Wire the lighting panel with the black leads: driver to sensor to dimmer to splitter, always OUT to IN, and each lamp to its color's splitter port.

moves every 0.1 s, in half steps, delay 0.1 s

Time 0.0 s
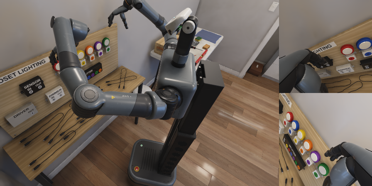C546 R473619519499600500402499521096t517487622i529606624m506607625r482607621e565629529 L415629421500600500598500480096t517513622i529394623m506393625r482393621e465602332

hold
Lm500502500
Lm500519499r501511502
Lm500544486r504542495
Li500501500m500555464r505563468
Lm500542457r504552450
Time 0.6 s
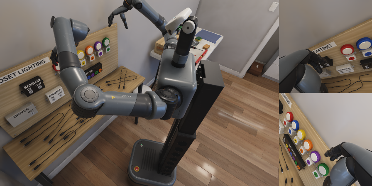C546 R473619519499600500402499521096t517487622i529606624m506607625r482607621e565629529 L415629421500600500598500480086t517513622i529394624m506426618r485422621e465602332

Lm500519469r501525456
hold
Lm500502493r500501493
Li500501501m500500495r500499495
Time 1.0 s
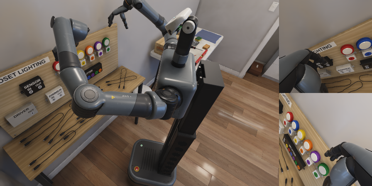C546 R473619519499600500402499521096t517487622i529606624m506607625r482607621e565629529 L415629421500600500598500480071t517513622i529395624m506456579r487461571e465602332

L506498505504502500500t500494502i499511502
L516494517510508498500t500489502i498517500
L529486528519514498500t500488502i499514499
L541478534527518495500t500489499i499510492
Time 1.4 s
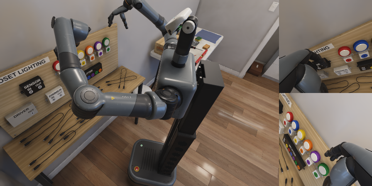C546 R473619519500600500402500521096t517487622i529606624m506607625r482607621e565629529 L417628423500600505597501476056t517505624i528409625m506456575r487460567e465602332

L546470534531518495500t500490494i499510486
L544462529535518497500t500490490i499510486
L540456518536516500500t500488485i499510491
L537452507536514500500t500489488i499510497
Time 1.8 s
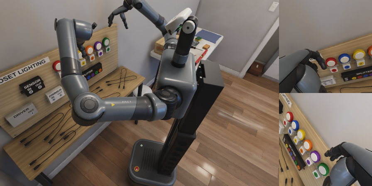C546 R473619519499600500402500521096t517487622i529606624m506607625r482607621e565629529 L427621431504596528593506464035t517491617i527423610m506456575r487460567e465606327

L532446498536512500500t500490493i499505500
L529442487538510501500t500490498i500505500
L525440477537508503500t500497499i499505499m500500499r500500499
L521438466538506503500t501489497i499514494m500500497r500500497
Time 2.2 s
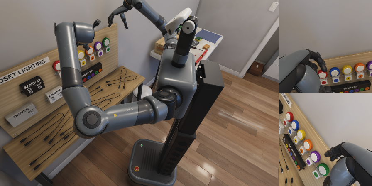C546 R473619519499600500402500521096t517487622i529606624m506607625r482607621e565629529 L433609431506585552590518460018t517478608i526431609m506456575r487460567e468610318

L515446465534504503500t500499500i500501500m500501500r500500499
L509460469525502504500t500499501m500500501r500500501
L505476480514500503500
L502490492506500501500i500497501
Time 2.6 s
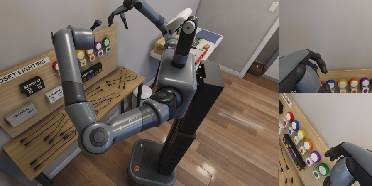C546 R473619519499600500402499521096t517487622i529606624m506607625r482607621e565629529 L436598424505572569588529463013t517475608i526434608m506456574r487460566e474614307

hold
hold
hold
B501500497
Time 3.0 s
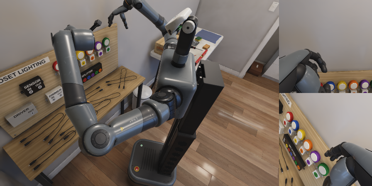C546 R473619520499600500402500521096t517487622i529606624m506607625r482607621e565629529 L437598424505571570588530463015t517475608i526432609m506456575r487460567e475614306

B503500488
B505500475
L500500504 B508500461
R502502505 B510500450
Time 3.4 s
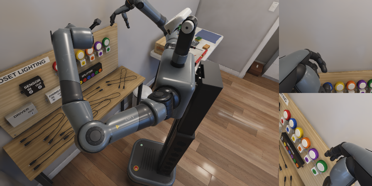C546 R477619523500600500403499525096t517487622i529606623m506607625r482607621e568629529 L436597429508571570586530459015t517475608i526432609m506456575r487460567e471614309

L501502507 B512499441
R503500504 L500502504 B514499434
L501500503 B515499428
R502500501 B516499424
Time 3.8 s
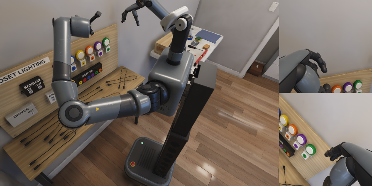C546 R496619539499600500409499542096t517487622i529606623m506607625r482607621e585630529 L439598455521571567578530444015t517475608i526432609m506456575r487460567e452614327

B517499422
B517499421
B516499423
B515499426
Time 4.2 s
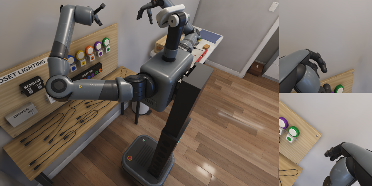C546 R523619554500600500421500562096t517487622i529606623m506607625r482607621e607630523 L448598485536572560563529428015t517475608i526432609m506456575r487460567e433614357

B514499433
L502498496 B513499441
B511499451
R496500498 B509499461
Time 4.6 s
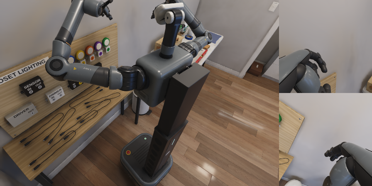C546 R549619561499600500435499576096t517487622i529606623m506607625r482607621e626630514 L462598507546572552548529417015t517475608i526432609m506456575r487460567e421614387

L497500496 B506500473
B503500486
R497498496 L496498494
hold
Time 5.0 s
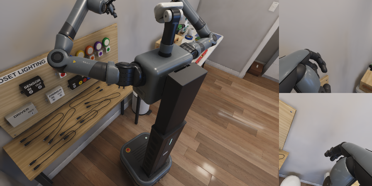C546 R558620562499600500440500580096t517487622i529606623m506607625r482607621e633630508 L467598515550572549542529414015t517475608i526432609m506456575r487460567e418614400

hold
hold
hold
hold
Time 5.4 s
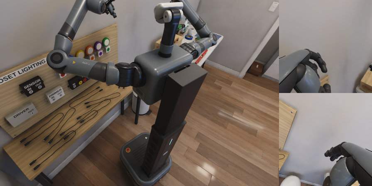C546 R557619562500600500440499580096t517487622i529606623m506607625r482607621e633629509 L467598514550571549542530414015t517475608i526432609m506456575r487460567e418614400

hold
hold
hold
R500506500 L500506500
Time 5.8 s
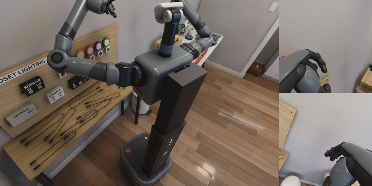C546 R557619562500600500440499580096t517487622i529606623m506607625r482607621e633629509 L467598514550572549542529414015t517475608i526432609m506456575r487460567e418614400

R500516500e500516500 L500516500e500516500
R500528500e500528500 L500528500e500530500
R500538500e500538500 L500538500e500538500
R500546500e501544498 L500546500e500542500
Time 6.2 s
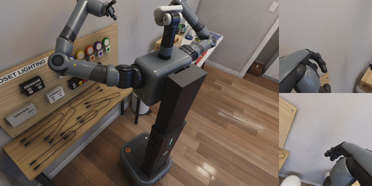C546 R557624562500600500440499580096t517487622i529606623m506607625r482607621e633633509 L467602514550572549542529414015t517475608i526432609m506456575r487460567e418618400

R500548500e501546498 L500548500e499542497
R500540500e500540500 L500538500e501536498
R500538500e500540500 L500538500e500538500
R500534500e500536500 L501534498e500538500
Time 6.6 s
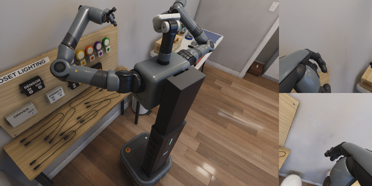C546 R557633562500600500440499580096t517487622i529606623m506607625r482607621e633642508 L467612514550572549542529414015t517475608i526432609m506456575r487460567e418626399

R500536500e500536500 L501536498e500538500
R501540498e500540500 L500540500e500540500
R501542498e500542500 L500542500e500542500
R500542500e500542500 L500542500e500542500
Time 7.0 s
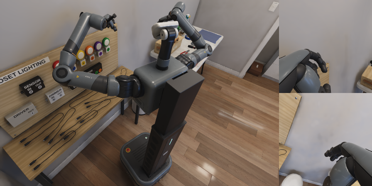C546 R557642562500600500440499580096t517487622i529606623m506607625r482607621e633651508 L467620514550572549542529414015t517475608i526432609m506456575r487460567e418635399

R500542500e500542500 L500542500e500542500
R500540500e500540500 L500540500e500542500
R500542500e500542500 L500542500e501542503
R500542500e499542502 L500542500e500544500
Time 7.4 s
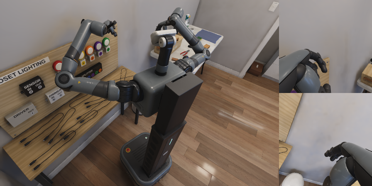C546 R557651562500600500440499580096t517487622i529606623m506607625r482607621e633660508 L467629514550571549542529414015t517475608i526432609m506456575r487460567e418644399

R500544500e500544500 L500544500e500544500
R500544500e500544500 L501544498e500544500
R500538500e500540500 L501538498e500542500
R498528499e499532502 L500528500e502538505
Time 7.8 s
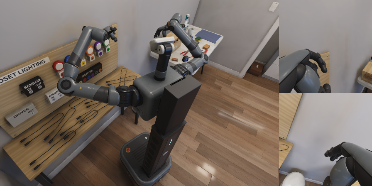C546 R557661562500600500440500580096t517487622i529606623m506607625r482607621e633669508 L467639514550572549542530414015t517475608i526432609m506456575r487460567e418653399

R501516498 L500516500e501522503
L500506500e501506503
R500500500
hold
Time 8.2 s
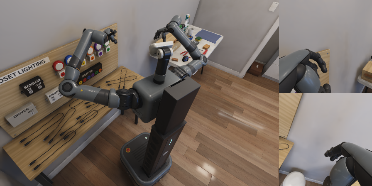C546 R557663562500600500440499580096t517487622i529606623m506607625r482607621e633674509 L467642514550571549542529414015t517475608i526432609m506456575r487460567e418658400

hold
hold
L514506476496494500500t500499500
L526516453490488502500t501493498i500506498m500500499r500500499
L517544448487482505500t500498500i500502500m500501500r500501500
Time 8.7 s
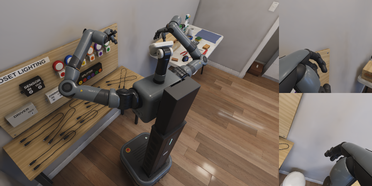C546 R557664562500600500440500580096t517487622i529606623m506607625r482607621e633673509 L468642513549572549543528414015t517475608i526432609m506456575r487460567e418658398

L495574455487480505500t500493498i499507498m500500499r500500499
L476594468485480504500t501485494i499513494m500500497r500500497
L468598475483480503500t500500499i500502500m500500501r500499500
L468598480483478503500t499506502i500494503r500500501
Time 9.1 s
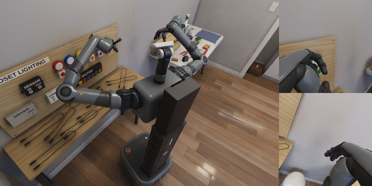C546 R557663562500600500440499580096t517487622i529606623m506607625r482607621e633673509 L467656503540578548555522419002t518466606i525441606m506456573r487460565e419656388

L469596478485478504500t499510504m500500502
L469596478485480504500
R501500498 L468596480485480504500
L468596480484478505500
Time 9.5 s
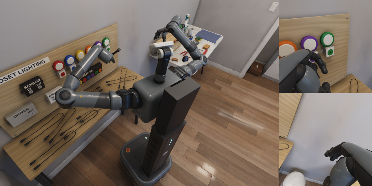C546 R557663562500600500440499580096t517487622i529606623m506607625r482607621e633673509 L460677498531584545566514427010t517472607i526435609m506456575r487460566e419657381

L468596480484478505500
L468596480485478504500
L468596480485478504500
L468596480485480504500
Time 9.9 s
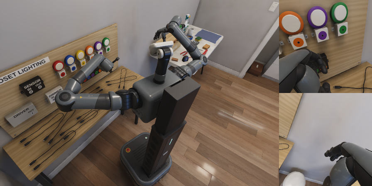C546 R557664562500600500440499580096t517487622i529606623m506607625r482607621e633674509 L453698494522589539577509437010t517472608i526435609m506456575r487460566e419660380

L467596481485480504500
L467596481485478504500
L469596482484478505500
L467596486484478505500
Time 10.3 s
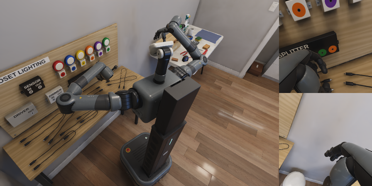C546 R557663562500600500440499580096t517487622i529606623m506607625r482607621e633674509 L445719489515594532586504449010t517472608i526435609m506456575r487460566e418667382

L467594490485480504500
L471582499487482503500
L477562506490486502500
L487534507495492502500
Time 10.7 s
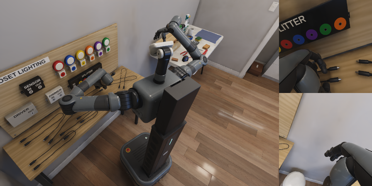C546 R557664562500600500440499580096t517487622i529606623m506607625r482607621e633674509 L438739487508597523592502462010t517472608i526435609m506456575r487460566e418676388

L496510503
hold
hold
hold
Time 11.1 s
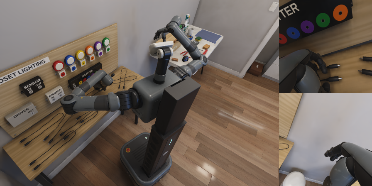C546 R557664562500600500440499580096t517487622i529606623m506607625r482607621e633674509 L436744488506597521594501465010t517472608i526435609m506456575r487460566e418679390

hold
L488512501498486499500t500503500i500497500
L479524503497472496500
L476536504498470495500t500502500
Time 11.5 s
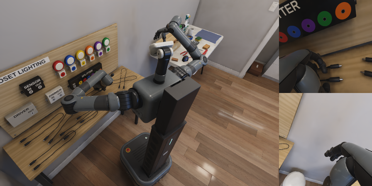C546 R557663562500600500440499580096t517487622i529606623m506607625r482607621e633674509 L435745488506598521596501472012t517474608i526434609m506456575r487460566e418680391

L478542505500474496500
L486538502501482498500
L496526500
L500514500
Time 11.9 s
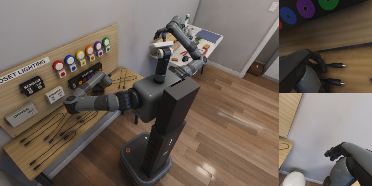C546 R557664562500600500440500580096t517487622i529606623m506607625r482607621e633674509 L431753489505597522599498488014t517475608i526432609m506456575r487460566e419685395

hold
hold
hold
hold
L500504500
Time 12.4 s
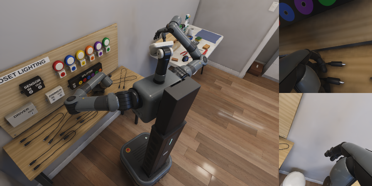C546 R557664562500600500440499580096t517487622i529606623m506607625r482607621e633674509 L431754489505597522599498488014t517475608i526432609m506456575r487460566e419686395

L498506499
hold
Lt500501500
Li500501500
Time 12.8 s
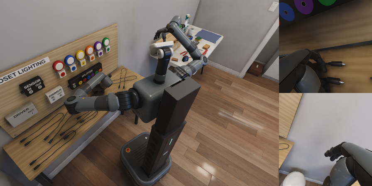C546 R557663562500600500440499580096t517487622i529606623m506607625r482607621e633674509 L431754489505597522599498488014t517475607i526432609m506456575r487460566e419686395

hold
Lt500500501
hold
hold
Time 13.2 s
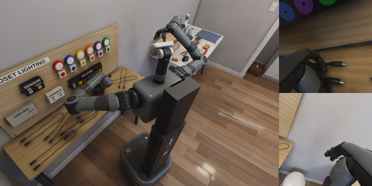C546 R557664562500600500440499580096t517487622i529606623m506607625r482607621e633674509 L431754489505597522599498488014t517475607i526433609m506456575r487460566e419686395

hold
L500504500t500497501i500503501
L500502500t500495500i500505500
L500504500
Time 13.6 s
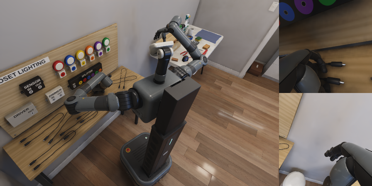C546 R557664562500600500440499580096t517487622i529606623m506607625r482607621e633674509 L431754489505597522599498488013t517474607i526434609m506456575r487460566e419686395

Li500505500
Li500505500
Lt500498500i500505500
Lt500498500i500505500
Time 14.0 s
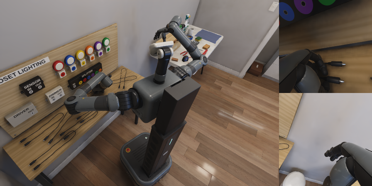C546 R557664562500600500440499580096t517487622i529606623m506607625r482607621e633674509 L431754489505597522599498488005t518470607i525441609m506456575r487460566e419686395

Lt500497501i500505500
L500504500t500497501i500505500
Lt499496501i499505500
hold
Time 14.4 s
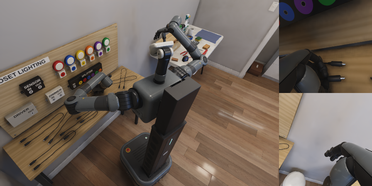C546 R557663562500600500440499580096t517487622i529606623m506607625r482607621e633674509 L431754489505597522599498488000t518467607i525447609m506456575r487460566e419686395

Lt500501500i500501500
L498500499t501497498i500504497m500500499r500500499
L498492499t501492497i499508495m500500497r500500497
L498478499t501488495i499510493
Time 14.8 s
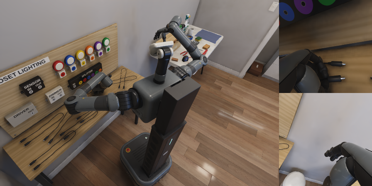C546 R557664562500600500440499580096t517487622i529606623m506607625r482607621e633674509 L431754489505597522599498488000t518467607i524449608m506456574r487460566e419686395

L500468500t501491497i500507496m500500497r500500497
L500464500t501495499i500505498m500500497r500500497
L500468500m500500497
L500480500m500500497r500500497
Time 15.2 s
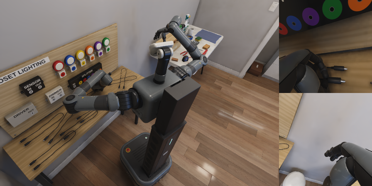C546 R557664562500600500440499580096t517487622i529606623m506607625r482607621e633674509 L431748489505597522599498488000t516465607i524449609m506456570r487460562e418683395

L500492500t502494498i500506497m500500497r500500497
hold
Lm500500497r500499498
L501498498t502493497i500507496m500500497
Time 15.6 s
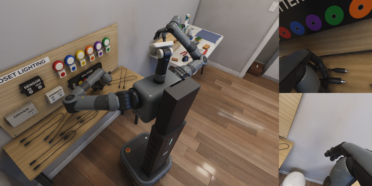C546 R557664562500600500440499580096t517487622i529606623m506607625r482607621e633674509 L431746489505597522599498488000t516465607i524450609m506456567r487460559e418682395

L499482488502494492500t502492497i499508495r500499499
L495466475504486482500m500499498r500499499
L482462455507478477500r500499499
L468468439509476473500t502494498i500506497
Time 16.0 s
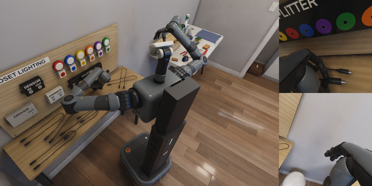C546 R557664562500600500440500580096t517487622i529606623m506607625r482607621e633674509 L430741485511596525599490494000t516465608i524450609m506455564r487458557e418680391

L460476431510476471500t502495498i500504497m500500502r500500501
L459482430508476470500m500501503r500500503
L459484430507474472500i500505497m500501504r500501503
L459484430507474472500
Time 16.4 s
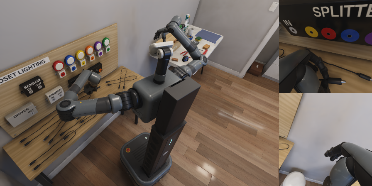C546 R557663562500600500440499580096t517487622i529606623m506607625r482607621e633674509 L423736471525591534595470511000t516465608i524450609m506456566r487458559e420670373

L459484430510476471500m500500502r500501501
L459486430510476471500r500500501
L459486430510474471500
L460486429508474470500r500500501
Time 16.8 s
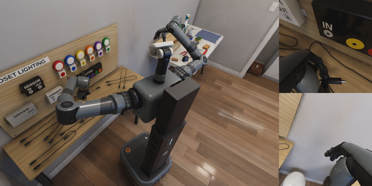C546 R557664562500600500440500580096t517487622i529606623m506607625r482607621e633674509 L414733456536581546583450525000t516465608i524450609m506456568r487459560e428654358

L460486429508476470500m500500501
L459486430509476473500
L459488430509474473500e538462483
L459488430510474471500
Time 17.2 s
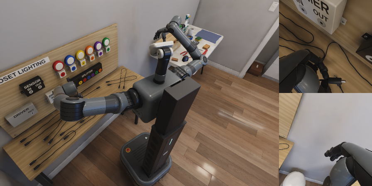C546 R557664562500600500440500580096t517487622i529606623m506607625r482607621e633674509 L406729441541570558565433535000t516465608i524450609m506456569r487459561e438640352

L459486430510476471500
L461486429510476471500
L463486430510474471500
L463488430510474471500
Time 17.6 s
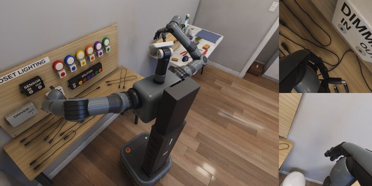C546 R557664562500600500440500580096t517487622i529606623m506607625r482607621e633674509 L397726427543557570542419540000t516465608i524450609m506456569r487459561e444635349

L460488431510476471500
L460488431510476471500
L463488430510476471500
L463488430509474473500
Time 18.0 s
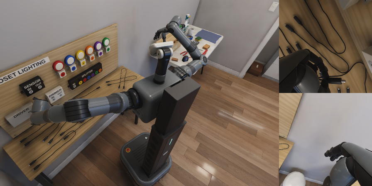C546 R557664562500600500440499580096t517487622i529606623m506607625r482607621e633674509 L389722412539542582516409539000t516465608i524450609m506456569r487459561e445635348

L463488430507474472500
L462488432508476470500
L458486437510476471500
L453488441509476473500
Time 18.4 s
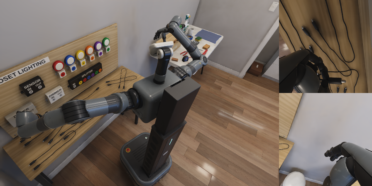C546 R557664562499600500440499580096t517487622i529606623m506607625r482607621e633674509 L380719397530529591489407534000t516465608i524450609m506456569r487459561e443639348

L444490456509476473500
L436492475509476473500
L445496499507478477500m500500501r500500501
L458500517506484483500
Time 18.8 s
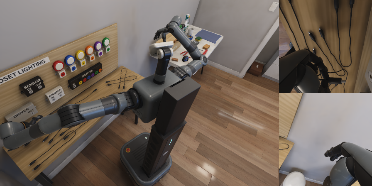C546 R557663562500600500440499580096t517487622i529606623m506607625r482607621e633674509 L367717390518518597465409524000t516465608i524450609m506456569r487459561e435649351

L479500516504490491500
L495498506502496496500m500500501r500500501
hold
hold
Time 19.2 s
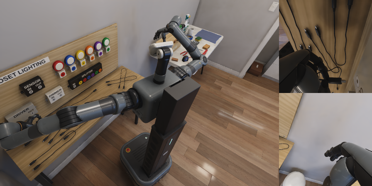C546 R557664562500600500440500580096t517487622i529606623m506607625r482607621e633674509 L363716392514515598458411519000t516465608i524450609m506456570r487459562e432656353

Lm500500499r500500499
hold
L496502504
L490504511m500500499
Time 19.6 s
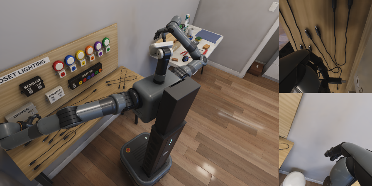C546 R557664562500600500440500580096t517487622i529606623m506607625r482607621e633674509 L363716392514515598458411519000t516465608i524450609m506456570r487459562e432656353

L485506517
L482506518
L484504514
L488502510
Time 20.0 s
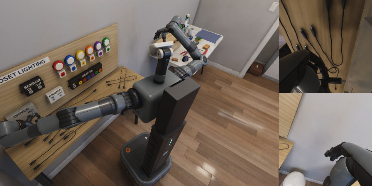C546 R557664562500600500440499580096t517487622i529606623m506607625r482607621e633674509 L360718395514515598458411519000t516465608i524450609m506456569r487459562e430659355

L492500507
L494498504
L493498501
L491498496
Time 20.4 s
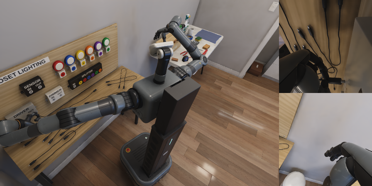C546 R557664562500600500440499580096t517487622i529606623m506607625r482607621e633674509 L358718396514515598458411520000t516465608i524450609m506456569r487459562e428662356

L488496492
L487496491
L486496493
L486496497t503494497i500507496
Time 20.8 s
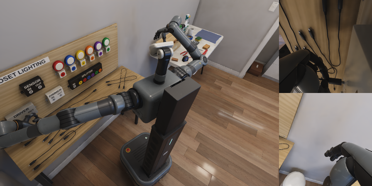C546 R557663562500600500440499580096t517487622i529606623m506607625r482607621e633674509 L357717394514515598458411520000t515465608i524450609m506456569r487459562e427665357

L487496503t503493497
L488498510i500508495
L488498512t503492497
L488498514r500500499
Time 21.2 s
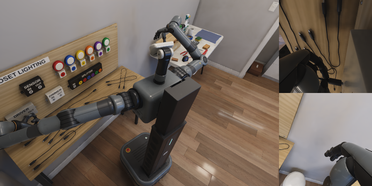C546 R557663561499600500440499580096t517487622i529606623m506607625r482607621e633674509 L355717394514515598458412520000t515464608i524449609m506456569r487459562e426668359

R498502504 L489500517t503496498i500505497
L494498517m500500501r500500501
L495498515
hold
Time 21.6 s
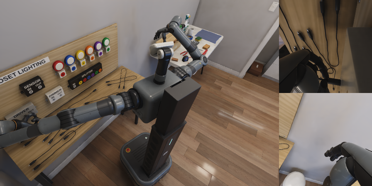C546 R557663561499600501440499580096t517487622i529606623m506607625r482607621e633674509 L355717395513515598458412520000t514463608i524448609m506456569r487459562e426668360

Lt504496498i500508496
R496502503 L495500506
Lt504494498i499509495
hold
R496500503 L497500505
L503498499t504492497i499510494m500500499r500500499
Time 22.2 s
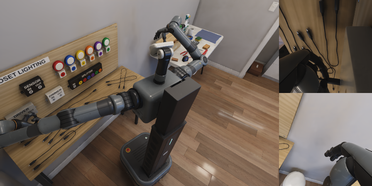C546 R557663562500600500440499580096t517487622i529606623m506607625r482607621e633674509 L355717395513515598458411520000t514463607i524448610m506456570r487459562e426668360

L505498498
L504498497t504491496i499511493m500500498r500500498
R500500500 L502498496
Lt504490495i499512492
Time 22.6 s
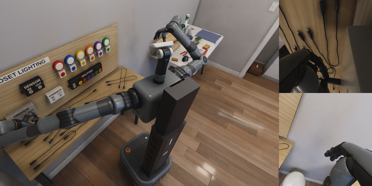C546 R557664562500600500440500580096t517487622i529606623m506607625r482607621e633674508 L355717395514515598458411520000t515463607i524449610m506456568r487459561e426666359

hold
L501498498t504489494i499513491m500500499r500499499
hold
Lt504488494m500500498r500499499
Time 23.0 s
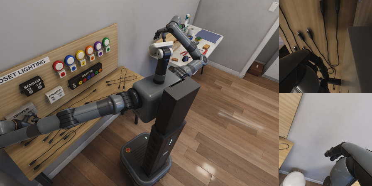C546 R557664562500600500440500580096t517487622i529606623m506607625r482607621e633673508 L355717395514515598458411520000t515463607i524449610m506456568r487458560e426667359

L500498500t504493496i500506494m500500501r500500501
L498498499t503503500i501493498m500500505r500501504
L497498496t502511501i501484499m500501507r500502507
L498498490t502513502i502483501m500500506
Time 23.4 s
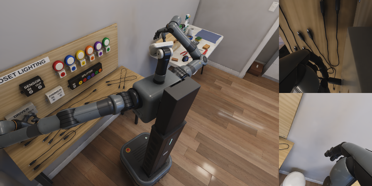C546 R557664562500600500440499580096t517487622i529606623m506607625r482607621e633673509 L355717395514515598458411519000t516464607i525446608m506456570r487459562e426667359

R503500499 L500498482m500500504
L503496472t500504499i500496500
L511496461
R500500500 L521496453i500501500
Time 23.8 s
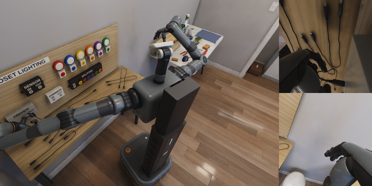C546 R557664562500600500440499580096t517487622i529606623m506607625r482607621e633674509 L355716390513515598458411519015t517476608i526432609m506456575r487460566e426668358

L530496453
L535496457
L524498474
hold
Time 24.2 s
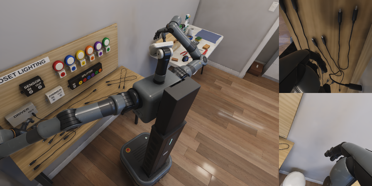C546 R557664562500600500440499580096t517487622i529606623m506607625r482607621e633674509 L362715380513515598458411519015t517475607i526432609m506456575r487460566e430661353

hold
hold
hold
Le497494505
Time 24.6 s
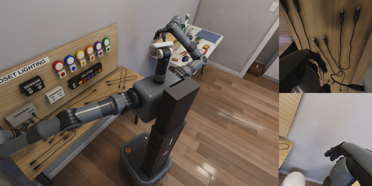C546 R557664562500600500440500580096t517487622i529606623m506607625r482607621e633674509 L362716380514515598458411519015t517475607i526432609m506456575r487460566e431660353

hold
hold
Le498492508
hold
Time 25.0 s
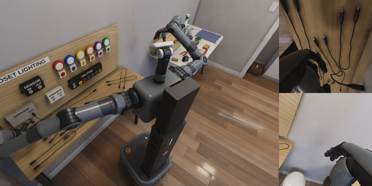C546 R557664562500600500440499580096t517487622i529606623m506607625r482607621e633674509 L362716380514515598458411520015t517476607i526433609m506456575r487460566e430659353

Le496492509
hold
Le497492510
hold
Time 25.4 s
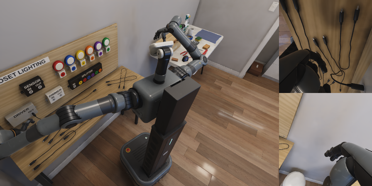C546 R557664562500600500440499580096t517487622i529606623m506607625r482607621e633674509 L362716380514515598458411519015t517476607i526433609m506456575r487460566e430658355

hold
Le496494509
hold
hold
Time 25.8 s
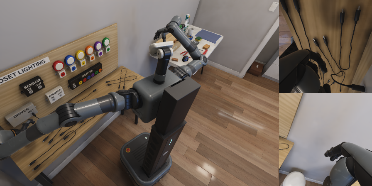C546 R557663562500600500440499580096t517487622i529606623m506607625r482607621e633674509 L362716380514515598458411519015t517476607i526433609m506456575r487460566e429657357

L500500500
hold
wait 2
L518496478496506509500
L537488458492514516500
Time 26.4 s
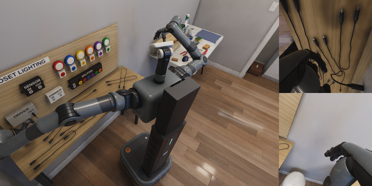C546 R557664562500600500440500580096t517487622i529606623m506607625r482607621e633674509 L362716380514515598459411520015t517476607i526433609m506456575r487460566e429656357

L543460454491518522500
L541436471489520526500
L540444513489522526500e566464448
L540468558488524525500
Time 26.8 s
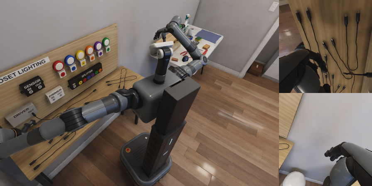C546 R557663562500600500440499580096t517487622i529606623m506607625r482607621e633674509 L371707372523525594478407530015t517476607i526433609m506456575r487460566e440649346

L540492585487524527500
L540506591488522528500
L540518589489522526500
L539522588489522526500
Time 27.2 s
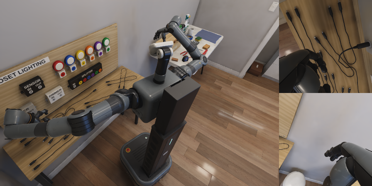C546 R557664562500600500440500580096t517487622i529606623m506607625r482607621e633674509 L380706390532540586503409541015t517476607i526433609m506456575r487460566e451644339

L539524588489522526500
L540524589489522526500
L540524589489522526500
L540524589489522526500e488504505
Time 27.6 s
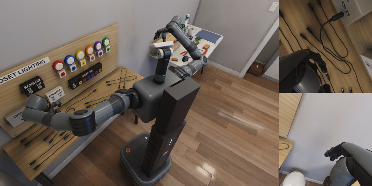C546 R557664562500600500440500580096t517487622i529606623m506607625r482607621e633674509 L389712409536553577528415546015t517476607i526433609m506456575r487460566e453642338

L540526589489522526500
L540526591489522526500
L540526589488522525500
L540526589487520527500
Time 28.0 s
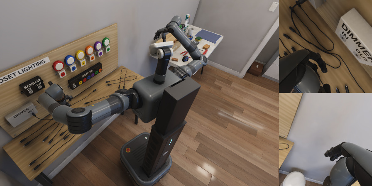C546 R557664562500600500440499580096t517487622i529606623m506607625r482607621e633674509 L397718428536566565551427546015t517476607i526433609m506456575r487460566e448643341

L540526589488520528500
L543526588489522526500
L543526588489522526500
L543526588489522526500
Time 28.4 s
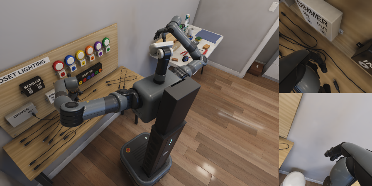C546 R557664562500600500440499580096t517487622i529606623m506607625r482607621e633674509 L406724447532578553571443541015t517476607i526433609m506456575r487460566e438645350

L540524589488522528500
L540526589488522528500
L540530589488522528500e448528604
L539532588488522528500e457526613
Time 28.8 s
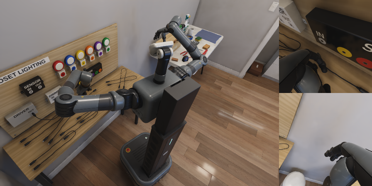C546 R557664562500600500440499580096t517487622i529606623m506607625r482607621e633674509 L415730466523588542587462532015t517476607i526433609m506456575r487460566e425651366

L535536587488522528500e468530618
L531542582489520526500e480534617
L515544563491518522500
L501544538494514517500
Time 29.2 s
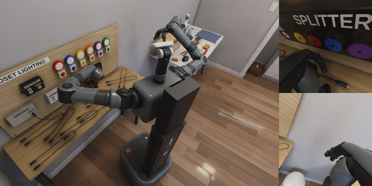C546 R557664562500600500440499580096t517487622i529606623m506607625r482607621e633674509 L421739484511594532596482520015t517476607i526433609m506456575r487460566e418658391

L496528516497508510500
L499510502
hold
hold
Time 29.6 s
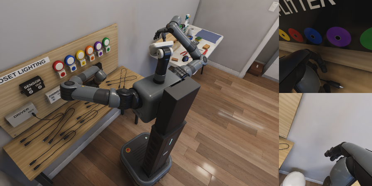C546 R557664562500600500440499580096t517487622i529606623m506607625r482607621e633674509 L421744487506595529598489515015t517476607i526433609m506456575r487460566e417661399

hold
hold
L493516496501510503500
L488534496501518507500
L488542496501518507500
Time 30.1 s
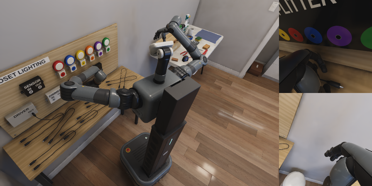C546 R557664562500600500440500580096t517487622i529606623m506607625r482607621e633674509 L420745487506595529599489513015t517476607i526433609m506456575r487460566e417661398

L490542497500514504500
L494536499501508503500
L498524499
L501512498
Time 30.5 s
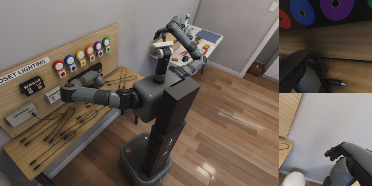C546 R557664562500600500440499580096t517487622i529606623m506607625r482607621e633674509 L418754486506596529600493502015t517476607i526433609m506456575r487460566e417665398

hold
Li500499501
Lt500499501
L501506498499500497500t500498501i500502501
Lt500495501i500504501
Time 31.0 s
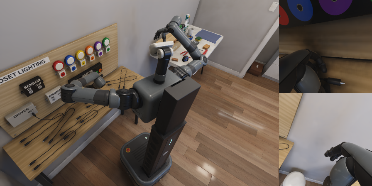C546 R557664562500600500440499580096t517487622i529606623m506607625r482607621e633674509 L418754486505595529600494502014t517475607i526433608m506456575r487460566e417665398

hold
Lt500496500i500505500
Li500505500
hold
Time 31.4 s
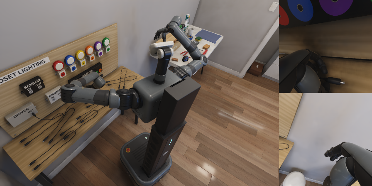C546 R557664562500600500440499580096t517487622i529606623m506607625r482607621e633674509 L418754486506595529600493502008t518471608i525437608m506456575r487460566e417665398

Lt500498500i500504500
Li500504500
Lt500497501i500504501
Lt499497501i499504501
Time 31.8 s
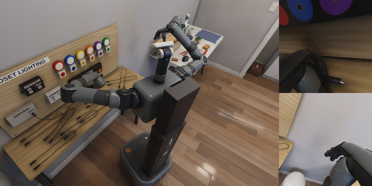C546 R557664562500600500440499580096t517487622i529606623m506607625r482607621e633674509 L418754486506595529600493502003t518469607i525443608m506456575r487460566e417665398

Lt499497501i499504501
Lt499496500i499505500
Lt499496500
L498502499t500501500i500501500
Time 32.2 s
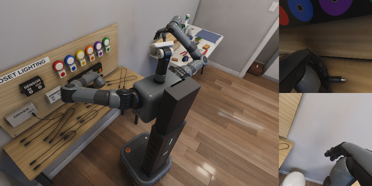C546 R557664562500600500440499580096t517487622i529606623m506607625r482607621e633674509 L418754486506595529600493502000t518466607i524447609m506456575r487460566e417665398

L498494499t500496499i499504498m500500499r500500499
L498482499t501491496i499509494m500500497r500500497
L500468500t501489496i499510494
L502464501t501493498i499506497m500500497r500500497
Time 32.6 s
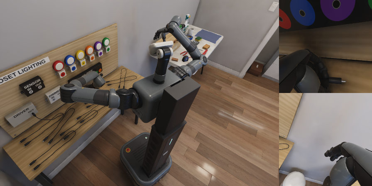C546 R557664562500600500440500580096t517487622i529606623m506607625r482607621e633674509 L418752486506596529600493502000t517465607i524449608m506456573r487460565e417664398

L500466500t502495498i500505498m500500497r500500497
L500478500t502495498m500500497r500500497
Lt502496498i500504498m500500497r500500497
Lm500500497r500499498
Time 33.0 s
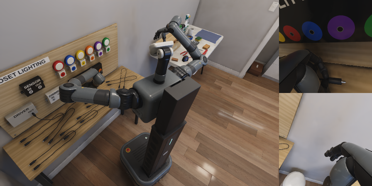C546 R557664562500600500440499580096t517487622i529606623m506607625r482607621e633674509 L418746486506596529600493502000t516464607i524449609m506456570r487460561e417661396

hold
L501498498
L504480491496490496500
L508462479491480491500m500500501r500500501
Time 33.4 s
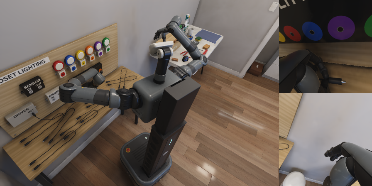C546 R557664562500600500440500580096t517487622i529606623m506607625r482607621e633674509 L418746486506596529600492503000t516465607i524449609m506456567r487459559e417661396

L510452462488474488500
L509450446487470485500r500500502
L508452439488468483500m500500501
L507454436488466483500m500500502
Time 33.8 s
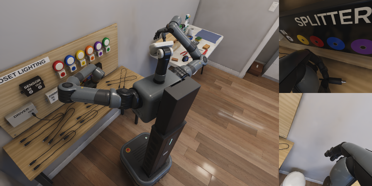C546 R557664562500600500440500580096t517487622i529606623m506607625r482607621e633674509 L420735477510597523596484524000t516465607i524449609m506456568r487459561e418657392

L508456435489466481500r500500501
L509456433492468480500
L508456430494468481500m500500501r500500501
L507456428495468479500
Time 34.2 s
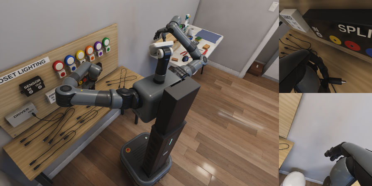C546 R557664562500600500440500580096t517487622i529606623m506607625r482607621e633674509 L422726463518596520584474547000t516465607i524449609m506456570r487459562e420652382

L507458428495468478500
L507458428497466479500
L505458427500466478500
L504458424500468478500
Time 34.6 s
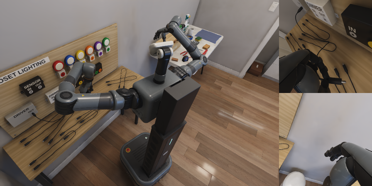C546 R557664562500600500440500580096t517487622i529606623m506607625r482607621e633674509 L424717447527593524565464566000t516465607i524449609m506456571r487459562e425648368

L500456424503468477500
L493456425506468479500
L486456426508470479500e565492427
L479456425509470478500
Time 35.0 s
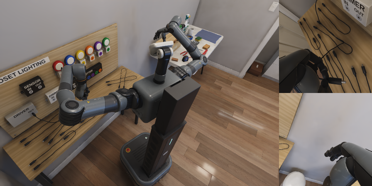C546 R557664562500600500440500580096t517487622i529606623m506607625r482607621e633674509 L424707432534587535541452578000t516465607i524449609m506456571r487459562e437644351

L471456428512470479500
L461458429514470480500
L452462434516470481500
L445464439516470481500m500500499
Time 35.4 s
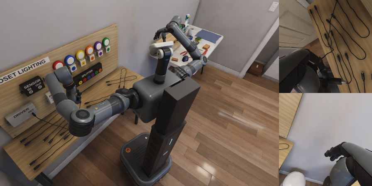C546 R557664562500600500440500580096t517487622i529606623m506607625r482607621e633674509 L417697417537577552515440579000t516465607i524449609m506456571r487459562e451643339

L440466446517472484500r500500499e519506485
L434468449521472486500e509508491
L430472452524472487500e504506496
L428474455526474488500e495504502
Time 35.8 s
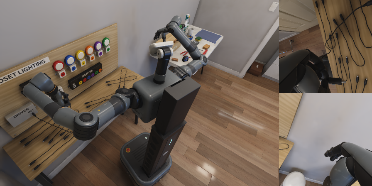C546 R557664562500600500440499580096t517487622i529606623m506607625r482607621e633674509 L403690406533564570491429569000t516465607i524449609m506456570r487459562e456644336

L427472462525474490500r500500501e488504505
L425474467526474493500m500500501e482504509
L421478479528476494500e476508513
L421482492529476496500
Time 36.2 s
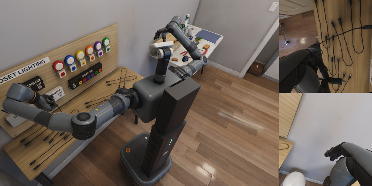C546 R557664562500600500440499580096t517487622i529606623m506607625r482607621e633674509 L387683398522546586474418551000t516465607i524449609m506456570r487459562e453645337

L434490507525480499500
L453498519520484501500
L476500517511490501500
L492500507
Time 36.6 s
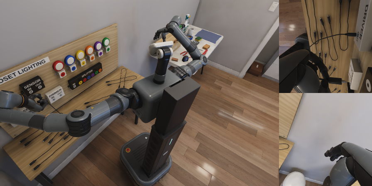C546 R557664562500600500440499580096t517487622i529606623m506607625r482607621e633674509 L374681400511531595467411533000t516465607i524449609m506456571r487459563e447646340

hold
hold
Lm500500499r500500499
hold
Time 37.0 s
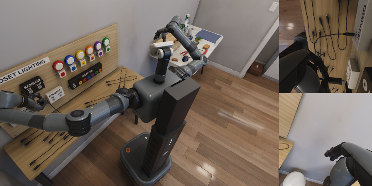C546 R557664562500600500440499580096t517487622i529606623m506607625r482607621e633674509 L373681401510530595467411532000t516465607i524449609m506456571r487459563e447646340

hold
hold
hold
L493498505
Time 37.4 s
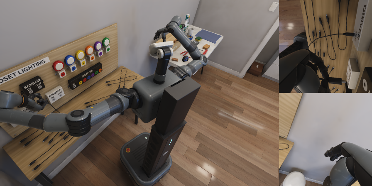C546 R557664562500600500440499580096t517487622i529606623m506607625r482607621e633674509 L374681401510530595467411532000t516465607i524449609m506456570r487459562e447646340

L486498511
L479498514
L477498515
L479498514
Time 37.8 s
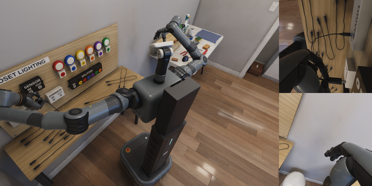C546 R557664562500600500440499580096t517487622i529606623m506607625r482607621e633674509 L370681403510530595467411532000t516465607i524449609m506456570r487459562e444646343

L483498512502500501500
L487498509
L490500506
L493500505
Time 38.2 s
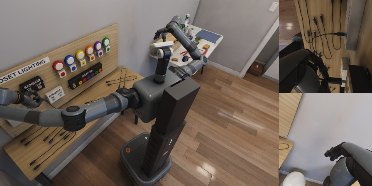C546 R557664562500600500440499580096t517487622i529606623m506607625r482607621e633674509 L367680405510530595467411531000t516465607i524449609m506456570r487459562e441647346

L494500504
L494498499
L493496496m500500499
L491494496
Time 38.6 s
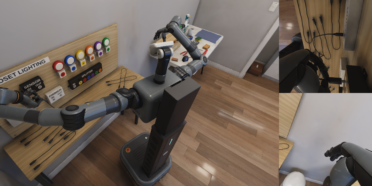C546 R557664562500600500440499580096t517487622i529606623m506607625r482607621e633674509 L366680405510530595467411531000t516465607i524449609m506456570r487459562e440647347

L490494497
L489496499m500500501
L487498503r500500501
L487500507t502495498i500505497
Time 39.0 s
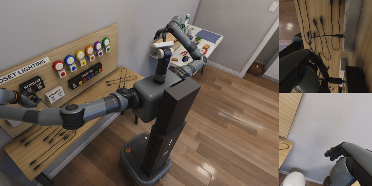C546 R557663562499600500440499580096t517487622i529606623m506607625r482607621e633674509 L364679404510530595467411532000t516464607i524449609m506456569r487459562e439647348

L488502512t502494498i500506497
L488502514
L488502516t502493497i499507496m500500499r500500499
L488502519
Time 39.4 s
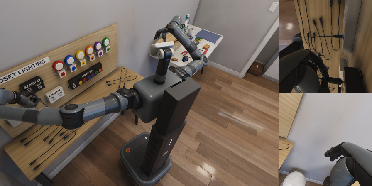C546 R557663561499600501440499580096t517487622i529606623m506607625r482607621e633674509 L364679404510530595467411532000t516464607i524449609m506456570r487459563e438647349

R496502504 L490504520t502492497i499509496
L491502518
Lt503492496i499510495m500500499r500500499
hold
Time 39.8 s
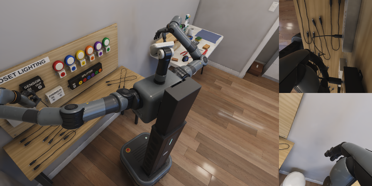C546 R557663561499600501440499580096t517487622i529606623m506607625r482607621e633674509 L364679405509530595467411531000t516463607i524448609m506456569r487459562e438647349

Lt503491495i499511494m500500498r500500498
L494500508
Lt503490495i499512493r500499499
Lt503489494i499513492m500499499r500499499
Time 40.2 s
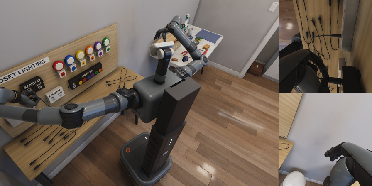C546 R558663561499600501440499580096t517487622i529606623m506607625r482607621e633674509 L363680406510530595467411532000t516463607i524448609m506456567r487459560e437647349

hold
L496500509t504488494i499514492r500500499
L501498503
L504498497t504487493i499514491m500500499r500500499
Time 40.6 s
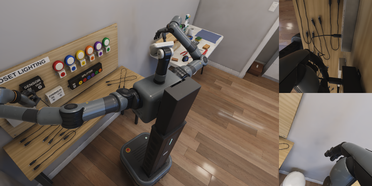C546 R557663561500600500440499580096t517487622i529606623m506607625r482607621e633674508 L363680405510530595467411532000t515463607i524449609m506455566r487458559e437647349

R496502503 L504498497t504485492i499515490
Lt504484491i499515489m500500498r500499499
hold
L504498497t505484491i499516488
hold
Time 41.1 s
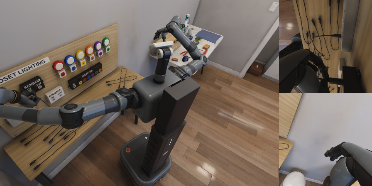C546 R557664562500600500440500580096t517487622i529606623m506607625r482607621e633673508 L363680405510530595467411532000t515462607i524450609m506455564r486457557e438647349

Lt505485491i499515488
L503496499t504493496i500506494m500500503r500501502
L501496498t503504499i501491498m500501507r500502506
L501496494t502512501i501483500m500500507r500501507
L500496487t502514501i502483501m500500506
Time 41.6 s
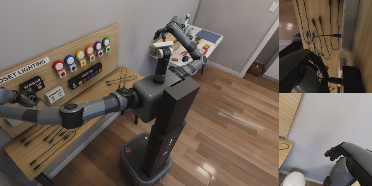C546 R557664562500600500440500580096t517487622i529606623m506607625r482607621e633673509 L363679405510530595467411532000t517464607i525446607m506456569r487459561e438647349

L499494479i501489501m500500505r500501504
R500498500 L504492473t500504500i500497500
L514492462
R503500499 L525490454t500499499
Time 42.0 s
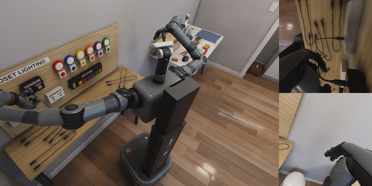C546 R557664562500600500440500580096t517487622i529606623m506607625r482607621e633673509 L364678400510530595467411531016t518476608i526432609m506456575r487460566e439647348

L533492452t500499500
L533494461e532504471
L520498478
hold
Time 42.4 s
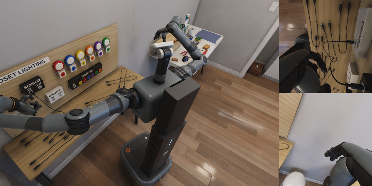C546 R557664562500600500440499580096t517487622i529606623m506607625r482607621e633674509 L371677391510530595468411531014t518475608i526432609m506456575r487460566e445646342

hold
hold
B498500500
B491500500
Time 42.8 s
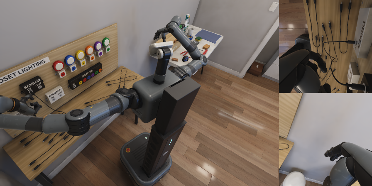C546 R557664562500600500440500580096t517487622i529606623m506607625r482607621e633674509 L370677391510530595467411531014t518475608i526432609m506456575r487460566e446647341

B478500500
L504498496 B464500500
B453500501
B445500501
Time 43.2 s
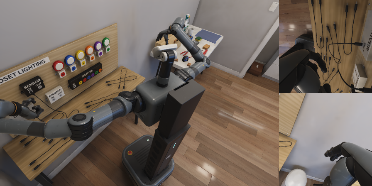C546 R563664554500600500440500580096t517487622i529606623m506607625r482607621e638674502 L377677383510530595467411532014t518475608i526432609m506456575r487460566e451647335

B439500500
B437500500
B440500500
B446500500
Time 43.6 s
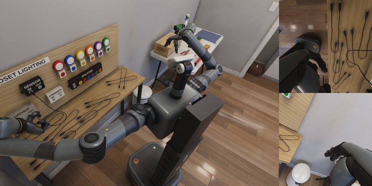C546 R580664532500600500440499580096t517487622i529606623m506607625r482607621e653674482 L393677362510530595467411531014t518475608i526432609m506456575r487460566e466647314

B454500500
B465500500
B478500500
hold
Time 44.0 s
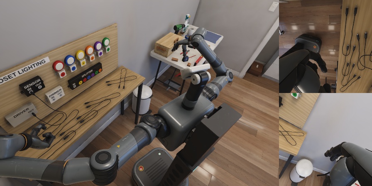C546 R591663517499600501440499580096t517487622i529606623m506607625r482607621e665674465 L404676346510530595468411531014t518475608i526432609m506456575r487460566e478647298

hold
hold
hold
hold
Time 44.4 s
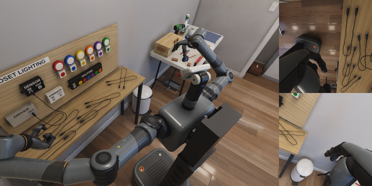C546 R590664518500600500440500580096t517487622i529606623m506607625r482607621e666674464 L404677347510530595467411532014t518475608i526432609m506456575r487460566e480647297

hold
hold
hold
hold
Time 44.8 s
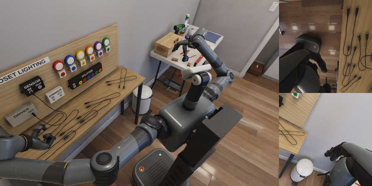C546 R591664517500600500440499580096t517487622i529606623m506607625r482607621e667674464 L404677346510530595467411531014t518475608i526432609m506456575r487460566e480647297

Rm500492500r500498500
Rm500470495r502475501
Rm500447475r505446485
Ri500499500m500448454r504441460
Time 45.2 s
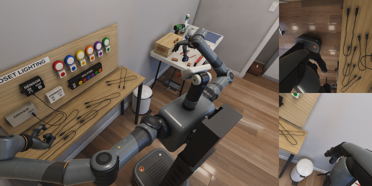C546 R591664517500600500440499580092t517487622i529606623m506587622r483592622e667674464 L404677346510530595467411531014t518475608i526432609m506456575r487460566e480647297

Rm500469457r502461446
Rm500490475r501485465
Rr500497486
Rm500499498r500500495
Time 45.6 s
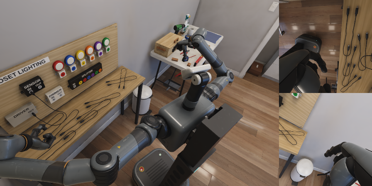C546 R591664517500600500440499580071t517487622i529605624m506544576r487540571e667674464 L404677346510530595467411531014t518475608i526432609m506456575r487460566e480647297

R500498504502500501500t500503501i499492501m500500499 L502504501498500499500
R500490522513498504500t500508502i499486502 L507522504496502496500
R501482547530496508500t500511502i499484498 L514544507489506490500
R501470574548496511500t500511501i499487493 L522572513483510485500
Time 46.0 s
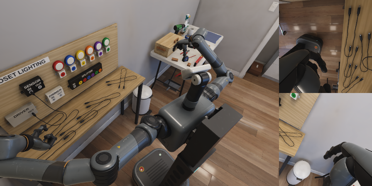C546 R591662521497600507440493579060t517492623i528594625m506544575r487540567e666674464 L405680347512532594466412534014t518475608i526432609m506456575r487460566e480647297

R501458592562496511500t500510498i499489487 L526590520478510480500
R506448597571496506500t500510493i499489487 L530598520475510479500
R508442591577496502500t500511487i499490491 L536600518475512479500
R512436580583500499500t500511486i499490496 L543598512479512479500
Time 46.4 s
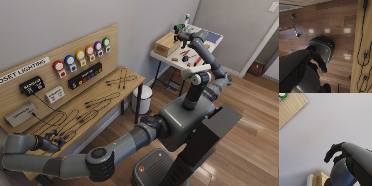C546 R592652541492586550438456565037t517507620i527577611m506544575r487540567e666680463 L412700350525544586457425550014t518475608i526432609m506456575r487460566e476647300

R515432568586504494500t500510490i499494499 L547594510482512478500
R514432549585506486500t500510495i499495500 L549592509482512478500
R507436530585508482500t500508499i500499500 L552592508482512478500
R499440511584512479500t500507498i499490497m500500499r500500498 L557590506484512479500
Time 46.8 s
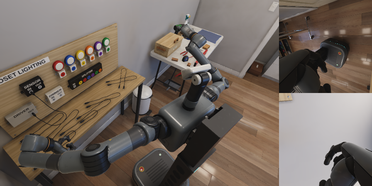C546 R595636555498542591435431531020t517520608i526569609m506544575r487540567e665689462 L423720352540550577451440564014t518475608i526432609m506456575r487460566e471648305

R491444496582514474500t500499500i500499500m500499500r500500499 L564586503487512478500
R480450477580516470500t500501500m500499500 L566582502488512479500
R469460463579518468500t500502500i500499500m500500501 L568582503488512479500
R455470446578518465500t501514496i499488494m500500498r500500498 L574578503491512478500
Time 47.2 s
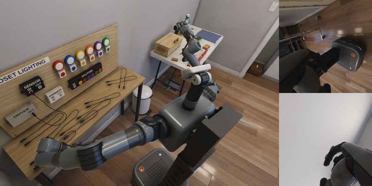C546 R593623553511484598422437498016t517523608i526567609m506543575r487540566e655704464 L437739353555549568449455573014t518475608i526432609m506456575r487460566e466652309

R438480436576518464500t500501500i500501500m500501500r500500501 L579572503494512477500
R426492428574516463500t500498501 L581570502494512477500
R418500421570514463500m500500501 L583568503494510477500
R414510421562512466500 L587562505497510479500
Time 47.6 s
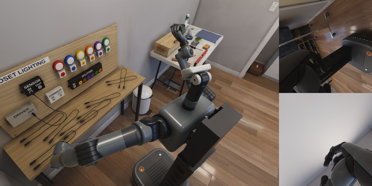C546 R579618539510433573408466482012t517526607i526566608m506544575r487540567e631724462 L454754353568542560449469580014t518475608i526432609m506456575r487460566e461658315

R413518423555510469500 L591556505500510478500
R417524425553508470500 L595552507500508478500e482538531
R416528427548504470500e473514478 L596548510500508478500
R415534429546502471500e488512483 L598542515503508477500
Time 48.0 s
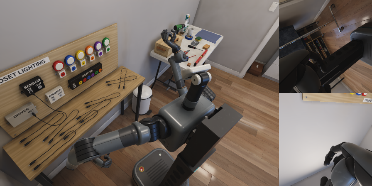C546 R560622521496409541402496481014t517525608i526567608m506544575r487540567e612732455 L475766355578529555450478584014t518475608i526432609m506456575r487460566e457666321

R418538430542500474500 L601536517505506476500
R421542430541498476500 L602532519507506477500
R421546430539496475500 L601528521508506479500
R423550430538494474500 L603520527509502478500
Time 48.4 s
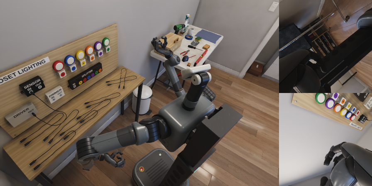C546 R542630505477403511403521484014t517525608i526567608m506544575r487540567e610734451 L497773358585512551451483585014t518475608i526432609m506456575r487460566e455677327

R428548433537494476500 L602512533511500479500e502548523
R444540446529494481500 L602506537513500478500e504550529
R461528463520496487500 L599504538515500478500e506552528
R480516481510498494500 L598496546515498478500
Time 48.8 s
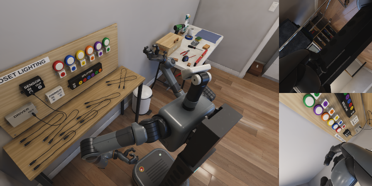C546 R527640491463408488409539487014t517525608i526567608m506544575r487540567e611734451 L519775366586493551449484584014t518475608i526432609m506456575r487460566e455688332

L592486553517496479500
L590480558518494482500
L587476559518492482500
L580470564519490480500e517542524
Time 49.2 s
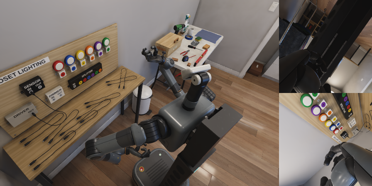C546 R526641490461409485409541488014t517525608i526567608m506544575r487540567e611734451 L539772377582474551444481581014t518475608i526432609m506456575r487460566e458699337

L570464570521488481500e518540527
R500500500 L561456575521486481500e519536521
L557452575520484483500e521536517
L548448578520482483500e521532517
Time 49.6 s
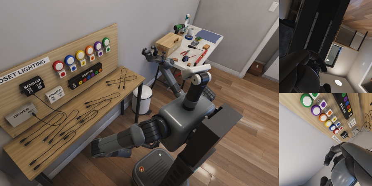C546 R526641490461409485409541488014t517525608i526567608m506544575r487540567e611734451 L553763393572454553434479572014t518475608i526432609m506456575r487460566e462709342

L540446576519482485500e519530516
L529456563517484488500e516524512
L518470545511488492500
L509484522504494496500
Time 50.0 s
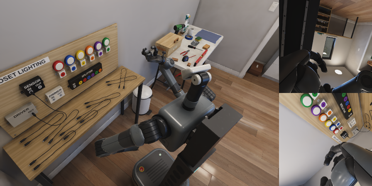C546 R526641490461409485409541488014t517525608i526567608m506544575r487540567e611734451 L561752407560440553424477561014t518475608i526432609m506456575r487460566e466715346

hold
L500500500500500500500
hold
hold
B500500504
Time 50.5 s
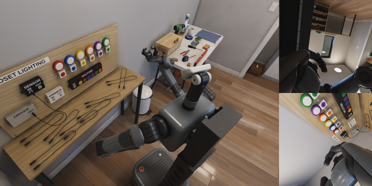C546 R526641490461409485409541488014t517525608i526567608m506544575r487540567e611734451 L561751409559439553423478559014t518475608i526432609m506456575r487460566e467716346

L499500497 B500500510
B499500518
B499500525
B498500531
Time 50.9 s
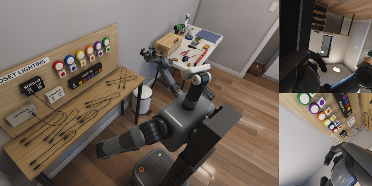C546 R522641488462409484410541485014t517525608i526567608m506544575r487540567e609734452 L560751408557439555421478557014t518475608i526432609m506456575r487460566e468716343

R498500499 B498500537
R498500499 B498500543
B498500548
B498500553
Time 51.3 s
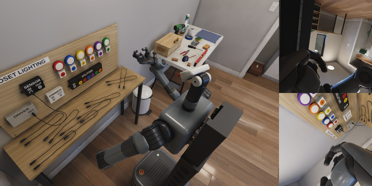C546 R508641480464409480412541474014t517525608i526567608m506544575r487540567e600734454 L556751405550439562415478547014t518475608i526432609m506456575r487460566e471716331

R499498497 B497500558
R499498497501498498500 B497500564
B497500568
R500500500500500500500 B497500572
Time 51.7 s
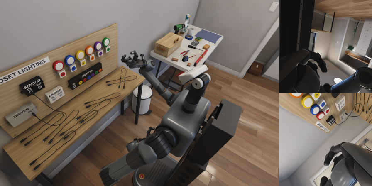C546 R490641464468409473419541459014t517525608i526567608m506544575r487540567e585734455 L550751399538439569408478531014t518475608i526432609m506456575r487460566e479716312

B496500576
B496500579
B496500582
R501500498 B496500584
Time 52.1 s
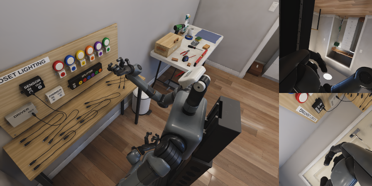C546 R471641440475409467430541442014t517525608i526567608m506544575r487540567e567734453 L544751390522439576403478510014t518475608i526432609m506456575r487460566e495716290

L500500500500498500500 B496500586
B496500587
B496500587
B496500587
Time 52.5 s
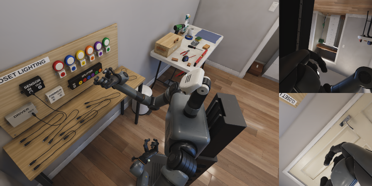C546 R457641409484409461447541426014t517525608i526567608m506544575r487540567e546734445 L540751379501439579404478484014t518475608i526432609m506456575r487460566e518716269

B496500587
L500500500 B496500586
B496500584
B496500582
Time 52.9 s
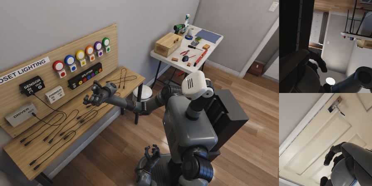C546 R451641375494409458467541415014t517525608i526567608m506544575r487540567e528734433 L539751367481439577411478460014t518475608i526432609m506456575r487460566e545716255

B496500580
B496500576
B496500572
B496500568
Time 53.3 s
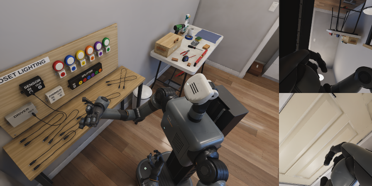C546 R454641343504409458488541410014t517525608i526567608m506544575r487540567e515734418 L541751356464439571422478441014t518475608i526432609m506456575r487460566e573716249

B497500564
B497500559
R499500502 B497500553
B498500547
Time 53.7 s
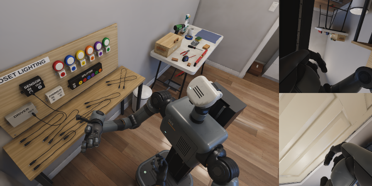C546 R461641319511409460505541409014t517525608i526567608m506544575r487540567e507734403 L544751348451439563435478428014t518475608i526432609m506456575r487460566e597716249

B498500541
B498500535
B498500529
L499500502500502500500 B499500523
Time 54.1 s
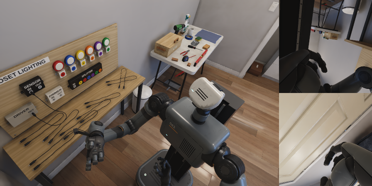C546 R468641305516409461515541410014t517525608i526567608m506544575r487540567e504734393 L547751343444439556444478420014t518475608i526432609m506456575r487460566e612716251

R499500502 B499500516
R498500504 B500500509
B501500501
B509500490
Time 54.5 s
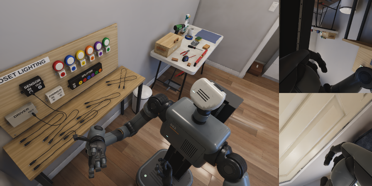C546 R470641300518409462519541411014t517525608i526567608m506544575r487540567e502734389 L548751342442439554447478418014t518475608i526432609m506456575r487460566e618716253

R498500499 B521500475
R493502496 B535499457
B547498443
R491504500 L494500499 B555496433
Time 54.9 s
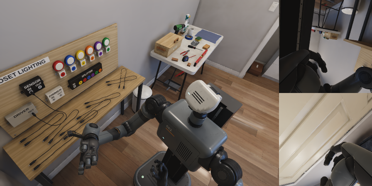C546 R458640304515409461512541410014t517525608i526567608m506544575r487540567e498734388 L539751339447439559440477423014t518475608i526432609m506456575r487460566e605716246

R495502502500502500500 B561496429
R498500504 B563495427
B562496430
B558496433
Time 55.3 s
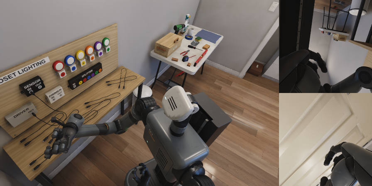C546 R426641318506409458492541409014t517525608i526567608m506544575r487540567e484734392 L513751335460439569426478437014t518475608i526432609m506456575r487460566e560716231

B551497443
B542497453
B530498468
R507496499 B516499484
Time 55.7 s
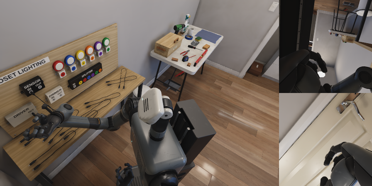C546 R403641333499409458477541412014t517525608i526567608m506544575r487540567e473734397 L492751336472439574416478451014t518475608i526432609m506456575r487460566e519716225

R509496496500498500500
R511496496
hold
hold
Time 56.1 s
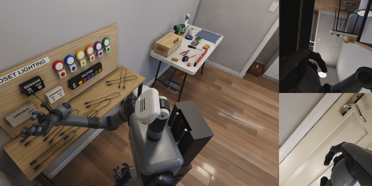C546 R403641334499409458477541412014t517525608i526567608m506544575r487540567e470734398 L491750336473439575416477451014t518475608i526432609m506456575r487460566e512716224

hold
R499480502512502499500t500502499i500498500 B500500500
R501460503522504500500t501511496i499491496m500500498r500500498
R486470511530504499500t500503499i500498499m500500499r500500499
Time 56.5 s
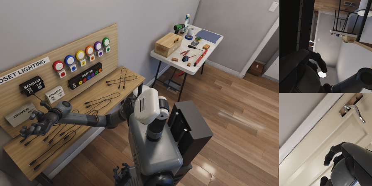C546 R402638334498412453476546415012t517526607i526566608m506544575r487540567e469732400 L490751335473439575416478451014t518475608i526432609m506456575r487460566e512716224

R468494520535504497500t501511497i499491496m500500498r500500498
R459520524537504498500t499496502i500504503m500500501r500500501
R460540522538506499500
R465550521538506499500
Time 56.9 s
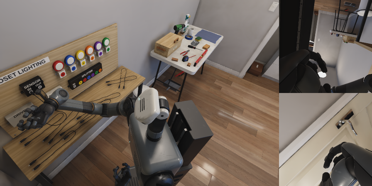C546 R395639337495426433475566429004t518532606i525561607m506544574r487540566e461721415 L490751336473439575416478451014t518475608i526432609m506456575r487460566e512716224

R466552519537506498500t500497501
R466554519537506498500
R467554517537504498500
R468554515537504498500
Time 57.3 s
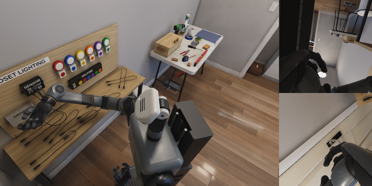C546 R388651341491448415473583451010t517528608i526565609m506544575r487540567e460713425 L490751336473439575416478451014t518475608i526432609m506456575r487460566e512716224

R468554515538506499500
R470554516538506499500
R469554518537506498500
R468552515537506498500
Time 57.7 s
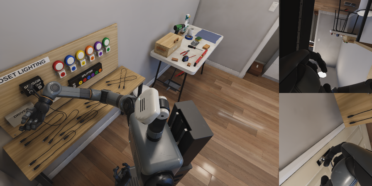C546 R381664344487473405473593477010t517527608i526565609m506544575r487540567e459704431 L490751336473439575416478451014t518475608i526432609m506456575r487460566e512716224

R468552515538506499500
R468552515538506499500
R469554513537506498500
R469554513537506498500
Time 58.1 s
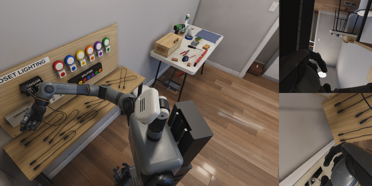C546 R374676347483500401473596504010t517527608i526565609m506544575r487540567e456695433 L490751336473439575416478451014t518475608i526432609m506456575r487460566e512716224

R469552513538504496500
R469552513539504497500
R467552513538506499500e476478481
R467554513538506501500
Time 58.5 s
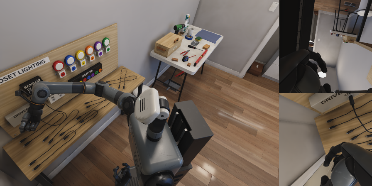C546 R367689351480527406476592532010t517527608i526565609m506544575r487540567e452688432 L490751336473439575416478451014t518475608i526432609m506456575r487460566e512716224

R468554511537506498500
R468554511537506498500
R468552511537506498500
R468554511538506499500
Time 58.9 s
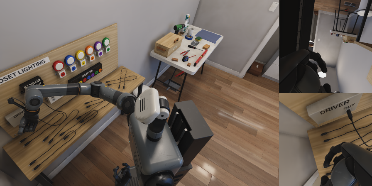C546 R360702354477552417478580556010t517527608i526565609m506544575r487540567e447684427 L490751336473439575416478451014t518475608i526432609m506456575r487460566e512716224

R469554509538506499500
R471554510538506499500
R468554511536506500500
R468554511536506500500
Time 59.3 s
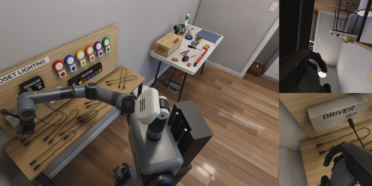C546 R353714357475573436482561577010t517527608i526565609m506544575r487540567e441681420 L490751336473439575416478451014t518475608i526432609m506456575r487460566e512716224

R469556509538506499500
R469556509538506499500
R467556508537506498500
R469558509537506498500
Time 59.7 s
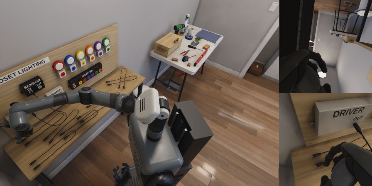C546 R346727360474587459486538591010t517527608i526565609m506544575r487540567e435679409 L490751336473439575416478451014t518475608i526432609m506456575r487460566e512716224

R471556508536504500500
R476548508531504500500
R483538507524504501500
R491522504515502501500
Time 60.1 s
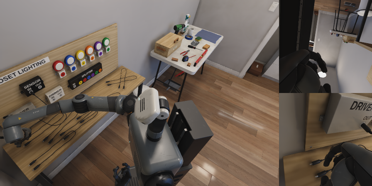C546 R340738363474595482490515598010t517527608i526565609m506544575r487540567e432679393 L490751336473439575416478451014t518475608i526432609m506456575r487460566e512716224

hold
hold
hold
R497514514498504504500
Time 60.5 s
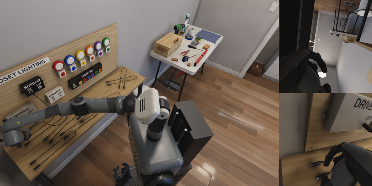C546 R339740363474596487490511599010t517527608i526565609m506544575r487540567e431679388 L490751336473439575416478451014t518475608i526432609m506456575r487460566e512716224

R492526530498508508500
R489534539498510508500
R489534539498508508500
R491540536498508508500
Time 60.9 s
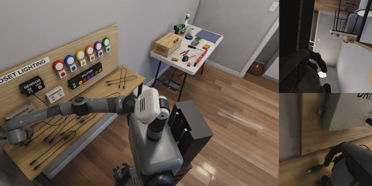C546 R337745370469594487495512599010t517527608i526565609m506544575r487540567e432682390 L490751336473439575416478451014t518475608i526432609m506456575r487460566e512716224

R493542528499506506500
R495536515500504504500
R499526506
R500514500
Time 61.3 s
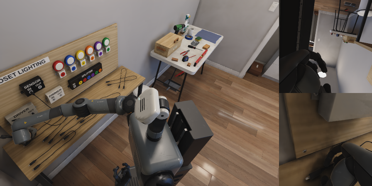C546 R336753375464593488498512599010t517527608i526565609m506544575r487540567e432685391 L490751336473439575416478451014t518475608i526432609m506456575r487460566e512716224

hold
hold
hold
Rt498500500
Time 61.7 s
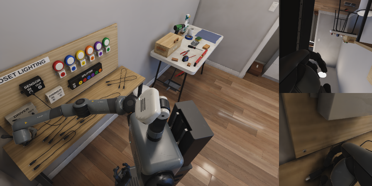C546 R336754375464593488498512599010t518527608i526565609m506544575r487540567e433685390 L490751336473439575416477451014t518475608i526432609m506456575r487460566e512716225

hold
hold
R501506498t499503500i500497500
Rt499505500i499495500
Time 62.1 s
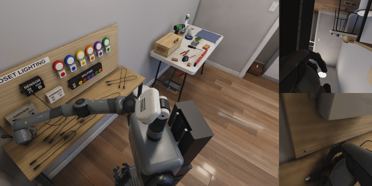C546 R336754375464593488498513599010t518527607i526565609m506544575r487540567e433685390 L491751336473439575416478451014t518475608i526432609m506456575r487460566e512716225

Ri499495500
Ri499495500
R502508501i500495500
Ri500495500
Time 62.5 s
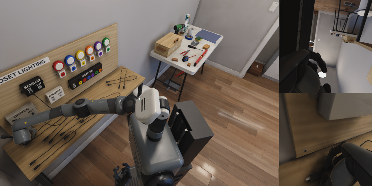C546 R336753374464593488498513599004t518530608i525559609m506544575r487540567e432685390 L490751335473439575416478451014t518475608i526432609m506456575r487460566e512716224

Rt499503500i500494500
Rt499504500i500494500
Rt499505499i500494499
Rt499506499i500495498
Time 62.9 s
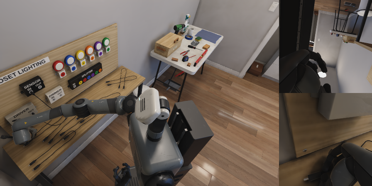C546 R336754374464593488498513599000t519532608i524552610m506544575r487540567e432685390 L490751335473439575416478451014t518475608i526432609m506456575r487460566e512716224

R502502501t499501499i500499499
R502494501t499505497i499495497m500500499r500500499
R500480500t500510495i499491494m500500497r500500497
R498468499t501509496i499492495
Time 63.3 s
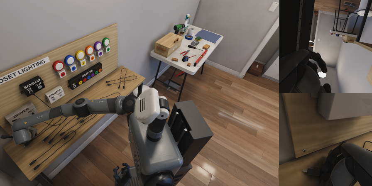C546 R336753375465593488498512599000t517534607i524550608m506544574r487540566e433685391 L490751336473439575416478451014t518475608i526432609m506456575r487460566e512716224

R500462500t502506498i500495497m500500497r500500497
R502466501t502506498m500500497r500500497
R500480500m500500497r500500497
Rm500500497r500500497
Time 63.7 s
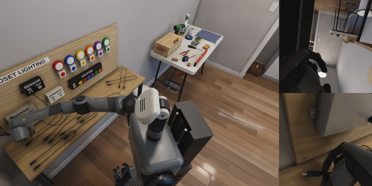C546 R336746375464593488498512599000t516535607i524549608m506544570r487540562e432682393 L490751336473439575416478451014t518475608i526432609m506456575r487460566e512716224

hold
Rm500500497r500501497
R505500498
R534508495e508514538
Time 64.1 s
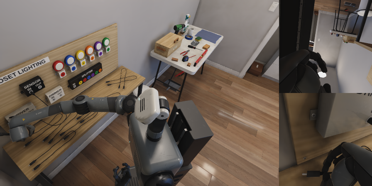C546 R336746375464593488498512599000t516535607i524549608m506544567r487541559e432682393 L490751336473439575416478451014t518475608i526432609m506456575r487460566e512716224

R561520490m500501498r500501498e515524559
R547528495t502507497i500494496m500501498
R519528498t502508497i500493496m500501498r500501499
R501526498t502507497i500494496
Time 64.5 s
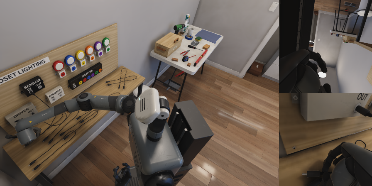C546 R345750373464593489498512599000t516535607i524549608m506545564r487542556e434686402 L490750336473439575416477451014t518475608i526432609m506456575r487460566e512716224

R499520497t502506498i500494497r500501500
R500510500
hold
Rt502508496i500493495
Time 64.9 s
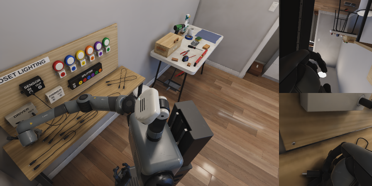C546 R344753373464593488498512599000t517535608i524549609m506545564r486543556e435687401 L490751336473439575416478451014t518475608i526432609m506456575r487460566e512716224

Rt502507497i500494496
hold
R500502500
Rt501502498i500500498m500499502r500499502
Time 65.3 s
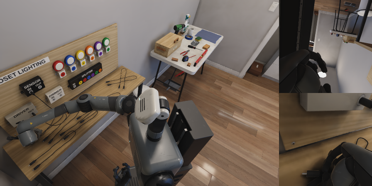C546 R345753373464593488498512599000t517535608i524549609m506545564r486543556e435687401 L490751336473439575416478451014t518475608i526432609m506456575r487460566e512716224

R500500500t501494501i501512500m500498507r500498506 L500500500
Rt501487500i502520500m500500508r500498506
Rt500485501i502520501m500501507r500499506
Rt500487500i501512500m500500506r500499505
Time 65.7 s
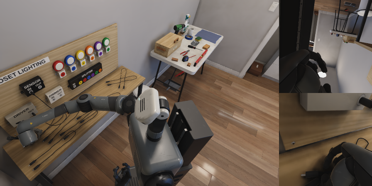C546 R345753373464593488498512599009t518528608i525563609m506544570r487541562e435687401 L490751336473439575416478451014t518475608i526432609m506456575r487460566e512716224

Rt500492500
Rt500498500i500501500
Rt500502500r500500501
R500500500t500503500
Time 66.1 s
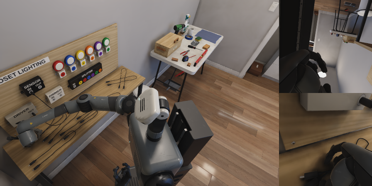C546 R344753373464593488498512599022t517519608i526571609m506543575r487540566e435687401 L490751336473439575416478451014t518475608i526432609m506456575r487460566e512716224

R500498500
R500482500
R500462500
R500452500
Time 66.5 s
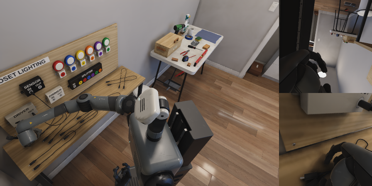C546 R344751373464593488498512599019t517521608i526571609m506543575r487540567e435687401 L490751336473439575416478451014t518475608i526432609m506456575r487460566e512716224

R500456500
R500474500
hold
R500500500
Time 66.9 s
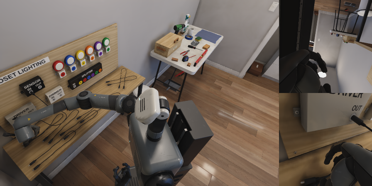C546 R344743373464593488498512599019t517521608i526571609m506543575r487540567e434683403 L490751336473439575416478451014t518475608i526432609m506456575r487460566e512716224

hold
R501498498501498498500t500502500i500498500
R500498496504492497500t500501500i500499500
R500500491507486499500t500504499i499495499m500500498r500500498
R500500487510478498500t500503500i500498500m500501500r500501500
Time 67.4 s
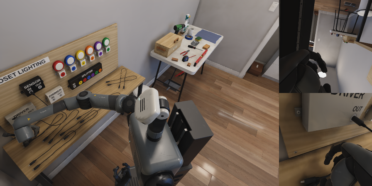C546 R344743373466593489496511599018t517522608i526570609m506543575r487540567e434683403 L490751336473439575416478451014t518475608i526432609m506456575r487460566e512716224

R498500486511474496500t500503499i500496499m500500499r500500499
R497498483513472497500t500500501i500500501m500500501r500500501
R499498484513474497500t500501500i500498500m500500499
R500500487510478498500t500499501i500501501m500500501
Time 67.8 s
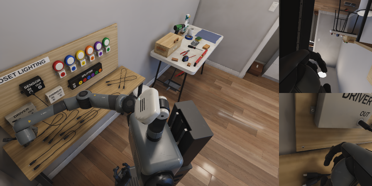C546 R344743370469595490478503598013t518526607i526566608m506544574r487540566e434682403 L490751336473439575416478451014t518475608i526432609m506456575r487460566e512716224

R500500491507482499500
R500500496t500499500m500500501
hold
R500500500500500500500
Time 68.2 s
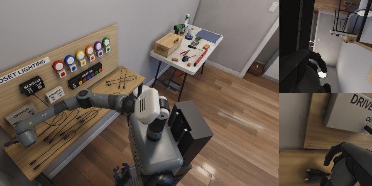C546 R344743368471595492466498594014t517525608i526567609m506544575r487540566e434681404 L490751336473439575416478451014t518475608i526432609m506456575r487460566e512716224

hold
R500500496499500497500t500498500i500503500
R496492480492500494500t500492501i501508500
R492484462486500488500t500487504i501513504
R487478449478500485500t499484511i501516512
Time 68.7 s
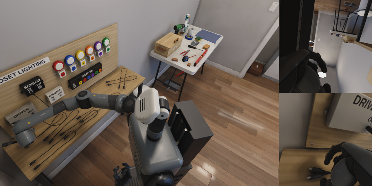C546 R344742365475596488466503594021t517520608i526572609m506544575r487540566e434681402 L490751336473439575416478451014t518475608i526432609m506456575r487460566e512716224

R486476442476500481500t499484514i501516515
R488480447479500483500t500483511i502517510
R489484459484500488500t500482504i501513504
R494490477489500495500i501512500
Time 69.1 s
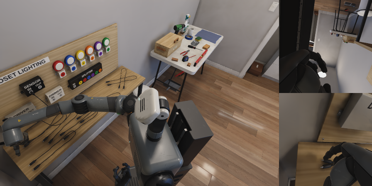C546 R341738353487595473467521592054t517499623i528595625m506544575r487540566e431679392 L490751336473439575416478451014t518475608i526432609m506456575r487460566e512716224

Rt500492499
hold
R501500503500500500500
hold
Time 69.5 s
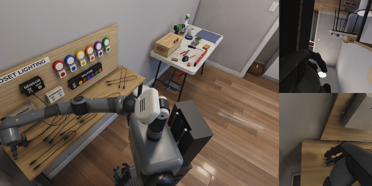C546 R341737351488595470468525591069t517489622i529604624m506544575r487540566e431679389 L490751336473439575416478451014t518475608i526432609m506456575r487460566e512716224

R500500500
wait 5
R500502500
R500512500
R500526500
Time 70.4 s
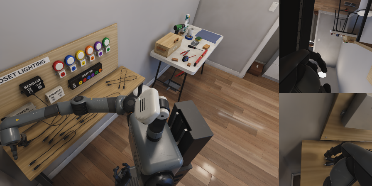C546 R341738351488595470468525591069t517488622i529604624m506544575r487540566e431679389 L490751336473439575416478451014t518475608i526432609m506456575r487460566e512716224

R500536500
R500538500
R500532500
R500522500
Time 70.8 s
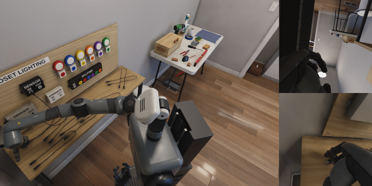C546 R341745351488595470468525591069t517488622i529604624m506544575r487540566e431681387 L490751336473439575416478451014t518475608i526432609m506456575r487460566e512716224

R502512501
hold
R505500507
R513498513
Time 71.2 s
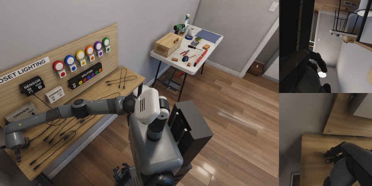C546 R341747351488595470468525591069t517488622i529604624m506544575r487540566e432683387 L490751336473439575416478451014t518475608i526432609m506456575r487460566e512716224

R517500520
R519500521
R519500521e508512538
R520500519
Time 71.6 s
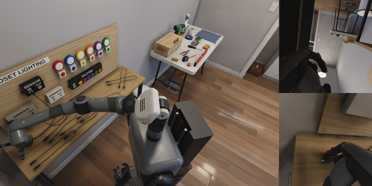C546 R345747355488595470468525591069t517488622i529604624m506544575r487540566e433684394 L490751336473439575416478451014t518475608i526432609m506456575r487460566e512716224

R521500511
R523500498
R523500489
R520500483
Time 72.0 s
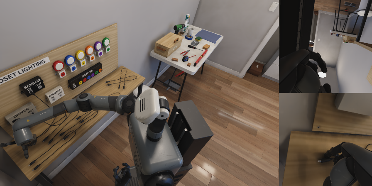C546 R349747356488595470468525591069t517488622i529604624m506544575r487540566e434685401 L490751336473439575416478451014t518475608i526432609m506456575r487460566e512716224

R515500483
R511498487
R501492498
R493482510
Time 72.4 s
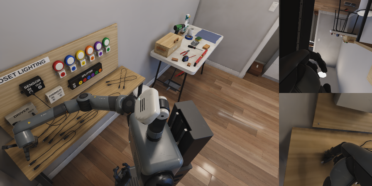C546 R352747353488595470468525591069t517488622i529604624m506544575r487540566e434686401 L490751336473439575416478451014t518475608i526432609m506456575r487460566e512716224

R489470513
R490460511
R491448509
R492442507
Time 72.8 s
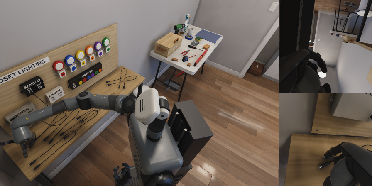C546 R350740356488595470468525591069t517488622i529604624m506544575r487540566e434683402 L490751336473439575416478451014t518475608i526432609m506456575r487460566e512716224

R496460504
R499486502
hold
hold
hold
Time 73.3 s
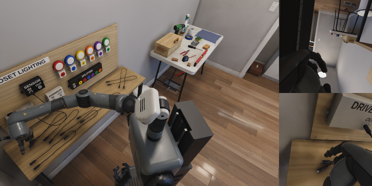C546 R349733357488595470468525591069t517488622i529604624m506544575r487540566e434679403 L490751336473439575416478451014t518475608i526432609m506456575r487460566e512716224

R500500500
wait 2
R503508513504492502500t500509501i499493501
R505516525506482505500t500514501i499488501
R506522537508476511500t500516497i499487499
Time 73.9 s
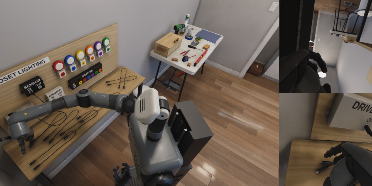C546 R350735358488595471464523590062t517493623i528600625m506544575r487540566e434680404 L490751335473439575416478451014t518475608i526432609m506456575r487460566e512716224

R508526542510472512500t500513492i499489495
R509528545510472512500t500513485i499489488
R508526542508472511500t500511487i499488485
R507522535509476509500t500510492i499490489
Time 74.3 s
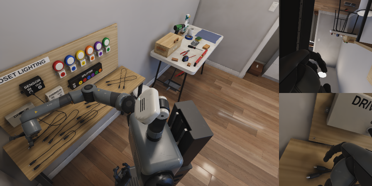C546 R351740367486596475445513582034t517512613i527582617m506544575r487540566e438681415 L490751336473439575416478451014t518475608i526432609m506456575r487460566e512716224

R506518528507482508500t500510497i499490495
R504510515503490504500t500503499i500499500
Rt501504499i500498499m500500499r500500499
R500500500500500500500t501498500i500498500r500500501
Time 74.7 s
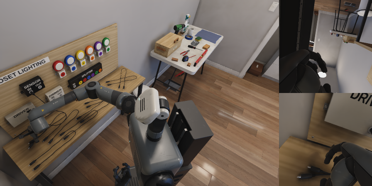C546 R352743372484596477435507576021t517521607i526573609m506544575r487540566e442681422 L490751336473439575416478451014t518475608i526432609m506456575r487460566e512716224

Rt500502500i499495500
Ri500495500r500500501
Rt500503500
Rt500501500i500497499r500500499
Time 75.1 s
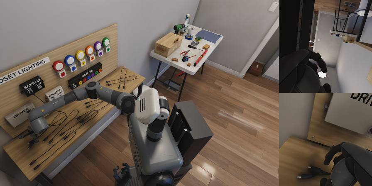C546 R352743372484596478435507576017t517523607i526569609m506544574r487540567e442681422 L490751336473439575416478451014t518475608i526432609m506456575r487460566e512716224

Rt501506498i500493497m500500498r500500497
Rt500501500i500500501m500500501r500500499
Rt500503499i500497499m500500499r500500499
Rt499498501i500504502m500500501r500500502
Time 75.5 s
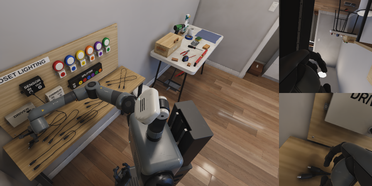C546 R352743372484596478435507576011t518526607i526565608m506544574r487540565e442681422 L490751336473439575416478451014t518475608i526432609m506456575r487460566e512716224

Rm500500501r500500501
hold
R496506503502504501500i500501500
R486520511501512503500
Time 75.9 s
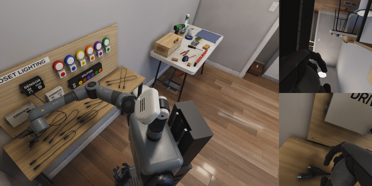C546 R352743372484596478435507576014t517525607i526568609m506544575r487540567e442681422 L490751336473439575416478451014t518475608i526432609m506456575r487460566e512716224

R479534514501518503500
R482542513501516503500
R487540507504512502500
R496530504502506501500
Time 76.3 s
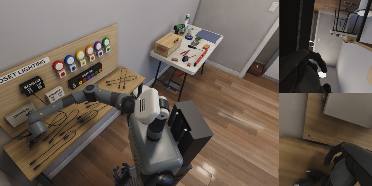C546 R348751375480596481444505583014t517525607i526568609m506544575r487540567e441684418 L490751336473439575416478451014t518475608i526432609m506456575r487460566e512716224

R499518502
hold
hold
hold
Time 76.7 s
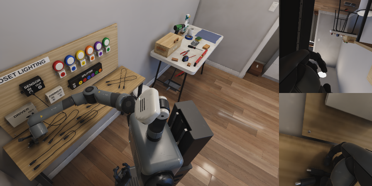C546 R348754375480596481445505584014t517525607i526568609m506544575r487540567e440686416 L490751336473439575416478451014t518475608i526432609m506456575r487460566e512716224

hold
R500504500
R500506500t500500501
R500506500
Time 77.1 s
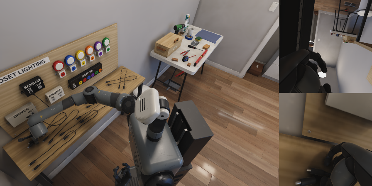C546 R348754375480596481445505584014t517525607i526568609m506544575r487540567e440686416 L490751336473439575416478451014t518475608i526432609m506456575r487460566e512716224

hold
hold
R500504500t500504501i500495500
hold
Rt500504500i500495500
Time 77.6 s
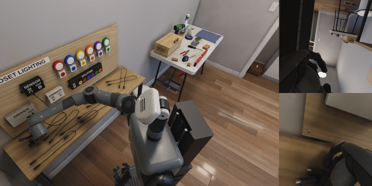C546 R348754375479596481445505584013t517526607i526567609m506544575r487540567e440686416 L491751336473439575416478451014t518475608i526432609m506456575r487460566e512716224

Ri500495500
R498506504i500495500
Rt499502500i499495500
Rt499503501i499495500
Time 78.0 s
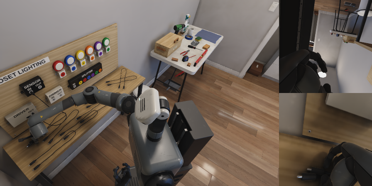C546 R348754375479596481445505584006t518529607i525560609m506544575r487540567e440686416 L490751336473439575416478451014t518475608i526432609m506456575r487460566e512716224

Rt499498501i499495500
Ri499495500
R499506502i500495500
Ri499495499
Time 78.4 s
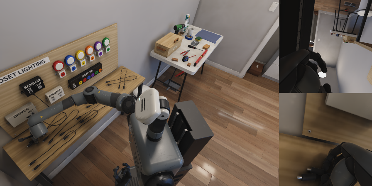C546 R348754375479596481445505584003t518529607i525554609m506544575r487540567e440686416 L491751336473439575416478451014t518475608i526432609m506456575r487460566e512716224

R500504500i499495499
R500498500t500501500i500499499
R500492500t500506499i500496497m500500498r500500498
R500480500t501511497i500492494m500500497r500500497
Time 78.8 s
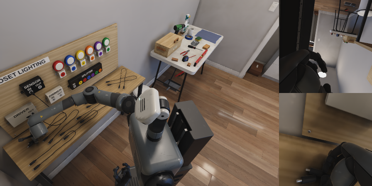C546 R348754375480596481445505584002t518528607i524549609m506544575r487540567e440686416 L490751336473439575416478451014t518475608i526432609m506456575r487460566e512716224

R500468500t501513496i499489493
R500462500t501513496i499489493m500500497r500500497
R500466500t502512495m500500497r500500497
R500480500t503512495i499489492m500500497
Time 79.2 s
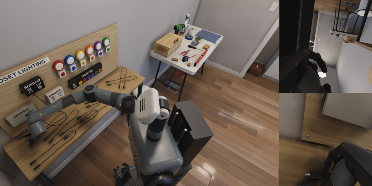C546 R348748375480596481445505584000t516533607i524547608m506544572r487540563e440683418 L490751336473439575416478451014t518475608i526432609m506456575r487460566e512716224

R500494500t503509496i499491493m500500497r500500497
Rt503506498i500494495m500500497
Rt502504499i500496497r500501499
R503496499500502500500m500500501r500501501
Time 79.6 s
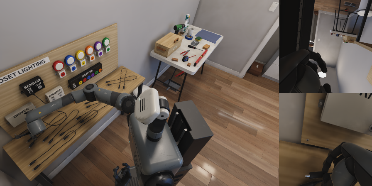C546 R347746375480596481445505584000t516534607i524547608m506544568r487540560e440682418 L490751336473439575416478451014t518475608i526432609m506456575r487460566e512716224

R506482496494508499500r500501502e505500507
R513466493485516499500t502505498i499494496m500500502r500500502e507498513
R521456488479522498500
R529450483474526498500t502506498
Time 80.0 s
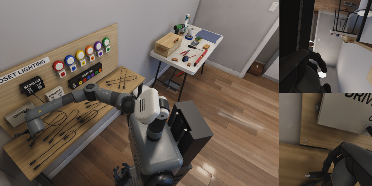C546 R349742374479595477450509586000t516534607i524548608m506544569r487541561e441682419 L490751336473439575416478451014t518475608i526432609m506456575r487460566e512716224

R533452478472528497500t503507498i500493495
R535454479474528498500
R538454478475526496500t503508497i500492494m500500499r500500499
R538454478473526496500
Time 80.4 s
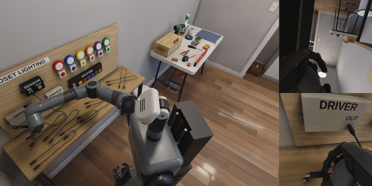C546 R355732370473590464469527591000t516534607i524548609m506544569r487541562e443680423 L490751336473439575416478451014t518475608i526432609m506456575r487460566e512716224

R537454476472528497500t503509496i499491493
R537454476474528498500
R538456477475526496500
R541458480473526496500t503507498i500493495m500500499r500500499
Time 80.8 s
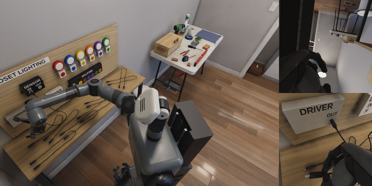C546 R363721364466582453488545588000t516534607i524548609m506544568r487541561e445679426 L490751336473439575416478451014t518475608i526432609m506456575r487460566e512716224

R543458486472526497500t502503499i500495497m500501500r500501500
R546458492474526498500m500500501r500500501
R549462504474528498500
R549470518472528497500t502505498i499494496m500500502
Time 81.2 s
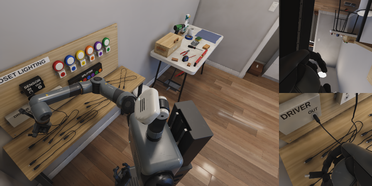C546 R372712361457572446505562578000t516534607i524548609m506544568r487542561e448678431 L490751336473439575416478451014t518475608i526432609m506456575r487460566e512716224

R546484534473526496500e549496549
R539496548473526496500t502507497i499493495e562496555
R530508557472526497500
R522516558472526497500t503508497i500492494m500500499
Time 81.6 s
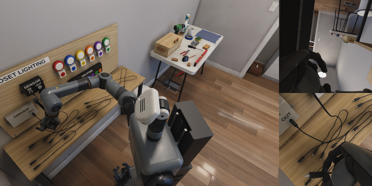C546 R381708367446562442521576562000t516534607i524548609m506544570r487541561e459676441 L490751336473439575416478451014t518475608i526432609m506456575r487460566e512716224

R520520559475528496500
R515522559475528496500t503509496i499491493m500500498r500500499
R514522558474526498500t503506498i500494495
R511522559474526498500t502504499i499496497m500499500r500500501e569470528
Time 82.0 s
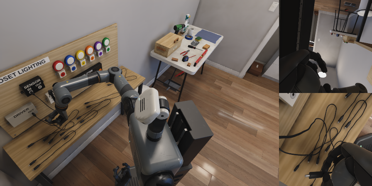C546 R385711380435551444533586540000t516534607i524548609m506544569r487541561e474671451 L490751336473439575416478451014t518475608i526432609m506456575r487460566e512716224

R509524558472526497500e561500521
R506524559472528497500m500500502e559532520
R503524562474528498500t502505498i499494496
R496520563474528498500
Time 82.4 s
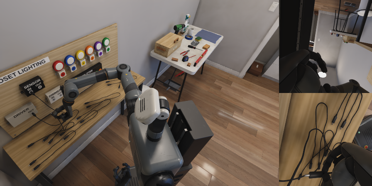C546 R387715392425541448539591515000t516534607i524548609m506544569r487541562e487670456 L490751336473439575416478451014t518475608i526432609m506456575r487460566e512716224

R487518558474528498500t502506497i499493495
R477514551475528496500
R471508539479522498500t503507497m500500499r500500499
R471504526485518499500t502504499i499495497
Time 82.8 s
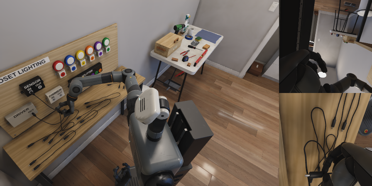C546 R384719405416533457541590489000t515534607i524548609m506544570r487541562e495680457 L490751336473439575416477451014t518475608i526432609m506456575r487460566e512716224

R483500512491510500500
hold
R500500500m500500501r500500501
Rt502505498i499495496
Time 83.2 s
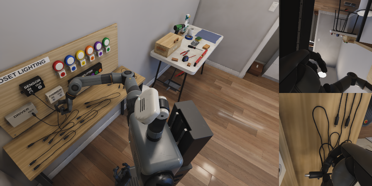C546 R380719409413530462540589478000t516534608i524548609m506544569r487541561e494683457 L490751336473439575416478451014t518475608i526432609m506456575r487460566e512716224

hold
Rt503507498i500493495
hold
Rt503507497m500500499r500500499
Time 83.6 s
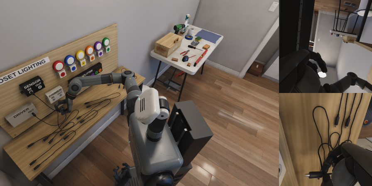C546 R380719409413530462540589478000t516534608i524548609m506544570r487541562e494683457 L490751336473439575416478451014t518475608i526432609m506456575r487460566e512716224

R502498501t502504498i500495496
R507498508
R510498516m500500501r500500501
R507500526
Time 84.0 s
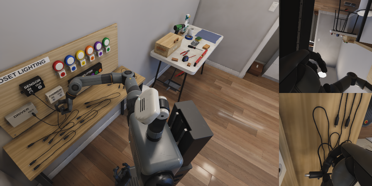C546 R381719410413530462540589479000t516534607i524548609m506544569r487541561e495683457 L490751336473439575416478451014t518475608i526432609m506456575r487460566e512716224

R503498530
R496500525
R492500516
hold
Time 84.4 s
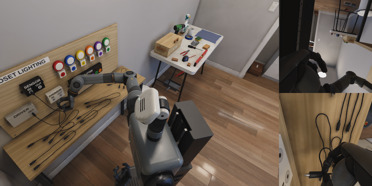C546 R381719415413530462540589478000t516534607i524548609m506544570r487541563e497684457 L490751336473439575416478451014t518475608i526432609m506456575r487460566e512716224

hold
R500498500
hold
R500500500
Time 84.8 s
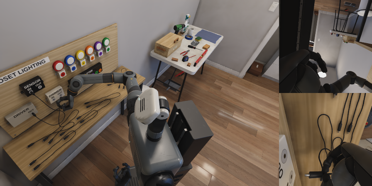C546 R381719416413530462540589478000t516533607i524548609m506544570r487541563e497684457 L490751336473439575416478451014t518475608i526432609m506456575r487460566e512716224

hold
R494500504
R486500511
R482500513
R480502513
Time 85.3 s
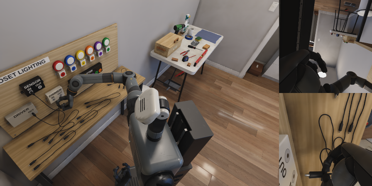C546 R379719417413530462540589479000t516533607i524548609m506544570r487541563e495684457 L490751336473439575416478451014t518475608i526432609m506456575r487460566e512716224

R483500512t502506498
R487500507i499494495m500500499
R493500505t503507498i500493495r500500499
R496500504t502505498i499495496
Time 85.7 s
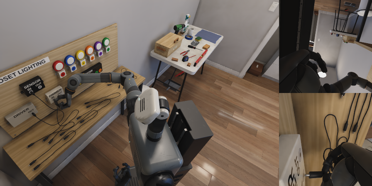C546 R376719419413530462540589478000t516534607i524548609m506544570r487541563e492684456 L490751336473439575416478451014t518475608i526432609m506456575r487460566e512716224

R501496507
R505494512
R508492515
R506492519
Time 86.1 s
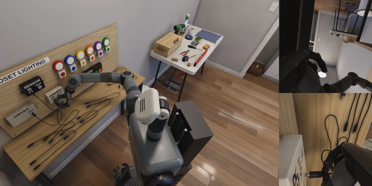C546 R376718420413530462540589479000t515534607i524548609m506544570r487541562e493684456 L490751335473439575416478451014t518475608i526432609m506456575r487460566e512716224

R503494517
R499496515t503507497i500493495
R493498514500502500500
R488500512t503508497i499491494m500500499
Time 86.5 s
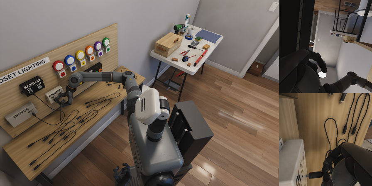C546 R377717423413530461540589479000t515534607i524549609m506544570r487541562e494684457 L491751335473439575416478451014t518475608i526432609m506456575r487460566e512716224

R484500510
R482502509
R480502508t503509496i499489493m500500499r500500499
R479502507
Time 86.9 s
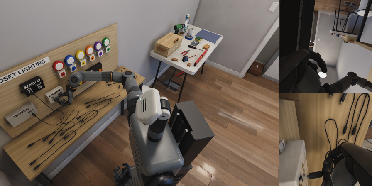C546 R377717423413531462541589478000t515535607i524549609m506544569r487541562e494684457 L491750335473439574416477451014t518475608i526432609m506456575r487460566e512716224

R481502506t504510495i499488492m500500499r500500498
hold
hold
Rt504512495i499487491m500500498r500501499
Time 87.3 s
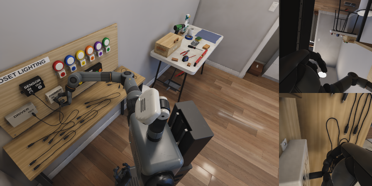C546 R376718423413531462541589478000t515535607i524549608m506544568r487541560e493684456 L491751335473439575416478451014t518475608i526432609m506456575r487460566e512716224

hold
hold
R496498504t504513494i499485490r500500499
R501496503
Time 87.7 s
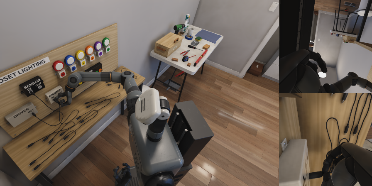C546 R376718423413531462541589478000t515535607i524549609m506544566r487542559e493684456 L491751335473439575416478451014t518475608i526432609m506456575r487460566e512716224

R504498502t505514492i499484488m500501499
hold
Rt505516491i499484487m500500498r500501499
hold
Rm500500499r500501499
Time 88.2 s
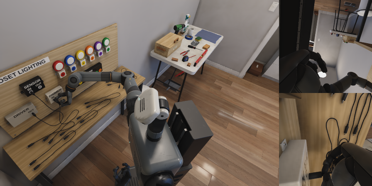C546 R376718423413530462540589478000t515535608i524548609m506545564r487542558e493684456 L490751336473439575416478451014t518475608i526432609m506456575r487460566e512716224

R499496502t504513493i499488490m500500501r500500501
Rt503503497i500502496m500499505r500498504
R500496504t503493500i502516500m500500506r500498507
R506496505t502489501i502519500m500499508
R516496508t502487502i502517501m500500506r500499505
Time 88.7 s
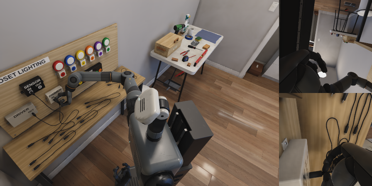C546 R376717424413530462540589478000t516535607i525553607m506544568r487541561e493684456 L490751336473439575416478451014t518475608i526432609m506456575r487460566e512716224

R526494506t500494500i500507500m500500505r500499503
R538492501
R549490495r500500501
R554492486t500501500
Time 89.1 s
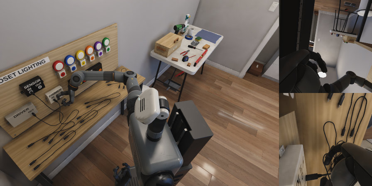C546 R381716425412530462540589478015t517524608i526568608m506544575r487540566e499684457 L490751336473439575416478451014t518475608i526432609m506456575r487460566e512716224

R553494479
R538496483
hold
hold
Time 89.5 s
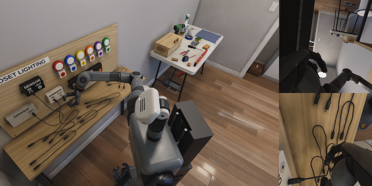C546 R391714422412530462540589478015t517525608i526568608m506544575r487540567e508685458 L490751336473439575416478451014t518475608i526432609m506456575r487460566e512716224

hold
R500500500
Re497516496
Re494540490
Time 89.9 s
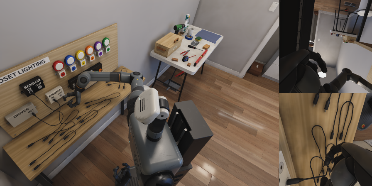C546 R392715422413530462540589478015t517525608i526568608m506544575r487540567e508685458 L490751336473439575416478451014t518475608i526432609m506456575r487460566e512716224

Re492558485
Re489560481
Re490546484
hold
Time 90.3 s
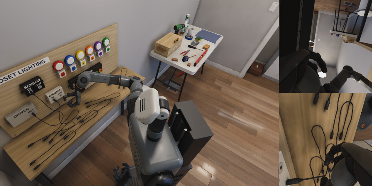C546 R392715422413530462540589478015t517525608i526568608m506544575r487540567e507696455 L490751336473439575416478451014t518475608i526432609m506456575r487460566e512716224

hold
hold
R521496486509492500500
R539494470515484501500
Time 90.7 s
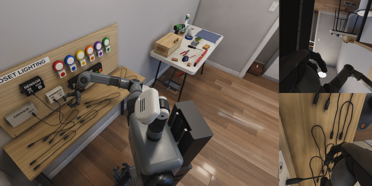C546 R392715421413530462540589478015t517525608i526568608m506544575r487540567e506698454 L490751336473439575416478451014t518475608i526432609m506456575r487460566e512716224

R538490445522478500500
R523488427525474499500
R502488416527472500500
R488490411525474499500
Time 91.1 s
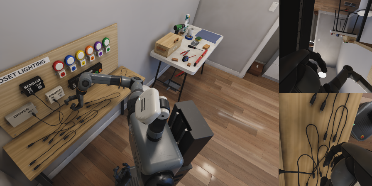C546 R399713411419537455542591498015t517525608i526568608m506544575r487540567e507693456 L491751336473439575416477451014t518475608i526432609m506456575r487460566e512716224

R481490412528474498500
R479490416528472498500
R480490423523474498500
R480490432521478499500e423450480 Le499500502
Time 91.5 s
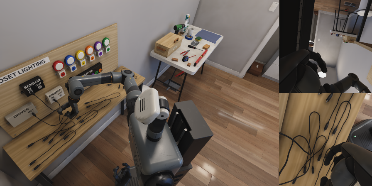C546 R395711392429547448540588525015t517525608i526568608m506544575r487540567e490679456 L490751336473439575416478451014t518475608i526432609m506456575r487460566e512716224

R481490435520480501500e421488470
R479490434520478501500e419516464
R479492429521478499500
R477490421522476500500
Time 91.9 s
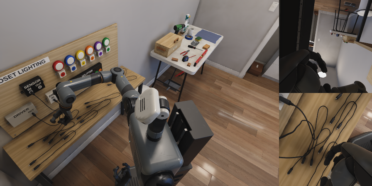C546 R391710377438556446535582544015t517525608i526568608m506544575r487540567e473674451 L490751336473439575416478451014t518475608i526432609m506456575r487460566e512716225

R476488414524474501500
R475490412527474500500
R472496412527474500500
R471512419527474500500
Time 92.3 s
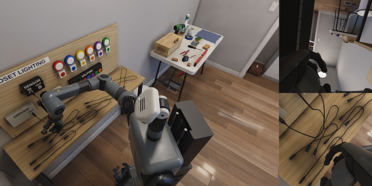C546 R387708360448567446526572564015t517525608i526568608m506544575r487540567e453679436 L490751336473439575416478451014t518475608i526432609m506456575r487460566e512716225

R470532429527474500500
R472554453526474502500
R473572478526474502500
R472580502524472501500
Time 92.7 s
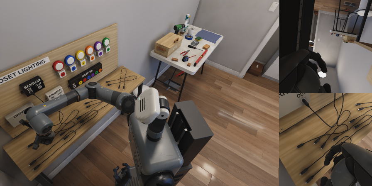C546 R380715345459577452512557581015t517525608i526568608m506544575r487540567e441681420 L490751335473439575416478451014t518475608i526432609m506456575r487460566e512716225

R467578517525472499500
R455564531527474500500
R444548537526474502500
R436530544526474502500
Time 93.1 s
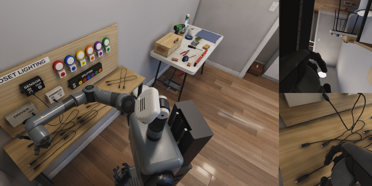C546 R373732348469586461494540592015t517525608i526568608m506544575r487540567e439683416 L490751336473439575416478451014t518475608i526432609m506456575r487460566e512716225

R430516550527474500500
R428512551527474500500
R431520548527474500500
R446528536521478502500
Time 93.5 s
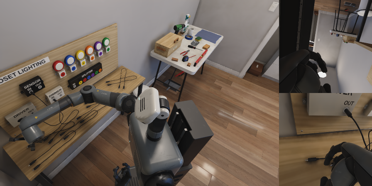C546 R359737359476593473476521595015t517525608i526568608m506544575r487540567e437680412 L490751336473439575416478451014t518475608i526432609m506456575r487460566e512716225

R464534522517484502500
R484524510511490501500
R496510503
hold
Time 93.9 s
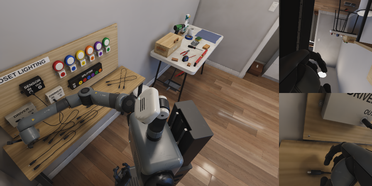C546 R351744365479596483463509593015t517525608i526568608m506544575r487540567e436681408 L490751336473439575416478451014t518475608i526432609m506456575r487460566e512716225

hold
R496514509499504502500
R491530518e503520499
R493542519500504500500
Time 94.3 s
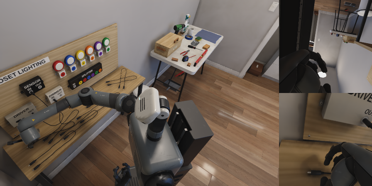C546 R350745366478596483464508593015t517525608i526568608m506544575r487540567e436681408 L490751336473439575416478451014t518475608i526432609m506456575r487460566e512716225

R495542515500504500500
R498534508
R501524503
R500514500
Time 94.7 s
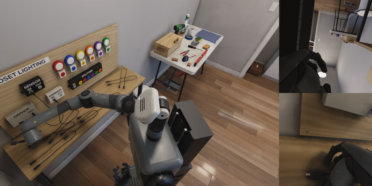C546 R349753369478596483467508594015t517525608i526568608m506544575r487540567e436686407 L490751336473439575416478451014t518475608i526432609m506456575r487460566e512716224

hold
Ri500500501
Rt500503499i500498500m500500499
Rt501508498i500494499m500500497r500500497
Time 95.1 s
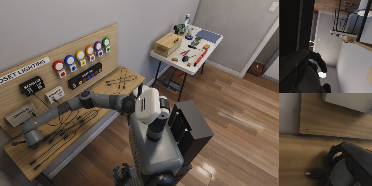C546 R349754369477596484467508594014t517525608i526568608m506544575r487540567e436686407 L490751336473439575416478451014t518475608i526432609m506456575r487460566e512716225

R501502498t501512496i499490496
Rt501511496i499490496m500500497r500500497
Rt501508498i500493498m500500497r500500497
R500500500i500496500m500500497r500500497
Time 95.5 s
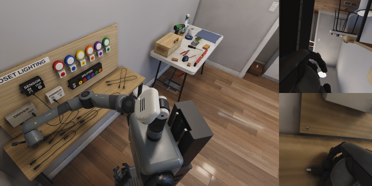C546 R349755369478596484466508594000t518537604i525557604m506544572r487540563e436686407 L490751336473439575416478451014t518475608i526432609m506456575r487460566e512716225

Rt500502500i500498501m500500497r500500497
Rt500500501i500499502m500500497r500500497
Rm500500497
Rt500501501i500498501m500500497r500501497
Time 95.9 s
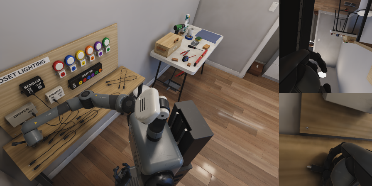C546 R349755369478596483466508594000t518538605i525556606m506544568r487540559e436686407 L490751336473439575416478451014t518475608i526432609m506456575r487460566e512716225

Rt500502500i500497500m500500497
Ri500498500
Rt500502500r500501500
Rm500500501r500501501
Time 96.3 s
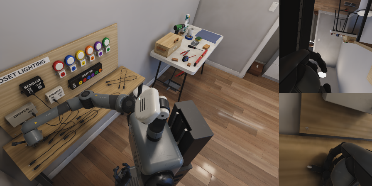C546 R349755369478596483466508594000t518538606i525555607m506544564r487541557e436686407 L490751336473439575416478451014t518475608i526432609m506456575r487460566e512716225

R500496500m500500502r500500502
R500490500m500500503r500500502
R500478500i500498499r500500502
R500468500t501503499i500497499m500500501r500500501
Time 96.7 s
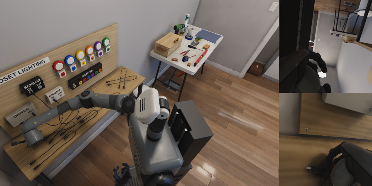C546 R349753369478596483466508594000t518538606i525555607m506544567r487542559e436686407 L490751336473439575416478451014t518475608i526432609m506456575r487460566e512716225

R500464500m500500499r500500499
R500466500t501504498i500496498m500500498r500501498
R500478500m500500497
Rm500501498r500501498
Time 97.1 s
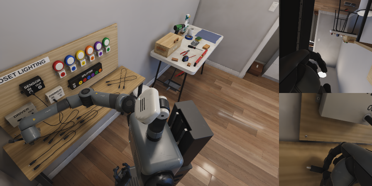C546 R349746369478596483466508594000t518538607i525555608m506544566r487542558e436683409 L490751336473439575416478451014t518475608i526432609m506456575r487460566e512716225

Rt500504499m500501498
R500500500i500496499
hold
Re496488498
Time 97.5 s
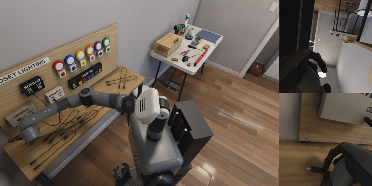C546 R349746369478596483466508594000t517539607i525555608m506545564r486543557e436682409 L490751336473439575416478451014t518475608i526432609m506456575r487460566e512716225

Rt501505498i500496498e493472496
Re490462493
R500500500e494464495
Re495468493
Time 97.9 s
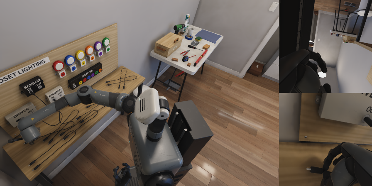C546 R349746369477596484466508594000t517539607i525554608m506545563r486543557e435678408 L490751336473439575416478451014t518475608i526432609m506456575r487460566e512716224

Re494470490
hold
hold
hold
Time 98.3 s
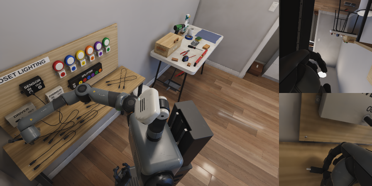C546 R349746369477596483466508594000t517539607i525555608m506545563r486543557e434672407 L490751336473439575416478451014t518475608i526432609m506456575r487460566e512716224

hold
R505476498494510499500t501506497i499495497
R512450495487518500500t501507497i499494497
R516430490483524503500t502508496i500493496
R521426490481528502500t502507497
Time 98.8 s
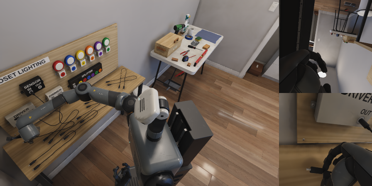C546 R350741368476595480473513595000t517539607i525554608m506545563r486543557e434670408 L490751336473439575416478451014t518475608i526432609m506456575r487460566e512716224

R520420487479530501500t502508496i499492495
R520420487479530501500t502510495i499490494
R521420490479528503500t503512494i499489493
R521420493479528503500t503513493i499487492
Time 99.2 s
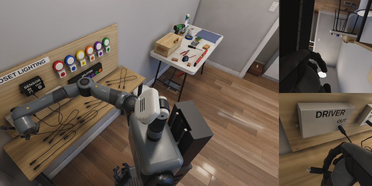C546 R354724365469591472493527596000t516540607i525554608m506545563r486543557e436664412 L490751336473439575416478451014t518475608i526432609m506456575r487460566e512716224

R524422501479530501500t504515492i499486491
R529424505479530501500
R534426512479528503500t504512494i499488493
R538428523479528503500t504509496i499490495m500500501r500500501
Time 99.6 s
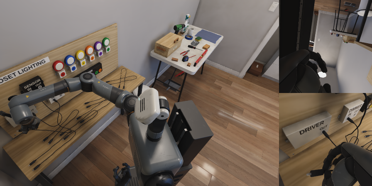C546 R359707365461585466513542590000t515542606i525554609m506545563r486543557e439659417 L490751336473439575416478451014t518475608i526432609m506456575r487460566e512716224

R542434532479530501500t504506497i499493496m500499502r500499502
R544440537479530501500t504503499i500496498m500499504r500499503
R544446542479528501500m500499504r500499504
R544450546479528501500
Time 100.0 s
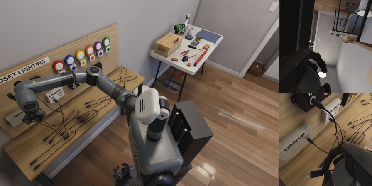C546 R368692371451579463530556577000t514541607i524553609m506544566r487542559e446654427 L490751336473439575416478451014t518475608i526432609m506456575r487460566e512716224

R547450550479530501500m500500503r500499503
R547452550479530501500t503505498
R547452550477528502500i500495496
R547454550477528502500t503506497i500494496
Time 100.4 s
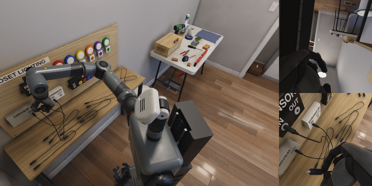C546 R377681381441572463545567559000t515540608i525554610m506544570r487541562e457651437 L490751336473439575416478451014t518475608i526432609m506456575r487460566e512716224

R546460556479530501500
R538474559479530501500t503507496i500493495m500500499r500500499
R516510553479530501500t503508496i499492495
R489540544479528501500t503509496m500500498r500501498
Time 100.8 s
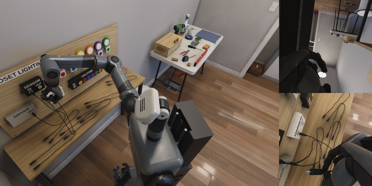C546 R386673393432565466554576537000t515540608i525554609m506544570r487541563e472647446 L490751336473439575416478451014t518475608i526432609m506456575r487460566e512716224

R464550540479528501500m500500497r500500497
R448540541479528503500t503508496m500500497r500500497
R448522537483524503500t503509495i499491494m500500497r500501497
R461508530487518503500t504511494i499489493r500501498
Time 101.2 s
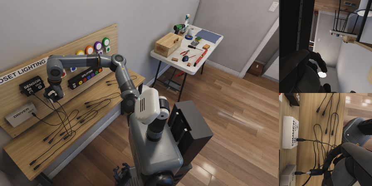C546 R380681402424559472558581512000t515541608i525554610m506544567r487541559e477647448 L490751336473439575416478451014t518475608i526432609m506456575r487460566e512716224

R478502518493512501500m500501498
Rr500501499
Rt504509495i499490494r500501499
R501498498t504508496i500491495m500500499
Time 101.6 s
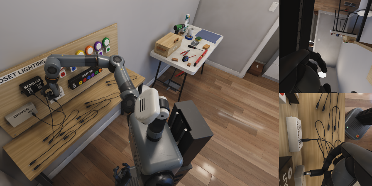C546 R374682407421557475558581502000t515541608i525554610m506545564r487542557e475648448 L490751336473439575416478451014t518475608i526432609m506456575r487460566e512716224

hold
hold
hold
hold
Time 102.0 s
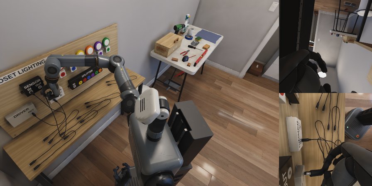C546 R374682407421557475558581502000t515541608i524553610m506545563r486543557e475648448 L490751336473439575416478451014t518475608i526432609m506456575r487460566e512716224

hold
R496502503
R492504507
R488506512
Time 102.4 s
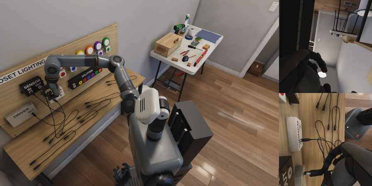C546 R374682407421557475558581502000t515541608i524553610m506545563r486543557e475648448 L490751336473439575416478451014t518475608i526432609m506456575r487460566e512716224

R487508513
R488508512
R492506507
R496502504
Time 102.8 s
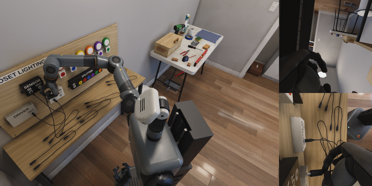C546 R371683409421557475558581502000t515541608i524553610m506545563r486543557e474649448 L490751336473439575416478451014t518475608i526432609m506456575r487460566e512716224

hold
hold
hold
hold
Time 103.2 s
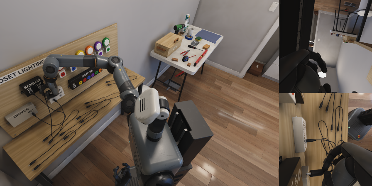C546 R371684410421557475558581502000t515541608i524553610m506545563r486543557e473650447 L490751336473439575416478451014t518475608i526432609m506456575r487460566e512716224

hold
hold
R500500500
R494500504
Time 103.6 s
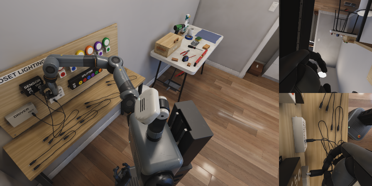C546 R371684410421557475558581502000t515541608i524553610m506545563r486543557e473650447 L490751336473439575416478451014t518475608i526432609m506456575r487460566e512716224

R487500507
R487500509
R489500508
R493500505
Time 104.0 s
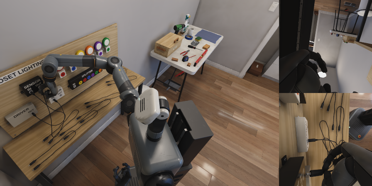C546 R369684411421557475558581502000t515541608i524553610m506545563r486543557e472650447 L490751336473439575416478451014t518475608i526432609m506456575r487460566e512716224

R496496504
R502490505
R509484509t504509495i499491494
R512478512t504511494i499489493
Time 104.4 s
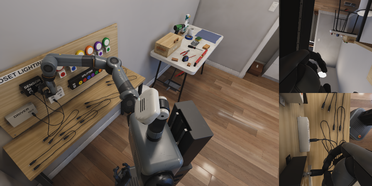C546 R368683412422557475558581502000t515541608i524553610m506545563r486543557e471650447 L490751335473439575416478451014t518475608i526432609m506456575r487460566e512716224

R510476516t505513493i499487492
R503480517t505514492i499486490
R497488514t506516491i499484489
R492496512t507517489i499483487
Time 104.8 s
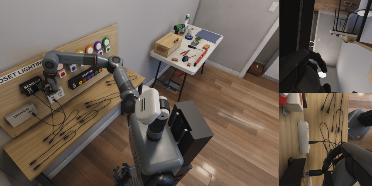C546 R370679414422557475558581502000t514542608i524554610m506545563r486543557e473649447 L491751335473439575416478451014t518475608i526432609m506456575r487460566e512716224

R486500511t507516490
R484502510t507516490i499482487
R484502510e493498496
R485504508e497492496
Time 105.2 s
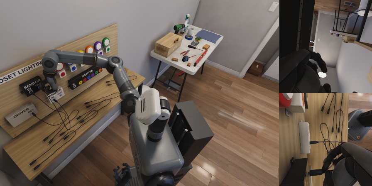C546 R370679415422557475558581502000t513543607i525554610m506545563r486543557e472650447 L491750335473439575416477451014t518475608i526432609m506456575r487460566e512716224

R488504505e496498498
R488504505
hold
hold
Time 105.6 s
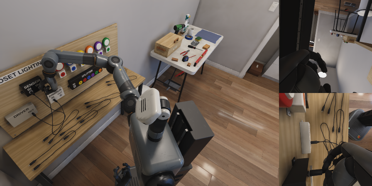C546 R369679415422557475558581502000t513543607i525554610m506545563r486543557e472649447 L491750335473439575416477451014t518475608i526432609m506456575r487460566e512716224

hold
hold
hold
R494502504
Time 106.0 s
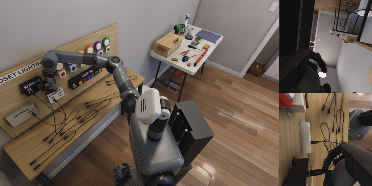C546 R369679415422557475558581502000t513543607i525554610m506545563r486543557e472649447 L491750335473439575416477451014t518475608i526432609m506456575r487460566e512716224

R500502500
R502500501
hold
R500500500
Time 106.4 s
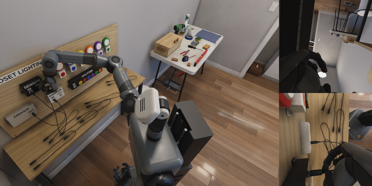C546 R369679415421557475558581502000t513543607i524554610m506545563r486543557e473649447 L490751336473439575416478451014t518475608i526432609m506456575r487460566e512716224

hold
hold
hold
hold
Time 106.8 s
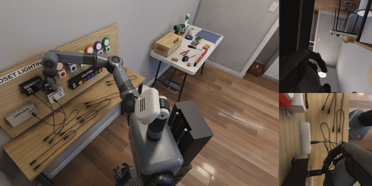C546 R369679415421557475558581502000t513543607i524554610m506545563r486543557e473649447 L490751336473439575416478451014t518475608i526432609m506456575r487460566e512716224

hold
R497500501t507514492i499484488
Rt506504496i500493493m500499504r500499503
R501498503t504490501i501507498m500499509r500497507
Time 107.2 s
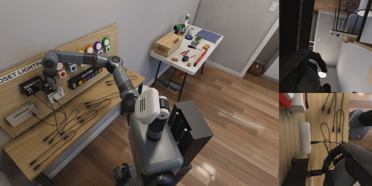C546 R369679415421557475558581502000t513543607i524554610m506545563r486543557e473649447 L490751336473439575416478451014t518475608i526432609m506456575r487460566e512716224

R504494504t502482502i501514499m500501508r500499507
R515490505t503481502i502515500m500500506r500499506
R526486502i501509501m500500504r500500504
R540482495t501496499r500499503
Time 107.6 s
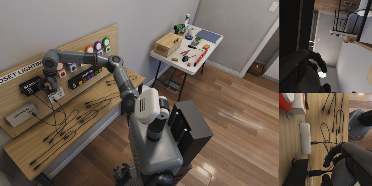C546 R371678415421557475558581502010t516528608i526565609m506545572r487541564e474648448 L490751336473439575416478451014t518475608i526432609m506456575r487460566e512716224

R548482488t501500499
R552486481i500499500
R549490478
R529496486
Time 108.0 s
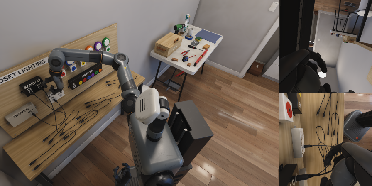C546 R380675413421556476558582502015t517524607i526568609m506544575r487540567e482645450 L490751336473439575416478451014t518475608i526432609m506456575r487460566e512716224

R512500495
R500502500
hold
hold
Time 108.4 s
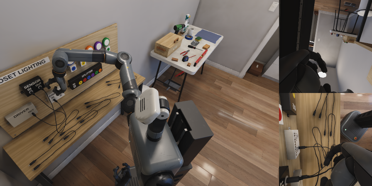C546 R384674411421556475558582502015t517524607i526567609m506544575r487540567e486643450 L490751336473439575416478451014t518475608i526432609m506456575r487460566e512716224

hold
L495488506505496503500
L488472514511490505500
L481458520515484510500
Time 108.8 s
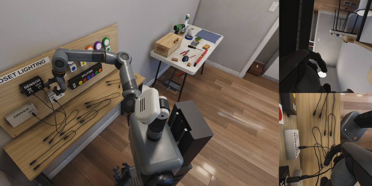C546 R384674411421557475558581502015t517524607i526567609m506544575r487540567e486643450 L490750336473438573416478450014t518475608i526432609m506456575r487460566e512717225

L477450520519480512500
L477450515519476512500
L476458508517472511500
L479466501513470511500
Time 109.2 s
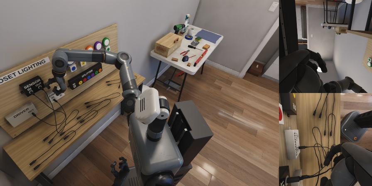C546 R384674411421557475558581502015t517524607i526567609m506544575r487540567e485643450 L485739340469427561426479436014t518475608i526432609m506456575r487460566e517720226

L484476496510470507500e535512502
L489488495507474504500e533510501
L496494496504480502500e528508503
L499498497502488501500
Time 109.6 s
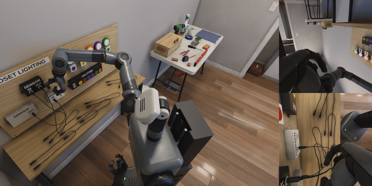C546 R384674411421557475558581502015t517524607i526567609m506544575r487540567e485644450 L481734339462421547442480421014t518475608i526432609m506456575r487460566e524723227

hold
hold
R519496489506490501500
R534496477511480501500
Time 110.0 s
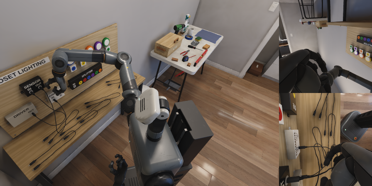C546 R384674411421557475558581502015t517524607i526567609m506544575r487540567e485644450 L481734338460420545447481418014t518475608i526432609m506456575r487460566e526723227

R536500460515472501500
R528510444518468500500
R510520436518466500500
R494526435520468501500
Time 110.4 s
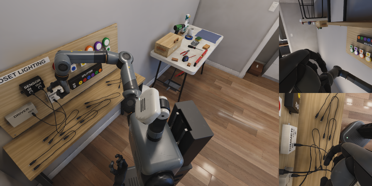C546 R391675403426559467555581521015t517524607i526567609m506544575r487540567e487643450 L481734338460420545447481418014t518475608i526432609m506456575r487460566e526723227

R486528435520468501500
R483528436520466501500t500502500i500497500
R480528437518466500500t500508500i499492500
R480528437518468500500t500504500i500499499e436518472
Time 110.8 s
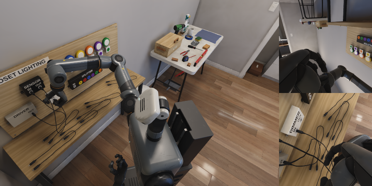C546 R389681389435564459547576546014t517525607i526567609m506544575r487540567e475647447 L481734338460420545447481418014t518475608i526432609m506456575r487460566e526723227

R479532438520468501500t501506498i500495497m500500498r500500498e441514471
R478534440520468501500t500501500i500496500m500500501r500500499
R477540444520468501500i500496501m500500501r500500501
R476546450520466501500t500501501i500497501r500500501 L500500500
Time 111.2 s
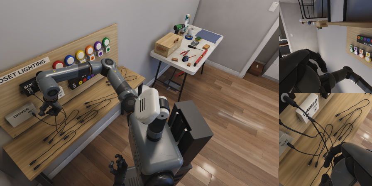C546 R385688375446571454533568566004t518531606i525561607m506544574r487540566e461651441 L481734338460420545447481418014t518475608i526432609m506456575r487460566e526723227

R474552458517466502500t500502500i500498500
R475556465517468502500t500504500
R476562477520468501500t500502499i500498499
R475564483520468501500t501508497i500492496m500500497r500500498
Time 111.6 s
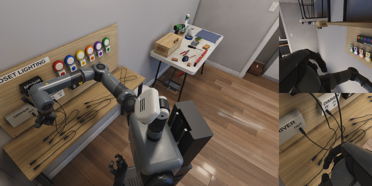C546 R379699366458577452514558580001t518533607i525558609m506544575r487540567e451656434 L481734338460420545447481418014t518475608i526432609m506456575r487460566e526723227

R476566490517468502500t499500500i500499500m500500499r500500499
R478568496517468502500t500505498i499495498m500500498r500500498
R478568500519468503500t499498502i500504503m500500502r500500501
R479568503520466501500
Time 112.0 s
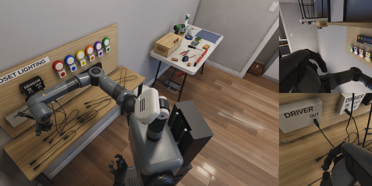C546 R374714363469584455493546589000t518537606i525554607m506544573r487540565e447660430 L481734338460420545447481418014t518475608i526432609m506456575r487460566e526723227

R479568507520466501500
R482568513520468501500
R488558528517468502500i500501500
R497548541517468502500t500498500i500503500
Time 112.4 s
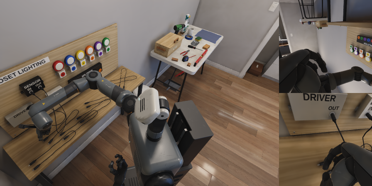C546 R370729365479590461471532590000t517536608i525557609m506544575r487540566e444665427 L481734338460420545447481418014t518475608i526432609m506456575r487460566e526723227

R502538555519468503500t500492500i501508500
R502534555519468503500t500489501i501510500
R494536539515472501500
R488534521512480499500t500496500
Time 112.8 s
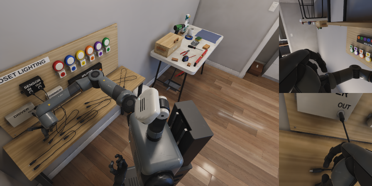C546 R370738376487595470449519584008t517529608i525564609m506544575r487540567e448666432 L481734338460420545447481418014t518475608i526432609m506456575r487460566e526723227

R492522507507490499500
hold
hold
R500498500
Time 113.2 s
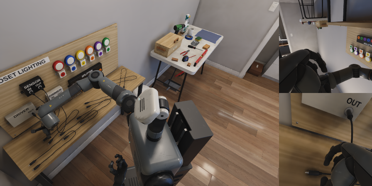C546 R369743379490596475441515580014t517525608i526567609m506544575r487540567e448667432 L481734338460420545447481418014t518475608i526432609m506456575r487460566e526723227

hold
hold
hold
hold
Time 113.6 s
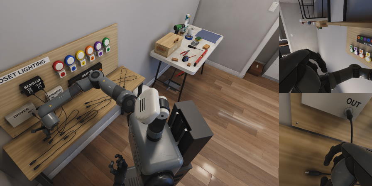C546 R368743379490596475441515580014t517525608i526567609m506544575r487540567e448667432 L481734338460420545447481418014t518475608i526432609m506456575r487460566e526723227

R496516504500504500500
R489532508500508500500
R488544510500508500500
R490544506500506500500
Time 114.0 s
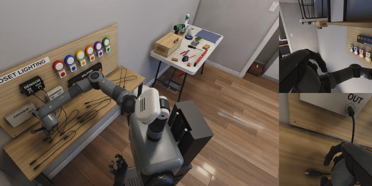C546 R368747380489596475444515581014t517525608i526567609m506544575r487540567e447669431 L481734338460420545447481418014t518475608i526432609m506456575r487460566e526723227

R496536504
R499522502
R500510500
hold
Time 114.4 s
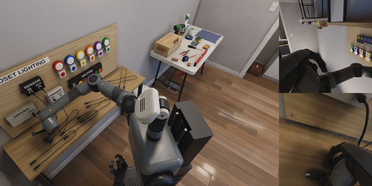C546 R366754381488596475446515583014t517525608i526567608m506544575r487540567e446672429 L481734338460420545447481418014t518475608i526432609m506456575r487460566e526723227

R502510501i500501501
hold
Ri500502501
hold
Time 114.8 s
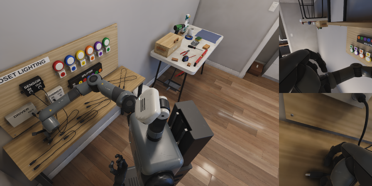C546 R366754381488596475446515583013t517525608i526567608m506544575r487540567e446672429 L481734338460420545447481418014t518475608i526432609m506456575r487460566e526723227

Ri500502502
R502508501t500505500i500497501
R502506501i500496501
Ri500496501
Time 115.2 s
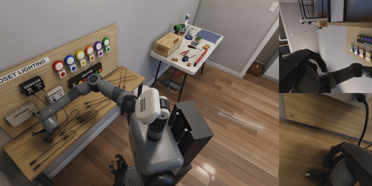C546 R366754381488596475446515583013t517526608i526567608m506544575r487540567e446672429 L481734338460420545447481418014t518475608i526432609m506456575r487460566e526723227

Rt500503500i500496501
R503508499i500496501
Ri500495500
Rt500502499i500496500
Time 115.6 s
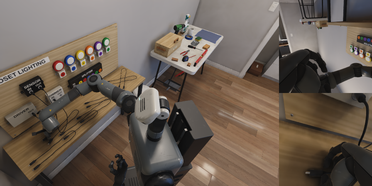C546 R366754381488596475446515583005t518531608i525561609m506544575r487540567e446672429 L481734338460420545447481418014t518475608i526432609m506456575r487460566e526723227

Rt500503500i500496501
Rt500503500i500496501
Rt500504500i500496501
Rt500504500i500496501
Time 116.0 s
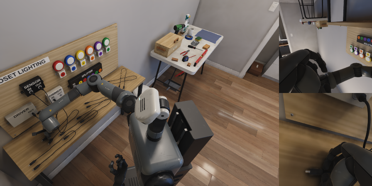C546 R366754381488596475446515583000t518533608i525555608m506544575r487540567e446672429 L481734338460420545447481418014t518475608i526432609m506456575r487460566e526723227

Rt500499500i500501501
R503502499t501504497i500496498m500500498r500500499
R503496499t501510495i499492495m500500497r500500497
R500486500t501513493i499489493
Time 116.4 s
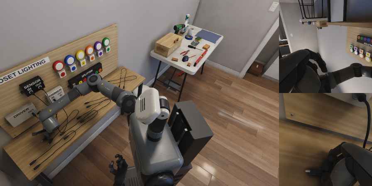C546 R366754381488596475446515583000t518535608i524553608m506544575r487540566e446672429 L481734338460420545447481418014t518475608i526432609m506456575r487460566e526723227

R500472500t501510496i499492495m500500497r500500497
R500464500t502506498i500495498m500500497r500500497
R500462500t502504499i500496498m500500497r500500497
R500472500t502503499i500497499m500500497r500500497
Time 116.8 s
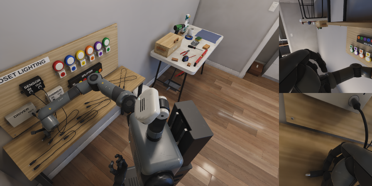C546 R366749381489596475446515583000t516537606i524552608m506544571r487540563e446670430 L481734338460420545447481418014t518475608i526432609m506456575r487460566e526723227

Rm500500497
Rm500500497r500501498
hold
hold
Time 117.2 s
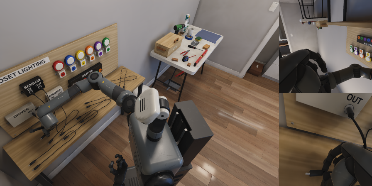C546 R366746381489596475446515583000t516537607i524552609m506544567r487540559e447669430 L481734338460420545447481418014t518475608i526432609m506456575r487460566e526723227

hold
hold
R501498498e504518504 Le498500499
Re509536509
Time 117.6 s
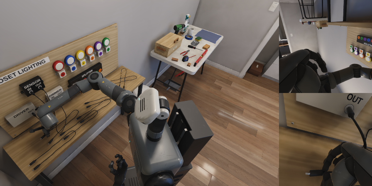C546 R366746381489596475446515583000t516537607i524552609m506544566r487541559e447669430 L481734338460420545447481418014t518475608i526432609m506456575r487460566e526723227

R500500500e508542506
Re512544508
Re513548506
Re513548504
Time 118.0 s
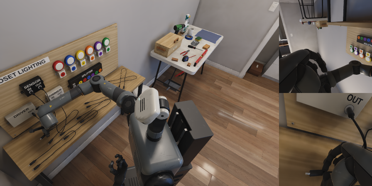C546 R366746380489596475446515583000t516537607i524552609m506544566r487541559e449677432 L481734338460420545447481418014t518475608i526432609m506456575r487460566e526723227

R498500499e512550499
Re513550497
R500500500e512548495
Re510530498
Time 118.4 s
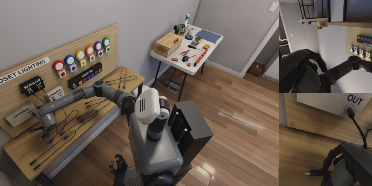C546 R366746381489596475446515583000t516537607i524552609m506544566r487541559e451688432 L481734338460420545447481418014t518475608i526432609m506456575r487460566e526723227

R500500500499500502500
hold
hold
R503496499500502500500
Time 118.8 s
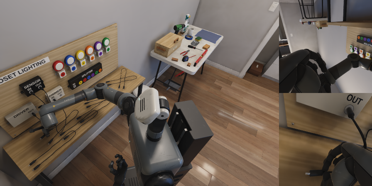C546 R366746381488596475446515583000t516537607i524552609m506544566r487541559e452692431 L481734338460420545447481418014t518475608i526432609m506456575r487460566e526723227

R508482493494508499500m500500501r500500501
R520470483485516499500m500500502r500500502
R533472470479522498500
R544482457475526496500
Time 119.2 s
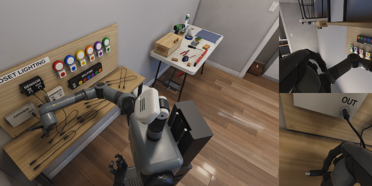C546 R368742379487595470451520585000t516537607i524552609m506544567r487541560e453691432 L481734338460420545447481418014t518475608i526432609m506456575r487460566e526723227

R547492450475528496500
R550498449475528496500
R554502453473528496500m500500501
R557502461473528496500e521530506
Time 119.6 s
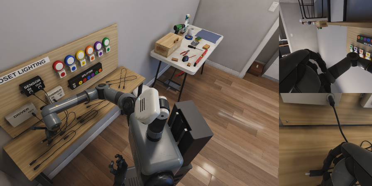C546 R378740368481588457469537588000t516537607i524552609m506544568r487541561e454694432 L481734338460420545447481418014t518475608i526432609m506456575r487460566e526723227

R563502480474528498500e535526520
R568502503474526498500e549516536
R562502528473526496500
R552502548473528496500
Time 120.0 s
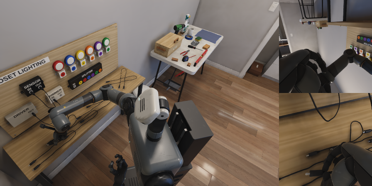C546 R391740363472579445488554583000t516537607i524552609m506544569r487541561e462699437 L481734338460420545447481418014t518475608i526432609m506456575r487460566e526723227

R544502560475528496500r500500501
R540502564475528496500
R537502565474528498500e591484545
R535502564474528498500e596490536
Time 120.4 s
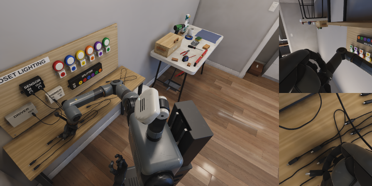C546 R400740375461568438506569572000t516537607i524552609m506544569r487541561e478696449 L481734338460420545447481418014t518475608i526432609m506456575r487460566e526723227

R534502566472528497500e598496527
R532500565473528496500e598502519
R527496567475528496500e592512508
R521488566474528498500e586520498
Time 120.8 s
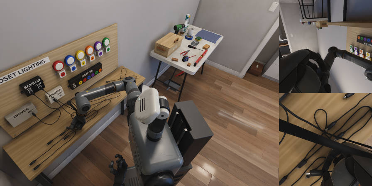C546 R407740389448556435520582554000t516537607i524552609m506544569r487541562e499695455 L481734338460420545447481418014t518475608i526432609m506456575r487460566e526723227

R512482566474528498500
R502474563474528498500
R489466557475528496500m500500501
R480460550475528496500
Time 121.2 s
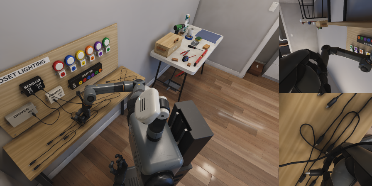C546 R410735403436544437530590532000t516537607i524552609m506544569r487541562e515699454 L481734338460420545447481418014t518475608i526432609m506456575r487460566e526723227

R471456544474528498500r500500501
R465456539474528498500
R461458539474528498500m500500501
R458462539474528498500
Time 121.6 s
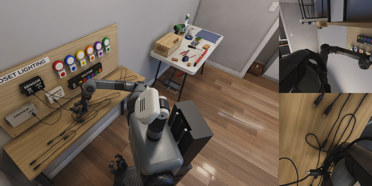C546 R404726413424534445536593507000t516537607i524552609m506544570r487541562e515701452 L481734338460420545447481418014t518475608i526432609m506456575r487460566e526723227

R454470539474528498500
R452480539477526497500
R456490534480522499500
R464496527485518499500
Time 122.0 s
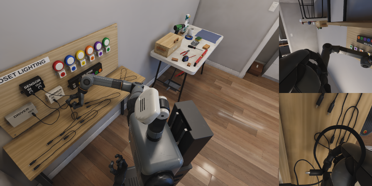C546 R394719422414526455537591482000t516537607i524552609m506544571r487541562e510703452 L481734338460420545447481418014t518475608i526432609m506456575r487460566e526723227

R479500514491512500500
hold
hold
Rm500500499
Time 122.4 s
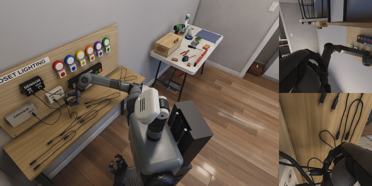C546 R389718426411523461535589471000t516537607i524552609m506544571r487541562e507705451 L481734338460420545447481418014t518475608i526432609m506456575r487460566e526723227

Rr500500499
hold
Rm500500499
hold
R504500496
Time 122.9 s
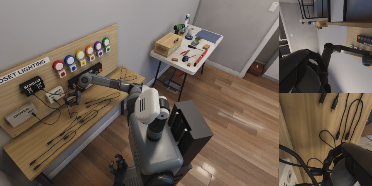C546 R389718426411523462535589472000t516537607i524552609m506544570r487541562e507705451 L481734338460420545447481418014t518475608i526432609m506456575r487460566e526723227

R512500490m500500499
R521498486r500500499
R528498480
R528500480
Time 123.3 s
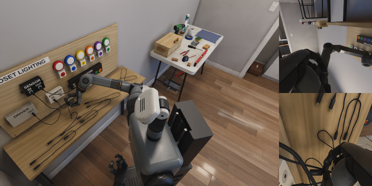C546 R391718424411523462535589472000t516537607i524552609m506544569r487541561e509705451 L481734338460420545447481418014t518475608i526432609m506456575r487460566e526723227

R524500483m500500499
R515500487
R507500495
hold
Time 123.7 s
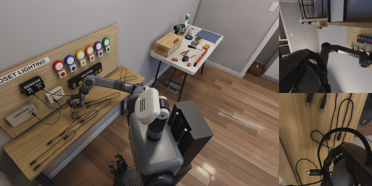C546 R396718420410523462535589472000t516537607i524552609m506544568r487541561e514705451 L481734338460420545447481418014t518475608i526432609m506456575r487460566e526723227

hold
R507486495
R511476492
R491494504m500500501
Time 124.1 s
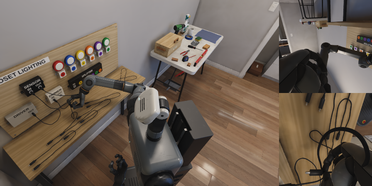C546 R397716420411523462535589472000t516537607i524552609m506544568r487541561e514705451 L481734338460420545447481418014t518475608i526432609m506456575r487460566e526723227

R466518523
R454518533
R461508530
R479500516500500500500
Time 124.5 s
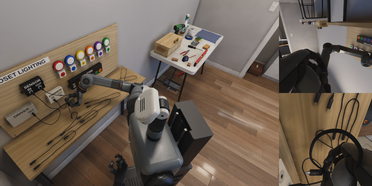C546 R391718424411523461535589472000t516537607i524552609m506544568r487541561e509705451 L481734339460420545447481418014t518475608i526432609m506456575r487460566e526723227

Rr500500501
R500498500
hold
hold
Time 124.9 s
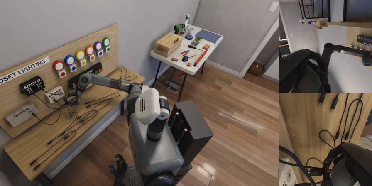C546 R389718426411523461535589472000t516537607i524552609m506544568r487541561e507704451 L481734338460420545447481418014t518475608i526432609m506456575r487460566e526723227

hold
hold
hold
R495498506
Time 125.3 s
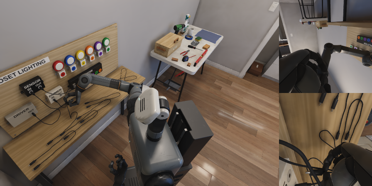C546 R389718426411523461535589472000t516537607i524552609m506544568r487541562e507704451 L481734338460420545447481418014t518475608i526432609m506456575r487460566e526723227

R488498510
R485498513
R484498514
R485496513
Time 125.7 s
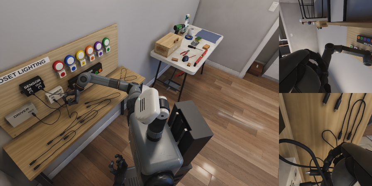C546 R386718428411523461535589472000t516537607i524552609m506544568r487541562e505704452 L481734338460420545447481418014t518475608i526432609m506456575r487460566e526723227

R486498511
R488500510
R489500508
R493500505
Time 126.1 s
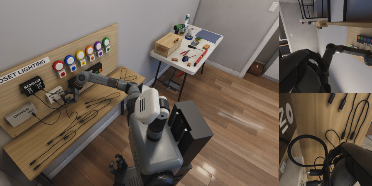C546 R384717430411523461535589472000t516537607i524552609m506544568r487541562e502703452 L481734338460420545447481418014t518475608i526432609m506456575r487460566e526723227

R497500505
R503498508
R505496512
R506496514m500500501
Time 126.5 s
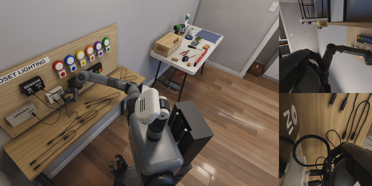C546 R383717431411523461535589472000t516537607i524552609m506544568r487541562e501703452 L481734338460420545447481418014t518475608i526432609m506456575r487460566e526723227

R505496516
R502496514r500500501
R497498514i500496498m500500501
R492500512t502504499i500495498
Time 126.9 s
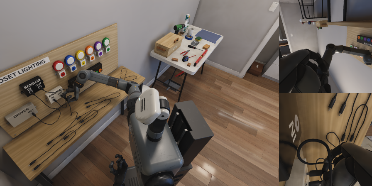C546 R385716433411523461535589472000t516537607i524552609m506544569r487541562e502702452 L481734338460420545447481418014t518475608i526432609m506456575r487460566e526723227

R487500509t502505498
R484500510i499494497
R484502510t502506497m500500499r500500499
R483502507i499492496
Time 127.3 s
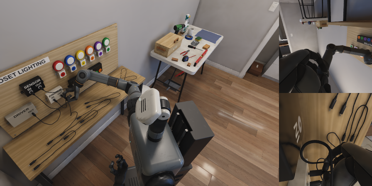C546 R384716434411523461536589472000t516538607i524553609m506544570r487541562e502702452 L482733338460420545447481418014t518475608i526432609m506456575r487460566e526723227

R481502506t502507497
R487502505
Rt503508496i499491495m500500499r500500499
hold
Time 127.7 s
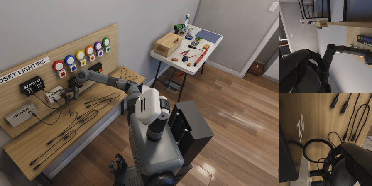C546 R383717434411523461535589472000t516538607i524553608m506544569r487541561e501702452 L481734338460420545447481418014t518475608i526432609m506456575r487460566e526723227

Rt503509495i499490494m500500498r500500499
hold
R496498503t503510495i499489494r500501499
R501498503
R502498501t504511494i499488493m500500499r500500498
Ri499487492
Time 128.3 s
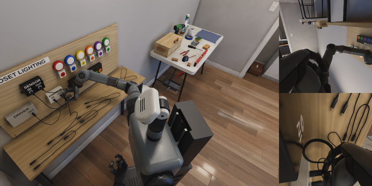C546 R383717434411523461535589472000t515538607i524553609m506544567r487542560e501702452 L481734338460420545447481418014t518475608i526432609m506456575r487460566e526723227

Rt504513493i499486491m500500499r500500499
hold
Rm500500499r500501499
R499498502t503507495i499493494m500500501r500500501
R498498504t502496499i500505499m500500506r500499505
R500498504t502488500i501514500m500499508r500498507
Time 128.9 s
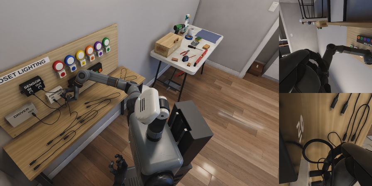C546 R383717434411523461535589471000t515538607i524553609m506544566r487542559e501702452 L481734338460420545447481418014t518475608i526432609m506456575r487460566e526723227

R508498506t502486502i502515501m500500507r500498507
R520496505t501489501i501512501r500499504e514506498
R529494505t500495500i500504500r500500502
R542494501t500499500m500500501
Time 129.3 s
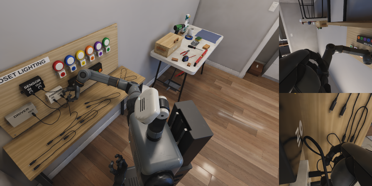C546 R386716435411523461535589471014t518525608i526568609m506544574r487540566e503703452 L481734338460420545447481418014t518475608i526432609m506456575r487460566e526723227

R551492492
R555494485
R550496480
R531498487
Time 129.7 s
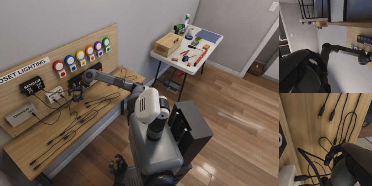C546 R397715434410523462535589472014t518525608i526568609m506544575r487540567e512704452 L481734338460420545447481418014t518475608i526432609m506456575r487460566e526723227

R510500494
hold
R498500499
hold
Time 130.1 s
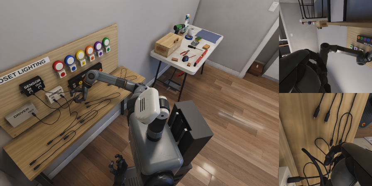C546 R399715432411523461535589472014t518525608i526568609m506544575r487540567e516704451 L481734338460420545447481418014t518475608i526432609m506456575r487460566e526723227

hold
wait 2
R500498500
hold
hold
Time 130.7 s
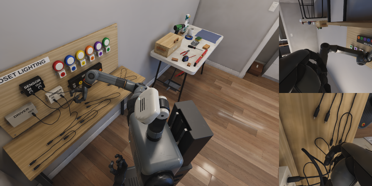C546 R399714432411523461535589472014t518525608i526568609m506544575r487540567e516704451 L481734338460420545447481418014t518475608i526432609m506456575r487460566e526723227

hold
R519500489509492500500
R536498478515484501500
R539496461521478502500
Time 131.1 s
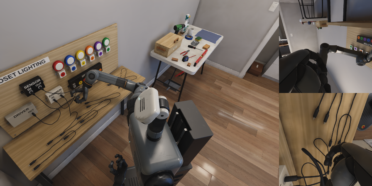C546 R402714430412524459536590477014t518525608i526568609m506544575r487540567e517704451 L481734338460420545447481418014t518475608i526432609m506456575r487460566e526723227

R531494446526474502500
R520498434529472501500
R506500429527474500500
R497498429526474502500
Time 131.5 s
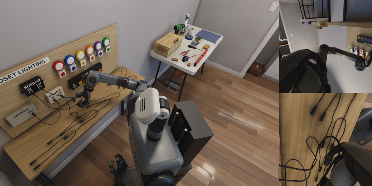C546 R408714418421532448537593501014t518525608i526568609m506544575r487540567e519700453 L481734338460420545447481418014t518475608i526432609m506456575r487460566e526723227

R493498429528472503500
R491500428528472503500
R487498427526474502500
R487498427526474502500
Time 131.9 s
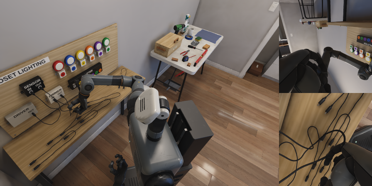C546 R406714402431542441533591527014t518525608i526568609m506544575r487540567e510692456 L481734338460420545447481418014t518475608i526432609m506456575r487460566e526723227

R488498429527472500500
R488500429527472500500
R488498429526474502500
R491498437523476503500
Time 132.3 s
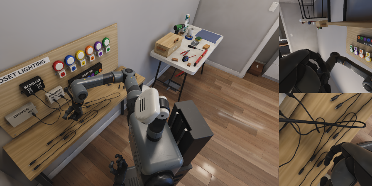C546 R404714387443554438525583551014t518525608i526568609m506544575r487540567e494679457 L481734338460420545447481418014t518475608i526432609m506456575r487460566e526723227

R493500447520480501500e440438481
R493500452517482502500t500503499i500497500e443482480
R491500446520480501500t500509500i499492500e430532474 Le498500499
R489502437521476502500t500504500i500498500e418556464
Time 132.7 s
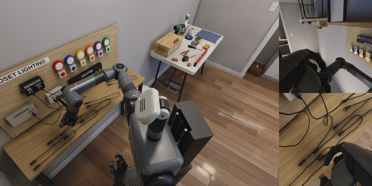C546 R402714375451563440515574566012t518526608i526566609m506544575r487540567e480667453 L481734338460420545447481418014t518475608i526432609m506456575r487460566e526723227

R488504429526474502500t500498500i500499500
R490508426528472503500t499500500i500496500
R488516429528472503500t500501500
R486528442526474502500t500503500
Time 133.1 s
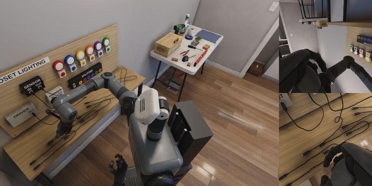C546 R400717361462574444500560580007t517529608i525561609m506544575r487540567e462678443 L481734338460420545447481418014t518475608i526432609m506456575r487460566e526723227

R476538472526474502500t500504500i500497500
R465544507528474503500
R459542533527474504500t500503500
R458538544525472504500t501501499i500497499
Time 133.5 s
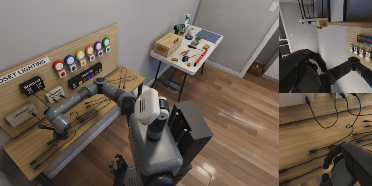C546 R394725357472584454483542589001t517533608i525557609m506544575r487540567e452682434 L481734338460420545447481418014t518475608i526432609m506456575r487460566e526723227

R457536546526472502500t501507496i499492496m500500497r500500498
R458536544528474503500t500499500i500503500m500501500r500501500
R460540540528474503500t499492501i501511501m500500501r500500501
R463544538526474502500t499488503i501515502r500500501
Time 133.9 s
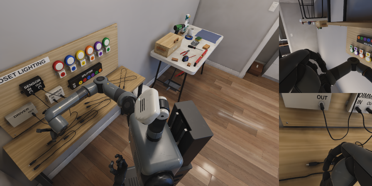C546 R385734367478592467464524590000t518536606i525555607m506544574r487541566e452681435 L481734338460420545447481418014t518475608i526432609m506456575r487460566e526723227

R470542530523478503500t500491501
R479538519519482503500
R489524508511490501500
R496510503504496502500
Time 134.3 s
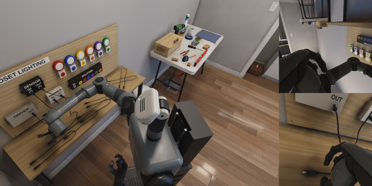C546 R380743374482596479450510586014t517525608i526568609m506544575r487540567e452682434 L481734338460420545447481418014t518475608i526432609m506456575r487460566e526723227

hold
hold
R493514501500504500500
R483530503500508500500
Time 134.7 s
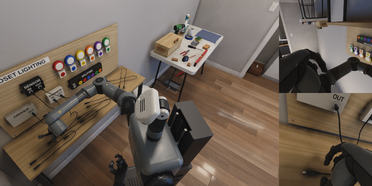C546 R379743374481596479449509586014t517525608i526568609m506544575r487540567e452682434 L481734338460420545447481418014t518475608i526432609m506456575r487460566e526723227

R483542503500508500500
R487542503500506500500
R493536501500504500500
R498524499
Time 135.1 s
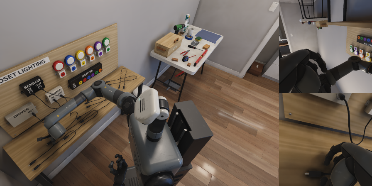C546 R376752374481596480454509588014t517525608i526568609m506544575r487540567e450686431 L481734338460420545447481418014t518475608i526432609m506456575r487460566e526723227

R500512500
hold
hold
R500500500t500503500i500498501
Rt500505500i500496501
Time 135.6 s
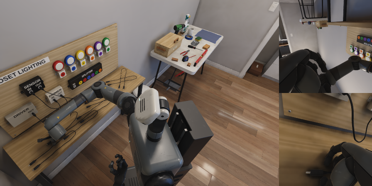C546 R376754374480596480454509588014t517525608i526568608m506544575r487540567e450687430 L481734338460420545447481418014t518475608i526432609m506456575r487460566e526723227

hold
R501502498i500495500
Rt500502500i500495500
Ri500495500
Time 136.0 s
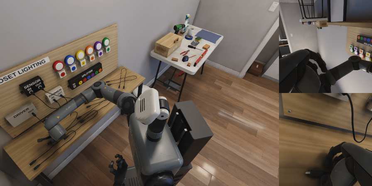C546 R376754374480596481454509588008t517529608i525563609m506544575r487540567e450687430 L481734338460420545447481418014t518475608i526432609m506456575r487460566e526723227

Rt500502499i500495500
Rt500502499i500495500
Rt500503500i500495500
Rt500503500i500495500
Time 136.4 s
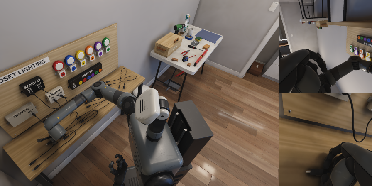C546 R376754374480596480454509588002t518532607i525557609m506544575r487540567e450687430 L481734338460420545447481418014t518475608i526432609m506456575r487460566e526723227

Rt500504500i500495500
Rt500504500
R500496500t500501499i500499499m500500499
R499488502t501507497i500494496m500500497r500500498
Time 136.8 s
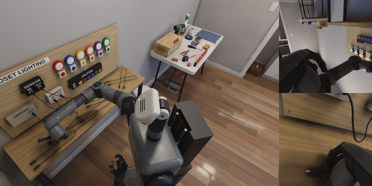C546 R376754374481596480454509588000t517534608i524552609m506544575r487540567e450687430 L481734338460420545447481418014t518475608i526432609m506456575r487460566e526723227

R499476502t501512494i499489493r500500497
R500468500t501509496i499491495m500500497r500500497
R500466500t501505498i499495498m500500497r500500497
R500468500m500500497r500500497
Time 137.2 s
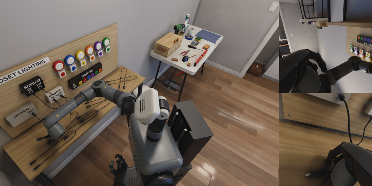C546 R376750374480596480454509588000t516537607i524551608m506544572r487540564e450685431 L481734338460420545447481418014t518475608i526432609m506456575r487460566e526723227

R500478500t502503499i500497498m500500497r500500497
Ri500496498m500500497r500500497
hold
hold
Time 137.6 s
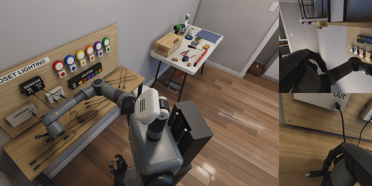C546 R376745374480596480454509588000t516536607i524551609m506544568r487540561e450683432 L481734338460420545447481418014t518475608i526432609m506456575r487460566e526723227

hold
hold
R500502500
hold
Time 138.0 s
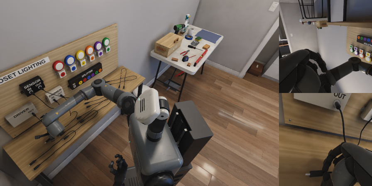C546 R376745374481596480454509588000t516536607i524551609m506544567r487540559e450684432 L481734338460420545447481418014t518475608i526432609m506456575r487460566e526723227

hold
hold
Re504514500
Re511532501
Re514546498
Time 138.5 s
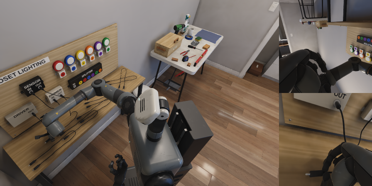C546 R376746374481596480454509588000t516536607i524551609m506544567r487540559e450685432 L481734338460420545447481418014t518475608i526432609m506456575r487460566e526723227

R500500500e515548496
Re514548494
Re512538495
hold
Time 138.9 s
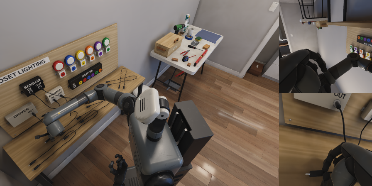C546 R376746374481596480454509588000t516536607i524551609m506544567r487540559e453694431 L481734338460420545447481418014t518475608i526432609m506456575r487460566e526723227

hold
hold
R507484499493508501500r500501501
R516470495484516501500
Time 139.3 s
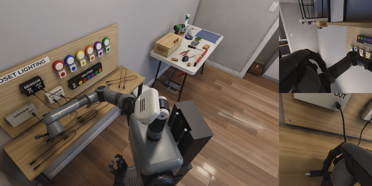C546 R376746374481596480454509588000t516536607i524551609m506544567r487540559e454697430 L481734338460420545447481418014t518475608i526432609m506456575r487460566e526723227

R531466491476522499500m500500501
R545470486474526498500e514488521
R555478485472526497500e518488522
R559482485472526497500m500500501r500500501
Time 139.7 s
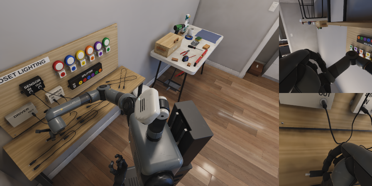C546 R382739372477592469468523592000t516536607i524551609m506544568r487541560e456696433 L481734338460420545447481418014t518475608i526432609m506456575r487460566e526723227

R562486488472526497500
R563488498472526497500m500500501
R563490513472526497500m500500501r500500501
R559492529471528499500
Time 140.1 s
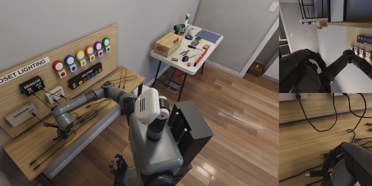C546 R395736369470584456486542590000t516536607i524551609m506544569r487541561e463696439 L481734338460420545447481418014t518475608i526432609m506456575r487460566e526723227

R552494544471528499500m500500501r500499501e580492551
R547498554472526497500m500500501e590488549
R540500563472526497500e598486544
R534500566472526497500e605494536
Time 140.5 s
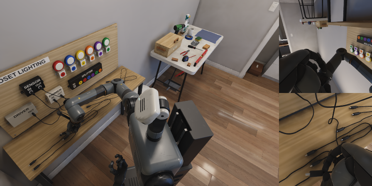C546 R406734377460574446504560580000t516536607i524551609m506544570r487541562e479694450 L481734338460420545447481418014t518475608i526432609m506456575r487460566e526723227

R531500569472526497500m500500499e609512523
R529502572471526499500r500501499
R529502577473528500500
R529502577474528498500
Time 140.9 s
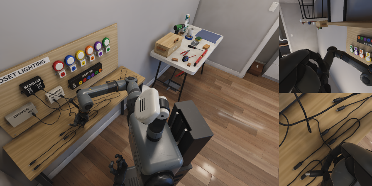C546 R413734392450562440518576563000t516536607i524551609m506544570r487541562e503696455 L481734338460420545447481418014t518475608i526432609m506456575r487460566e526723227

R530502580474526498500
R529502581473526500500r500500501e593534470
R531502582473528500500e584540461
R533502586472528497500e571534460
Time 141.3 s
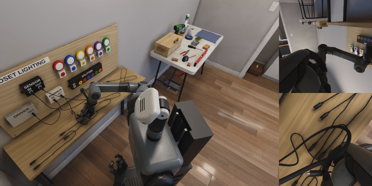C546 R419733409438550440529586542000t516536607i524551609m506544569r487541562e524702451 L481734338460420545447481418014t518475608i526432609m506456575r487460566e526723227

R534502588472526497500r500500499
R532500589473526500500
R529496595473528500500
R520486595471528499500
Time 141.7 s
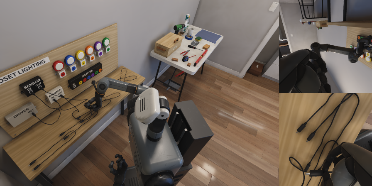C546 R426733428427539444536592517000t516536607i524551609m506544569r487541562e538707443 L481734338460420545447481418014t518475608i526432609m506456575r487460566e526723227

R491464572474526498500
R458444544474524498500
R428440523476522499500e437492533
R415450514478522500500r500500501e429488534
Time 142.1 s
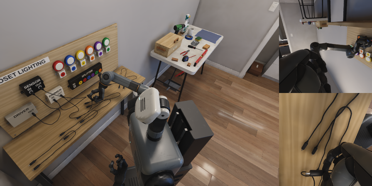C546 R425726444417529453538592490000t516536607i524551609m506544569r487541561e536708443 L481734339460420545447481418014t518475608i526432609m506456575r487460566e526723227

R423470520482518500500m500500501
R442488527487514500500
R468498520
hold
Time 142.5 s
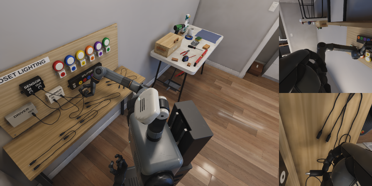C546 R408718449411523460536589473000t516536607i524551609m506544570r487541562e522706449 L481734338460420545447481418014t518475608i526432609m506456575r487460566e526723227

R500498500500502500500
hold
Rm500500499
Rr500500499
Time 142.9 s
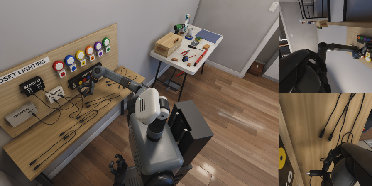C546 R407718450411523462535589471000t516536607i524551609m506544570r487541562e521706449 L481734338460420545447481418014t518475608i526432609m506456575r487460566e526723227

hold
R495500502
R487500507
R481500511
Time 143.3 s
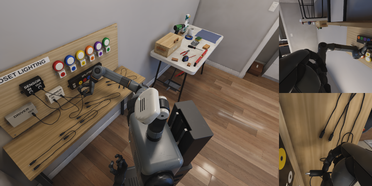C546 R407718450410523462535589471000t516536607i524551609m506544569r487541561e521706449 L481734338460420545447481418014t518475608i526432609m506456575r487460566e526723227

R481500511
R484498510
R487498509
R487500507
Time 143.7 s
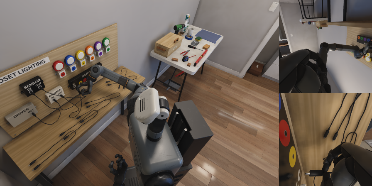C546 R403718453411523462535589471000t516536607i524551609m506544569r487541561e517705450 L481734338460420545447481418014t518475608i526432609m506456575r487460566e526723227

R490500506
R492500507
R496498504
R501496507
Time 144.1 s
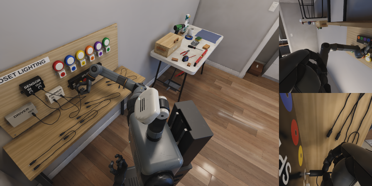C546 R401718454411523462535589471000t516536607i524551609m506544569r487541561e515705451 L481734338460420545447481418014t518475608i526432609m506456575r487460566e526723227

R505496512
R508496515
R507496517t502505498i500495497
R504498515
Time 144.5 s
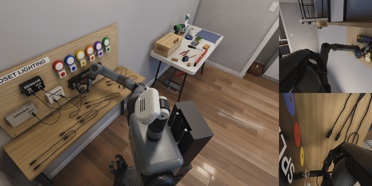C546 R402717456411523461535589471000t516536607i524551609m506544569r487541561e515704451 L481734338460420545447481418014t518475608i526432609m506456575r487460566e526723227

R498498513t502506497i499494496
R492498512
R488498510t503504498i500496498
R486500506m500500501r500500501
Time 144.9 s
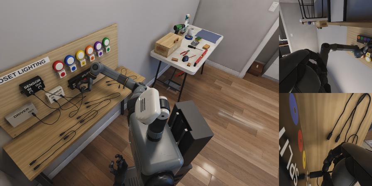C546 R403717458411523461535589471000t515536607i524552608m506544569r487541561e515704452 L481734338460420545447481418014t518475608i526432609m506456575r487460566e526723227

R484502505
R482502505
R483502503
hold
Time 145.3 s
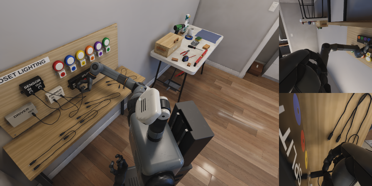C546 R401717458411523462535589471000t515537607i524553610m506544570r487541562e514703452 L481733338460420545447481418014t518475608i526432609m506456575r487460566e526723227

R492500503t503504499i499492496
hold
Rt503506498i499491495m500500499
hold
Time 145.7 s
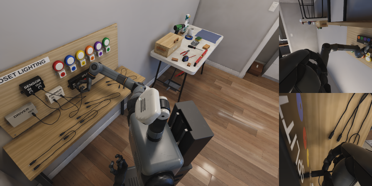C546 R401717458411523462535589471000t514537607i524553610m506544570r487541562e513703452 L481734338460420545447481418014t518475608i526432609m506456575r487460566e526723227

hold
R488500510t504507497i499490494m500500499r500500499
R483500516
R484500514t504508497i499488493m500500499r500500498
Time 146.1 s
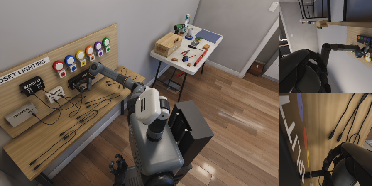C546 R400717458411523462535589471000t514538606i524553610m506544569r487541562e513703452 L481734338460420545447481418014t518475608i526432609m506456575r487460566e526723227

hold
hold
R493502505t505509496i499486491m500500498r500500499
R500502500
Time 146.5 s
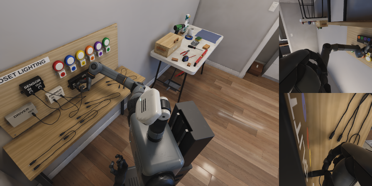C546 R400717459411523461536589471000t514539606i524554610m506544568r487541560e512703452 L482733338460420545447481418014t518475608i526432609m506456575r487460566e526723227

R500502500
Rt505511495i499485490m500501499r500501499
hold
Rt505512494i499484489m500501499r500501499
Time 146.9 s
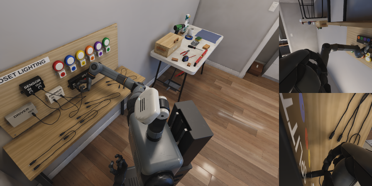C546 R400717458410523462535589471000t514539606i524553610m506544566r487542559e513703452 L481734338460420545447481418014t518475608i526432609m506456575r487460566e526723227

Rm500500499r500500499
Rt504507496i499491492m500499501r500499501
R496498503t504495500i501505497m500499505r500499505
R500498504t503488503i501514499m500500506r500498507
R507498508t503486502i501515499m500500506r500499507
R517498511t503485503m500500505
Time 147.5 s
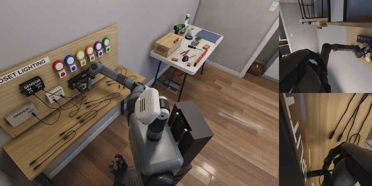C546 R400717458411523461535589471000t515536606i525558608m506544570r487541563e513703452 L481734338460420545447481418014t518475608i526432609m506456575r487460566e526723227

R528496507t501493500i500504500
R541492498t500499500
R552490490
R555494485
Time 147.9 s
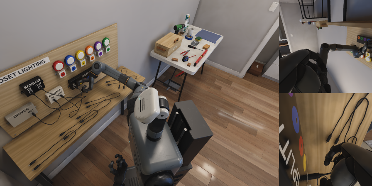C546 R406716460410523462535589471016t518523608i526568609m506544575r487540567e518703451 L481734339460420545447481418014t518475608i526432609m506456575r487460566e526723227

R550498480
R529498486
R510498494
hold
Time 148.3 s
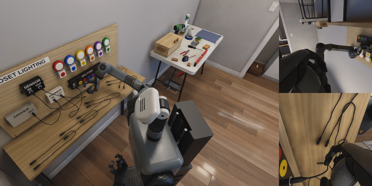C546 R416715456410523462535589471015t517524608i526568609m506544575r487540567e527704449 L481734338460420545447481418014t518475608i526432609m506456575r487460566e526723227

hold
R513504482500498500500
R530506461499496502500e529518481
R547508441499494502500e548524470
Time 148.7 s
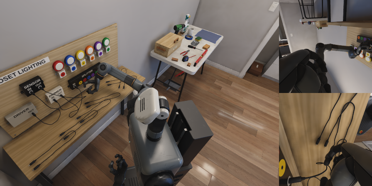C546 R417715455411523461535589471015t517524608i526568609m506544575r487540567e529705448 L481734339460420545447481418014t518475608i526432609m506456575r487460566e526723227

R560508425499494502500
R563510418497494501500
R564512416496492503500
R555514411496490503500
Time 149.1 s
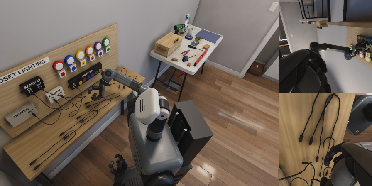C546 R428717440412522458535589472015t517524608i526568609m506544575r487540567e541709441 L481734338460420545447481418014t518475608i526432609m506456575r487460566e526723227

R546516407496488503500
R529518405496484504500
R511520405495482506500
R489518405494480508500
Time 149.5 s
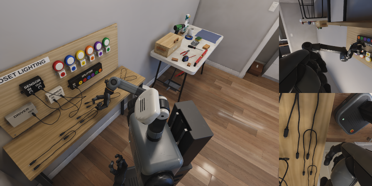C546 R438721420415518451535590473015t517524608i526568609m506544575r487540567e552712430 L481734338460420545447481418014t518475608i526432609m506456575r487460566e526723227

R472516403493476510500
R463512403492474512500e453536501
R461508403492474512500e445538502
R463500403491476513500
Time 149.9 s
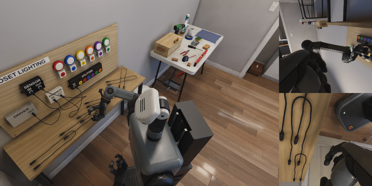C546 R434724399423509436533591474015t517524608i526568609m506544575r487540567e547718428 L481734338460420545447481418014t518475608i526432609m506456575r487460566e526723227

R463492403491474513500
R464484406490474515500
R463480408489474517500
R466472407488474519500
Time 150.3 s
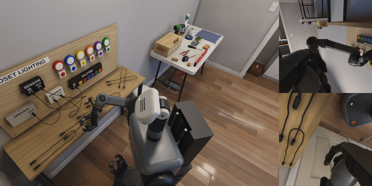C546 R426722377436497423528592473015t517524608i526568609m506544575r487540567e533725429 L481734338460420545447481418014t518475608i526432609m506456575r487460566e526723227

R468466412488474519500e419532484
R476466432489478517500
R483474454492484512500
R494486477496492507500
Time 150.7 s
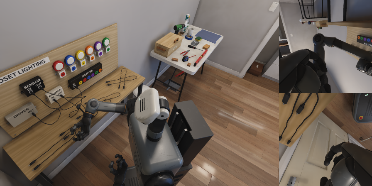C546 R420715359453483413521593470015t517524608i526568609m506544575r487540567e517732427 L481734338460420545447481418014t518475608i526432609m506456575r487460566e526723227

R499494493
hold
hold
B500500499
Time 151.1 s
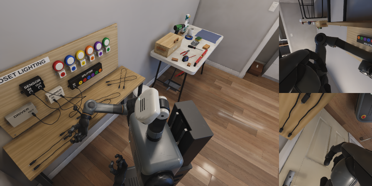C546 R419713356457480412519593469015t517524608i526568609m506544575r487540567e513732426 L481734338460420545447481418014t518475608i526432609m506456575r487460566e526723227

B500500490
B500500474
R501500503 B500500455
B500500442
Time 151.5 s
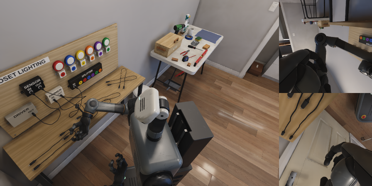C546 R420713361453480414517593469015t517524608i526568609m506544575r487540567e516732427 L481734341462420546443481420014t518475608i526432609m506456575r487460566e523723227

R500500504 L501500503500502500500 B500500435
R501500503 B500500433
L500500500 B500500437
B500500447
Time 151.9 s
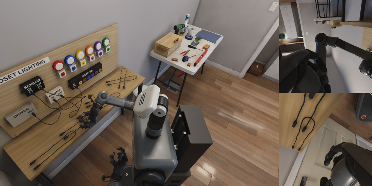C546 R427713384437480425511593466015t517524608i526568609m506544575r487540567e533732429 L483734352472420553428481433014t518475608i526432609m506456575r487460566e503723232

B500500463
R499500497 B500500481
hold
R497500496 L499500497500498500500
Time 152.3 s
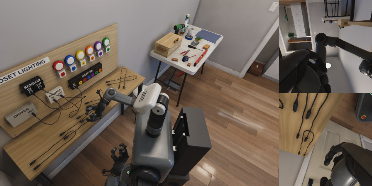C546 R432713394430480431508593465015t517524608i526568609m506544575r487540567e545732429 L485734357477420556422481441014t518475608i526432609m506456575r487460566e490723237

hold
hold
hold
R499500502502500501500
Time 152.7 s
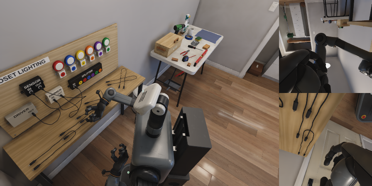C546 R431713394431480431508593465015t517524608i526568609m506544575r487540567e544732429 L485734357477420555423481440014t518475608i526432609m506456575r487460566e491723237

R499502511512496499500
R500504522521492497500
R497506532530490499500
R497508537534490499500
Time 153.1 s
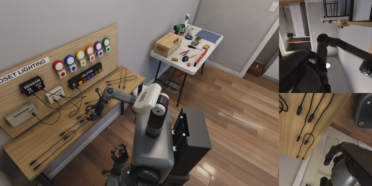C546 R431714397433488427510596476015t517524608i526568609m506544575r487540567e542730433 L485734357476420555423481439014t518475608i526432609m506456575r487460566e491723237

R499508538537490498500
R499508538538488496500
R498508539538488496500
R496508540537488498500
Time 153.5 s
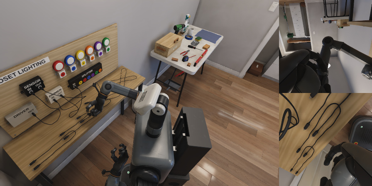C546 R431717405440510421512599503015t517524608i526568609m506544575r487540567e539723443 L485734357477420555423481440014t518475608i526432609m506456575r487460566e491723237

R496508540537488498500
R497510541538488496500
R497510541538488496500e486464529
R497510543537490498500e488466525
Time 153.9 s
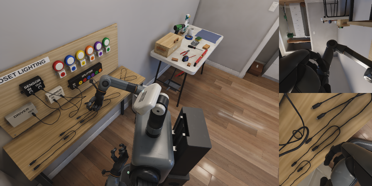C546 R431720414447533422513594531015t517524608i526568609m506544575r487540567e535714452 L485734357477420555423481440014t518475608i526432609m506456575r487460566e491723237

R496512545537490498500e488462525
R496512545538488499500e490462524
R496512545538488499500
R493512546537488498500
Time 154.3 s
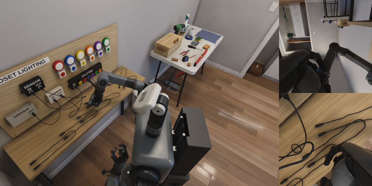C546 R430723424454555430510582557015t517524608i526568609m506544575r487540567e532707457 L485734357477420555423481440014t518475608i526432609m506456575r487460566e491723237

R492514547537488498500
R491516549538490496500
R488518550538490496500
R486520551537488498500
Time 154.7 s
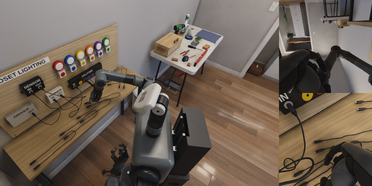C546 R429727435461573444506563578015t517524608i526568609m506544575r487540567e531698461 L485734357477420555423481440014t518475608i526432609m506456575r487460566e491723237

R481524551537488498500
R475528550537488498500
R467534548537488498500e473486505
R464542545537490498500e472498502
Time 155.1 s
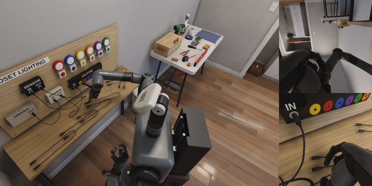C546 R424733447468587462498539592015t517524608i526568609m506544575r487540567e527691464 L485734357477420555423481440014t518475608i526432609m506456575r487460566e491723237

R468546533531492500500
R477544520524494501500
R489526508513496500500
R497508501
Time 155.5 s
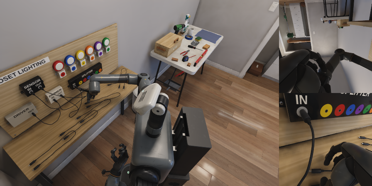C546 R419742454470593479493520598015t517524608i526568609m506544575r487540567e521691463 L485734357476420555423481440014t518475608i526432609m506456575r487460566e491723237

R500500500502500501500
hold
hold
R501508503498510495500
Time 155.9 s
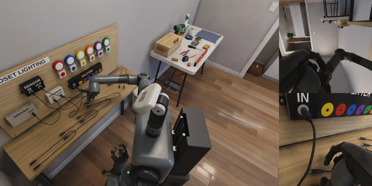C546 R418742454470593480493518598015t517524608i526568609m506544575r487540567e521692463 L485734357477420555423481440014t518475608i526432609m506456575r487460566e491723237

R502518505497520492500
R501524507498524490500
R503526508498524490500
R504530506498522490500
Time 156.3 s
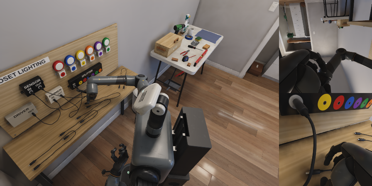C546 R419746455473595483507520598015t517524608i526568609m506544575r487540567e517694462 L485734357477420555423481440014t518475608i526432609m506456575r487460566e491723237

R504534506499518493500
R501530503500510496500
R499522502
R500512500
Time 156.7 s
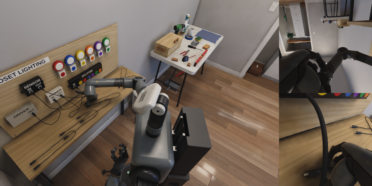C546 R419753456476596485519520596015t517524608i526568609m506544575r487540567e513698461 L485734357476420555423481440014t518475608i526432609m506456575r487460566e491723237

hold
Ri500500501
hold
Rt500503500i500498501
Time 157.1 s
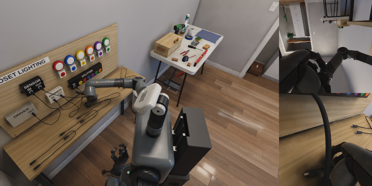C546 R419753457476596485519520596014t517524608i526567608m506544575r487540567e513698460 L485734357477420555423481440014t518475608i526432609m506456575r487460566e491723237

R501500498t500505500i500496501
Ri500495500
Ri500495500
R500502500t500502500i500495500
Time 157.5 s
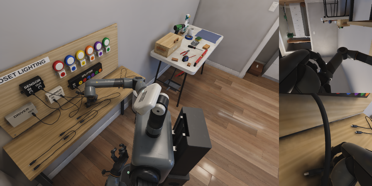C546 R419753456476596485519520596008t517529608i525563609m506544575r487540567e513698460 L485734357477420555423481440014t518475608i526432609m506456575r487460566e491723237

Ri500495500
Rt500502499i500495500
Rt500503499i500495500
Rt500504500i500495500
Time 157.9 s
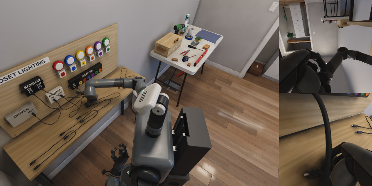C546 R419754456476596485519520596003t518531608i525557609m506544575r487540567e513698460 L485734357477420555423481440014t518475608i526432609m506456575r487460566e491723237

Rt500504500i500495500
Rt500504500i500495500
Rt500504500i500495499
Rt500505500i500500499
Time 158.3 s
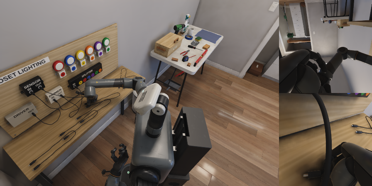C546 R419754456476596485519520596000t518534608i524552609m506544575r487540567e513698460 L485734357477420555423481440014t518475608i526432609m506456575r487460566e491723237

R500494500t501505497i500496497m500500499r500500499
R500488500i500495497m500500498r500500498
R500478500m500500497r500500497e502498501
R500468500t501505498i500494498m500500497r500500497
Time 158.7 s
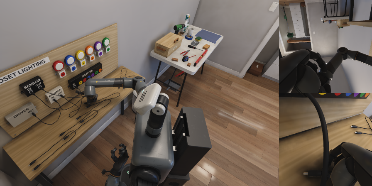C546 R419752457476596485519520596000t517536608i524551608m506544573r487540566e513698461 L485734357477420555423481440014t518475608i526432609m506456575r487460566e491723237

R500464500i500495497m500500497r500500497
R500466500t501506497i500495497m500500497r500500497
R500480500t501507497i499494496m500500497r500500497
Rm500500497r500500497
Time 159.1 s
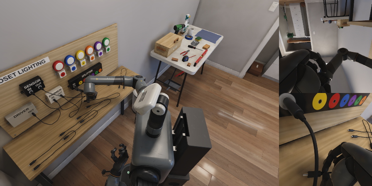C546 R420745456476596485519520596000t517536608i524550609m506544569r487540562e513695461 L485734357477420555423481440014t518475608i526432609m506456575r487460566e491723237

hold
Rm500500497r500501497
R500498500497502501500t502507497m500500497
R503492499490506502500t502508496i499493495
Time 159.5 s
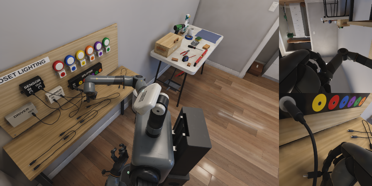C546 R420745456476596485519520596000t516536608i524550609m506544566r487541558e513695461 L485734357477420555423481440014t518475608i526432609m506456575r487460566e491723237

R504484500482514505500m500501498r500501499
R507480499476520508500
R510476498473522509500r500501499
R510474498471522508500e517514497
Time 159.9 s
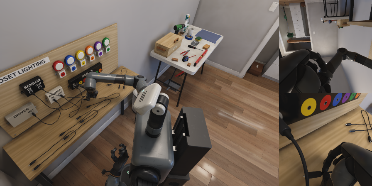C546 R420741456469592475528534590000t516536608i524550609m506545564r487542557e515696462 L485734357477420555423481440014t518475608i526432609m506456575r487460566e491723237

R510474498470522507500e516520495
R509476496469524509500
R509474496471524510500
R511476496471524508500
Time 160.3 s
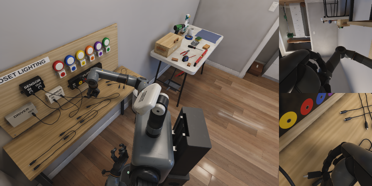C546 R422735455457582462539555574000t516536608i524550609m506545564r486543557e519699461 L485734357477420555423481440014t518475608i526432609m506456575r487460566e491723237

R511476496471522508500
R509476496469522509500
R509476496469524509500
R508476497471524508500e520508496
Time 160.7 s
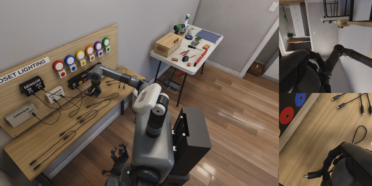C546 R424730454445569453546572552000t516536608i524550609m506545564r486543557e523703459 L485734357477420555423481440014t518475608i526432609m506456575r487460566e491723237

R505476498471522508500e519502498
R503474499471522510500
R499476502469524509500
R492480507469524509500
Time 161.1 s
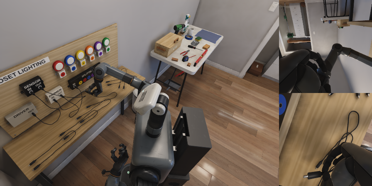C546 R424724453432554450547584527000t516536608i524550609m506545564r486543557e526705458 L485734357477420555423481440014t518475608i526432609m506456575r487460566e491723237

R486482511471522508500
R485488513471522508500
R482492513471524510500
R481496515471524510500
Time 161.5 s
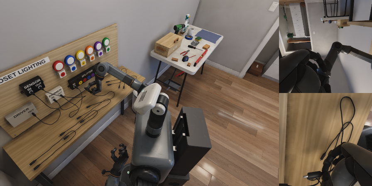C546 R421720456421539453544590499000t516536608i524550609m506545564r486543557e526710455 L485734357477420555423481440014t518475608i526432609m506456575r487460566e491723237

R481496515471522510500t502509496i499492495
R483498512476520508500t502508496
R487500509481516506500
R493498505
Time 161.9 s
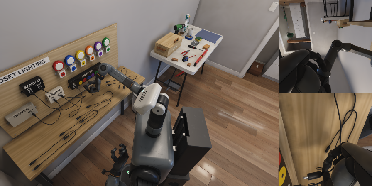C546 R417719459412525460536590475000t516536607i524550609m506545564r486543557e525715452 L485734357477420555423481440014t518475608i526432609m506456575r487460566e491723237

R499500502497502501500
R500500500
hold
hold
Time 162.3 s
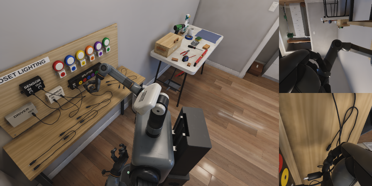C546 R416719459411523461535589471000t516536607i524550609m506545564r486543557e524716451 L485734357477420555423481440014t518475608i526432609m506456575r487460566e491723237

hold
hold
hold
R496500503t503505498i500495497
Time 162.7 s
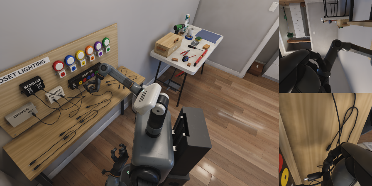C546 R416719459411523461535589472000t516536607i524549609m506545564r486543557e524716451 L485734357477420555423481440014t518475608i526432609m506456575r487460566e491723237

R492502507i500496497m500500502r500499502
R488504512m500499503r500499503
R486506515
R488506514t502504498m500499503r500500502e485502499
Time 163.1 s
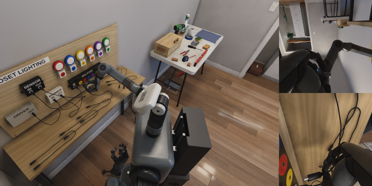C546 R414720461411523461535589472000t516536607i524550609m506544566r487542559e523716451 L485734357477420555423481440014t518475608i526432609m506456575r487460566e491723237

R491504509
R496502504
hold
R500500500
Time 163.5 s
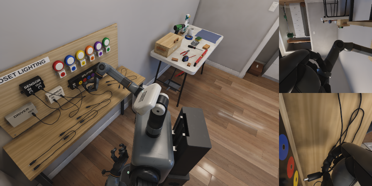C546 R413720463411523461535589472000t516536607i524550609m506544568r487542560e520716451 L485734357477420555423481440014t518475608i526432609m506456575r487460566e491723237

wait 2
R494502504
R487504509
R486504511
R489502508
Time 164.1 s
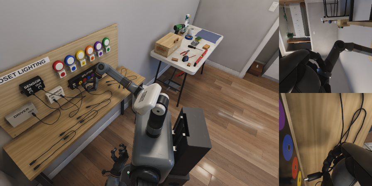C546 R411721464411523461535589472000t516536607i524550609m506544568r487542560e519715452 L485734357477420555423481440014t518475608i526432609m506456575r487460566e491723237

R493498505
R496496504
R502492505
R506486510t502505498r500499501
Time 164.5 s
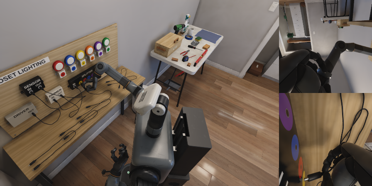C546 R410721465411523461535589472000t516536607i524550609m506544568r487542560e517714452 L485734357477420555423481440014t518475608i526432609m506456575r487460566e491723237

R507482513i499494497
R505482516t503506498
R502488514t503507497i500493496
R496494512i499492495
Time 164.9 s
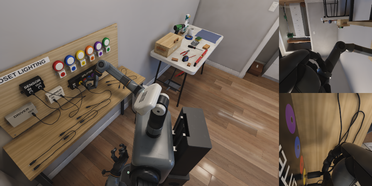C546 R412718467411523461535589472000t515537607i524550609m506544568r487541561e517713453 L485734357477420555423481440014t518475608i526432609m506456575r487460566e491723237

R492498512t503507497
R486500511t503508496i499491494
R481502511500502500500t504508496r500501499
R479502512
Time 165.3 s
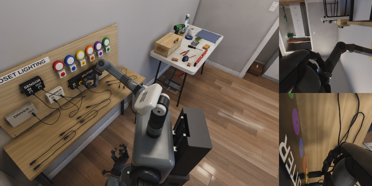C546 R411717469411523461535589471000t513538606i524551609m506544568r487541561e517712454 L485734357477420555423481440014t518475608i526432609m506456575r487460566e491723237

R482502509t505509497i499489493m500500499
R487502505
Rt506509496i499488492r500500499
hold
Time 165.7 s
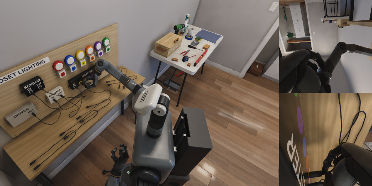C546 R410717469411523462535589471000t513539606i524551610m506544567r487542560e515711454 L485734357477420555423481440014t518475608i526432609m506456575r487460566e491723237

Rt506510495i499487491m500501499
hold
Rt507511495i499486490m500501498r500500499
hold
R496500500t507512494i499485489r500501499
R504500497
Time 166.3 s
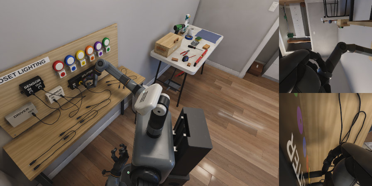C546 R410717469411523462535589471000t513539606i524551609m506545566r487542559e515711454 L485734357477420555423481440014t518475608i526432609m506456575r487460566e491723237

R504500497t507513493i499484488m500500499r500501499
hold
Rt506511495i499487490m500500498r500500499
R501498498t505506498i499491494r500500498
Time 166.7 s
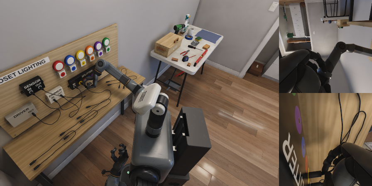C546 R410717469410523462535589471000t513539606i524550610m506545565r486543558e516712454 L485734357476420555423481439014t518475608i526432609m506456575r487460566e491723237

Rt505507497i499490493r500500499
Rt505506498i499491494
R500498500t505501499i500498496m500499502r500499502
R499498502t504493501i501509499m500500506r500499505
R503498504t504487501i502516499m500498508r500498509
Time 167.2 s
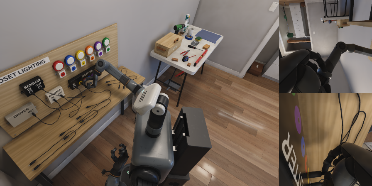C546 R410717468411523461535589471000t513539607i524550610m506545564r486543557e516712454 L485734357476420555423481440014t518475608i526432609m506456575r487460566e491723237

R506498505t503486502i502517501m500499508
R517498506t501491501i501510501m500500506r500499505
R529494505t500497500m500501504
R543494499r500500501e531510495
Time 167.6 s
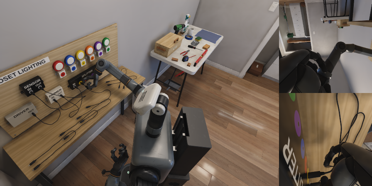C546 R412717469410523462535589471013t518525608i526567609m506543573r487541565e518712454 L485734357476420555423481440014t518475608i526432609m506456575r487460566e491723237

R553494493r500500501
R555496485
R550496480
R530498484
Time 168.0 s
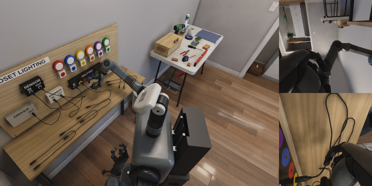C546 R422716468410523462535589471014t517525608i526568609m506544575r487540567e526714453 L485734357477420555423481440014t518475608i526432609m506456575r487460566e491723237

hold
R500500500
hold
R502498501502498501500
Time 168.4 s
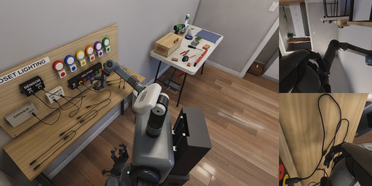C546 R426715466410523462535589471014t517525608i526568609m506544575r487540567e530715452 L485734357477420555423481440014t518475608i526432609m506456575r487460566e491723237

R509498496508492497500
R518498491515486496500
R525498486524482496500
R529498483528480494500
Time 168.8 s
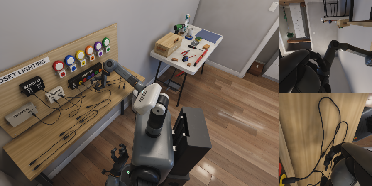C546 R428715465413526458537590478014t517525608i526568609m506544575r487540567e531713453 L485734357477420555423481440014t518475608i526432609m506456575r487460566e491723237

R525500477528478494500
R521502472530478495500
R513506469530478495500e510486507
R510508467530476495500e504486506
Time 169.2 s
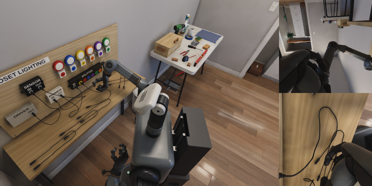C546 R434716460421539452542590504014t517525608i526568609m506544575r487540567e536709455 L485734357477420555423481440014t518475608i526432609m506456575r487460566e491723237

R503512466528476494500
R500512464528478494500
R497512465528478494500
R495512466530478495500
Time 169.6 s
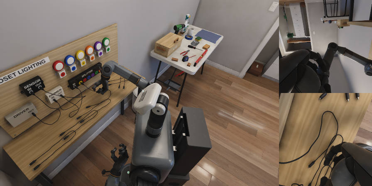C546 R435718453432553450543585530014t517525608i526568609m506544575r487540567e537706457 L485734357477420555423481440014t518475608i526432609m506456575r487460566e491723237

R495512466530478495500
R495514466530478495500
R492516467528478494500
R488518470528478494500
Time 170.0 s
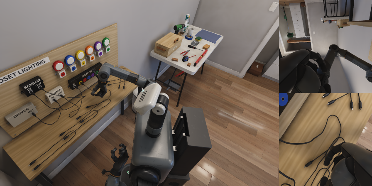C546 R434722446443567453540573555014t517525608i526568609m506544575r487540567e535700460 L485734357477420555423481440014t518475608i526432609m506456575r487460566e491723237

R487522473530478495500
R487524478530478495500
R485526486528478494500
R484530496528478494500e472486506
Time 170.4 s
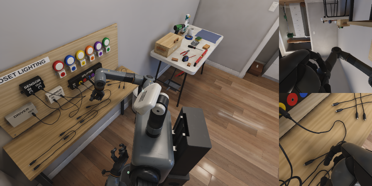C546 R432727440453579460532557575014t517525608i526568609m506544575r487540567e529694462 L485734357476420555423481440014t518475608i526432609m506456575r487460566e491723237

R484530505530478495500
R484528510530478495500
R484528510528478494500
R482530509528478494500
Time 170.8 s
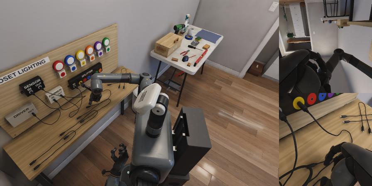C546 R428734441463588471520538590014t517525608i526568609m506544575r487540567e523690464 L485734357476420555423481440014t518475608i526432609m506456575r487460566e491723237

R483532507529478496500
R485530508529478496500
R488526505524480496500
R491520504518486495500
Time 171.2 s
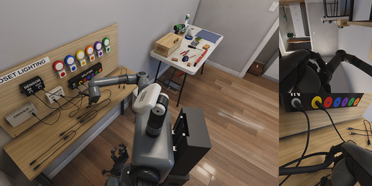C546 R425741444471595485506517598014t517525608i526568609m506544575r487540567e518689464 L485734357476420555423481440014t518475608i526432609m506456575r487460566e491723237

R495512502510492498500
hold
hold
hold
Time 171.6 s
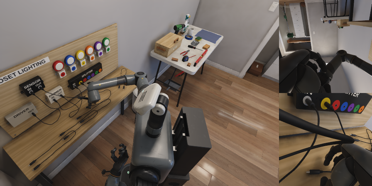C546 R424743444474596491499509600014t517525608i526568609m506544575r487540567e516689464 L485734357477420555423481440014t518475608i526432609m506456575r487460566e491723237

R499514511500498500500
R496530521500496500500
R496542522500496500500
R496542516
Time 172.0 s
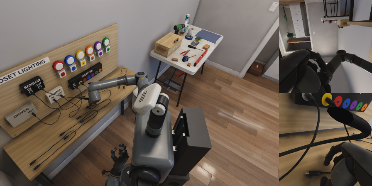C546 R423748447474596491497509600014t517525608i526568609m506544575r487540567e517689464 L485734357477420555423481440014t518475608i526432609m506456575r487460566e491723237

R497534510500498500500e504518496
R499526502
hold
R501504498
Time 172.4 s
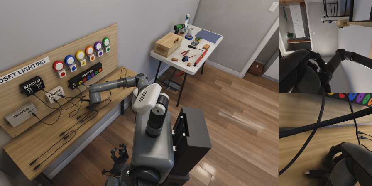C546 R423754449474596491496508600014t517525608i526567609m506544575r487540567e518693463 L485734357477420555423481440014t518475608i526432609m506456575r487460566e491723237

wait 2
Rt500505500i500495500
R501502498
hold
R501504498i500496501
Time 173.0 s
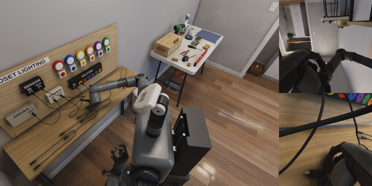C546 R423754449474596491496508600009t517528608i526564608m506544575r487540567e518693463 L485734357477420555423481440014t518475608i526432609m506456575r487460566e491723237

Rt500501500i500496501
Rt500501500i500496501
Rt500502500i500495500
Rt500503500i500495500
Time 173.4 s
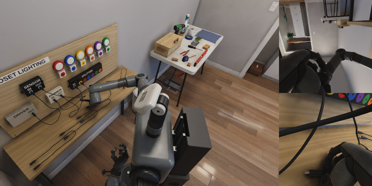C546 R423754449474596491496508600005t518530608i525560609m506544575r487540567e518693463 L485734357477420555423481440014t518475608i526432609m506456575r487460566e491723237

Rt500504500i500495500
Ri500496500
Rt500504500i500496500
R499502502i500496500
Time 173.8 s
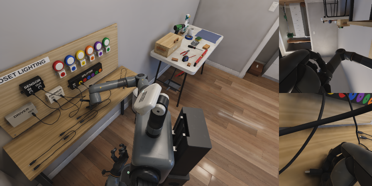C546 R423754449474596491496508600000t518534607i525554609m506544575r487540567e518693463 L485734357477420555423481440014t518475608i526432609m506456575r487460566e491723237

R499498502t500501499i500498499
R500490500t500507497i499493496m500500497r500500497
R500478500t501511494i499490493
R500468500t501507497i500494496m500500497r500500497
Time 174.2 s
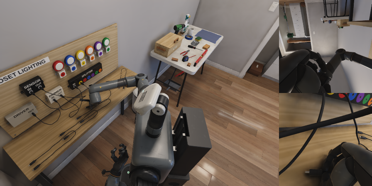C546 R423754449474596490496509600000t517535607i524552609m506544574r487540566e518692463 L485734357477420555423481440014t518475608i526432609m506456575r487460566e491723237

R500464500t501505498i499496498m500500497r500500497
R500466500m500500497r500500497
R500480500m500500497r500500497
R500492500t502506498i500495497m500500497r500500497
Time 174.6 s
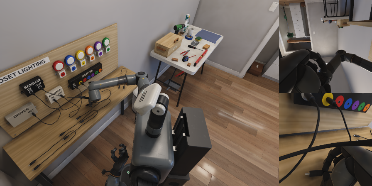C546 R423746449474596491496509600000t517536607i524551609m506544570r487540562e518689464 L485734357477420555423481440014t518475608i526432609m506456575r487460566e491723237

hold
R500500500m500500497r500501497
R504498497t502506497i500494496m500500497
R517480488495506502500t502507497i500493496m500500497
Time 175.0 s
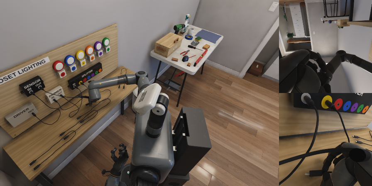C546 R423745449474596491496509600000t517536607i524551609m506544567r487541559e518688464 L485734357477420555423481440014t518475608i526432609m506456575r487460566e491723237

R534464477487514503500m500501498r500501499e522486504
R557468461482520505500e538482505
R573478452479522505500t502509496i500492495r500501499e549482504
R572466462478524505500t502510495i499491494e555478503
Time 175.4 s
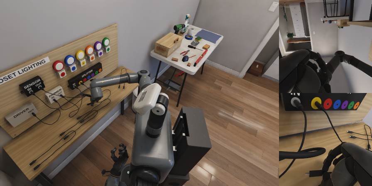C546 R430740444471594485504517599000t517536607i524551609m506545564r487542557e523685465 L485734357477420555423481440014t518475608i526432609m506456575r487460566e491723237

R560448483476526504500t502511495i499490494e556484499
R537432507476528504500t502507497i500493496m500500501r500500501e548498497
R515426528475528505500t502504499i500496498m500499502r500499502
R501428538475526505500m500499504r500499504
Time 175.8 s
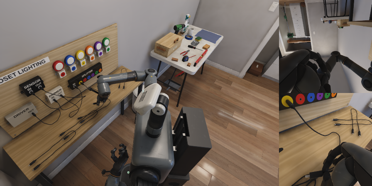C546 R442730439463590476521533592000t516537607i524550609m506545564r486543556e534682465 L485734357477420555423481440014t518475608i526432609m506456575r487460566e491723237

R496432540476526504500m500499505r500499504
R494436539478526505500r500499504e504488502
R491438536477526506500m500500503e503476504
R491442536477526506500e503468504
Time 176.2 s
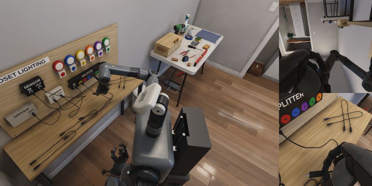C546 R441714447454583469536550579000t516536608i524551609m506544569r487541561e537683464 L485734357477420555423481440014t518475608i526432609m506456575r487460566e491723237

R491444536477526506500e496474503
R489446535477526506500
R489448535477528506500
R488450534477528506500e496476503
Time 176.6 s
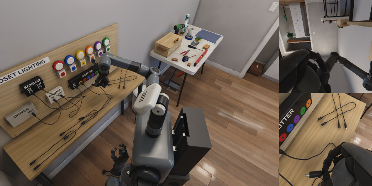C546 R439702454443574465547564560000t516536608i524551609m506544570r487541562e537679465 L485734357477420555423481440014t518475608i526432609m506456575r487460566e491723237

R488454534475526505500e496470503
R486454533477526506500
R484456532477526506500
R481462533477526506500
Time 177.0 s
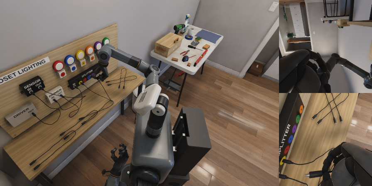C546 R436691462433565464554576537000t516536608i524551609m506544570r487541562e535674465 L485734357477420555423481440014t518475608i526432609m506456575r487460566e491723237

R479466534477526506500
R472474533477526506500
R470482530478526505500
R470490525480522504500
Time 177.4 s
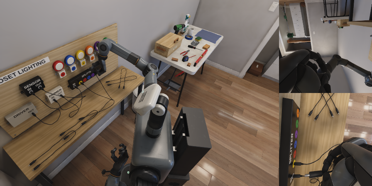C546 R431683469424556468555582512000t516536608i524551609m506544570r487541562e531672466 L485734357477420555423481440014t518475608i526432609m506456575r487460566e491723237

R477498520485516504500
R488500512491510504500
R496500504r500500501
hold
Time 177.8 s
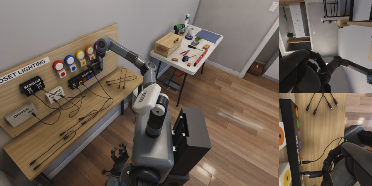C546 R426682474419550471554584496000t516536608i524551609m506544570r487541562e529669466 L485734357476420555423481440014t518475608i526432609m506456575r487460566e491723237

Rm500500499r500500499
hold
R494500504
R487500507m500500499
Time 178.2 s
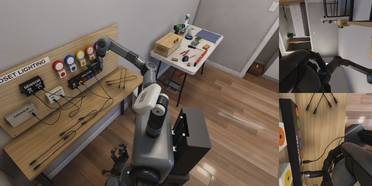C546 R426682474418550472553585495000t516536608i524551609m506544570r487541562e529670466 L485734357477420555423481440014t518475608i526432609m506456575r487460566e491723237

R481500511
R479500512
R481498511
R487498509
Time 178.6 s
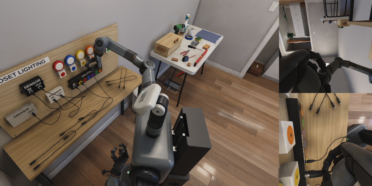C546 R422682476418550472553585496000t516536608i524551609m506544569r487541562e526666466 L485734357477420555423481440014t518475608i526432609m506456575r487460566e491723237

R488500510
R489500508
R492498507
R496498504
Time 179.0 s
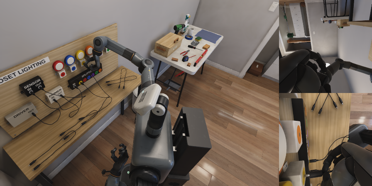C546 R419682478418550471553585496000t516536608i524551609m506544569r487541562e524663466 L485734357477420555423481440014t518475608i526432609m506456575r487460566e491723237

R498494504
R499492506t502505498i500495497
R503490508t502506498m500500499r500501499
R503490508t502506497i499494496m500500498r500501498
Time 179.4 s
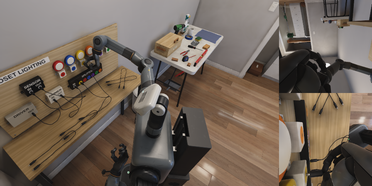C546 R419681479418550472553585496000t516537608i524551609m506544569r487541562e523662465 L485734357477420555423481440014t518475608i526432609m506456575r487460566e491723237

R500492509t503507497i500493496
R496496509t503508496
R491498509i499492495
R488500510t503509496i499491495
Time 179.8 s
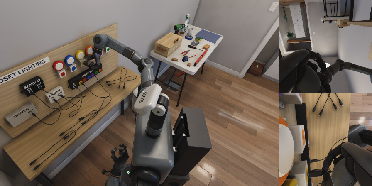C546 R419679480418550471553584495000t515537608i524551609m506544567r487542560e522661465 L485734357477420555423481440014t518475608i526432609m506456575r487460566e491723237

R487502509t503509495i499490494
R485502508t503510495
R487502505i499489493
R487504503t504511495
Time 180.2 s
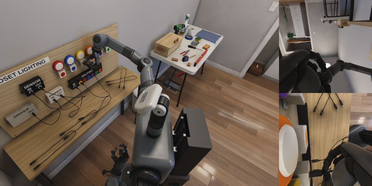C546 R419679481418550471554584495000t515538608i524552609m506544567r487542560e521660465 L485734357477420555423481440014t518475608i526432609m506456575r487460566e491723237

R487506503502500501500
R486504502t504511494i499487492r500500499
hold
Rt504512493i499486491m500500499
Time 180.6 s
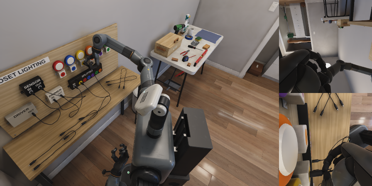C546 R418680481418550472554584496000t515538607i524552609m506544567r487542559e521660465 L485733357477420555423481440014t518475608i526432609m506456575r487460566e491723237

R487504503
R496502500t504513493i499485491m500501498r500501499
R502500496t504514492i499485490
R503500495
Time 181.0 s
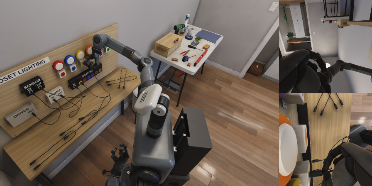C546 R418680481418550472553584496000t515538607i524552609m506545565r487542558e521660465 L485734357477420555423481440014t518475608i526432609m506456575r487460566e491723237

R502500496t505515491i499484489m500500499r500500499
R502498496
hold
R502498496
hold
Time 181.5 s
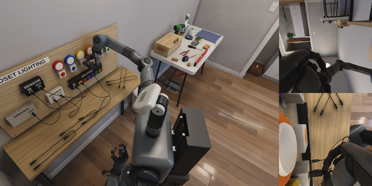C546 R418680480418550472553584496000t515538607i524551609m506545564r486542557e522660465 L485734357476420555423481439014t518475608i526432609m506456575r487460566e491723237

hold
R501498498500500500500t505516491i499484488m500500499
R500498500t503510494i499491492m500500502r500500501
R504496502t502498499i500506498m500499507r500499505
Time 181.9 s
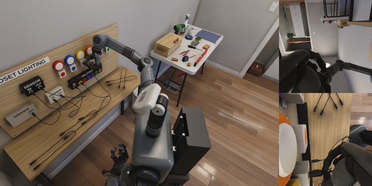C546 R418680481418550472553584496000t515538608i524551609m506545564r486542557e522660465 L485734357476420555423481439014t518475608i526432609m506456575r487460566e491723237

R506494501t502488500i502516499m500500508
R517490502t502486501i502517500m500500506r500498507
R527486500t501488501m500500505r500499505
R540486495t500495500i500504501r500499504
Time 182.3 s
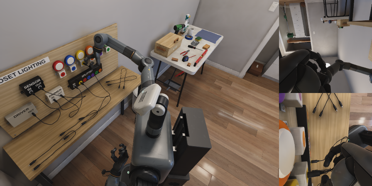C546 R421678481418550472553585496012t517527608i526566608m506544572r487540564e523660465 L485734357477420555423481440014t518475608i526432609m506456575r487460566e491723237

R547486490t500499500
R553488484
R549490478t500501500
R530494484
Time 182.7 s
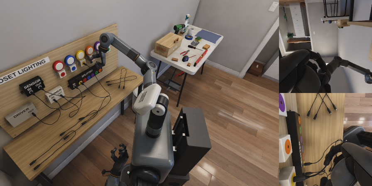C546 R431676478418550472553585496015t517525608i526568609m506544575r487540566e529668466 L485734357477420555423481440014t518475608i526432609m506456575r487460566e491723237

R510498494
hold
hold
hold
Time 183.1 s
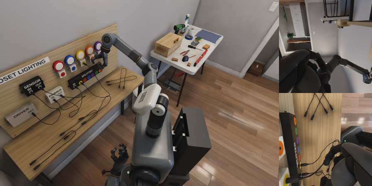C546 R434675477418550472553584496014t518525608i526568609m506544575r487540566e531671466 L485734357477420555423481440014t518475608i526432609m506456575r487460566e491723237

hold
R501498498
hold
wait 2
R527500482502498505500
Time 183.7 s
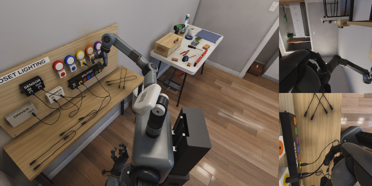C546 R434675477418550472553584496014t518525608i526568609m506544575r487540566e531671466 L485734357477420555423481440014t518475608i526432609m506456575r487460566e491723237

R551502461502494510500e548550493
R551520438504494515500e560554487
R531540419506492514500e558560482
R506560411509490513500e540558482
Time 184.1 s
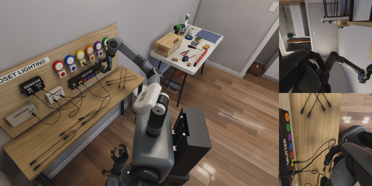C546 R442678467415544470546589500014t518525608i526568609m506544575r487540567e539679464 L485734357477420555423481440014t518475608i526432609m506456575r487460566e491723237

R486568415513488511500
R477574421517486506500
R474574427523482503500
R473572433525478499500
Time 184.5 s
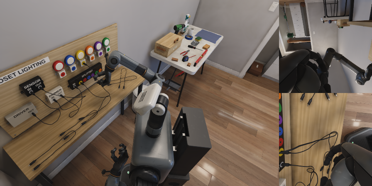C546 R439693449415542468540591514014t518525608i526568609m506544575r487540567e546689461 L485734357477420555423481440014t518475608i526432609m506456575r487460566e491723237

R472568439527476495500
R472562448529476492500
R474554454529476490500t500502500i500497500
R478548460529476490500t500508500i499492500
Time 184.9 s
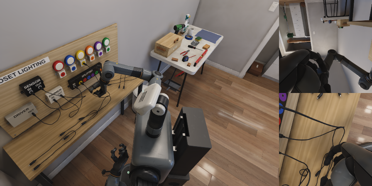C546 R433707437423553463539584539014t518525608i526568609m506544575r487540567e543685463 L485734357476420555423481440014t518475608i526432609m506456575r487460566e491723237

R478544462528476489500t500502499i500498499
R480542463526474488500t501506498i500494497m500500498r500500498
R481538466526474488500t500501500i500496500m500500501r500500501
R484532474522478491500m500500501r500500501e442424496
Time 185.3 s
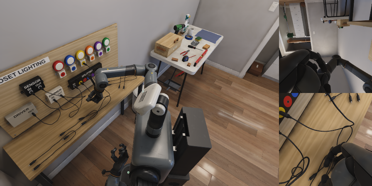C546 R429717428435566462535570562005t518531607i525562607m506544574r487540566e532671466 L485734357476420555423481439014t518475608i526432609m506456575r487460566e491723237

R487526480520482492500t499501501i499497502m500500501r500500501e450472497
R487526480518482491500t500502500i500498500
R485530477521478488500t500503500
R480534472524476487500t501503499i500496498m500500499
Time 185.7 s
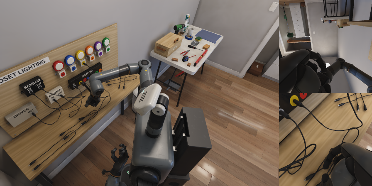C546 R426724424445576465530557577002t517532608i525558609m506544575r487540567e520665466 L485734357476420555423481440014t518475608i526432609m506456575r487460566e491723237

R478534471526474488500t501509496i499491495m500500497r500500497
R478534473526474488500t500501500i500499500m500499500r500501500
R478534480526476488500i500504502m500500501r500500501
R478536487527476487500t499494502i501509503
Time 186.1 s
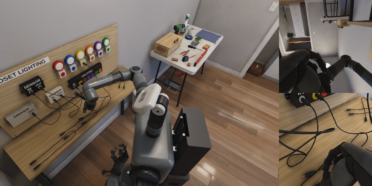C546 R422732419460587471518539590000t518537606i525553607m506543574r487540566e507678464 L485734357476420555423481440014t518475608i526432609m506456575r487460566e491723237

R478538496527474487500t499490501i501511501
R479538501524474487500t500490501i501510500
R485532504519478489500t500493500
R489524504515484492500
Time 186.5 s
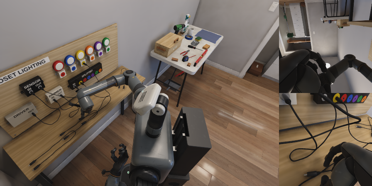C546 R418740418473595482503520598011t517527608i526566609m506544575r487540567e497684460 L485734357476420555423481439014t518475608i526432609m506456575r487460566e491723237

hold
R499504502
hold
R500500500
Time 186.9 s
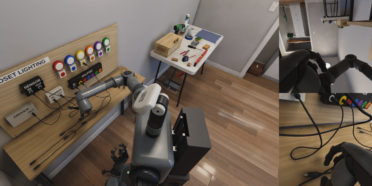C546 R417742419477596485499515599013t517525607i526567609m506544575r487540567e494685459 L485734357477420555423481440014t518475608i526432609m506456575r487460566e491723237

R496502498500498500500
R486512497500496500500
R476524499500494500500
R476534499500494500500
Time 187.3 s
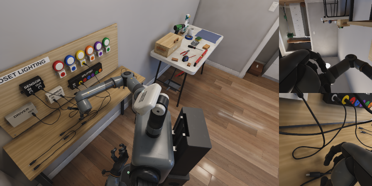C546 R415744419477596485497515599013t517525607i526567609m506544575r487540567e494686459 L485734357477420555423481440014t518475608i526432609m506456575r487460566e491723237

R480538499500494500500
R489532499
R498522499
R502512501
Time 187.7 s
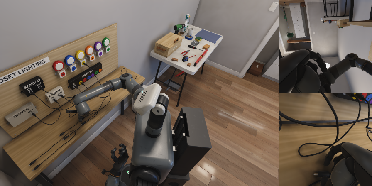C546 R411751418478596484493515599013t517525607i526567609m506544575r487540567e492690457 L485734357476420555423481440014t518475608i526432609m506456575r487460566e491723237

hold
R500500500
Rt500503500i500497500
Rt500505500i500495500
hold
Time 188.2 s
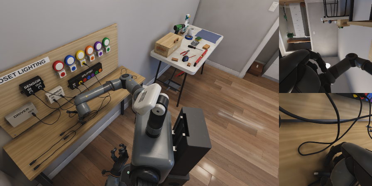C546 R411752419478596484493515599012t517527607i526566609m506544575r487540567e492690457 L485734357477420555423481440014t518475608i526432609m506456575r487460566e491723237

Ri500495500
Ri500495500
Rt500501500i500495500
Rt500502500i500495500
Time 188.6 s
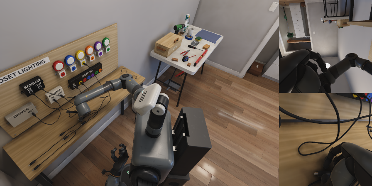C546 R411752419478596484493515599004t517531607i525559609m506544575r487540567e492690457 L485734357477420555423481440014t518475608i526432609m506456575r487460566e491723237

Rt500503500i500495500
Rt500504500i500495500
Rt500500499i500499499
Rt501503498i500498498m500500498r500500498
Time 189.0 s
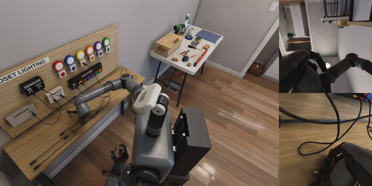C546 R411752419478596484493515599001t517532608i525555610m506544575r487540567e492690457 L485734357477420555423481440014t518475608i526432609m506456575r487460566e491723237

Rt501505497i500496496m500500497r500500497
Rt501506498i500495497m500500497
Rt501507498i500494497m500500497r500500497
Rm500500497r500500497
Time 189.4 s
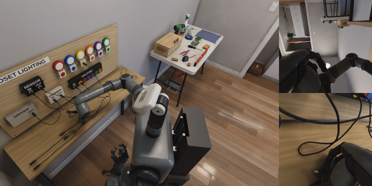C546 R411752419478596484493515599000t517533607i525554607m506544572r487540564e492690457 L485734357477420555423481440014t518475608i526432609m506456575r487460566e491723237

Ri500496499m500500497r500500497
Rt500501500i500500501m500500497r500500497
Rm500500497r500501498
R497502501
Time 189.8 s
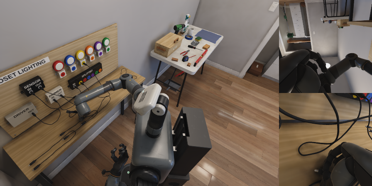C546 R411752418478596484493515599000t518537606i524550606m506544568r487540560e492690457 L485734357477420555423481440014t518475608i526432609m506456575r487460566e491723237

R493502501i500500501m500500499
R485502499t500502500i500499501m500500501
R478502500r500500501
R475502501
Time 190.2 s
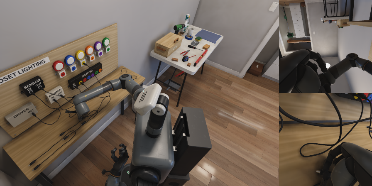C546 R409752418478596484494515599000t517537606i524550606m506544567r487541560e491690456 L485734357477420555423481440014t518475608i526432609m506456575r487460566e491723237

R478502500i500499500
R482502500
R489502499t500498500i500504501m500500502r500500502
Rt500492501i501513502m500500505r500499504
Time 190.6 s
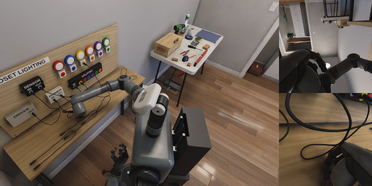C546 R405752419478596484494515599000t517537607i524550607m506544568r487541561e488691454 L485734357476420555423481440014t518475608i526432609m506456575r487460566e491723237

Rt500488503i502517502m500500506r500499505
Rt500490502i501514501m500500505r500500504
Rt500494500
Rr500500501
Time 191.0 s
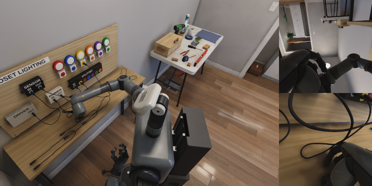C546 R405752419478596484493515599012t517526609i526566609m506544574r487540566e488691454 L485734357477420555423481440014t518475608i526432609m506456575r487460566e491723237

hold
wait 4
R500496500
R500486500
R503474499
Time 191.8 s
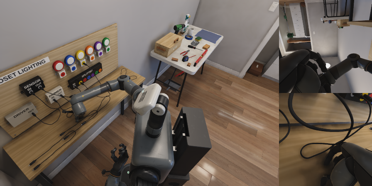C546 R405752419478596484494515599014t517525608i526568609m506544575r487540567e488691454 L485734357477420555423481440014t518475608i526432609m506456575r487460566e491723237

R512466499
R520464496
R521468495
R518478495
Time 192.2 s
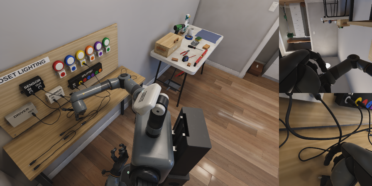C546 R407745418478596484494515599014t517525608i526568609m506544575r487540567e489688456 L485734357477420555423481440014t518475608i526432609m506456575r487460566e491723237

R510490498
R503498499
R500500500
hold
R504500500500502500500
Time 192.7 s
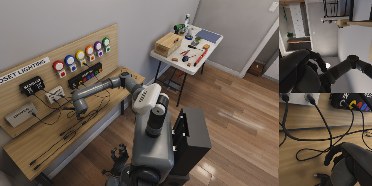C546 R410742418478596484494515599014t517525608i526568609m506544575r487540567e490687457 L485734357477420555423481440014t518475608i526432609m506456575r487460566e491723237

R524500501500508500500
R539498502500514500500
R530498502
R511500501500504500500
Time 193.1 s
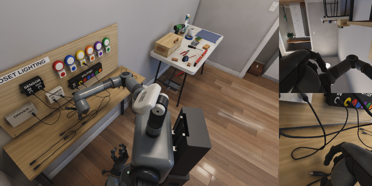C546 R414742418477596485499515599014t517525608i526568609m506544575r487540567e492686458 L485734357477420555423481440014t518475608i526432609m506456575r487460566e491723237

hold
hold
hold
R502502501
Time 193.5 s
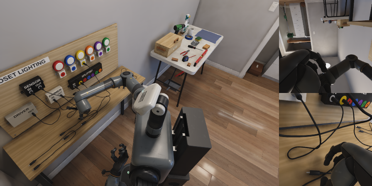C546 R415742418476596486501515599014t517525608i526568609m506544575r487540567e492686458 L485734357477420555423481440014t518475608i526432609m506456575r487460566e491723237

R501516507500502500500
R499532515
R499540515500502500500e510520498
R498542513500502500500
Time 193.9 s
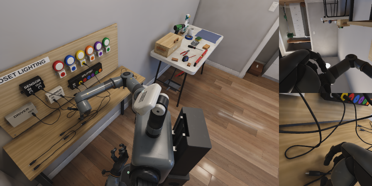C546 R415747420476596486502515599014t517525608i526568609m506544575r487540567e493687458 L485734357477420555423481440014t518475608i526432609m506456575r487460566e491723237

R499536506
R499524502
R500512500
hold
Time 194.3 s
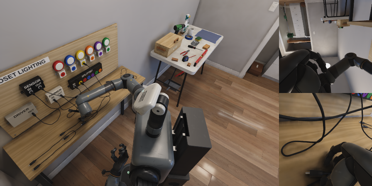C546 R415754421477596486502515599014t517525608i526568609m506544575r487540567e494690457 L485734357477420555423481440014t518475608i526432609m506456575r487460566e491723237

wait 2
R500500500t500505500i500495500
R500498500
hold
R500500500i500495500
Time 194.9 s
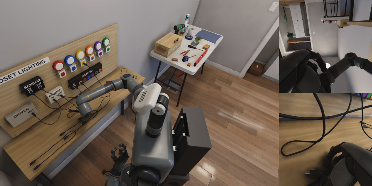C546 R415754421477596486502515599009t517528608i526564609m506544575r487540567e494690457 L485734357477420555423481440014t518475608i526432609m506456575r487460566e491723237

Rt500501500i500495500
Rt500501500
Rt500502500i500495500
Rt500503500i500495500
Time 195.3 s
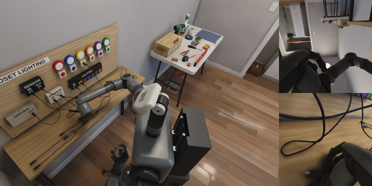C546 R415754421476596486502515599004t517530608i525559609m506544575r487540567e494690458 L485734357477420555423481440014t518475608i526432609m506456575r487460566e491723237

Rt500504500i500495500
Rt500504500i500495500
Rt500504500i500495500
Rt500504500i500495500
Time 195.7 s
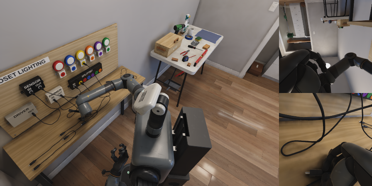C546 R415754421476596486502515599000t517534608i524553609m506544575r487540567e494690458 L485734357477420555423481440014t518475608i526432609m506456575r487460566e491723237

R500496500t500503498i500497498
R500490500t501506497i500495497m500500498r500500498
R500478500t501507496i500494496m500500497r500500497
R500468500t501508497
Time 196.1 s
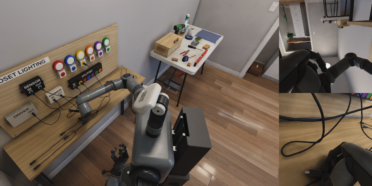C546 R415753421476596486502515599000t517535608i524551609m506544574r487540566e494690458 L485734357477420555423481440014t518475608i526432609m506456575r487460566e491723237

R500464500i499493496m500500497r500500497
R500468500t502507497i500494496m500500497r500500497
R500480500t502505498i500496497m500500497
Rm500500497r500501498
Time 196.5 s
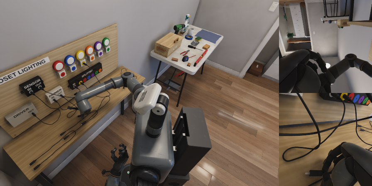C546 R415746421476596486502515599000t516536608i524550609m506544570r487540562e494687458 L485734357477420555423481440014t518475608i526432609m506456575r487460566e491723237

hold
hold
hold
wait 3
R503490499493508501500
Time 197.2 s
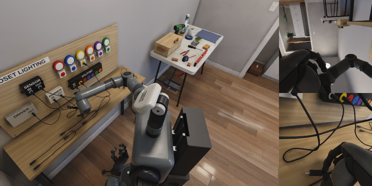C546 R415745421476596486502515599000t516536608i524551609m506544568r487541560e494687459 L485734357477420555423481440014t518475608i526432609m506456575r487460566e491723237

R508478502484516501500
R516470508477522502500m500500501
R523470512473526500500
R528472516471526499500r500500501
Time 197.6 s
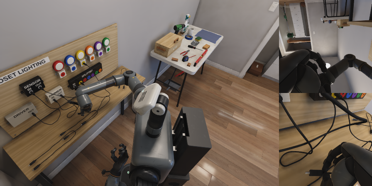C546 R417740422473594477514527595000t516536608i524551609m506544568r487541560e497685460 L485734357477420555423481440014t518475608i526432609m506456575r487460566e491723237

R529474519473526500500
R530474521473528500500
R531474522473528500500
R533476523473526500500
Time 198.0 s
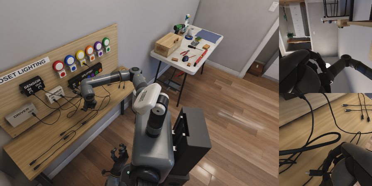C546 R423734425466587465533546583000t516536608i524551609m506544568r487541561e506680464 L485734357477420555423481440014t518475608i526432609m506456575r487460566e491723237

R535476524473526500500e559458511
R535476524473528500500e559452507
R535476524473528500500e564444503
R533478523475526501500e563468500
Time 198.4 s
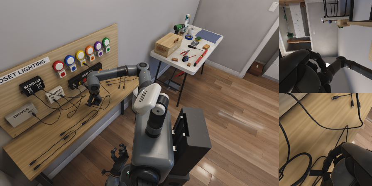C546 R430728430458579456547561564000t516536608i524551609m506544568r487541561e519671466 L485733357477420555423481440014t518475608i526432609m506456575r487460566e491723237

R535480520475526501500e559516498
R537474525475526501500e565546499
R539474529475528501500m500500501e563560494
R541474529475528501500e563558489
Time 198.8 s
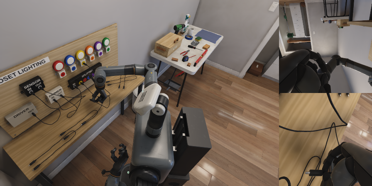C546 R438723435448570451557571541000t516536608i524551609m506544568r487541561e532671466 L485734357477420555423481440014t518475608i526432609m506456575r487460566e491723237

R543474530477528502500r500500501e559544485
R544472533478530500500m500500501e558538482
R544472537477530502500e555536478
R545474545475530501500m500500501
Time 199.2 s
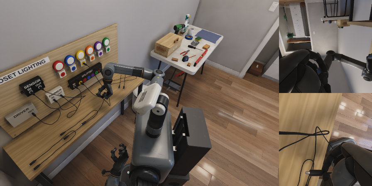C546 R447717442436560452562577514000t516536608i524551609m506544570r487541562e546682463 L485734357477420555423481440014t518475608i526432609m506456575r487460566e491723237

R546474552477530502500r500500501
R545478563477530502500
R541482574478528505500
R532494589479526505500
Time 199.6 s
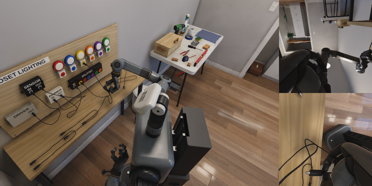C546 R457711454425551458561578486000t516536608i524551609m506544570r487541563e557689457 L485734357477420555423481440014t518475608i526432609m506456575r487460566e491723237

R522506600483526507500
R501518601486522506500
R479526592489516508500
R447528548496510509500
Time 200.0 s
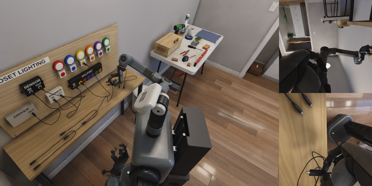C546 R459713476416542466552578466000t517536608i524551609m506544570r487541563e559693455 L485734357477420555423481440014t518475608i526432609m506456575r487460566e491723237

R421524492501506512500
R411516449505502512500
R412508430508498511500
R409506437510494512500
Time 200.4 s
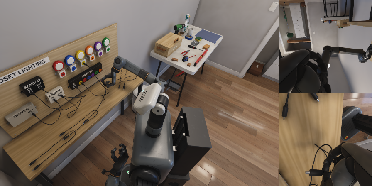C546 R443717474412535468545582465000t517536608i524551609m506544570r487541563e551696457 L485734357476420555423481440014t518475608i526432609m506456575r487460566e491723237

R403506452512490512500
R413504481513488511500
R430502510512488508500
R459500515508492506500
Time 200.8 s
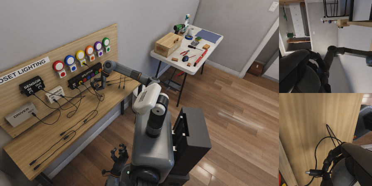C546 R425718467412531465541588474000t517536608i524551609m506544570r487541563e539697460 L485734357476420555423481439014t518475608i526432609m506456575r487460566e491723237

R486498506
hold
hold
R498500499r500500499
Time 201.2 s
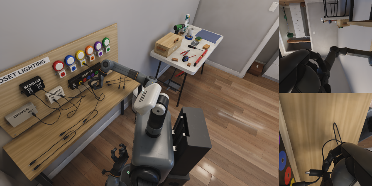C546 R422718468412530463539589478000t517536608i524551609m506544570r487541563e534696461 L485734357477420555423481440014t518475608i526432609m506456575r487460566e491723237

Rm500500499
hold
Rr500500499
hold
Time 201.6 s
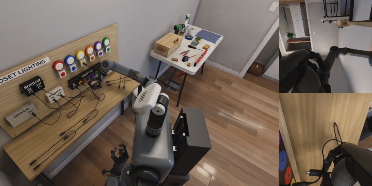C546 R421718468412530463539589478000t517536608i524551609m506544570r487541562e534696461 L485734357477420555423481440014t518475608i526432609m506456575r487460566e491723237

hold
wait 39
R493500505
R487498509
R482498513
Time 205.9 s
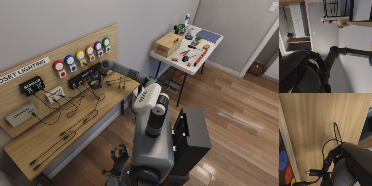C546 R421718469412530463539589478000t517536608i524551609m506544570r487541561e534696461 L485734357477420555423481440014t518475608i526432609m506456575r487460566e491723237

R482498513
R483498512
R486498511
R487498509
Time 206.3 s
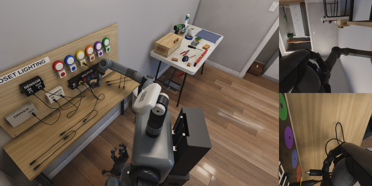C546 R417718471412530463540589478000t517536608i524551609m506544569r487541561e529695462 L485734357477420555423481440014t518475608i526432609m506456575r487460566e491723237

R489500508
R493500505
R496500504
R501498507m500500499
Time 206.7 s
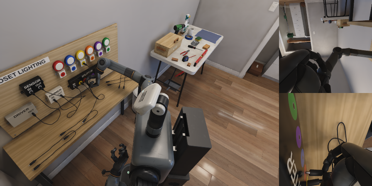C546 R415718473412530463540589477000t517536608i524551609m506544569r487541561e527695462 L485734357476420555423481440014t518475608i526432609m506456575r487460566e491723237

R507496513
R510496516
R509496518t502505498i500494497
R503496517t502506497
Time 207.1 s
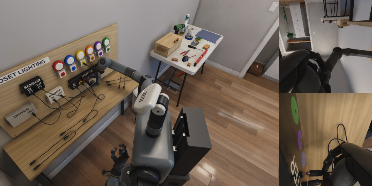C546 R416717475412530463540589478000t516536608i524551609m506544569r487541561e527694463 L485734357477420555423481440014t518475608i526432609m506456575r487460566e491723237

R497496514i499493496
R492498512t503507497
R487500509t503508496i499492495
R484500510
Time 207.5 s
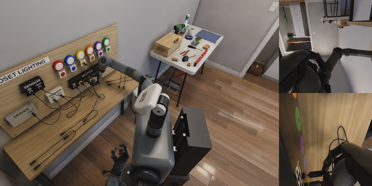C546 R417717477412530463540589477000t515536608i524551609m506544569r487541561e527694463 L485734357477420555423481440014t518475608i526432609m506456575r487460566e491723237

R482500509t503509496i499491495r500500499
R487502505
R487500505t504510495i499489494m500500499
hold
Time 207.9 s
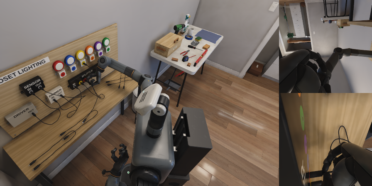C546 R416717477412530463540589477000t515537608i524552609m506544569r487541561e525694463 L485734357477420555423481440014t518475608i526432609m506456575r487460566e491723237

R487500505
Rt504511494i499488493m500500499r500501499
R487500505
R487500503t504512493i499487492m500500498r500500498
R496500500
R502498496t505513493i499486491r500500499
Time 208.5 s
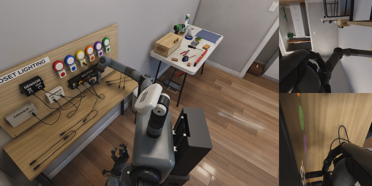C546 R416717477412530464540589477000t515537607i524551609m506544566r487542559e525694463 L485734357477420555423481440014t518475608i526432609m506456575r487460566e491723237

R503498495
R504496497t505515492i499485490m500501499r500501499
hold
Rt505516491i499485489
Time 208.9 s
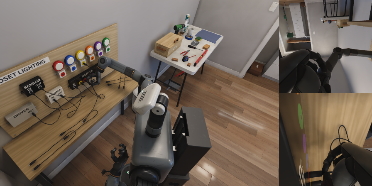C546 R416717477412530463540589477000t515537608i524550609m506545565r487542558e526694463 L484734357476420555423481439014t518475608i526432609m506456575r487460566e491723237

R503498499m500500499r500500499
R502498501t504510494i500492493m500499502r500499501
R501498503t503498498i501506498m500499506r500498506
R505498503t502489500i502516500m500499508r500498508
R510498503t502487501i502517501m500499507r500498507
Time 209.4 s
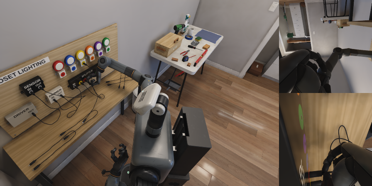C546 R416717477412530463540589477000t515537607i524552608m506544567r487541559e526694463 L485734357476420555423481439014t518475608i526432609m506456575r487460566e491723237

R518496504t500489501i501513501m500500505r500500504
R527492504t500496500i500505500
R540490500i500501500
R551490492i500499500
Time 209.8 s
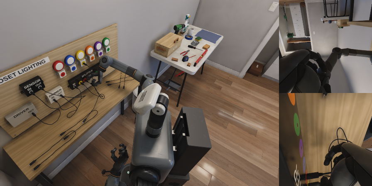C546 R420716478412530464539589478015t517525608i526569609m506543575r487540566e530693463 L485734357477420555423481440014t518475608i526432609m506456575r487460566e491723237

R554492482
R549494478e546514487
R529498486e527512491
R509500496
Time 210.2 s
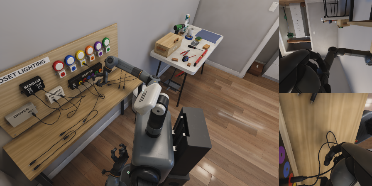C546 R430714475412530464539589478014t517525607i526568609m506544575r487540566e540694461 L485734357477420555423481440014t518475608i526432609m506456575r487460566e491723237

R500500500
hold
R504500497500498500500
R521498490506492501500
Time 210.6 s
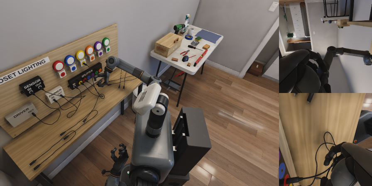C546 R432714474412530464539589478014t517525607i526568609m506544575r487540566e542695461 L485734357477420555423481440014t518475608i526432609m506456575r487460566e491723237

R538496481514484503500
R551496474520476505500
R553496466521472506500t500502500i500497500
R549496460523470507500t500508500i499492500
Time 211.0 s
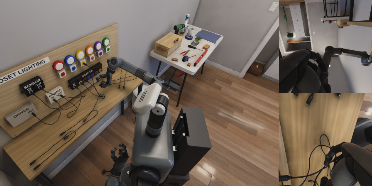C546 R439714471415532457539591490014t517525607i526568609m506544575r487540567e548695459 L485734357477420555423481440014t518475608i526432609m506456575r487460566e491723237

R544498457523470507500t500504500i500498500
R533502456524470505500t501506498i500495498m500500498r500500498
R521506453522470504500t500501500i500496500m500501500r500500501
R508510453521470506500m500500501r500500501
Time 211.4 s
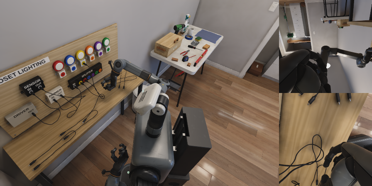C546 R448714461425537445534593515006t517530607i525563608m506544575r487540566e557695455 L485734357477420555423481440014t518475608i526432609m506456575r487460566e491723237

R497514452521472506500t500500501i500497501m500500501r500500501
R489516454523472507500t500503500
R483516458524470505500t500504500
R481516462524470505500t500503498i499496498m500500499r500500499
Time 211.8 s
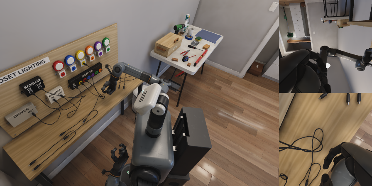C546 R449717451436544437525590537002t518532608i525558609m506544575r487540567e558695455 L485734357477420555423481440014t518475608i526432609m506456575r487460566e491723237

R478518462523470507500t501509496i499490495m500500497r500500497
R478518464523472507500t500501500i500499500m500499500r500499500
R478516464523472507500i500504502m500500501r500500501
R478516467523472507500
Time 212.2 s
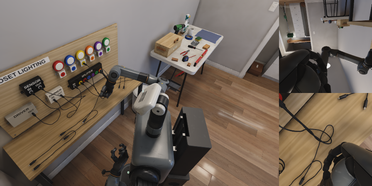C546 R445721442448553433510582556000t518538605i524552606m506544573r487540565e554693457 L485734357477420555423481440014t518475608i526432609m506456575r487460566e491723237

R478516469522470504500
R477514471522470504500
R477514471523472507500
R477514471523472507500
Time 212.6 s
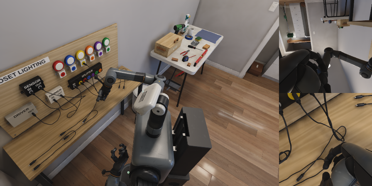C546 R440725436461563432493571570000t517536607i525557609m506544575r487540567e549690460 L485734357476420555423481440014t518475608i526432609m506456575r487460566e491723237

R477514471523472507500
R478516471523472507500
R478516471523472507500
R479514474523470507500
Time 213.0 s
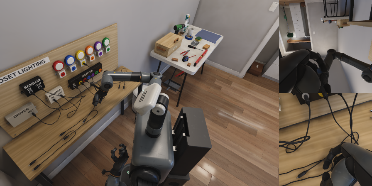C546 R435729430471572437474557578000t517536607i525558609m506544575r487540567e542686463 L485734357476420555423481440014t518475608i526432609m506456575r487460566e491723237

R479516474523470507500
R479516474523472507500
R478516476523472507500
R480516477523472507500
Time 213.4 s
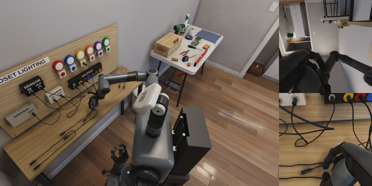C546 R431733424481582446454542579000t517536607i525558609m506544575r487540567e535681465 L485734357476420555423481440014t518475608i526432609m506456575r487460566e491723237

R480518477524472505500
R481518479521472506500
R482520482521470506500t500497500i500503500
R484524488523470507500t500491501i501508500
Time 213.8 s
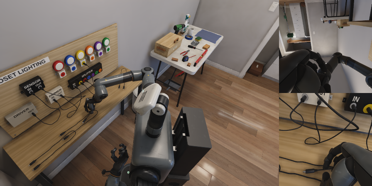C546 R427737420487590457436526573000t517536607i525558609m506544575r487540567e527680466 L485734357476420555423481440014t518475608i526432609m506456575r487460566e491723237

R483524494523472507500t500490500i501509500
R487520498520476505500t500492500
R493516501515482505500
R497510501507490504500
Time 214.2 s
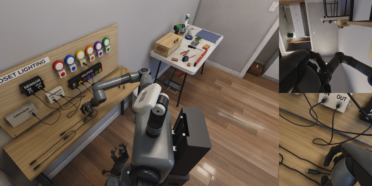C546 R424742419491595471422512561012t517526607i526566609m506544575r487540567e523682465 L485734357476420555423481440014t518475608i526432609m506456575r487460566e491723237

Ri500501500
hold
hold
R493512501500514500500
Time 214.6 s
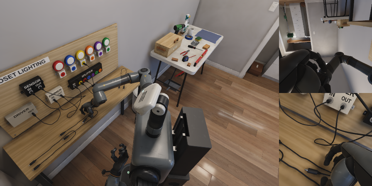C546 R423743419491596473419509558014t517525607i526568609m506544575r487540567e523682465 L485734357477420555423481440014t518475608i526432609m506456575r487460566e491723237

R487526500500528500500
R483538498500532500500
R486544497501528498500
R492538498500518500500
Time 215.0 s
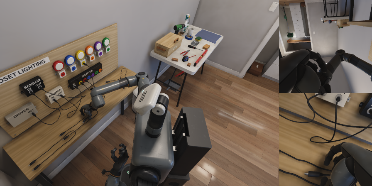C546 R420749419487596475431509572014t517525607i526568609m506544575r487540567e519690464 L485734357477420555423481440014t518475608i526432609m506456575r487460566e491723237

R498526499
R502514501
hold
hold
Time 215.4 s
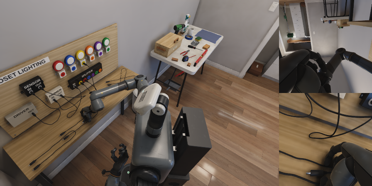C546 R420754419485596476435509575014t517525607i526568609m506544575r487540567e517695462 L485734357477420555423481440014t518475608i526432609m506456575r487460566e491723237

R500500500t500505500i500495500
R500498500e502508496
Re502508496
R501502498i500495500
Rt500501500i500495500
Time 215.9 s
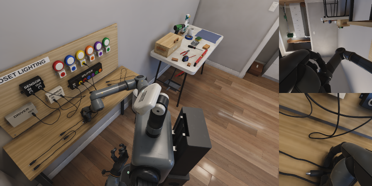C546 R420754419485596476435509575008t517529607i525563609m506544575r487540567e518696462 L485734357477420555423481440014t518475608i526432609m506456575r487460566e491723237

Rt500501500i500495500
Rt500502500i500495500
Rt500503500i500495500
Rt500504500i500495500
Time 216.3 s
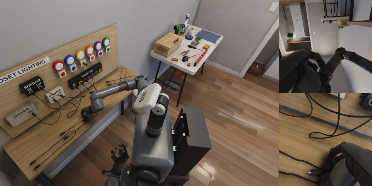C546 R420754419485596476435509575003t518531607i525557609m506544575r487540567e518696462 L485734357477420555423481440014t518475608i526432609m506456575r487460566e491723237

Rt500504500i500495500
Rt500504500i500495500
Rt500499500i500499500
R500496500t501505498i500495497m500500499r500500499
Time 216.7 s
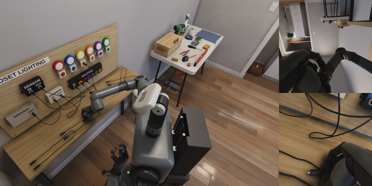C546 R420754419485596476435509575000t517534608i524553609m506544575r487540567e518696462 L485734357477420555423481440014t518475608i526432609m506456575r487460566e491723237

R500488500t501510495i499491494m500500497r500500497
R500476500t502514494i499488492
R500468500m500500497r500500497
R500464500i499489493m500500497r500500497
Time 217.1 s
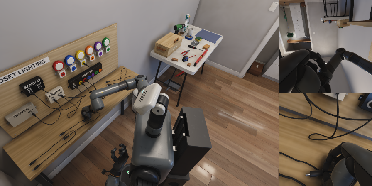C546 R420752419485596476435509575000t516536607i524551608m506544572r487540564e517694462 L485734357477420555423481440014t518475608i526432609m506456575r487460566e491723237

R500468500m500500497r500500497
R500480500t503512495m500500497r500500497
Ri499489492m500500497r500500497
hold
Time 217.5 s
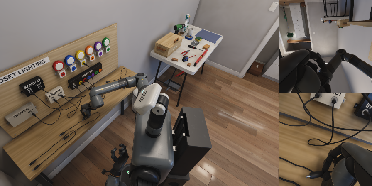C546 R420745419485596476435509575000t515537607i524550609m506544569r487540561e517691463 L485734357477420555423481440014t518475608i526432609m506456575r487460566e491723237

Rt503509496i499490494m500500497r500501498
R500498500t503506498i499493496
R502490501491506500500t503503499i500496498m500501500r500501501
R504482500482514500500i500495497m500500503r500500503
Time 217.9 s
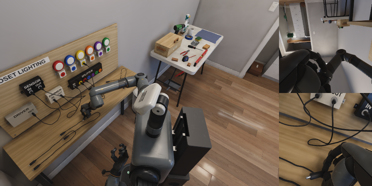C546 R420745419485596476435509575000t515537607i524550609m506544566r487541558e517691463 L485734357477420555423481440014t518475608i526432609m506456575r487460566e491723237

R507478499476520499500t503505498m500500504
R507474499471522499500r500500502
R506472501470524501500e522504500
R506470501470524501500t503507497i500493496e523510498
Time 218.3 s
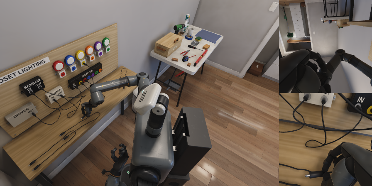C546 R421740418481591462445522580000t516537608i524550609m506544569r487541561e520690464 L485734357477420555423481440014t518475608i526432609m506456575r487460566e491723237

R507470499470522498500
R506470501470522498500t503508496i500492495
R506470501470524498500
R506470501468524497500t503510496i499491494m500500499r500500499
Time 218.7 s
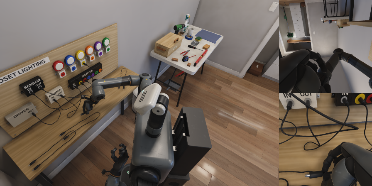C546 R422734418473580447459540582000t515537608i524550609m506544569r487541561e525692463 L485734357477420555423481440014t518475608i526432609m506456575r487460566e491723237

R507470499468522497500
R507470499470522496500t503511495i499490493m500500498
R508470497470522496500
R509468496469522496500t504512494i499489492r500500499
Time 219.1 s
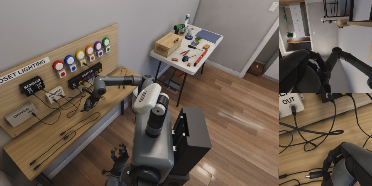C546 R423727417464567435474559576000t515537608i524550609m506544568r487541560e529694462 L485734357477420555423481440014t518475608i526432609m506456575r487460566e491723237

R511468492470522494500
R509468491470524492500t504513493i499488491m500500499
R511466492470524492500
R511464492470522492500e504522491
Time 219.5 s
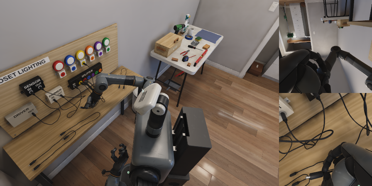C546 R425719416454553429489576564000t515537608i524550609m506544567r487541560e531697461 L485734357477420555423481440014t518475608i526432609m506456575r487460566e491723237

R507462495470522492500t504510495i499490493m500500499r500501499e499518493
R500460500471524490500t504507497i499492495m500500501e493510496
R495458506472524488500t504504499i500495497r500500501
R488458510472524488500m500500503r500499503
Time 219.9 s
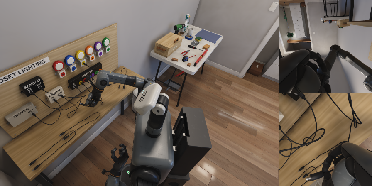C546 R426711415444541427504588546000t514538607i524550609m506544566r487542559e531701460 L485734357477420555423481440014t518475608i526432609m506456575r487460566e491723237

R483458516475524488500
R480456522476524486500
R475456528477526484500t503506497i500494496m500500501
R471456530480528481500
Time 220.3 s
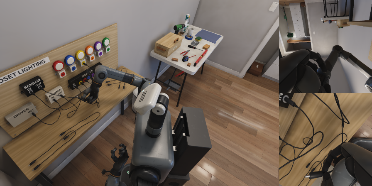C546 R422701418435533431520594526000t515537608i524550610m506544569r487541562e526699461 L485734357477420555423481440014t518475608i526432609m506456575r487460566e491723237

R466454532485530481500t503507497i499493495
R463452535489530481500
R459454538495530479500t503508496i499492494m500500499
R455456540499532479500
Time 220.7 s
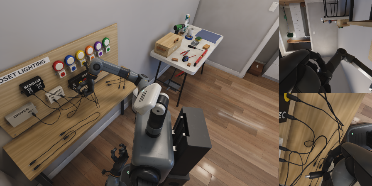C546 R415691426426534443536593508000t515537608i524550610m506544570r487541562e517692463 L485734357476420555423481440014t518475608i526432609m506456575r487460566e491723237

R450462542503534481500t503510495i499490493r500500499
R446470540505532485500
R454482535508528488500t504511494i499489492m500500499
R462492526508522493500t504509496i499491494r500500499
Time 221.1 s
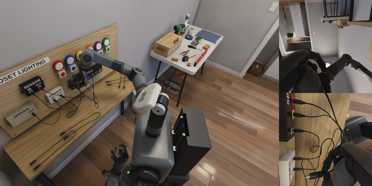C546 R405684435420546461550586499000t514538608i524550610m506544569r487541561e505680463 L485734357476420555423481439014t518475608i526432609m506456575r487460566e491723237

R479498514504514496500t504506498i500494496
Rt503504498i499495496m500500501r500500501
R500500500
hold
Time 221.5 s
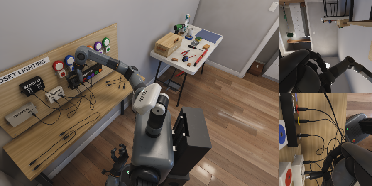C546 R399683439418550472554584496000t515537608i524550610m506544568r487541560e500677462 L485734357476420555423481440014t518475608i526432609m506456575r487460566e491723237

Rt503506497i499494495m500500501r500500501
hold
R496500503t503507497i499492495
R492500507t503508497r500500499
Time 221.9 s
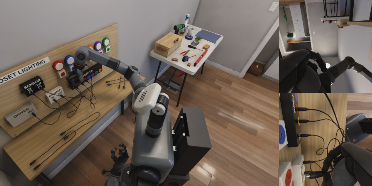C546 R399683439418550472553584496000t515537608i524550609m506544569r487541562e500677462 L485734357477420555423481440014t518475608i526432609m506456575r487460566e491723237

R486500511
R482502513t504509496i499491494m500500499
R484502514
R488500512t504510495i499490493m500500498r500500499
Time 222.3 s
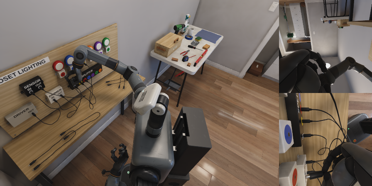C546 R397683442418550472553584496000t515537608i524550610m506544569r487541561e498677462 L485734357477420555423481440014t518475608i526432609m506456575r487460566e491723237

R488500510
R489500508t504511494i499489492
R490500506
R493498505
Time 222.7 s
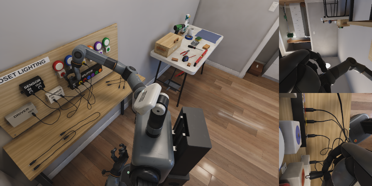C546 R394683444418550472553584496000t514538608i524550610m506544568r487541560e496676461 L485734357477420555423481440014t518475608i526432609m506456575r487460566e491723237

R497496505t504507497i500492495
R502490505t504504498i500495496m500500501
R504484509m500500502r500500501
R504482511
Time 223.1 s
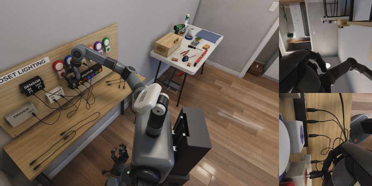C546 R393683445418550472553584496000t514538607i524550610m506544568r487541560e495676461 L485734357477420555423481440014t518475608i526432609m506456575r487460566e491723237

R501484512
R498490513t503506497i499492495r500500501
R494496513
R488500512t503508497i499491495
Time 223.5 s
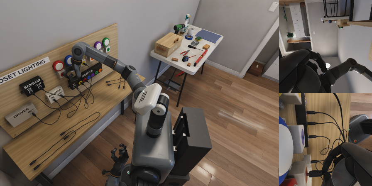C546 R394680446418550472554584496000t515537608i524551609m506544569r487541561e495675461 L485734357477420555423481440014t518475608i526432609m506456575r487460566e491723237

R485502513
R482504513t504509496i499490494m500500499r500500499
R480504513
R481506506t504509495i499488493
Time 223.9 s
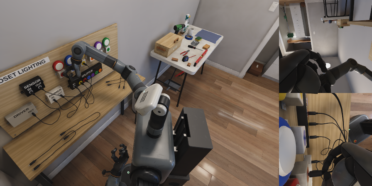C546 R394679447418550472553584496000t515538608i524552610m506544569r487541562e494674460 L485734356477420555423481440014t518475608i526432609m506456575r487460566e491723237

hold
R486504506t504510495i499487492m500500499r500500499
hold
Rt504511494i499486491m500500498r500501498
hold
R489502504t505512493i499485490
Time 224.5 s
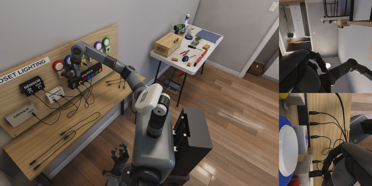C546 R393680447418550472554584496000t515539607i524552609m506544567r487542559e493675460 L485734357477420555423481440014t518475608i526432609m506456575r487460566e491723237

R498502499
R504500497t505513493i499484490m500500499r500500499
Rt505514492i499484489
R502498496
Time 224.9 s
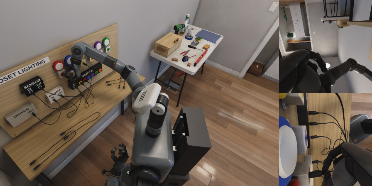C546 R393680447418550472553584495000t514538608i524551610m506544566r487542558e495674461 L484734357476420555423481440014t518475608i526432609m506456575r487460566e491723237

Rt506516491i499484488m500501498r500500499
Ri499483487
Rt505514491i499485488m500500499
R499498497t504505497i500496494m500499504r500499503
R500498500t503493500i501511498m500500506r500499505
R504496500t503487501i502516500m500498508r500499505
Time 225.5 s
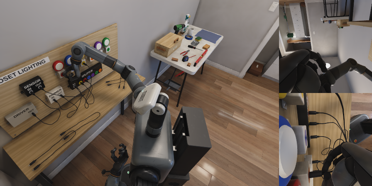C546 R393680447418550472554584495000t514538607i524551609m506544565r487542558e494674461 L485734357477420555423481440014t518475608i526432609m506456575r487460566e491723237

R512492504t502485501i501517501m500500507r500500506e504502502
R522490504t501491500i501509501m500500505r500499505
R533488501
R543484495i500499500
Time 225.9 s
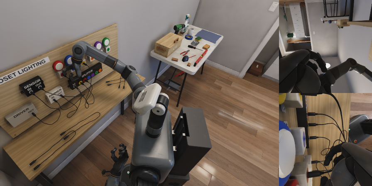C546 R396679447418550472553584496015t517525608i526568609m506544574r487541565e496675461 L485734357476420555423481440014t518475608i526432609m506456575r487460566e491723237

R551484487t500501500i500499500
R553488479
R544494479
R521498488
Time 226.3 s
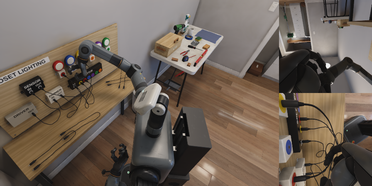C546 R406676445418550472553585496014t518525608i526568609m506544575r487540567e505673464 L485734357477420555423481440014t518475608i526432609m506456575r487460566e491723237

hold
hold
hold
R527498482496498500500
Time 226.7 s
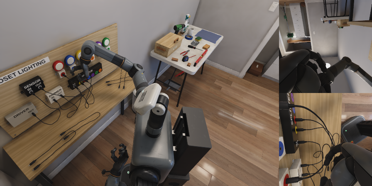C546 R408675443418550472553585496014t518525608i526568609m506544575r487540567e507673464 L485734357477420555423481440014t518475608i526432609m506456575r487460566e491723237

R553498461493498501500t500504499i500496499m500500499r500500499e533516505
R554510433493496501500t500501500i500498500m500500501r500501500
R537524411495492502500t500503499i500496499m500500499
R517534399497486501500t500509497i499492497m500500497r500500498
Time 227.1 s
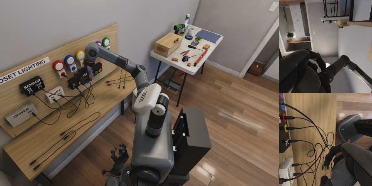C546 R417676435418548469553585493011t518527607i526565608m506544575r487540566e512676465 L485734357477420555423481440014t518475608i526432609m506456575r487460566e491723237

R500540397501482498500t499500500i500499500m500500499r500499500
R488542398507480499500i500503501m500500501e453508490
R481544403513476502500
R472544408517472502500t500498501
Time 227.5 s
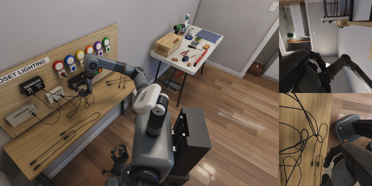C546 R418684413422549461553585501007t517529607i525563608m506544574r487540566e508679464 L485734357477420555423481440014t518475608i526432609m506456575r487460566e491723237

R466544416521470499500
R463542426525470499500
R465542436525470499500
R472542448524470501500
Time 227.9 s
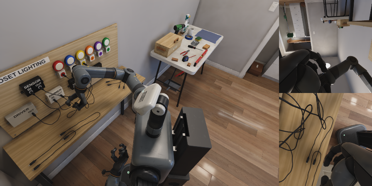C546 R411694395432556453550583525010t517528608i526565608m506544575r487540566e492681459 L485734357476420555423481439014t518475608i526432609m506456575r487460566e491723237

R477544457526472502500
R481546466527472500500
R483548471528472498500
R485548477528474498500
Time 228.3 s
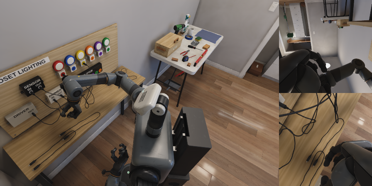C546 R406704385442565451542575550010t517528608i526565608m506544575r487540566e480682452 L485734357476420555423481439014t518475608i526432609m506456575r487460566e491723237

R489548481528474498500t500503500i500498501
R493546483528474498500t500505500i499496501
R495546487528474498500i499495500
R495546488528474498500i499495500
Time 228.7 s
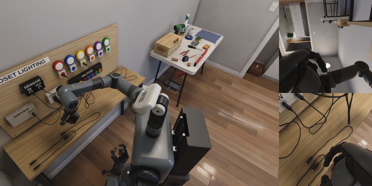C546 R404715381453576455531562572007t517530608i525564609m506544575r487540566e473682447 L485734357476420555423481440014t518475608i526432609m506456575r487460566e491723237

R496544489528472498500i499496500
R496542491528472498500t500501500
R496542491528474498500t500502500
R495542493529474496500t500500499i500498499
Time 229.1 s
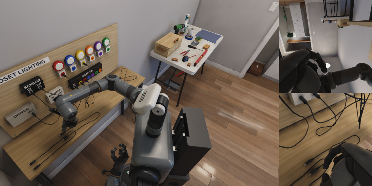C546 R403725379463585463515544588002t517533608i525558609m506544575r487540566e469682442 L485734357477420555423481440014t518475608i526432609m506456575r487460566e491723237

R495542493527474495500t501505497i500493496m500500498r500501499
R494540495527474495500t500501499i500498499m500500501r500501500
R493538496528474498500t501503499i500498499m500500499
R490538497528474498500t500499501i500503501m500500501
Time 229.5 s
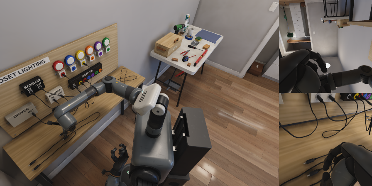C546 R402734378472593476498525597000t518536606i525553607m506544574r487540566e464682437 L485734357476420555423481440014t518475608i526432609m506456575r487460566e491723237

R489536499527474495500t500495501i501507501
R490530502522478495500t499492502i501510502e485486481
R491522504517484497500i501509501e488482488
R496512503510490498500
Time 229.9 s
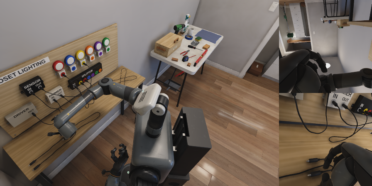C546 R400742378478597490480506598004t518532607i525560608m506544575r487541566e460681432 L485734357476420555423481440014t518475608i526432609m506456575r487460566e491723237

R500504500t500498500i500502500
hold
hold
R500512509492492498500
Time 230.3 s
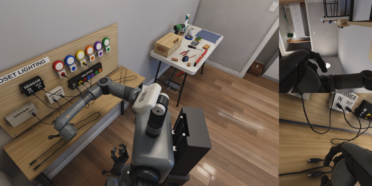C546 R399744379480598493476502597010t517528608i526565609m506544575r487541566e459679431 L485734357477420555423481440014t518475608i526432609m506456575r487460566e491723237

R502526519484482496500
R503536521481478497500
R503540517485480499500
R502536510492488498500
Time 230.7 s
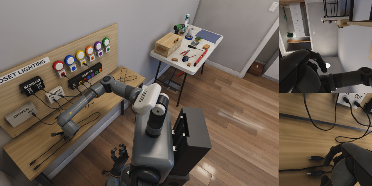C546 R399748381482597482466511593010t517528608i526565609m506544575r487541566e464680438 L485734357477420555423481440014t518475608i526432609m506456575r487460566e491723237

R501526503496496498500
R500514500
hold
hold
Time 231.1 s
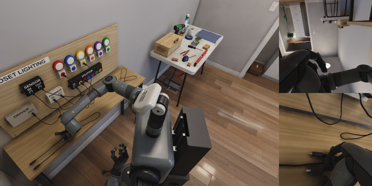C546 R400753382484596478461515591010t517528608i526565608m506544575r487541566e467682440 L485734357477420555423481440014t518475608i526432609m506456575r487460566e491723237

Ri500500501
hold
R501504498
Rt500505500i499496501
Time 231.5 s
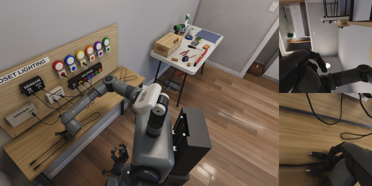C546 R400754382484596478461514591010t517527608i526565608m506544575r487541566e467682440 L485734357477420555423481440014t518475608i526432609m506456575r487460566e491723237

R500502500
R499502502
R498504504i499495500
R498506504i499495500
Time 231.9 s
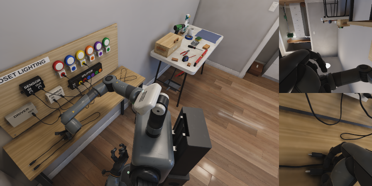C546 R399753383484596478461515591004t517532608i525561609m506544575r487541566e467682440 L485734357477420555423481440014t518475608i526432609m506456575r487460566e491723237

R498504504t500501500
R499504502t500503500i499496501
Rt500504500i499496501
Rt500504500i499496501
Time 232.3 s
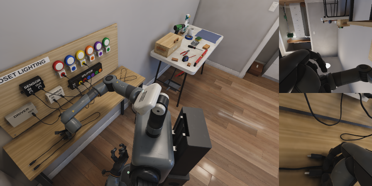C546 R399754384484596478461515591000t517534608i525556609m506544575r487541566e467682441 L485734357477420555423481440014t518475608i526432609m506456575r487460566e491723237

Rt500504500i499495500
R502502496t500504500i499495500
R502496496t501502498i500497498
R501486498t501505497i500495497m500500498r500500499
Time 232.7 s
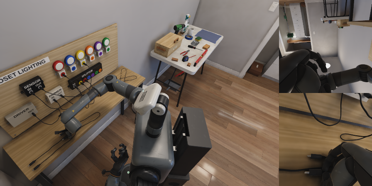C546 R399753384484596478461515591000t517537609i524552610m506544575r487541566e467682441 L485734357477420555423481440014t518475608i526432609m506456575r487460566e491723237

R500474500m500500497r500500498
R500464500r500500497
R500464500t501506498i499495498m500500497
R500472500i500494497r500500498
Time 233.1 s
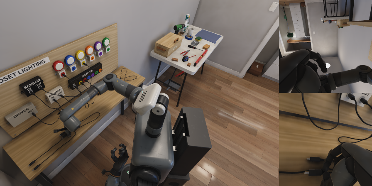C546 R399748384484596477461515591000t517537608i524552609m506544572r487541564e467680441 L485734357477420555423481440014t518475608i526432609m506456575r487460566e491723237

Rt502507497m500500497r500500498
hold
R500500500t502508496i499493496m500500498r500501498
hold
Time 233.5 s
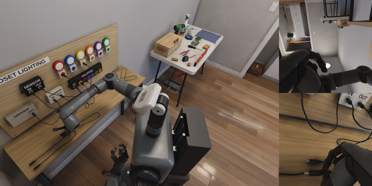C546 R399745384484596478461515591000t516537608i524551609m506544569r487541562e467678442 L485734357477420555423481440014t518475608i526432609m506456575r487460566e491723237

R507484504501498498500t502509496i499492495
R518460509501494494500t502510495
R533440523501494489500i499491494
R550432543503494486500t503511495i499490494m500500499r500500499
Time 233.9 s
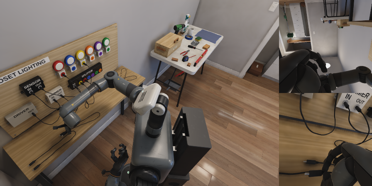C546 R401740385488597477460516590000t516538608i524551609m506544568r487542560e468676443 L485734357476420555423481440014t518475608i526432609m506456575r487460566e491723237

R559432556500496487500t503511494i499490493
R563436562496500485500
R562438564494504486500t503512493i499488492m500500499
R561438566491508487500
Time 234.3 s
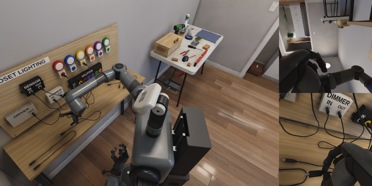C546 R414725397497597476460521589000t516538608i524551609m506544567r487542560e480666453 L485734357477420555423481440014t518475608i526432609m506456575r487460566e491723237

R564442570488514488500t504513493i499487491r500500499
R564446574486520488500
R562454578482526491500t504515492i499487490m500500499
R559462579481530493500
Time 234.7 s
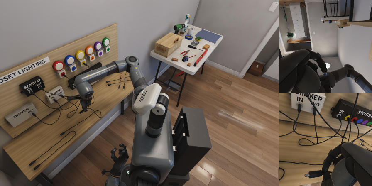C546 R428713411501594467472532591000t515538608i524551609m506544566r487542559e499657461 L485734357477420555423481440014t518475608i526432609m506456575r487460566e491723237

R553474578480532495500i499486490m500501498r500501499
R546486574479532496500t504512494i499489492m500501499
R540494569479532498500t503509496i499491495m500500501
R534502566478532500500t503505497i500494496r500499501
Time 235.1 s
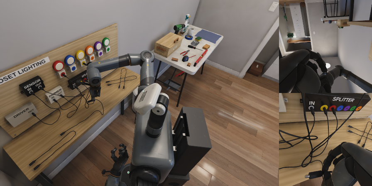C546 R439708427494589454495546589000t515539607i524551609m506545565r486543558e522646462 L485734357477420555423481440014t518475608i526432609m506456575r487460566e491723237

R529508563479532501500t503504498i500495497m500499502r500499502
R524514559479532501500m500500502
R522516555479530501500m500500502r500500502
R518516554479532503500
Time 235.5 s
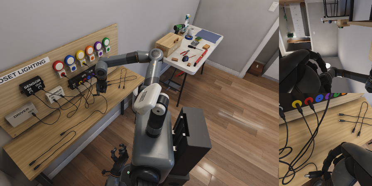C546 R444710440481580443514560579000t515538608i524551609m506544567r487542560e536638457 L485734357477420555423481440014t518475608i526432609m506456575r487460566e491723237

R517518551480532504500
R514516549480532504500
R510516547479530503500e514504498
R505516547479530503500
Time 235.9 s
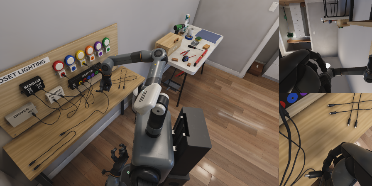C546 R447713451465570438529571564000t515538608i524551609m506544568r487542561e541636454 L485734357477420555423481440014t518475608i526432609m506456575r487460566e491723237

R498514544478530505500
R493514541478530505500m500500501
R488512537478530505500r500499501
R481510533479532503500
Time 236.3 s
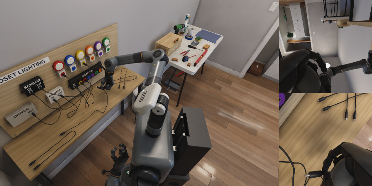C546 R446716460449558436539582543000t515538608i524551609m506544569r487542561e542637455 L485734357477420555423481440014t518475608i526432609m506456575r487460566e491723237

R478508531479530503500m500500501
R475508528478530505500r500500501
R473508527477530506500m500500501
R472506524477530506500
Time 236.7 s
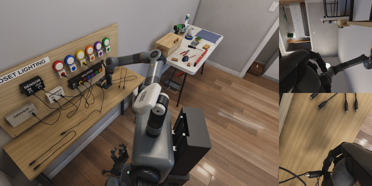C546 R440717467433546441544588519000t515538608i524551609m506544570r487541562e539640457 L485734357477420555423481440014t518475608i526432609m506456575r487460566e491723237

R472504524478530505500r500500501
R473504522478530505500m500500501
R474504521477528506500
R474504521475528505500
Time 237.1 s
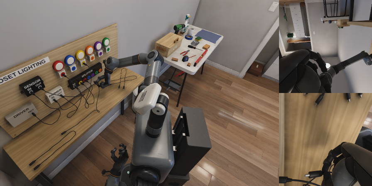C546 R434718472420533450542591494000t515538608i524551609m506544571r487541563e535643459 L485734357477420555423481440014t518475608i526432609m506456575r487460566e491723237

R475502519478526505500
R479502514482522505500
R487500509487514503500
hold
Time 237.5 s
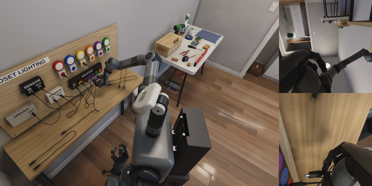C546 R429718476411523461536589473000t515538608i524551609m506544571r487541563e532645461 L485734357477420555423481440014t518475608i526432609m506456575r487460566e491723237

R500500500500502500500
Rm500500499r500500499
hold
R496500503m500500498
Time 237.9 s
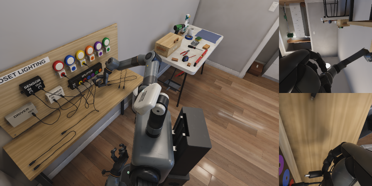C546 R428718477410523462535589471000t515538608i524551609m506544570r487541563e532645461 L485734357477420555423481440014t518475608i526432609m506456575r487460566e491723237

R487500507r500500499
R479502510
R477502511
R479502512
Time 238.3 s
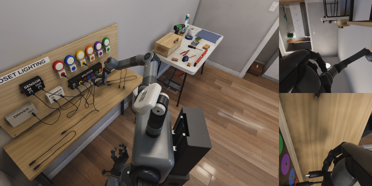C546 R425718478411523462535589472000t515538608i524551609m506544569r487541562e530647461 L485734357477420555423481440014t518475608i526432609m506456575r487460566e491723237

R481502511
R485502508
R487500507
R490498506
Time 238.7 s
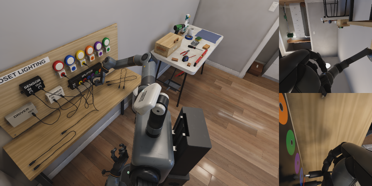C546 R422719480411523462535589471000t515538608i524551609m506544569r487541562e526649463 L485734357477420555423481440014t518475608i526432609m506456575r487460566e491723237

R493498505
R499498506
R506494510
R512490512t503506497i500494496m500500498r500501498
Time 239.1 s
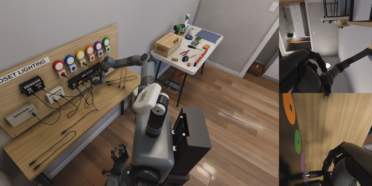C546 R421719482411523461535589472000t515538608i524551610m506544569r487541562e525650463 L485734357477420555423481440014t518475608i526432609m506456575r487460566e491723237

R512486517
R506488519t503505498i500495497m500500499r500500499
R501494516t503506497i499494496m500500501r500500501
R496498513
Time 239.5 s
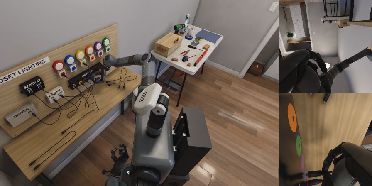C546 R423716484411523461535589472000t515538608i524551610m506544567r487542560e526649463 L485734357477420555423481440014t518475608i526432609m506456575r487460566e491723237

R489498513t504507497i500493496r500500501
R486500511t504507497i499492495
R482500509t504508497
R482500509i499491494
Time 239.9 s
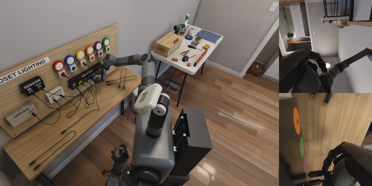C546 R423716485411523461535589471000t513540607i524552610m506544568r487541561e525650463 L485734357477420555423481440014t518475608i526432609m506456575r487460566e491723237

R484500505t505508496i499490493
R487500503
Rt505509496i499489493m500500499r500500499
R487500503
Rt505510495i499487492
R487500503
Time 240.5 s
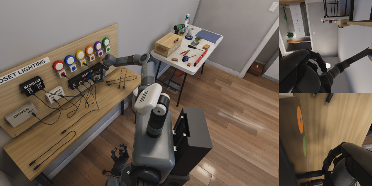C546 R422716485411523462535589471000t513540607i524552610m506544568r487541560e524651463 L485734357477420555423481440014t518475608i526432609m506456575r487460566e491723237

R491500500t506511494i499486491m500500499r500500499
R499500497
R502500496t506513493m500500498r500501498
R504498497i499485490
hold
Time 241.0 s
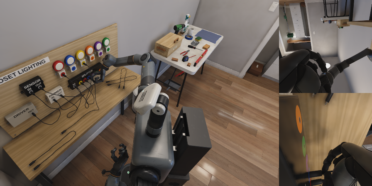C546 R422716485410523462535589471000t514540607i524552610m506544566r487542559e525650463 L485734357476420555423481440014t518475608i526432609m506456575r487460566e491723237

Rt506514492i499485489m500501499r500500499
Rt506515492i499484488m500501499
R502500501t506513493i499487490
R500500500t504502498i500498495m500499504r500499504
R501498503t503490501i501511498m500500506r500498507
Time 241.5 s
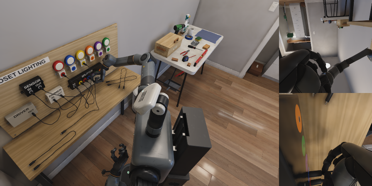C546 R422716485411523462535589471000t514540607i524551610m506545565r487542557e525650463 L485734357476420555423481439014t518475608i526432609m506456575r487460566e491723237

R504498504t503485501i501516499m500498508r500498507
R513496506t503484502i502516501m500500507r500499505
R522496504t501491501i501508501r500500503
R535492502t500498500
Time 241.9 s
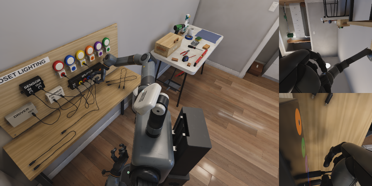C546 R423716486410523462535589472011t517527608i526566608m506543573r487540565e526649463 L485734357477420555423481440014t518475608i526432609m506456575r487460566e491723237

R548492497
R555494489i500499500
R555494480
R541496480
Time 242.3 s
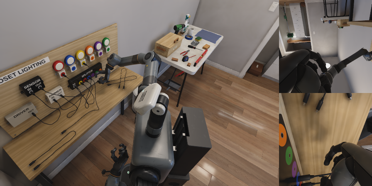C546 R432715485410523462535589472014t517525608i526568609m506544575r487540566e532645461 L485734357477420555423481440014t518475608i526432609m506456575r487460566e491723237

R519498489
R504500497
hold
hold
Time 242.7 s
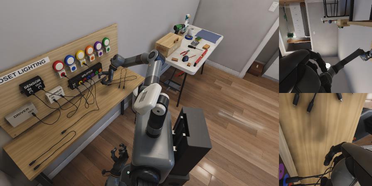C546 R438714482410523462535589472014t517525608i526567609m506544575r487540566e537642458 L485734357477420555423481440014t518475608i526432609m506456575r487460566e491723237

R523498480506494501500e522494491
R543498459513488502500t500502500i500498500
R537500429518482500500t500508500i499492500
R518504406521478499500t500504500i500498500
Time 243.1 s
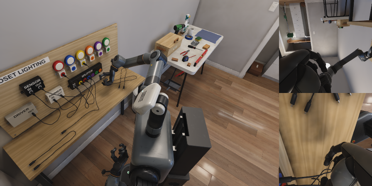C546 R442714478412524459535591477014t517525608i526567609m506544575r487540566e541640456 L485734357476420555423481440014t518475608i526432609m506456575r487460566e491723237

R498506396525476499500t501506498i500495498m500499498r500500498
R487508395527476500500t500500499i499497500m500499500r500500501
R483508400527476500500t500501500i500496501r500500501
R482508402527474500500t500500501i500496501m500500501r500500501
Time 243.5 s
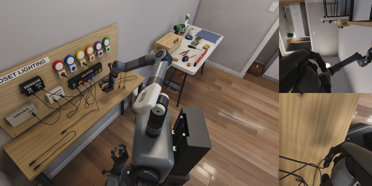C546 R443716457420533450538593500004t517532607i525561608m506544574r487540566e546635452 L485734357477420555423481440014t518475608i526432609m506456575r487460566e491723237

R479506407527474500500t500503500
R479508412526474497500t500504500
R479508416526474497500t501504498i500495498m500500499r500500499
R478508418527474500500t501510495i499490494m500500497r500500497
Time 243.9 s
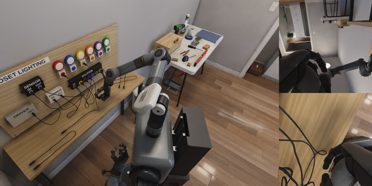C546 R439718437430544444536590526000t517533607i525557609m506543575r487540567e542633452 L485734357477420555423481440014t518475608i526432609m506456575r487460566e491723237

R477508420527474500500t500499500i500499500m500501500r500500501e455526527
R476508423527474500500t499498502i500505502m500500501r500500501
R473508429527474500500
R471512432528474498500t500499501
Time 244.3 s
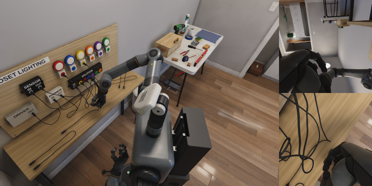C546 R434720419441556441529582549000t518536606i525554608m506544574r487540567e533638457 L485734357477420555423481440014t518475608i526432609m506456575r487460566e491723237

R465512436530474499500
R460512442529474501500
R456514445529474501500
R454514448529476501500
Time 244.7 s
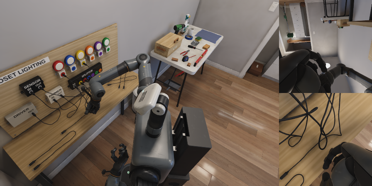C546 R428723405453568444517570570000t517535607i525558609m506544575r487540567e515654464 L485734357476420555423481440014t518475608i526432609m506456575r487460566e491723237

R452516454527476500500
R448520461527474500500
R446522469529474501500
R445520475529474501500
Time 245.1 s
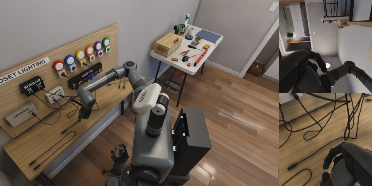C546 R417727396463579451503554584000t517535607i525558609m506544575r487540567e494668461 L485734357476420555423481439014t518475608i526432609m506456575r487460566e491723237

R446520478527474500500
R445522480527476500500
R446524482528476503500
R450526484528474503500t500497500i500503500
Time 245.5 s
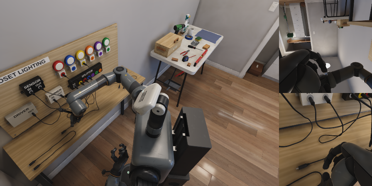C546 R406732391472588462486536592000t517535607i525558609m506544575r487540567e479674453 L485734357476420555423481440014t518475608i526432609m506456575r487460566e491723237

R454532488527474500500t500491500i501508500
R459536493527476500500t500490500i501509500
R470534498523480503500
R483528503517484502500
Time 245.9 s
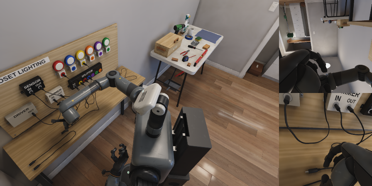C546 R396739389478594476468517593009t517528607i526564609m506544575r487540567e470676445 L485734357476420555423481440014t518475608i526432609m506456575r487460566e491723237

R494514504509490500500
R499504502
hold
hold
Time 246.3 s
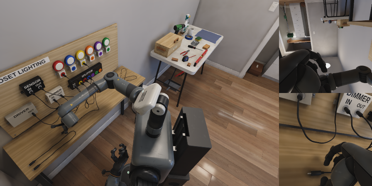C546 R393743390479596482461509592014t517525607i526567609m506544575r487540567e468677443 L485734357477420555423481440014t518475608i526432609m506456575r487460566e491723237

R496514512500496500500
R492530521500492500500
R492542521499492502500
R495542515499494502500
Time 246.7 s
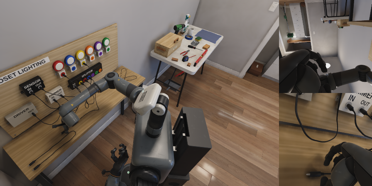C546 R392747393480596481458509590014t517525607i526567609m506544575r487540567e469678444 L485734357477420555423481440014t518475608i526432609m506456575r487460566e491723237

R497536510500496500500
R498524504
R500512500
hold
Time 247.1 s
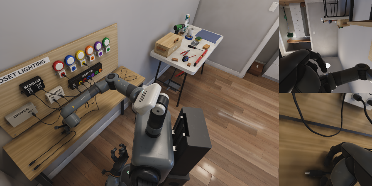C546 R392754394480596481455509589014t517525607i526567609m506544575r487540567e470681444 L485734357477420555423481440014t518475608i526432609m506456575r487460566e491723237

hold
Rt500505500i500496500
R500498500
Ri500495500
R500500500t500502500i500495500
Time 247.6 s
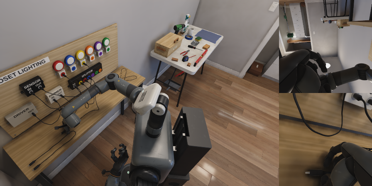C546 R392754394480596481455509589008t517529607i525564609m506544575r487540567e470681444 L485734357477420555423481440014t518475608i526432609m506456575r487460566e491723237

Ri500495500
Rt500501500i500495500
Rt500502500i500495500
Rt500503500i500495500
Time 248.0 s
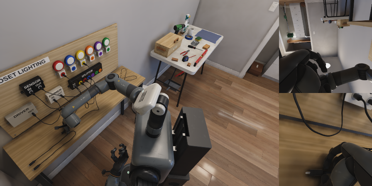C546 R392754394480596481455509589003t518531607i525558609m506544575r487540567e470681444 L485734357477420555423481440014t518475608i526432609m506456575r487460566e491723237

Rt500504500i500495500
Rt500504500i500495500
Rt500504500
Rt500501499i500499499
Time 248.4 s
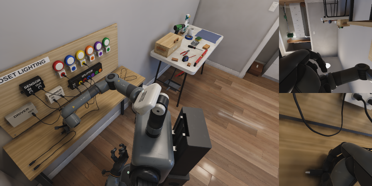C546 R392754394480596481455509589000t517534608i524552609m506544575r487540567e470681444 L485734357477420555423481440014t518475608i526432609m506456575r487460566e491723237

R500494500t501507497i500494496m500500498r500500498
R500488500t502511494i499489493m500500497r500500497
R500478500t502513494i499488493m500500497
R500470500m500500497r500500497
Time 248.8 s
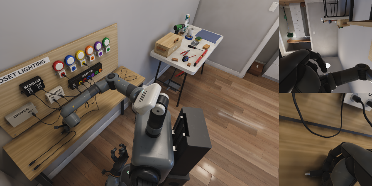C546 R392752394480596481455509589000t517536607i524551608m506544573r487540564e470680444 L485734357477420555423481440014t518475608i526432609m506456575r487460566e491723237

R500464500m500500497r500500497
R500466500i499489493m500500497
R500478500t503512495m500500497r500500497
hold
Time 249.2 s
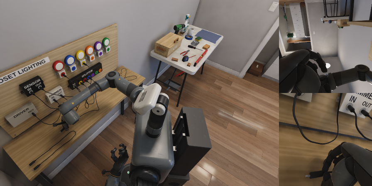C546 R392745394480596481455509589000t516537607i524550609m506544569r487540561e471677445 L485734357477420555423481440014t518475608i526432609m506456575r487460566e491723237

Rm500500497r500501497
hold
R503498499500502500500t503508496i499492494m500501498
R508480497495510502500t503505498i500494497m500501500r500501500
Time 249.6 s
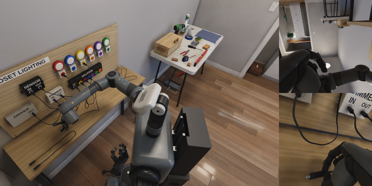C546 R392745394480596481456509589000t515537607i524550609m506544566r487541558e471677445 L485734357477420555423481440014t518475608i526432609m506456575r487460566e491723237

R517460497489518504500t503504498i500496497m500500502r500500502
R527446500484526505500m500499504r500500503
R537440503481530506500r500499504
R542440505481532506500
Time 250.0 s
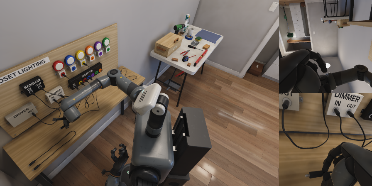C546 R396736394474593476469516594000t516537607i524550609m506544568r487541560e473674447 L485734357477420555423481440014t518475608i526432609m506456575r487460566e491723237

R544440506481532506500t502505498i499494497m500500501
R546440507479532505500
R547442510479532505500t502507497i499493496
R547442514479530505500
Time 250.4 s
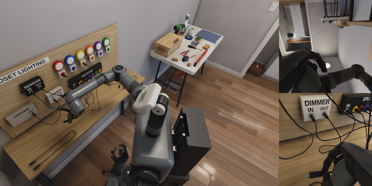C546 R405723395462587470490529595000t516537608i524550609m506543570r487541562e479670453 L485734357477420555423481440014t518475608i526432609m506456575r487460566e491723237

R544442520480530504500t503508496i500492495m500500499r500500499
R541444529479530503500
R539448539479530503500t503509496i499491494r500501498
R533454550479532503500
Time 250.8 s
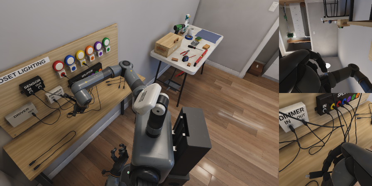C546 R414710400452581466510543590000t515537608i524550609m506544569r487541562e489664458 L485734357477420555423481440014t518475608i526432609m506456575r487460566e491723237

R527458558477532502500t503511495i499490493m500501499
R521466566477530502500
R516470571477530502500t504512494i499489492m500500498r500500499
R514472572477530502500
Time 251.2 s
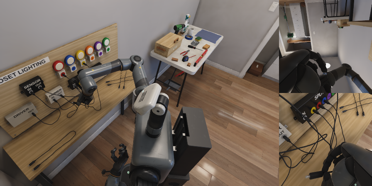C546 R419702413442574466528558577000t515537608i524550609m506544568r487542560e505656463 L485734357477420555423481440014t518475608i526432609m506456575r487460566e491723237

R511472572478530500500
R508470573478530500500t503509496i499491494
R506468572478530500500t503506497i500494496m500500501
R506466570479530498500t503504498i500495497m500500502r500500501
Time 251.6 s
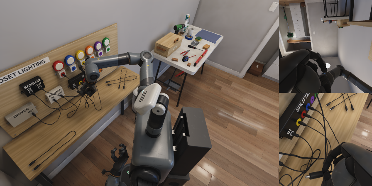C546 R421695428434568468543570557000t515537608i524550609m506544567r487542560e521646462 L485734357477420555423481440014t518475608i526432609m506456575r487460566e491723237

R504462569479530498500m500500503r500499502
R499462569477530497500
R490464569478530496500
R476470566479530496500t503507497i500494496r500500501
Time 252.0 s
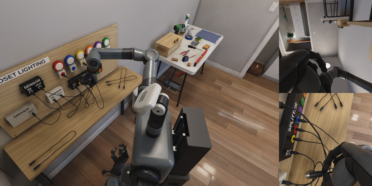C546 R422687443428564472555577534000t515536608i524550609m506544569r487541561e528641459 L485734357477420555423481440014t518475608i526432609m506456575r487460566e491723237

R463480560479530496500
R458490548484526496500t503508496i500493495
R463496533487520498500
R479500516494512499500t503509496i499492494m500500499r500500499
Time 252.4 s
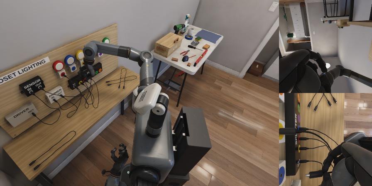C546 R414683456425562478561578511000t515536608i524550609m506544570r487541562e521646462 L485734357476420555423481440014t518475608i526432609m506456575r487460566e491723237

R494500504
Rt503510496i499491494m500500498
R500498500t503511495i499490493r500501499
hold
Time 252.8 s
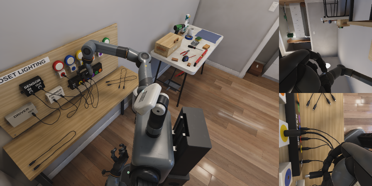C546 R413683457424562480562578507000t515537608i524550609m506544568r487541561e518649463 L485734357477420555423481440014t518475608i526432609m506456575r487460566e491723237

hold
Rt503507497i499493495
Rt503504498i500495497m500500501
R497500501m500500502r500499501
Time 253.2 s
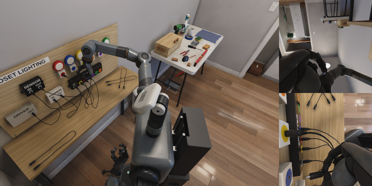C546 R412683457424562480562578507000t515537607i524550609m506544568r487542560e518649463 L485734357477420555423481440014t518475608i526432609m506456575r487460566e491723237

R492500507
R485502513
R484502514m500500501r500500502
R484502514m500500501
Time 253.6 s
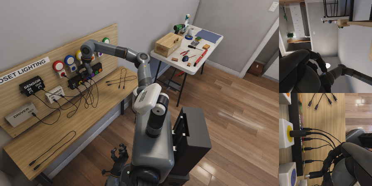C546 R410683459424562480562578507000t515537608i524550609m506544570r487541561e516650463 L485734357477420555423481440014t518475608i526432609m506456575r487460566e491723237

R485502513r500500501
R488502510t503506498m500500499r500500499e489502499
R489500508i500494496m500500498r500500498
R492498507t503507497m500500497r500500497
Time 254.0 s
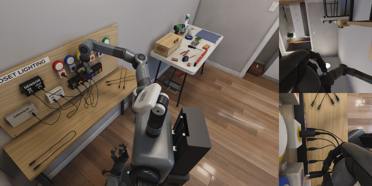C546 R407684462424562480562578507000t515537608i524550609m506544570r487541562e512652463 L485734357476420555423481440014t518475608i526432609m506456575r487460566e491723237

R495500506i499493495m500500497
R497494505
R500488504t503505498i500495497r500501499
R502484505m500500501r500501500
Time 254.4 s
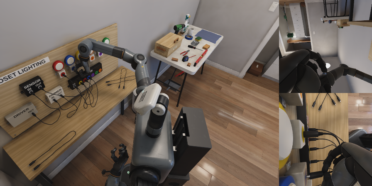C546 R407683462424562480562578507000t515537608i524550609m506544567r487541560e511653463 L485734357477420555423481440014t518475608i526432609m506456575r487460566e491723237

R501480507r500500501
R500482509t503506497i499494496m500500502
R497488510
R493494510t503507497i499493495
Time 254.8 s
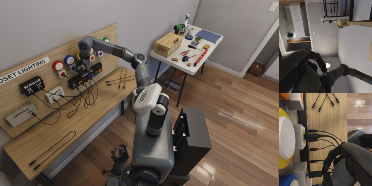C546 R407680463424562480562578507000t515537608i524551610m506544568r487541560e511652463 L485734357477420555423481440014t518475608i526432609m506456575r487460566e491723237

R488500510t504508496i500492494
R484502510i499491494
R484502510t504508496
R485504508
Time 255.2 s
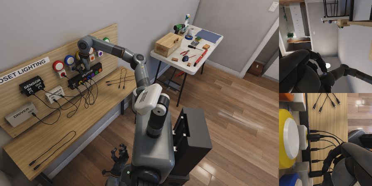C546 R406679464425562479562578507000t515538608i524551609m506544568r487541560e509653463 L485734357477420555423481440014t518475608i526432609m506456575r487460566e491723237

R486504506t504509495i499489493m500500499
hold
R486504506t504510495i499488493r500501499
Rt504511494i499487492m500500499
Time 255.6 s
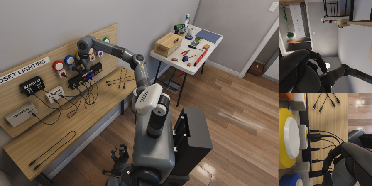C546 R406680464424562480562578507000t515538607i524552609m506544568r487541560e508653463 L485734357477420555423481440014t518475608i526432609m506456575r487460566e491723237

hold
Rt505512494i499486491m500501499r500500499
R491502504
R500500500t505513493i499485490m500500499r500500499
R504500497
Rt505514492i499485489m500500498r500500499
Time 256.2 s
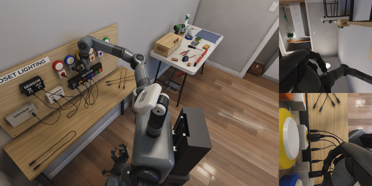C546 R406680464424562480562578507000t515538607i524551609m506544566r487542559e509653463 L485734357477420555423481440014t518475608i526432609m506456575r487460566e491723237

Rt505515492i499484489r500501499
Rt505516491i499484488
Ri499483488r500501499
Rt505514492i499486489r500499500
R499498497t504504496i500498495m500499504r500498503
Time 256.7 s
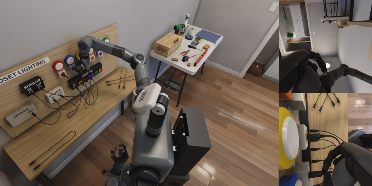C546 R406680464424562480562578507000t514538608i524551610m506544564r486543557e510652463 L485734357476420555423481440014t518475608i526432609m506456575r487460566e491723237

R500496500t503492500i501512499m500498508r500497507
R504494502t503487502i502517500m500499508r500499508
R513490502t502485503i502517501m500501506
R521486502t501492501i501509501m500501504r500500503
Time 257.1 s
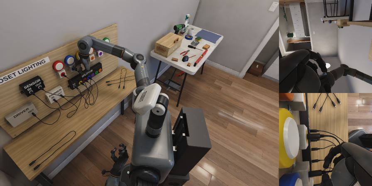C546 R407679464424562480562578507007t517529608i525563609m506543572r487540565e510652463 L485734357476420555423481440014t518475608i526432609m506456575r487460566e491723237

R532484498t500498499i500502500
R544482493m500500501
R550484485
R552486477
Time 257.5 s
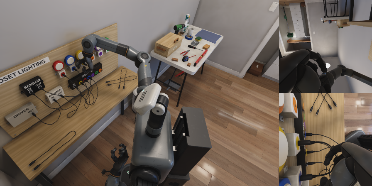C546 R414676463424562480562578507015t518525608i526568609m506544575r487540566e517649463 L485734357477420555423481440014t518475608i526432609m506456575r487460566e491723237

R542492478
hold
hold
R497502501
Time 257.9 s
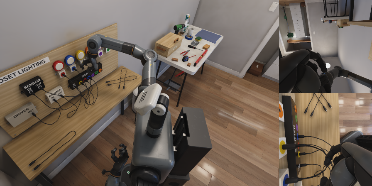C546 R421674460424562480562578507014t517525608i526568609m506544575r487540566e526643460 L485734357477420555423481440014t518475608i526432609m506456575r487460566e491723237

hold
R512498488500498500500
R533498470504494500500
R535508444509488500500
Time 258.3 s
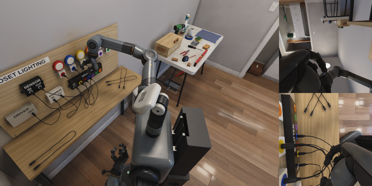C546 R422674458424562479562578508014t517525608i526568609m506544575r487540566e527642460 L485734357476420555423481440014t518475608i526432609m506456575r487460566e491723237

R514522418510484498500
R490536403511482496500
R472544403513480497500
R466546407514478498500
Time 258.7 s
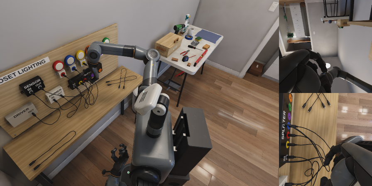C546 R424680440428565476561576522014t517525608i526568609m506544575r487540566e529640459 L485734357477420555423481440014t518475608i526432609m506456575r487460566e491723237

R463546408514478498500
R462544410514478498500e402558509
R460544411514478498500e401550498
R460546409517476497500
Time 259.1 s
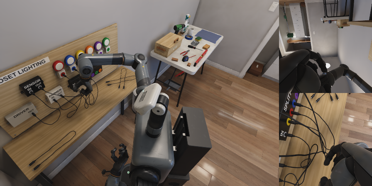C546 R416690421433569472557572540014t517525608i526568609m506544575r487540566e511652463 L485734357476420555423481440014t518475608i526432609m506456575r487460566e491723237

R460546409517474497500
R460544411517474497500
R460546411517474497500
R460546409519472498500
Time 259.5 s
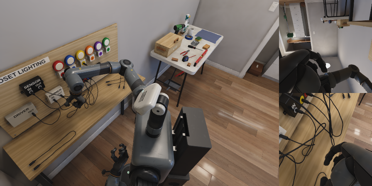C546 R407700401441574469550564559014t517525608i526568609m506544575r487540566e489662458 L485734357476420555423481439014t518475608i526432609m506456575r487460566e491723237

R460546409519472498500
R460544409521472499500
R460544411521470499500
R461544412521468499500
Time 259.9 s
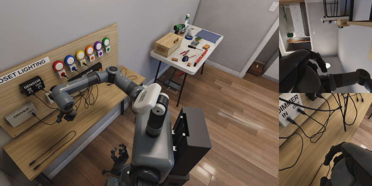C546 R399710382449580469536553577014t517525608i526568609m506544575r487540566e470667445 L485734357476420555423481439014t518475608i526432609m506456575r487460566e491723237

R462544414520468496500
R461542416521468497500
R461542416521468499500
R462542419521468499500
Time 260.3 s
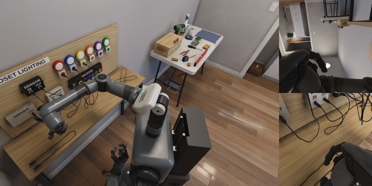C546 R391720363458586471517539591014t517525608i526568609m506544575r487540566e456669427 L485734357476420555423481439014t518475608i526432609m506456575r487460566e491723237

R465542422519470498500
R464540424519470498500
R464542429521468497500
R464546433521468497500
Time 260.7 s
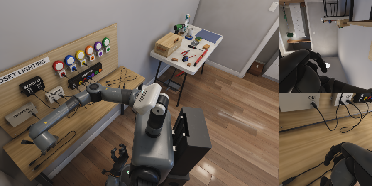C546 R383729346467591476496524597014t517525608i526568609m506544575r487540566e449671408 L485734357476420555423481440014t518475608i526432609m506456575r487460566e491723237

R463550439519468498500
R466550456516472499500
R472546479514476498500
R480534495510484498500
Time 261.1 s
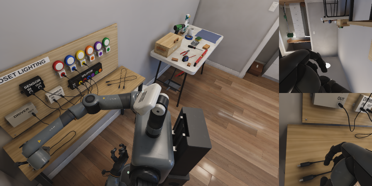C546 R376740335474595483475510596014t517525608i526568609m506544575r487540566e448674389 L485734357476420555423481439014t518475608i526432609m506456575r487460566e491723237

hold
hold
R501500503499500502500
hold
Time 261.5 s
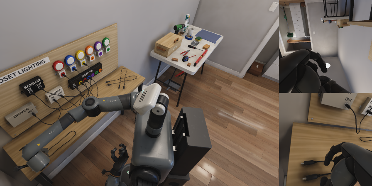C546 R374743335475596485470507595014t517525608i526568609m506544575r487540566e448675385 L485734357477420555423481440014t518475608i526432609m506456575r487460566e491723237

hold
R492516503500498500500
R488532505500496500500
R489542504500496500500
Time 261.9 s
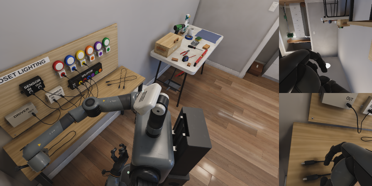C546 R373746336475596485469507595014t517525608i526568609m506544575r487540566e448676385 L485734357477420555423481440014t518475608i526432609m506456575r487460566e491723237

R492542503
R495534502
R500522500
R500512500
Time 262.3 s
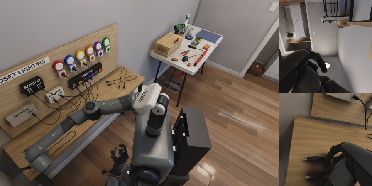C546 R372753336475596485468507594014t517525608i526568609m506544575r487540566e449680383 L485734357477420555423481440014t518475608i526432609m506456575r487460566e491723237

hold
hold
hold
R500500500t500504500i500496501
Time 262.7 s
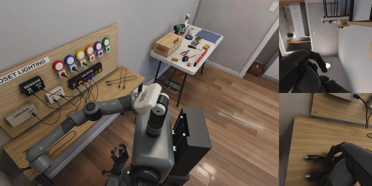C546 R372754336475596485468507594014t517525608i526568609m506544575r487540566e449681382 L485734357477420555423481440014t518475608i526432609m506456575r487460566e491723237

R500498500
R500500500t500504500i500495500
R500502500i500495500
Rt500502500i500495500
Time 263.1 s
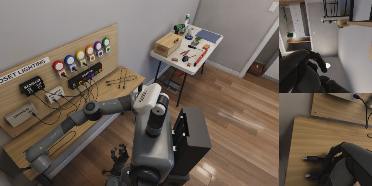C546 R372754336475596485468507594008t518529608i525563609m506544575r487540566e449681382 L485734357477420555423481440014t518475608i526432609m506456575r487460566e491723237

Ri500495500
Rt500502500i500495500
Rt500503500i500495500
Rt500503500i500495500
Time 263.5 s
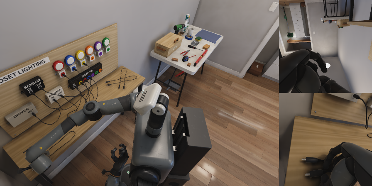C546 R372754336475596484468507594003t518531608i525557609m506544575r487540566e449681382 L485734357477420555423481440014t518475608i526432609m506456575r487460566e491723237

R500502500t499504500i499495500
Rt499504500i499495500
Rt500504500i500495499
R500496500t500502499i500497498
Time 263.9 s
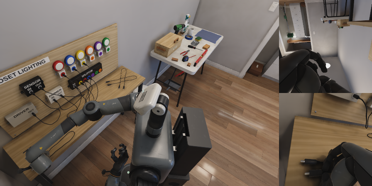C546 R372754336475595484468507594000t517534608i524552610m506544575r487540566e449681382 L485734357477420555423481440014t518475608i526432609m506456575r487460566e491723237

R500490500t501507497i499493495m500500497r500500498
R500478500t502511494i499489492r500500497
R500468500t501507497i499493496m500500497
R500464500t501505498i499495497m500500497r500500497
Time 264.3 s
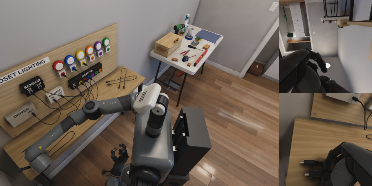C546 R372751336475596484468507594000t517536607i524550608m506544573r487540564e449679383 L485734357476420555423481440014t518475608i526432609m506456575r487460566e491723237

R500466500m500500497r500500497
R499478502m500500497
Rm500500497r500500497
hold
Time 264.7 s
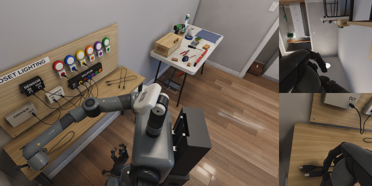C546 R372745336475596484468507594000t517535607i524551609m506544569r487540561e448676385 L485734357477420555423481440014t518475608i526432609m506456575r487460566e491723237

Rm500500497r500501497
R502496501498498499500t502507497i500494496m500500497
R509472509496492496500i500493496m500500497r500501498
R518444522493486492500t502508497m500501498r500501499
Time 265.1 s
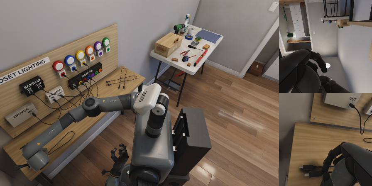C546 R372745336476596483467508594000t517536607i524551609m506544565r487541558e448676385 L485734357477420555423481440014t518475608i526432609m506456575r487460566e491723237

R525426544490484488500t502509496i500492495r500501499
R530420562487482487500t502510495i499490494m500501499r500501499e508466614
R533420572485482486500t502512494i499489492e517472618
R533424577486482484500t502511495i499490494
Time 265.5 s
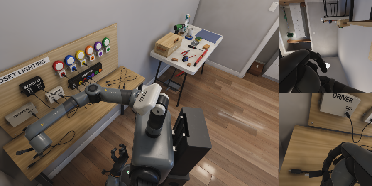C546 R378729346486595473456518588000t517536607i524550609m506545564r486542557e448669404 L485734357477420555423481440014t518475608i526432609m506456575r487460566e491723237

R533424577486484484500t502508496i499492495m500500501r500500501
R533426577484488483500t502508497i499493496m500499503r500499502
R535428578484492483500t502507497r500499503
R538432581484494483500t502504499i500496498m500499504r500499503
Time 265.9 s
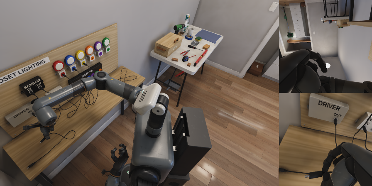C546 R386713362499592461451533580000t516536608i524550609m506544565r487542558e455663426 L485734357477420555423481440014t518475608i526432609m506456575r487460566e491723237

R543440584484496483500m500500503r500499503
R549450585485500481500
R557462587485504481500t502505498m500500502r500500502
R563474589484506483500
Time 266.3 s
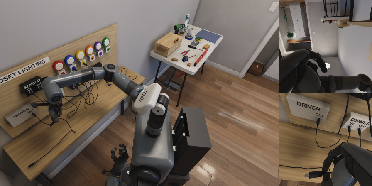C546 R396700379510587451454548575000t516536608i524550609m506544569r487541561e466660441 L485734357477420555423481440014t518475608i526432609m506456575r487460566e491723237

R568488587484510483500
R574500586487514482500
R574512584487518482500
R576520580486522484500
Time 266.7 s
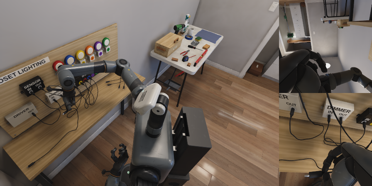C546 R411698397515579441467560573000t516536608i524550609m506544570r487541562e483659455 L485734357477420555423481440014t518475608i526432609m506456575r487460566e491723237

R579526579486526484500
R580526578485528486500
R578526577487530487500
R577524574487534487500
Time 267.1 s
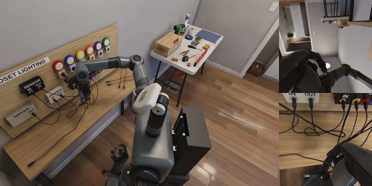C546 R428703413510571430487571570000t516536608i524550609m506544570r487541562e506655463 L485734357477420555423481440014t518475608i526432609m506456575r487460566e491723237

R573524570486536488500
R567522567487534491500
R562520564488534492500m500500501r500500501
R556520563487536494500
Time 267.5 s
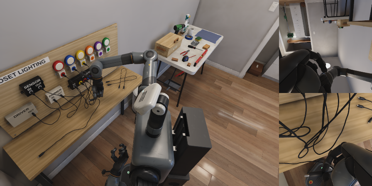C546 R443708428496563423510577563000t516536608i524550609m506544570r487541562e528643460 L485734357477420555423481440014t518475608i526432609m506456575r487460566e491723237

R548520566487536494500m500500499r500500499e551470474
R540518567487536494500
R531516567487536496500
R524516568488536496500
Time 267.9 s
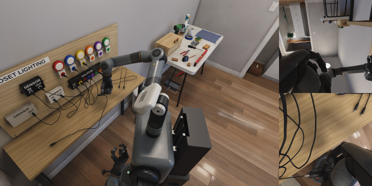C546 R452712442477556421529582550000t516536608i524550609m506544569r487541562e539635454 L485734357477420555423481440014t518475608i526432609m506456575r487460566e491723237

R514516565487536498500
R504514564487536500500
R493512564487536500500
R486512560487534500500
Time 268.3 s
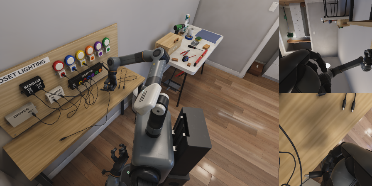C546 R454714456456548424540586532000t516536608i524550609m506544569r487541561e541634453 L485734357477420555423481440014t518475608i526432609m506456575r487460566e491723237

R480510557487534500500
R478508554486536502500
R477506551485536504500m500500501r500500501
R476508548485536504500
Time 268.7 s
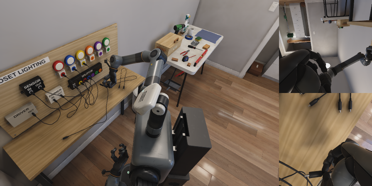C546 R449716469437540434545589511000t516536608i524550609m506544569r487541561e539637455 L485734357476420555423481440014t518475608i526432609m506456575r487460566e491723237

R472506547485536504500
R469506545483534503500m500500501r500500501
R466506541482534505500
R466506537484534505500
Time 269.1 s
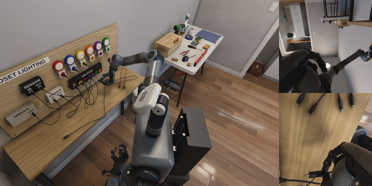C546 R442717479421531447543590488000t516536608i524550609m506544570r487541563e535641458 L485734357477420555423481440014t518475608i526432609m506456575r487460566e491723237

R470502530486530506500
R474500521490522506500
R484500510496512503500
hold
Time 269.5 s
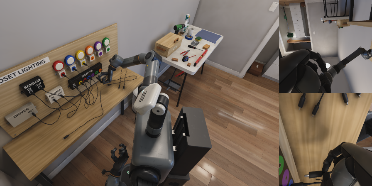C546 R435718486411523461535589472000t516536608i524550609m506544571r487541563e532644460 L485734357477420555423481440014t518475608i526432609m506456575r487460566e491723237

hold
Rm500500499r500500499
R500498500499500502500
hold
R496500503m500500499r500500499
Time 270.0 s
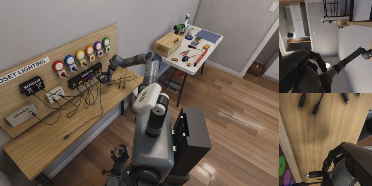C546 R435717486410523462535589472000t516536608i524550609m506544570r487541562e532644460 L485734357477420555423481440014t518475608i526432609m506456575r487460566e491723237

R490500506
R484500510
R479500512
R479500512
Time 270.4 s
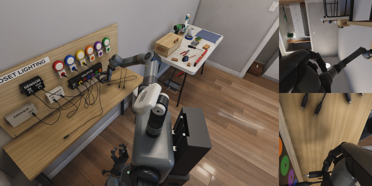C546 R433717487410522462535589471000t516536608i524550609m506544569r487541561e531645461 L485734357477420555423481440014t518475608i526432609m506456575r487460566e491723237

R481502511
R486500511
R489500508
R492500507
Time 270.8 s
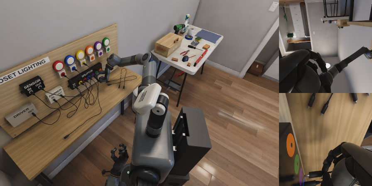C546 R429718490410522462535589471000t516536608i524550609m506544569r487541561e527648462 L485734357477420555423481440014t518475608i526432609m506456575r487460566e491723237

R493500505
R496498504
R501494507t502506498i500495497m500500499r500500499
R504492511t502506497i499494496
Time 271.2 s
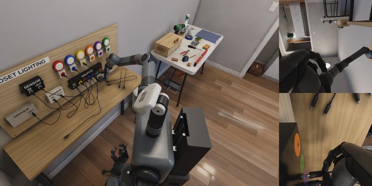C546 R428718491411522461535589471000t516536608i524550609m506544569r487541561e526650463 L485734357477420555423481440014t518475608i526432609m506456575r487460566e491723237

R503492513t502507497
R500494513i500493495m500500499
R498496513t503508496i499492495
R494496513
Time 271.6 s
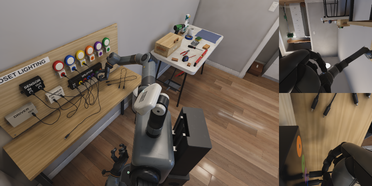C546 R429717492411522461535589471000t515537608i524551609m506544568r487541560e526650463 L485734357477420555423481440014t518475608i526432609m506456575r487460566e491723237

R488498512t503509496i499491494
R484498510i499490494
R483498512t504510495i499489493
R481498511
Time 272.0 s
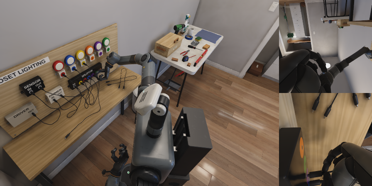C546 R429716493411523461535589471000t515537608i524551609m506544568r487541560e525651463 L485734357477420555423481440014t518475608i526432609m506456575r487460566e491723237

R484500505
R487498505t504511494i499488492m500500499r500501499
R485498504
Rt504512493i499487491r500501498
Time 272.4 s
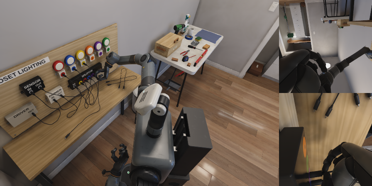C546 R428717494411523462535589471000t515537607i524551609m506544567r487541560e525651463 L485734357477420555423481440014t518475608i526432609m506456575r487460566e491723237

hold
Rt504513493i499486491m500501499
R490498502
R499498497t505514492i499485490m500501498r500500499
R502498496500500500500
R504498497t505515492i499484489
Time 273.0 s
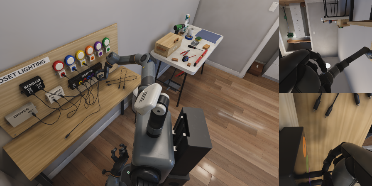C546 R428717493410523462535589471000t515538607i524551609m506545566r487542558e525651463 L485734357477420555423481440014t518475608i526432609m506456575r487460566e491723237

hold
Rt505516491i499484488m500500499r500501499
R503498499
hold
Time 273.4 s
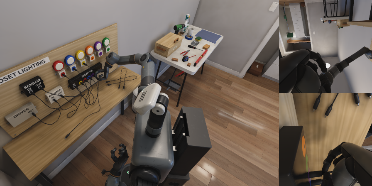C546 R428717493411523461535589471000t515538608i524551609m506545564r486543557e525650463 L485734357476420555423481439014t518475608i526432609m506456575r487460566e491723237

Rt505514492i499486490
R502498501t503504496i500498495m500499505r500498504
R503496504t502492499i501512499m500498508r500500506
R507496504t502487501i502517500m500500507r500498509
R515496505t502486503i502517502m500501506
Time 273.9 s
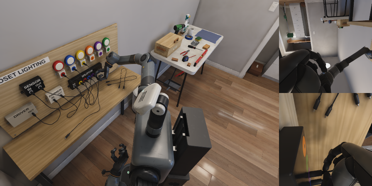C546 R428716493411523462535589471000t516534606i525556607m506543570r487542561e525650463 L485734357476420555423481440014t518475608i526432609m506456575r487460566e491723237

R522496504t501492501i501509501m500500504
R533494501t500498499i500502500
R547494496t500501499
R553492488
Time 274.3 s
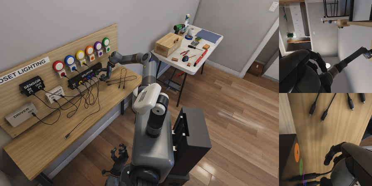C546 R434715494410523462535589471015t518524608i526568609m506544574r487541566e528648462 L485734357477420555423481440014t518475608i526432609m506456575r487460566e491723237

R555494480
R543496481
R521498490
hold
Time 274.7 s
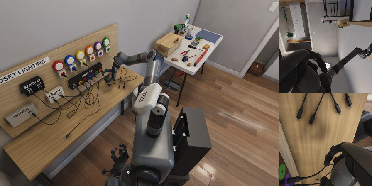C546 R444714491410523462535589471014t518525608i526568609m506543575r487541566e535641459 L485734357477420555423481440014t518475608i526432609m506456575r487460566e491723237

hold
hold
R517498493500490496500
R532496480499478493500
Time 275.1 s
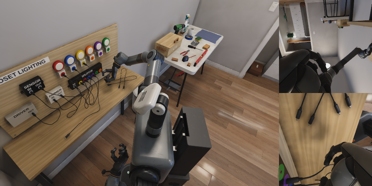C546 R444714490411523461536589471014t518525608i526568609m506543575r487541566e535641458 L485734357477420555423481440014t518475608i526432609m506456575r487460566e491723237

R535496466499470488500
R530496453500466487500
R522496442502464487500
R516498436502462487500
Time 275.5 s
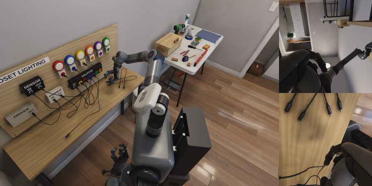C546 R452714482424530443548585481014t518525608i526568609m506543575r487541566e536640458 L485734357477420555423481440014t518475608i526432609m506456575r487460566e491723237

R510498436504462488500e499504502
R506500434505462489500e498506504
R503498432506462492500
R501498431506462492500
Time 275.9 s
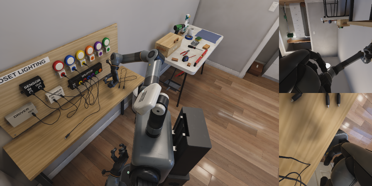C546 R454714467445538426558581499014t518525608i526568609m506543575r487541566e536640458 L485734357477420555423481440014t518475608i526432609m506456575r487460566e491723237

R499498430508464493500
R499498430510464494500
R497500429512464495500
R495500428513464497500
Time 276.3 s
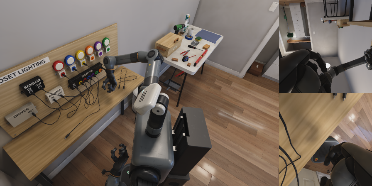C546 R455714452469546417560578520014t518525608i526568609m506543575r487541566e534640458 L485734357477420555423481440014t518475608i526432609m506456575r487460566e491723237

R494500428513464497500
R491502428514464498500
R487504427515464501500
R483504427516464504500
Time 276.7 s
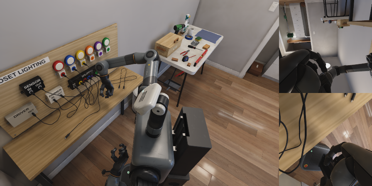C546 R454715436492555417552573543014t518525608i526568609m506543575r487541566e531642460 L485734357477420555423481440014t518475608i526432609m506456575r487460566e491723237

R477506428517466506500
R474508431517468506500
R469512431519468507500
R464514433520468510500
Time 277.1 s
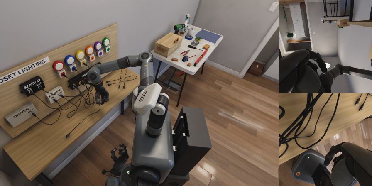C546 R450717421510565425536568564014t518525608i526568609m506543575r487541566e522648463 L485734357477420555423481440014t518475608i526432609m506456575r487460566e491723237

R460514437519468512500
R456516440518470513500t500502500i500497500
R452518445519472516500t500508500i499492500e423532489
R450520448520472519500t500504500i500498500
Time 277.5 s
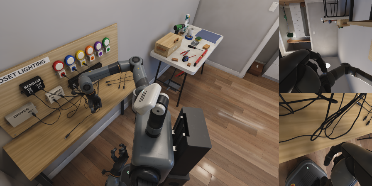C546 R441721409520576439514560579012t518526608i526566609m506543575r487541566e506658463 L485734357476420555423481440014t518475608i526432609m506456575r487460566e491723237

R447520454519472521500t501506498i500495498m500500498r500500499
R448522456518474522500t499500500i500496500m500501500r500500501
R446524460518476522500t499500500m500500501
R445524462517476524500t500500501i500496501
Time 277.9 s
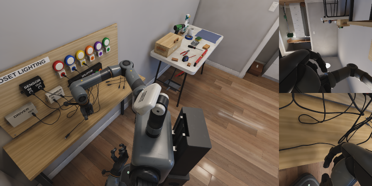C546 R429726399518587454488548587004t517531607i525560608m506544574r487541566e491664459 L485734357476420555423481440014t518475608i526432609m506456575r487460566e491723237

R445524462516478526500t500503500
R447528463517480529500t500504500
R446528464516480530500t500502499i500497499m500500499r500500499
R447530467513480531500t501504498i500495497m500500498r500500498
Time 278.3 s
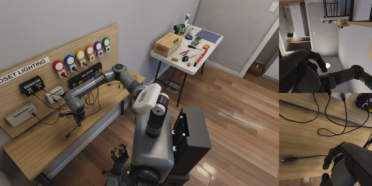C546 R417732392507595468466532588000t517534608i525557609m506543575r487541567e480668453 L485734357476420555423481440014t518475608i526432609m506456575r487460566e491723237

R450536471511482532500t501501498i500499498m500500499r500500499
R455540478511482532500t500495500i501507500
R467540490508486529500t499490501i501513502m500500501r500500501
R479536501506490523500t499490502i501512502
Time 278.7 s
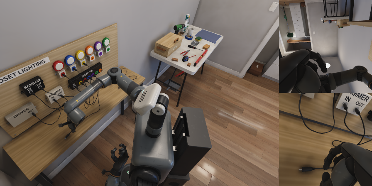C546 R406739386490597477449515585001t518533606i525558607m506543574r487541566e473671448 L485734357476420555423481440014t518475608i526432609m506456575r487460566e491723237

R491522504t500494501
R499508502500498504500
hold
hold
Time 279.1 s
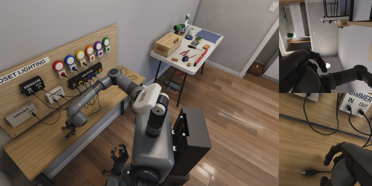C546 R404743387483596478445509583014t517525607i526568609m506543575r487541567e473674448 L485734357477420555423481440014t518475608i526432609m506456575r487460566e491723237

R489514504500498500500
R479530505500494500500
R478542505500492500500
R483542503500494500500
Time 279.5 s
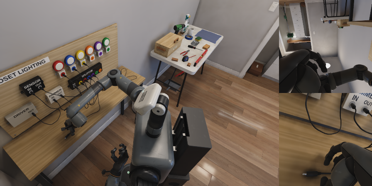C546 R401747387483596478442509581014t517525607i526568609m506543575r487541567e473675448 L485734357477420555423481440014t518475608i526432609m506456575r487460566e491723237

R490536502500496500500
R497524501
R500512500
hold
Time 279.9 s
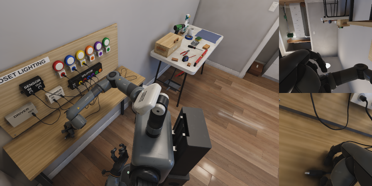C546 R399754388484596477440509580014t517525607i526568609m506543575r487541567e472678447 L485734357477420555423481440014t518475608i526432609m506456575r487460566e491723237

hold
Rt500505500i500496500
R500500500
Ri500496500
R501502498i500496501
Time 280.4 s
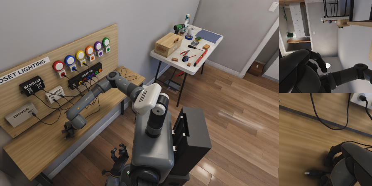C546 R399754388484596477440509580009t517528608i526565608m506543575r487541567e472678447 L485734357477420555423481440014t518475608i526432609m506456575r487460566e491723237

Rt500501500i500496501
Rt500501500i500496500
Rt500502500i500495500
Rt500503500i500495500
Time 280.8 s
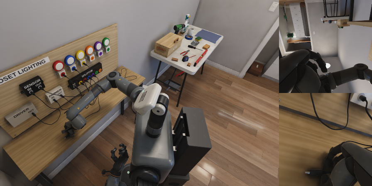C546 R399754388484596477440509580005t518530608i525561609m506543575r487541567e472678447 L485734357477420555423481440014t518475608i526432609m506456575r487460566e491723237

Rt500503500i500496500
Rt500503500i500496500
Rt500504500i500496500
Ri500496500
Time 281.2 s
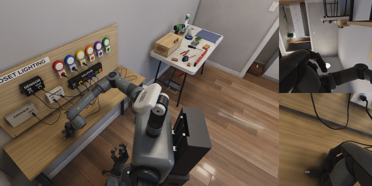C546 R399754388484596477440509580000t518533607i525555608m506543575r487541567e472678446 L485734357477420555423481440014t518475608i526432609m506456575r487460566e491723237

R499496502t500499500i500500501
R499490502t500504498i500496498m500500499r500500499
R499478502t501509496i499491495m500500497r500500497
R500466500
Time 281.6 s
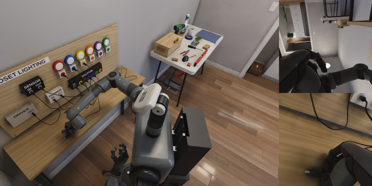C546 R399753388484596477441509580000t518535607i524553609m506543574r487541567e472678447 L485734357477420555423481440014t518475608i526432609m506456575r487460566e491723237

R499462497t501506498i500495498m500500497r500500497
R500466500m500500497r500500497
R499480502m500500497r500500497
Ri500495497m500500497r500500497
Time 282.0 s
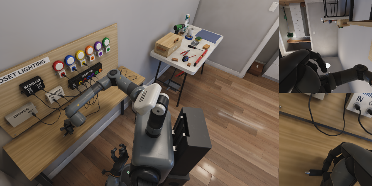C546 R399746388484596477441509580000t517536607i524551609m506544571r487541563e473675448 L485734357477420555423481440014t518475608i526432609m506456575r487460566e491723237

hold
Rm500500497r500501497
R503496499t502507497i500494496m500500497
R513472504495502493500t502508497i500493496m500500497r500501498
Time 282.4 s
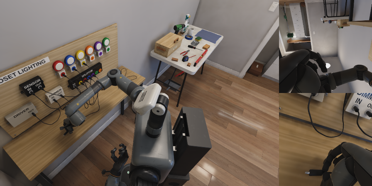C546 R399745388484596477440509580000t517536607i524551609m506544567r487541559e473674448 L485734357477420555423481440014t518475608i526432609m506456575r487460566e491723237

R530446512487506487500m500501498r500501498
R547428528483508480500t502509496i499492495
R560424541483508476500t502511495i499490494m500501499
R567424549484510474500t503512494i499489493
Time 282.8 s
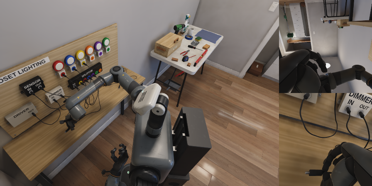C546 R405736390491595470445520581000t516537608i524551609m506544564r486542557e478669452 L485734357477420555423481440014t518475608i526432609m506456575r487460566e491723237

R570428553485512472500t503513493i499488492
R570430553487514473500t503510495i499490494r500500501
R570430553488516474500t502507497i499493496m500500502r500500502
R571432555492520476500t502504498i500496497m500499503r500499503
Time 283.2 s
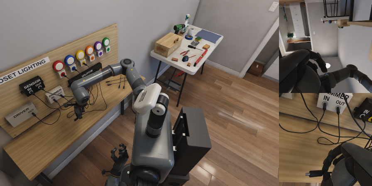C546 R420720401505591460457538582000t516537608i524551609m506545564r486543556e494660460 L485734357477420555423481440014t518475608i526432609m506456575r487460566e491723237

R569432559494522477500m500499505r500499504
R565434566493524479500m500499504r500499504
R562438573494526481500
R557442579494530486500
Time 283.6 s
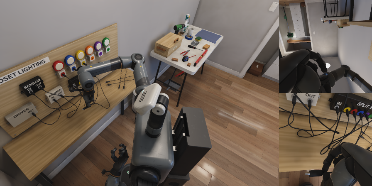C546 R435705413512587453477548584000t516537608i524551609m506544568r487541561e510651462 L485734357477420555423481440014t518475608i526432609m506456575r487460566e491723237

R551446586493534487500t502506498i500494497m500500501
R544452591494536490500
R538458595493538492500t502507497i499493496
R530464593494538495500t502508496m500500499r500500499
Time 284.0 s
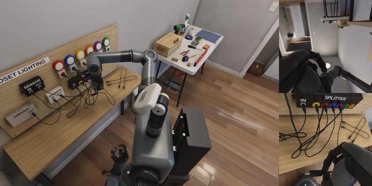C546 R446693430507584446502554584000t516537608i524551609m506544570r487541562e528642460 L485734357477420555423481440014t518475608i526432609m506456575r487460566e491723237

R525470588492538498500i499492495m500500498r500500498e543488486
R523474583493538501500m500500497r500500497e537494489
R523476580493538501500t502505498i500495497e530494488
R520478577492538503500r500500499
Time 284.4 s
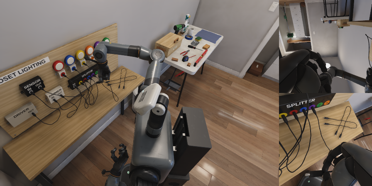C546 R451686449492580441526559577000t516537608i524551609m506544568r487541560e538639457 L485734357477420555423481440014t518475608i526432609m506456575r487460566e491723237

R519480574492538503500m500500501r500500501
R518480572491536504500
R517484569490536506500
R517486569492538507500
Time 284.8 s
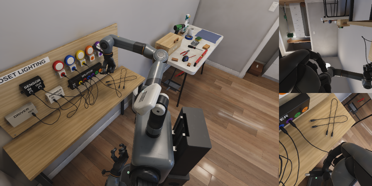C546 R455682465473576441544564562000t516537608i524551609m506544568r487541560e543638455 L485734357477420555423481440014t518475608i526432609m506456575r487460566e491723237

R516490566492538507500r500500501
R516494566490536506500m500500501
R514498565489536508500r500500501
R510504565490536511500m500500502r500500501
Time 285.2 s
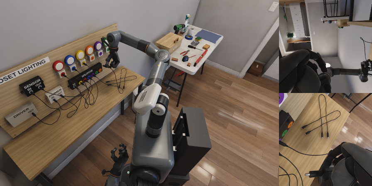C546 R458679480453570446556571543000t516537608i524551609m506544568r487541561e545637453 L485734357477420555423481440014t518475608i526432609m506456575r487460566e491723237

R506508563490536511500
R499512560488536510500r500500501
R489512557488536510500
R477510556488536510500m500500501
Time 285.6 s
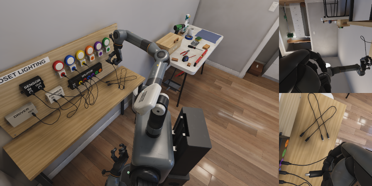C546 R459680494435561455559578522000t516537608i524551609m506544570r487541562e544638454 L485734357477420555423481440014t518475608i526432609m506456575r487460566e491723237

R469508549488536510500
R466506537490530511500
R470502525494522508500
R483500512497512505500
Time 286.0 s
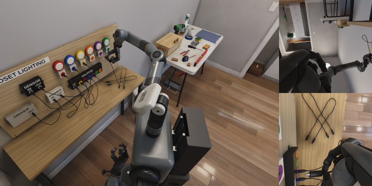C546 R452682505421552468555583500000t516537608i524551609m506544571r487541562e539640457 L485734357477420555423481440014t518475608i526432609m506456575r487460566e491723237

Rt502507497i499494496m500500499
R501498498500502500500m500500498r500500499
Rt503508496i500493495m500500497r500500497
Ri500492495m500500497
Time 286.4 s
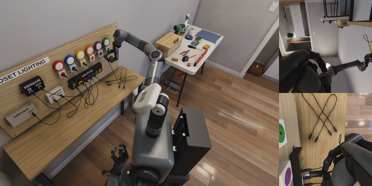C546 R450682507418550472553585496000t516537608i524551609m506544570r487541562e538641457 L485734357477420555423481440014t518475608i526432609m506456575r487460566e491723237

Rm500500497r500500497
Rm500500497r500501497
hold
R496500503
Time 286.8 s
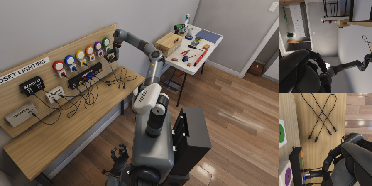C546 R450682507418550472553584496000t516537608i524551609m506544566r487542558e538641457 L485734357477420555423481440014t518475608i526432609m506456575r487460566e491723237

R489500508m500501498r500501499
R483502512
R480504513
R482504513
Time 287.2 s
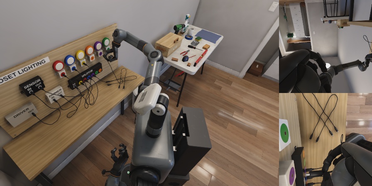C546 R448682508418550472553584496000t516537608i524551609m506544564r486543557e536642459 L485734357477420555423481440014t518475608i526432609m506456575r487460566e491723237

R485502513
R487500509
R489498508
R490498506
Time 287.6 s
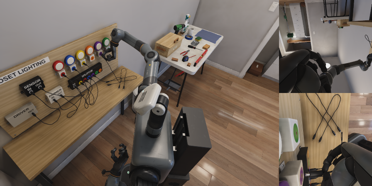C546 R445682511418550472553584496000t516537608i524551609m506545564r486543556e531644460 L485734357477420555423481440014t518475608i526432609m506456575r487460566e491723237

R493500505
R497496505
R503490508t502504498i499496497m500500501r500499501
R505486512m500500503r500499503
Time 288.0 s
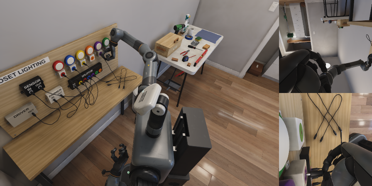C546 R444682512418550472554584496000t515538608i524551609m506545564r486543556e529645461 L485734357477420555423481440014t518475608i526432609m506456575r487460566e491723237

R506484514m500499504r500498504
R504486515t503505498i500494497m500499504
R498492513r500499502
R492496512t503506497i499493496
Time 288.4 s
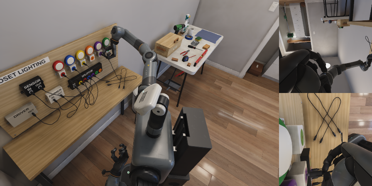C546 R446679514418551472554584496000t515537608i524552609m506544567r487541560e528645461 L485734357477420555423481440014t518475608i526432609m506456575r487460566e491723237

R487500509t503507497
R483502507i499492495
R480504508
R478504505t504504498i500494497
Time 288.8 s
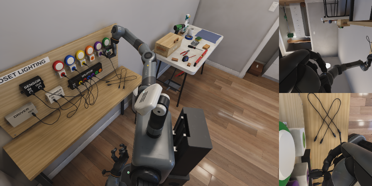C546 R446679515418551473554584495000t514538607i524552609m506544569r487541561e526646462 L485734357477420555423481440014t518475608i526432609m506456575r487460566e491723237

R476504499
R477504497501498503500m500500502r500500502
hold
hold
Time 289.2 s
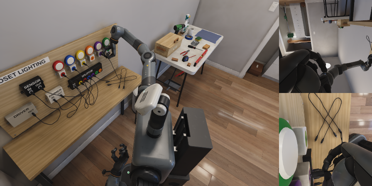C546 R444680515418551472554584495000t514539606i525554610m506544569r487541561e525647462 L485734357477420555423481440014t518475608i526432609m506456575r487460566e491723237

R488500505t504504498i499491495
R488500505
R490500506t504506498i499489494m500500499r500500499
hold
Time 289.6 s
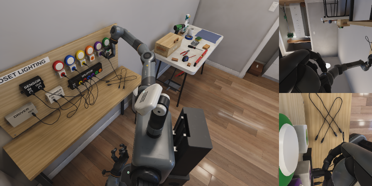C546 R444680515418550472554584496000t514539606i525554610m506544570r487541563e525647462 L485734357477420555423481440014t518475608i526432609m506456575r487460566e491723237

hold
Rt505507497i499488493m500500498r500501498
hold
Rt505508496i499487492
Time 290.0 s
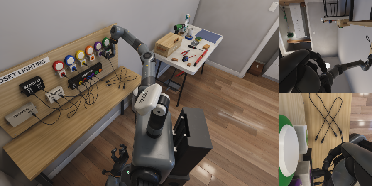C546 R444679515418550472554584496000t514539606i525554611m506544569r487541562e525647462 L485734357477420555423481440014t518475608i526432609m506456575r487460566e491723237

R482500509
R480500513t505509496i499485491m500501499r500500499
R479500512
Rt506510495i499484490m500500499r500500499
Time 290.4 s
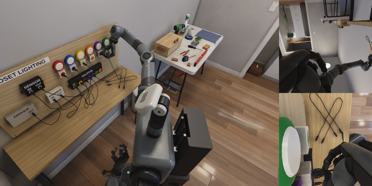C546 R443679516418550472554584495000t514540606i525554610m506544568r487542560e523648462 L485734357477420555423481440014t518475608i526432609m506456575r487460566e491723237

hold
hold
R493500501t506511494i499483488m500500498r500500499
R500500496
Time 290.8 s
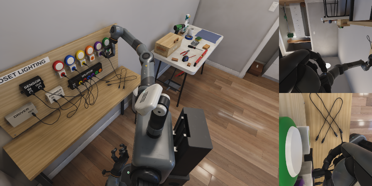C546 R443679516418551472554584495000t513540606i525554611m506544567r487542559e523648462 L485733357477420555423481440014t518475608i526432609m506456575r487460566e491723237

R503500495t506513493i499482487m500501498r500501498
hold
hold
Rt506514493i499481487m500500499
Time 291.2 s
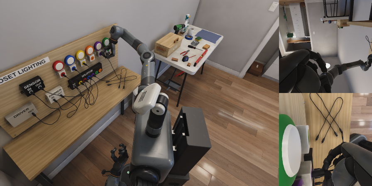C546 R443680516418550472553584496000t514540606i524554610m506545565r486543557e525647462 L484734357476420555423481439014t518475608i526432609m506456575r487460566e491723237

R501496498
hold
hold
Rt506514492i499482486
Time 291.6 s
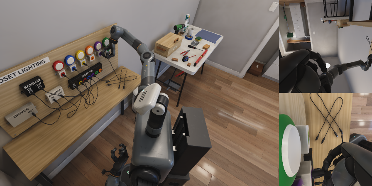C546 R443680516418550472553584496000t514540607i524553611m506545564r486543557e525647462 L485734357476420555423481439014t518475608i526432609m506456575r487460566e491723237

R500496500t505506496i500492491m500499503r500499502
Rt504493500i501506497m500500506r500498506
R506492501t503485502i501514498m500498508r500499507
R518490504t502484503i501514499m500499508
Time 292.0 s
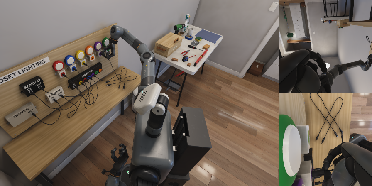C546 R443679516418550472553585496000t515539606i525555609m506544566r487542559e525647462 L485734357477420555423481440014t518475608i526432609m506456575r487460566e491723237

R529488505t501486502m500500506r500499505
R539488497t500496500r500499503
R550486489t500500499i500500501
R555486480t500502499
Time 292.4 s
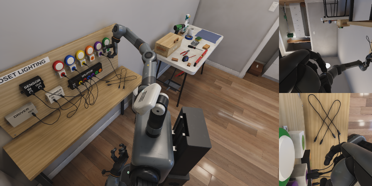C546 R449677516418550472553585496017t517523608i526568608m506543575r487540566e529645461 L485734357476420555423481440014t518475608i526432609m506456575r487460566e491723237

R549490478i500499500e554484482
R530496484t500501500
hold
hold
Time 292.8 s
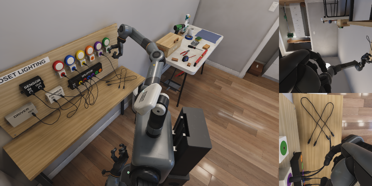C546 R458675512418550472553585496015t517524607i526567609m506544575r487540567e540641457 L485734357477420555423481440014t518475608i526432609m506456575r487460566e491723237

hold
hold
hold
R500498500
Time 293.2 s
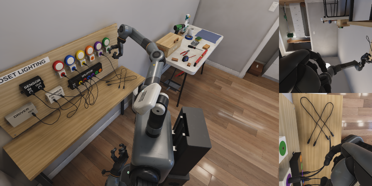C546 R458675512418550472553585496014t517525608i526567609m506544575r487540567e539641457 L485734357477420555423481440014t518475608i526432609m506456575r487460566e491723237

R500498500
hold
hold
R493498470
R484498438500498500500
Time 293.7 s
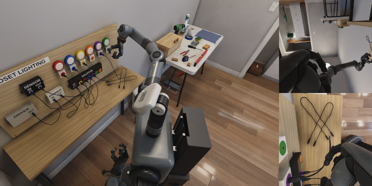C546 R458675512418550472553585496014t517525608i526567609m506544575r487540567e539641457 L485734357477420555423481440014t518475608i526432609m506456575r487460566e491723237

R477498415504492500500
R473500406511484501500
R468502402515476501500
R466504403518472500500
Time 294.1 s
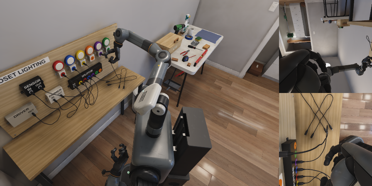C546 R453675493420552468553585505014t517525608i526567609m506544575r487540567e547638453 L485734357477420555423481440014t518475608i526432609m506456575r487460566e491723237

R463506403518470500500
R462508405518470500500
R460510406520468501500
R460512406520468501500e484508510
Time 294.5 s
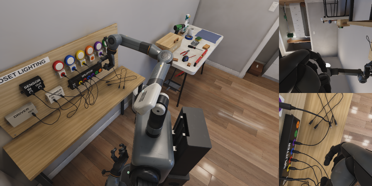C546 R445677472428557460549582528014t517525608i526567609m506544575r487540567e549636451 L485734357477420555423481440014t518475608i526432609m506456575r487460566e491723237

R457514407518470500500
R456514409518470500500
R456516409521470499500
R456518409520470501500
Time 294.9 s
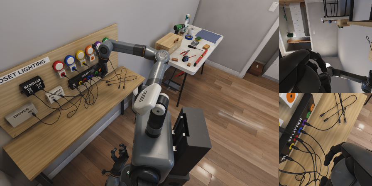C546 R436680452439563453540576551014t517525608i526567609m506544575r487540567e544638454 L485734357477420555423481440014t518475608i526432609m506456575r487460566e491723237

R454518408518470500500
R454516408518470500500
R453518410520470501500
R452518407520470501500
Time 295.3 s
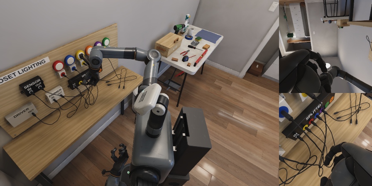C546 R426684432450571450527568569014t517525608i526567609m506544575r487540567e531641459 L485734357476420555423481440014t518475608i526432609m506456575r487460566e491723237

R452516407520470501500
R455516411517472502500e397530500
R462514423515478501500
R471510441511486501500
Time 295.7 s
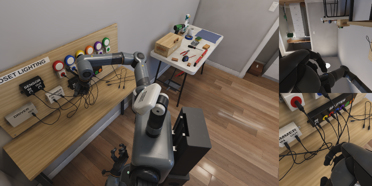C546 R416688413460577451511557581014t517525608i526567609m506544575r487540567e509649462 L485734357476420555423481439014t518475608i526432609m506456575r487460566e491723237

R485506468504492500500
R496502489
hold
hold
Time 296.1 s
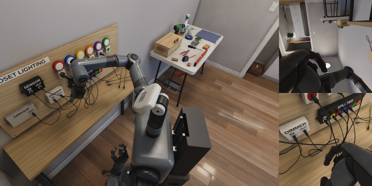C546 R414689407463579452506554584014t517525608i526567609m506544575r487540567e500651460 L485734357476420555423481440014t518475608i526432609m506456575r487460566e491723237

hold
hold
hold
R499502502
hold
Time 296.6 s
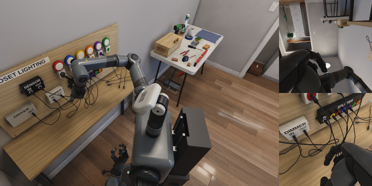C546 R414689407463579452507554584014t517525608i526567609m506544575r487540567e500651460 L485734357477420555423481440014t518475608i526432609m506456575r487460566e491723237

hold
hold
B500500499
B500500495
B500500490
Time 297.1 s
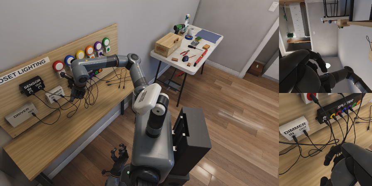C546 R414689407463579452507554584014t517525608i526567609m506544575r487540567e500651460 L485734357477420555423481440014t518475608i526432609m506456575r487460566e491723237

B500500483
B500500477
B500500472
B500500468
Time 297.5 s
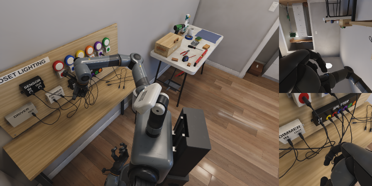C546 R417689413460579453510554583014t517525608i526567609m506544575r487540567e505651462 L486734359479420556420481443014t518475608i526432609m506456575r487460566e487723239

B500500463
R502500501 B500500458
B500500453
B500500449
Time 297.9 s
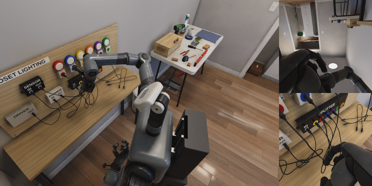C546 R426689425456579458519554582014t517525608i526567609m506544575r487540567e519651465 L488734365485420558414481452014t518475608i526432609m506456575r487460566e476723245

B500500445
L502500501 B500500441
B500500436
R502498501500502500500 B500500432
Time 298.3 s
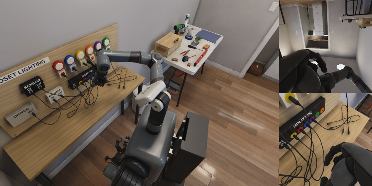C546 R442690442449579465532554578014t517525608i526567609m506544575r487540567e540651466 L494734372495420560408481466014t518475608i526432609m506456575r487460566e462723256

B500500429
B500500426
B500500423
B500500420
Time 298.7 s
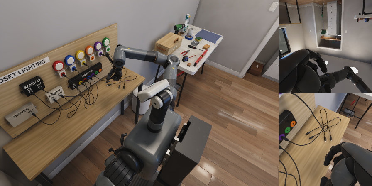C546 R466689460443579477548554569014t517525608i526567609m506544575r487540567e567651463 L502734381507420560403481486014t518475608i526432609m506456575r487460566e447723274

B500500418
B500500416
B500500415
B500500413
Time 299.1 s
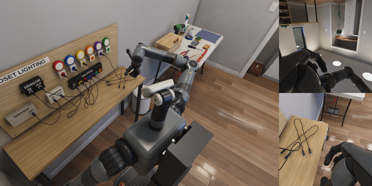C546 R498689474439579491563554555014t517525608i526567609m506544575r487540567e597651452 L514734388521420556402481510014t518475608i526432609m506456575r487460566e435723297

B500500412
B500500411
R503500499 B500500412
B500500412
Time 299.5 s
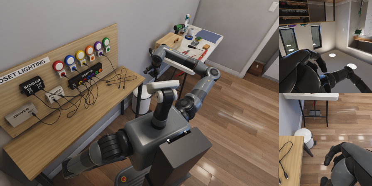C546 R534689480439579507575554537014t517525608i526567609m506544575r487540567e624651433 L528734393535420549408481535014t518475608i526432609m506456575r487460566e429723325

B500500412
B500500413
B500500414
B500500416
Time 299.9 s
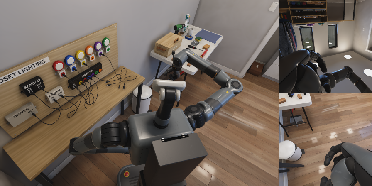C546 R572689476443579523582554517014t517525608i526567609m506544575r487540567e647651408 L543734394547420538420481557014t518475608i526432609m506456575r487460566e429723354

B500500417
B500500420
B500500423
R497500501 B500500426
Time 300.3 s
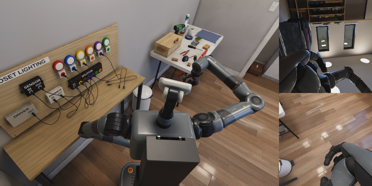C546 R605689463450579536584554496014t517525608i526567609m506544575r487540567e661651379 L557734391554420526437481575014t518475608i526432609m506456575r487460566e437723380

B500500428
B500500432
B500500436
B500499440
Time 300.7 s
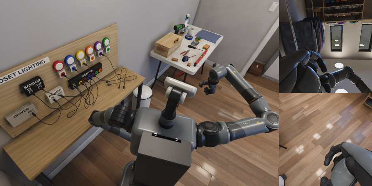C546 R630689447459579546581554478014t517525608i526567609m506544575r487540567e667651352 L568734386559420513454481587014t518475608i526432609m506456575r487460566e448723401

B500499444
B500499448
B500499453
B500499458
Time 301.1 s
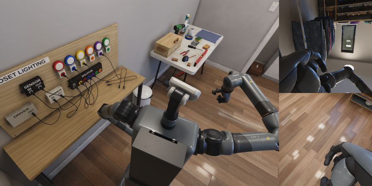C546 R647689429468579552576554465014t517525608i526567609m506544575r487540567e668651330 L576734380560420503470481593014t518475608i526432609m506456575r487460566e461723415

B500499463
R499500502 B500499468
L499500502 B500499473
B499499479
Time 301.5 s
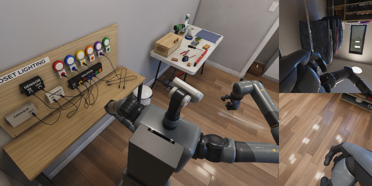C546 R657689416474579555571554456014t517525608i526567609m506544575r487540567e666651315 L580734375560420496480481596014t518475608i526432609m506456575r487460566e470723423

B499499484
R497498501 B500499489
B500499494
R499500502500498500500 B503499499
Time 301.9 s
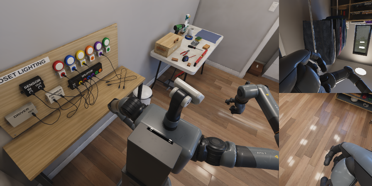C546 R661689410477579557569554453014t517525608i526567609m506544575r487540567e665651309 L582734373560420493486481597014t518475608i526432609m506456575r487460566e475723427

B512499500
B524499501
B535500504
B545500508
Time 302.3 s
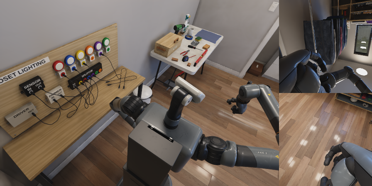C546 R664689411478579557569554452014t517525608i526567609m506544575r487540567e667651311 L585733376559420492487481597014t518475608i526432609m506456575r487460566e479723432

B553500507
B560501505
B564501505
B566501504
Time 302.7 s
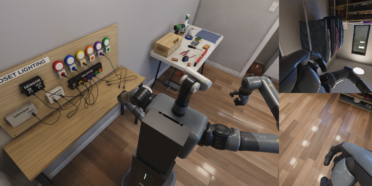C546 R677689430477579557569554452014t517525608i526567609m506544575r487540567e680651329 L598734394560420492487481597014t518475608i526432609m506456575r487460566e491723449

B566501502
B563501502
B558501502
B552501501
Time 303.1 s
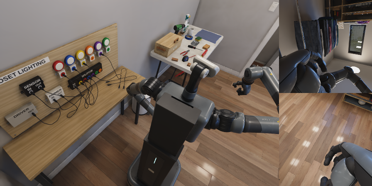C546 R693690455477579557569554453014t517525608i526567609m506544575r487540567e696651353 L614734418560420493486481597014t518475608i526432609m506456575r487460566e507723472

B544501500
B533501499
B522501499
B510501498
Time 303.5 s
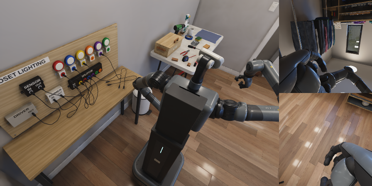C546 R704690471476579556569554453014t517525608i526567609m506544575r487540567e707651369 L625734435560420493486481597014t518475608i526432609m506456575r487460566e517723488

B502501500
B499501506
B499501514
B500501523
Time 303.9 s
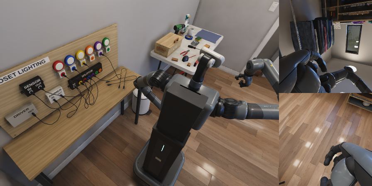C546 R704689473476579557570555453014t517525608i526567609m506544575r487540567e708651372 L626734436560420493485481597014t518475608i526432609m506456575r487460566e518723490

R499502506 B500501531
B500501538
B500501543
B500501548
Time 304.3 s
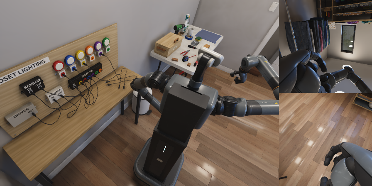C546 R698690484471579554573555459014t517525608i526567609m506544575r487540567e710651383 L622734440560420498477481595014t518475608i526432609m506456575r487460566e511723484

L499500502 B500501554
B500501559
B500501564
R497500501 B500501569
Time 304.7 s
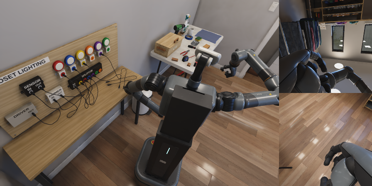C546 R683689501463579549579555471014t517525608i526567609m506544575r487540567e711651404 L616734446560420508462481591014t518475608i526432609m506456575r487460566e498723472

B500501574
L498500499 B500501577
B500501580
B499501582
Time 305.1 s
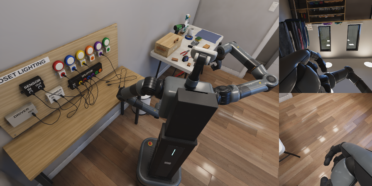C546 R659690521454579540583555489014t517525608i526567609m506544575r487540567e707651432 L605734452557420520444481581014t518475608i526432609m506456575r487460566e485723453

B499501585
R498498499 B499501586
B500501587
B500501587
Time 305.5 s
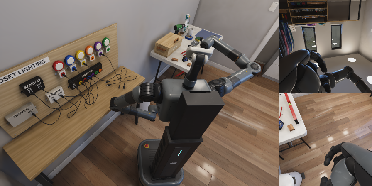C546 R626689536445579527583555510014t517525608i526567609m506544575r487540567e696651462 L591734456550420534426481564014t518475608i526432609m506456575r487460566e475723427

B499501586
B499501585
B499501583
B499501581
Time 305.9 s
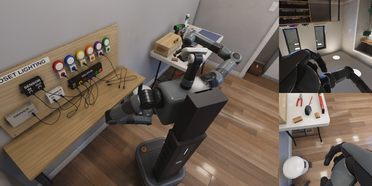C546 R590689543440579513578554530014t517525608i526567609m506544575r487540567e676652489 L576734457540420545412481543014t518475608i526432609m506456575r487460566e471723399

B499501578
B499501575
B499501571
B499501567
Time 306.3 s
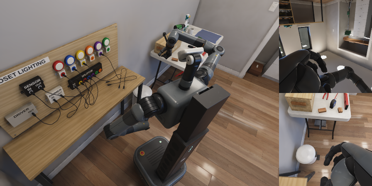C546 R557689541439579498569554548014t517525608i526567609m506544575r487540567e653652509 L563734454528420553404481522014t518475608i526432609m506456575r487460566e475723374

R502500501 B500501562
R502500501 B500502556
R502500501 B499502550
B499502544
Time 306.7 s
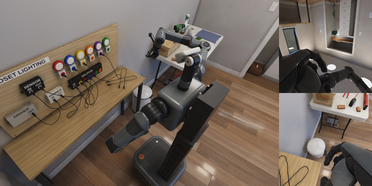C546 R530689534440579487559554560014t517525608i526567609m506544575r487540567e631651520 L553734450517420558402481503014t518475608i526432609m506456575r487460566e481723354

B499502539
B499502532
B499502525
R502500501 B499502519
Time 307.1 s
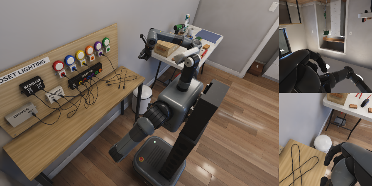C546 R515689527442579480551554566014t517525608i526567609m506544575r487540567e617651525 L548734446511420559402481492014t518475608i526432609m506456575r487460566e488723343

L502498501 B499502512
R504500502
L502500501
hold
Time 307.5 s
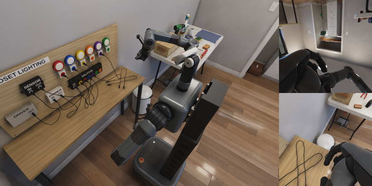C546 R511689525443579478548554568014t517525608i526567609m506544575r487540567e612651526 L546734445508420560403481488014t518475608i526432609m506456575r487460566e490723339

hold
hold
R484520510505492498500 B500500500
R466542523510484494500
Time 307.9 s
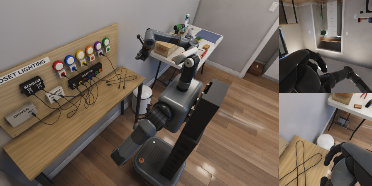C546 R511689525443579478549554568014t517525608i526567609m506544575r487540567e612651526 L546734445508420560403481488014t518475608i526432609m506456575r487460566e490723339

R454556531513476491500
R450558533516472490500
R451560531519470489500
R452560530521468490500
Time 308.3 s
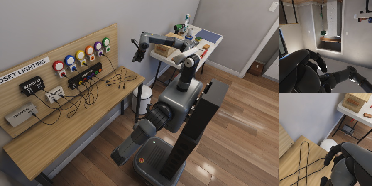C546 R503700531452584476539545580014t517525608i526567609m506544575r487540567e604656529 L546734445508420560403481488014t518475608i526432609m506456575r487460566e490723339

R451560531520468492500
R450560533520470492500
R449560531521470490500
R446560527519470489500
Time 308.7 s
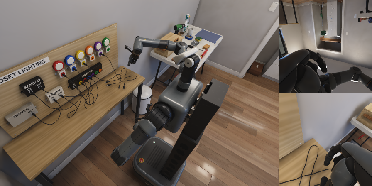C546 R493713538464591479522531593014t517525608i526567609m506544575r487540567e593662530 L546734445508420560403481488014t518475608i526432609m506456575r487460566e490723339

R443564525518472491500
R437566520517474493500
R428568506512482495500
R423564489505492498500
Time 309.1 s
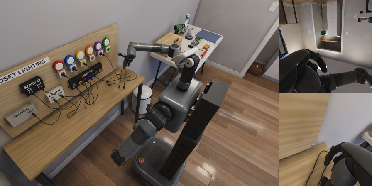C546 R481727543475595484504518598014t517525608i526567609m506544575r487540567e581668529 L546734445508420560403481488014t518475608i526432609m506456575r487460566e490723339

R419554464504498502500
R421540443
R424526429
R430518425
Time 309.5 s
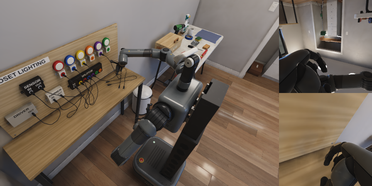C546 R464739537477596485500515599014t517525608i526567609m506544575r487540567e564675523 L546734445508420560403481488014t518475608i526432609m506456575r487460566e490723339

R441512435
R456506449
R477502471
hold
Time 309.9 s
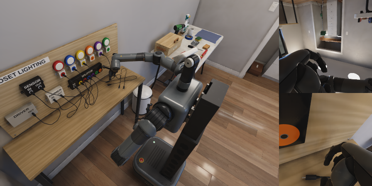C546 R451742523477596486500515599014t517525608i526567609m506544575r487540567e550677514 L546734445508420560403481488014t518475608i526432609m506456575r487460566e490723339

hold
hold
R500500500
hold
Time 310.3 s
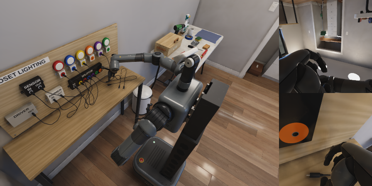C546 R450742522476596486500515599014t517525608i526567609m506544575r487540567e549677514 L546734445508420560403481488014t518475608i526432609m506456575r487460566e490723339

hold
hold
hold
hold
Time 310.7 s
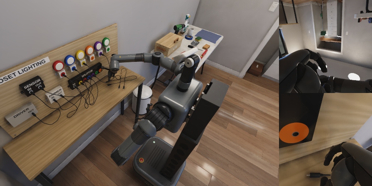C546 R450742522476596486500515599014t517525608i526567609m506544575r487540567e549677514 L546734445508420560403481488014t518475608i526432609m506456575r487460566e490723339

R502516505
R504534511
R503544513
R502544510
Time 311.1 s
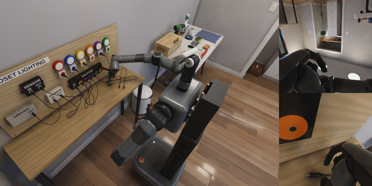C546 R451746523476596486500515599014t517525608i526567609m506544575r487540567e549678513 L546734445508420560403481488014t518475608i526432609m506456575r487460566e490723339

R501534503
R500524500
R500512500
hold
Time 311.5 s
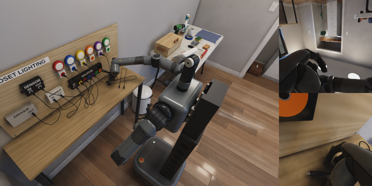C546 R451753524476596486500515599014t517525608i526567609m506544575r487540567e549682512 L546734445508420560403481488014t518475608i526432609m506456575r487460566e490723339

hold
hold
R500500500t500502500i500498501
R500498500t500505500i500496501
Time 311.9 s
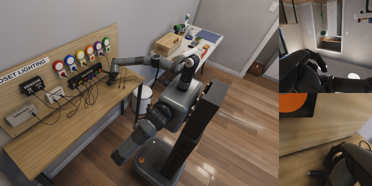C546 R451754524476596486500515599014t517525608i526567608m506544575r487540567e549682512 L546734445508420560403481488014t518475608i526432609m506456575r487460566e490723339

R500500500i500495500
R500502500i499495500
Rt500502500i499495500
Ri499495500
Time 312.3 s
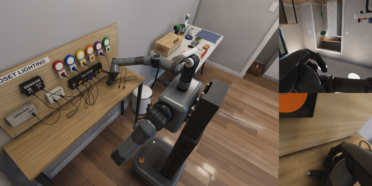C546 R451754524476596486500515599007t517529608i525562609m506544575r487540567e549682512 L546734445508420560403481488014t518475608i526432609m506456575r487460566e490723339

Rt500502500i500495500
Rt500502500i500495500
Rt500503500i500495500
Rt500504500i500495500
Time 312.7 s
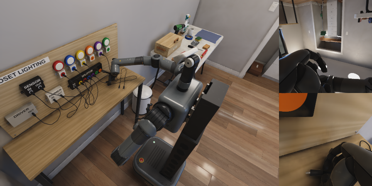C546 R451754524476596486500515599002t517531608i525556609m506544575r487540567e549682512 L546734445508420560403481488014t518475608i526432609m506456575r487460566e490723339

Rt500505500i500496500
Rt500505500
R500494500t501502498i500497498
R500488500t501506496i499493495m500500497r500500498
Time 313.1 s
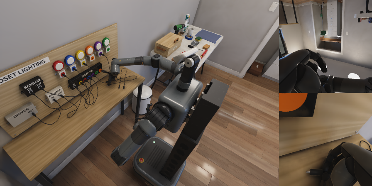C546 R451754524476596486500515599000t517535608i524552610m506544575r487540567e549682512 L546734445508420560403481488014t518475608i526432609m506456575r487460566e490723339

R500476500t501508495i499491494r500500497
R500468500t501509496i499491495m500500497
R500464500t502507497i500493496m500500497r500500497
R501468498t502505498i500495497m500500497r500500497
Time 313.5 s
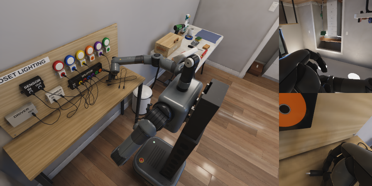C546 R451749524476596486500515599000t516536607i524551608m506544572r487540564e549680513 L546734445508420560403481488014t518475608i526432609m506456575r487460566e490723339

R500480500m500500497
Rt502506498m500500497r500500497
Rm500500497
R500500500
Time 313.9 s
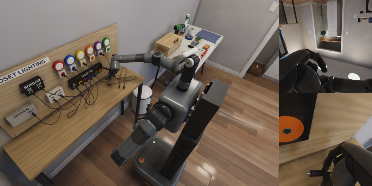C546 R451745524476596486500515599000t516536607i524551609m506544568r487540561e550678514 L546734445508420560403481488014t518475608i526432609m506456575r487460566e490723339

Ri500494497m500500497r500501498
hold
hold
Rm500501498r500501498
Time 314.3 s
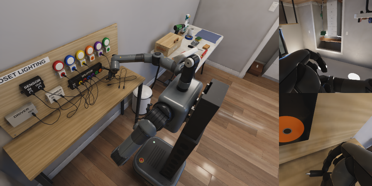C546 R451745524476596486500515599000t516536608i524550609m506544565r487541558e550678514 L546734445508420560403481488014t518475608i526432609m506456575r487460566e490723339

hold
R510492498496502500500t502508496i499493495r500501499
R524478496490508502500i499492495
R531472495483514503500
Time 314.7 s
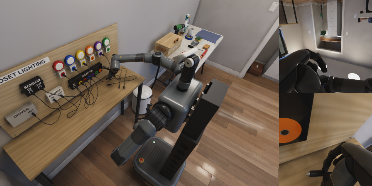C546 R452744524476596484501517599000t516536608i524550609m506545563r486542557e550678514 L546734445508420560403481488014t518475608i526432609m506456575r487460566e490723339

R529474496476520504500t503509496
R524478496472522506500t502506498i499494497m500500501
R520478496472524506500t502505498i500496497m500499503r500500502
R517478493470522505500m500499504r500499503
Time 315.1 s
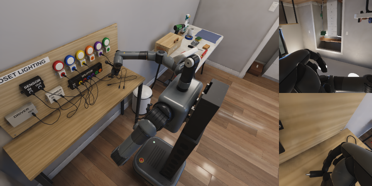C546 R458738523468591472515534593000t516536608i524550609m506545564r486542557e557677519 L546734445508420560403481488014t518475608i526432609m506456575r487460566e490723339

R513478491470522505500r500499503
R510478489473522505500m500500502r500499502
R508478488473524505500
R505478485470522505500
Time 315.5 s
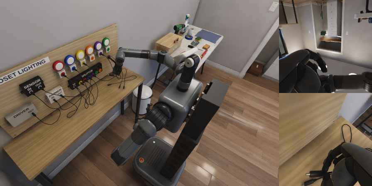C546 R460733520459582460528553580000t516536608i524550609m506544567r487541560e561678521 L546734445508420560403481488014t518475608i526432609m506456575r487460566e490723339

R502480483470522505500
R499482484472522506500
R495482482472522506500
R494484481473522505500
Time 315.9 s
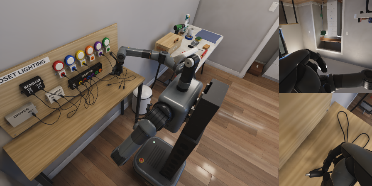C546 R460729516448571452537569562000t516536608i524550609m506544568r487541560e564680522 L546734445508420560403481488014t518475608i526432609m506456575r487460566e490723339

R490484479473524505500
R490484479472524506500t502506497i499494496
R489486481472522506500
R489486481472522506500t502508497i499493496m500500498r500501499
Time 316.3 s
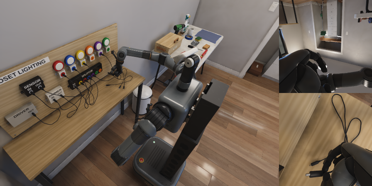C546 R457725512436558449543581539000t516536608i524550609m506544568r487541560e564682522 L546734445508420560403481488014t518475608i526432609m506456575r487460566e490723339

R487488480470522505500t502506498i499494497r500501498
R487488480470522505500t502505498i499495497m500500499r500500499
R487488480472524506500m500500502r500499501
R486488479472524506500r500499502
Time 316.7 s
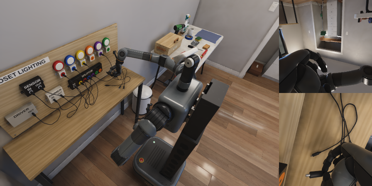C546 R454722508426544450544589513000t516536608i524550609m506544566r487542559e565686522 L546734445508420560403481488014t518475608i526432609m506456575r487460566e490723339

R486488479472522506500m500500502
R483490480472522506500
R481492479472522506500
R480494481475520505500
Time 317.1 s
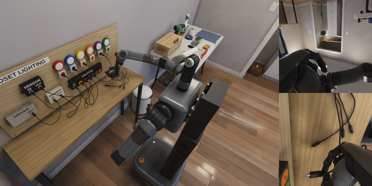C546 R450719504416531456540591487000t516536608i524550609m506544568r487541561e566691521 L546734445508420560403481488014t518475608i526432609m506456575r487460566e490723339

R481494484479518505500
R486496488487512505500
hold
R498500499
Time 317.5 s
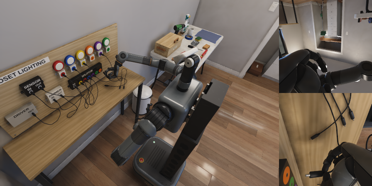C546 R446718501410523462535589472000t516536608i524550609m506544568r487541561e566695519 L546734445508420560403481488014t518475608i526432609m506456575r487460566e490723339

R500500500500500500500
R500500500
hold
R496500504
R489502508
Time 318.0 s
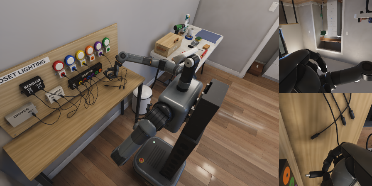C546 R446718501410523462535589471000t516536608i524550609m506544568r487541561e566695519 L546734445508420560403481488014t518475608i526432609m506456575r487460566e490723339

R484504514
R480504517
R479502516
R482504513
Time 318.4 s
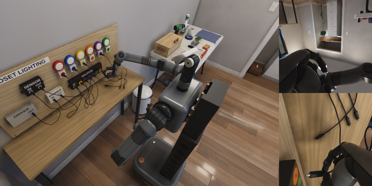C546 R443719505410523462535589471000t516536608i524550609m506544568r487541561e563694518 L546734445508420560403481488014t518475608i526432609m506456575r487460566e490723339

R486504511
R488500510
R492498507
R496500504
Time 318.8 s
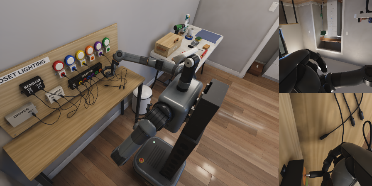C546 R440719507410523462535589471000t516536608i524550609m506544568r487541561e559693516 L546734445508420560403481488014t518475608i526432609m506456575r487460566e490723339

R499498506
R504494511
R507490513m500500501r500500501
R508490515
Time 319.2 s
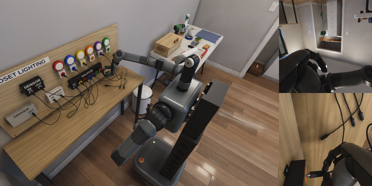C546 R440718508410523462535589472000t515536608i524551609m506544568r487541561e559693516 L546734445508420560403481488014t518475608i526432609m506456575r487460566e490723339

R505492516t503506497i500494496
R500494513t503507497i500493496
R494496513i499492495
R490496511t503508496m500500499
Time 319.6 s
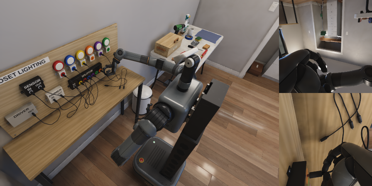C546 R441717510410523462535589471000t515537608i524551609m506544569r487541561e560692517 L546734445508420560403481488014t518475608i526432609m506456575r487460566e490723339

R486498511i499491495r500500499
R484498510t503509496i499490494
R483498507
R486498506t504510495i499489493m500500499
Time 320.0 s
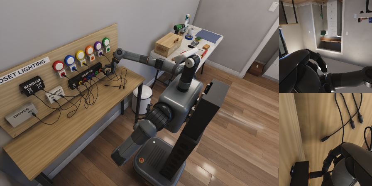C546 R440717511411523462535589471000t515537608i524551609m506544568r487541561e558692516 L547734445508420559403481488014t518475608i526432609m506456575r487460566e490723339

R486500506
Rt504511494i499488492m500500499r500501499
hold
hold
R496498504t504512494i499486492m500500499r500500499
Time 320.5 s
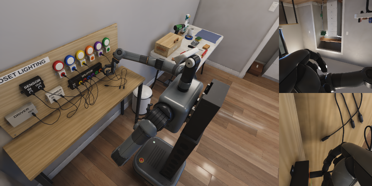C546 R440717510410523462535589471000t515537607i524551609m506544567r487542560e558691516 L547734445509420559403481488014t518475608i526432609m506456575r487460566e490723339

R504498500t505513493i499486491m500500498
R505498498
Rt505514492i499485490r500500499
hold
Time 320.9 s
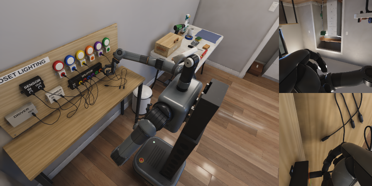C546 R440717510410523462535589471000t515537608i524551609m506544566r487542559e559692517 L546734445508420560403481488014t518475608i526432609m506456575r487460566e490723339

Rt505516491i499485489m500501499r500501499
Rr500501499
R500498500t504510494i500492492m500500501r500500501
Rt503498498i501506498m500499506r500499505
R504496502t502489500i501516500m500499508r500500506
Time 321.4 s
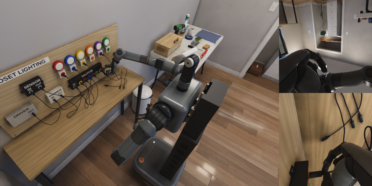C546 R440717510410523462535589471000t515537608i524551609m506545566r487542558e559692516 L546734445508420560403481488014t518475608i526432609m506456575r487460566e490723339

R509498504t502487501i502517500m500499508r500499506
R521498508t500488501i501513501m500500507r500499504
R530494506t500495500i500505500m500500503r500498503
R542492501t500499500
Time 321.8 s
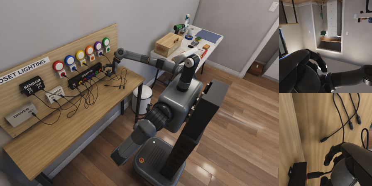C546 R443717511410523462535589471015t517524608i526568609m506543575r487541565e561692517 L546734445508420560403481488014t518475608i526432609m506456575r487460566e490723339

R551494492t500501500i500499500e549516518
R555496483
R551496478
R529498486
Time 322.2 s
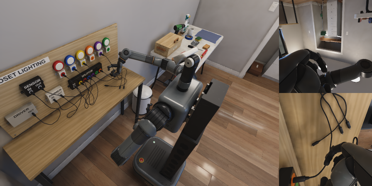C546 R454715509410523463534589471014t517525608i526568609m506543576r487540567e571695521 L546734445508420560403481488014t518475608i526432609m506456575r487460566e490723339

R510500494
hold
hold
hold
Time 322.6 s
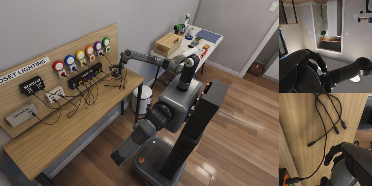C546 R456715508410523462535589471014t517525608i526568609m506543576r487540567e576695522 L546734445508420560403481488014t518475608i526432609m506456575r487460566e490723339

R519496525
R540494549
R557492569505498498500
R566494573512494495500
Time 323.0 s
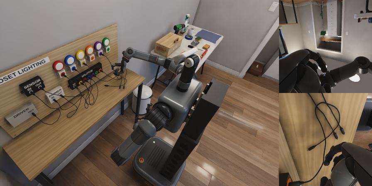C546 R462715514410523462535589472014t517525608i526568609m506543576r487540567e579695524 L546734445508420560403481488014t518475608i526432609m506456575r487460566e490723339

R569496563521490490500
R567504545529488487500
R564512519531486487500
R563520500530486484500t500502500i500498500
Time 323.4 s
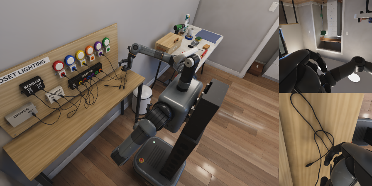C546 R477715526415536461543590490014t517525608i526568609m506543576r487540567e589689527 L546734445508420560403481488014t518475608i526432609m506456575r487460566e490723339

R556526481530486484500t500508500i499492500
R548530466531486487500t500504500i500498500m500500499
R538532454531486487500t501506498i500495498m500500498r500500498
R527532446531486487500t500500499i500497500m500500499r500501500
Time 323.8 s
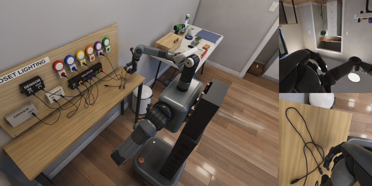C546 R489721521424553463552584515007t517530608i525563609m506543575r487540567e598684529 L546734445508420560403481488014t518475608i526432609m506456575r487460566e490723339

R511534443530486484500t500501500i500496501
R496534440530484484500t500500501i500497501m500500501r500500501
R481530439531484487500t500502500i500497500
R471528441531486487500t500504500
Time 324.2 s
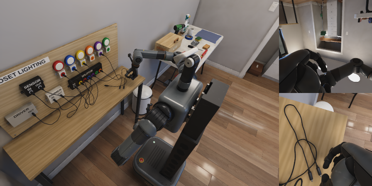C546 R490729509435569469557572540003t517531607i525559609m506543575r487541567e594683529 L546734445508420560403481488014t518475608i526432609m506456575r487460566e490723339

R463526444531486487500t500502499i500497499
R458524446532486485500t501508497i499492496m500500497r500500498
R452524449532486485500t500499500i500499500m500501500r500500501
R447524454531488487500t501505498i500496498m500500499r500500499
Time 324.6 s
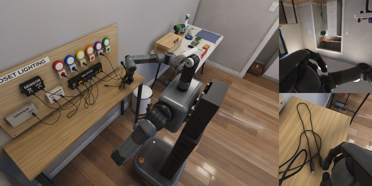C546 R482735498445581481559554561000t518537606i525553607m506544574r487540566e576683526 L546734445508420560403481488014t518475608i526432609m506456575r487460566e490723339

R443522463531488487500t499498502i500505503m500500502r500500501
R439520474531486487500i500504502m500500501
R436518493531486487500
R435514514531486487500t500497501i501504501
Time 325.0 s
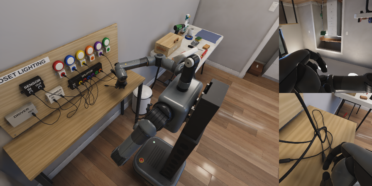C546 R470740491456590495556532576000t517536607i525557609m506544575r487540567e555682517 L546734445508420560403481488014t518475608i526432609m506456575r487460566e490723339

R429510534530486488500t500492500i501508500
R430508546528486489500t500490501i501510500
R438508548520490492500
R450506542511496496500t500496500
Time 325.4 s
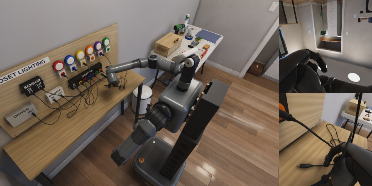C546 R456743499465593511550509586010t517528608i526565609m506544575r487540567e541679505 L546734445508420560403481488014t518475608i526432609m506456575r487460566e490723339

R471502526
R492500512
hold
hold
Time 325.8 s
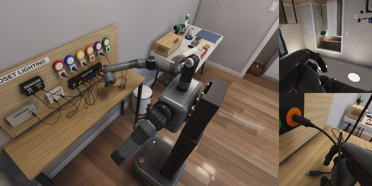C546 R451743504465593513549506587014t517526608i526568609m506544575r487540567e537678500 L546734445508420560403481488014t518475608i526432609m506456575r487460566e490723339

hold
R500516509
R501530521
R503542521
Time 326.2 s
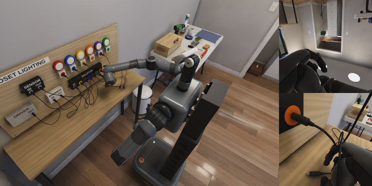C546 R451745506465593513549506587014t517526608i526568609m506544575r487540567e537679500 L546734445508420560403481488014t518475608i526432609m506456575r487460566e490723339

R503542517e504526497
R500536509
R500526504
R500512500
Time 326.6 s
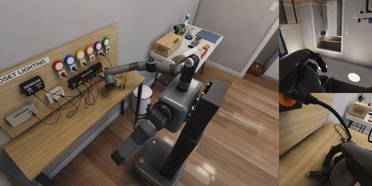C546 R451754509465593513550506587014t517526608i526568609m506544575r487540567e538684500 L546734445508420560403481488014t518475608i526432609m506456575r487460566e490723339

hold
Rt500499500
hold
hold
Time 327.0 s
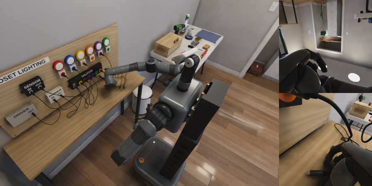C546 R451754509465593513549506587014t518525607i526567609m506544575r487540567e538684499 L546734445508420560403481488014t518475608i526432609m506456575r487460566e490723339

hold
hold
hold
R501500498t500503500i500496500
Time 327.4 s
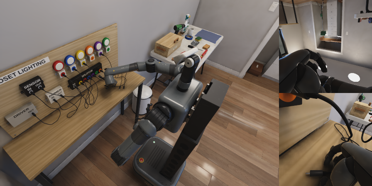C546 R451754509465593513549506587014t517525607i526567609m506544575r487540567e538684499 L546734445508420560403481488014t518475608i526432609m506456575r487460566e490723339

Rt500505500i500495500
R500500500
R499502502i500495500
Ri500495500
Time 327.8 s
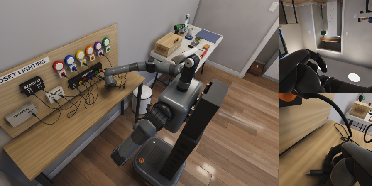C546 R451754509465593513549506587008t518529607i525563609m506544575r487540567e538684499 L546734445508420560403481488014t518475608i526432609m506456575r487460566e490723339

Rt500501500i500495500
Rt500502501i500495500
Rt500503501i500495500
Rt499503501i499495500
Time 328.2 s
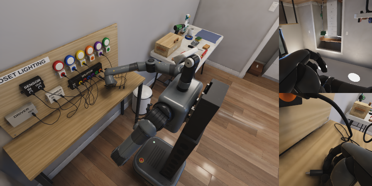C546 R451754509465593513549506587003t518531607i525557609m506544575r487540567e538684499 L546734445508420560403481488014t518475608i526432609m506456575r487460566e490723339

Rt499504500i499495500
Rt499504500
Rt500504500i500499500
R502496501t501503499i500496498m500500499r500500499
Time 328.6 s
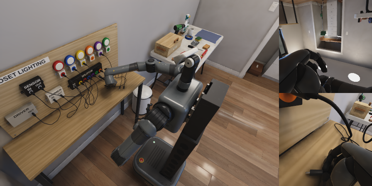C546 R451754508465593513549506587000t517534607i524552609m506544575r487540567e538684499 L546734445508420560403481488014t518475608i526432609m506456575r487460566e490723339

R502490501t501508496i499491494m500500497r500500497
R499478502t501510495i499489493
R498468499t501507497i500493496m500500497r500500497
R500464500t501505498m500500497r500500497
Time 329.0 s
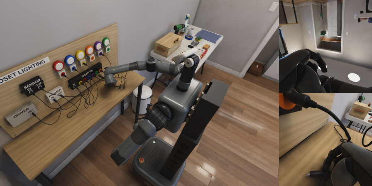C546 R451751509465593513549506587000t516535607i524550608m506544572r487540564e538683500 L546734445508420560403481488014t518475608i526432609m506456575r487460566e490723339

R500466500i500495497m500500497r500500497
R500480500t502504499i500496498m500500497r500500497
R500492500m500500497r500501498
hold
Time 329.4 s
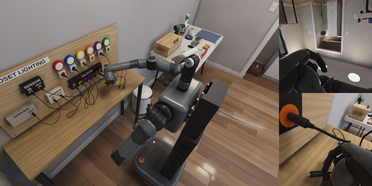C546 R451746509465593513549506587000t516535607i524550609m506544569r487540560e538680501 L546734445508420560403481488014t518475608i526432609m506456575r487460566e490723339

hold
hold
R520498478496502503500
R537494456491506504500m500500501r500500501
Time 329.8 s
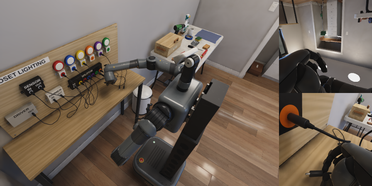C546 R451745508465593513550507587000t516535608i524550609m506544567r487541560e538680502 L546734445508420560403481488014t518475608i526432609m506456575r487460566e490723339

R548490444483510507500
R552488441475514510500
R552484441471518513500m500500501r500500501e540518536
R545478444471520514500m500500502e539522530
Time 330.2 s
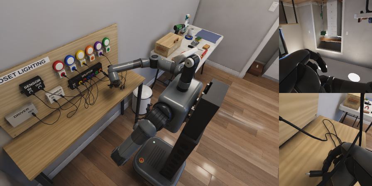C546 R461743496459591504555522580000t516535608i524550609m506544568r487541560e544681508 L546734445508420560403481488014t518475608i526432609m506456575r487460566e490723339

R539468448469518513500r500500502
R532456453469518513500
R526446461471518513500m500500501
R518438469471518513500
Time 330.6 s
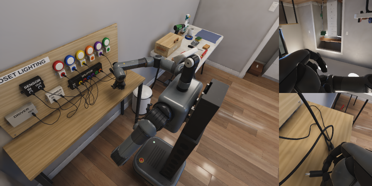C546 R469735485449585491562544565000t516535608i524550609m506544570r487541562e552684514 L546734445508420560403481488014t518475608i526432609m506456575r487460566e490723339

R507434477470518512500
R499430484469518513500
R496430489471518514500
R496430491471518513500
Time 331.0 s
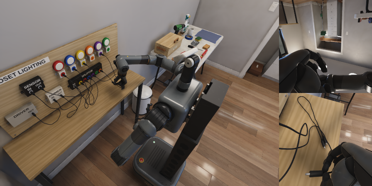C546 R469720480439576481564563545000t516535608i524550609m506544570r487541562e556684517 L546734445508420560403481488014t518475608i526432609m506456575r487460566e490723339

R493428492471518513500
R490428493472518515500m500500499r500500499
R486430493472516515500
R479432496471516514500e499506497
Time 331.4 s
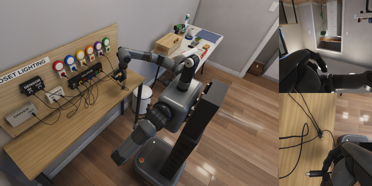C546 R467705478428565475561576522000t516535608i524550609m506544570r487541562e558683519 L546734445508420560403481488014t518475608i526432609m506456575r487460566e490723339

R467432504471516513500
R454436511476516513500
R437446518484512510500
R424458527490506506500
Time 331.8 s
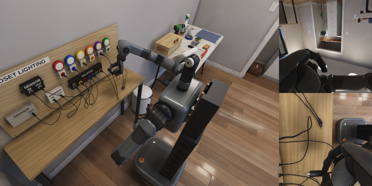C546 R459690479420553472555584499000t516535608i524550609m506544569r487541562e556682517 L546734445508420560403481488014t518475608i526432609m506456575r487460566e490723339

R419470538
R420476543
R433484540m500500501r500500501
R450490533
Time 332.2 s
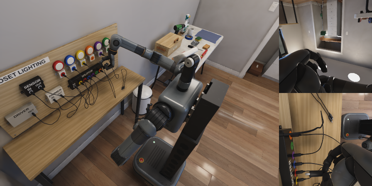C546 R442684487419551472554584496000t516535608i524550609m506544569r487541562e546674511 L546734445508420560403481488014t518475608i526432609m506456575r487460566e490723339

R474496521
R492498507
hold
hold
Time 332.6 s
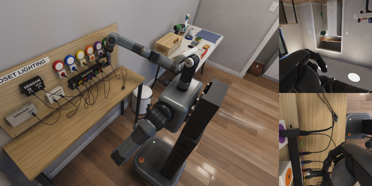C546 R437683491418550472553584496000t516535608i524550609m506544570r487541562e542670507 L546734445508420560403481488014t518475608i526432609m506456575r487460566e490723339

Rm500500499
Rr500500499
hold
hold
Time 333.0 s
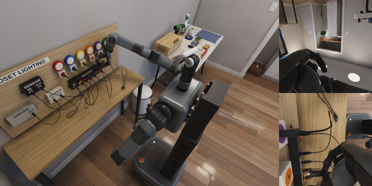C546 R437683491418550472553584496000t516535608i524550609m506544570r487541562e542670507 L546734445508420560403481488014t518475608i526432609m506456575r487460566e490723339

hold
R500500500
hold
hold
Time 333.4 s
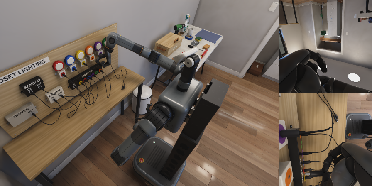C546 R437683491418550472553584496000t516535608i524550609m506544569r487541562e542670507 L546734445508420560403481488014t518475608i526432609m506456575r487460566e490723339

hold
hold
hold
hold
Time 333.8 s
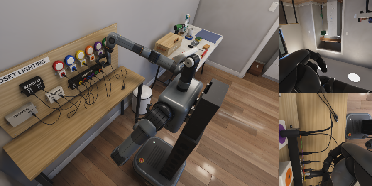C546 R437683491418550472553584496000t516535608i524550609m506544569r487541562e542670507 L546734445508420560403481488014t518475608i526432609m506456575r487460566e490723339

hold
hold
hold
hold
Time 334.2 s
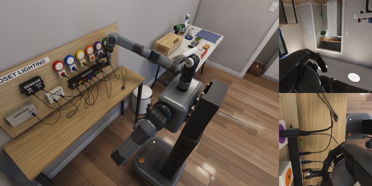C546 R437683491418550472553584496000t516535608i524550609m506544569r487541562e542670507 L546734445508420560403481488014t518475608i526432609m506456575r487460566e490723339

hold
hold
hold
hold
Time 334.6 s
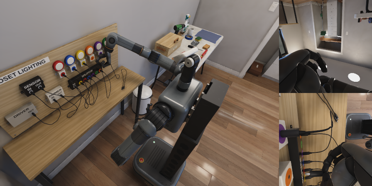C546 R437683491418550472553584496000t516535608i524550609m506544569r487541562e542670507 L546734445508420560403481488014t518475608i526432609m506456575r487460566e490723339

hold
hold
R495500506
R488498510
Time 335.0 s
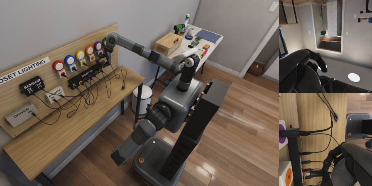C546 R437683491418550472553584496000t516535608i524550609m506544569r487541562e542670507 L546734445508420560403481488014t518475608i526432609m506456575r487460566e490723339

R483498512
R483498512
R483498512
R486498511
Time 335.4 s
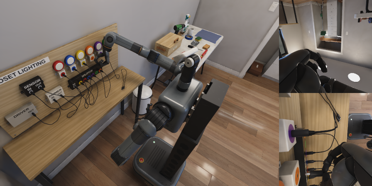C546 R434683493418551472554584496000t516535608i524550609m506544569r487541562e540668505 L546734445508420560403481488014t518475608i526432609m506456575r487460566e490723339

R488498510
R489500508
R493498505
R496496504
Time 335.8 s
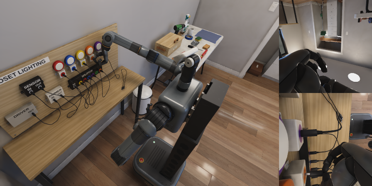C546 R431683495418550472554584496000t516535608i524550609m506544569r487541562e538665503 L546734445508420560403481488014t518475608i526432609m506456575r487460566e490723339

R501494507
R504492511t502506498i500494497m500500498r500500499
R506490514499502502500t502506497i500494496
R505490516t502507497i500493496
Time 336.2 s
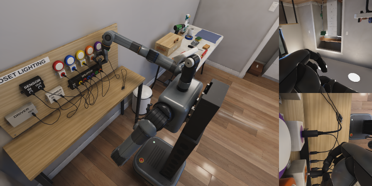C546 R432681496418550472554584496000t516535608i524551609m506544568r487541561e538665503 L546734445508420560403481488014t518475608i526432609m506456575r487460566e490723339

R501492516i500492495
R496494513t502508496i499491494
R490498511
R486500511t502506497i499493496
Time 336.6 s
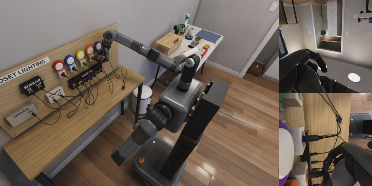C546 R433680498418550472553585495000t516536608i524551609m506544568r487541561e538664503 L547734445508420560403481488014t518475608i526432609m506456575r487460566e490723339

R483502512t502505498m500500501
R479506514
R479508512t502506497i499492496
R477510511
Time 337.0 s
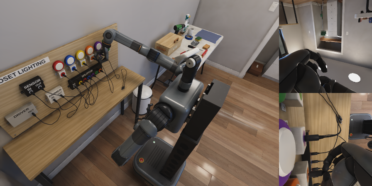C546 R432679498418550472553585495000t516536607i524552608m506544568r487541561e537663502 L547733445509420559403480488014t518475608i526432609m506456575r487460566e490723339

Rt502507497i499490496
hold
Rt503508496i499489495
hold
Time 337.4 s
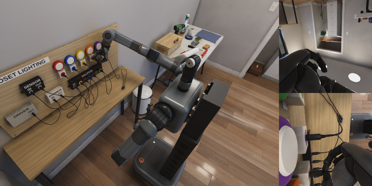C546 R431680498418550472553585495000t516537607i524552609m506544568r487541561e537663501 L547734445508420559403481488014t518475608i526432609m506456575r487460566e490723339

Rt503509496i499488494m500500499r500500499
hold
Rt503510495i499487493m500500498
hold
R490502506t504511494i499486492r500501499
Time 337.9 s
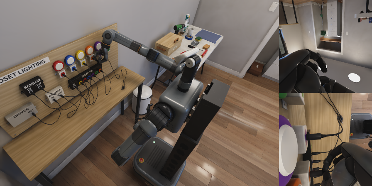C546 R431680498418550472553585495000t516537607i524552609m506544567r487541560e537663501 L547734445509420559403481488014t518475608i526432609m506456575r487460566e490723339

R499502502
R504500500t504512493i499485491m500501499r500501499
R505500498
Rt504514492i499485489m500500499r500500499
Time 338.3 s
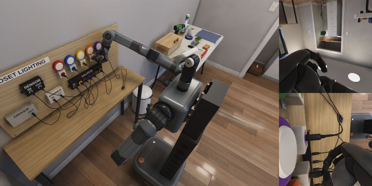C546 R431680498418550473553585495000t516537608i524551609m506544566r487542559e538664503 L546734445508420560403481488014t518475608i526432609m506456575r487460566e490723339

hold
Rt504516491i499484488m500500499r500500499
hold
hold
R501496498m500500499r500501499
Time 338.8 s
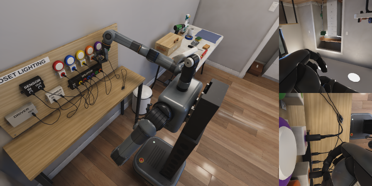C546 R431681498418550472553585495000t515537608i524550609m506545565r487542558e538664503 L546734445508420560403481488014t518475608i526432609m506456575r487460566e490723339

R500496500t503510494i499492492m500500501r500500501
R504494502t503498499i501506498m500500506r500499505
R508492502t502489500i502516500m500501507r500496508
R521490504t502487501i502517501m500499508r500498507
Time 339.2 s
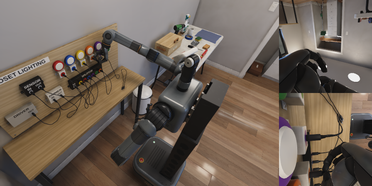C546 R432680498418550472553585495000t516536607i525553608m506544568r487542560e538664503 L546734445508420560403481488014t518475608i526432609m506456575r487460566e490723339

R531488504i501513501m500500505r500499505
R540486500t500496500i501505500m500499504
R547486490i500501500e528522529 Le498500499
R552488481
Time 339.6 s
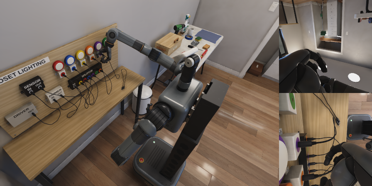C546 R439677499418550473553585495015t518524608i526568609m506544575r487540567e542665508 L546734445508420560403481488014t518475608i526432609m506456575r487460566e490723339

R549492478
R530496484
hold
R501500498
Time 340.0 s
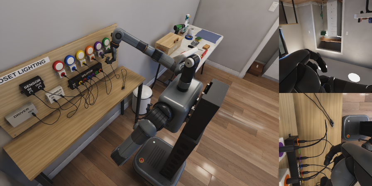C546 R447675495417549473552585495015t518525608i526568609m506544575r487540567e548670513 L546734445508420560403481488014t518475608i526432609m506456575r487460566e490723339

hold
R500500500
R504500500501498498500
R522500491507490499500
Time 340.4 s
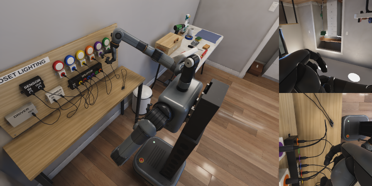C546 R447676495418550472553585496015t518525608i526568609m506544575r487540567e548670513 L546734445508420560403481488014t518475608i526432609m506456575r487460566e490723339

R541502485511482501500
R554518486515474501500
R557534497518468500500
R549546504520468501500
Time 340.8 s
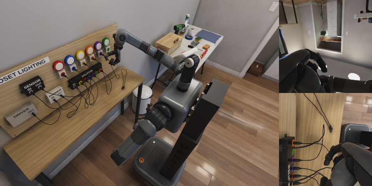C546 R456678492422553465552585512015t518525607i526568609m506544575r487540567e553672517 L546734445508420560403481488014t518475608i526432609m506456575r487460566e490723339

R540552509520468501500
R535552511520466501500
R531550513520468501500t500503500i500497500
R529548514518468500500t500508500i499492500
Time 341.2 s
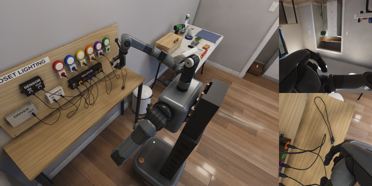C546 R465689494432558456545582536014t518525607i526568609m506544575r487540567e562677522 L546734445508420560403481488014t518475608i526432609m506456575r487460566e490723339

R525548512518468500500t500502500i500498500m500500499
R522546513520468501500t501506498i500495497m500500498r500501498e525516508
R522544513520468501500t500501500i500496500m500500499r500501500e530518508
R523542512520468501500
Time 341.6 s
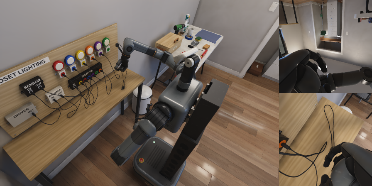C546 R471700496443564449534575557006t518531607i525562608m506544574r487540566e569680524 L546734445508420560403481488014t518475608i526432609m506456575r487460566e490723339

R521540512520468501500t499501501i499497501m500500501r500500501
R519540512520468501500t500502500i500498500
R520540510520468501500t500503500
R520538510519468503500t500502499i500498499
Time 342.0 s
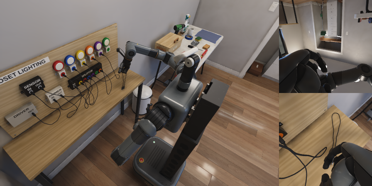C546 R476709499455572447517566573002t518532608i525558609m506544575r487541567e575682526 L546734445508420560403481488014t518475608i526432609m506456575r487460566e490723339

R520536510519468503500t501508497i500492496m500500498r500500498
R518536509520468501500t500500499i500499500m500500501r500499500
R518536509520470501500t501506498i500495498m500500499r500500499
R516534508520470501500t499498502i500504503m500500501r500500501
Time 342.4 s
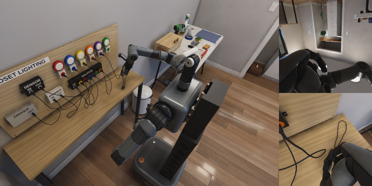C546 R480717501467579448497554584000t518536606i525554607m506544574r487540566e580683527 L546734445508420560403481488014t518475608i526432609m506456575r487460566e490723339

R515534510519468503500i500503502
R516534508519468503500
R516534508520468501500
R513532506520468501500i500501500
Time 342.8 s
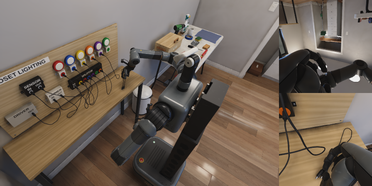C546 R484725503478586454476541588000t517536608i525557609m506544575r487540567e586683528 L546734445508420560403481488014t518475608i526432609m506456575r487460566e490723339

R513534506520468501500
R512532508519468503500
R510532507519468503500
R508532506520470501500
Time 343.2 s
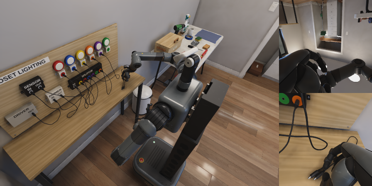C546 R487732505487592462455528585000t517535608i525557609m506544575r487540567e590684529 L546734445508420560403481488014t518475608i526432609m506456575r487460566e490723339

R506534505520470501500t500498500i500503500
R502534505519468503500t500492500i501508500
R498530508519468503500t500490500i501510500
R496526507517474502500
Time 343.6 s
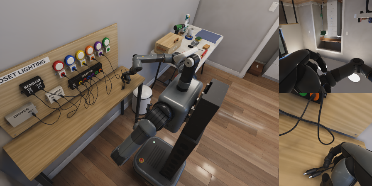C546 R488740507494596474435516575006t517531608i525562609m506544575r487540567e592684529 L546734445508420560403481488014t518475608i526432609m506456575r487460566e490723339

R494520504513480502500
R496510500506488501500i500501500
R497502501
hold
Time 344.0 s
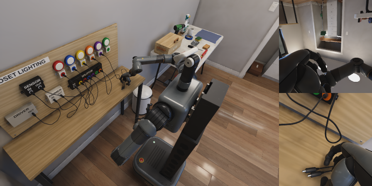C546 R487743508496598481426510567014t517525608i526568609m506544575r487540567e592685529 L546734445508420560403481488014t518475608i526432609m506456575r487460566e490723339

hold
R505500503496492503500t500503500i500497500
R509500504496484504500t500502499i500498499
R513500506493476505500t501507498i500493497m500500498r500500498
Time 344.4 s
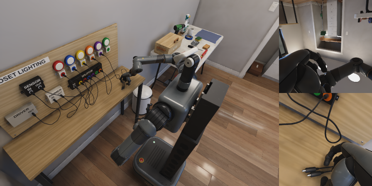C546 R488743508496598479424510564012t517526608i526566609m506544575r487540567e593685529 L546734445508420560403481488014t518475608i526432609m506456575r487460566e490723339

R513500509492472507500t500503500i500497500m500500501r500499500
R512502508492476507500t501504499i500495499m500500499r500500499
R508500506494482508500t500498501i500501502m500500501r500500501
R504500504496490504500t500500499i500498500
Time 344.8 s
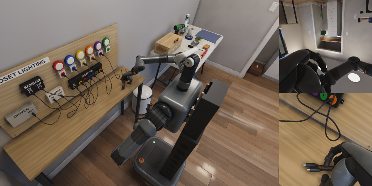C546 R490743509496596474413509548005t518531607i525561608m506544574r487540566e600684529 L546734445508420560403481488014t518475608i526432609m506456575r487460566e490723339

Rt500507498i499493497m500500498r500500498
Rt499500501i500501501m500500501r500500501
Rm500500501r500500501
Rt500496502
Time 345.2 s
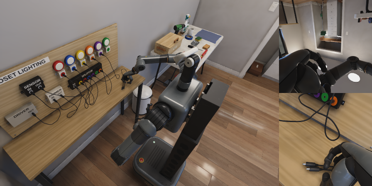C546 R490743510495596472412509546002t517533606i525559608m506544574r487540566e601684529 L546734445508420560403481488014t518475608i526432609m506456575r487460566e490723339

Ri500502500
R501500498
hold
R501500498
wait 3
R490514502500502500500
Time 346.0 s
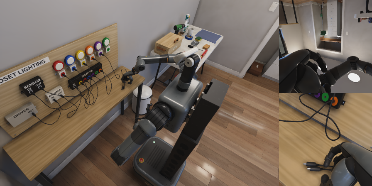C546 R491743510495596472412509546007t517530608i525563609m506544575r487540567e601684529 L546734445508420560403481488014t518475608i526432609m506456575r487460566e490723339

R481530506500506500500
R481542506500506500500
R486544506500506500500
R494536504
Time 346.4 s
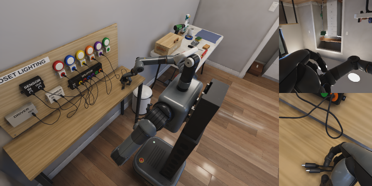C546 R488749511494596472413509548007t517530608i525563609m506544575r487540567e598687528 L546734445508420560403481488014t518475608i526432609m506456575r487460566e490723339

R497524501
hold
hold
hold
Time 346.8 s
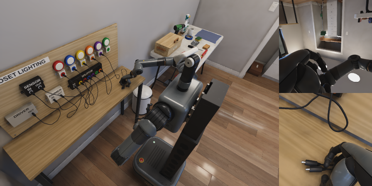C546 R486754511494596472414509550006t517530608i525562608m506544575r487540567e597689528 L546734445508420560403481488014t518475608i526432609m506456575r487460566e490723339

Ri500501502
Ri500502502
Rt500504500i500499502
R498504499t500505500i500496501
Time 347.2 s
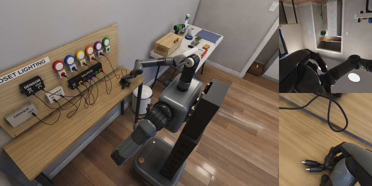C546 R486754511493596473414508550006t517530608i525562608m506544575r487540567e597689528 L546734445508420560403481488014t518475608i526432609m506456575r487460566e490723339

R496504500
R495504497t500503500i500495500
R495506497t500503500i500495500
R495506497i500496501
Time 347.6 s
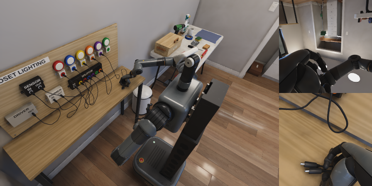C546 R485754511493596473414508550000t518535608i525557609m506544575r487540567e596690528 L546734445508420560403481488014t518475608i526432609m506456575r487460566e490723339

R495504497t500503500i500496501
R496504498t500500499i500501500
Rt501504497i500497498m500500498r500500499
Rt501505497m500500497r500500497
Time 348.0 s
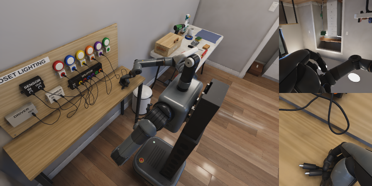C546 R484754512493596473414508550000t517536608i524553608m506544575r487540567e595690527 L546734445508420560403481488014t518475608i526432609m506456575r487460566e490723339

Rt501506498i500496499
R501498498m500500497r500500497
R501490498t501506498i500495498m500500497r500500497
R499478497t501507497m500500497
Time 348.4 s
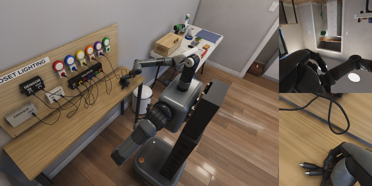C546 R484754511494596473414509550000t517537607i524553608m506544572r487540564e595690527 L546734445508420560403481488014t518475608i526432609m506456575r487460566e490723339

R499468497i499494497m500500497r500501498
R500464500t502508496i500493496r500501498
R502466501
R500478500t502509496i499492495m500500498r500501498
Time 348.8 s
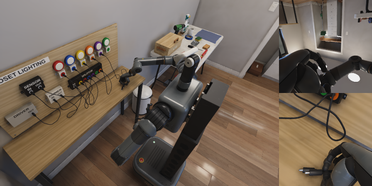C546 R484748511494596473414509550000t516538607i524552608m506544568r487541561e595688528 L546734445508420560403481488014t518475608i526432609m506456575r487460566e490723339

hold
Rt502510495i499491494m500501498
hold
Rt503511495i499490494m500500498r500500498
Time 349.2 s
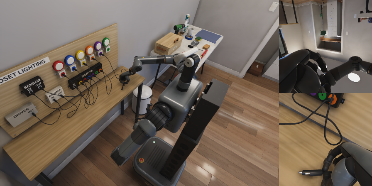C546 R484745511494596473414509550000t516538607i524552609m506544566r487542559e595686528 L546734445508420560403481488014t518475608i526432609m506456575r487460566e490723339

R503496499t503511494i499489493
R509478500495508497500t503512494m500500499r500500499
R517458502488516496500t503513493i499488492
R518450500483522494500
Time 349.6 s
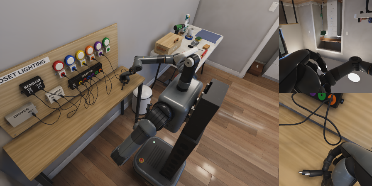C546 R485744511494596471415510552000t516539607i524552609m506544565r487542557e596686529 L546734445508420560403481488014t518475608i526432609m506456575r487460566e490723339

R513454497477526493500t503509496i499491495m500500501r500500501
R506460496475526492500t503506497i499493496m500500502r500500502
R502462496476526490500t503503499i499496498m500499503r500499503
R500464496478528491500m500499504r500499503
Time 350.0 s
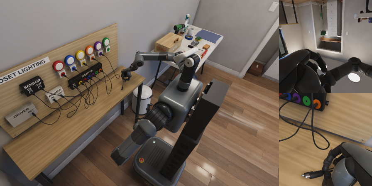C546 R488734510492590458426523564000t515540607i524552609m506545565r487542558e598682529 L546734445508420560403481488014t518475608i526432609m506456575r487460566e490723339

R499466493477528493500e491500500
R497466492477528493500
R496468491477528493500t503505498i500495497m500500501r500500501
R493466492477528493500t503506497i500494496
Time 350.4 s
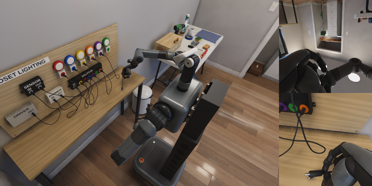C546 R487726508486582445442539572000t515539608i524552609m506544569r487541561e597681529 L546734445508420560403481488014t518475608i526432609m506456575r487460566e490723339

R492468489476526490500
R490470488476526490500t503507497i499493496
R490470488477528493500
R488470488477528493500t503508496i499492495m500500499r500500499
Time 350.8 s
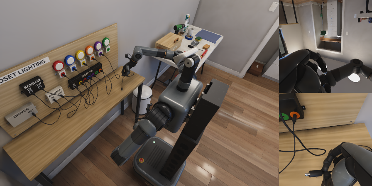C546 R485719506479573435460555574000t515539608i524552609m506543570r487541562e594680530 L546734445508420560403481488014t518475608i526432609m506456575r487460566e490723339

R487472487477526493500
R485472486478526491500t503510495i499491494m500501498
R486474484478528491500
R484476483477528493500t504511494i499490493r500500499
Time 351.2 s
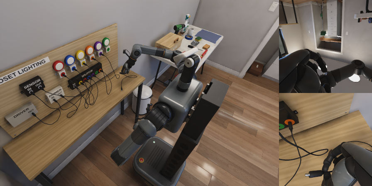C546 R482712503468562429479569569000t515539608i524552609m506544569r487541561e590680529 L546734445508420560403481488014t518475608i526432609m506456575r487460566e490723339

R479480483477528493500
R478482480477528493500t504512494i499488492m500500499r500501498
R477484479477526493500
R476486481477526493500t505513493i499487491m500500499
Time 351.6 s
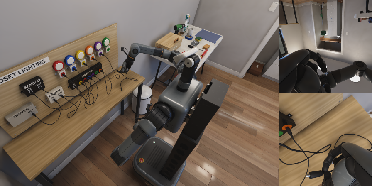C546 R478707499456552427497581559000t514540607i524552609m506545567r487541560e586681529 L546734445508420560403481488014t518475608i526432609m506456575r487460566e490723339

R475488479477528493500
R475492479477528493500t505514492i499486490m500500499r500500499
R472494479477528493500
R472496479477528493500t506515491i499485489m500500498
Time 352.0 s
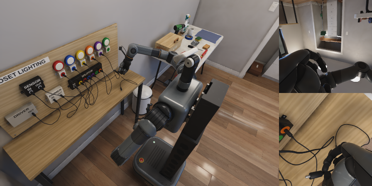C546 R472704495444542429512590543000t514540607i524552609m506545566r487542559e581682528 L546734445508420560403481488014t518475608i526432609m506456575r487460566e490723339

R470498480477528493500
R469500482475528492500t505513493i499487490r500501499
R469500482475528492500t504509496i499490493m500501498r500501498
R470502485478528491500t505509495
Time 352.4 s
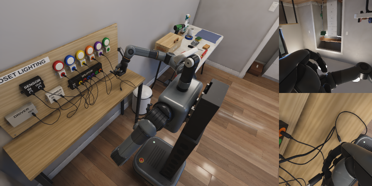C546 R465704491431533435524594523000t514542606i524551609m506545565r487542558e576684526 L546734445508420560403481488014t518475608i526432609m506456575r487460566e490723339

R468502488477528493500t504506497i499492494
R468506493477528493500
R466510497477528493500
R466514501477528493500
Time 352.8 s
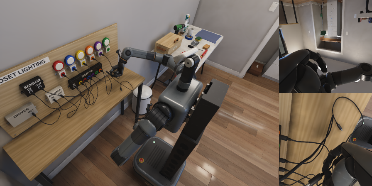C546 R457704488420527446532595500000t514542606i524551610m506546563r486543556e572687524 L546734445508420560403481488014t518475608i526432609m506456575r487460566e490723339

R462520505477526493500
R453534510479524494500
R444546514483522494500t504508496i499490493
R449552517490514497500t505510495i499489492
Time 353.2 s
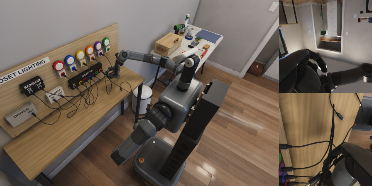C546 R448709490412523458535591477000t514542606i524551610m506546563r486543556e566690521 L546734445508420560403481488014t518475608i526432609m506456575r487460566e490723339

R462546514t505511494i499488491
R480530508t505513493i499486490
Rt506514492i499485488
Ri499486489
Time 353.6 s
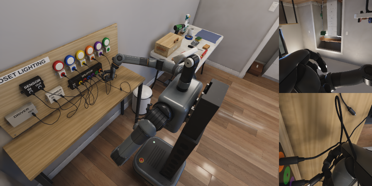C546 R440718493410522462534589471000t514542607i524551610m506546563r486543556e560693516 L546734445508420560403481488014t518475608i526432609m506456575r487460566e490723339

Rt505509495i499489492
Rt504507497i499492494
hold
hold
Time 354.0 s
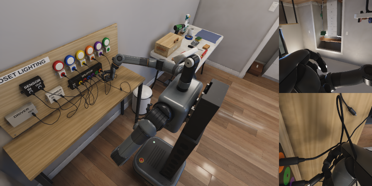C546 R440718493410522462534589471000t514542607i524551610m506546563r486543556e560693516 L546734445508420560403481488014t518475608i526432609m506456575r487460566e490723339

R499498502
hold
hold
hold
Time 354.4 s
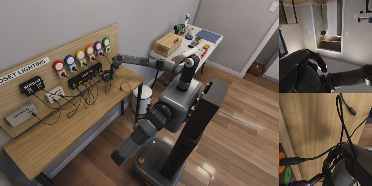C546 R440718493410522462534589471000t514542607i524551610m506546563r486543556e560693516 L546734445508420560403481488014t518475608i526432609m506456575r487460566e490723339

hold
hold
hold
hold
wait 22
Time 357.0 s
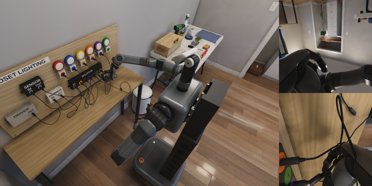C546 R440718493410522462534589471000t514542607i524551610m506546563r486543556e560693516 L546734445508420560403481488014t518475608i526432609m506456575r487460566e490723339

hold
hold
hold
hold
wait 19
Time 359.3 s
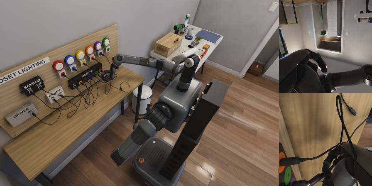C546 R440718493410522462534589471000t514542607i524551610m506546563r486543556e560693516 L546734445508420560403481488014t518475608i526432609m506456575r487460566e490723339

hold
hold
hold
hold
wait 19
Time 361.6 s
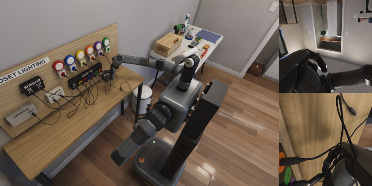C546 R440718493410522462534589471000t514542607i524551610m506546563r486543556e560693516 L546734445508420560403481488014t518475608i526432609m506456575r487460566e490723339

hold
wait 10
R519474494
R539448488501500498500
R565438481i499491493
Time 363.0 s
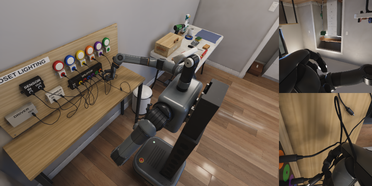C546 R442714492410522462534589471000t514542607i524551610m506546563r486543556e561693517 L546734445508420560403481488014t518475608i526432609m506456575r487460566e490723339

R583442477504496497500t505509495i499489492
R592458481513492491500t505511494i499488491
R593472493523488485500t505513493i499487490
R583486508527486482500t506514492i499485489
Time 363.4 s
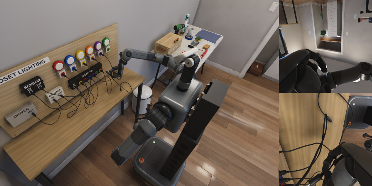C546 R460704489412529461539590479000t514542607i524551610m506546563r486543556e573687524 L546734445508420560403481488014t518475608i526432609m506456575r487460566e490723339

R572494522528486480500t506515491i499484487
R564502534530484479500
R557508542531484478500
R551512550530484479500
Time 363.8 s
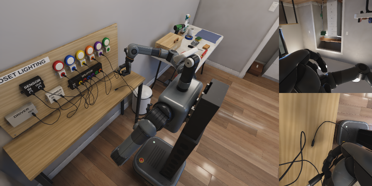C546 R476704494422549461552585503000t514542607i524550610m506546563r486543556e581679528 L546734445508420560403481488014t518475608i526432609m506456575r487460566e490723339

R546518552530484479500
R539524555532486480500
R532530556532486480500
R526534555530486479500
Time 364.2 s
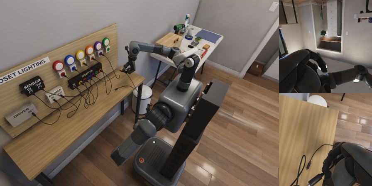C546 R485709505434568467562573527000t514542607i524550610m506546563r486543556e584673529 L546734445508420560403481488014t518475608i526432609m506456575r487460566e490723339

R522538555530486479500
R517538555532486480500
R513540555532486480500t506514492i499485488
R506542555529486481500t506515491i499484487
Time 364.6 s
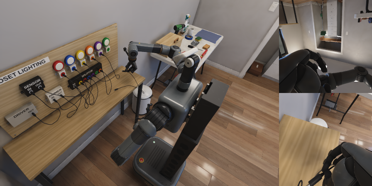C546 R491717518449583478568555549000t514542607i524550610m506546563r486543556e584670529 L546734445508420560403481488014t518475608i526432609m506456575r487460566e490723339

R499546555529486481500
R491548554532486480500
R484552550532486480500
R478564549529488483500
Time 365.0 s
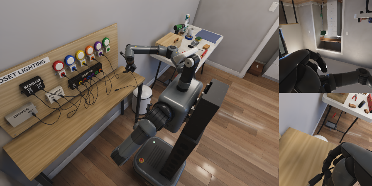C546 R491728530464593493568532566000t514542607i524550610m506546563r486543556e578670528 L546734445508420560403481488014t518475608i526432609m506456575r487460566e490723339

R475576546525488486500
R480576535515492492500
R487566518508498497500
R495550506
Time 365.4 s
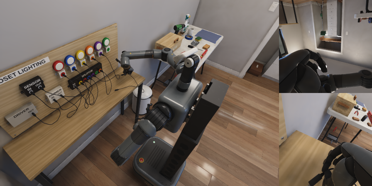C546 R486743539473596504565515574000t514542607i524550610m506546563r486543556e569674525 L546734445508420560403481488014t518475608i526432609m506456575r487460566e490723339

R497536501
R500526500t505512494i499487491
R501520498t504507497i499491494
R501514498
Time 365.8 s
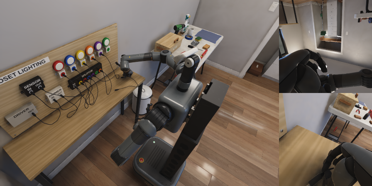C546 R486751540473596505566514574000t514542607i524551610m506546563r486543556e567678524 L546734445508420560403481488014t518475608i526432609m506456575r487460566e490723339

R500508500
hold
hold
R500500500
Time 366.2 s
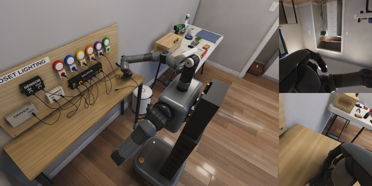C546 R486752540473596505566515574000t514542607i524550610m506546563r486543556e567679524 L546734445508420560403481488014t518475608i526432609m506456575r487460566e490723339

hold
Ri499492494
Rt504502498i500498496m500499503r500499502
Rt504492500i501509498m500500506r500497506
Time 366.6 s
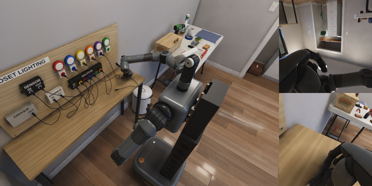C546 R486752540473596505566515574000t514542607i524550610m506545563r486543556e567679524 L546734445508420560403481488014t518475608i526432609m506456575r487460566e490723339

Rt503484501i502516499m500498509r500499507
Rt502482502i501517500m500500506r500499508
Rt500489502i501510501m500500505
Rt500496500m500500504
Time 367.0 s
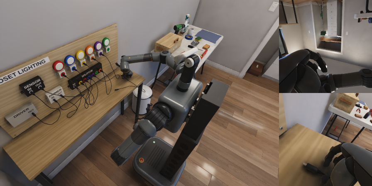C546 R486752540473596505566515574012t517527608i526566608m506544572r487541565e567679524 L546734445508420560403481488014t518475608i526432609m506456575r487460566e490723339

hold
R500498500
R500484500
R500472500500498500500
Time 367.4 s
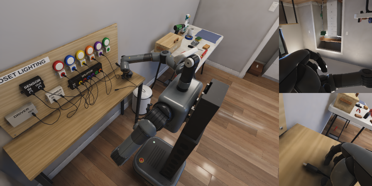C546 R486752540473596505566515574014t517525608i526568609m506544575r487541566e567679524 L546734445508420560403481488014t518475608i526432609m506456575r487460566e490723339

R499474497500490500500
R498486495502482501500
R499490493504474500500
R499490493504468500500
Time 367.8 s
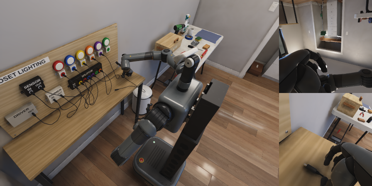C546 R486747539472596504558514580014t517525608i526568609m506544575r487541566e569676525 L546734445508420560403481488014t518475608i526432609m506456575r487460566e490723339

R499488493504464500500
R497488492504464500500
R497486492504466500500
R497488492504466500500
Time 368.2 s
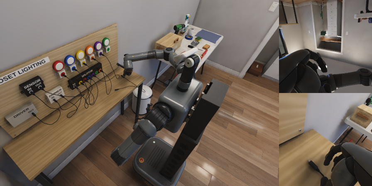C546 R485745537472596500536511593014t517525608i526568609m506544575r487541566e573673527 L546734445508420560403481488014t518475608i526432609m506456575r487460566e490723339

R499490493503470499500
R500492496502478501500
R499494497502488501500
R499498497500496500500
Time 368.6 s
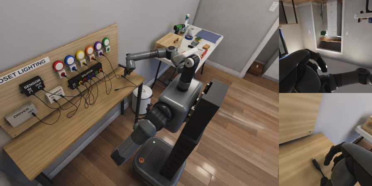C546 R485743536472596497517509598014t517525608i526568609m506544575r487541566e578671528 L546734445508420560403481488014t518475608i526432609m506456575r487460566e490723339

R498500499
hold
R502500496
R509498473500498500500
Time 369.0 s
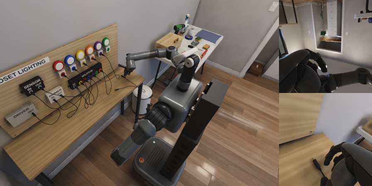C546 R485743536472596496516509598014t517525608i526568609m506544575r487541566e578671528 L546734445508420560403481488014t518475608i526432609m506456575r487460566e490723339

R513498446500496500500
R511496423500492500500
R507496410500490500500
R495498406500488500500
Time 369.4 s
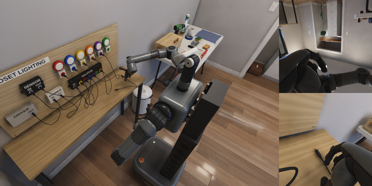C546 R487742523472596495512509599014t517525608i526568609m506544575r487541566e578671528 L546734445508420560403481488014t518475608i526432609m506456575r487460566e490723339

R480502410500488500500
R461502416500488500500
R449502423500490500500
R451502438500492500500
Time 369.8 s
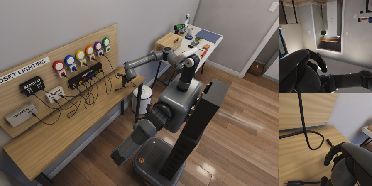C546 R481742504473596493503508600014t517525608i526568609m506544575r487541566e570672526 L546734445508420560403481488014t518475608i526432609m506456575r487460566e490723339

R461502454
R478500476
R493500492
hold
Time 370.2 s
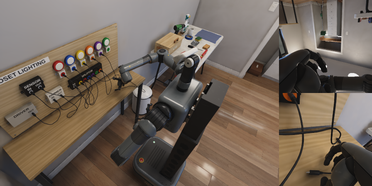C546 R474743496473596492501508600014t517525608i526568609m506544575r487541566e559674521 L546734445508420560403481488014t518475608i526432609m506456575r487460566e490723339

hold
R499516511498502499500
R496532521498504499500
R496542521500504500500
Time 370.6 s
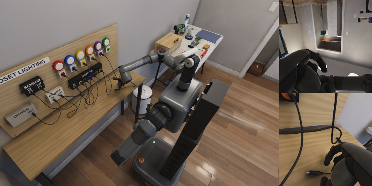C546 R474745497473596492502509600014t517525608i526568609m506544575r487541566e559675521 L546734445508420560403481488014t518475608i526432609m506456575r487460566e490723339

R497542514502504501500
R498534508e498526495
R501524503e503516499
R502512501e499510497
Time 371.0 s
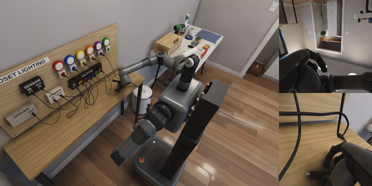C546 R473753500473596493504508600014t517525608i526568609m506544575r487541566e559680520 L546734445508420560403481488014t518475608i526432609m506456575r487460566e490723339

R500504500e500500500
hold
hold
hold
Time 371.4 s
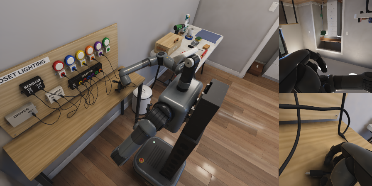C546 R473754500473596493504508600014t517525608i526568609m506544575r487541566e559680520 L546734445508420560403481488014t518475608i526432609m506456575r487460566e490723339

hold
R500498500t500505500i499495500
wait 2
R500502500i499495500
Rt500501500i499495500
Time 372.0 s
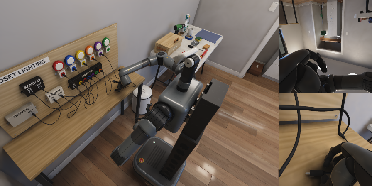C546 R473754500473596493504508600007t517530608i525563609m506544575r487541566e559680520 L546734445508420560403481488014t518475608i526432609m506456575r487460566e490723339

Rt500501500i499495500
Rt500502500i499495500
Rt500503500i499495500
Rt500504500i499495500
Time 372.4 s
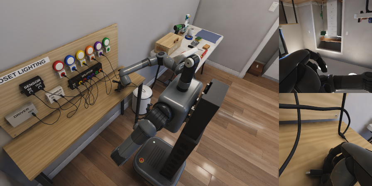C546 R473754500473596493504508600002t517531608i525556609m506544575r487541566e559680520 L546734445508420560403481488014t518475608i526432609m506456575r487460566e490723339

Rt500504500i499495500
Rt500504500
R500500500t500501499i500498499
R500496500t501507497i499493496m500500498r500500498
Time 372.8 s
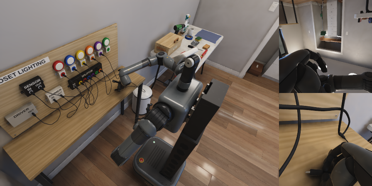C546 R473754500473596493504508600000t517534608i524552610m506544575r487541566e559680520 L546734445508420560403481488014t518475608i526432609m506456575r487460566e490723339

R500488500t502512494i499489493m500500497r500500497
R500476500
R500468500t502507497i500494496m500500497r500500497
R500464500t502505498i500495497m500500497r500500497
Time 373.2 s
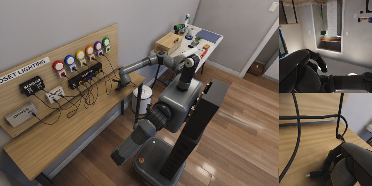C546 R473750500473596493504508600000t516536607i524550609m506544572r487541564e559679520 L546734445508420560403481488014t518475608i526432609m506456575r487460566e490723339

R500466500t502503499i500496498m500500497
R500480500m500500497r500500497
Rm500500497r500501498
hold
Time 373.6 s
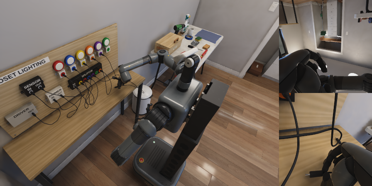C546 R473745500473596493504508600000t516536608i524550609m506544568r487541560e560676521 L546734445508420560403481488014t518475608i526432609m506456575r487460566e490723339

hold
hold
R517478493496504500500t502504498m500500501r500500501
R534456486487508503500
R534446486479514505500
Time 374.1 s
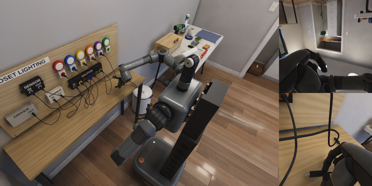C546 R475742499472596491506511599000t516536608i524550609m506544567r487542560e561675521 L546734445508420560403481488014t518475608i526432609m506456575r487460566e490723339

R523448489475520505500m500500501r500500501
R513452493470522505500r500499502
R505458494470522505500m500500502
R502458496470522505500
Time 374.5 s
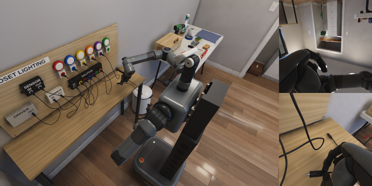C546 R480731496466591478519530594000t516536608i524550609m506544568r487541561e568672525 L546734445508420560403481488014t518475608i526432609m506456575r487460566e490723339

R500458496470522505500
R498458495470520505500
R496458496471520508500m500500499
R493460496471522508500
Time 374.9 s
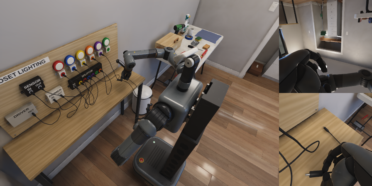C546 R479722495457583465531550581000t516536608i524550609m506544570r487541562e572672526 L546734445508420560403481488014t518475608i526432609m506456575r487460566e490723339

R491462496470522505500r500501499
R486462493470522505500
R482464491472522506500
R479468489472520506500
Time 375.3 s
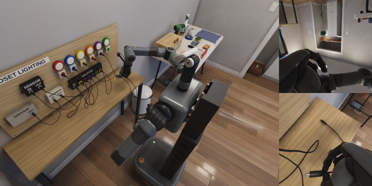C546 R477713493446572456540567562000t516536608i524550609m506544569r487542561e574673527 L546734445508420560403481488014t518475608i526432609m506456575r487460566e490723339

R474472489471520508500
R470476488470522507500
R466480488470522507500
R463484488472522506500
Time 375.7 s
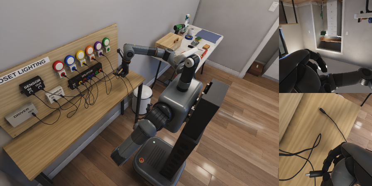C546 R470707491435559452545581539000t516536608i524550609m506544569r487542561e572675526 L546734445508420560403481488014t518475608i526432609m506456575r487460566e490723339

R462488490472522506500
R462492490471522508500r500499501
R461496494471522508500m500500501
R459502497471520508500
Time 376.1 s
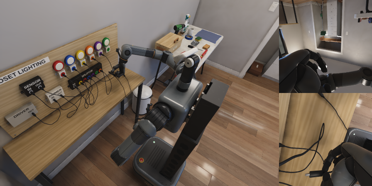C546 R462704489425545452545588514000t516536608i524550609m506544569r487541561e569679525 L546734445508420560403481488014t518475608i526432609m506456575r487460566e490723339

R459508502471520508500
R461514507471522508500
R460520509471522508500
R453536514472520506500
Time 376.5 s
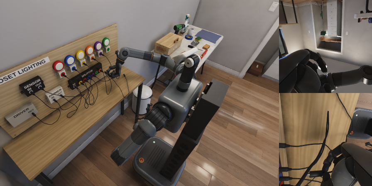C546 R452706490415531457540591488000t516536608i524550609m506544570r487541562e567686522 L546734445508420560403481488014t518475608i526432609m506456575r487460566e490723339

R447550516478518505500
R450554515487512505500r500500501
R462548513m500500501
R480530508
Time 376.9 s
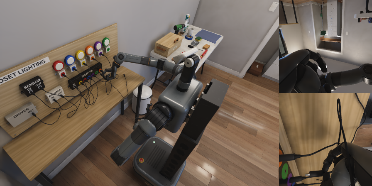C546 R442716493410523462535589471000t516536608i524550609m506544570r487541562e562693518 L546734445508420560403481488014t518475608i526432609m506456575r487460566e490723339

hold
hold
Rm500500499
Rr500500499
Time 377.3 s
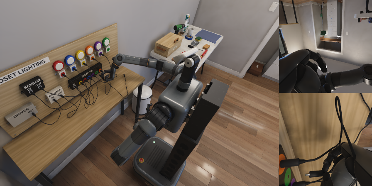C546 R440718494410522462534589471000t516536608i524550609m506544571r487541563e560694516 L546734445508420560403481488014t518475608i526432609m506456575r487460566e490723339

hold
Rm500500499
hold
hold
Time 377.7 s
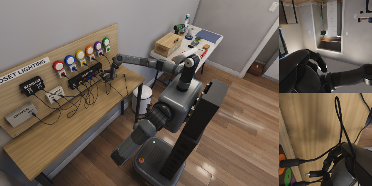C546 R440718494410522462534589471000t516536608i524550609m506544569r487541562e560694516 L546734445508420560403481488014t518475608i526432609m506456575r487460566e490723339

hold
R493500505
R486500511
R482498513
R482500513
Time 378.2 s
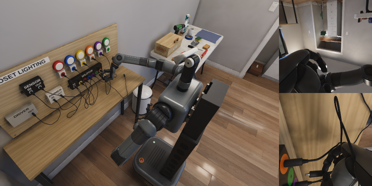C546 R439718495410522462534589471000t516536608i524550609m506544569r487541562e559694516 L546734445508420560403481488014t518475608i526432609m506456575r487460566e490723339

R484500514
R485500513
R488498510
R489498508
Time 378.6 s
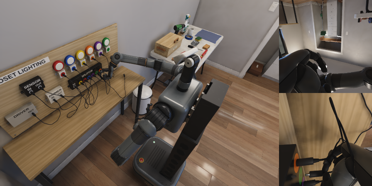C546 R435718498410522462534589471000t516536608i524550609m506544569r487541562e555693514 L546734445508420560403481488014t518475608i526432609m506456575r487460566e490723339

R492498507
R496500504
R501498507
R504496511
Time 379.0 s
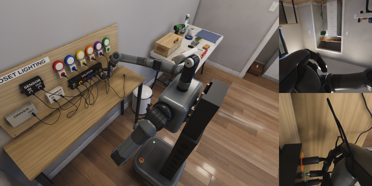C546 R434718499410522462534589471000t516536607i524550609m506544569r487541562e554692513 L546734445508420560403481488014t518475608i526432609m506456575r487460566e490723339

R505494513
R504494515m500500501
R501496516
R496498516r500500501
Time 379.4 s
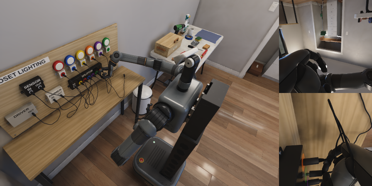C546 R435717500410522462535589471000t516536608i524551609m506544569r487541562e554691513 L546734445508420560403481488014t518475608i526432609m506456575r487460566e490723339

R491500513t502505498
R488500512t502506498i500494497
R483500512
R480502513
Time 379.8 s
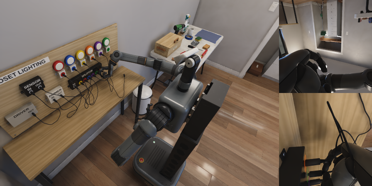C546 R435717502410523462535589471000t516536607i524551609m506544570r487541563e554691513 L547734445508420559403481488014t518475608i526432609m506456575r487460566e490723339

R484502510t502507497i499492496m500500499r500500499
R485500508
Rt502508496i499491495r500501498
hold
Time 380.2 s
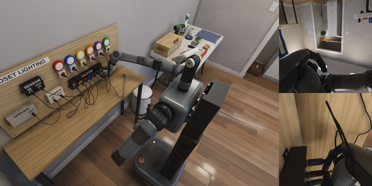C546 R434717502410523462535589471000t516537607i524552609m506544569r487541562e552691512 L547734445509420559403481488014t518475608i526432609m506456575r487460566e490723339

Rt503509496i499490495m500500499
hold
Rt503510495i499489494m500500498r500500499
hold
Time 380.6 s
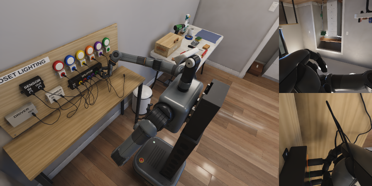C546 R434717502410523462535589471000t516537607i524552608m506544569r487542561e552691512 L547734445509420559403481488014t518475608i526432609m506456575r487460566e490723339

Ri499488493r500500499
R490498506t503511494i499487493m500500499r500500499
R499498502
R504498500t504512494i499486492m500500499r500501499
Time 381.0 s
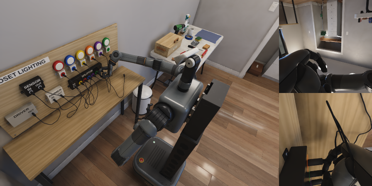C546 R434717502410523462535589471000t516537607i524552608m506544567r487542560e553691512 L547734445508420559403481488014t518475608i526432609m506456575r487460566e490723339

Rt504513493i499486491m500501499r500501499
hold
R501498498t504515491i499485489m500500499r500500499
hold
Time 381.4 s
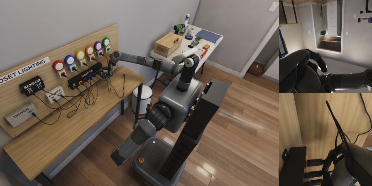C546 R434717502410523462535589471000t516537608i524551609m506545566r487543559e554691513 L546734445508420560403481488014t518475608i526432609m506456575r487460566e490723339

Rt504516490i499484488m500500498r500500499
hold
Rt503510494i499491493m500500501r500499501
R500498500t502498498i500506498m500499507r500499505
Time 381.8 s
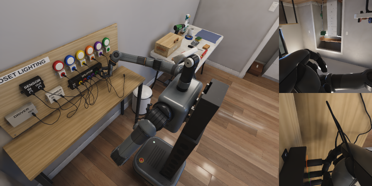C546 R434717502410522462535589471000t515537607i524551609m506545564r487542557e554691513 L546734445508420560403481488014t518475608i526432609m506456575r487460566e490723339

R504496502t502489500i502516500m500500508
R509496504t502487501i502517501m500500506r500499506
R521496508i501513501m500500505r500499505
R530496506i500504500r500499504
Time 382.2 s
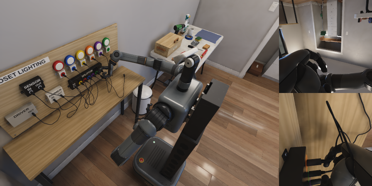C546 R435717502410522462534589471011t517527608i526566609m506544572r487541564e554691514 L546734445508420560403481488014t518475608i526432609m506456575r487460566e490723339

R542494501t500499500
R551492492e547516521
R555496485
R550498480
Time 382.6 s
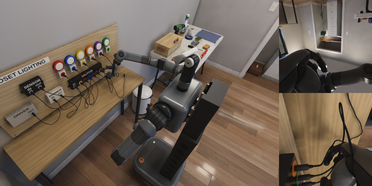C546 R444715502410522463534589471014t517525608i526568609m506544575r487540567e563693518 L546734445508420560403481488014t518475608i526432609m506456575r487460566e490723339

R532498485
hold
hold
hold
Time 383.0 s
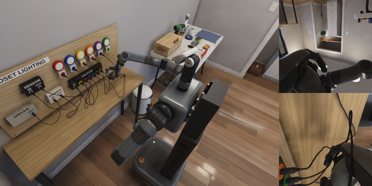C546 R450715500410522463534589471014t517525608i526568609m506544575r487540567e570695521 L546734445508420560403481488014t518475608i526432609m506456575r487460566e490723339

hold
hold
hold
hold
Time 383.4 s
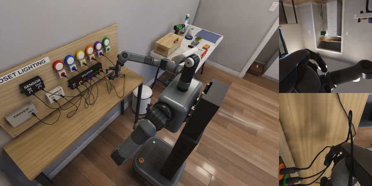C546 R450715499410522462534589471014t517525608i526568609m506544575r487540567e569695521 L546734445508420560403481488014t518475608i526432609m506456575r487460566e490723339

hold
hold
hold
hold
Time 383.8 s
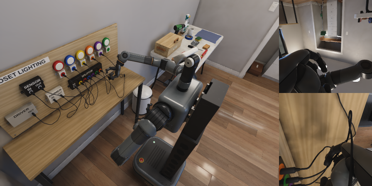C546 R450715499410522462534589471014t517525608i526568609m506544575r487540567e569695521 L546734445508420560403481488014t518475608i526432609m506456575r487460566e490723339

hold
hold
hold
hold
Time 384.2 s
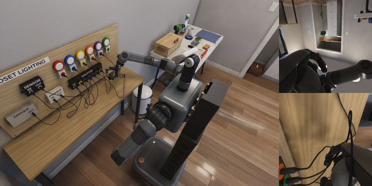C546 R450715499410522462534589471014t517525608i526568609m506544575r487540567e569695521 L546734445508420560403481488014t518475608i526432609m506456575r487460566e490723339

hold
hold
R517482493
R535466484
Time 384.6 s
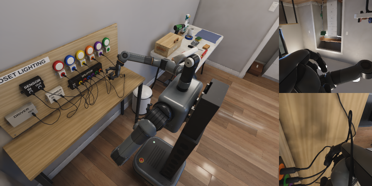C546 R450715499410522462534589471014t517525608i526568609m506544575r487540567e569695521 L546734445508420560403481488014t518475608i526432609m506456575r487460566e490723339

R561460477499498497500
R580468470497496496500
R591480469496494496500
R594494473496494494500
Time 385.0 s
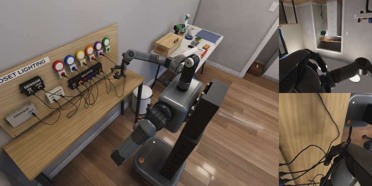C546 R464707494411523461536589471014t517525608i526568609m506544575r487540567e579693524 L546734445508420560403481488014t518475608i526432609m506456575r487460566e490723339

R597504481498492490500
R599514489499490488500
R599520498500486487500i500501501
R607530500499486484500
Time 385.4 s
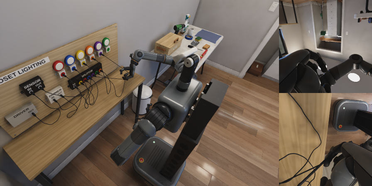C546 R481708491415528456542587473012t517525608i525562608m506544575r487540567e595692527 L545734445508420560403481488014t518475608i526432609m506456575r487460566e490723339

R614526503499490484500i501509502
R514488498501502503500t500503500i501510503 B500500500
Ri500502501
R453492497498502504500i500497500 L489502499
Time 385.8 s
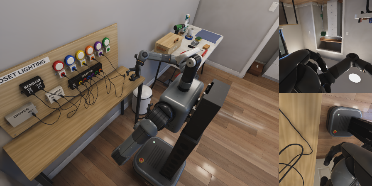C546 R490708491417529453544587476013t517526608i526568610m506544575r487540567e603690527 L548733445509420559403480488014t518475608i526432609m506456575r487460566e490723339

R478506496i500497499
R498498499
R510496503
hold
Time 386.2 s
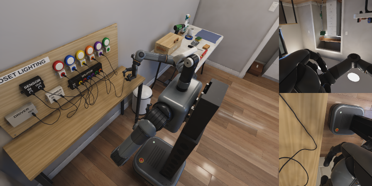C546 R486709490417529452545586475010t518528608i526565609m506544575r487540567e598691527 L546734445508420560403481487014t518475608i526432609m506456575r487460566e490723339

R497502501
L497500501
hold
hold
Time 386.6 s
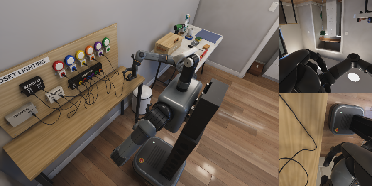C546 R486710490417529452545586475010t518528608i526565609m506544575r487540567e599691527 L546734445508420560403481487014t518475608i526432609m506456575r487460566e490723339

hold
hold
hold
hold
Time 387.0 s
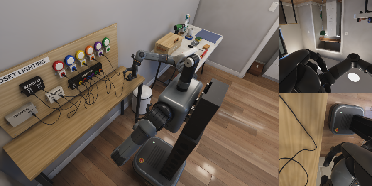C546 R486710490417529452545586475010t518528608i526565609m506544575r487540567e599691527 L546734445508420560403481487014t518475608i526432609m506456575r487460566e490723339

hold
hold
hold
R474500498501502503500t500498500i500502500
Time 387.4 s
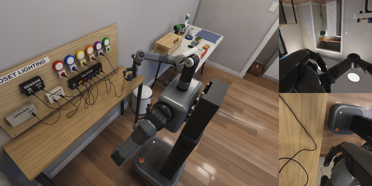C546 R486709490417529452545586475010t518528608i526565609m506544575r487540567e599691527 L546734445508420560403481487014t518475608i526432609m506456575r487460566e490723339

R445502497503504504500t500497500i500503500
R422504495502506505500
R411506494503508508500i500501500
R411506496503508508500
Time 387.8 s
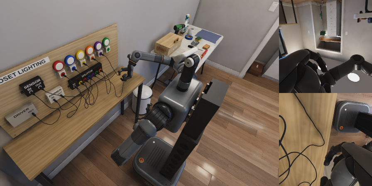C546 R474710490415527455541588475014t517525608i526568609m506544575r487540567e590692527 L546734445508420560403481487014t518475608i526432609m506456575r487460566e490723339

R411508498503510508500
R411512500503510508500
R413516504504508506500
R427518508
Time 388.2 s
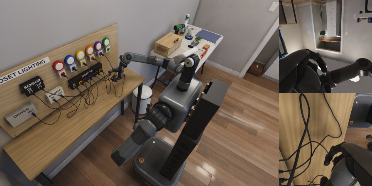C546 R454712490411523461535590475014t518525608i526568609m506544575r487540567e574694523 L546734445508420560403481487014t518475608i526432609m506456575r487460566e490723339

R445516513501502503500
R471510510
hold
hold
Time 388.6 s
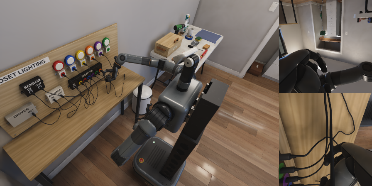C546 R444715492410522462533591475014t518525608i526568609m506544575r487540567e565694519 L546734445508420560403481487014t518475608i526432609m506456575r487460566e490723339

hold
hold
hold
hold
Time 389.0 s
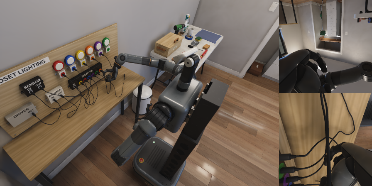C546 R445715492410522462533591475014t518525608i526568609m506544575r487540567e565694519 L546734445508420560403481487014t518475608i526432609m506456575r487460566e490723339

hold
hold
hold
hold
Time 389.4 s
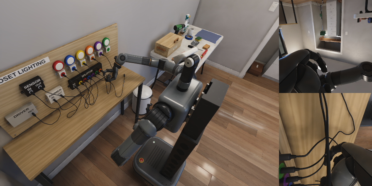C546 R445715492410522462533591475014t518525608i526568609m506544575r487540567e565694519 L546734445508420560403481487014t518475608i526432609m506456575r487460566e490723339

hold
hold
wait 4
R469504505
R438508512499500497500
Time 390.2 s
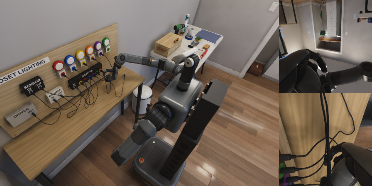C546 R445715492410522462533591475014t518525608i526568609m506544575r487540567e565694519 L546734445508420560403481487014t518475608i526432609m506456575r487460566e490723339

R432510511
R440508508500500500500
R454506502
R468504497t500503500i500497500
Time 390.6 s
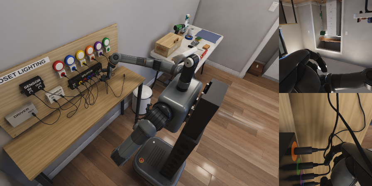C546 R432717494411523461534590474014t518525608i526568609m506544575r487540567e552692512 L546734445508420560403481487014t518475608i526432609m506456575r487460566e490723339

R480504495t500505500i500495500
R488502496
R494500499i500495500
Ri500495500
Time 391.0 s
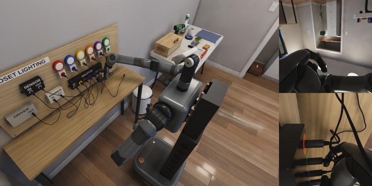C546 R427718493410523462534590474008t518529608i526564609m506544575r487540567e547690509 L546734445508420560403481487014t518475608i526432609m506456575r487460566e490723339

R498500499t500501500i500495500
Rt500502500i500495500
Rt500503500i500495500
Rt500498500i500495500
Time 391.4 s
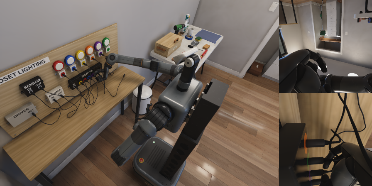C546 R427718493410522462534591474004t517530608i525558609m506544575r487540567e547690508 L546734445508420560403481487014t518475608i526432609m506456575r487460566e490723339

Ri500495500
Ri500495500
Ri500495499
Rt500504499i500497498
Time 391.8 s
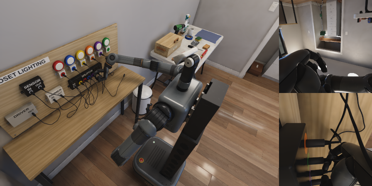C546 R427718493410522462534591474003t517529608i524553610m506544575r487540567e547690508 L546734445508420560403481487014t518475608i526432609m506456575r487460566e490723339

Rt501510497i500493495m500500497r500500497
Rt501512496i499492494
Ri499491494m500500497r500500497
Rt501507497i499493496m500500497r500500497
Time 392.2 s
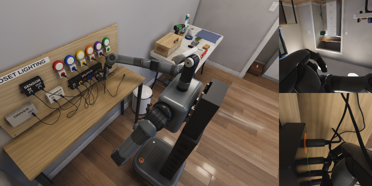C546 R426718493410522462534591474000t517533607i524550608m506544572r487540564e547690508 L546734445508420560403481487014t518475608i526432609m506456575r487460566e490723339

Rm500500497r500500497
Rm500500497r500500497
Rt502507498i499492496m500500497r500500497
hold
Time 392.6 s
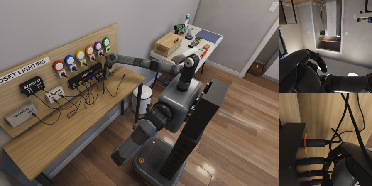C546 R426718493410522462534591474000t516534607i524550608m506544569r487540561e547690508 L546734445508420560403481487014t518475608i526432609m506456575r487460566e490723339

Rm500500497r500501497
hold
Rt502508497m500500497
Rm500501498r500501499
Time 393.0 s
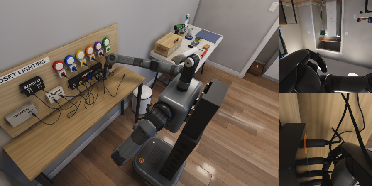C546 R427718493410522462534591474000t516534607i524550609m506544566r487541558e547690508 L546734445508420560403481487014t518475608i526432609m506456575r487460566e490723339

R499498502
R497498505
R494498508
R489498508t502509496i499490493r500501500
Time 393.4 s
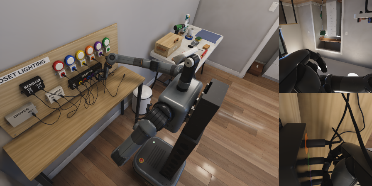C546 R426718493410522462534590474000t516534607i524550609m506545564r487542557e547690508 L546734445508420560403481487014t518475608i526432609m506456575r487460566e490723339

R489500508t503511495i499489492
R488500510t503512495i499487492
Rt504513494i499486490
Rt504514493i499484489
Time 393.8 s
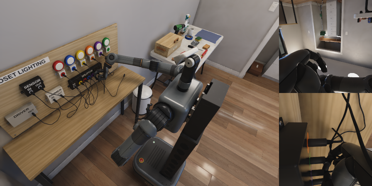C546 R426718493411523461534590474000t515536606i524550608m506545564r486543557e546690507 L546734445508420560403481487014t518475608i526432609m506456575r487460566e490723339

Rt505515493
hold
hold
R497498505
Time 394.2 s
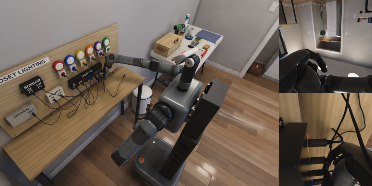C546 R426718493410523462534590474000t515536606i524551608m506545564r486543557e546690507 L546734445508420560403481487014t518475608i526432609m506456575r487460566e490723339

R504498500
R504498500
hold
hold
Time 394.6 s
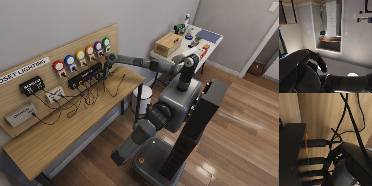C546 R426718493410522462534590474000t515536606i524550609m506545564r486543557e547690508 L546734445508420560403481487014t518475608i526432609m506456575r487460566e490723339

hold
R499498502t504509496i500491493m500499502r500499502
R503498504t503498500i501506498m500500506r500499505
R508496506t502490501i501516500m500499510r500498509
R519496507t502488502i502517501m500500509r500498507
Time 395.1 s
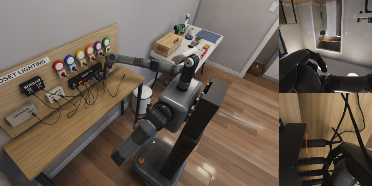C546 R427717494410522462534591474000t516535607i525554608m506544568r487542560e547690508 L546734445508420560403481487014t518475608i526432609m506456575r487460566e490723339

R530496506t501488502i501514501m500500506r500499505
R542494501t500496500i500506500m500500503
R552494495m500500501
R555494483i500499500
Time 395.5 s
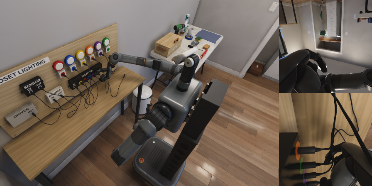C546 R434716494410522462533591474016t518524608i526569609m506544575r487540566e553691513 L546734445508420560403481487014t518475608i526432609m506456575r487460566e490723339

R551496478t500501500
R532498485
Ri500499500
hold
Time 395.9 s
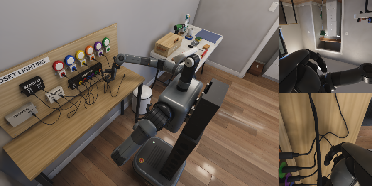C546 R443715491410522462533591474014t517525608i526568609m506544575r487540567e562694518 L546734445508420560403481487014t518475608i526432609m506456575r487460566e490723339

hold
hold
hold
hold
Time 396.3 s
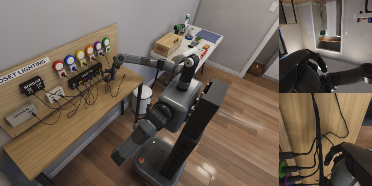C546 R442715491410522462534591474014t517525608i526568609m506544575r487540567e562694518 L546734445508420560403481487014t518475608i526432609m506456575r487460566e490723339

hold
hold
hold
R521492497
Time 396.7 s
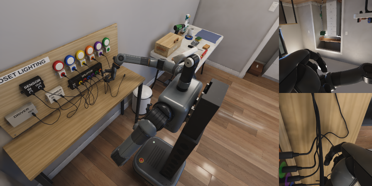C546 R442716491410522462534591474014t517525608i526568609m506544575r487540567e562693518 L546734445508420560403481487014t518475608i526432609m506456575r487460566e490723339

R546484494
R567478495498500499500
R580476497497498496500
R585476500496496496500
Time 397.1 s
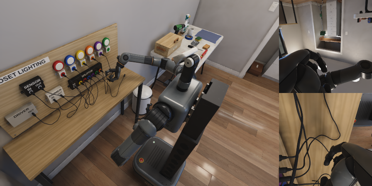C546 R453712490410523462534590474014t517525608i526568609m506544575r487540567e570693522 L546734445508420560403481487014t518475608i526432609m506456575r487460566e490723339

R586480502494496495500e569500519
R588486503495494493500e571500515
R589492504496494491500e568494511
R588502503496492489500
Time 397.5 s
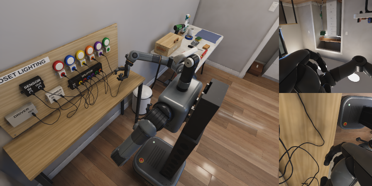C546 R472708491413525459539588472014t517525608i526568609m506544575r487540567e585693526 L546734445508420560403481487014t518475608i526432609m506456575r487460566e490723339

R586510502499490488500
R586516502499488488500
R583518503499488488500
R572518503500490491500
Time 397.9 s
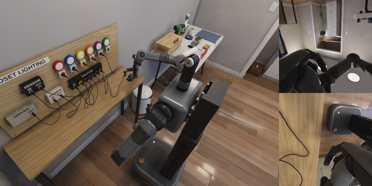C546 R490711491418532453548584474014t517525608i526568609m506544575r487540567e600690527 L546734445508420560403481487014t518475608i526432609m506456575r487460566e490723339

R555514501500492491500
R530506499
R509502500
R500500500500498500500
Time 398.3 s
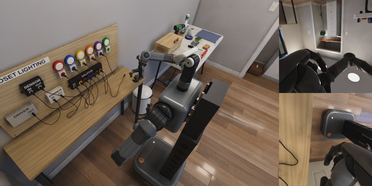C546 R500713491422536449553582476014t517525608i526568609m506544575r487540567e609688527 L546734445508420560403481487014t518475608i526432609m506456575r487460566e490723339

hold
hold
R500500500 B500500499
B500500492
B500500478
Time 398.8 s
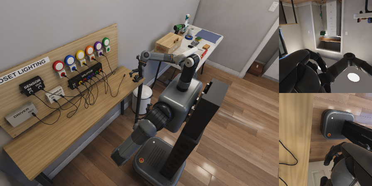C546 R500713491422536449553582477014t517525608i526568609m506544575r487540567e609688527 L546734445508420560403481487014t518475608i526432609m506456575r487460566e490723339

B500500460
R503500504 B500500446
B500500436
R504500502500502500500 L502500501 B500500430
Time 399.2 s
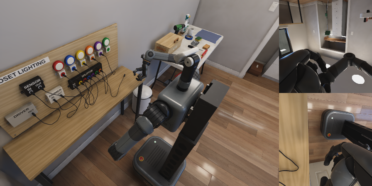C546 R510714499417536457550582472014t517525608i526568609m506544575r487540567e622688523 L550734448514420559402481497014t518475608i526432609m506456575r487460566e485723348

B500500428
B500500429
B500500435
B500500444
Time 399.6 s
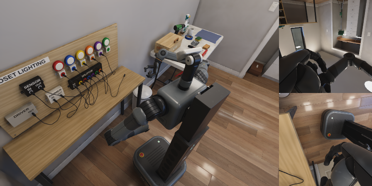C546 R532714512410536476543582461014t517525608i526568609m506544575r487540567e647688512 L561734454526420554403481517014t518475608i526432609m506456575r487460566e476723369

B500500456
R496500498 B500500471
B500500487
R496500498500498500500 L498500499
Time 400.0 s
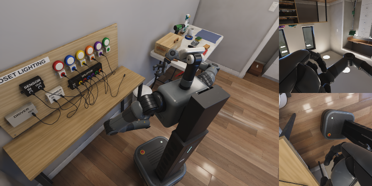C546 R548714517407536489537582456014t517525608i526568609m506544575r487540567e662688502 L569734456533420550407481531014t518475608i526432609m506456575r487460566e473723384

hold
L498500499
hold
hold
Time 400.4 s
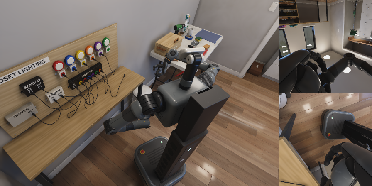C546 R548714517407536488537582456014t517525608i526568609m506544575r487540567e662688502 L569734456533420550407481531014t518475608i526432609m506456575r487460566e473723385

R502506487497500501500
R502512474496498503500
R505516458494498504500
R508518448492498503500
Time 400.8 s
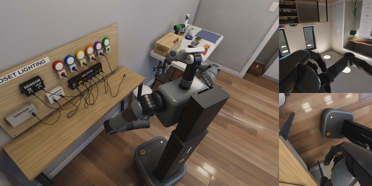C546 R548715515407535487537581455014t517525608i526568609m506544575r487540567e663689501 L569734456533420550407481531014t518475608i526432609m506456575r487460566e473723385

R510516453492498503500
R508512466494500504500
R504506482
R501502494
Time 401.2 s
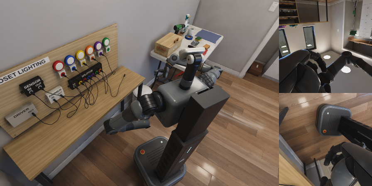C546 R550718505407532485535580451014t517525608i526568609m506544575r487540567e667690497 L569734456533420550407481531014t518475608i526432609m506456575r487460566e472723385

hold
hold
B500500501
B500500511
B500500527
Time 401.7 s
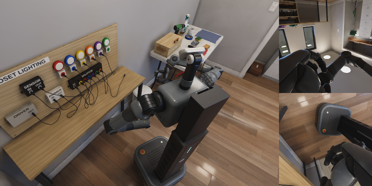C546 R550718504406532485535580451014t517525608i526568609m506544575r487540567e667690497 L569734456533420550407481531014t518475608i526432609m506456575r487460566e472723385

R498500499 B500500542
B500500543
B500500529
hold
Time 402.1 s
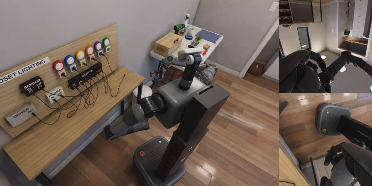C546 R539718501408532475540580455014t517525608i526568609m506544575r487540567e657690505 L563734455528420553404481522014t518475608i526432609m506456575r487460566e475723374

hold
R504500502
hold
hold
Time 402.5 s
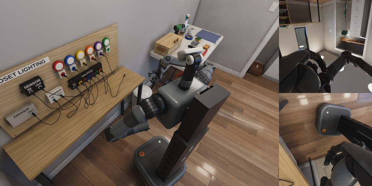C546 R538718500409532474541580455014t517525608i526568609m506544575r487540567e655690506 L563734454527420554404481520014t518475608i526432609m506456575r487460566e475723372

hold
hold
L486496502499500511500
L469490505500502522500
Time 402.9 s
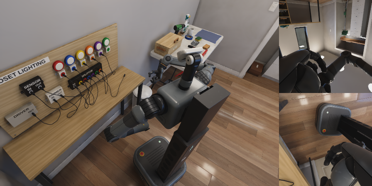C546 R538718500409532474541580455014t517525608i526568609m506544575r487540567e656690506 L563734454527420554404481520014t518475608i526432609m506456575r487460566e475723372

L456488507500504531500
L451486509499504538500
L446484509500504540500
L446482509501504538500
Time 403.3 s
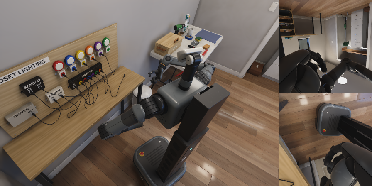C546 R538718500409532474541580455014t517525608i526568609m506544575r487540567e656690506 L555732456545428553411461522014t518475608i526432609m506456575r487460566e466711371

L446484509499502538500
L446484509499502538500
L446482509499504538500
L447480512499504538500
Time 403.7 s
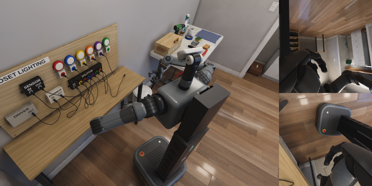C546 R538718500409532474541580455014t517525608i526568609m506544575r487540567e656690506 L544729458564444553426437524014t518475608i526432609m506456575r487460566e458695369

L446482514499502538500
L448482514499502538500e487424503
L447482516498504539500e491430504
L447482521498504539500e493442505
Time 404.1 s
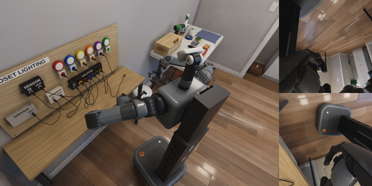C546 R538719500409532474541580455014t517525608i526568609m506544575r487540567e655690506 L533726460578465551447419526014t518475608i526432609m506456575r487460566e454678368

L449484526499502538500
L452486530499502538500
L454486535497502538500
L456488539497504538500
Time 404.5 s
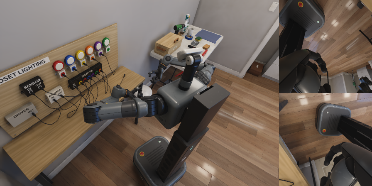C546 R538718500409532474541580455014t517525608i526568609m506544575r487540567e655690506 L522723465586490550473408527014t518475608i526432609m506456575r487460566e453667369

L460490545497504538500
L464492549497502538500
L469494554497502538500
L472496556497504538500
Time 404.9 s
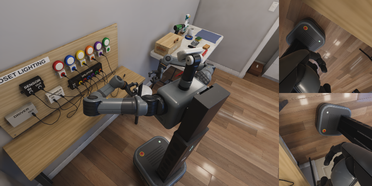C546 R538718500409532474541580455014t517525608i526568609m506544575r487540567e655690506 L513722475586516548501405530014t518475608i526432609m506456575r487460566e452661377

L478498558497504538500e502470572
L482500563497502538500e507464580
L486502564497502538500e512470584
L488504565496504540500
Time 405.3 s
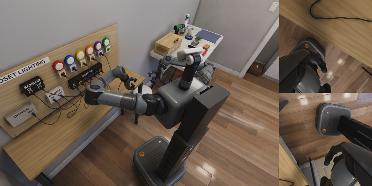C546 R538718500409532474541580455014t517525608i526568609m506544575r487540567e655690506 L507722487579541545528410532014t518475608i526432609m506456575r487460566e453655392

L488506565496504540500
L488506565497504538500
L485506566495504538500
L484510568494504539500
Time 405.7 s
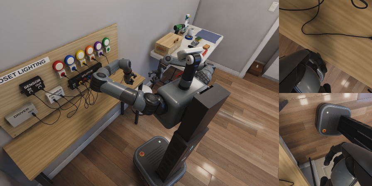C546 R538719500409532474541580455014t517525608i526568609m506544575r487540567e656690506 L504724501565563541554422533014t518475608i526432609m506456575r487460566e457650410

L483512570496504540500
L482514572497504538500
L480516571497506538500
L479522570495506538500
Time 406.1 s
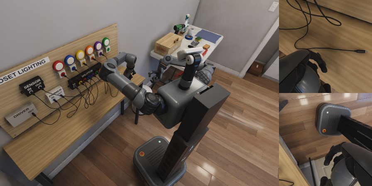C546 R538718500409532474541580455014t517525608i526568609m506544575r487540567e655690506 L499727516546581537574442534014t518475608i526432609m506456575r487460566e468647428

L478526572495506538500
L475530573497506538500
L474538570497508538500
L472546564495508538500
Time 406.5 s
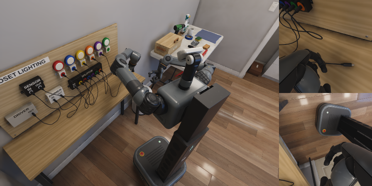C546 R538718500409532474541580455014t517525608i526568609m506544575r487540567e655690506 L493732532523592532589467531014t518475608i526432609m506456575r487460566e482651445

L474548547496506531500
L480546530499504524500
L489530513500504513500
hold
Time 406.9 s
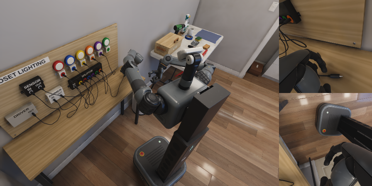C546 R538719500409532474541580455014t517525608i526568609m506544575r487540567e656690506 L488741543503596528595489528014t518475608i526432609m506456575r487460566e497662454

hold
hold
L485516495
L471530490500502500500
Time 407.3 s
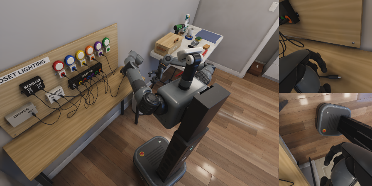C546 R538718500409532474541580455014t517525608i526568609m506544575r487540567e656690506 L487743543501596528596491527014t518475608i526432609m506456575r487460566e498663455

L468540488
L473542491500502500500
L485536495
L497528496
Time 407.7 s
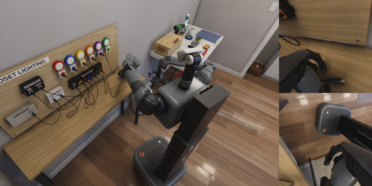C546 R538718500409532474541580455014t517525608i526568609m506544575r487540567e656690506 L481751541501596528596491526014t518475608i526432609m506456575r487460566e496667454

hold
L500504500
hold
hold
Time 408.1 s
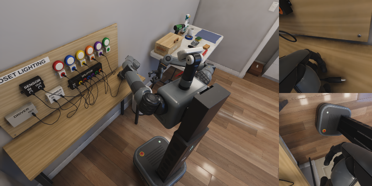C546 R538718500409532474541580455014t517525608i526568609m506544575r487540567e656690506 L481754541501596528596491526014t518475608i526433608m506456575r487460566e496669454

L500502500t500498500i500502501
L500500500t500496500i500504501
L500502500t500496500
Lt500496500i500505500
Li500505500
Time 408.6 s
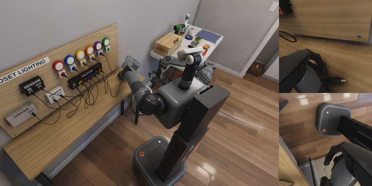C546 R538718500409532474541580455014t517525608i526568609m506544575r487540567e656690506 L480754541501596528596492526009t518472608i525436609m506456575r487460566e496669454

Li500505500
Lt500498499i500505500
Li500505500
Lt500497500i500505500
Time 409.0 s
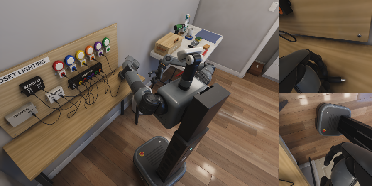C546 R538718500409532474541580455014t517525608i526568609m506544575r487540567e656690506 L480754541501596528596491526003t518469608i525442609m506456575r487460566e496669454

Lt500497500i500504500
Lt500496500i500504500
Lt500496500i500504500
L500496500t500499499i500501499
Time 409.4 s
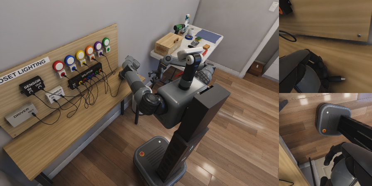C546 R538718500409532474541580455014t517525608i526568609m506544575r487540567e656690506 L481754541501596528596491525000t518466607i524447609m506456575r487460566e496669454

L500490500t500494497i499506496m500500498r500500498
L499478502t501489495i499510494m500500497r500500497
L498468499t501493497i500506497
L500462500t501495498i500504498m500500497r500500497
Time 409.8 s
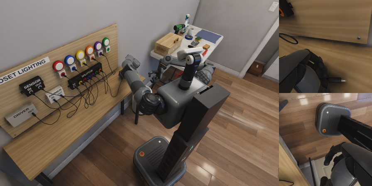C546 R538719500409532474541580455014t517525608i526568609m506544575r487540567e656690506 L481751541501596528596491526000t517464607i524449608m506456573r487460564e495667454

L500466500m500500497r500500497
L500478500m500500497
Li500505498m500500497r500500497
hold
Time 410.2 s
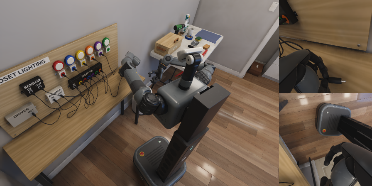C546 R538718500409532474541580455014t517525608i526568609m506544575r487540567e656690506 L481745541501596528596491526000t516464607i524449608m506456569r487460561e494663453

Lm500500497r500499497
hold
L501498498t502493498i500506497m500500497r500499498
L502488496504492493500t502492497i499507496r500499499
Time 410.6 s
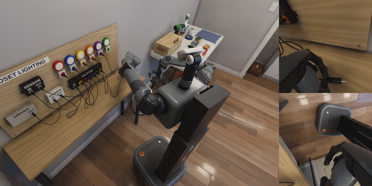C546 R538718500409532474541580455014t517525608i526568609m506544575r487540567e656690506 L481745541501596528596491526000t516464607i524449609m506456566r487459558e494663453

L503476495509484487500t502494498i500505497m500499498r500499499
L500466491511478483500t502496499i500504498m500500501r500499501
L500460487512474479500m500500502r500500502e474468485
L498456486513472478500
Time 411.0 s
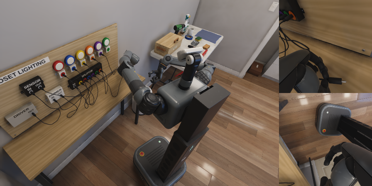C546 R538718500409532474541580455014t517525608i526568609m506544575r487540567e656690506 L481740540507594534591480536000t516464608i524449609m506456565r487458558e490660451

L496456485513472478500m500500503r500501503
L496456485512472477500
L495456482512472475500
L495454482514472476500
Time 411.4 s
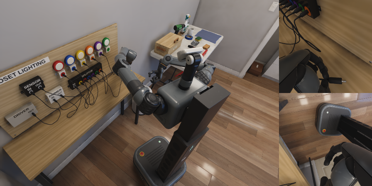C546 R538718500409532474541580455014t517525608i526568609m506544575r487540567e656690506 L481730537514588546577461551000t516464608i524449609m506456568r487459561e483653446

L495452482513472478500
L495452482513474478500
L495450482513474478500
L496448480512472477500
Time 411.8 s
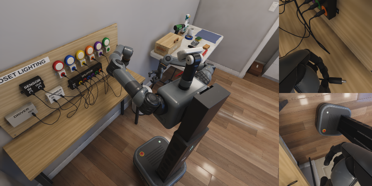C546 R538718500409532474541580455014t517525608i526568609m506544575r487540567e656690506 L480720533517579558557444560000t516464608i524449609m506456568r487459561e476648438

L496448480512472477500
L495446479513472478500
L495444479513474478500
L495440479513474478500
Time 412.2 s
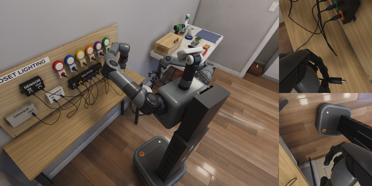C546 R538718500409532474541580455014t517525608i526568609m506544575r487540567e656690506 L479708529516570569533430563000t516464608i524449609m506456568r487459561e469644429

L493438479513472478500
L490434479513472478500
L487430482513474478500
L477428488513474478500
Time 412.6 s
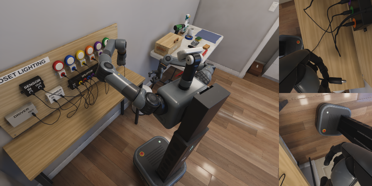C546 R538718500409532474541580455014t517525608i526568609m506544575r487540567e656690506 L477694525512560579508420560000t516464608i524449609m506456568r487459561e464641419

L467432499513474478500
L457454514511478479500e497498492
L456482525508482484500
L471496522
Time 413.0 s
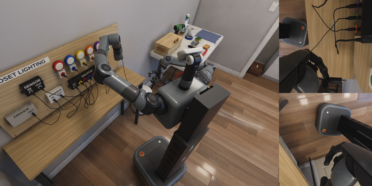C546 R538718500409532474541580455014t517525608i526568609m506544575r487540567e655690506 L469682526506552585485416552000t516464608i524449609m506456568r487459561e462640413

Lm500500501
L500498500502500501500
hold
L499500497
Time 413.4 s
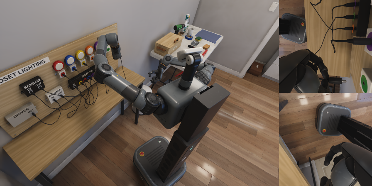C546 R538718500409532474541580455014t517525608i526568609m506544575r487540567e655690506 L467681528505550586482415550000t516464608i524449609m506456569r487459561e462640415

hold
hold
hold
hold
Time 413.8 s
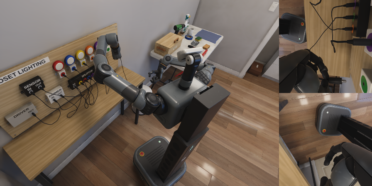C546 R538719500409532474541580455014t517525608i526568609m506544575r487540567e656690506 L467681528505550586482415550000t516464608i524449609m506456569r487459561e462640414

hold
hold
hold
hold
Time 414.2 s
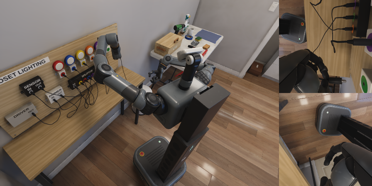C546 R538718500409532474541580455014t517525608i526568609m506544575r487540567e656690506 L467681528505550586482415550000t516464608i524449609m506456569r487459561e462640414

hold
hold
hold
hold
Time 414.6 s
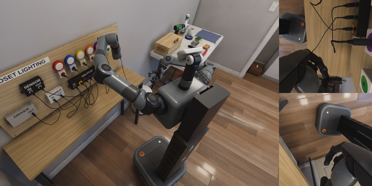C546 R538718500409532474541580455014t517525608i526568609m506544575r487540567e655690506 L467681528505550586482415550000t516464608i524449609m506456569r487459561e462640414

hold
L493500505
L486498511
L481498515
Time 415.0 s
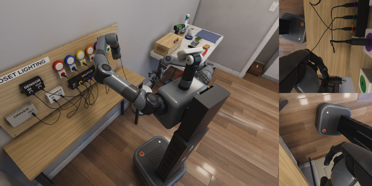C546 R538718500409532474541580455014t517525608i526568609m506544575r487540567e655690506 L466681529505550586482415550000t516464608i524449609m506456569r487459561e462641415

L481500515
L482500513
L483498512
L487498509
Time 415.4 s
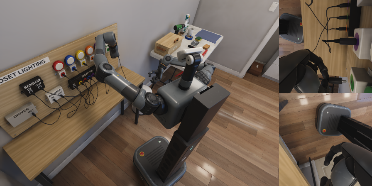C546 R538718500409532474541580455014t517525608i526568609m506544575r487540567e655690506 L462681532505550586482415550000t516464608i524449609m506456569r487459561e463642418

L489500508
L493500505
L494498504
L494496499
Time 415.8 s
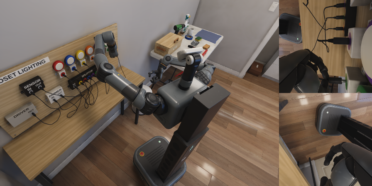C546 R538718500409532474541580455014t517525608i526568609m506544575r487540567e656690506 L460681534505550586482415550000t516464608i524449609m506456569r487459561e464643420

L493494496
L491494496t502494497i500505497
L488492496m500500499
L487494498500498500500t502493497i500506496
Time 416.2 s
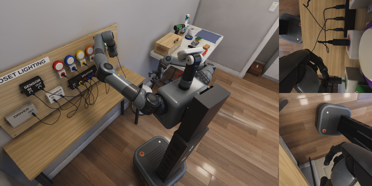C546 R538718500409532474541580455014t517525608i526568609m506544575r487540567e656690506 L459680533505550586482415550000t516464608i524449609m506456569r487459561e464643420

L486496502i499507496
L486498506t502492496i499508495
L485500508
L481502511t502491496i499509495
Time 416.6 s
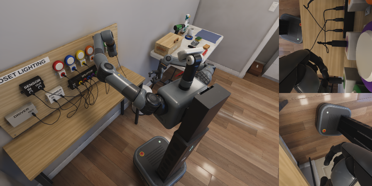C546 R538718500409532474540580455014t517525608i526568609m506544575r487540567e656690506 L458679533505550586482416550000t516463608i524449609m506456568r487459561e464643420

L479502514t503491495i499510494
L481504515
L487506513t503490495m500500499r500500499
Li499512493
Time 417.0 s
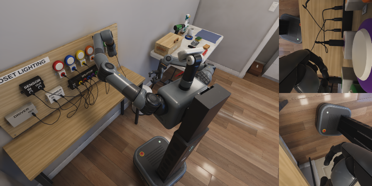C546 R538718500409532474540580455014t517525608i526568609m506544575r487540567e656690506 L458680534505551586481416551000t516462607i524448609m506456568r487459561e465643422

Lt503489495
hold
Lt503488494i499513492m500500499r500499499
hold
Lt504487493i499514491m500500498r500499498
L491502504
L499500497t504486492i499515490
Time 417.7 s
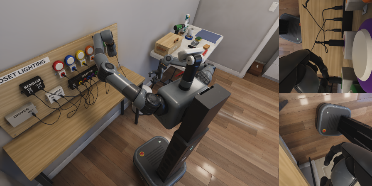C546 R538718500409532474540580455014t517525608i526568609m506544575r487540567e655690506 L458680534504551586481416550000t516462607i524448609m506456566r487458558e465643422

L503500495
L503498495t504485491i499516489m500499499r500500499
Lt504486492
Lt504487493i499514491m500499498
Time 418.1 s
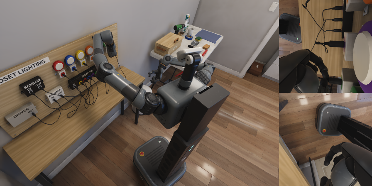C546 R538719500409532474541580455014t517525608i526568609m506544575r487540567e655690506 L457680533504550586481416550000t515462607i524449609m506455565r487458557e464643420

Lt505486492i499515489
Lt505484491i499516488
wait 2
L503498499t504490494i499509492m500501503r500500502
L501498498t503503499i501495498m500500506r500501505
L500496496t502512500i501484499m500502508r500501505
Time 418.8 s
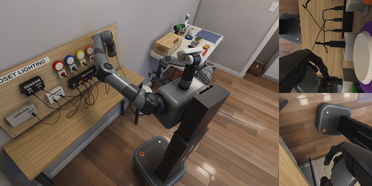C546 R538719500409532474541580455014t517525608i526568609m506544575r487540567e655690506 L457680533504550586481416550000t515462607i524449609m506455564r487458557e464643420

L500492491t502514501i502483500m500500506r500501506
L501490480t500512501i501487501m500500505r500501505
L504488473t500505500i500495500m500500504r500501504
L512484463t500501500
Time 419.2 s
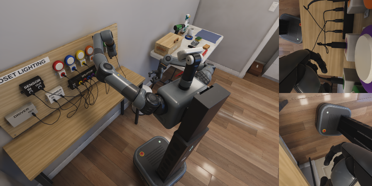C546 R538718500409532474541580455014t517525608i526568609m506544575r487540567e656690506 L458679531504550586482415550014t517475608i526433609m506456572r487459565e463642418

L524484456t500499500i500501500
L532488453
L534492459
L523496476
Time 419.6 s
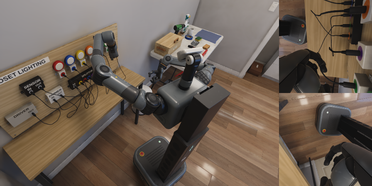C546 R538718500409532474541580455014t517525608i526568609m506544575r487540567e656690506 L462676523504550587482415550015t517475608i526432609m506456575r487460566e460639409

hold
L500500500
hold
L504500497t500503500i500497500
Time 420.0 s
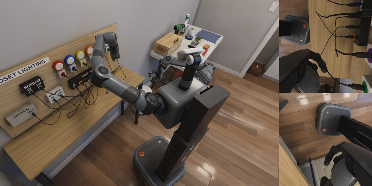C546 R538719500409532474541580455014t517525608i526568609m506544575r487540567e655690506 L465675520504550586482415550014t517475608i526432609m506456575r487460566e460639406

L521496484t500509501i501491501
L542492469t500514505i501486506
L558490455t500515509i501488508e499480462
L569490447t500510508i501491508e501480458
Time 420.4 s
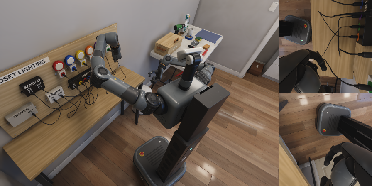C546 R538719500409532474541580455014t517525608i526568609m506544575r487540567e655690506 L470675517504550587482415550026t517483609i527424611m506456575r487460566e459637403

L572488444e503482459
L571488446
L571490448
L570490450
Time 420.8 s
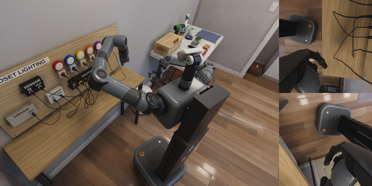C546 R538718500409532474541580455014t517525608i526568609m506544575r487540567e655690506 L484672505504550587482415549041t517493617i527415619m506456575r487460566e460634394

L561492454
L546492465
L523496480
L507498495
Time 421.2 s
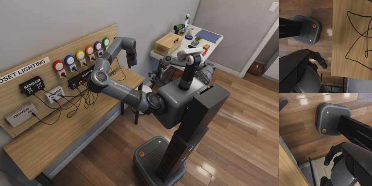C546 R538718500409532474541580455014t517525608i526568609m506544575r487540567e655690506 L497670495504550587482415549041t517493617i527415619m506456575r487460566e460632389

hold
hold
hold
hold
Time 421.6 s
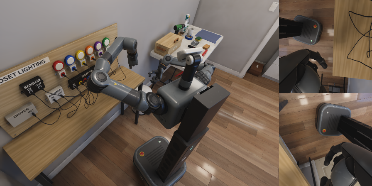C546 R538719500409532474541580455014t517525608i526568609m506544575r487540567e655690506 L498670495504550587482415550041t517493617i527415619m506456575r487460566e460631389

hold
hold
hold
hold
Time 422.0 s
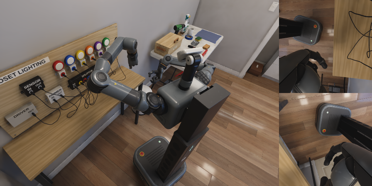C546 R538718500409532474541580455014t517525608i526568609m506544575r487540567e655690506 L498670495504550586482415550041t517493617i527415619m506456575r487460566e460631389

hold
hold
hold
hold
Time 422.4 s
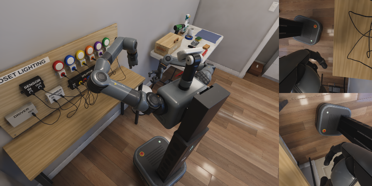C546 R538718500409532474541580455014t517525608i526568609m506544575r487540567e655690506 L498670495504550586482415550041t517493617i527415619m506456575r487460566e460631389

done
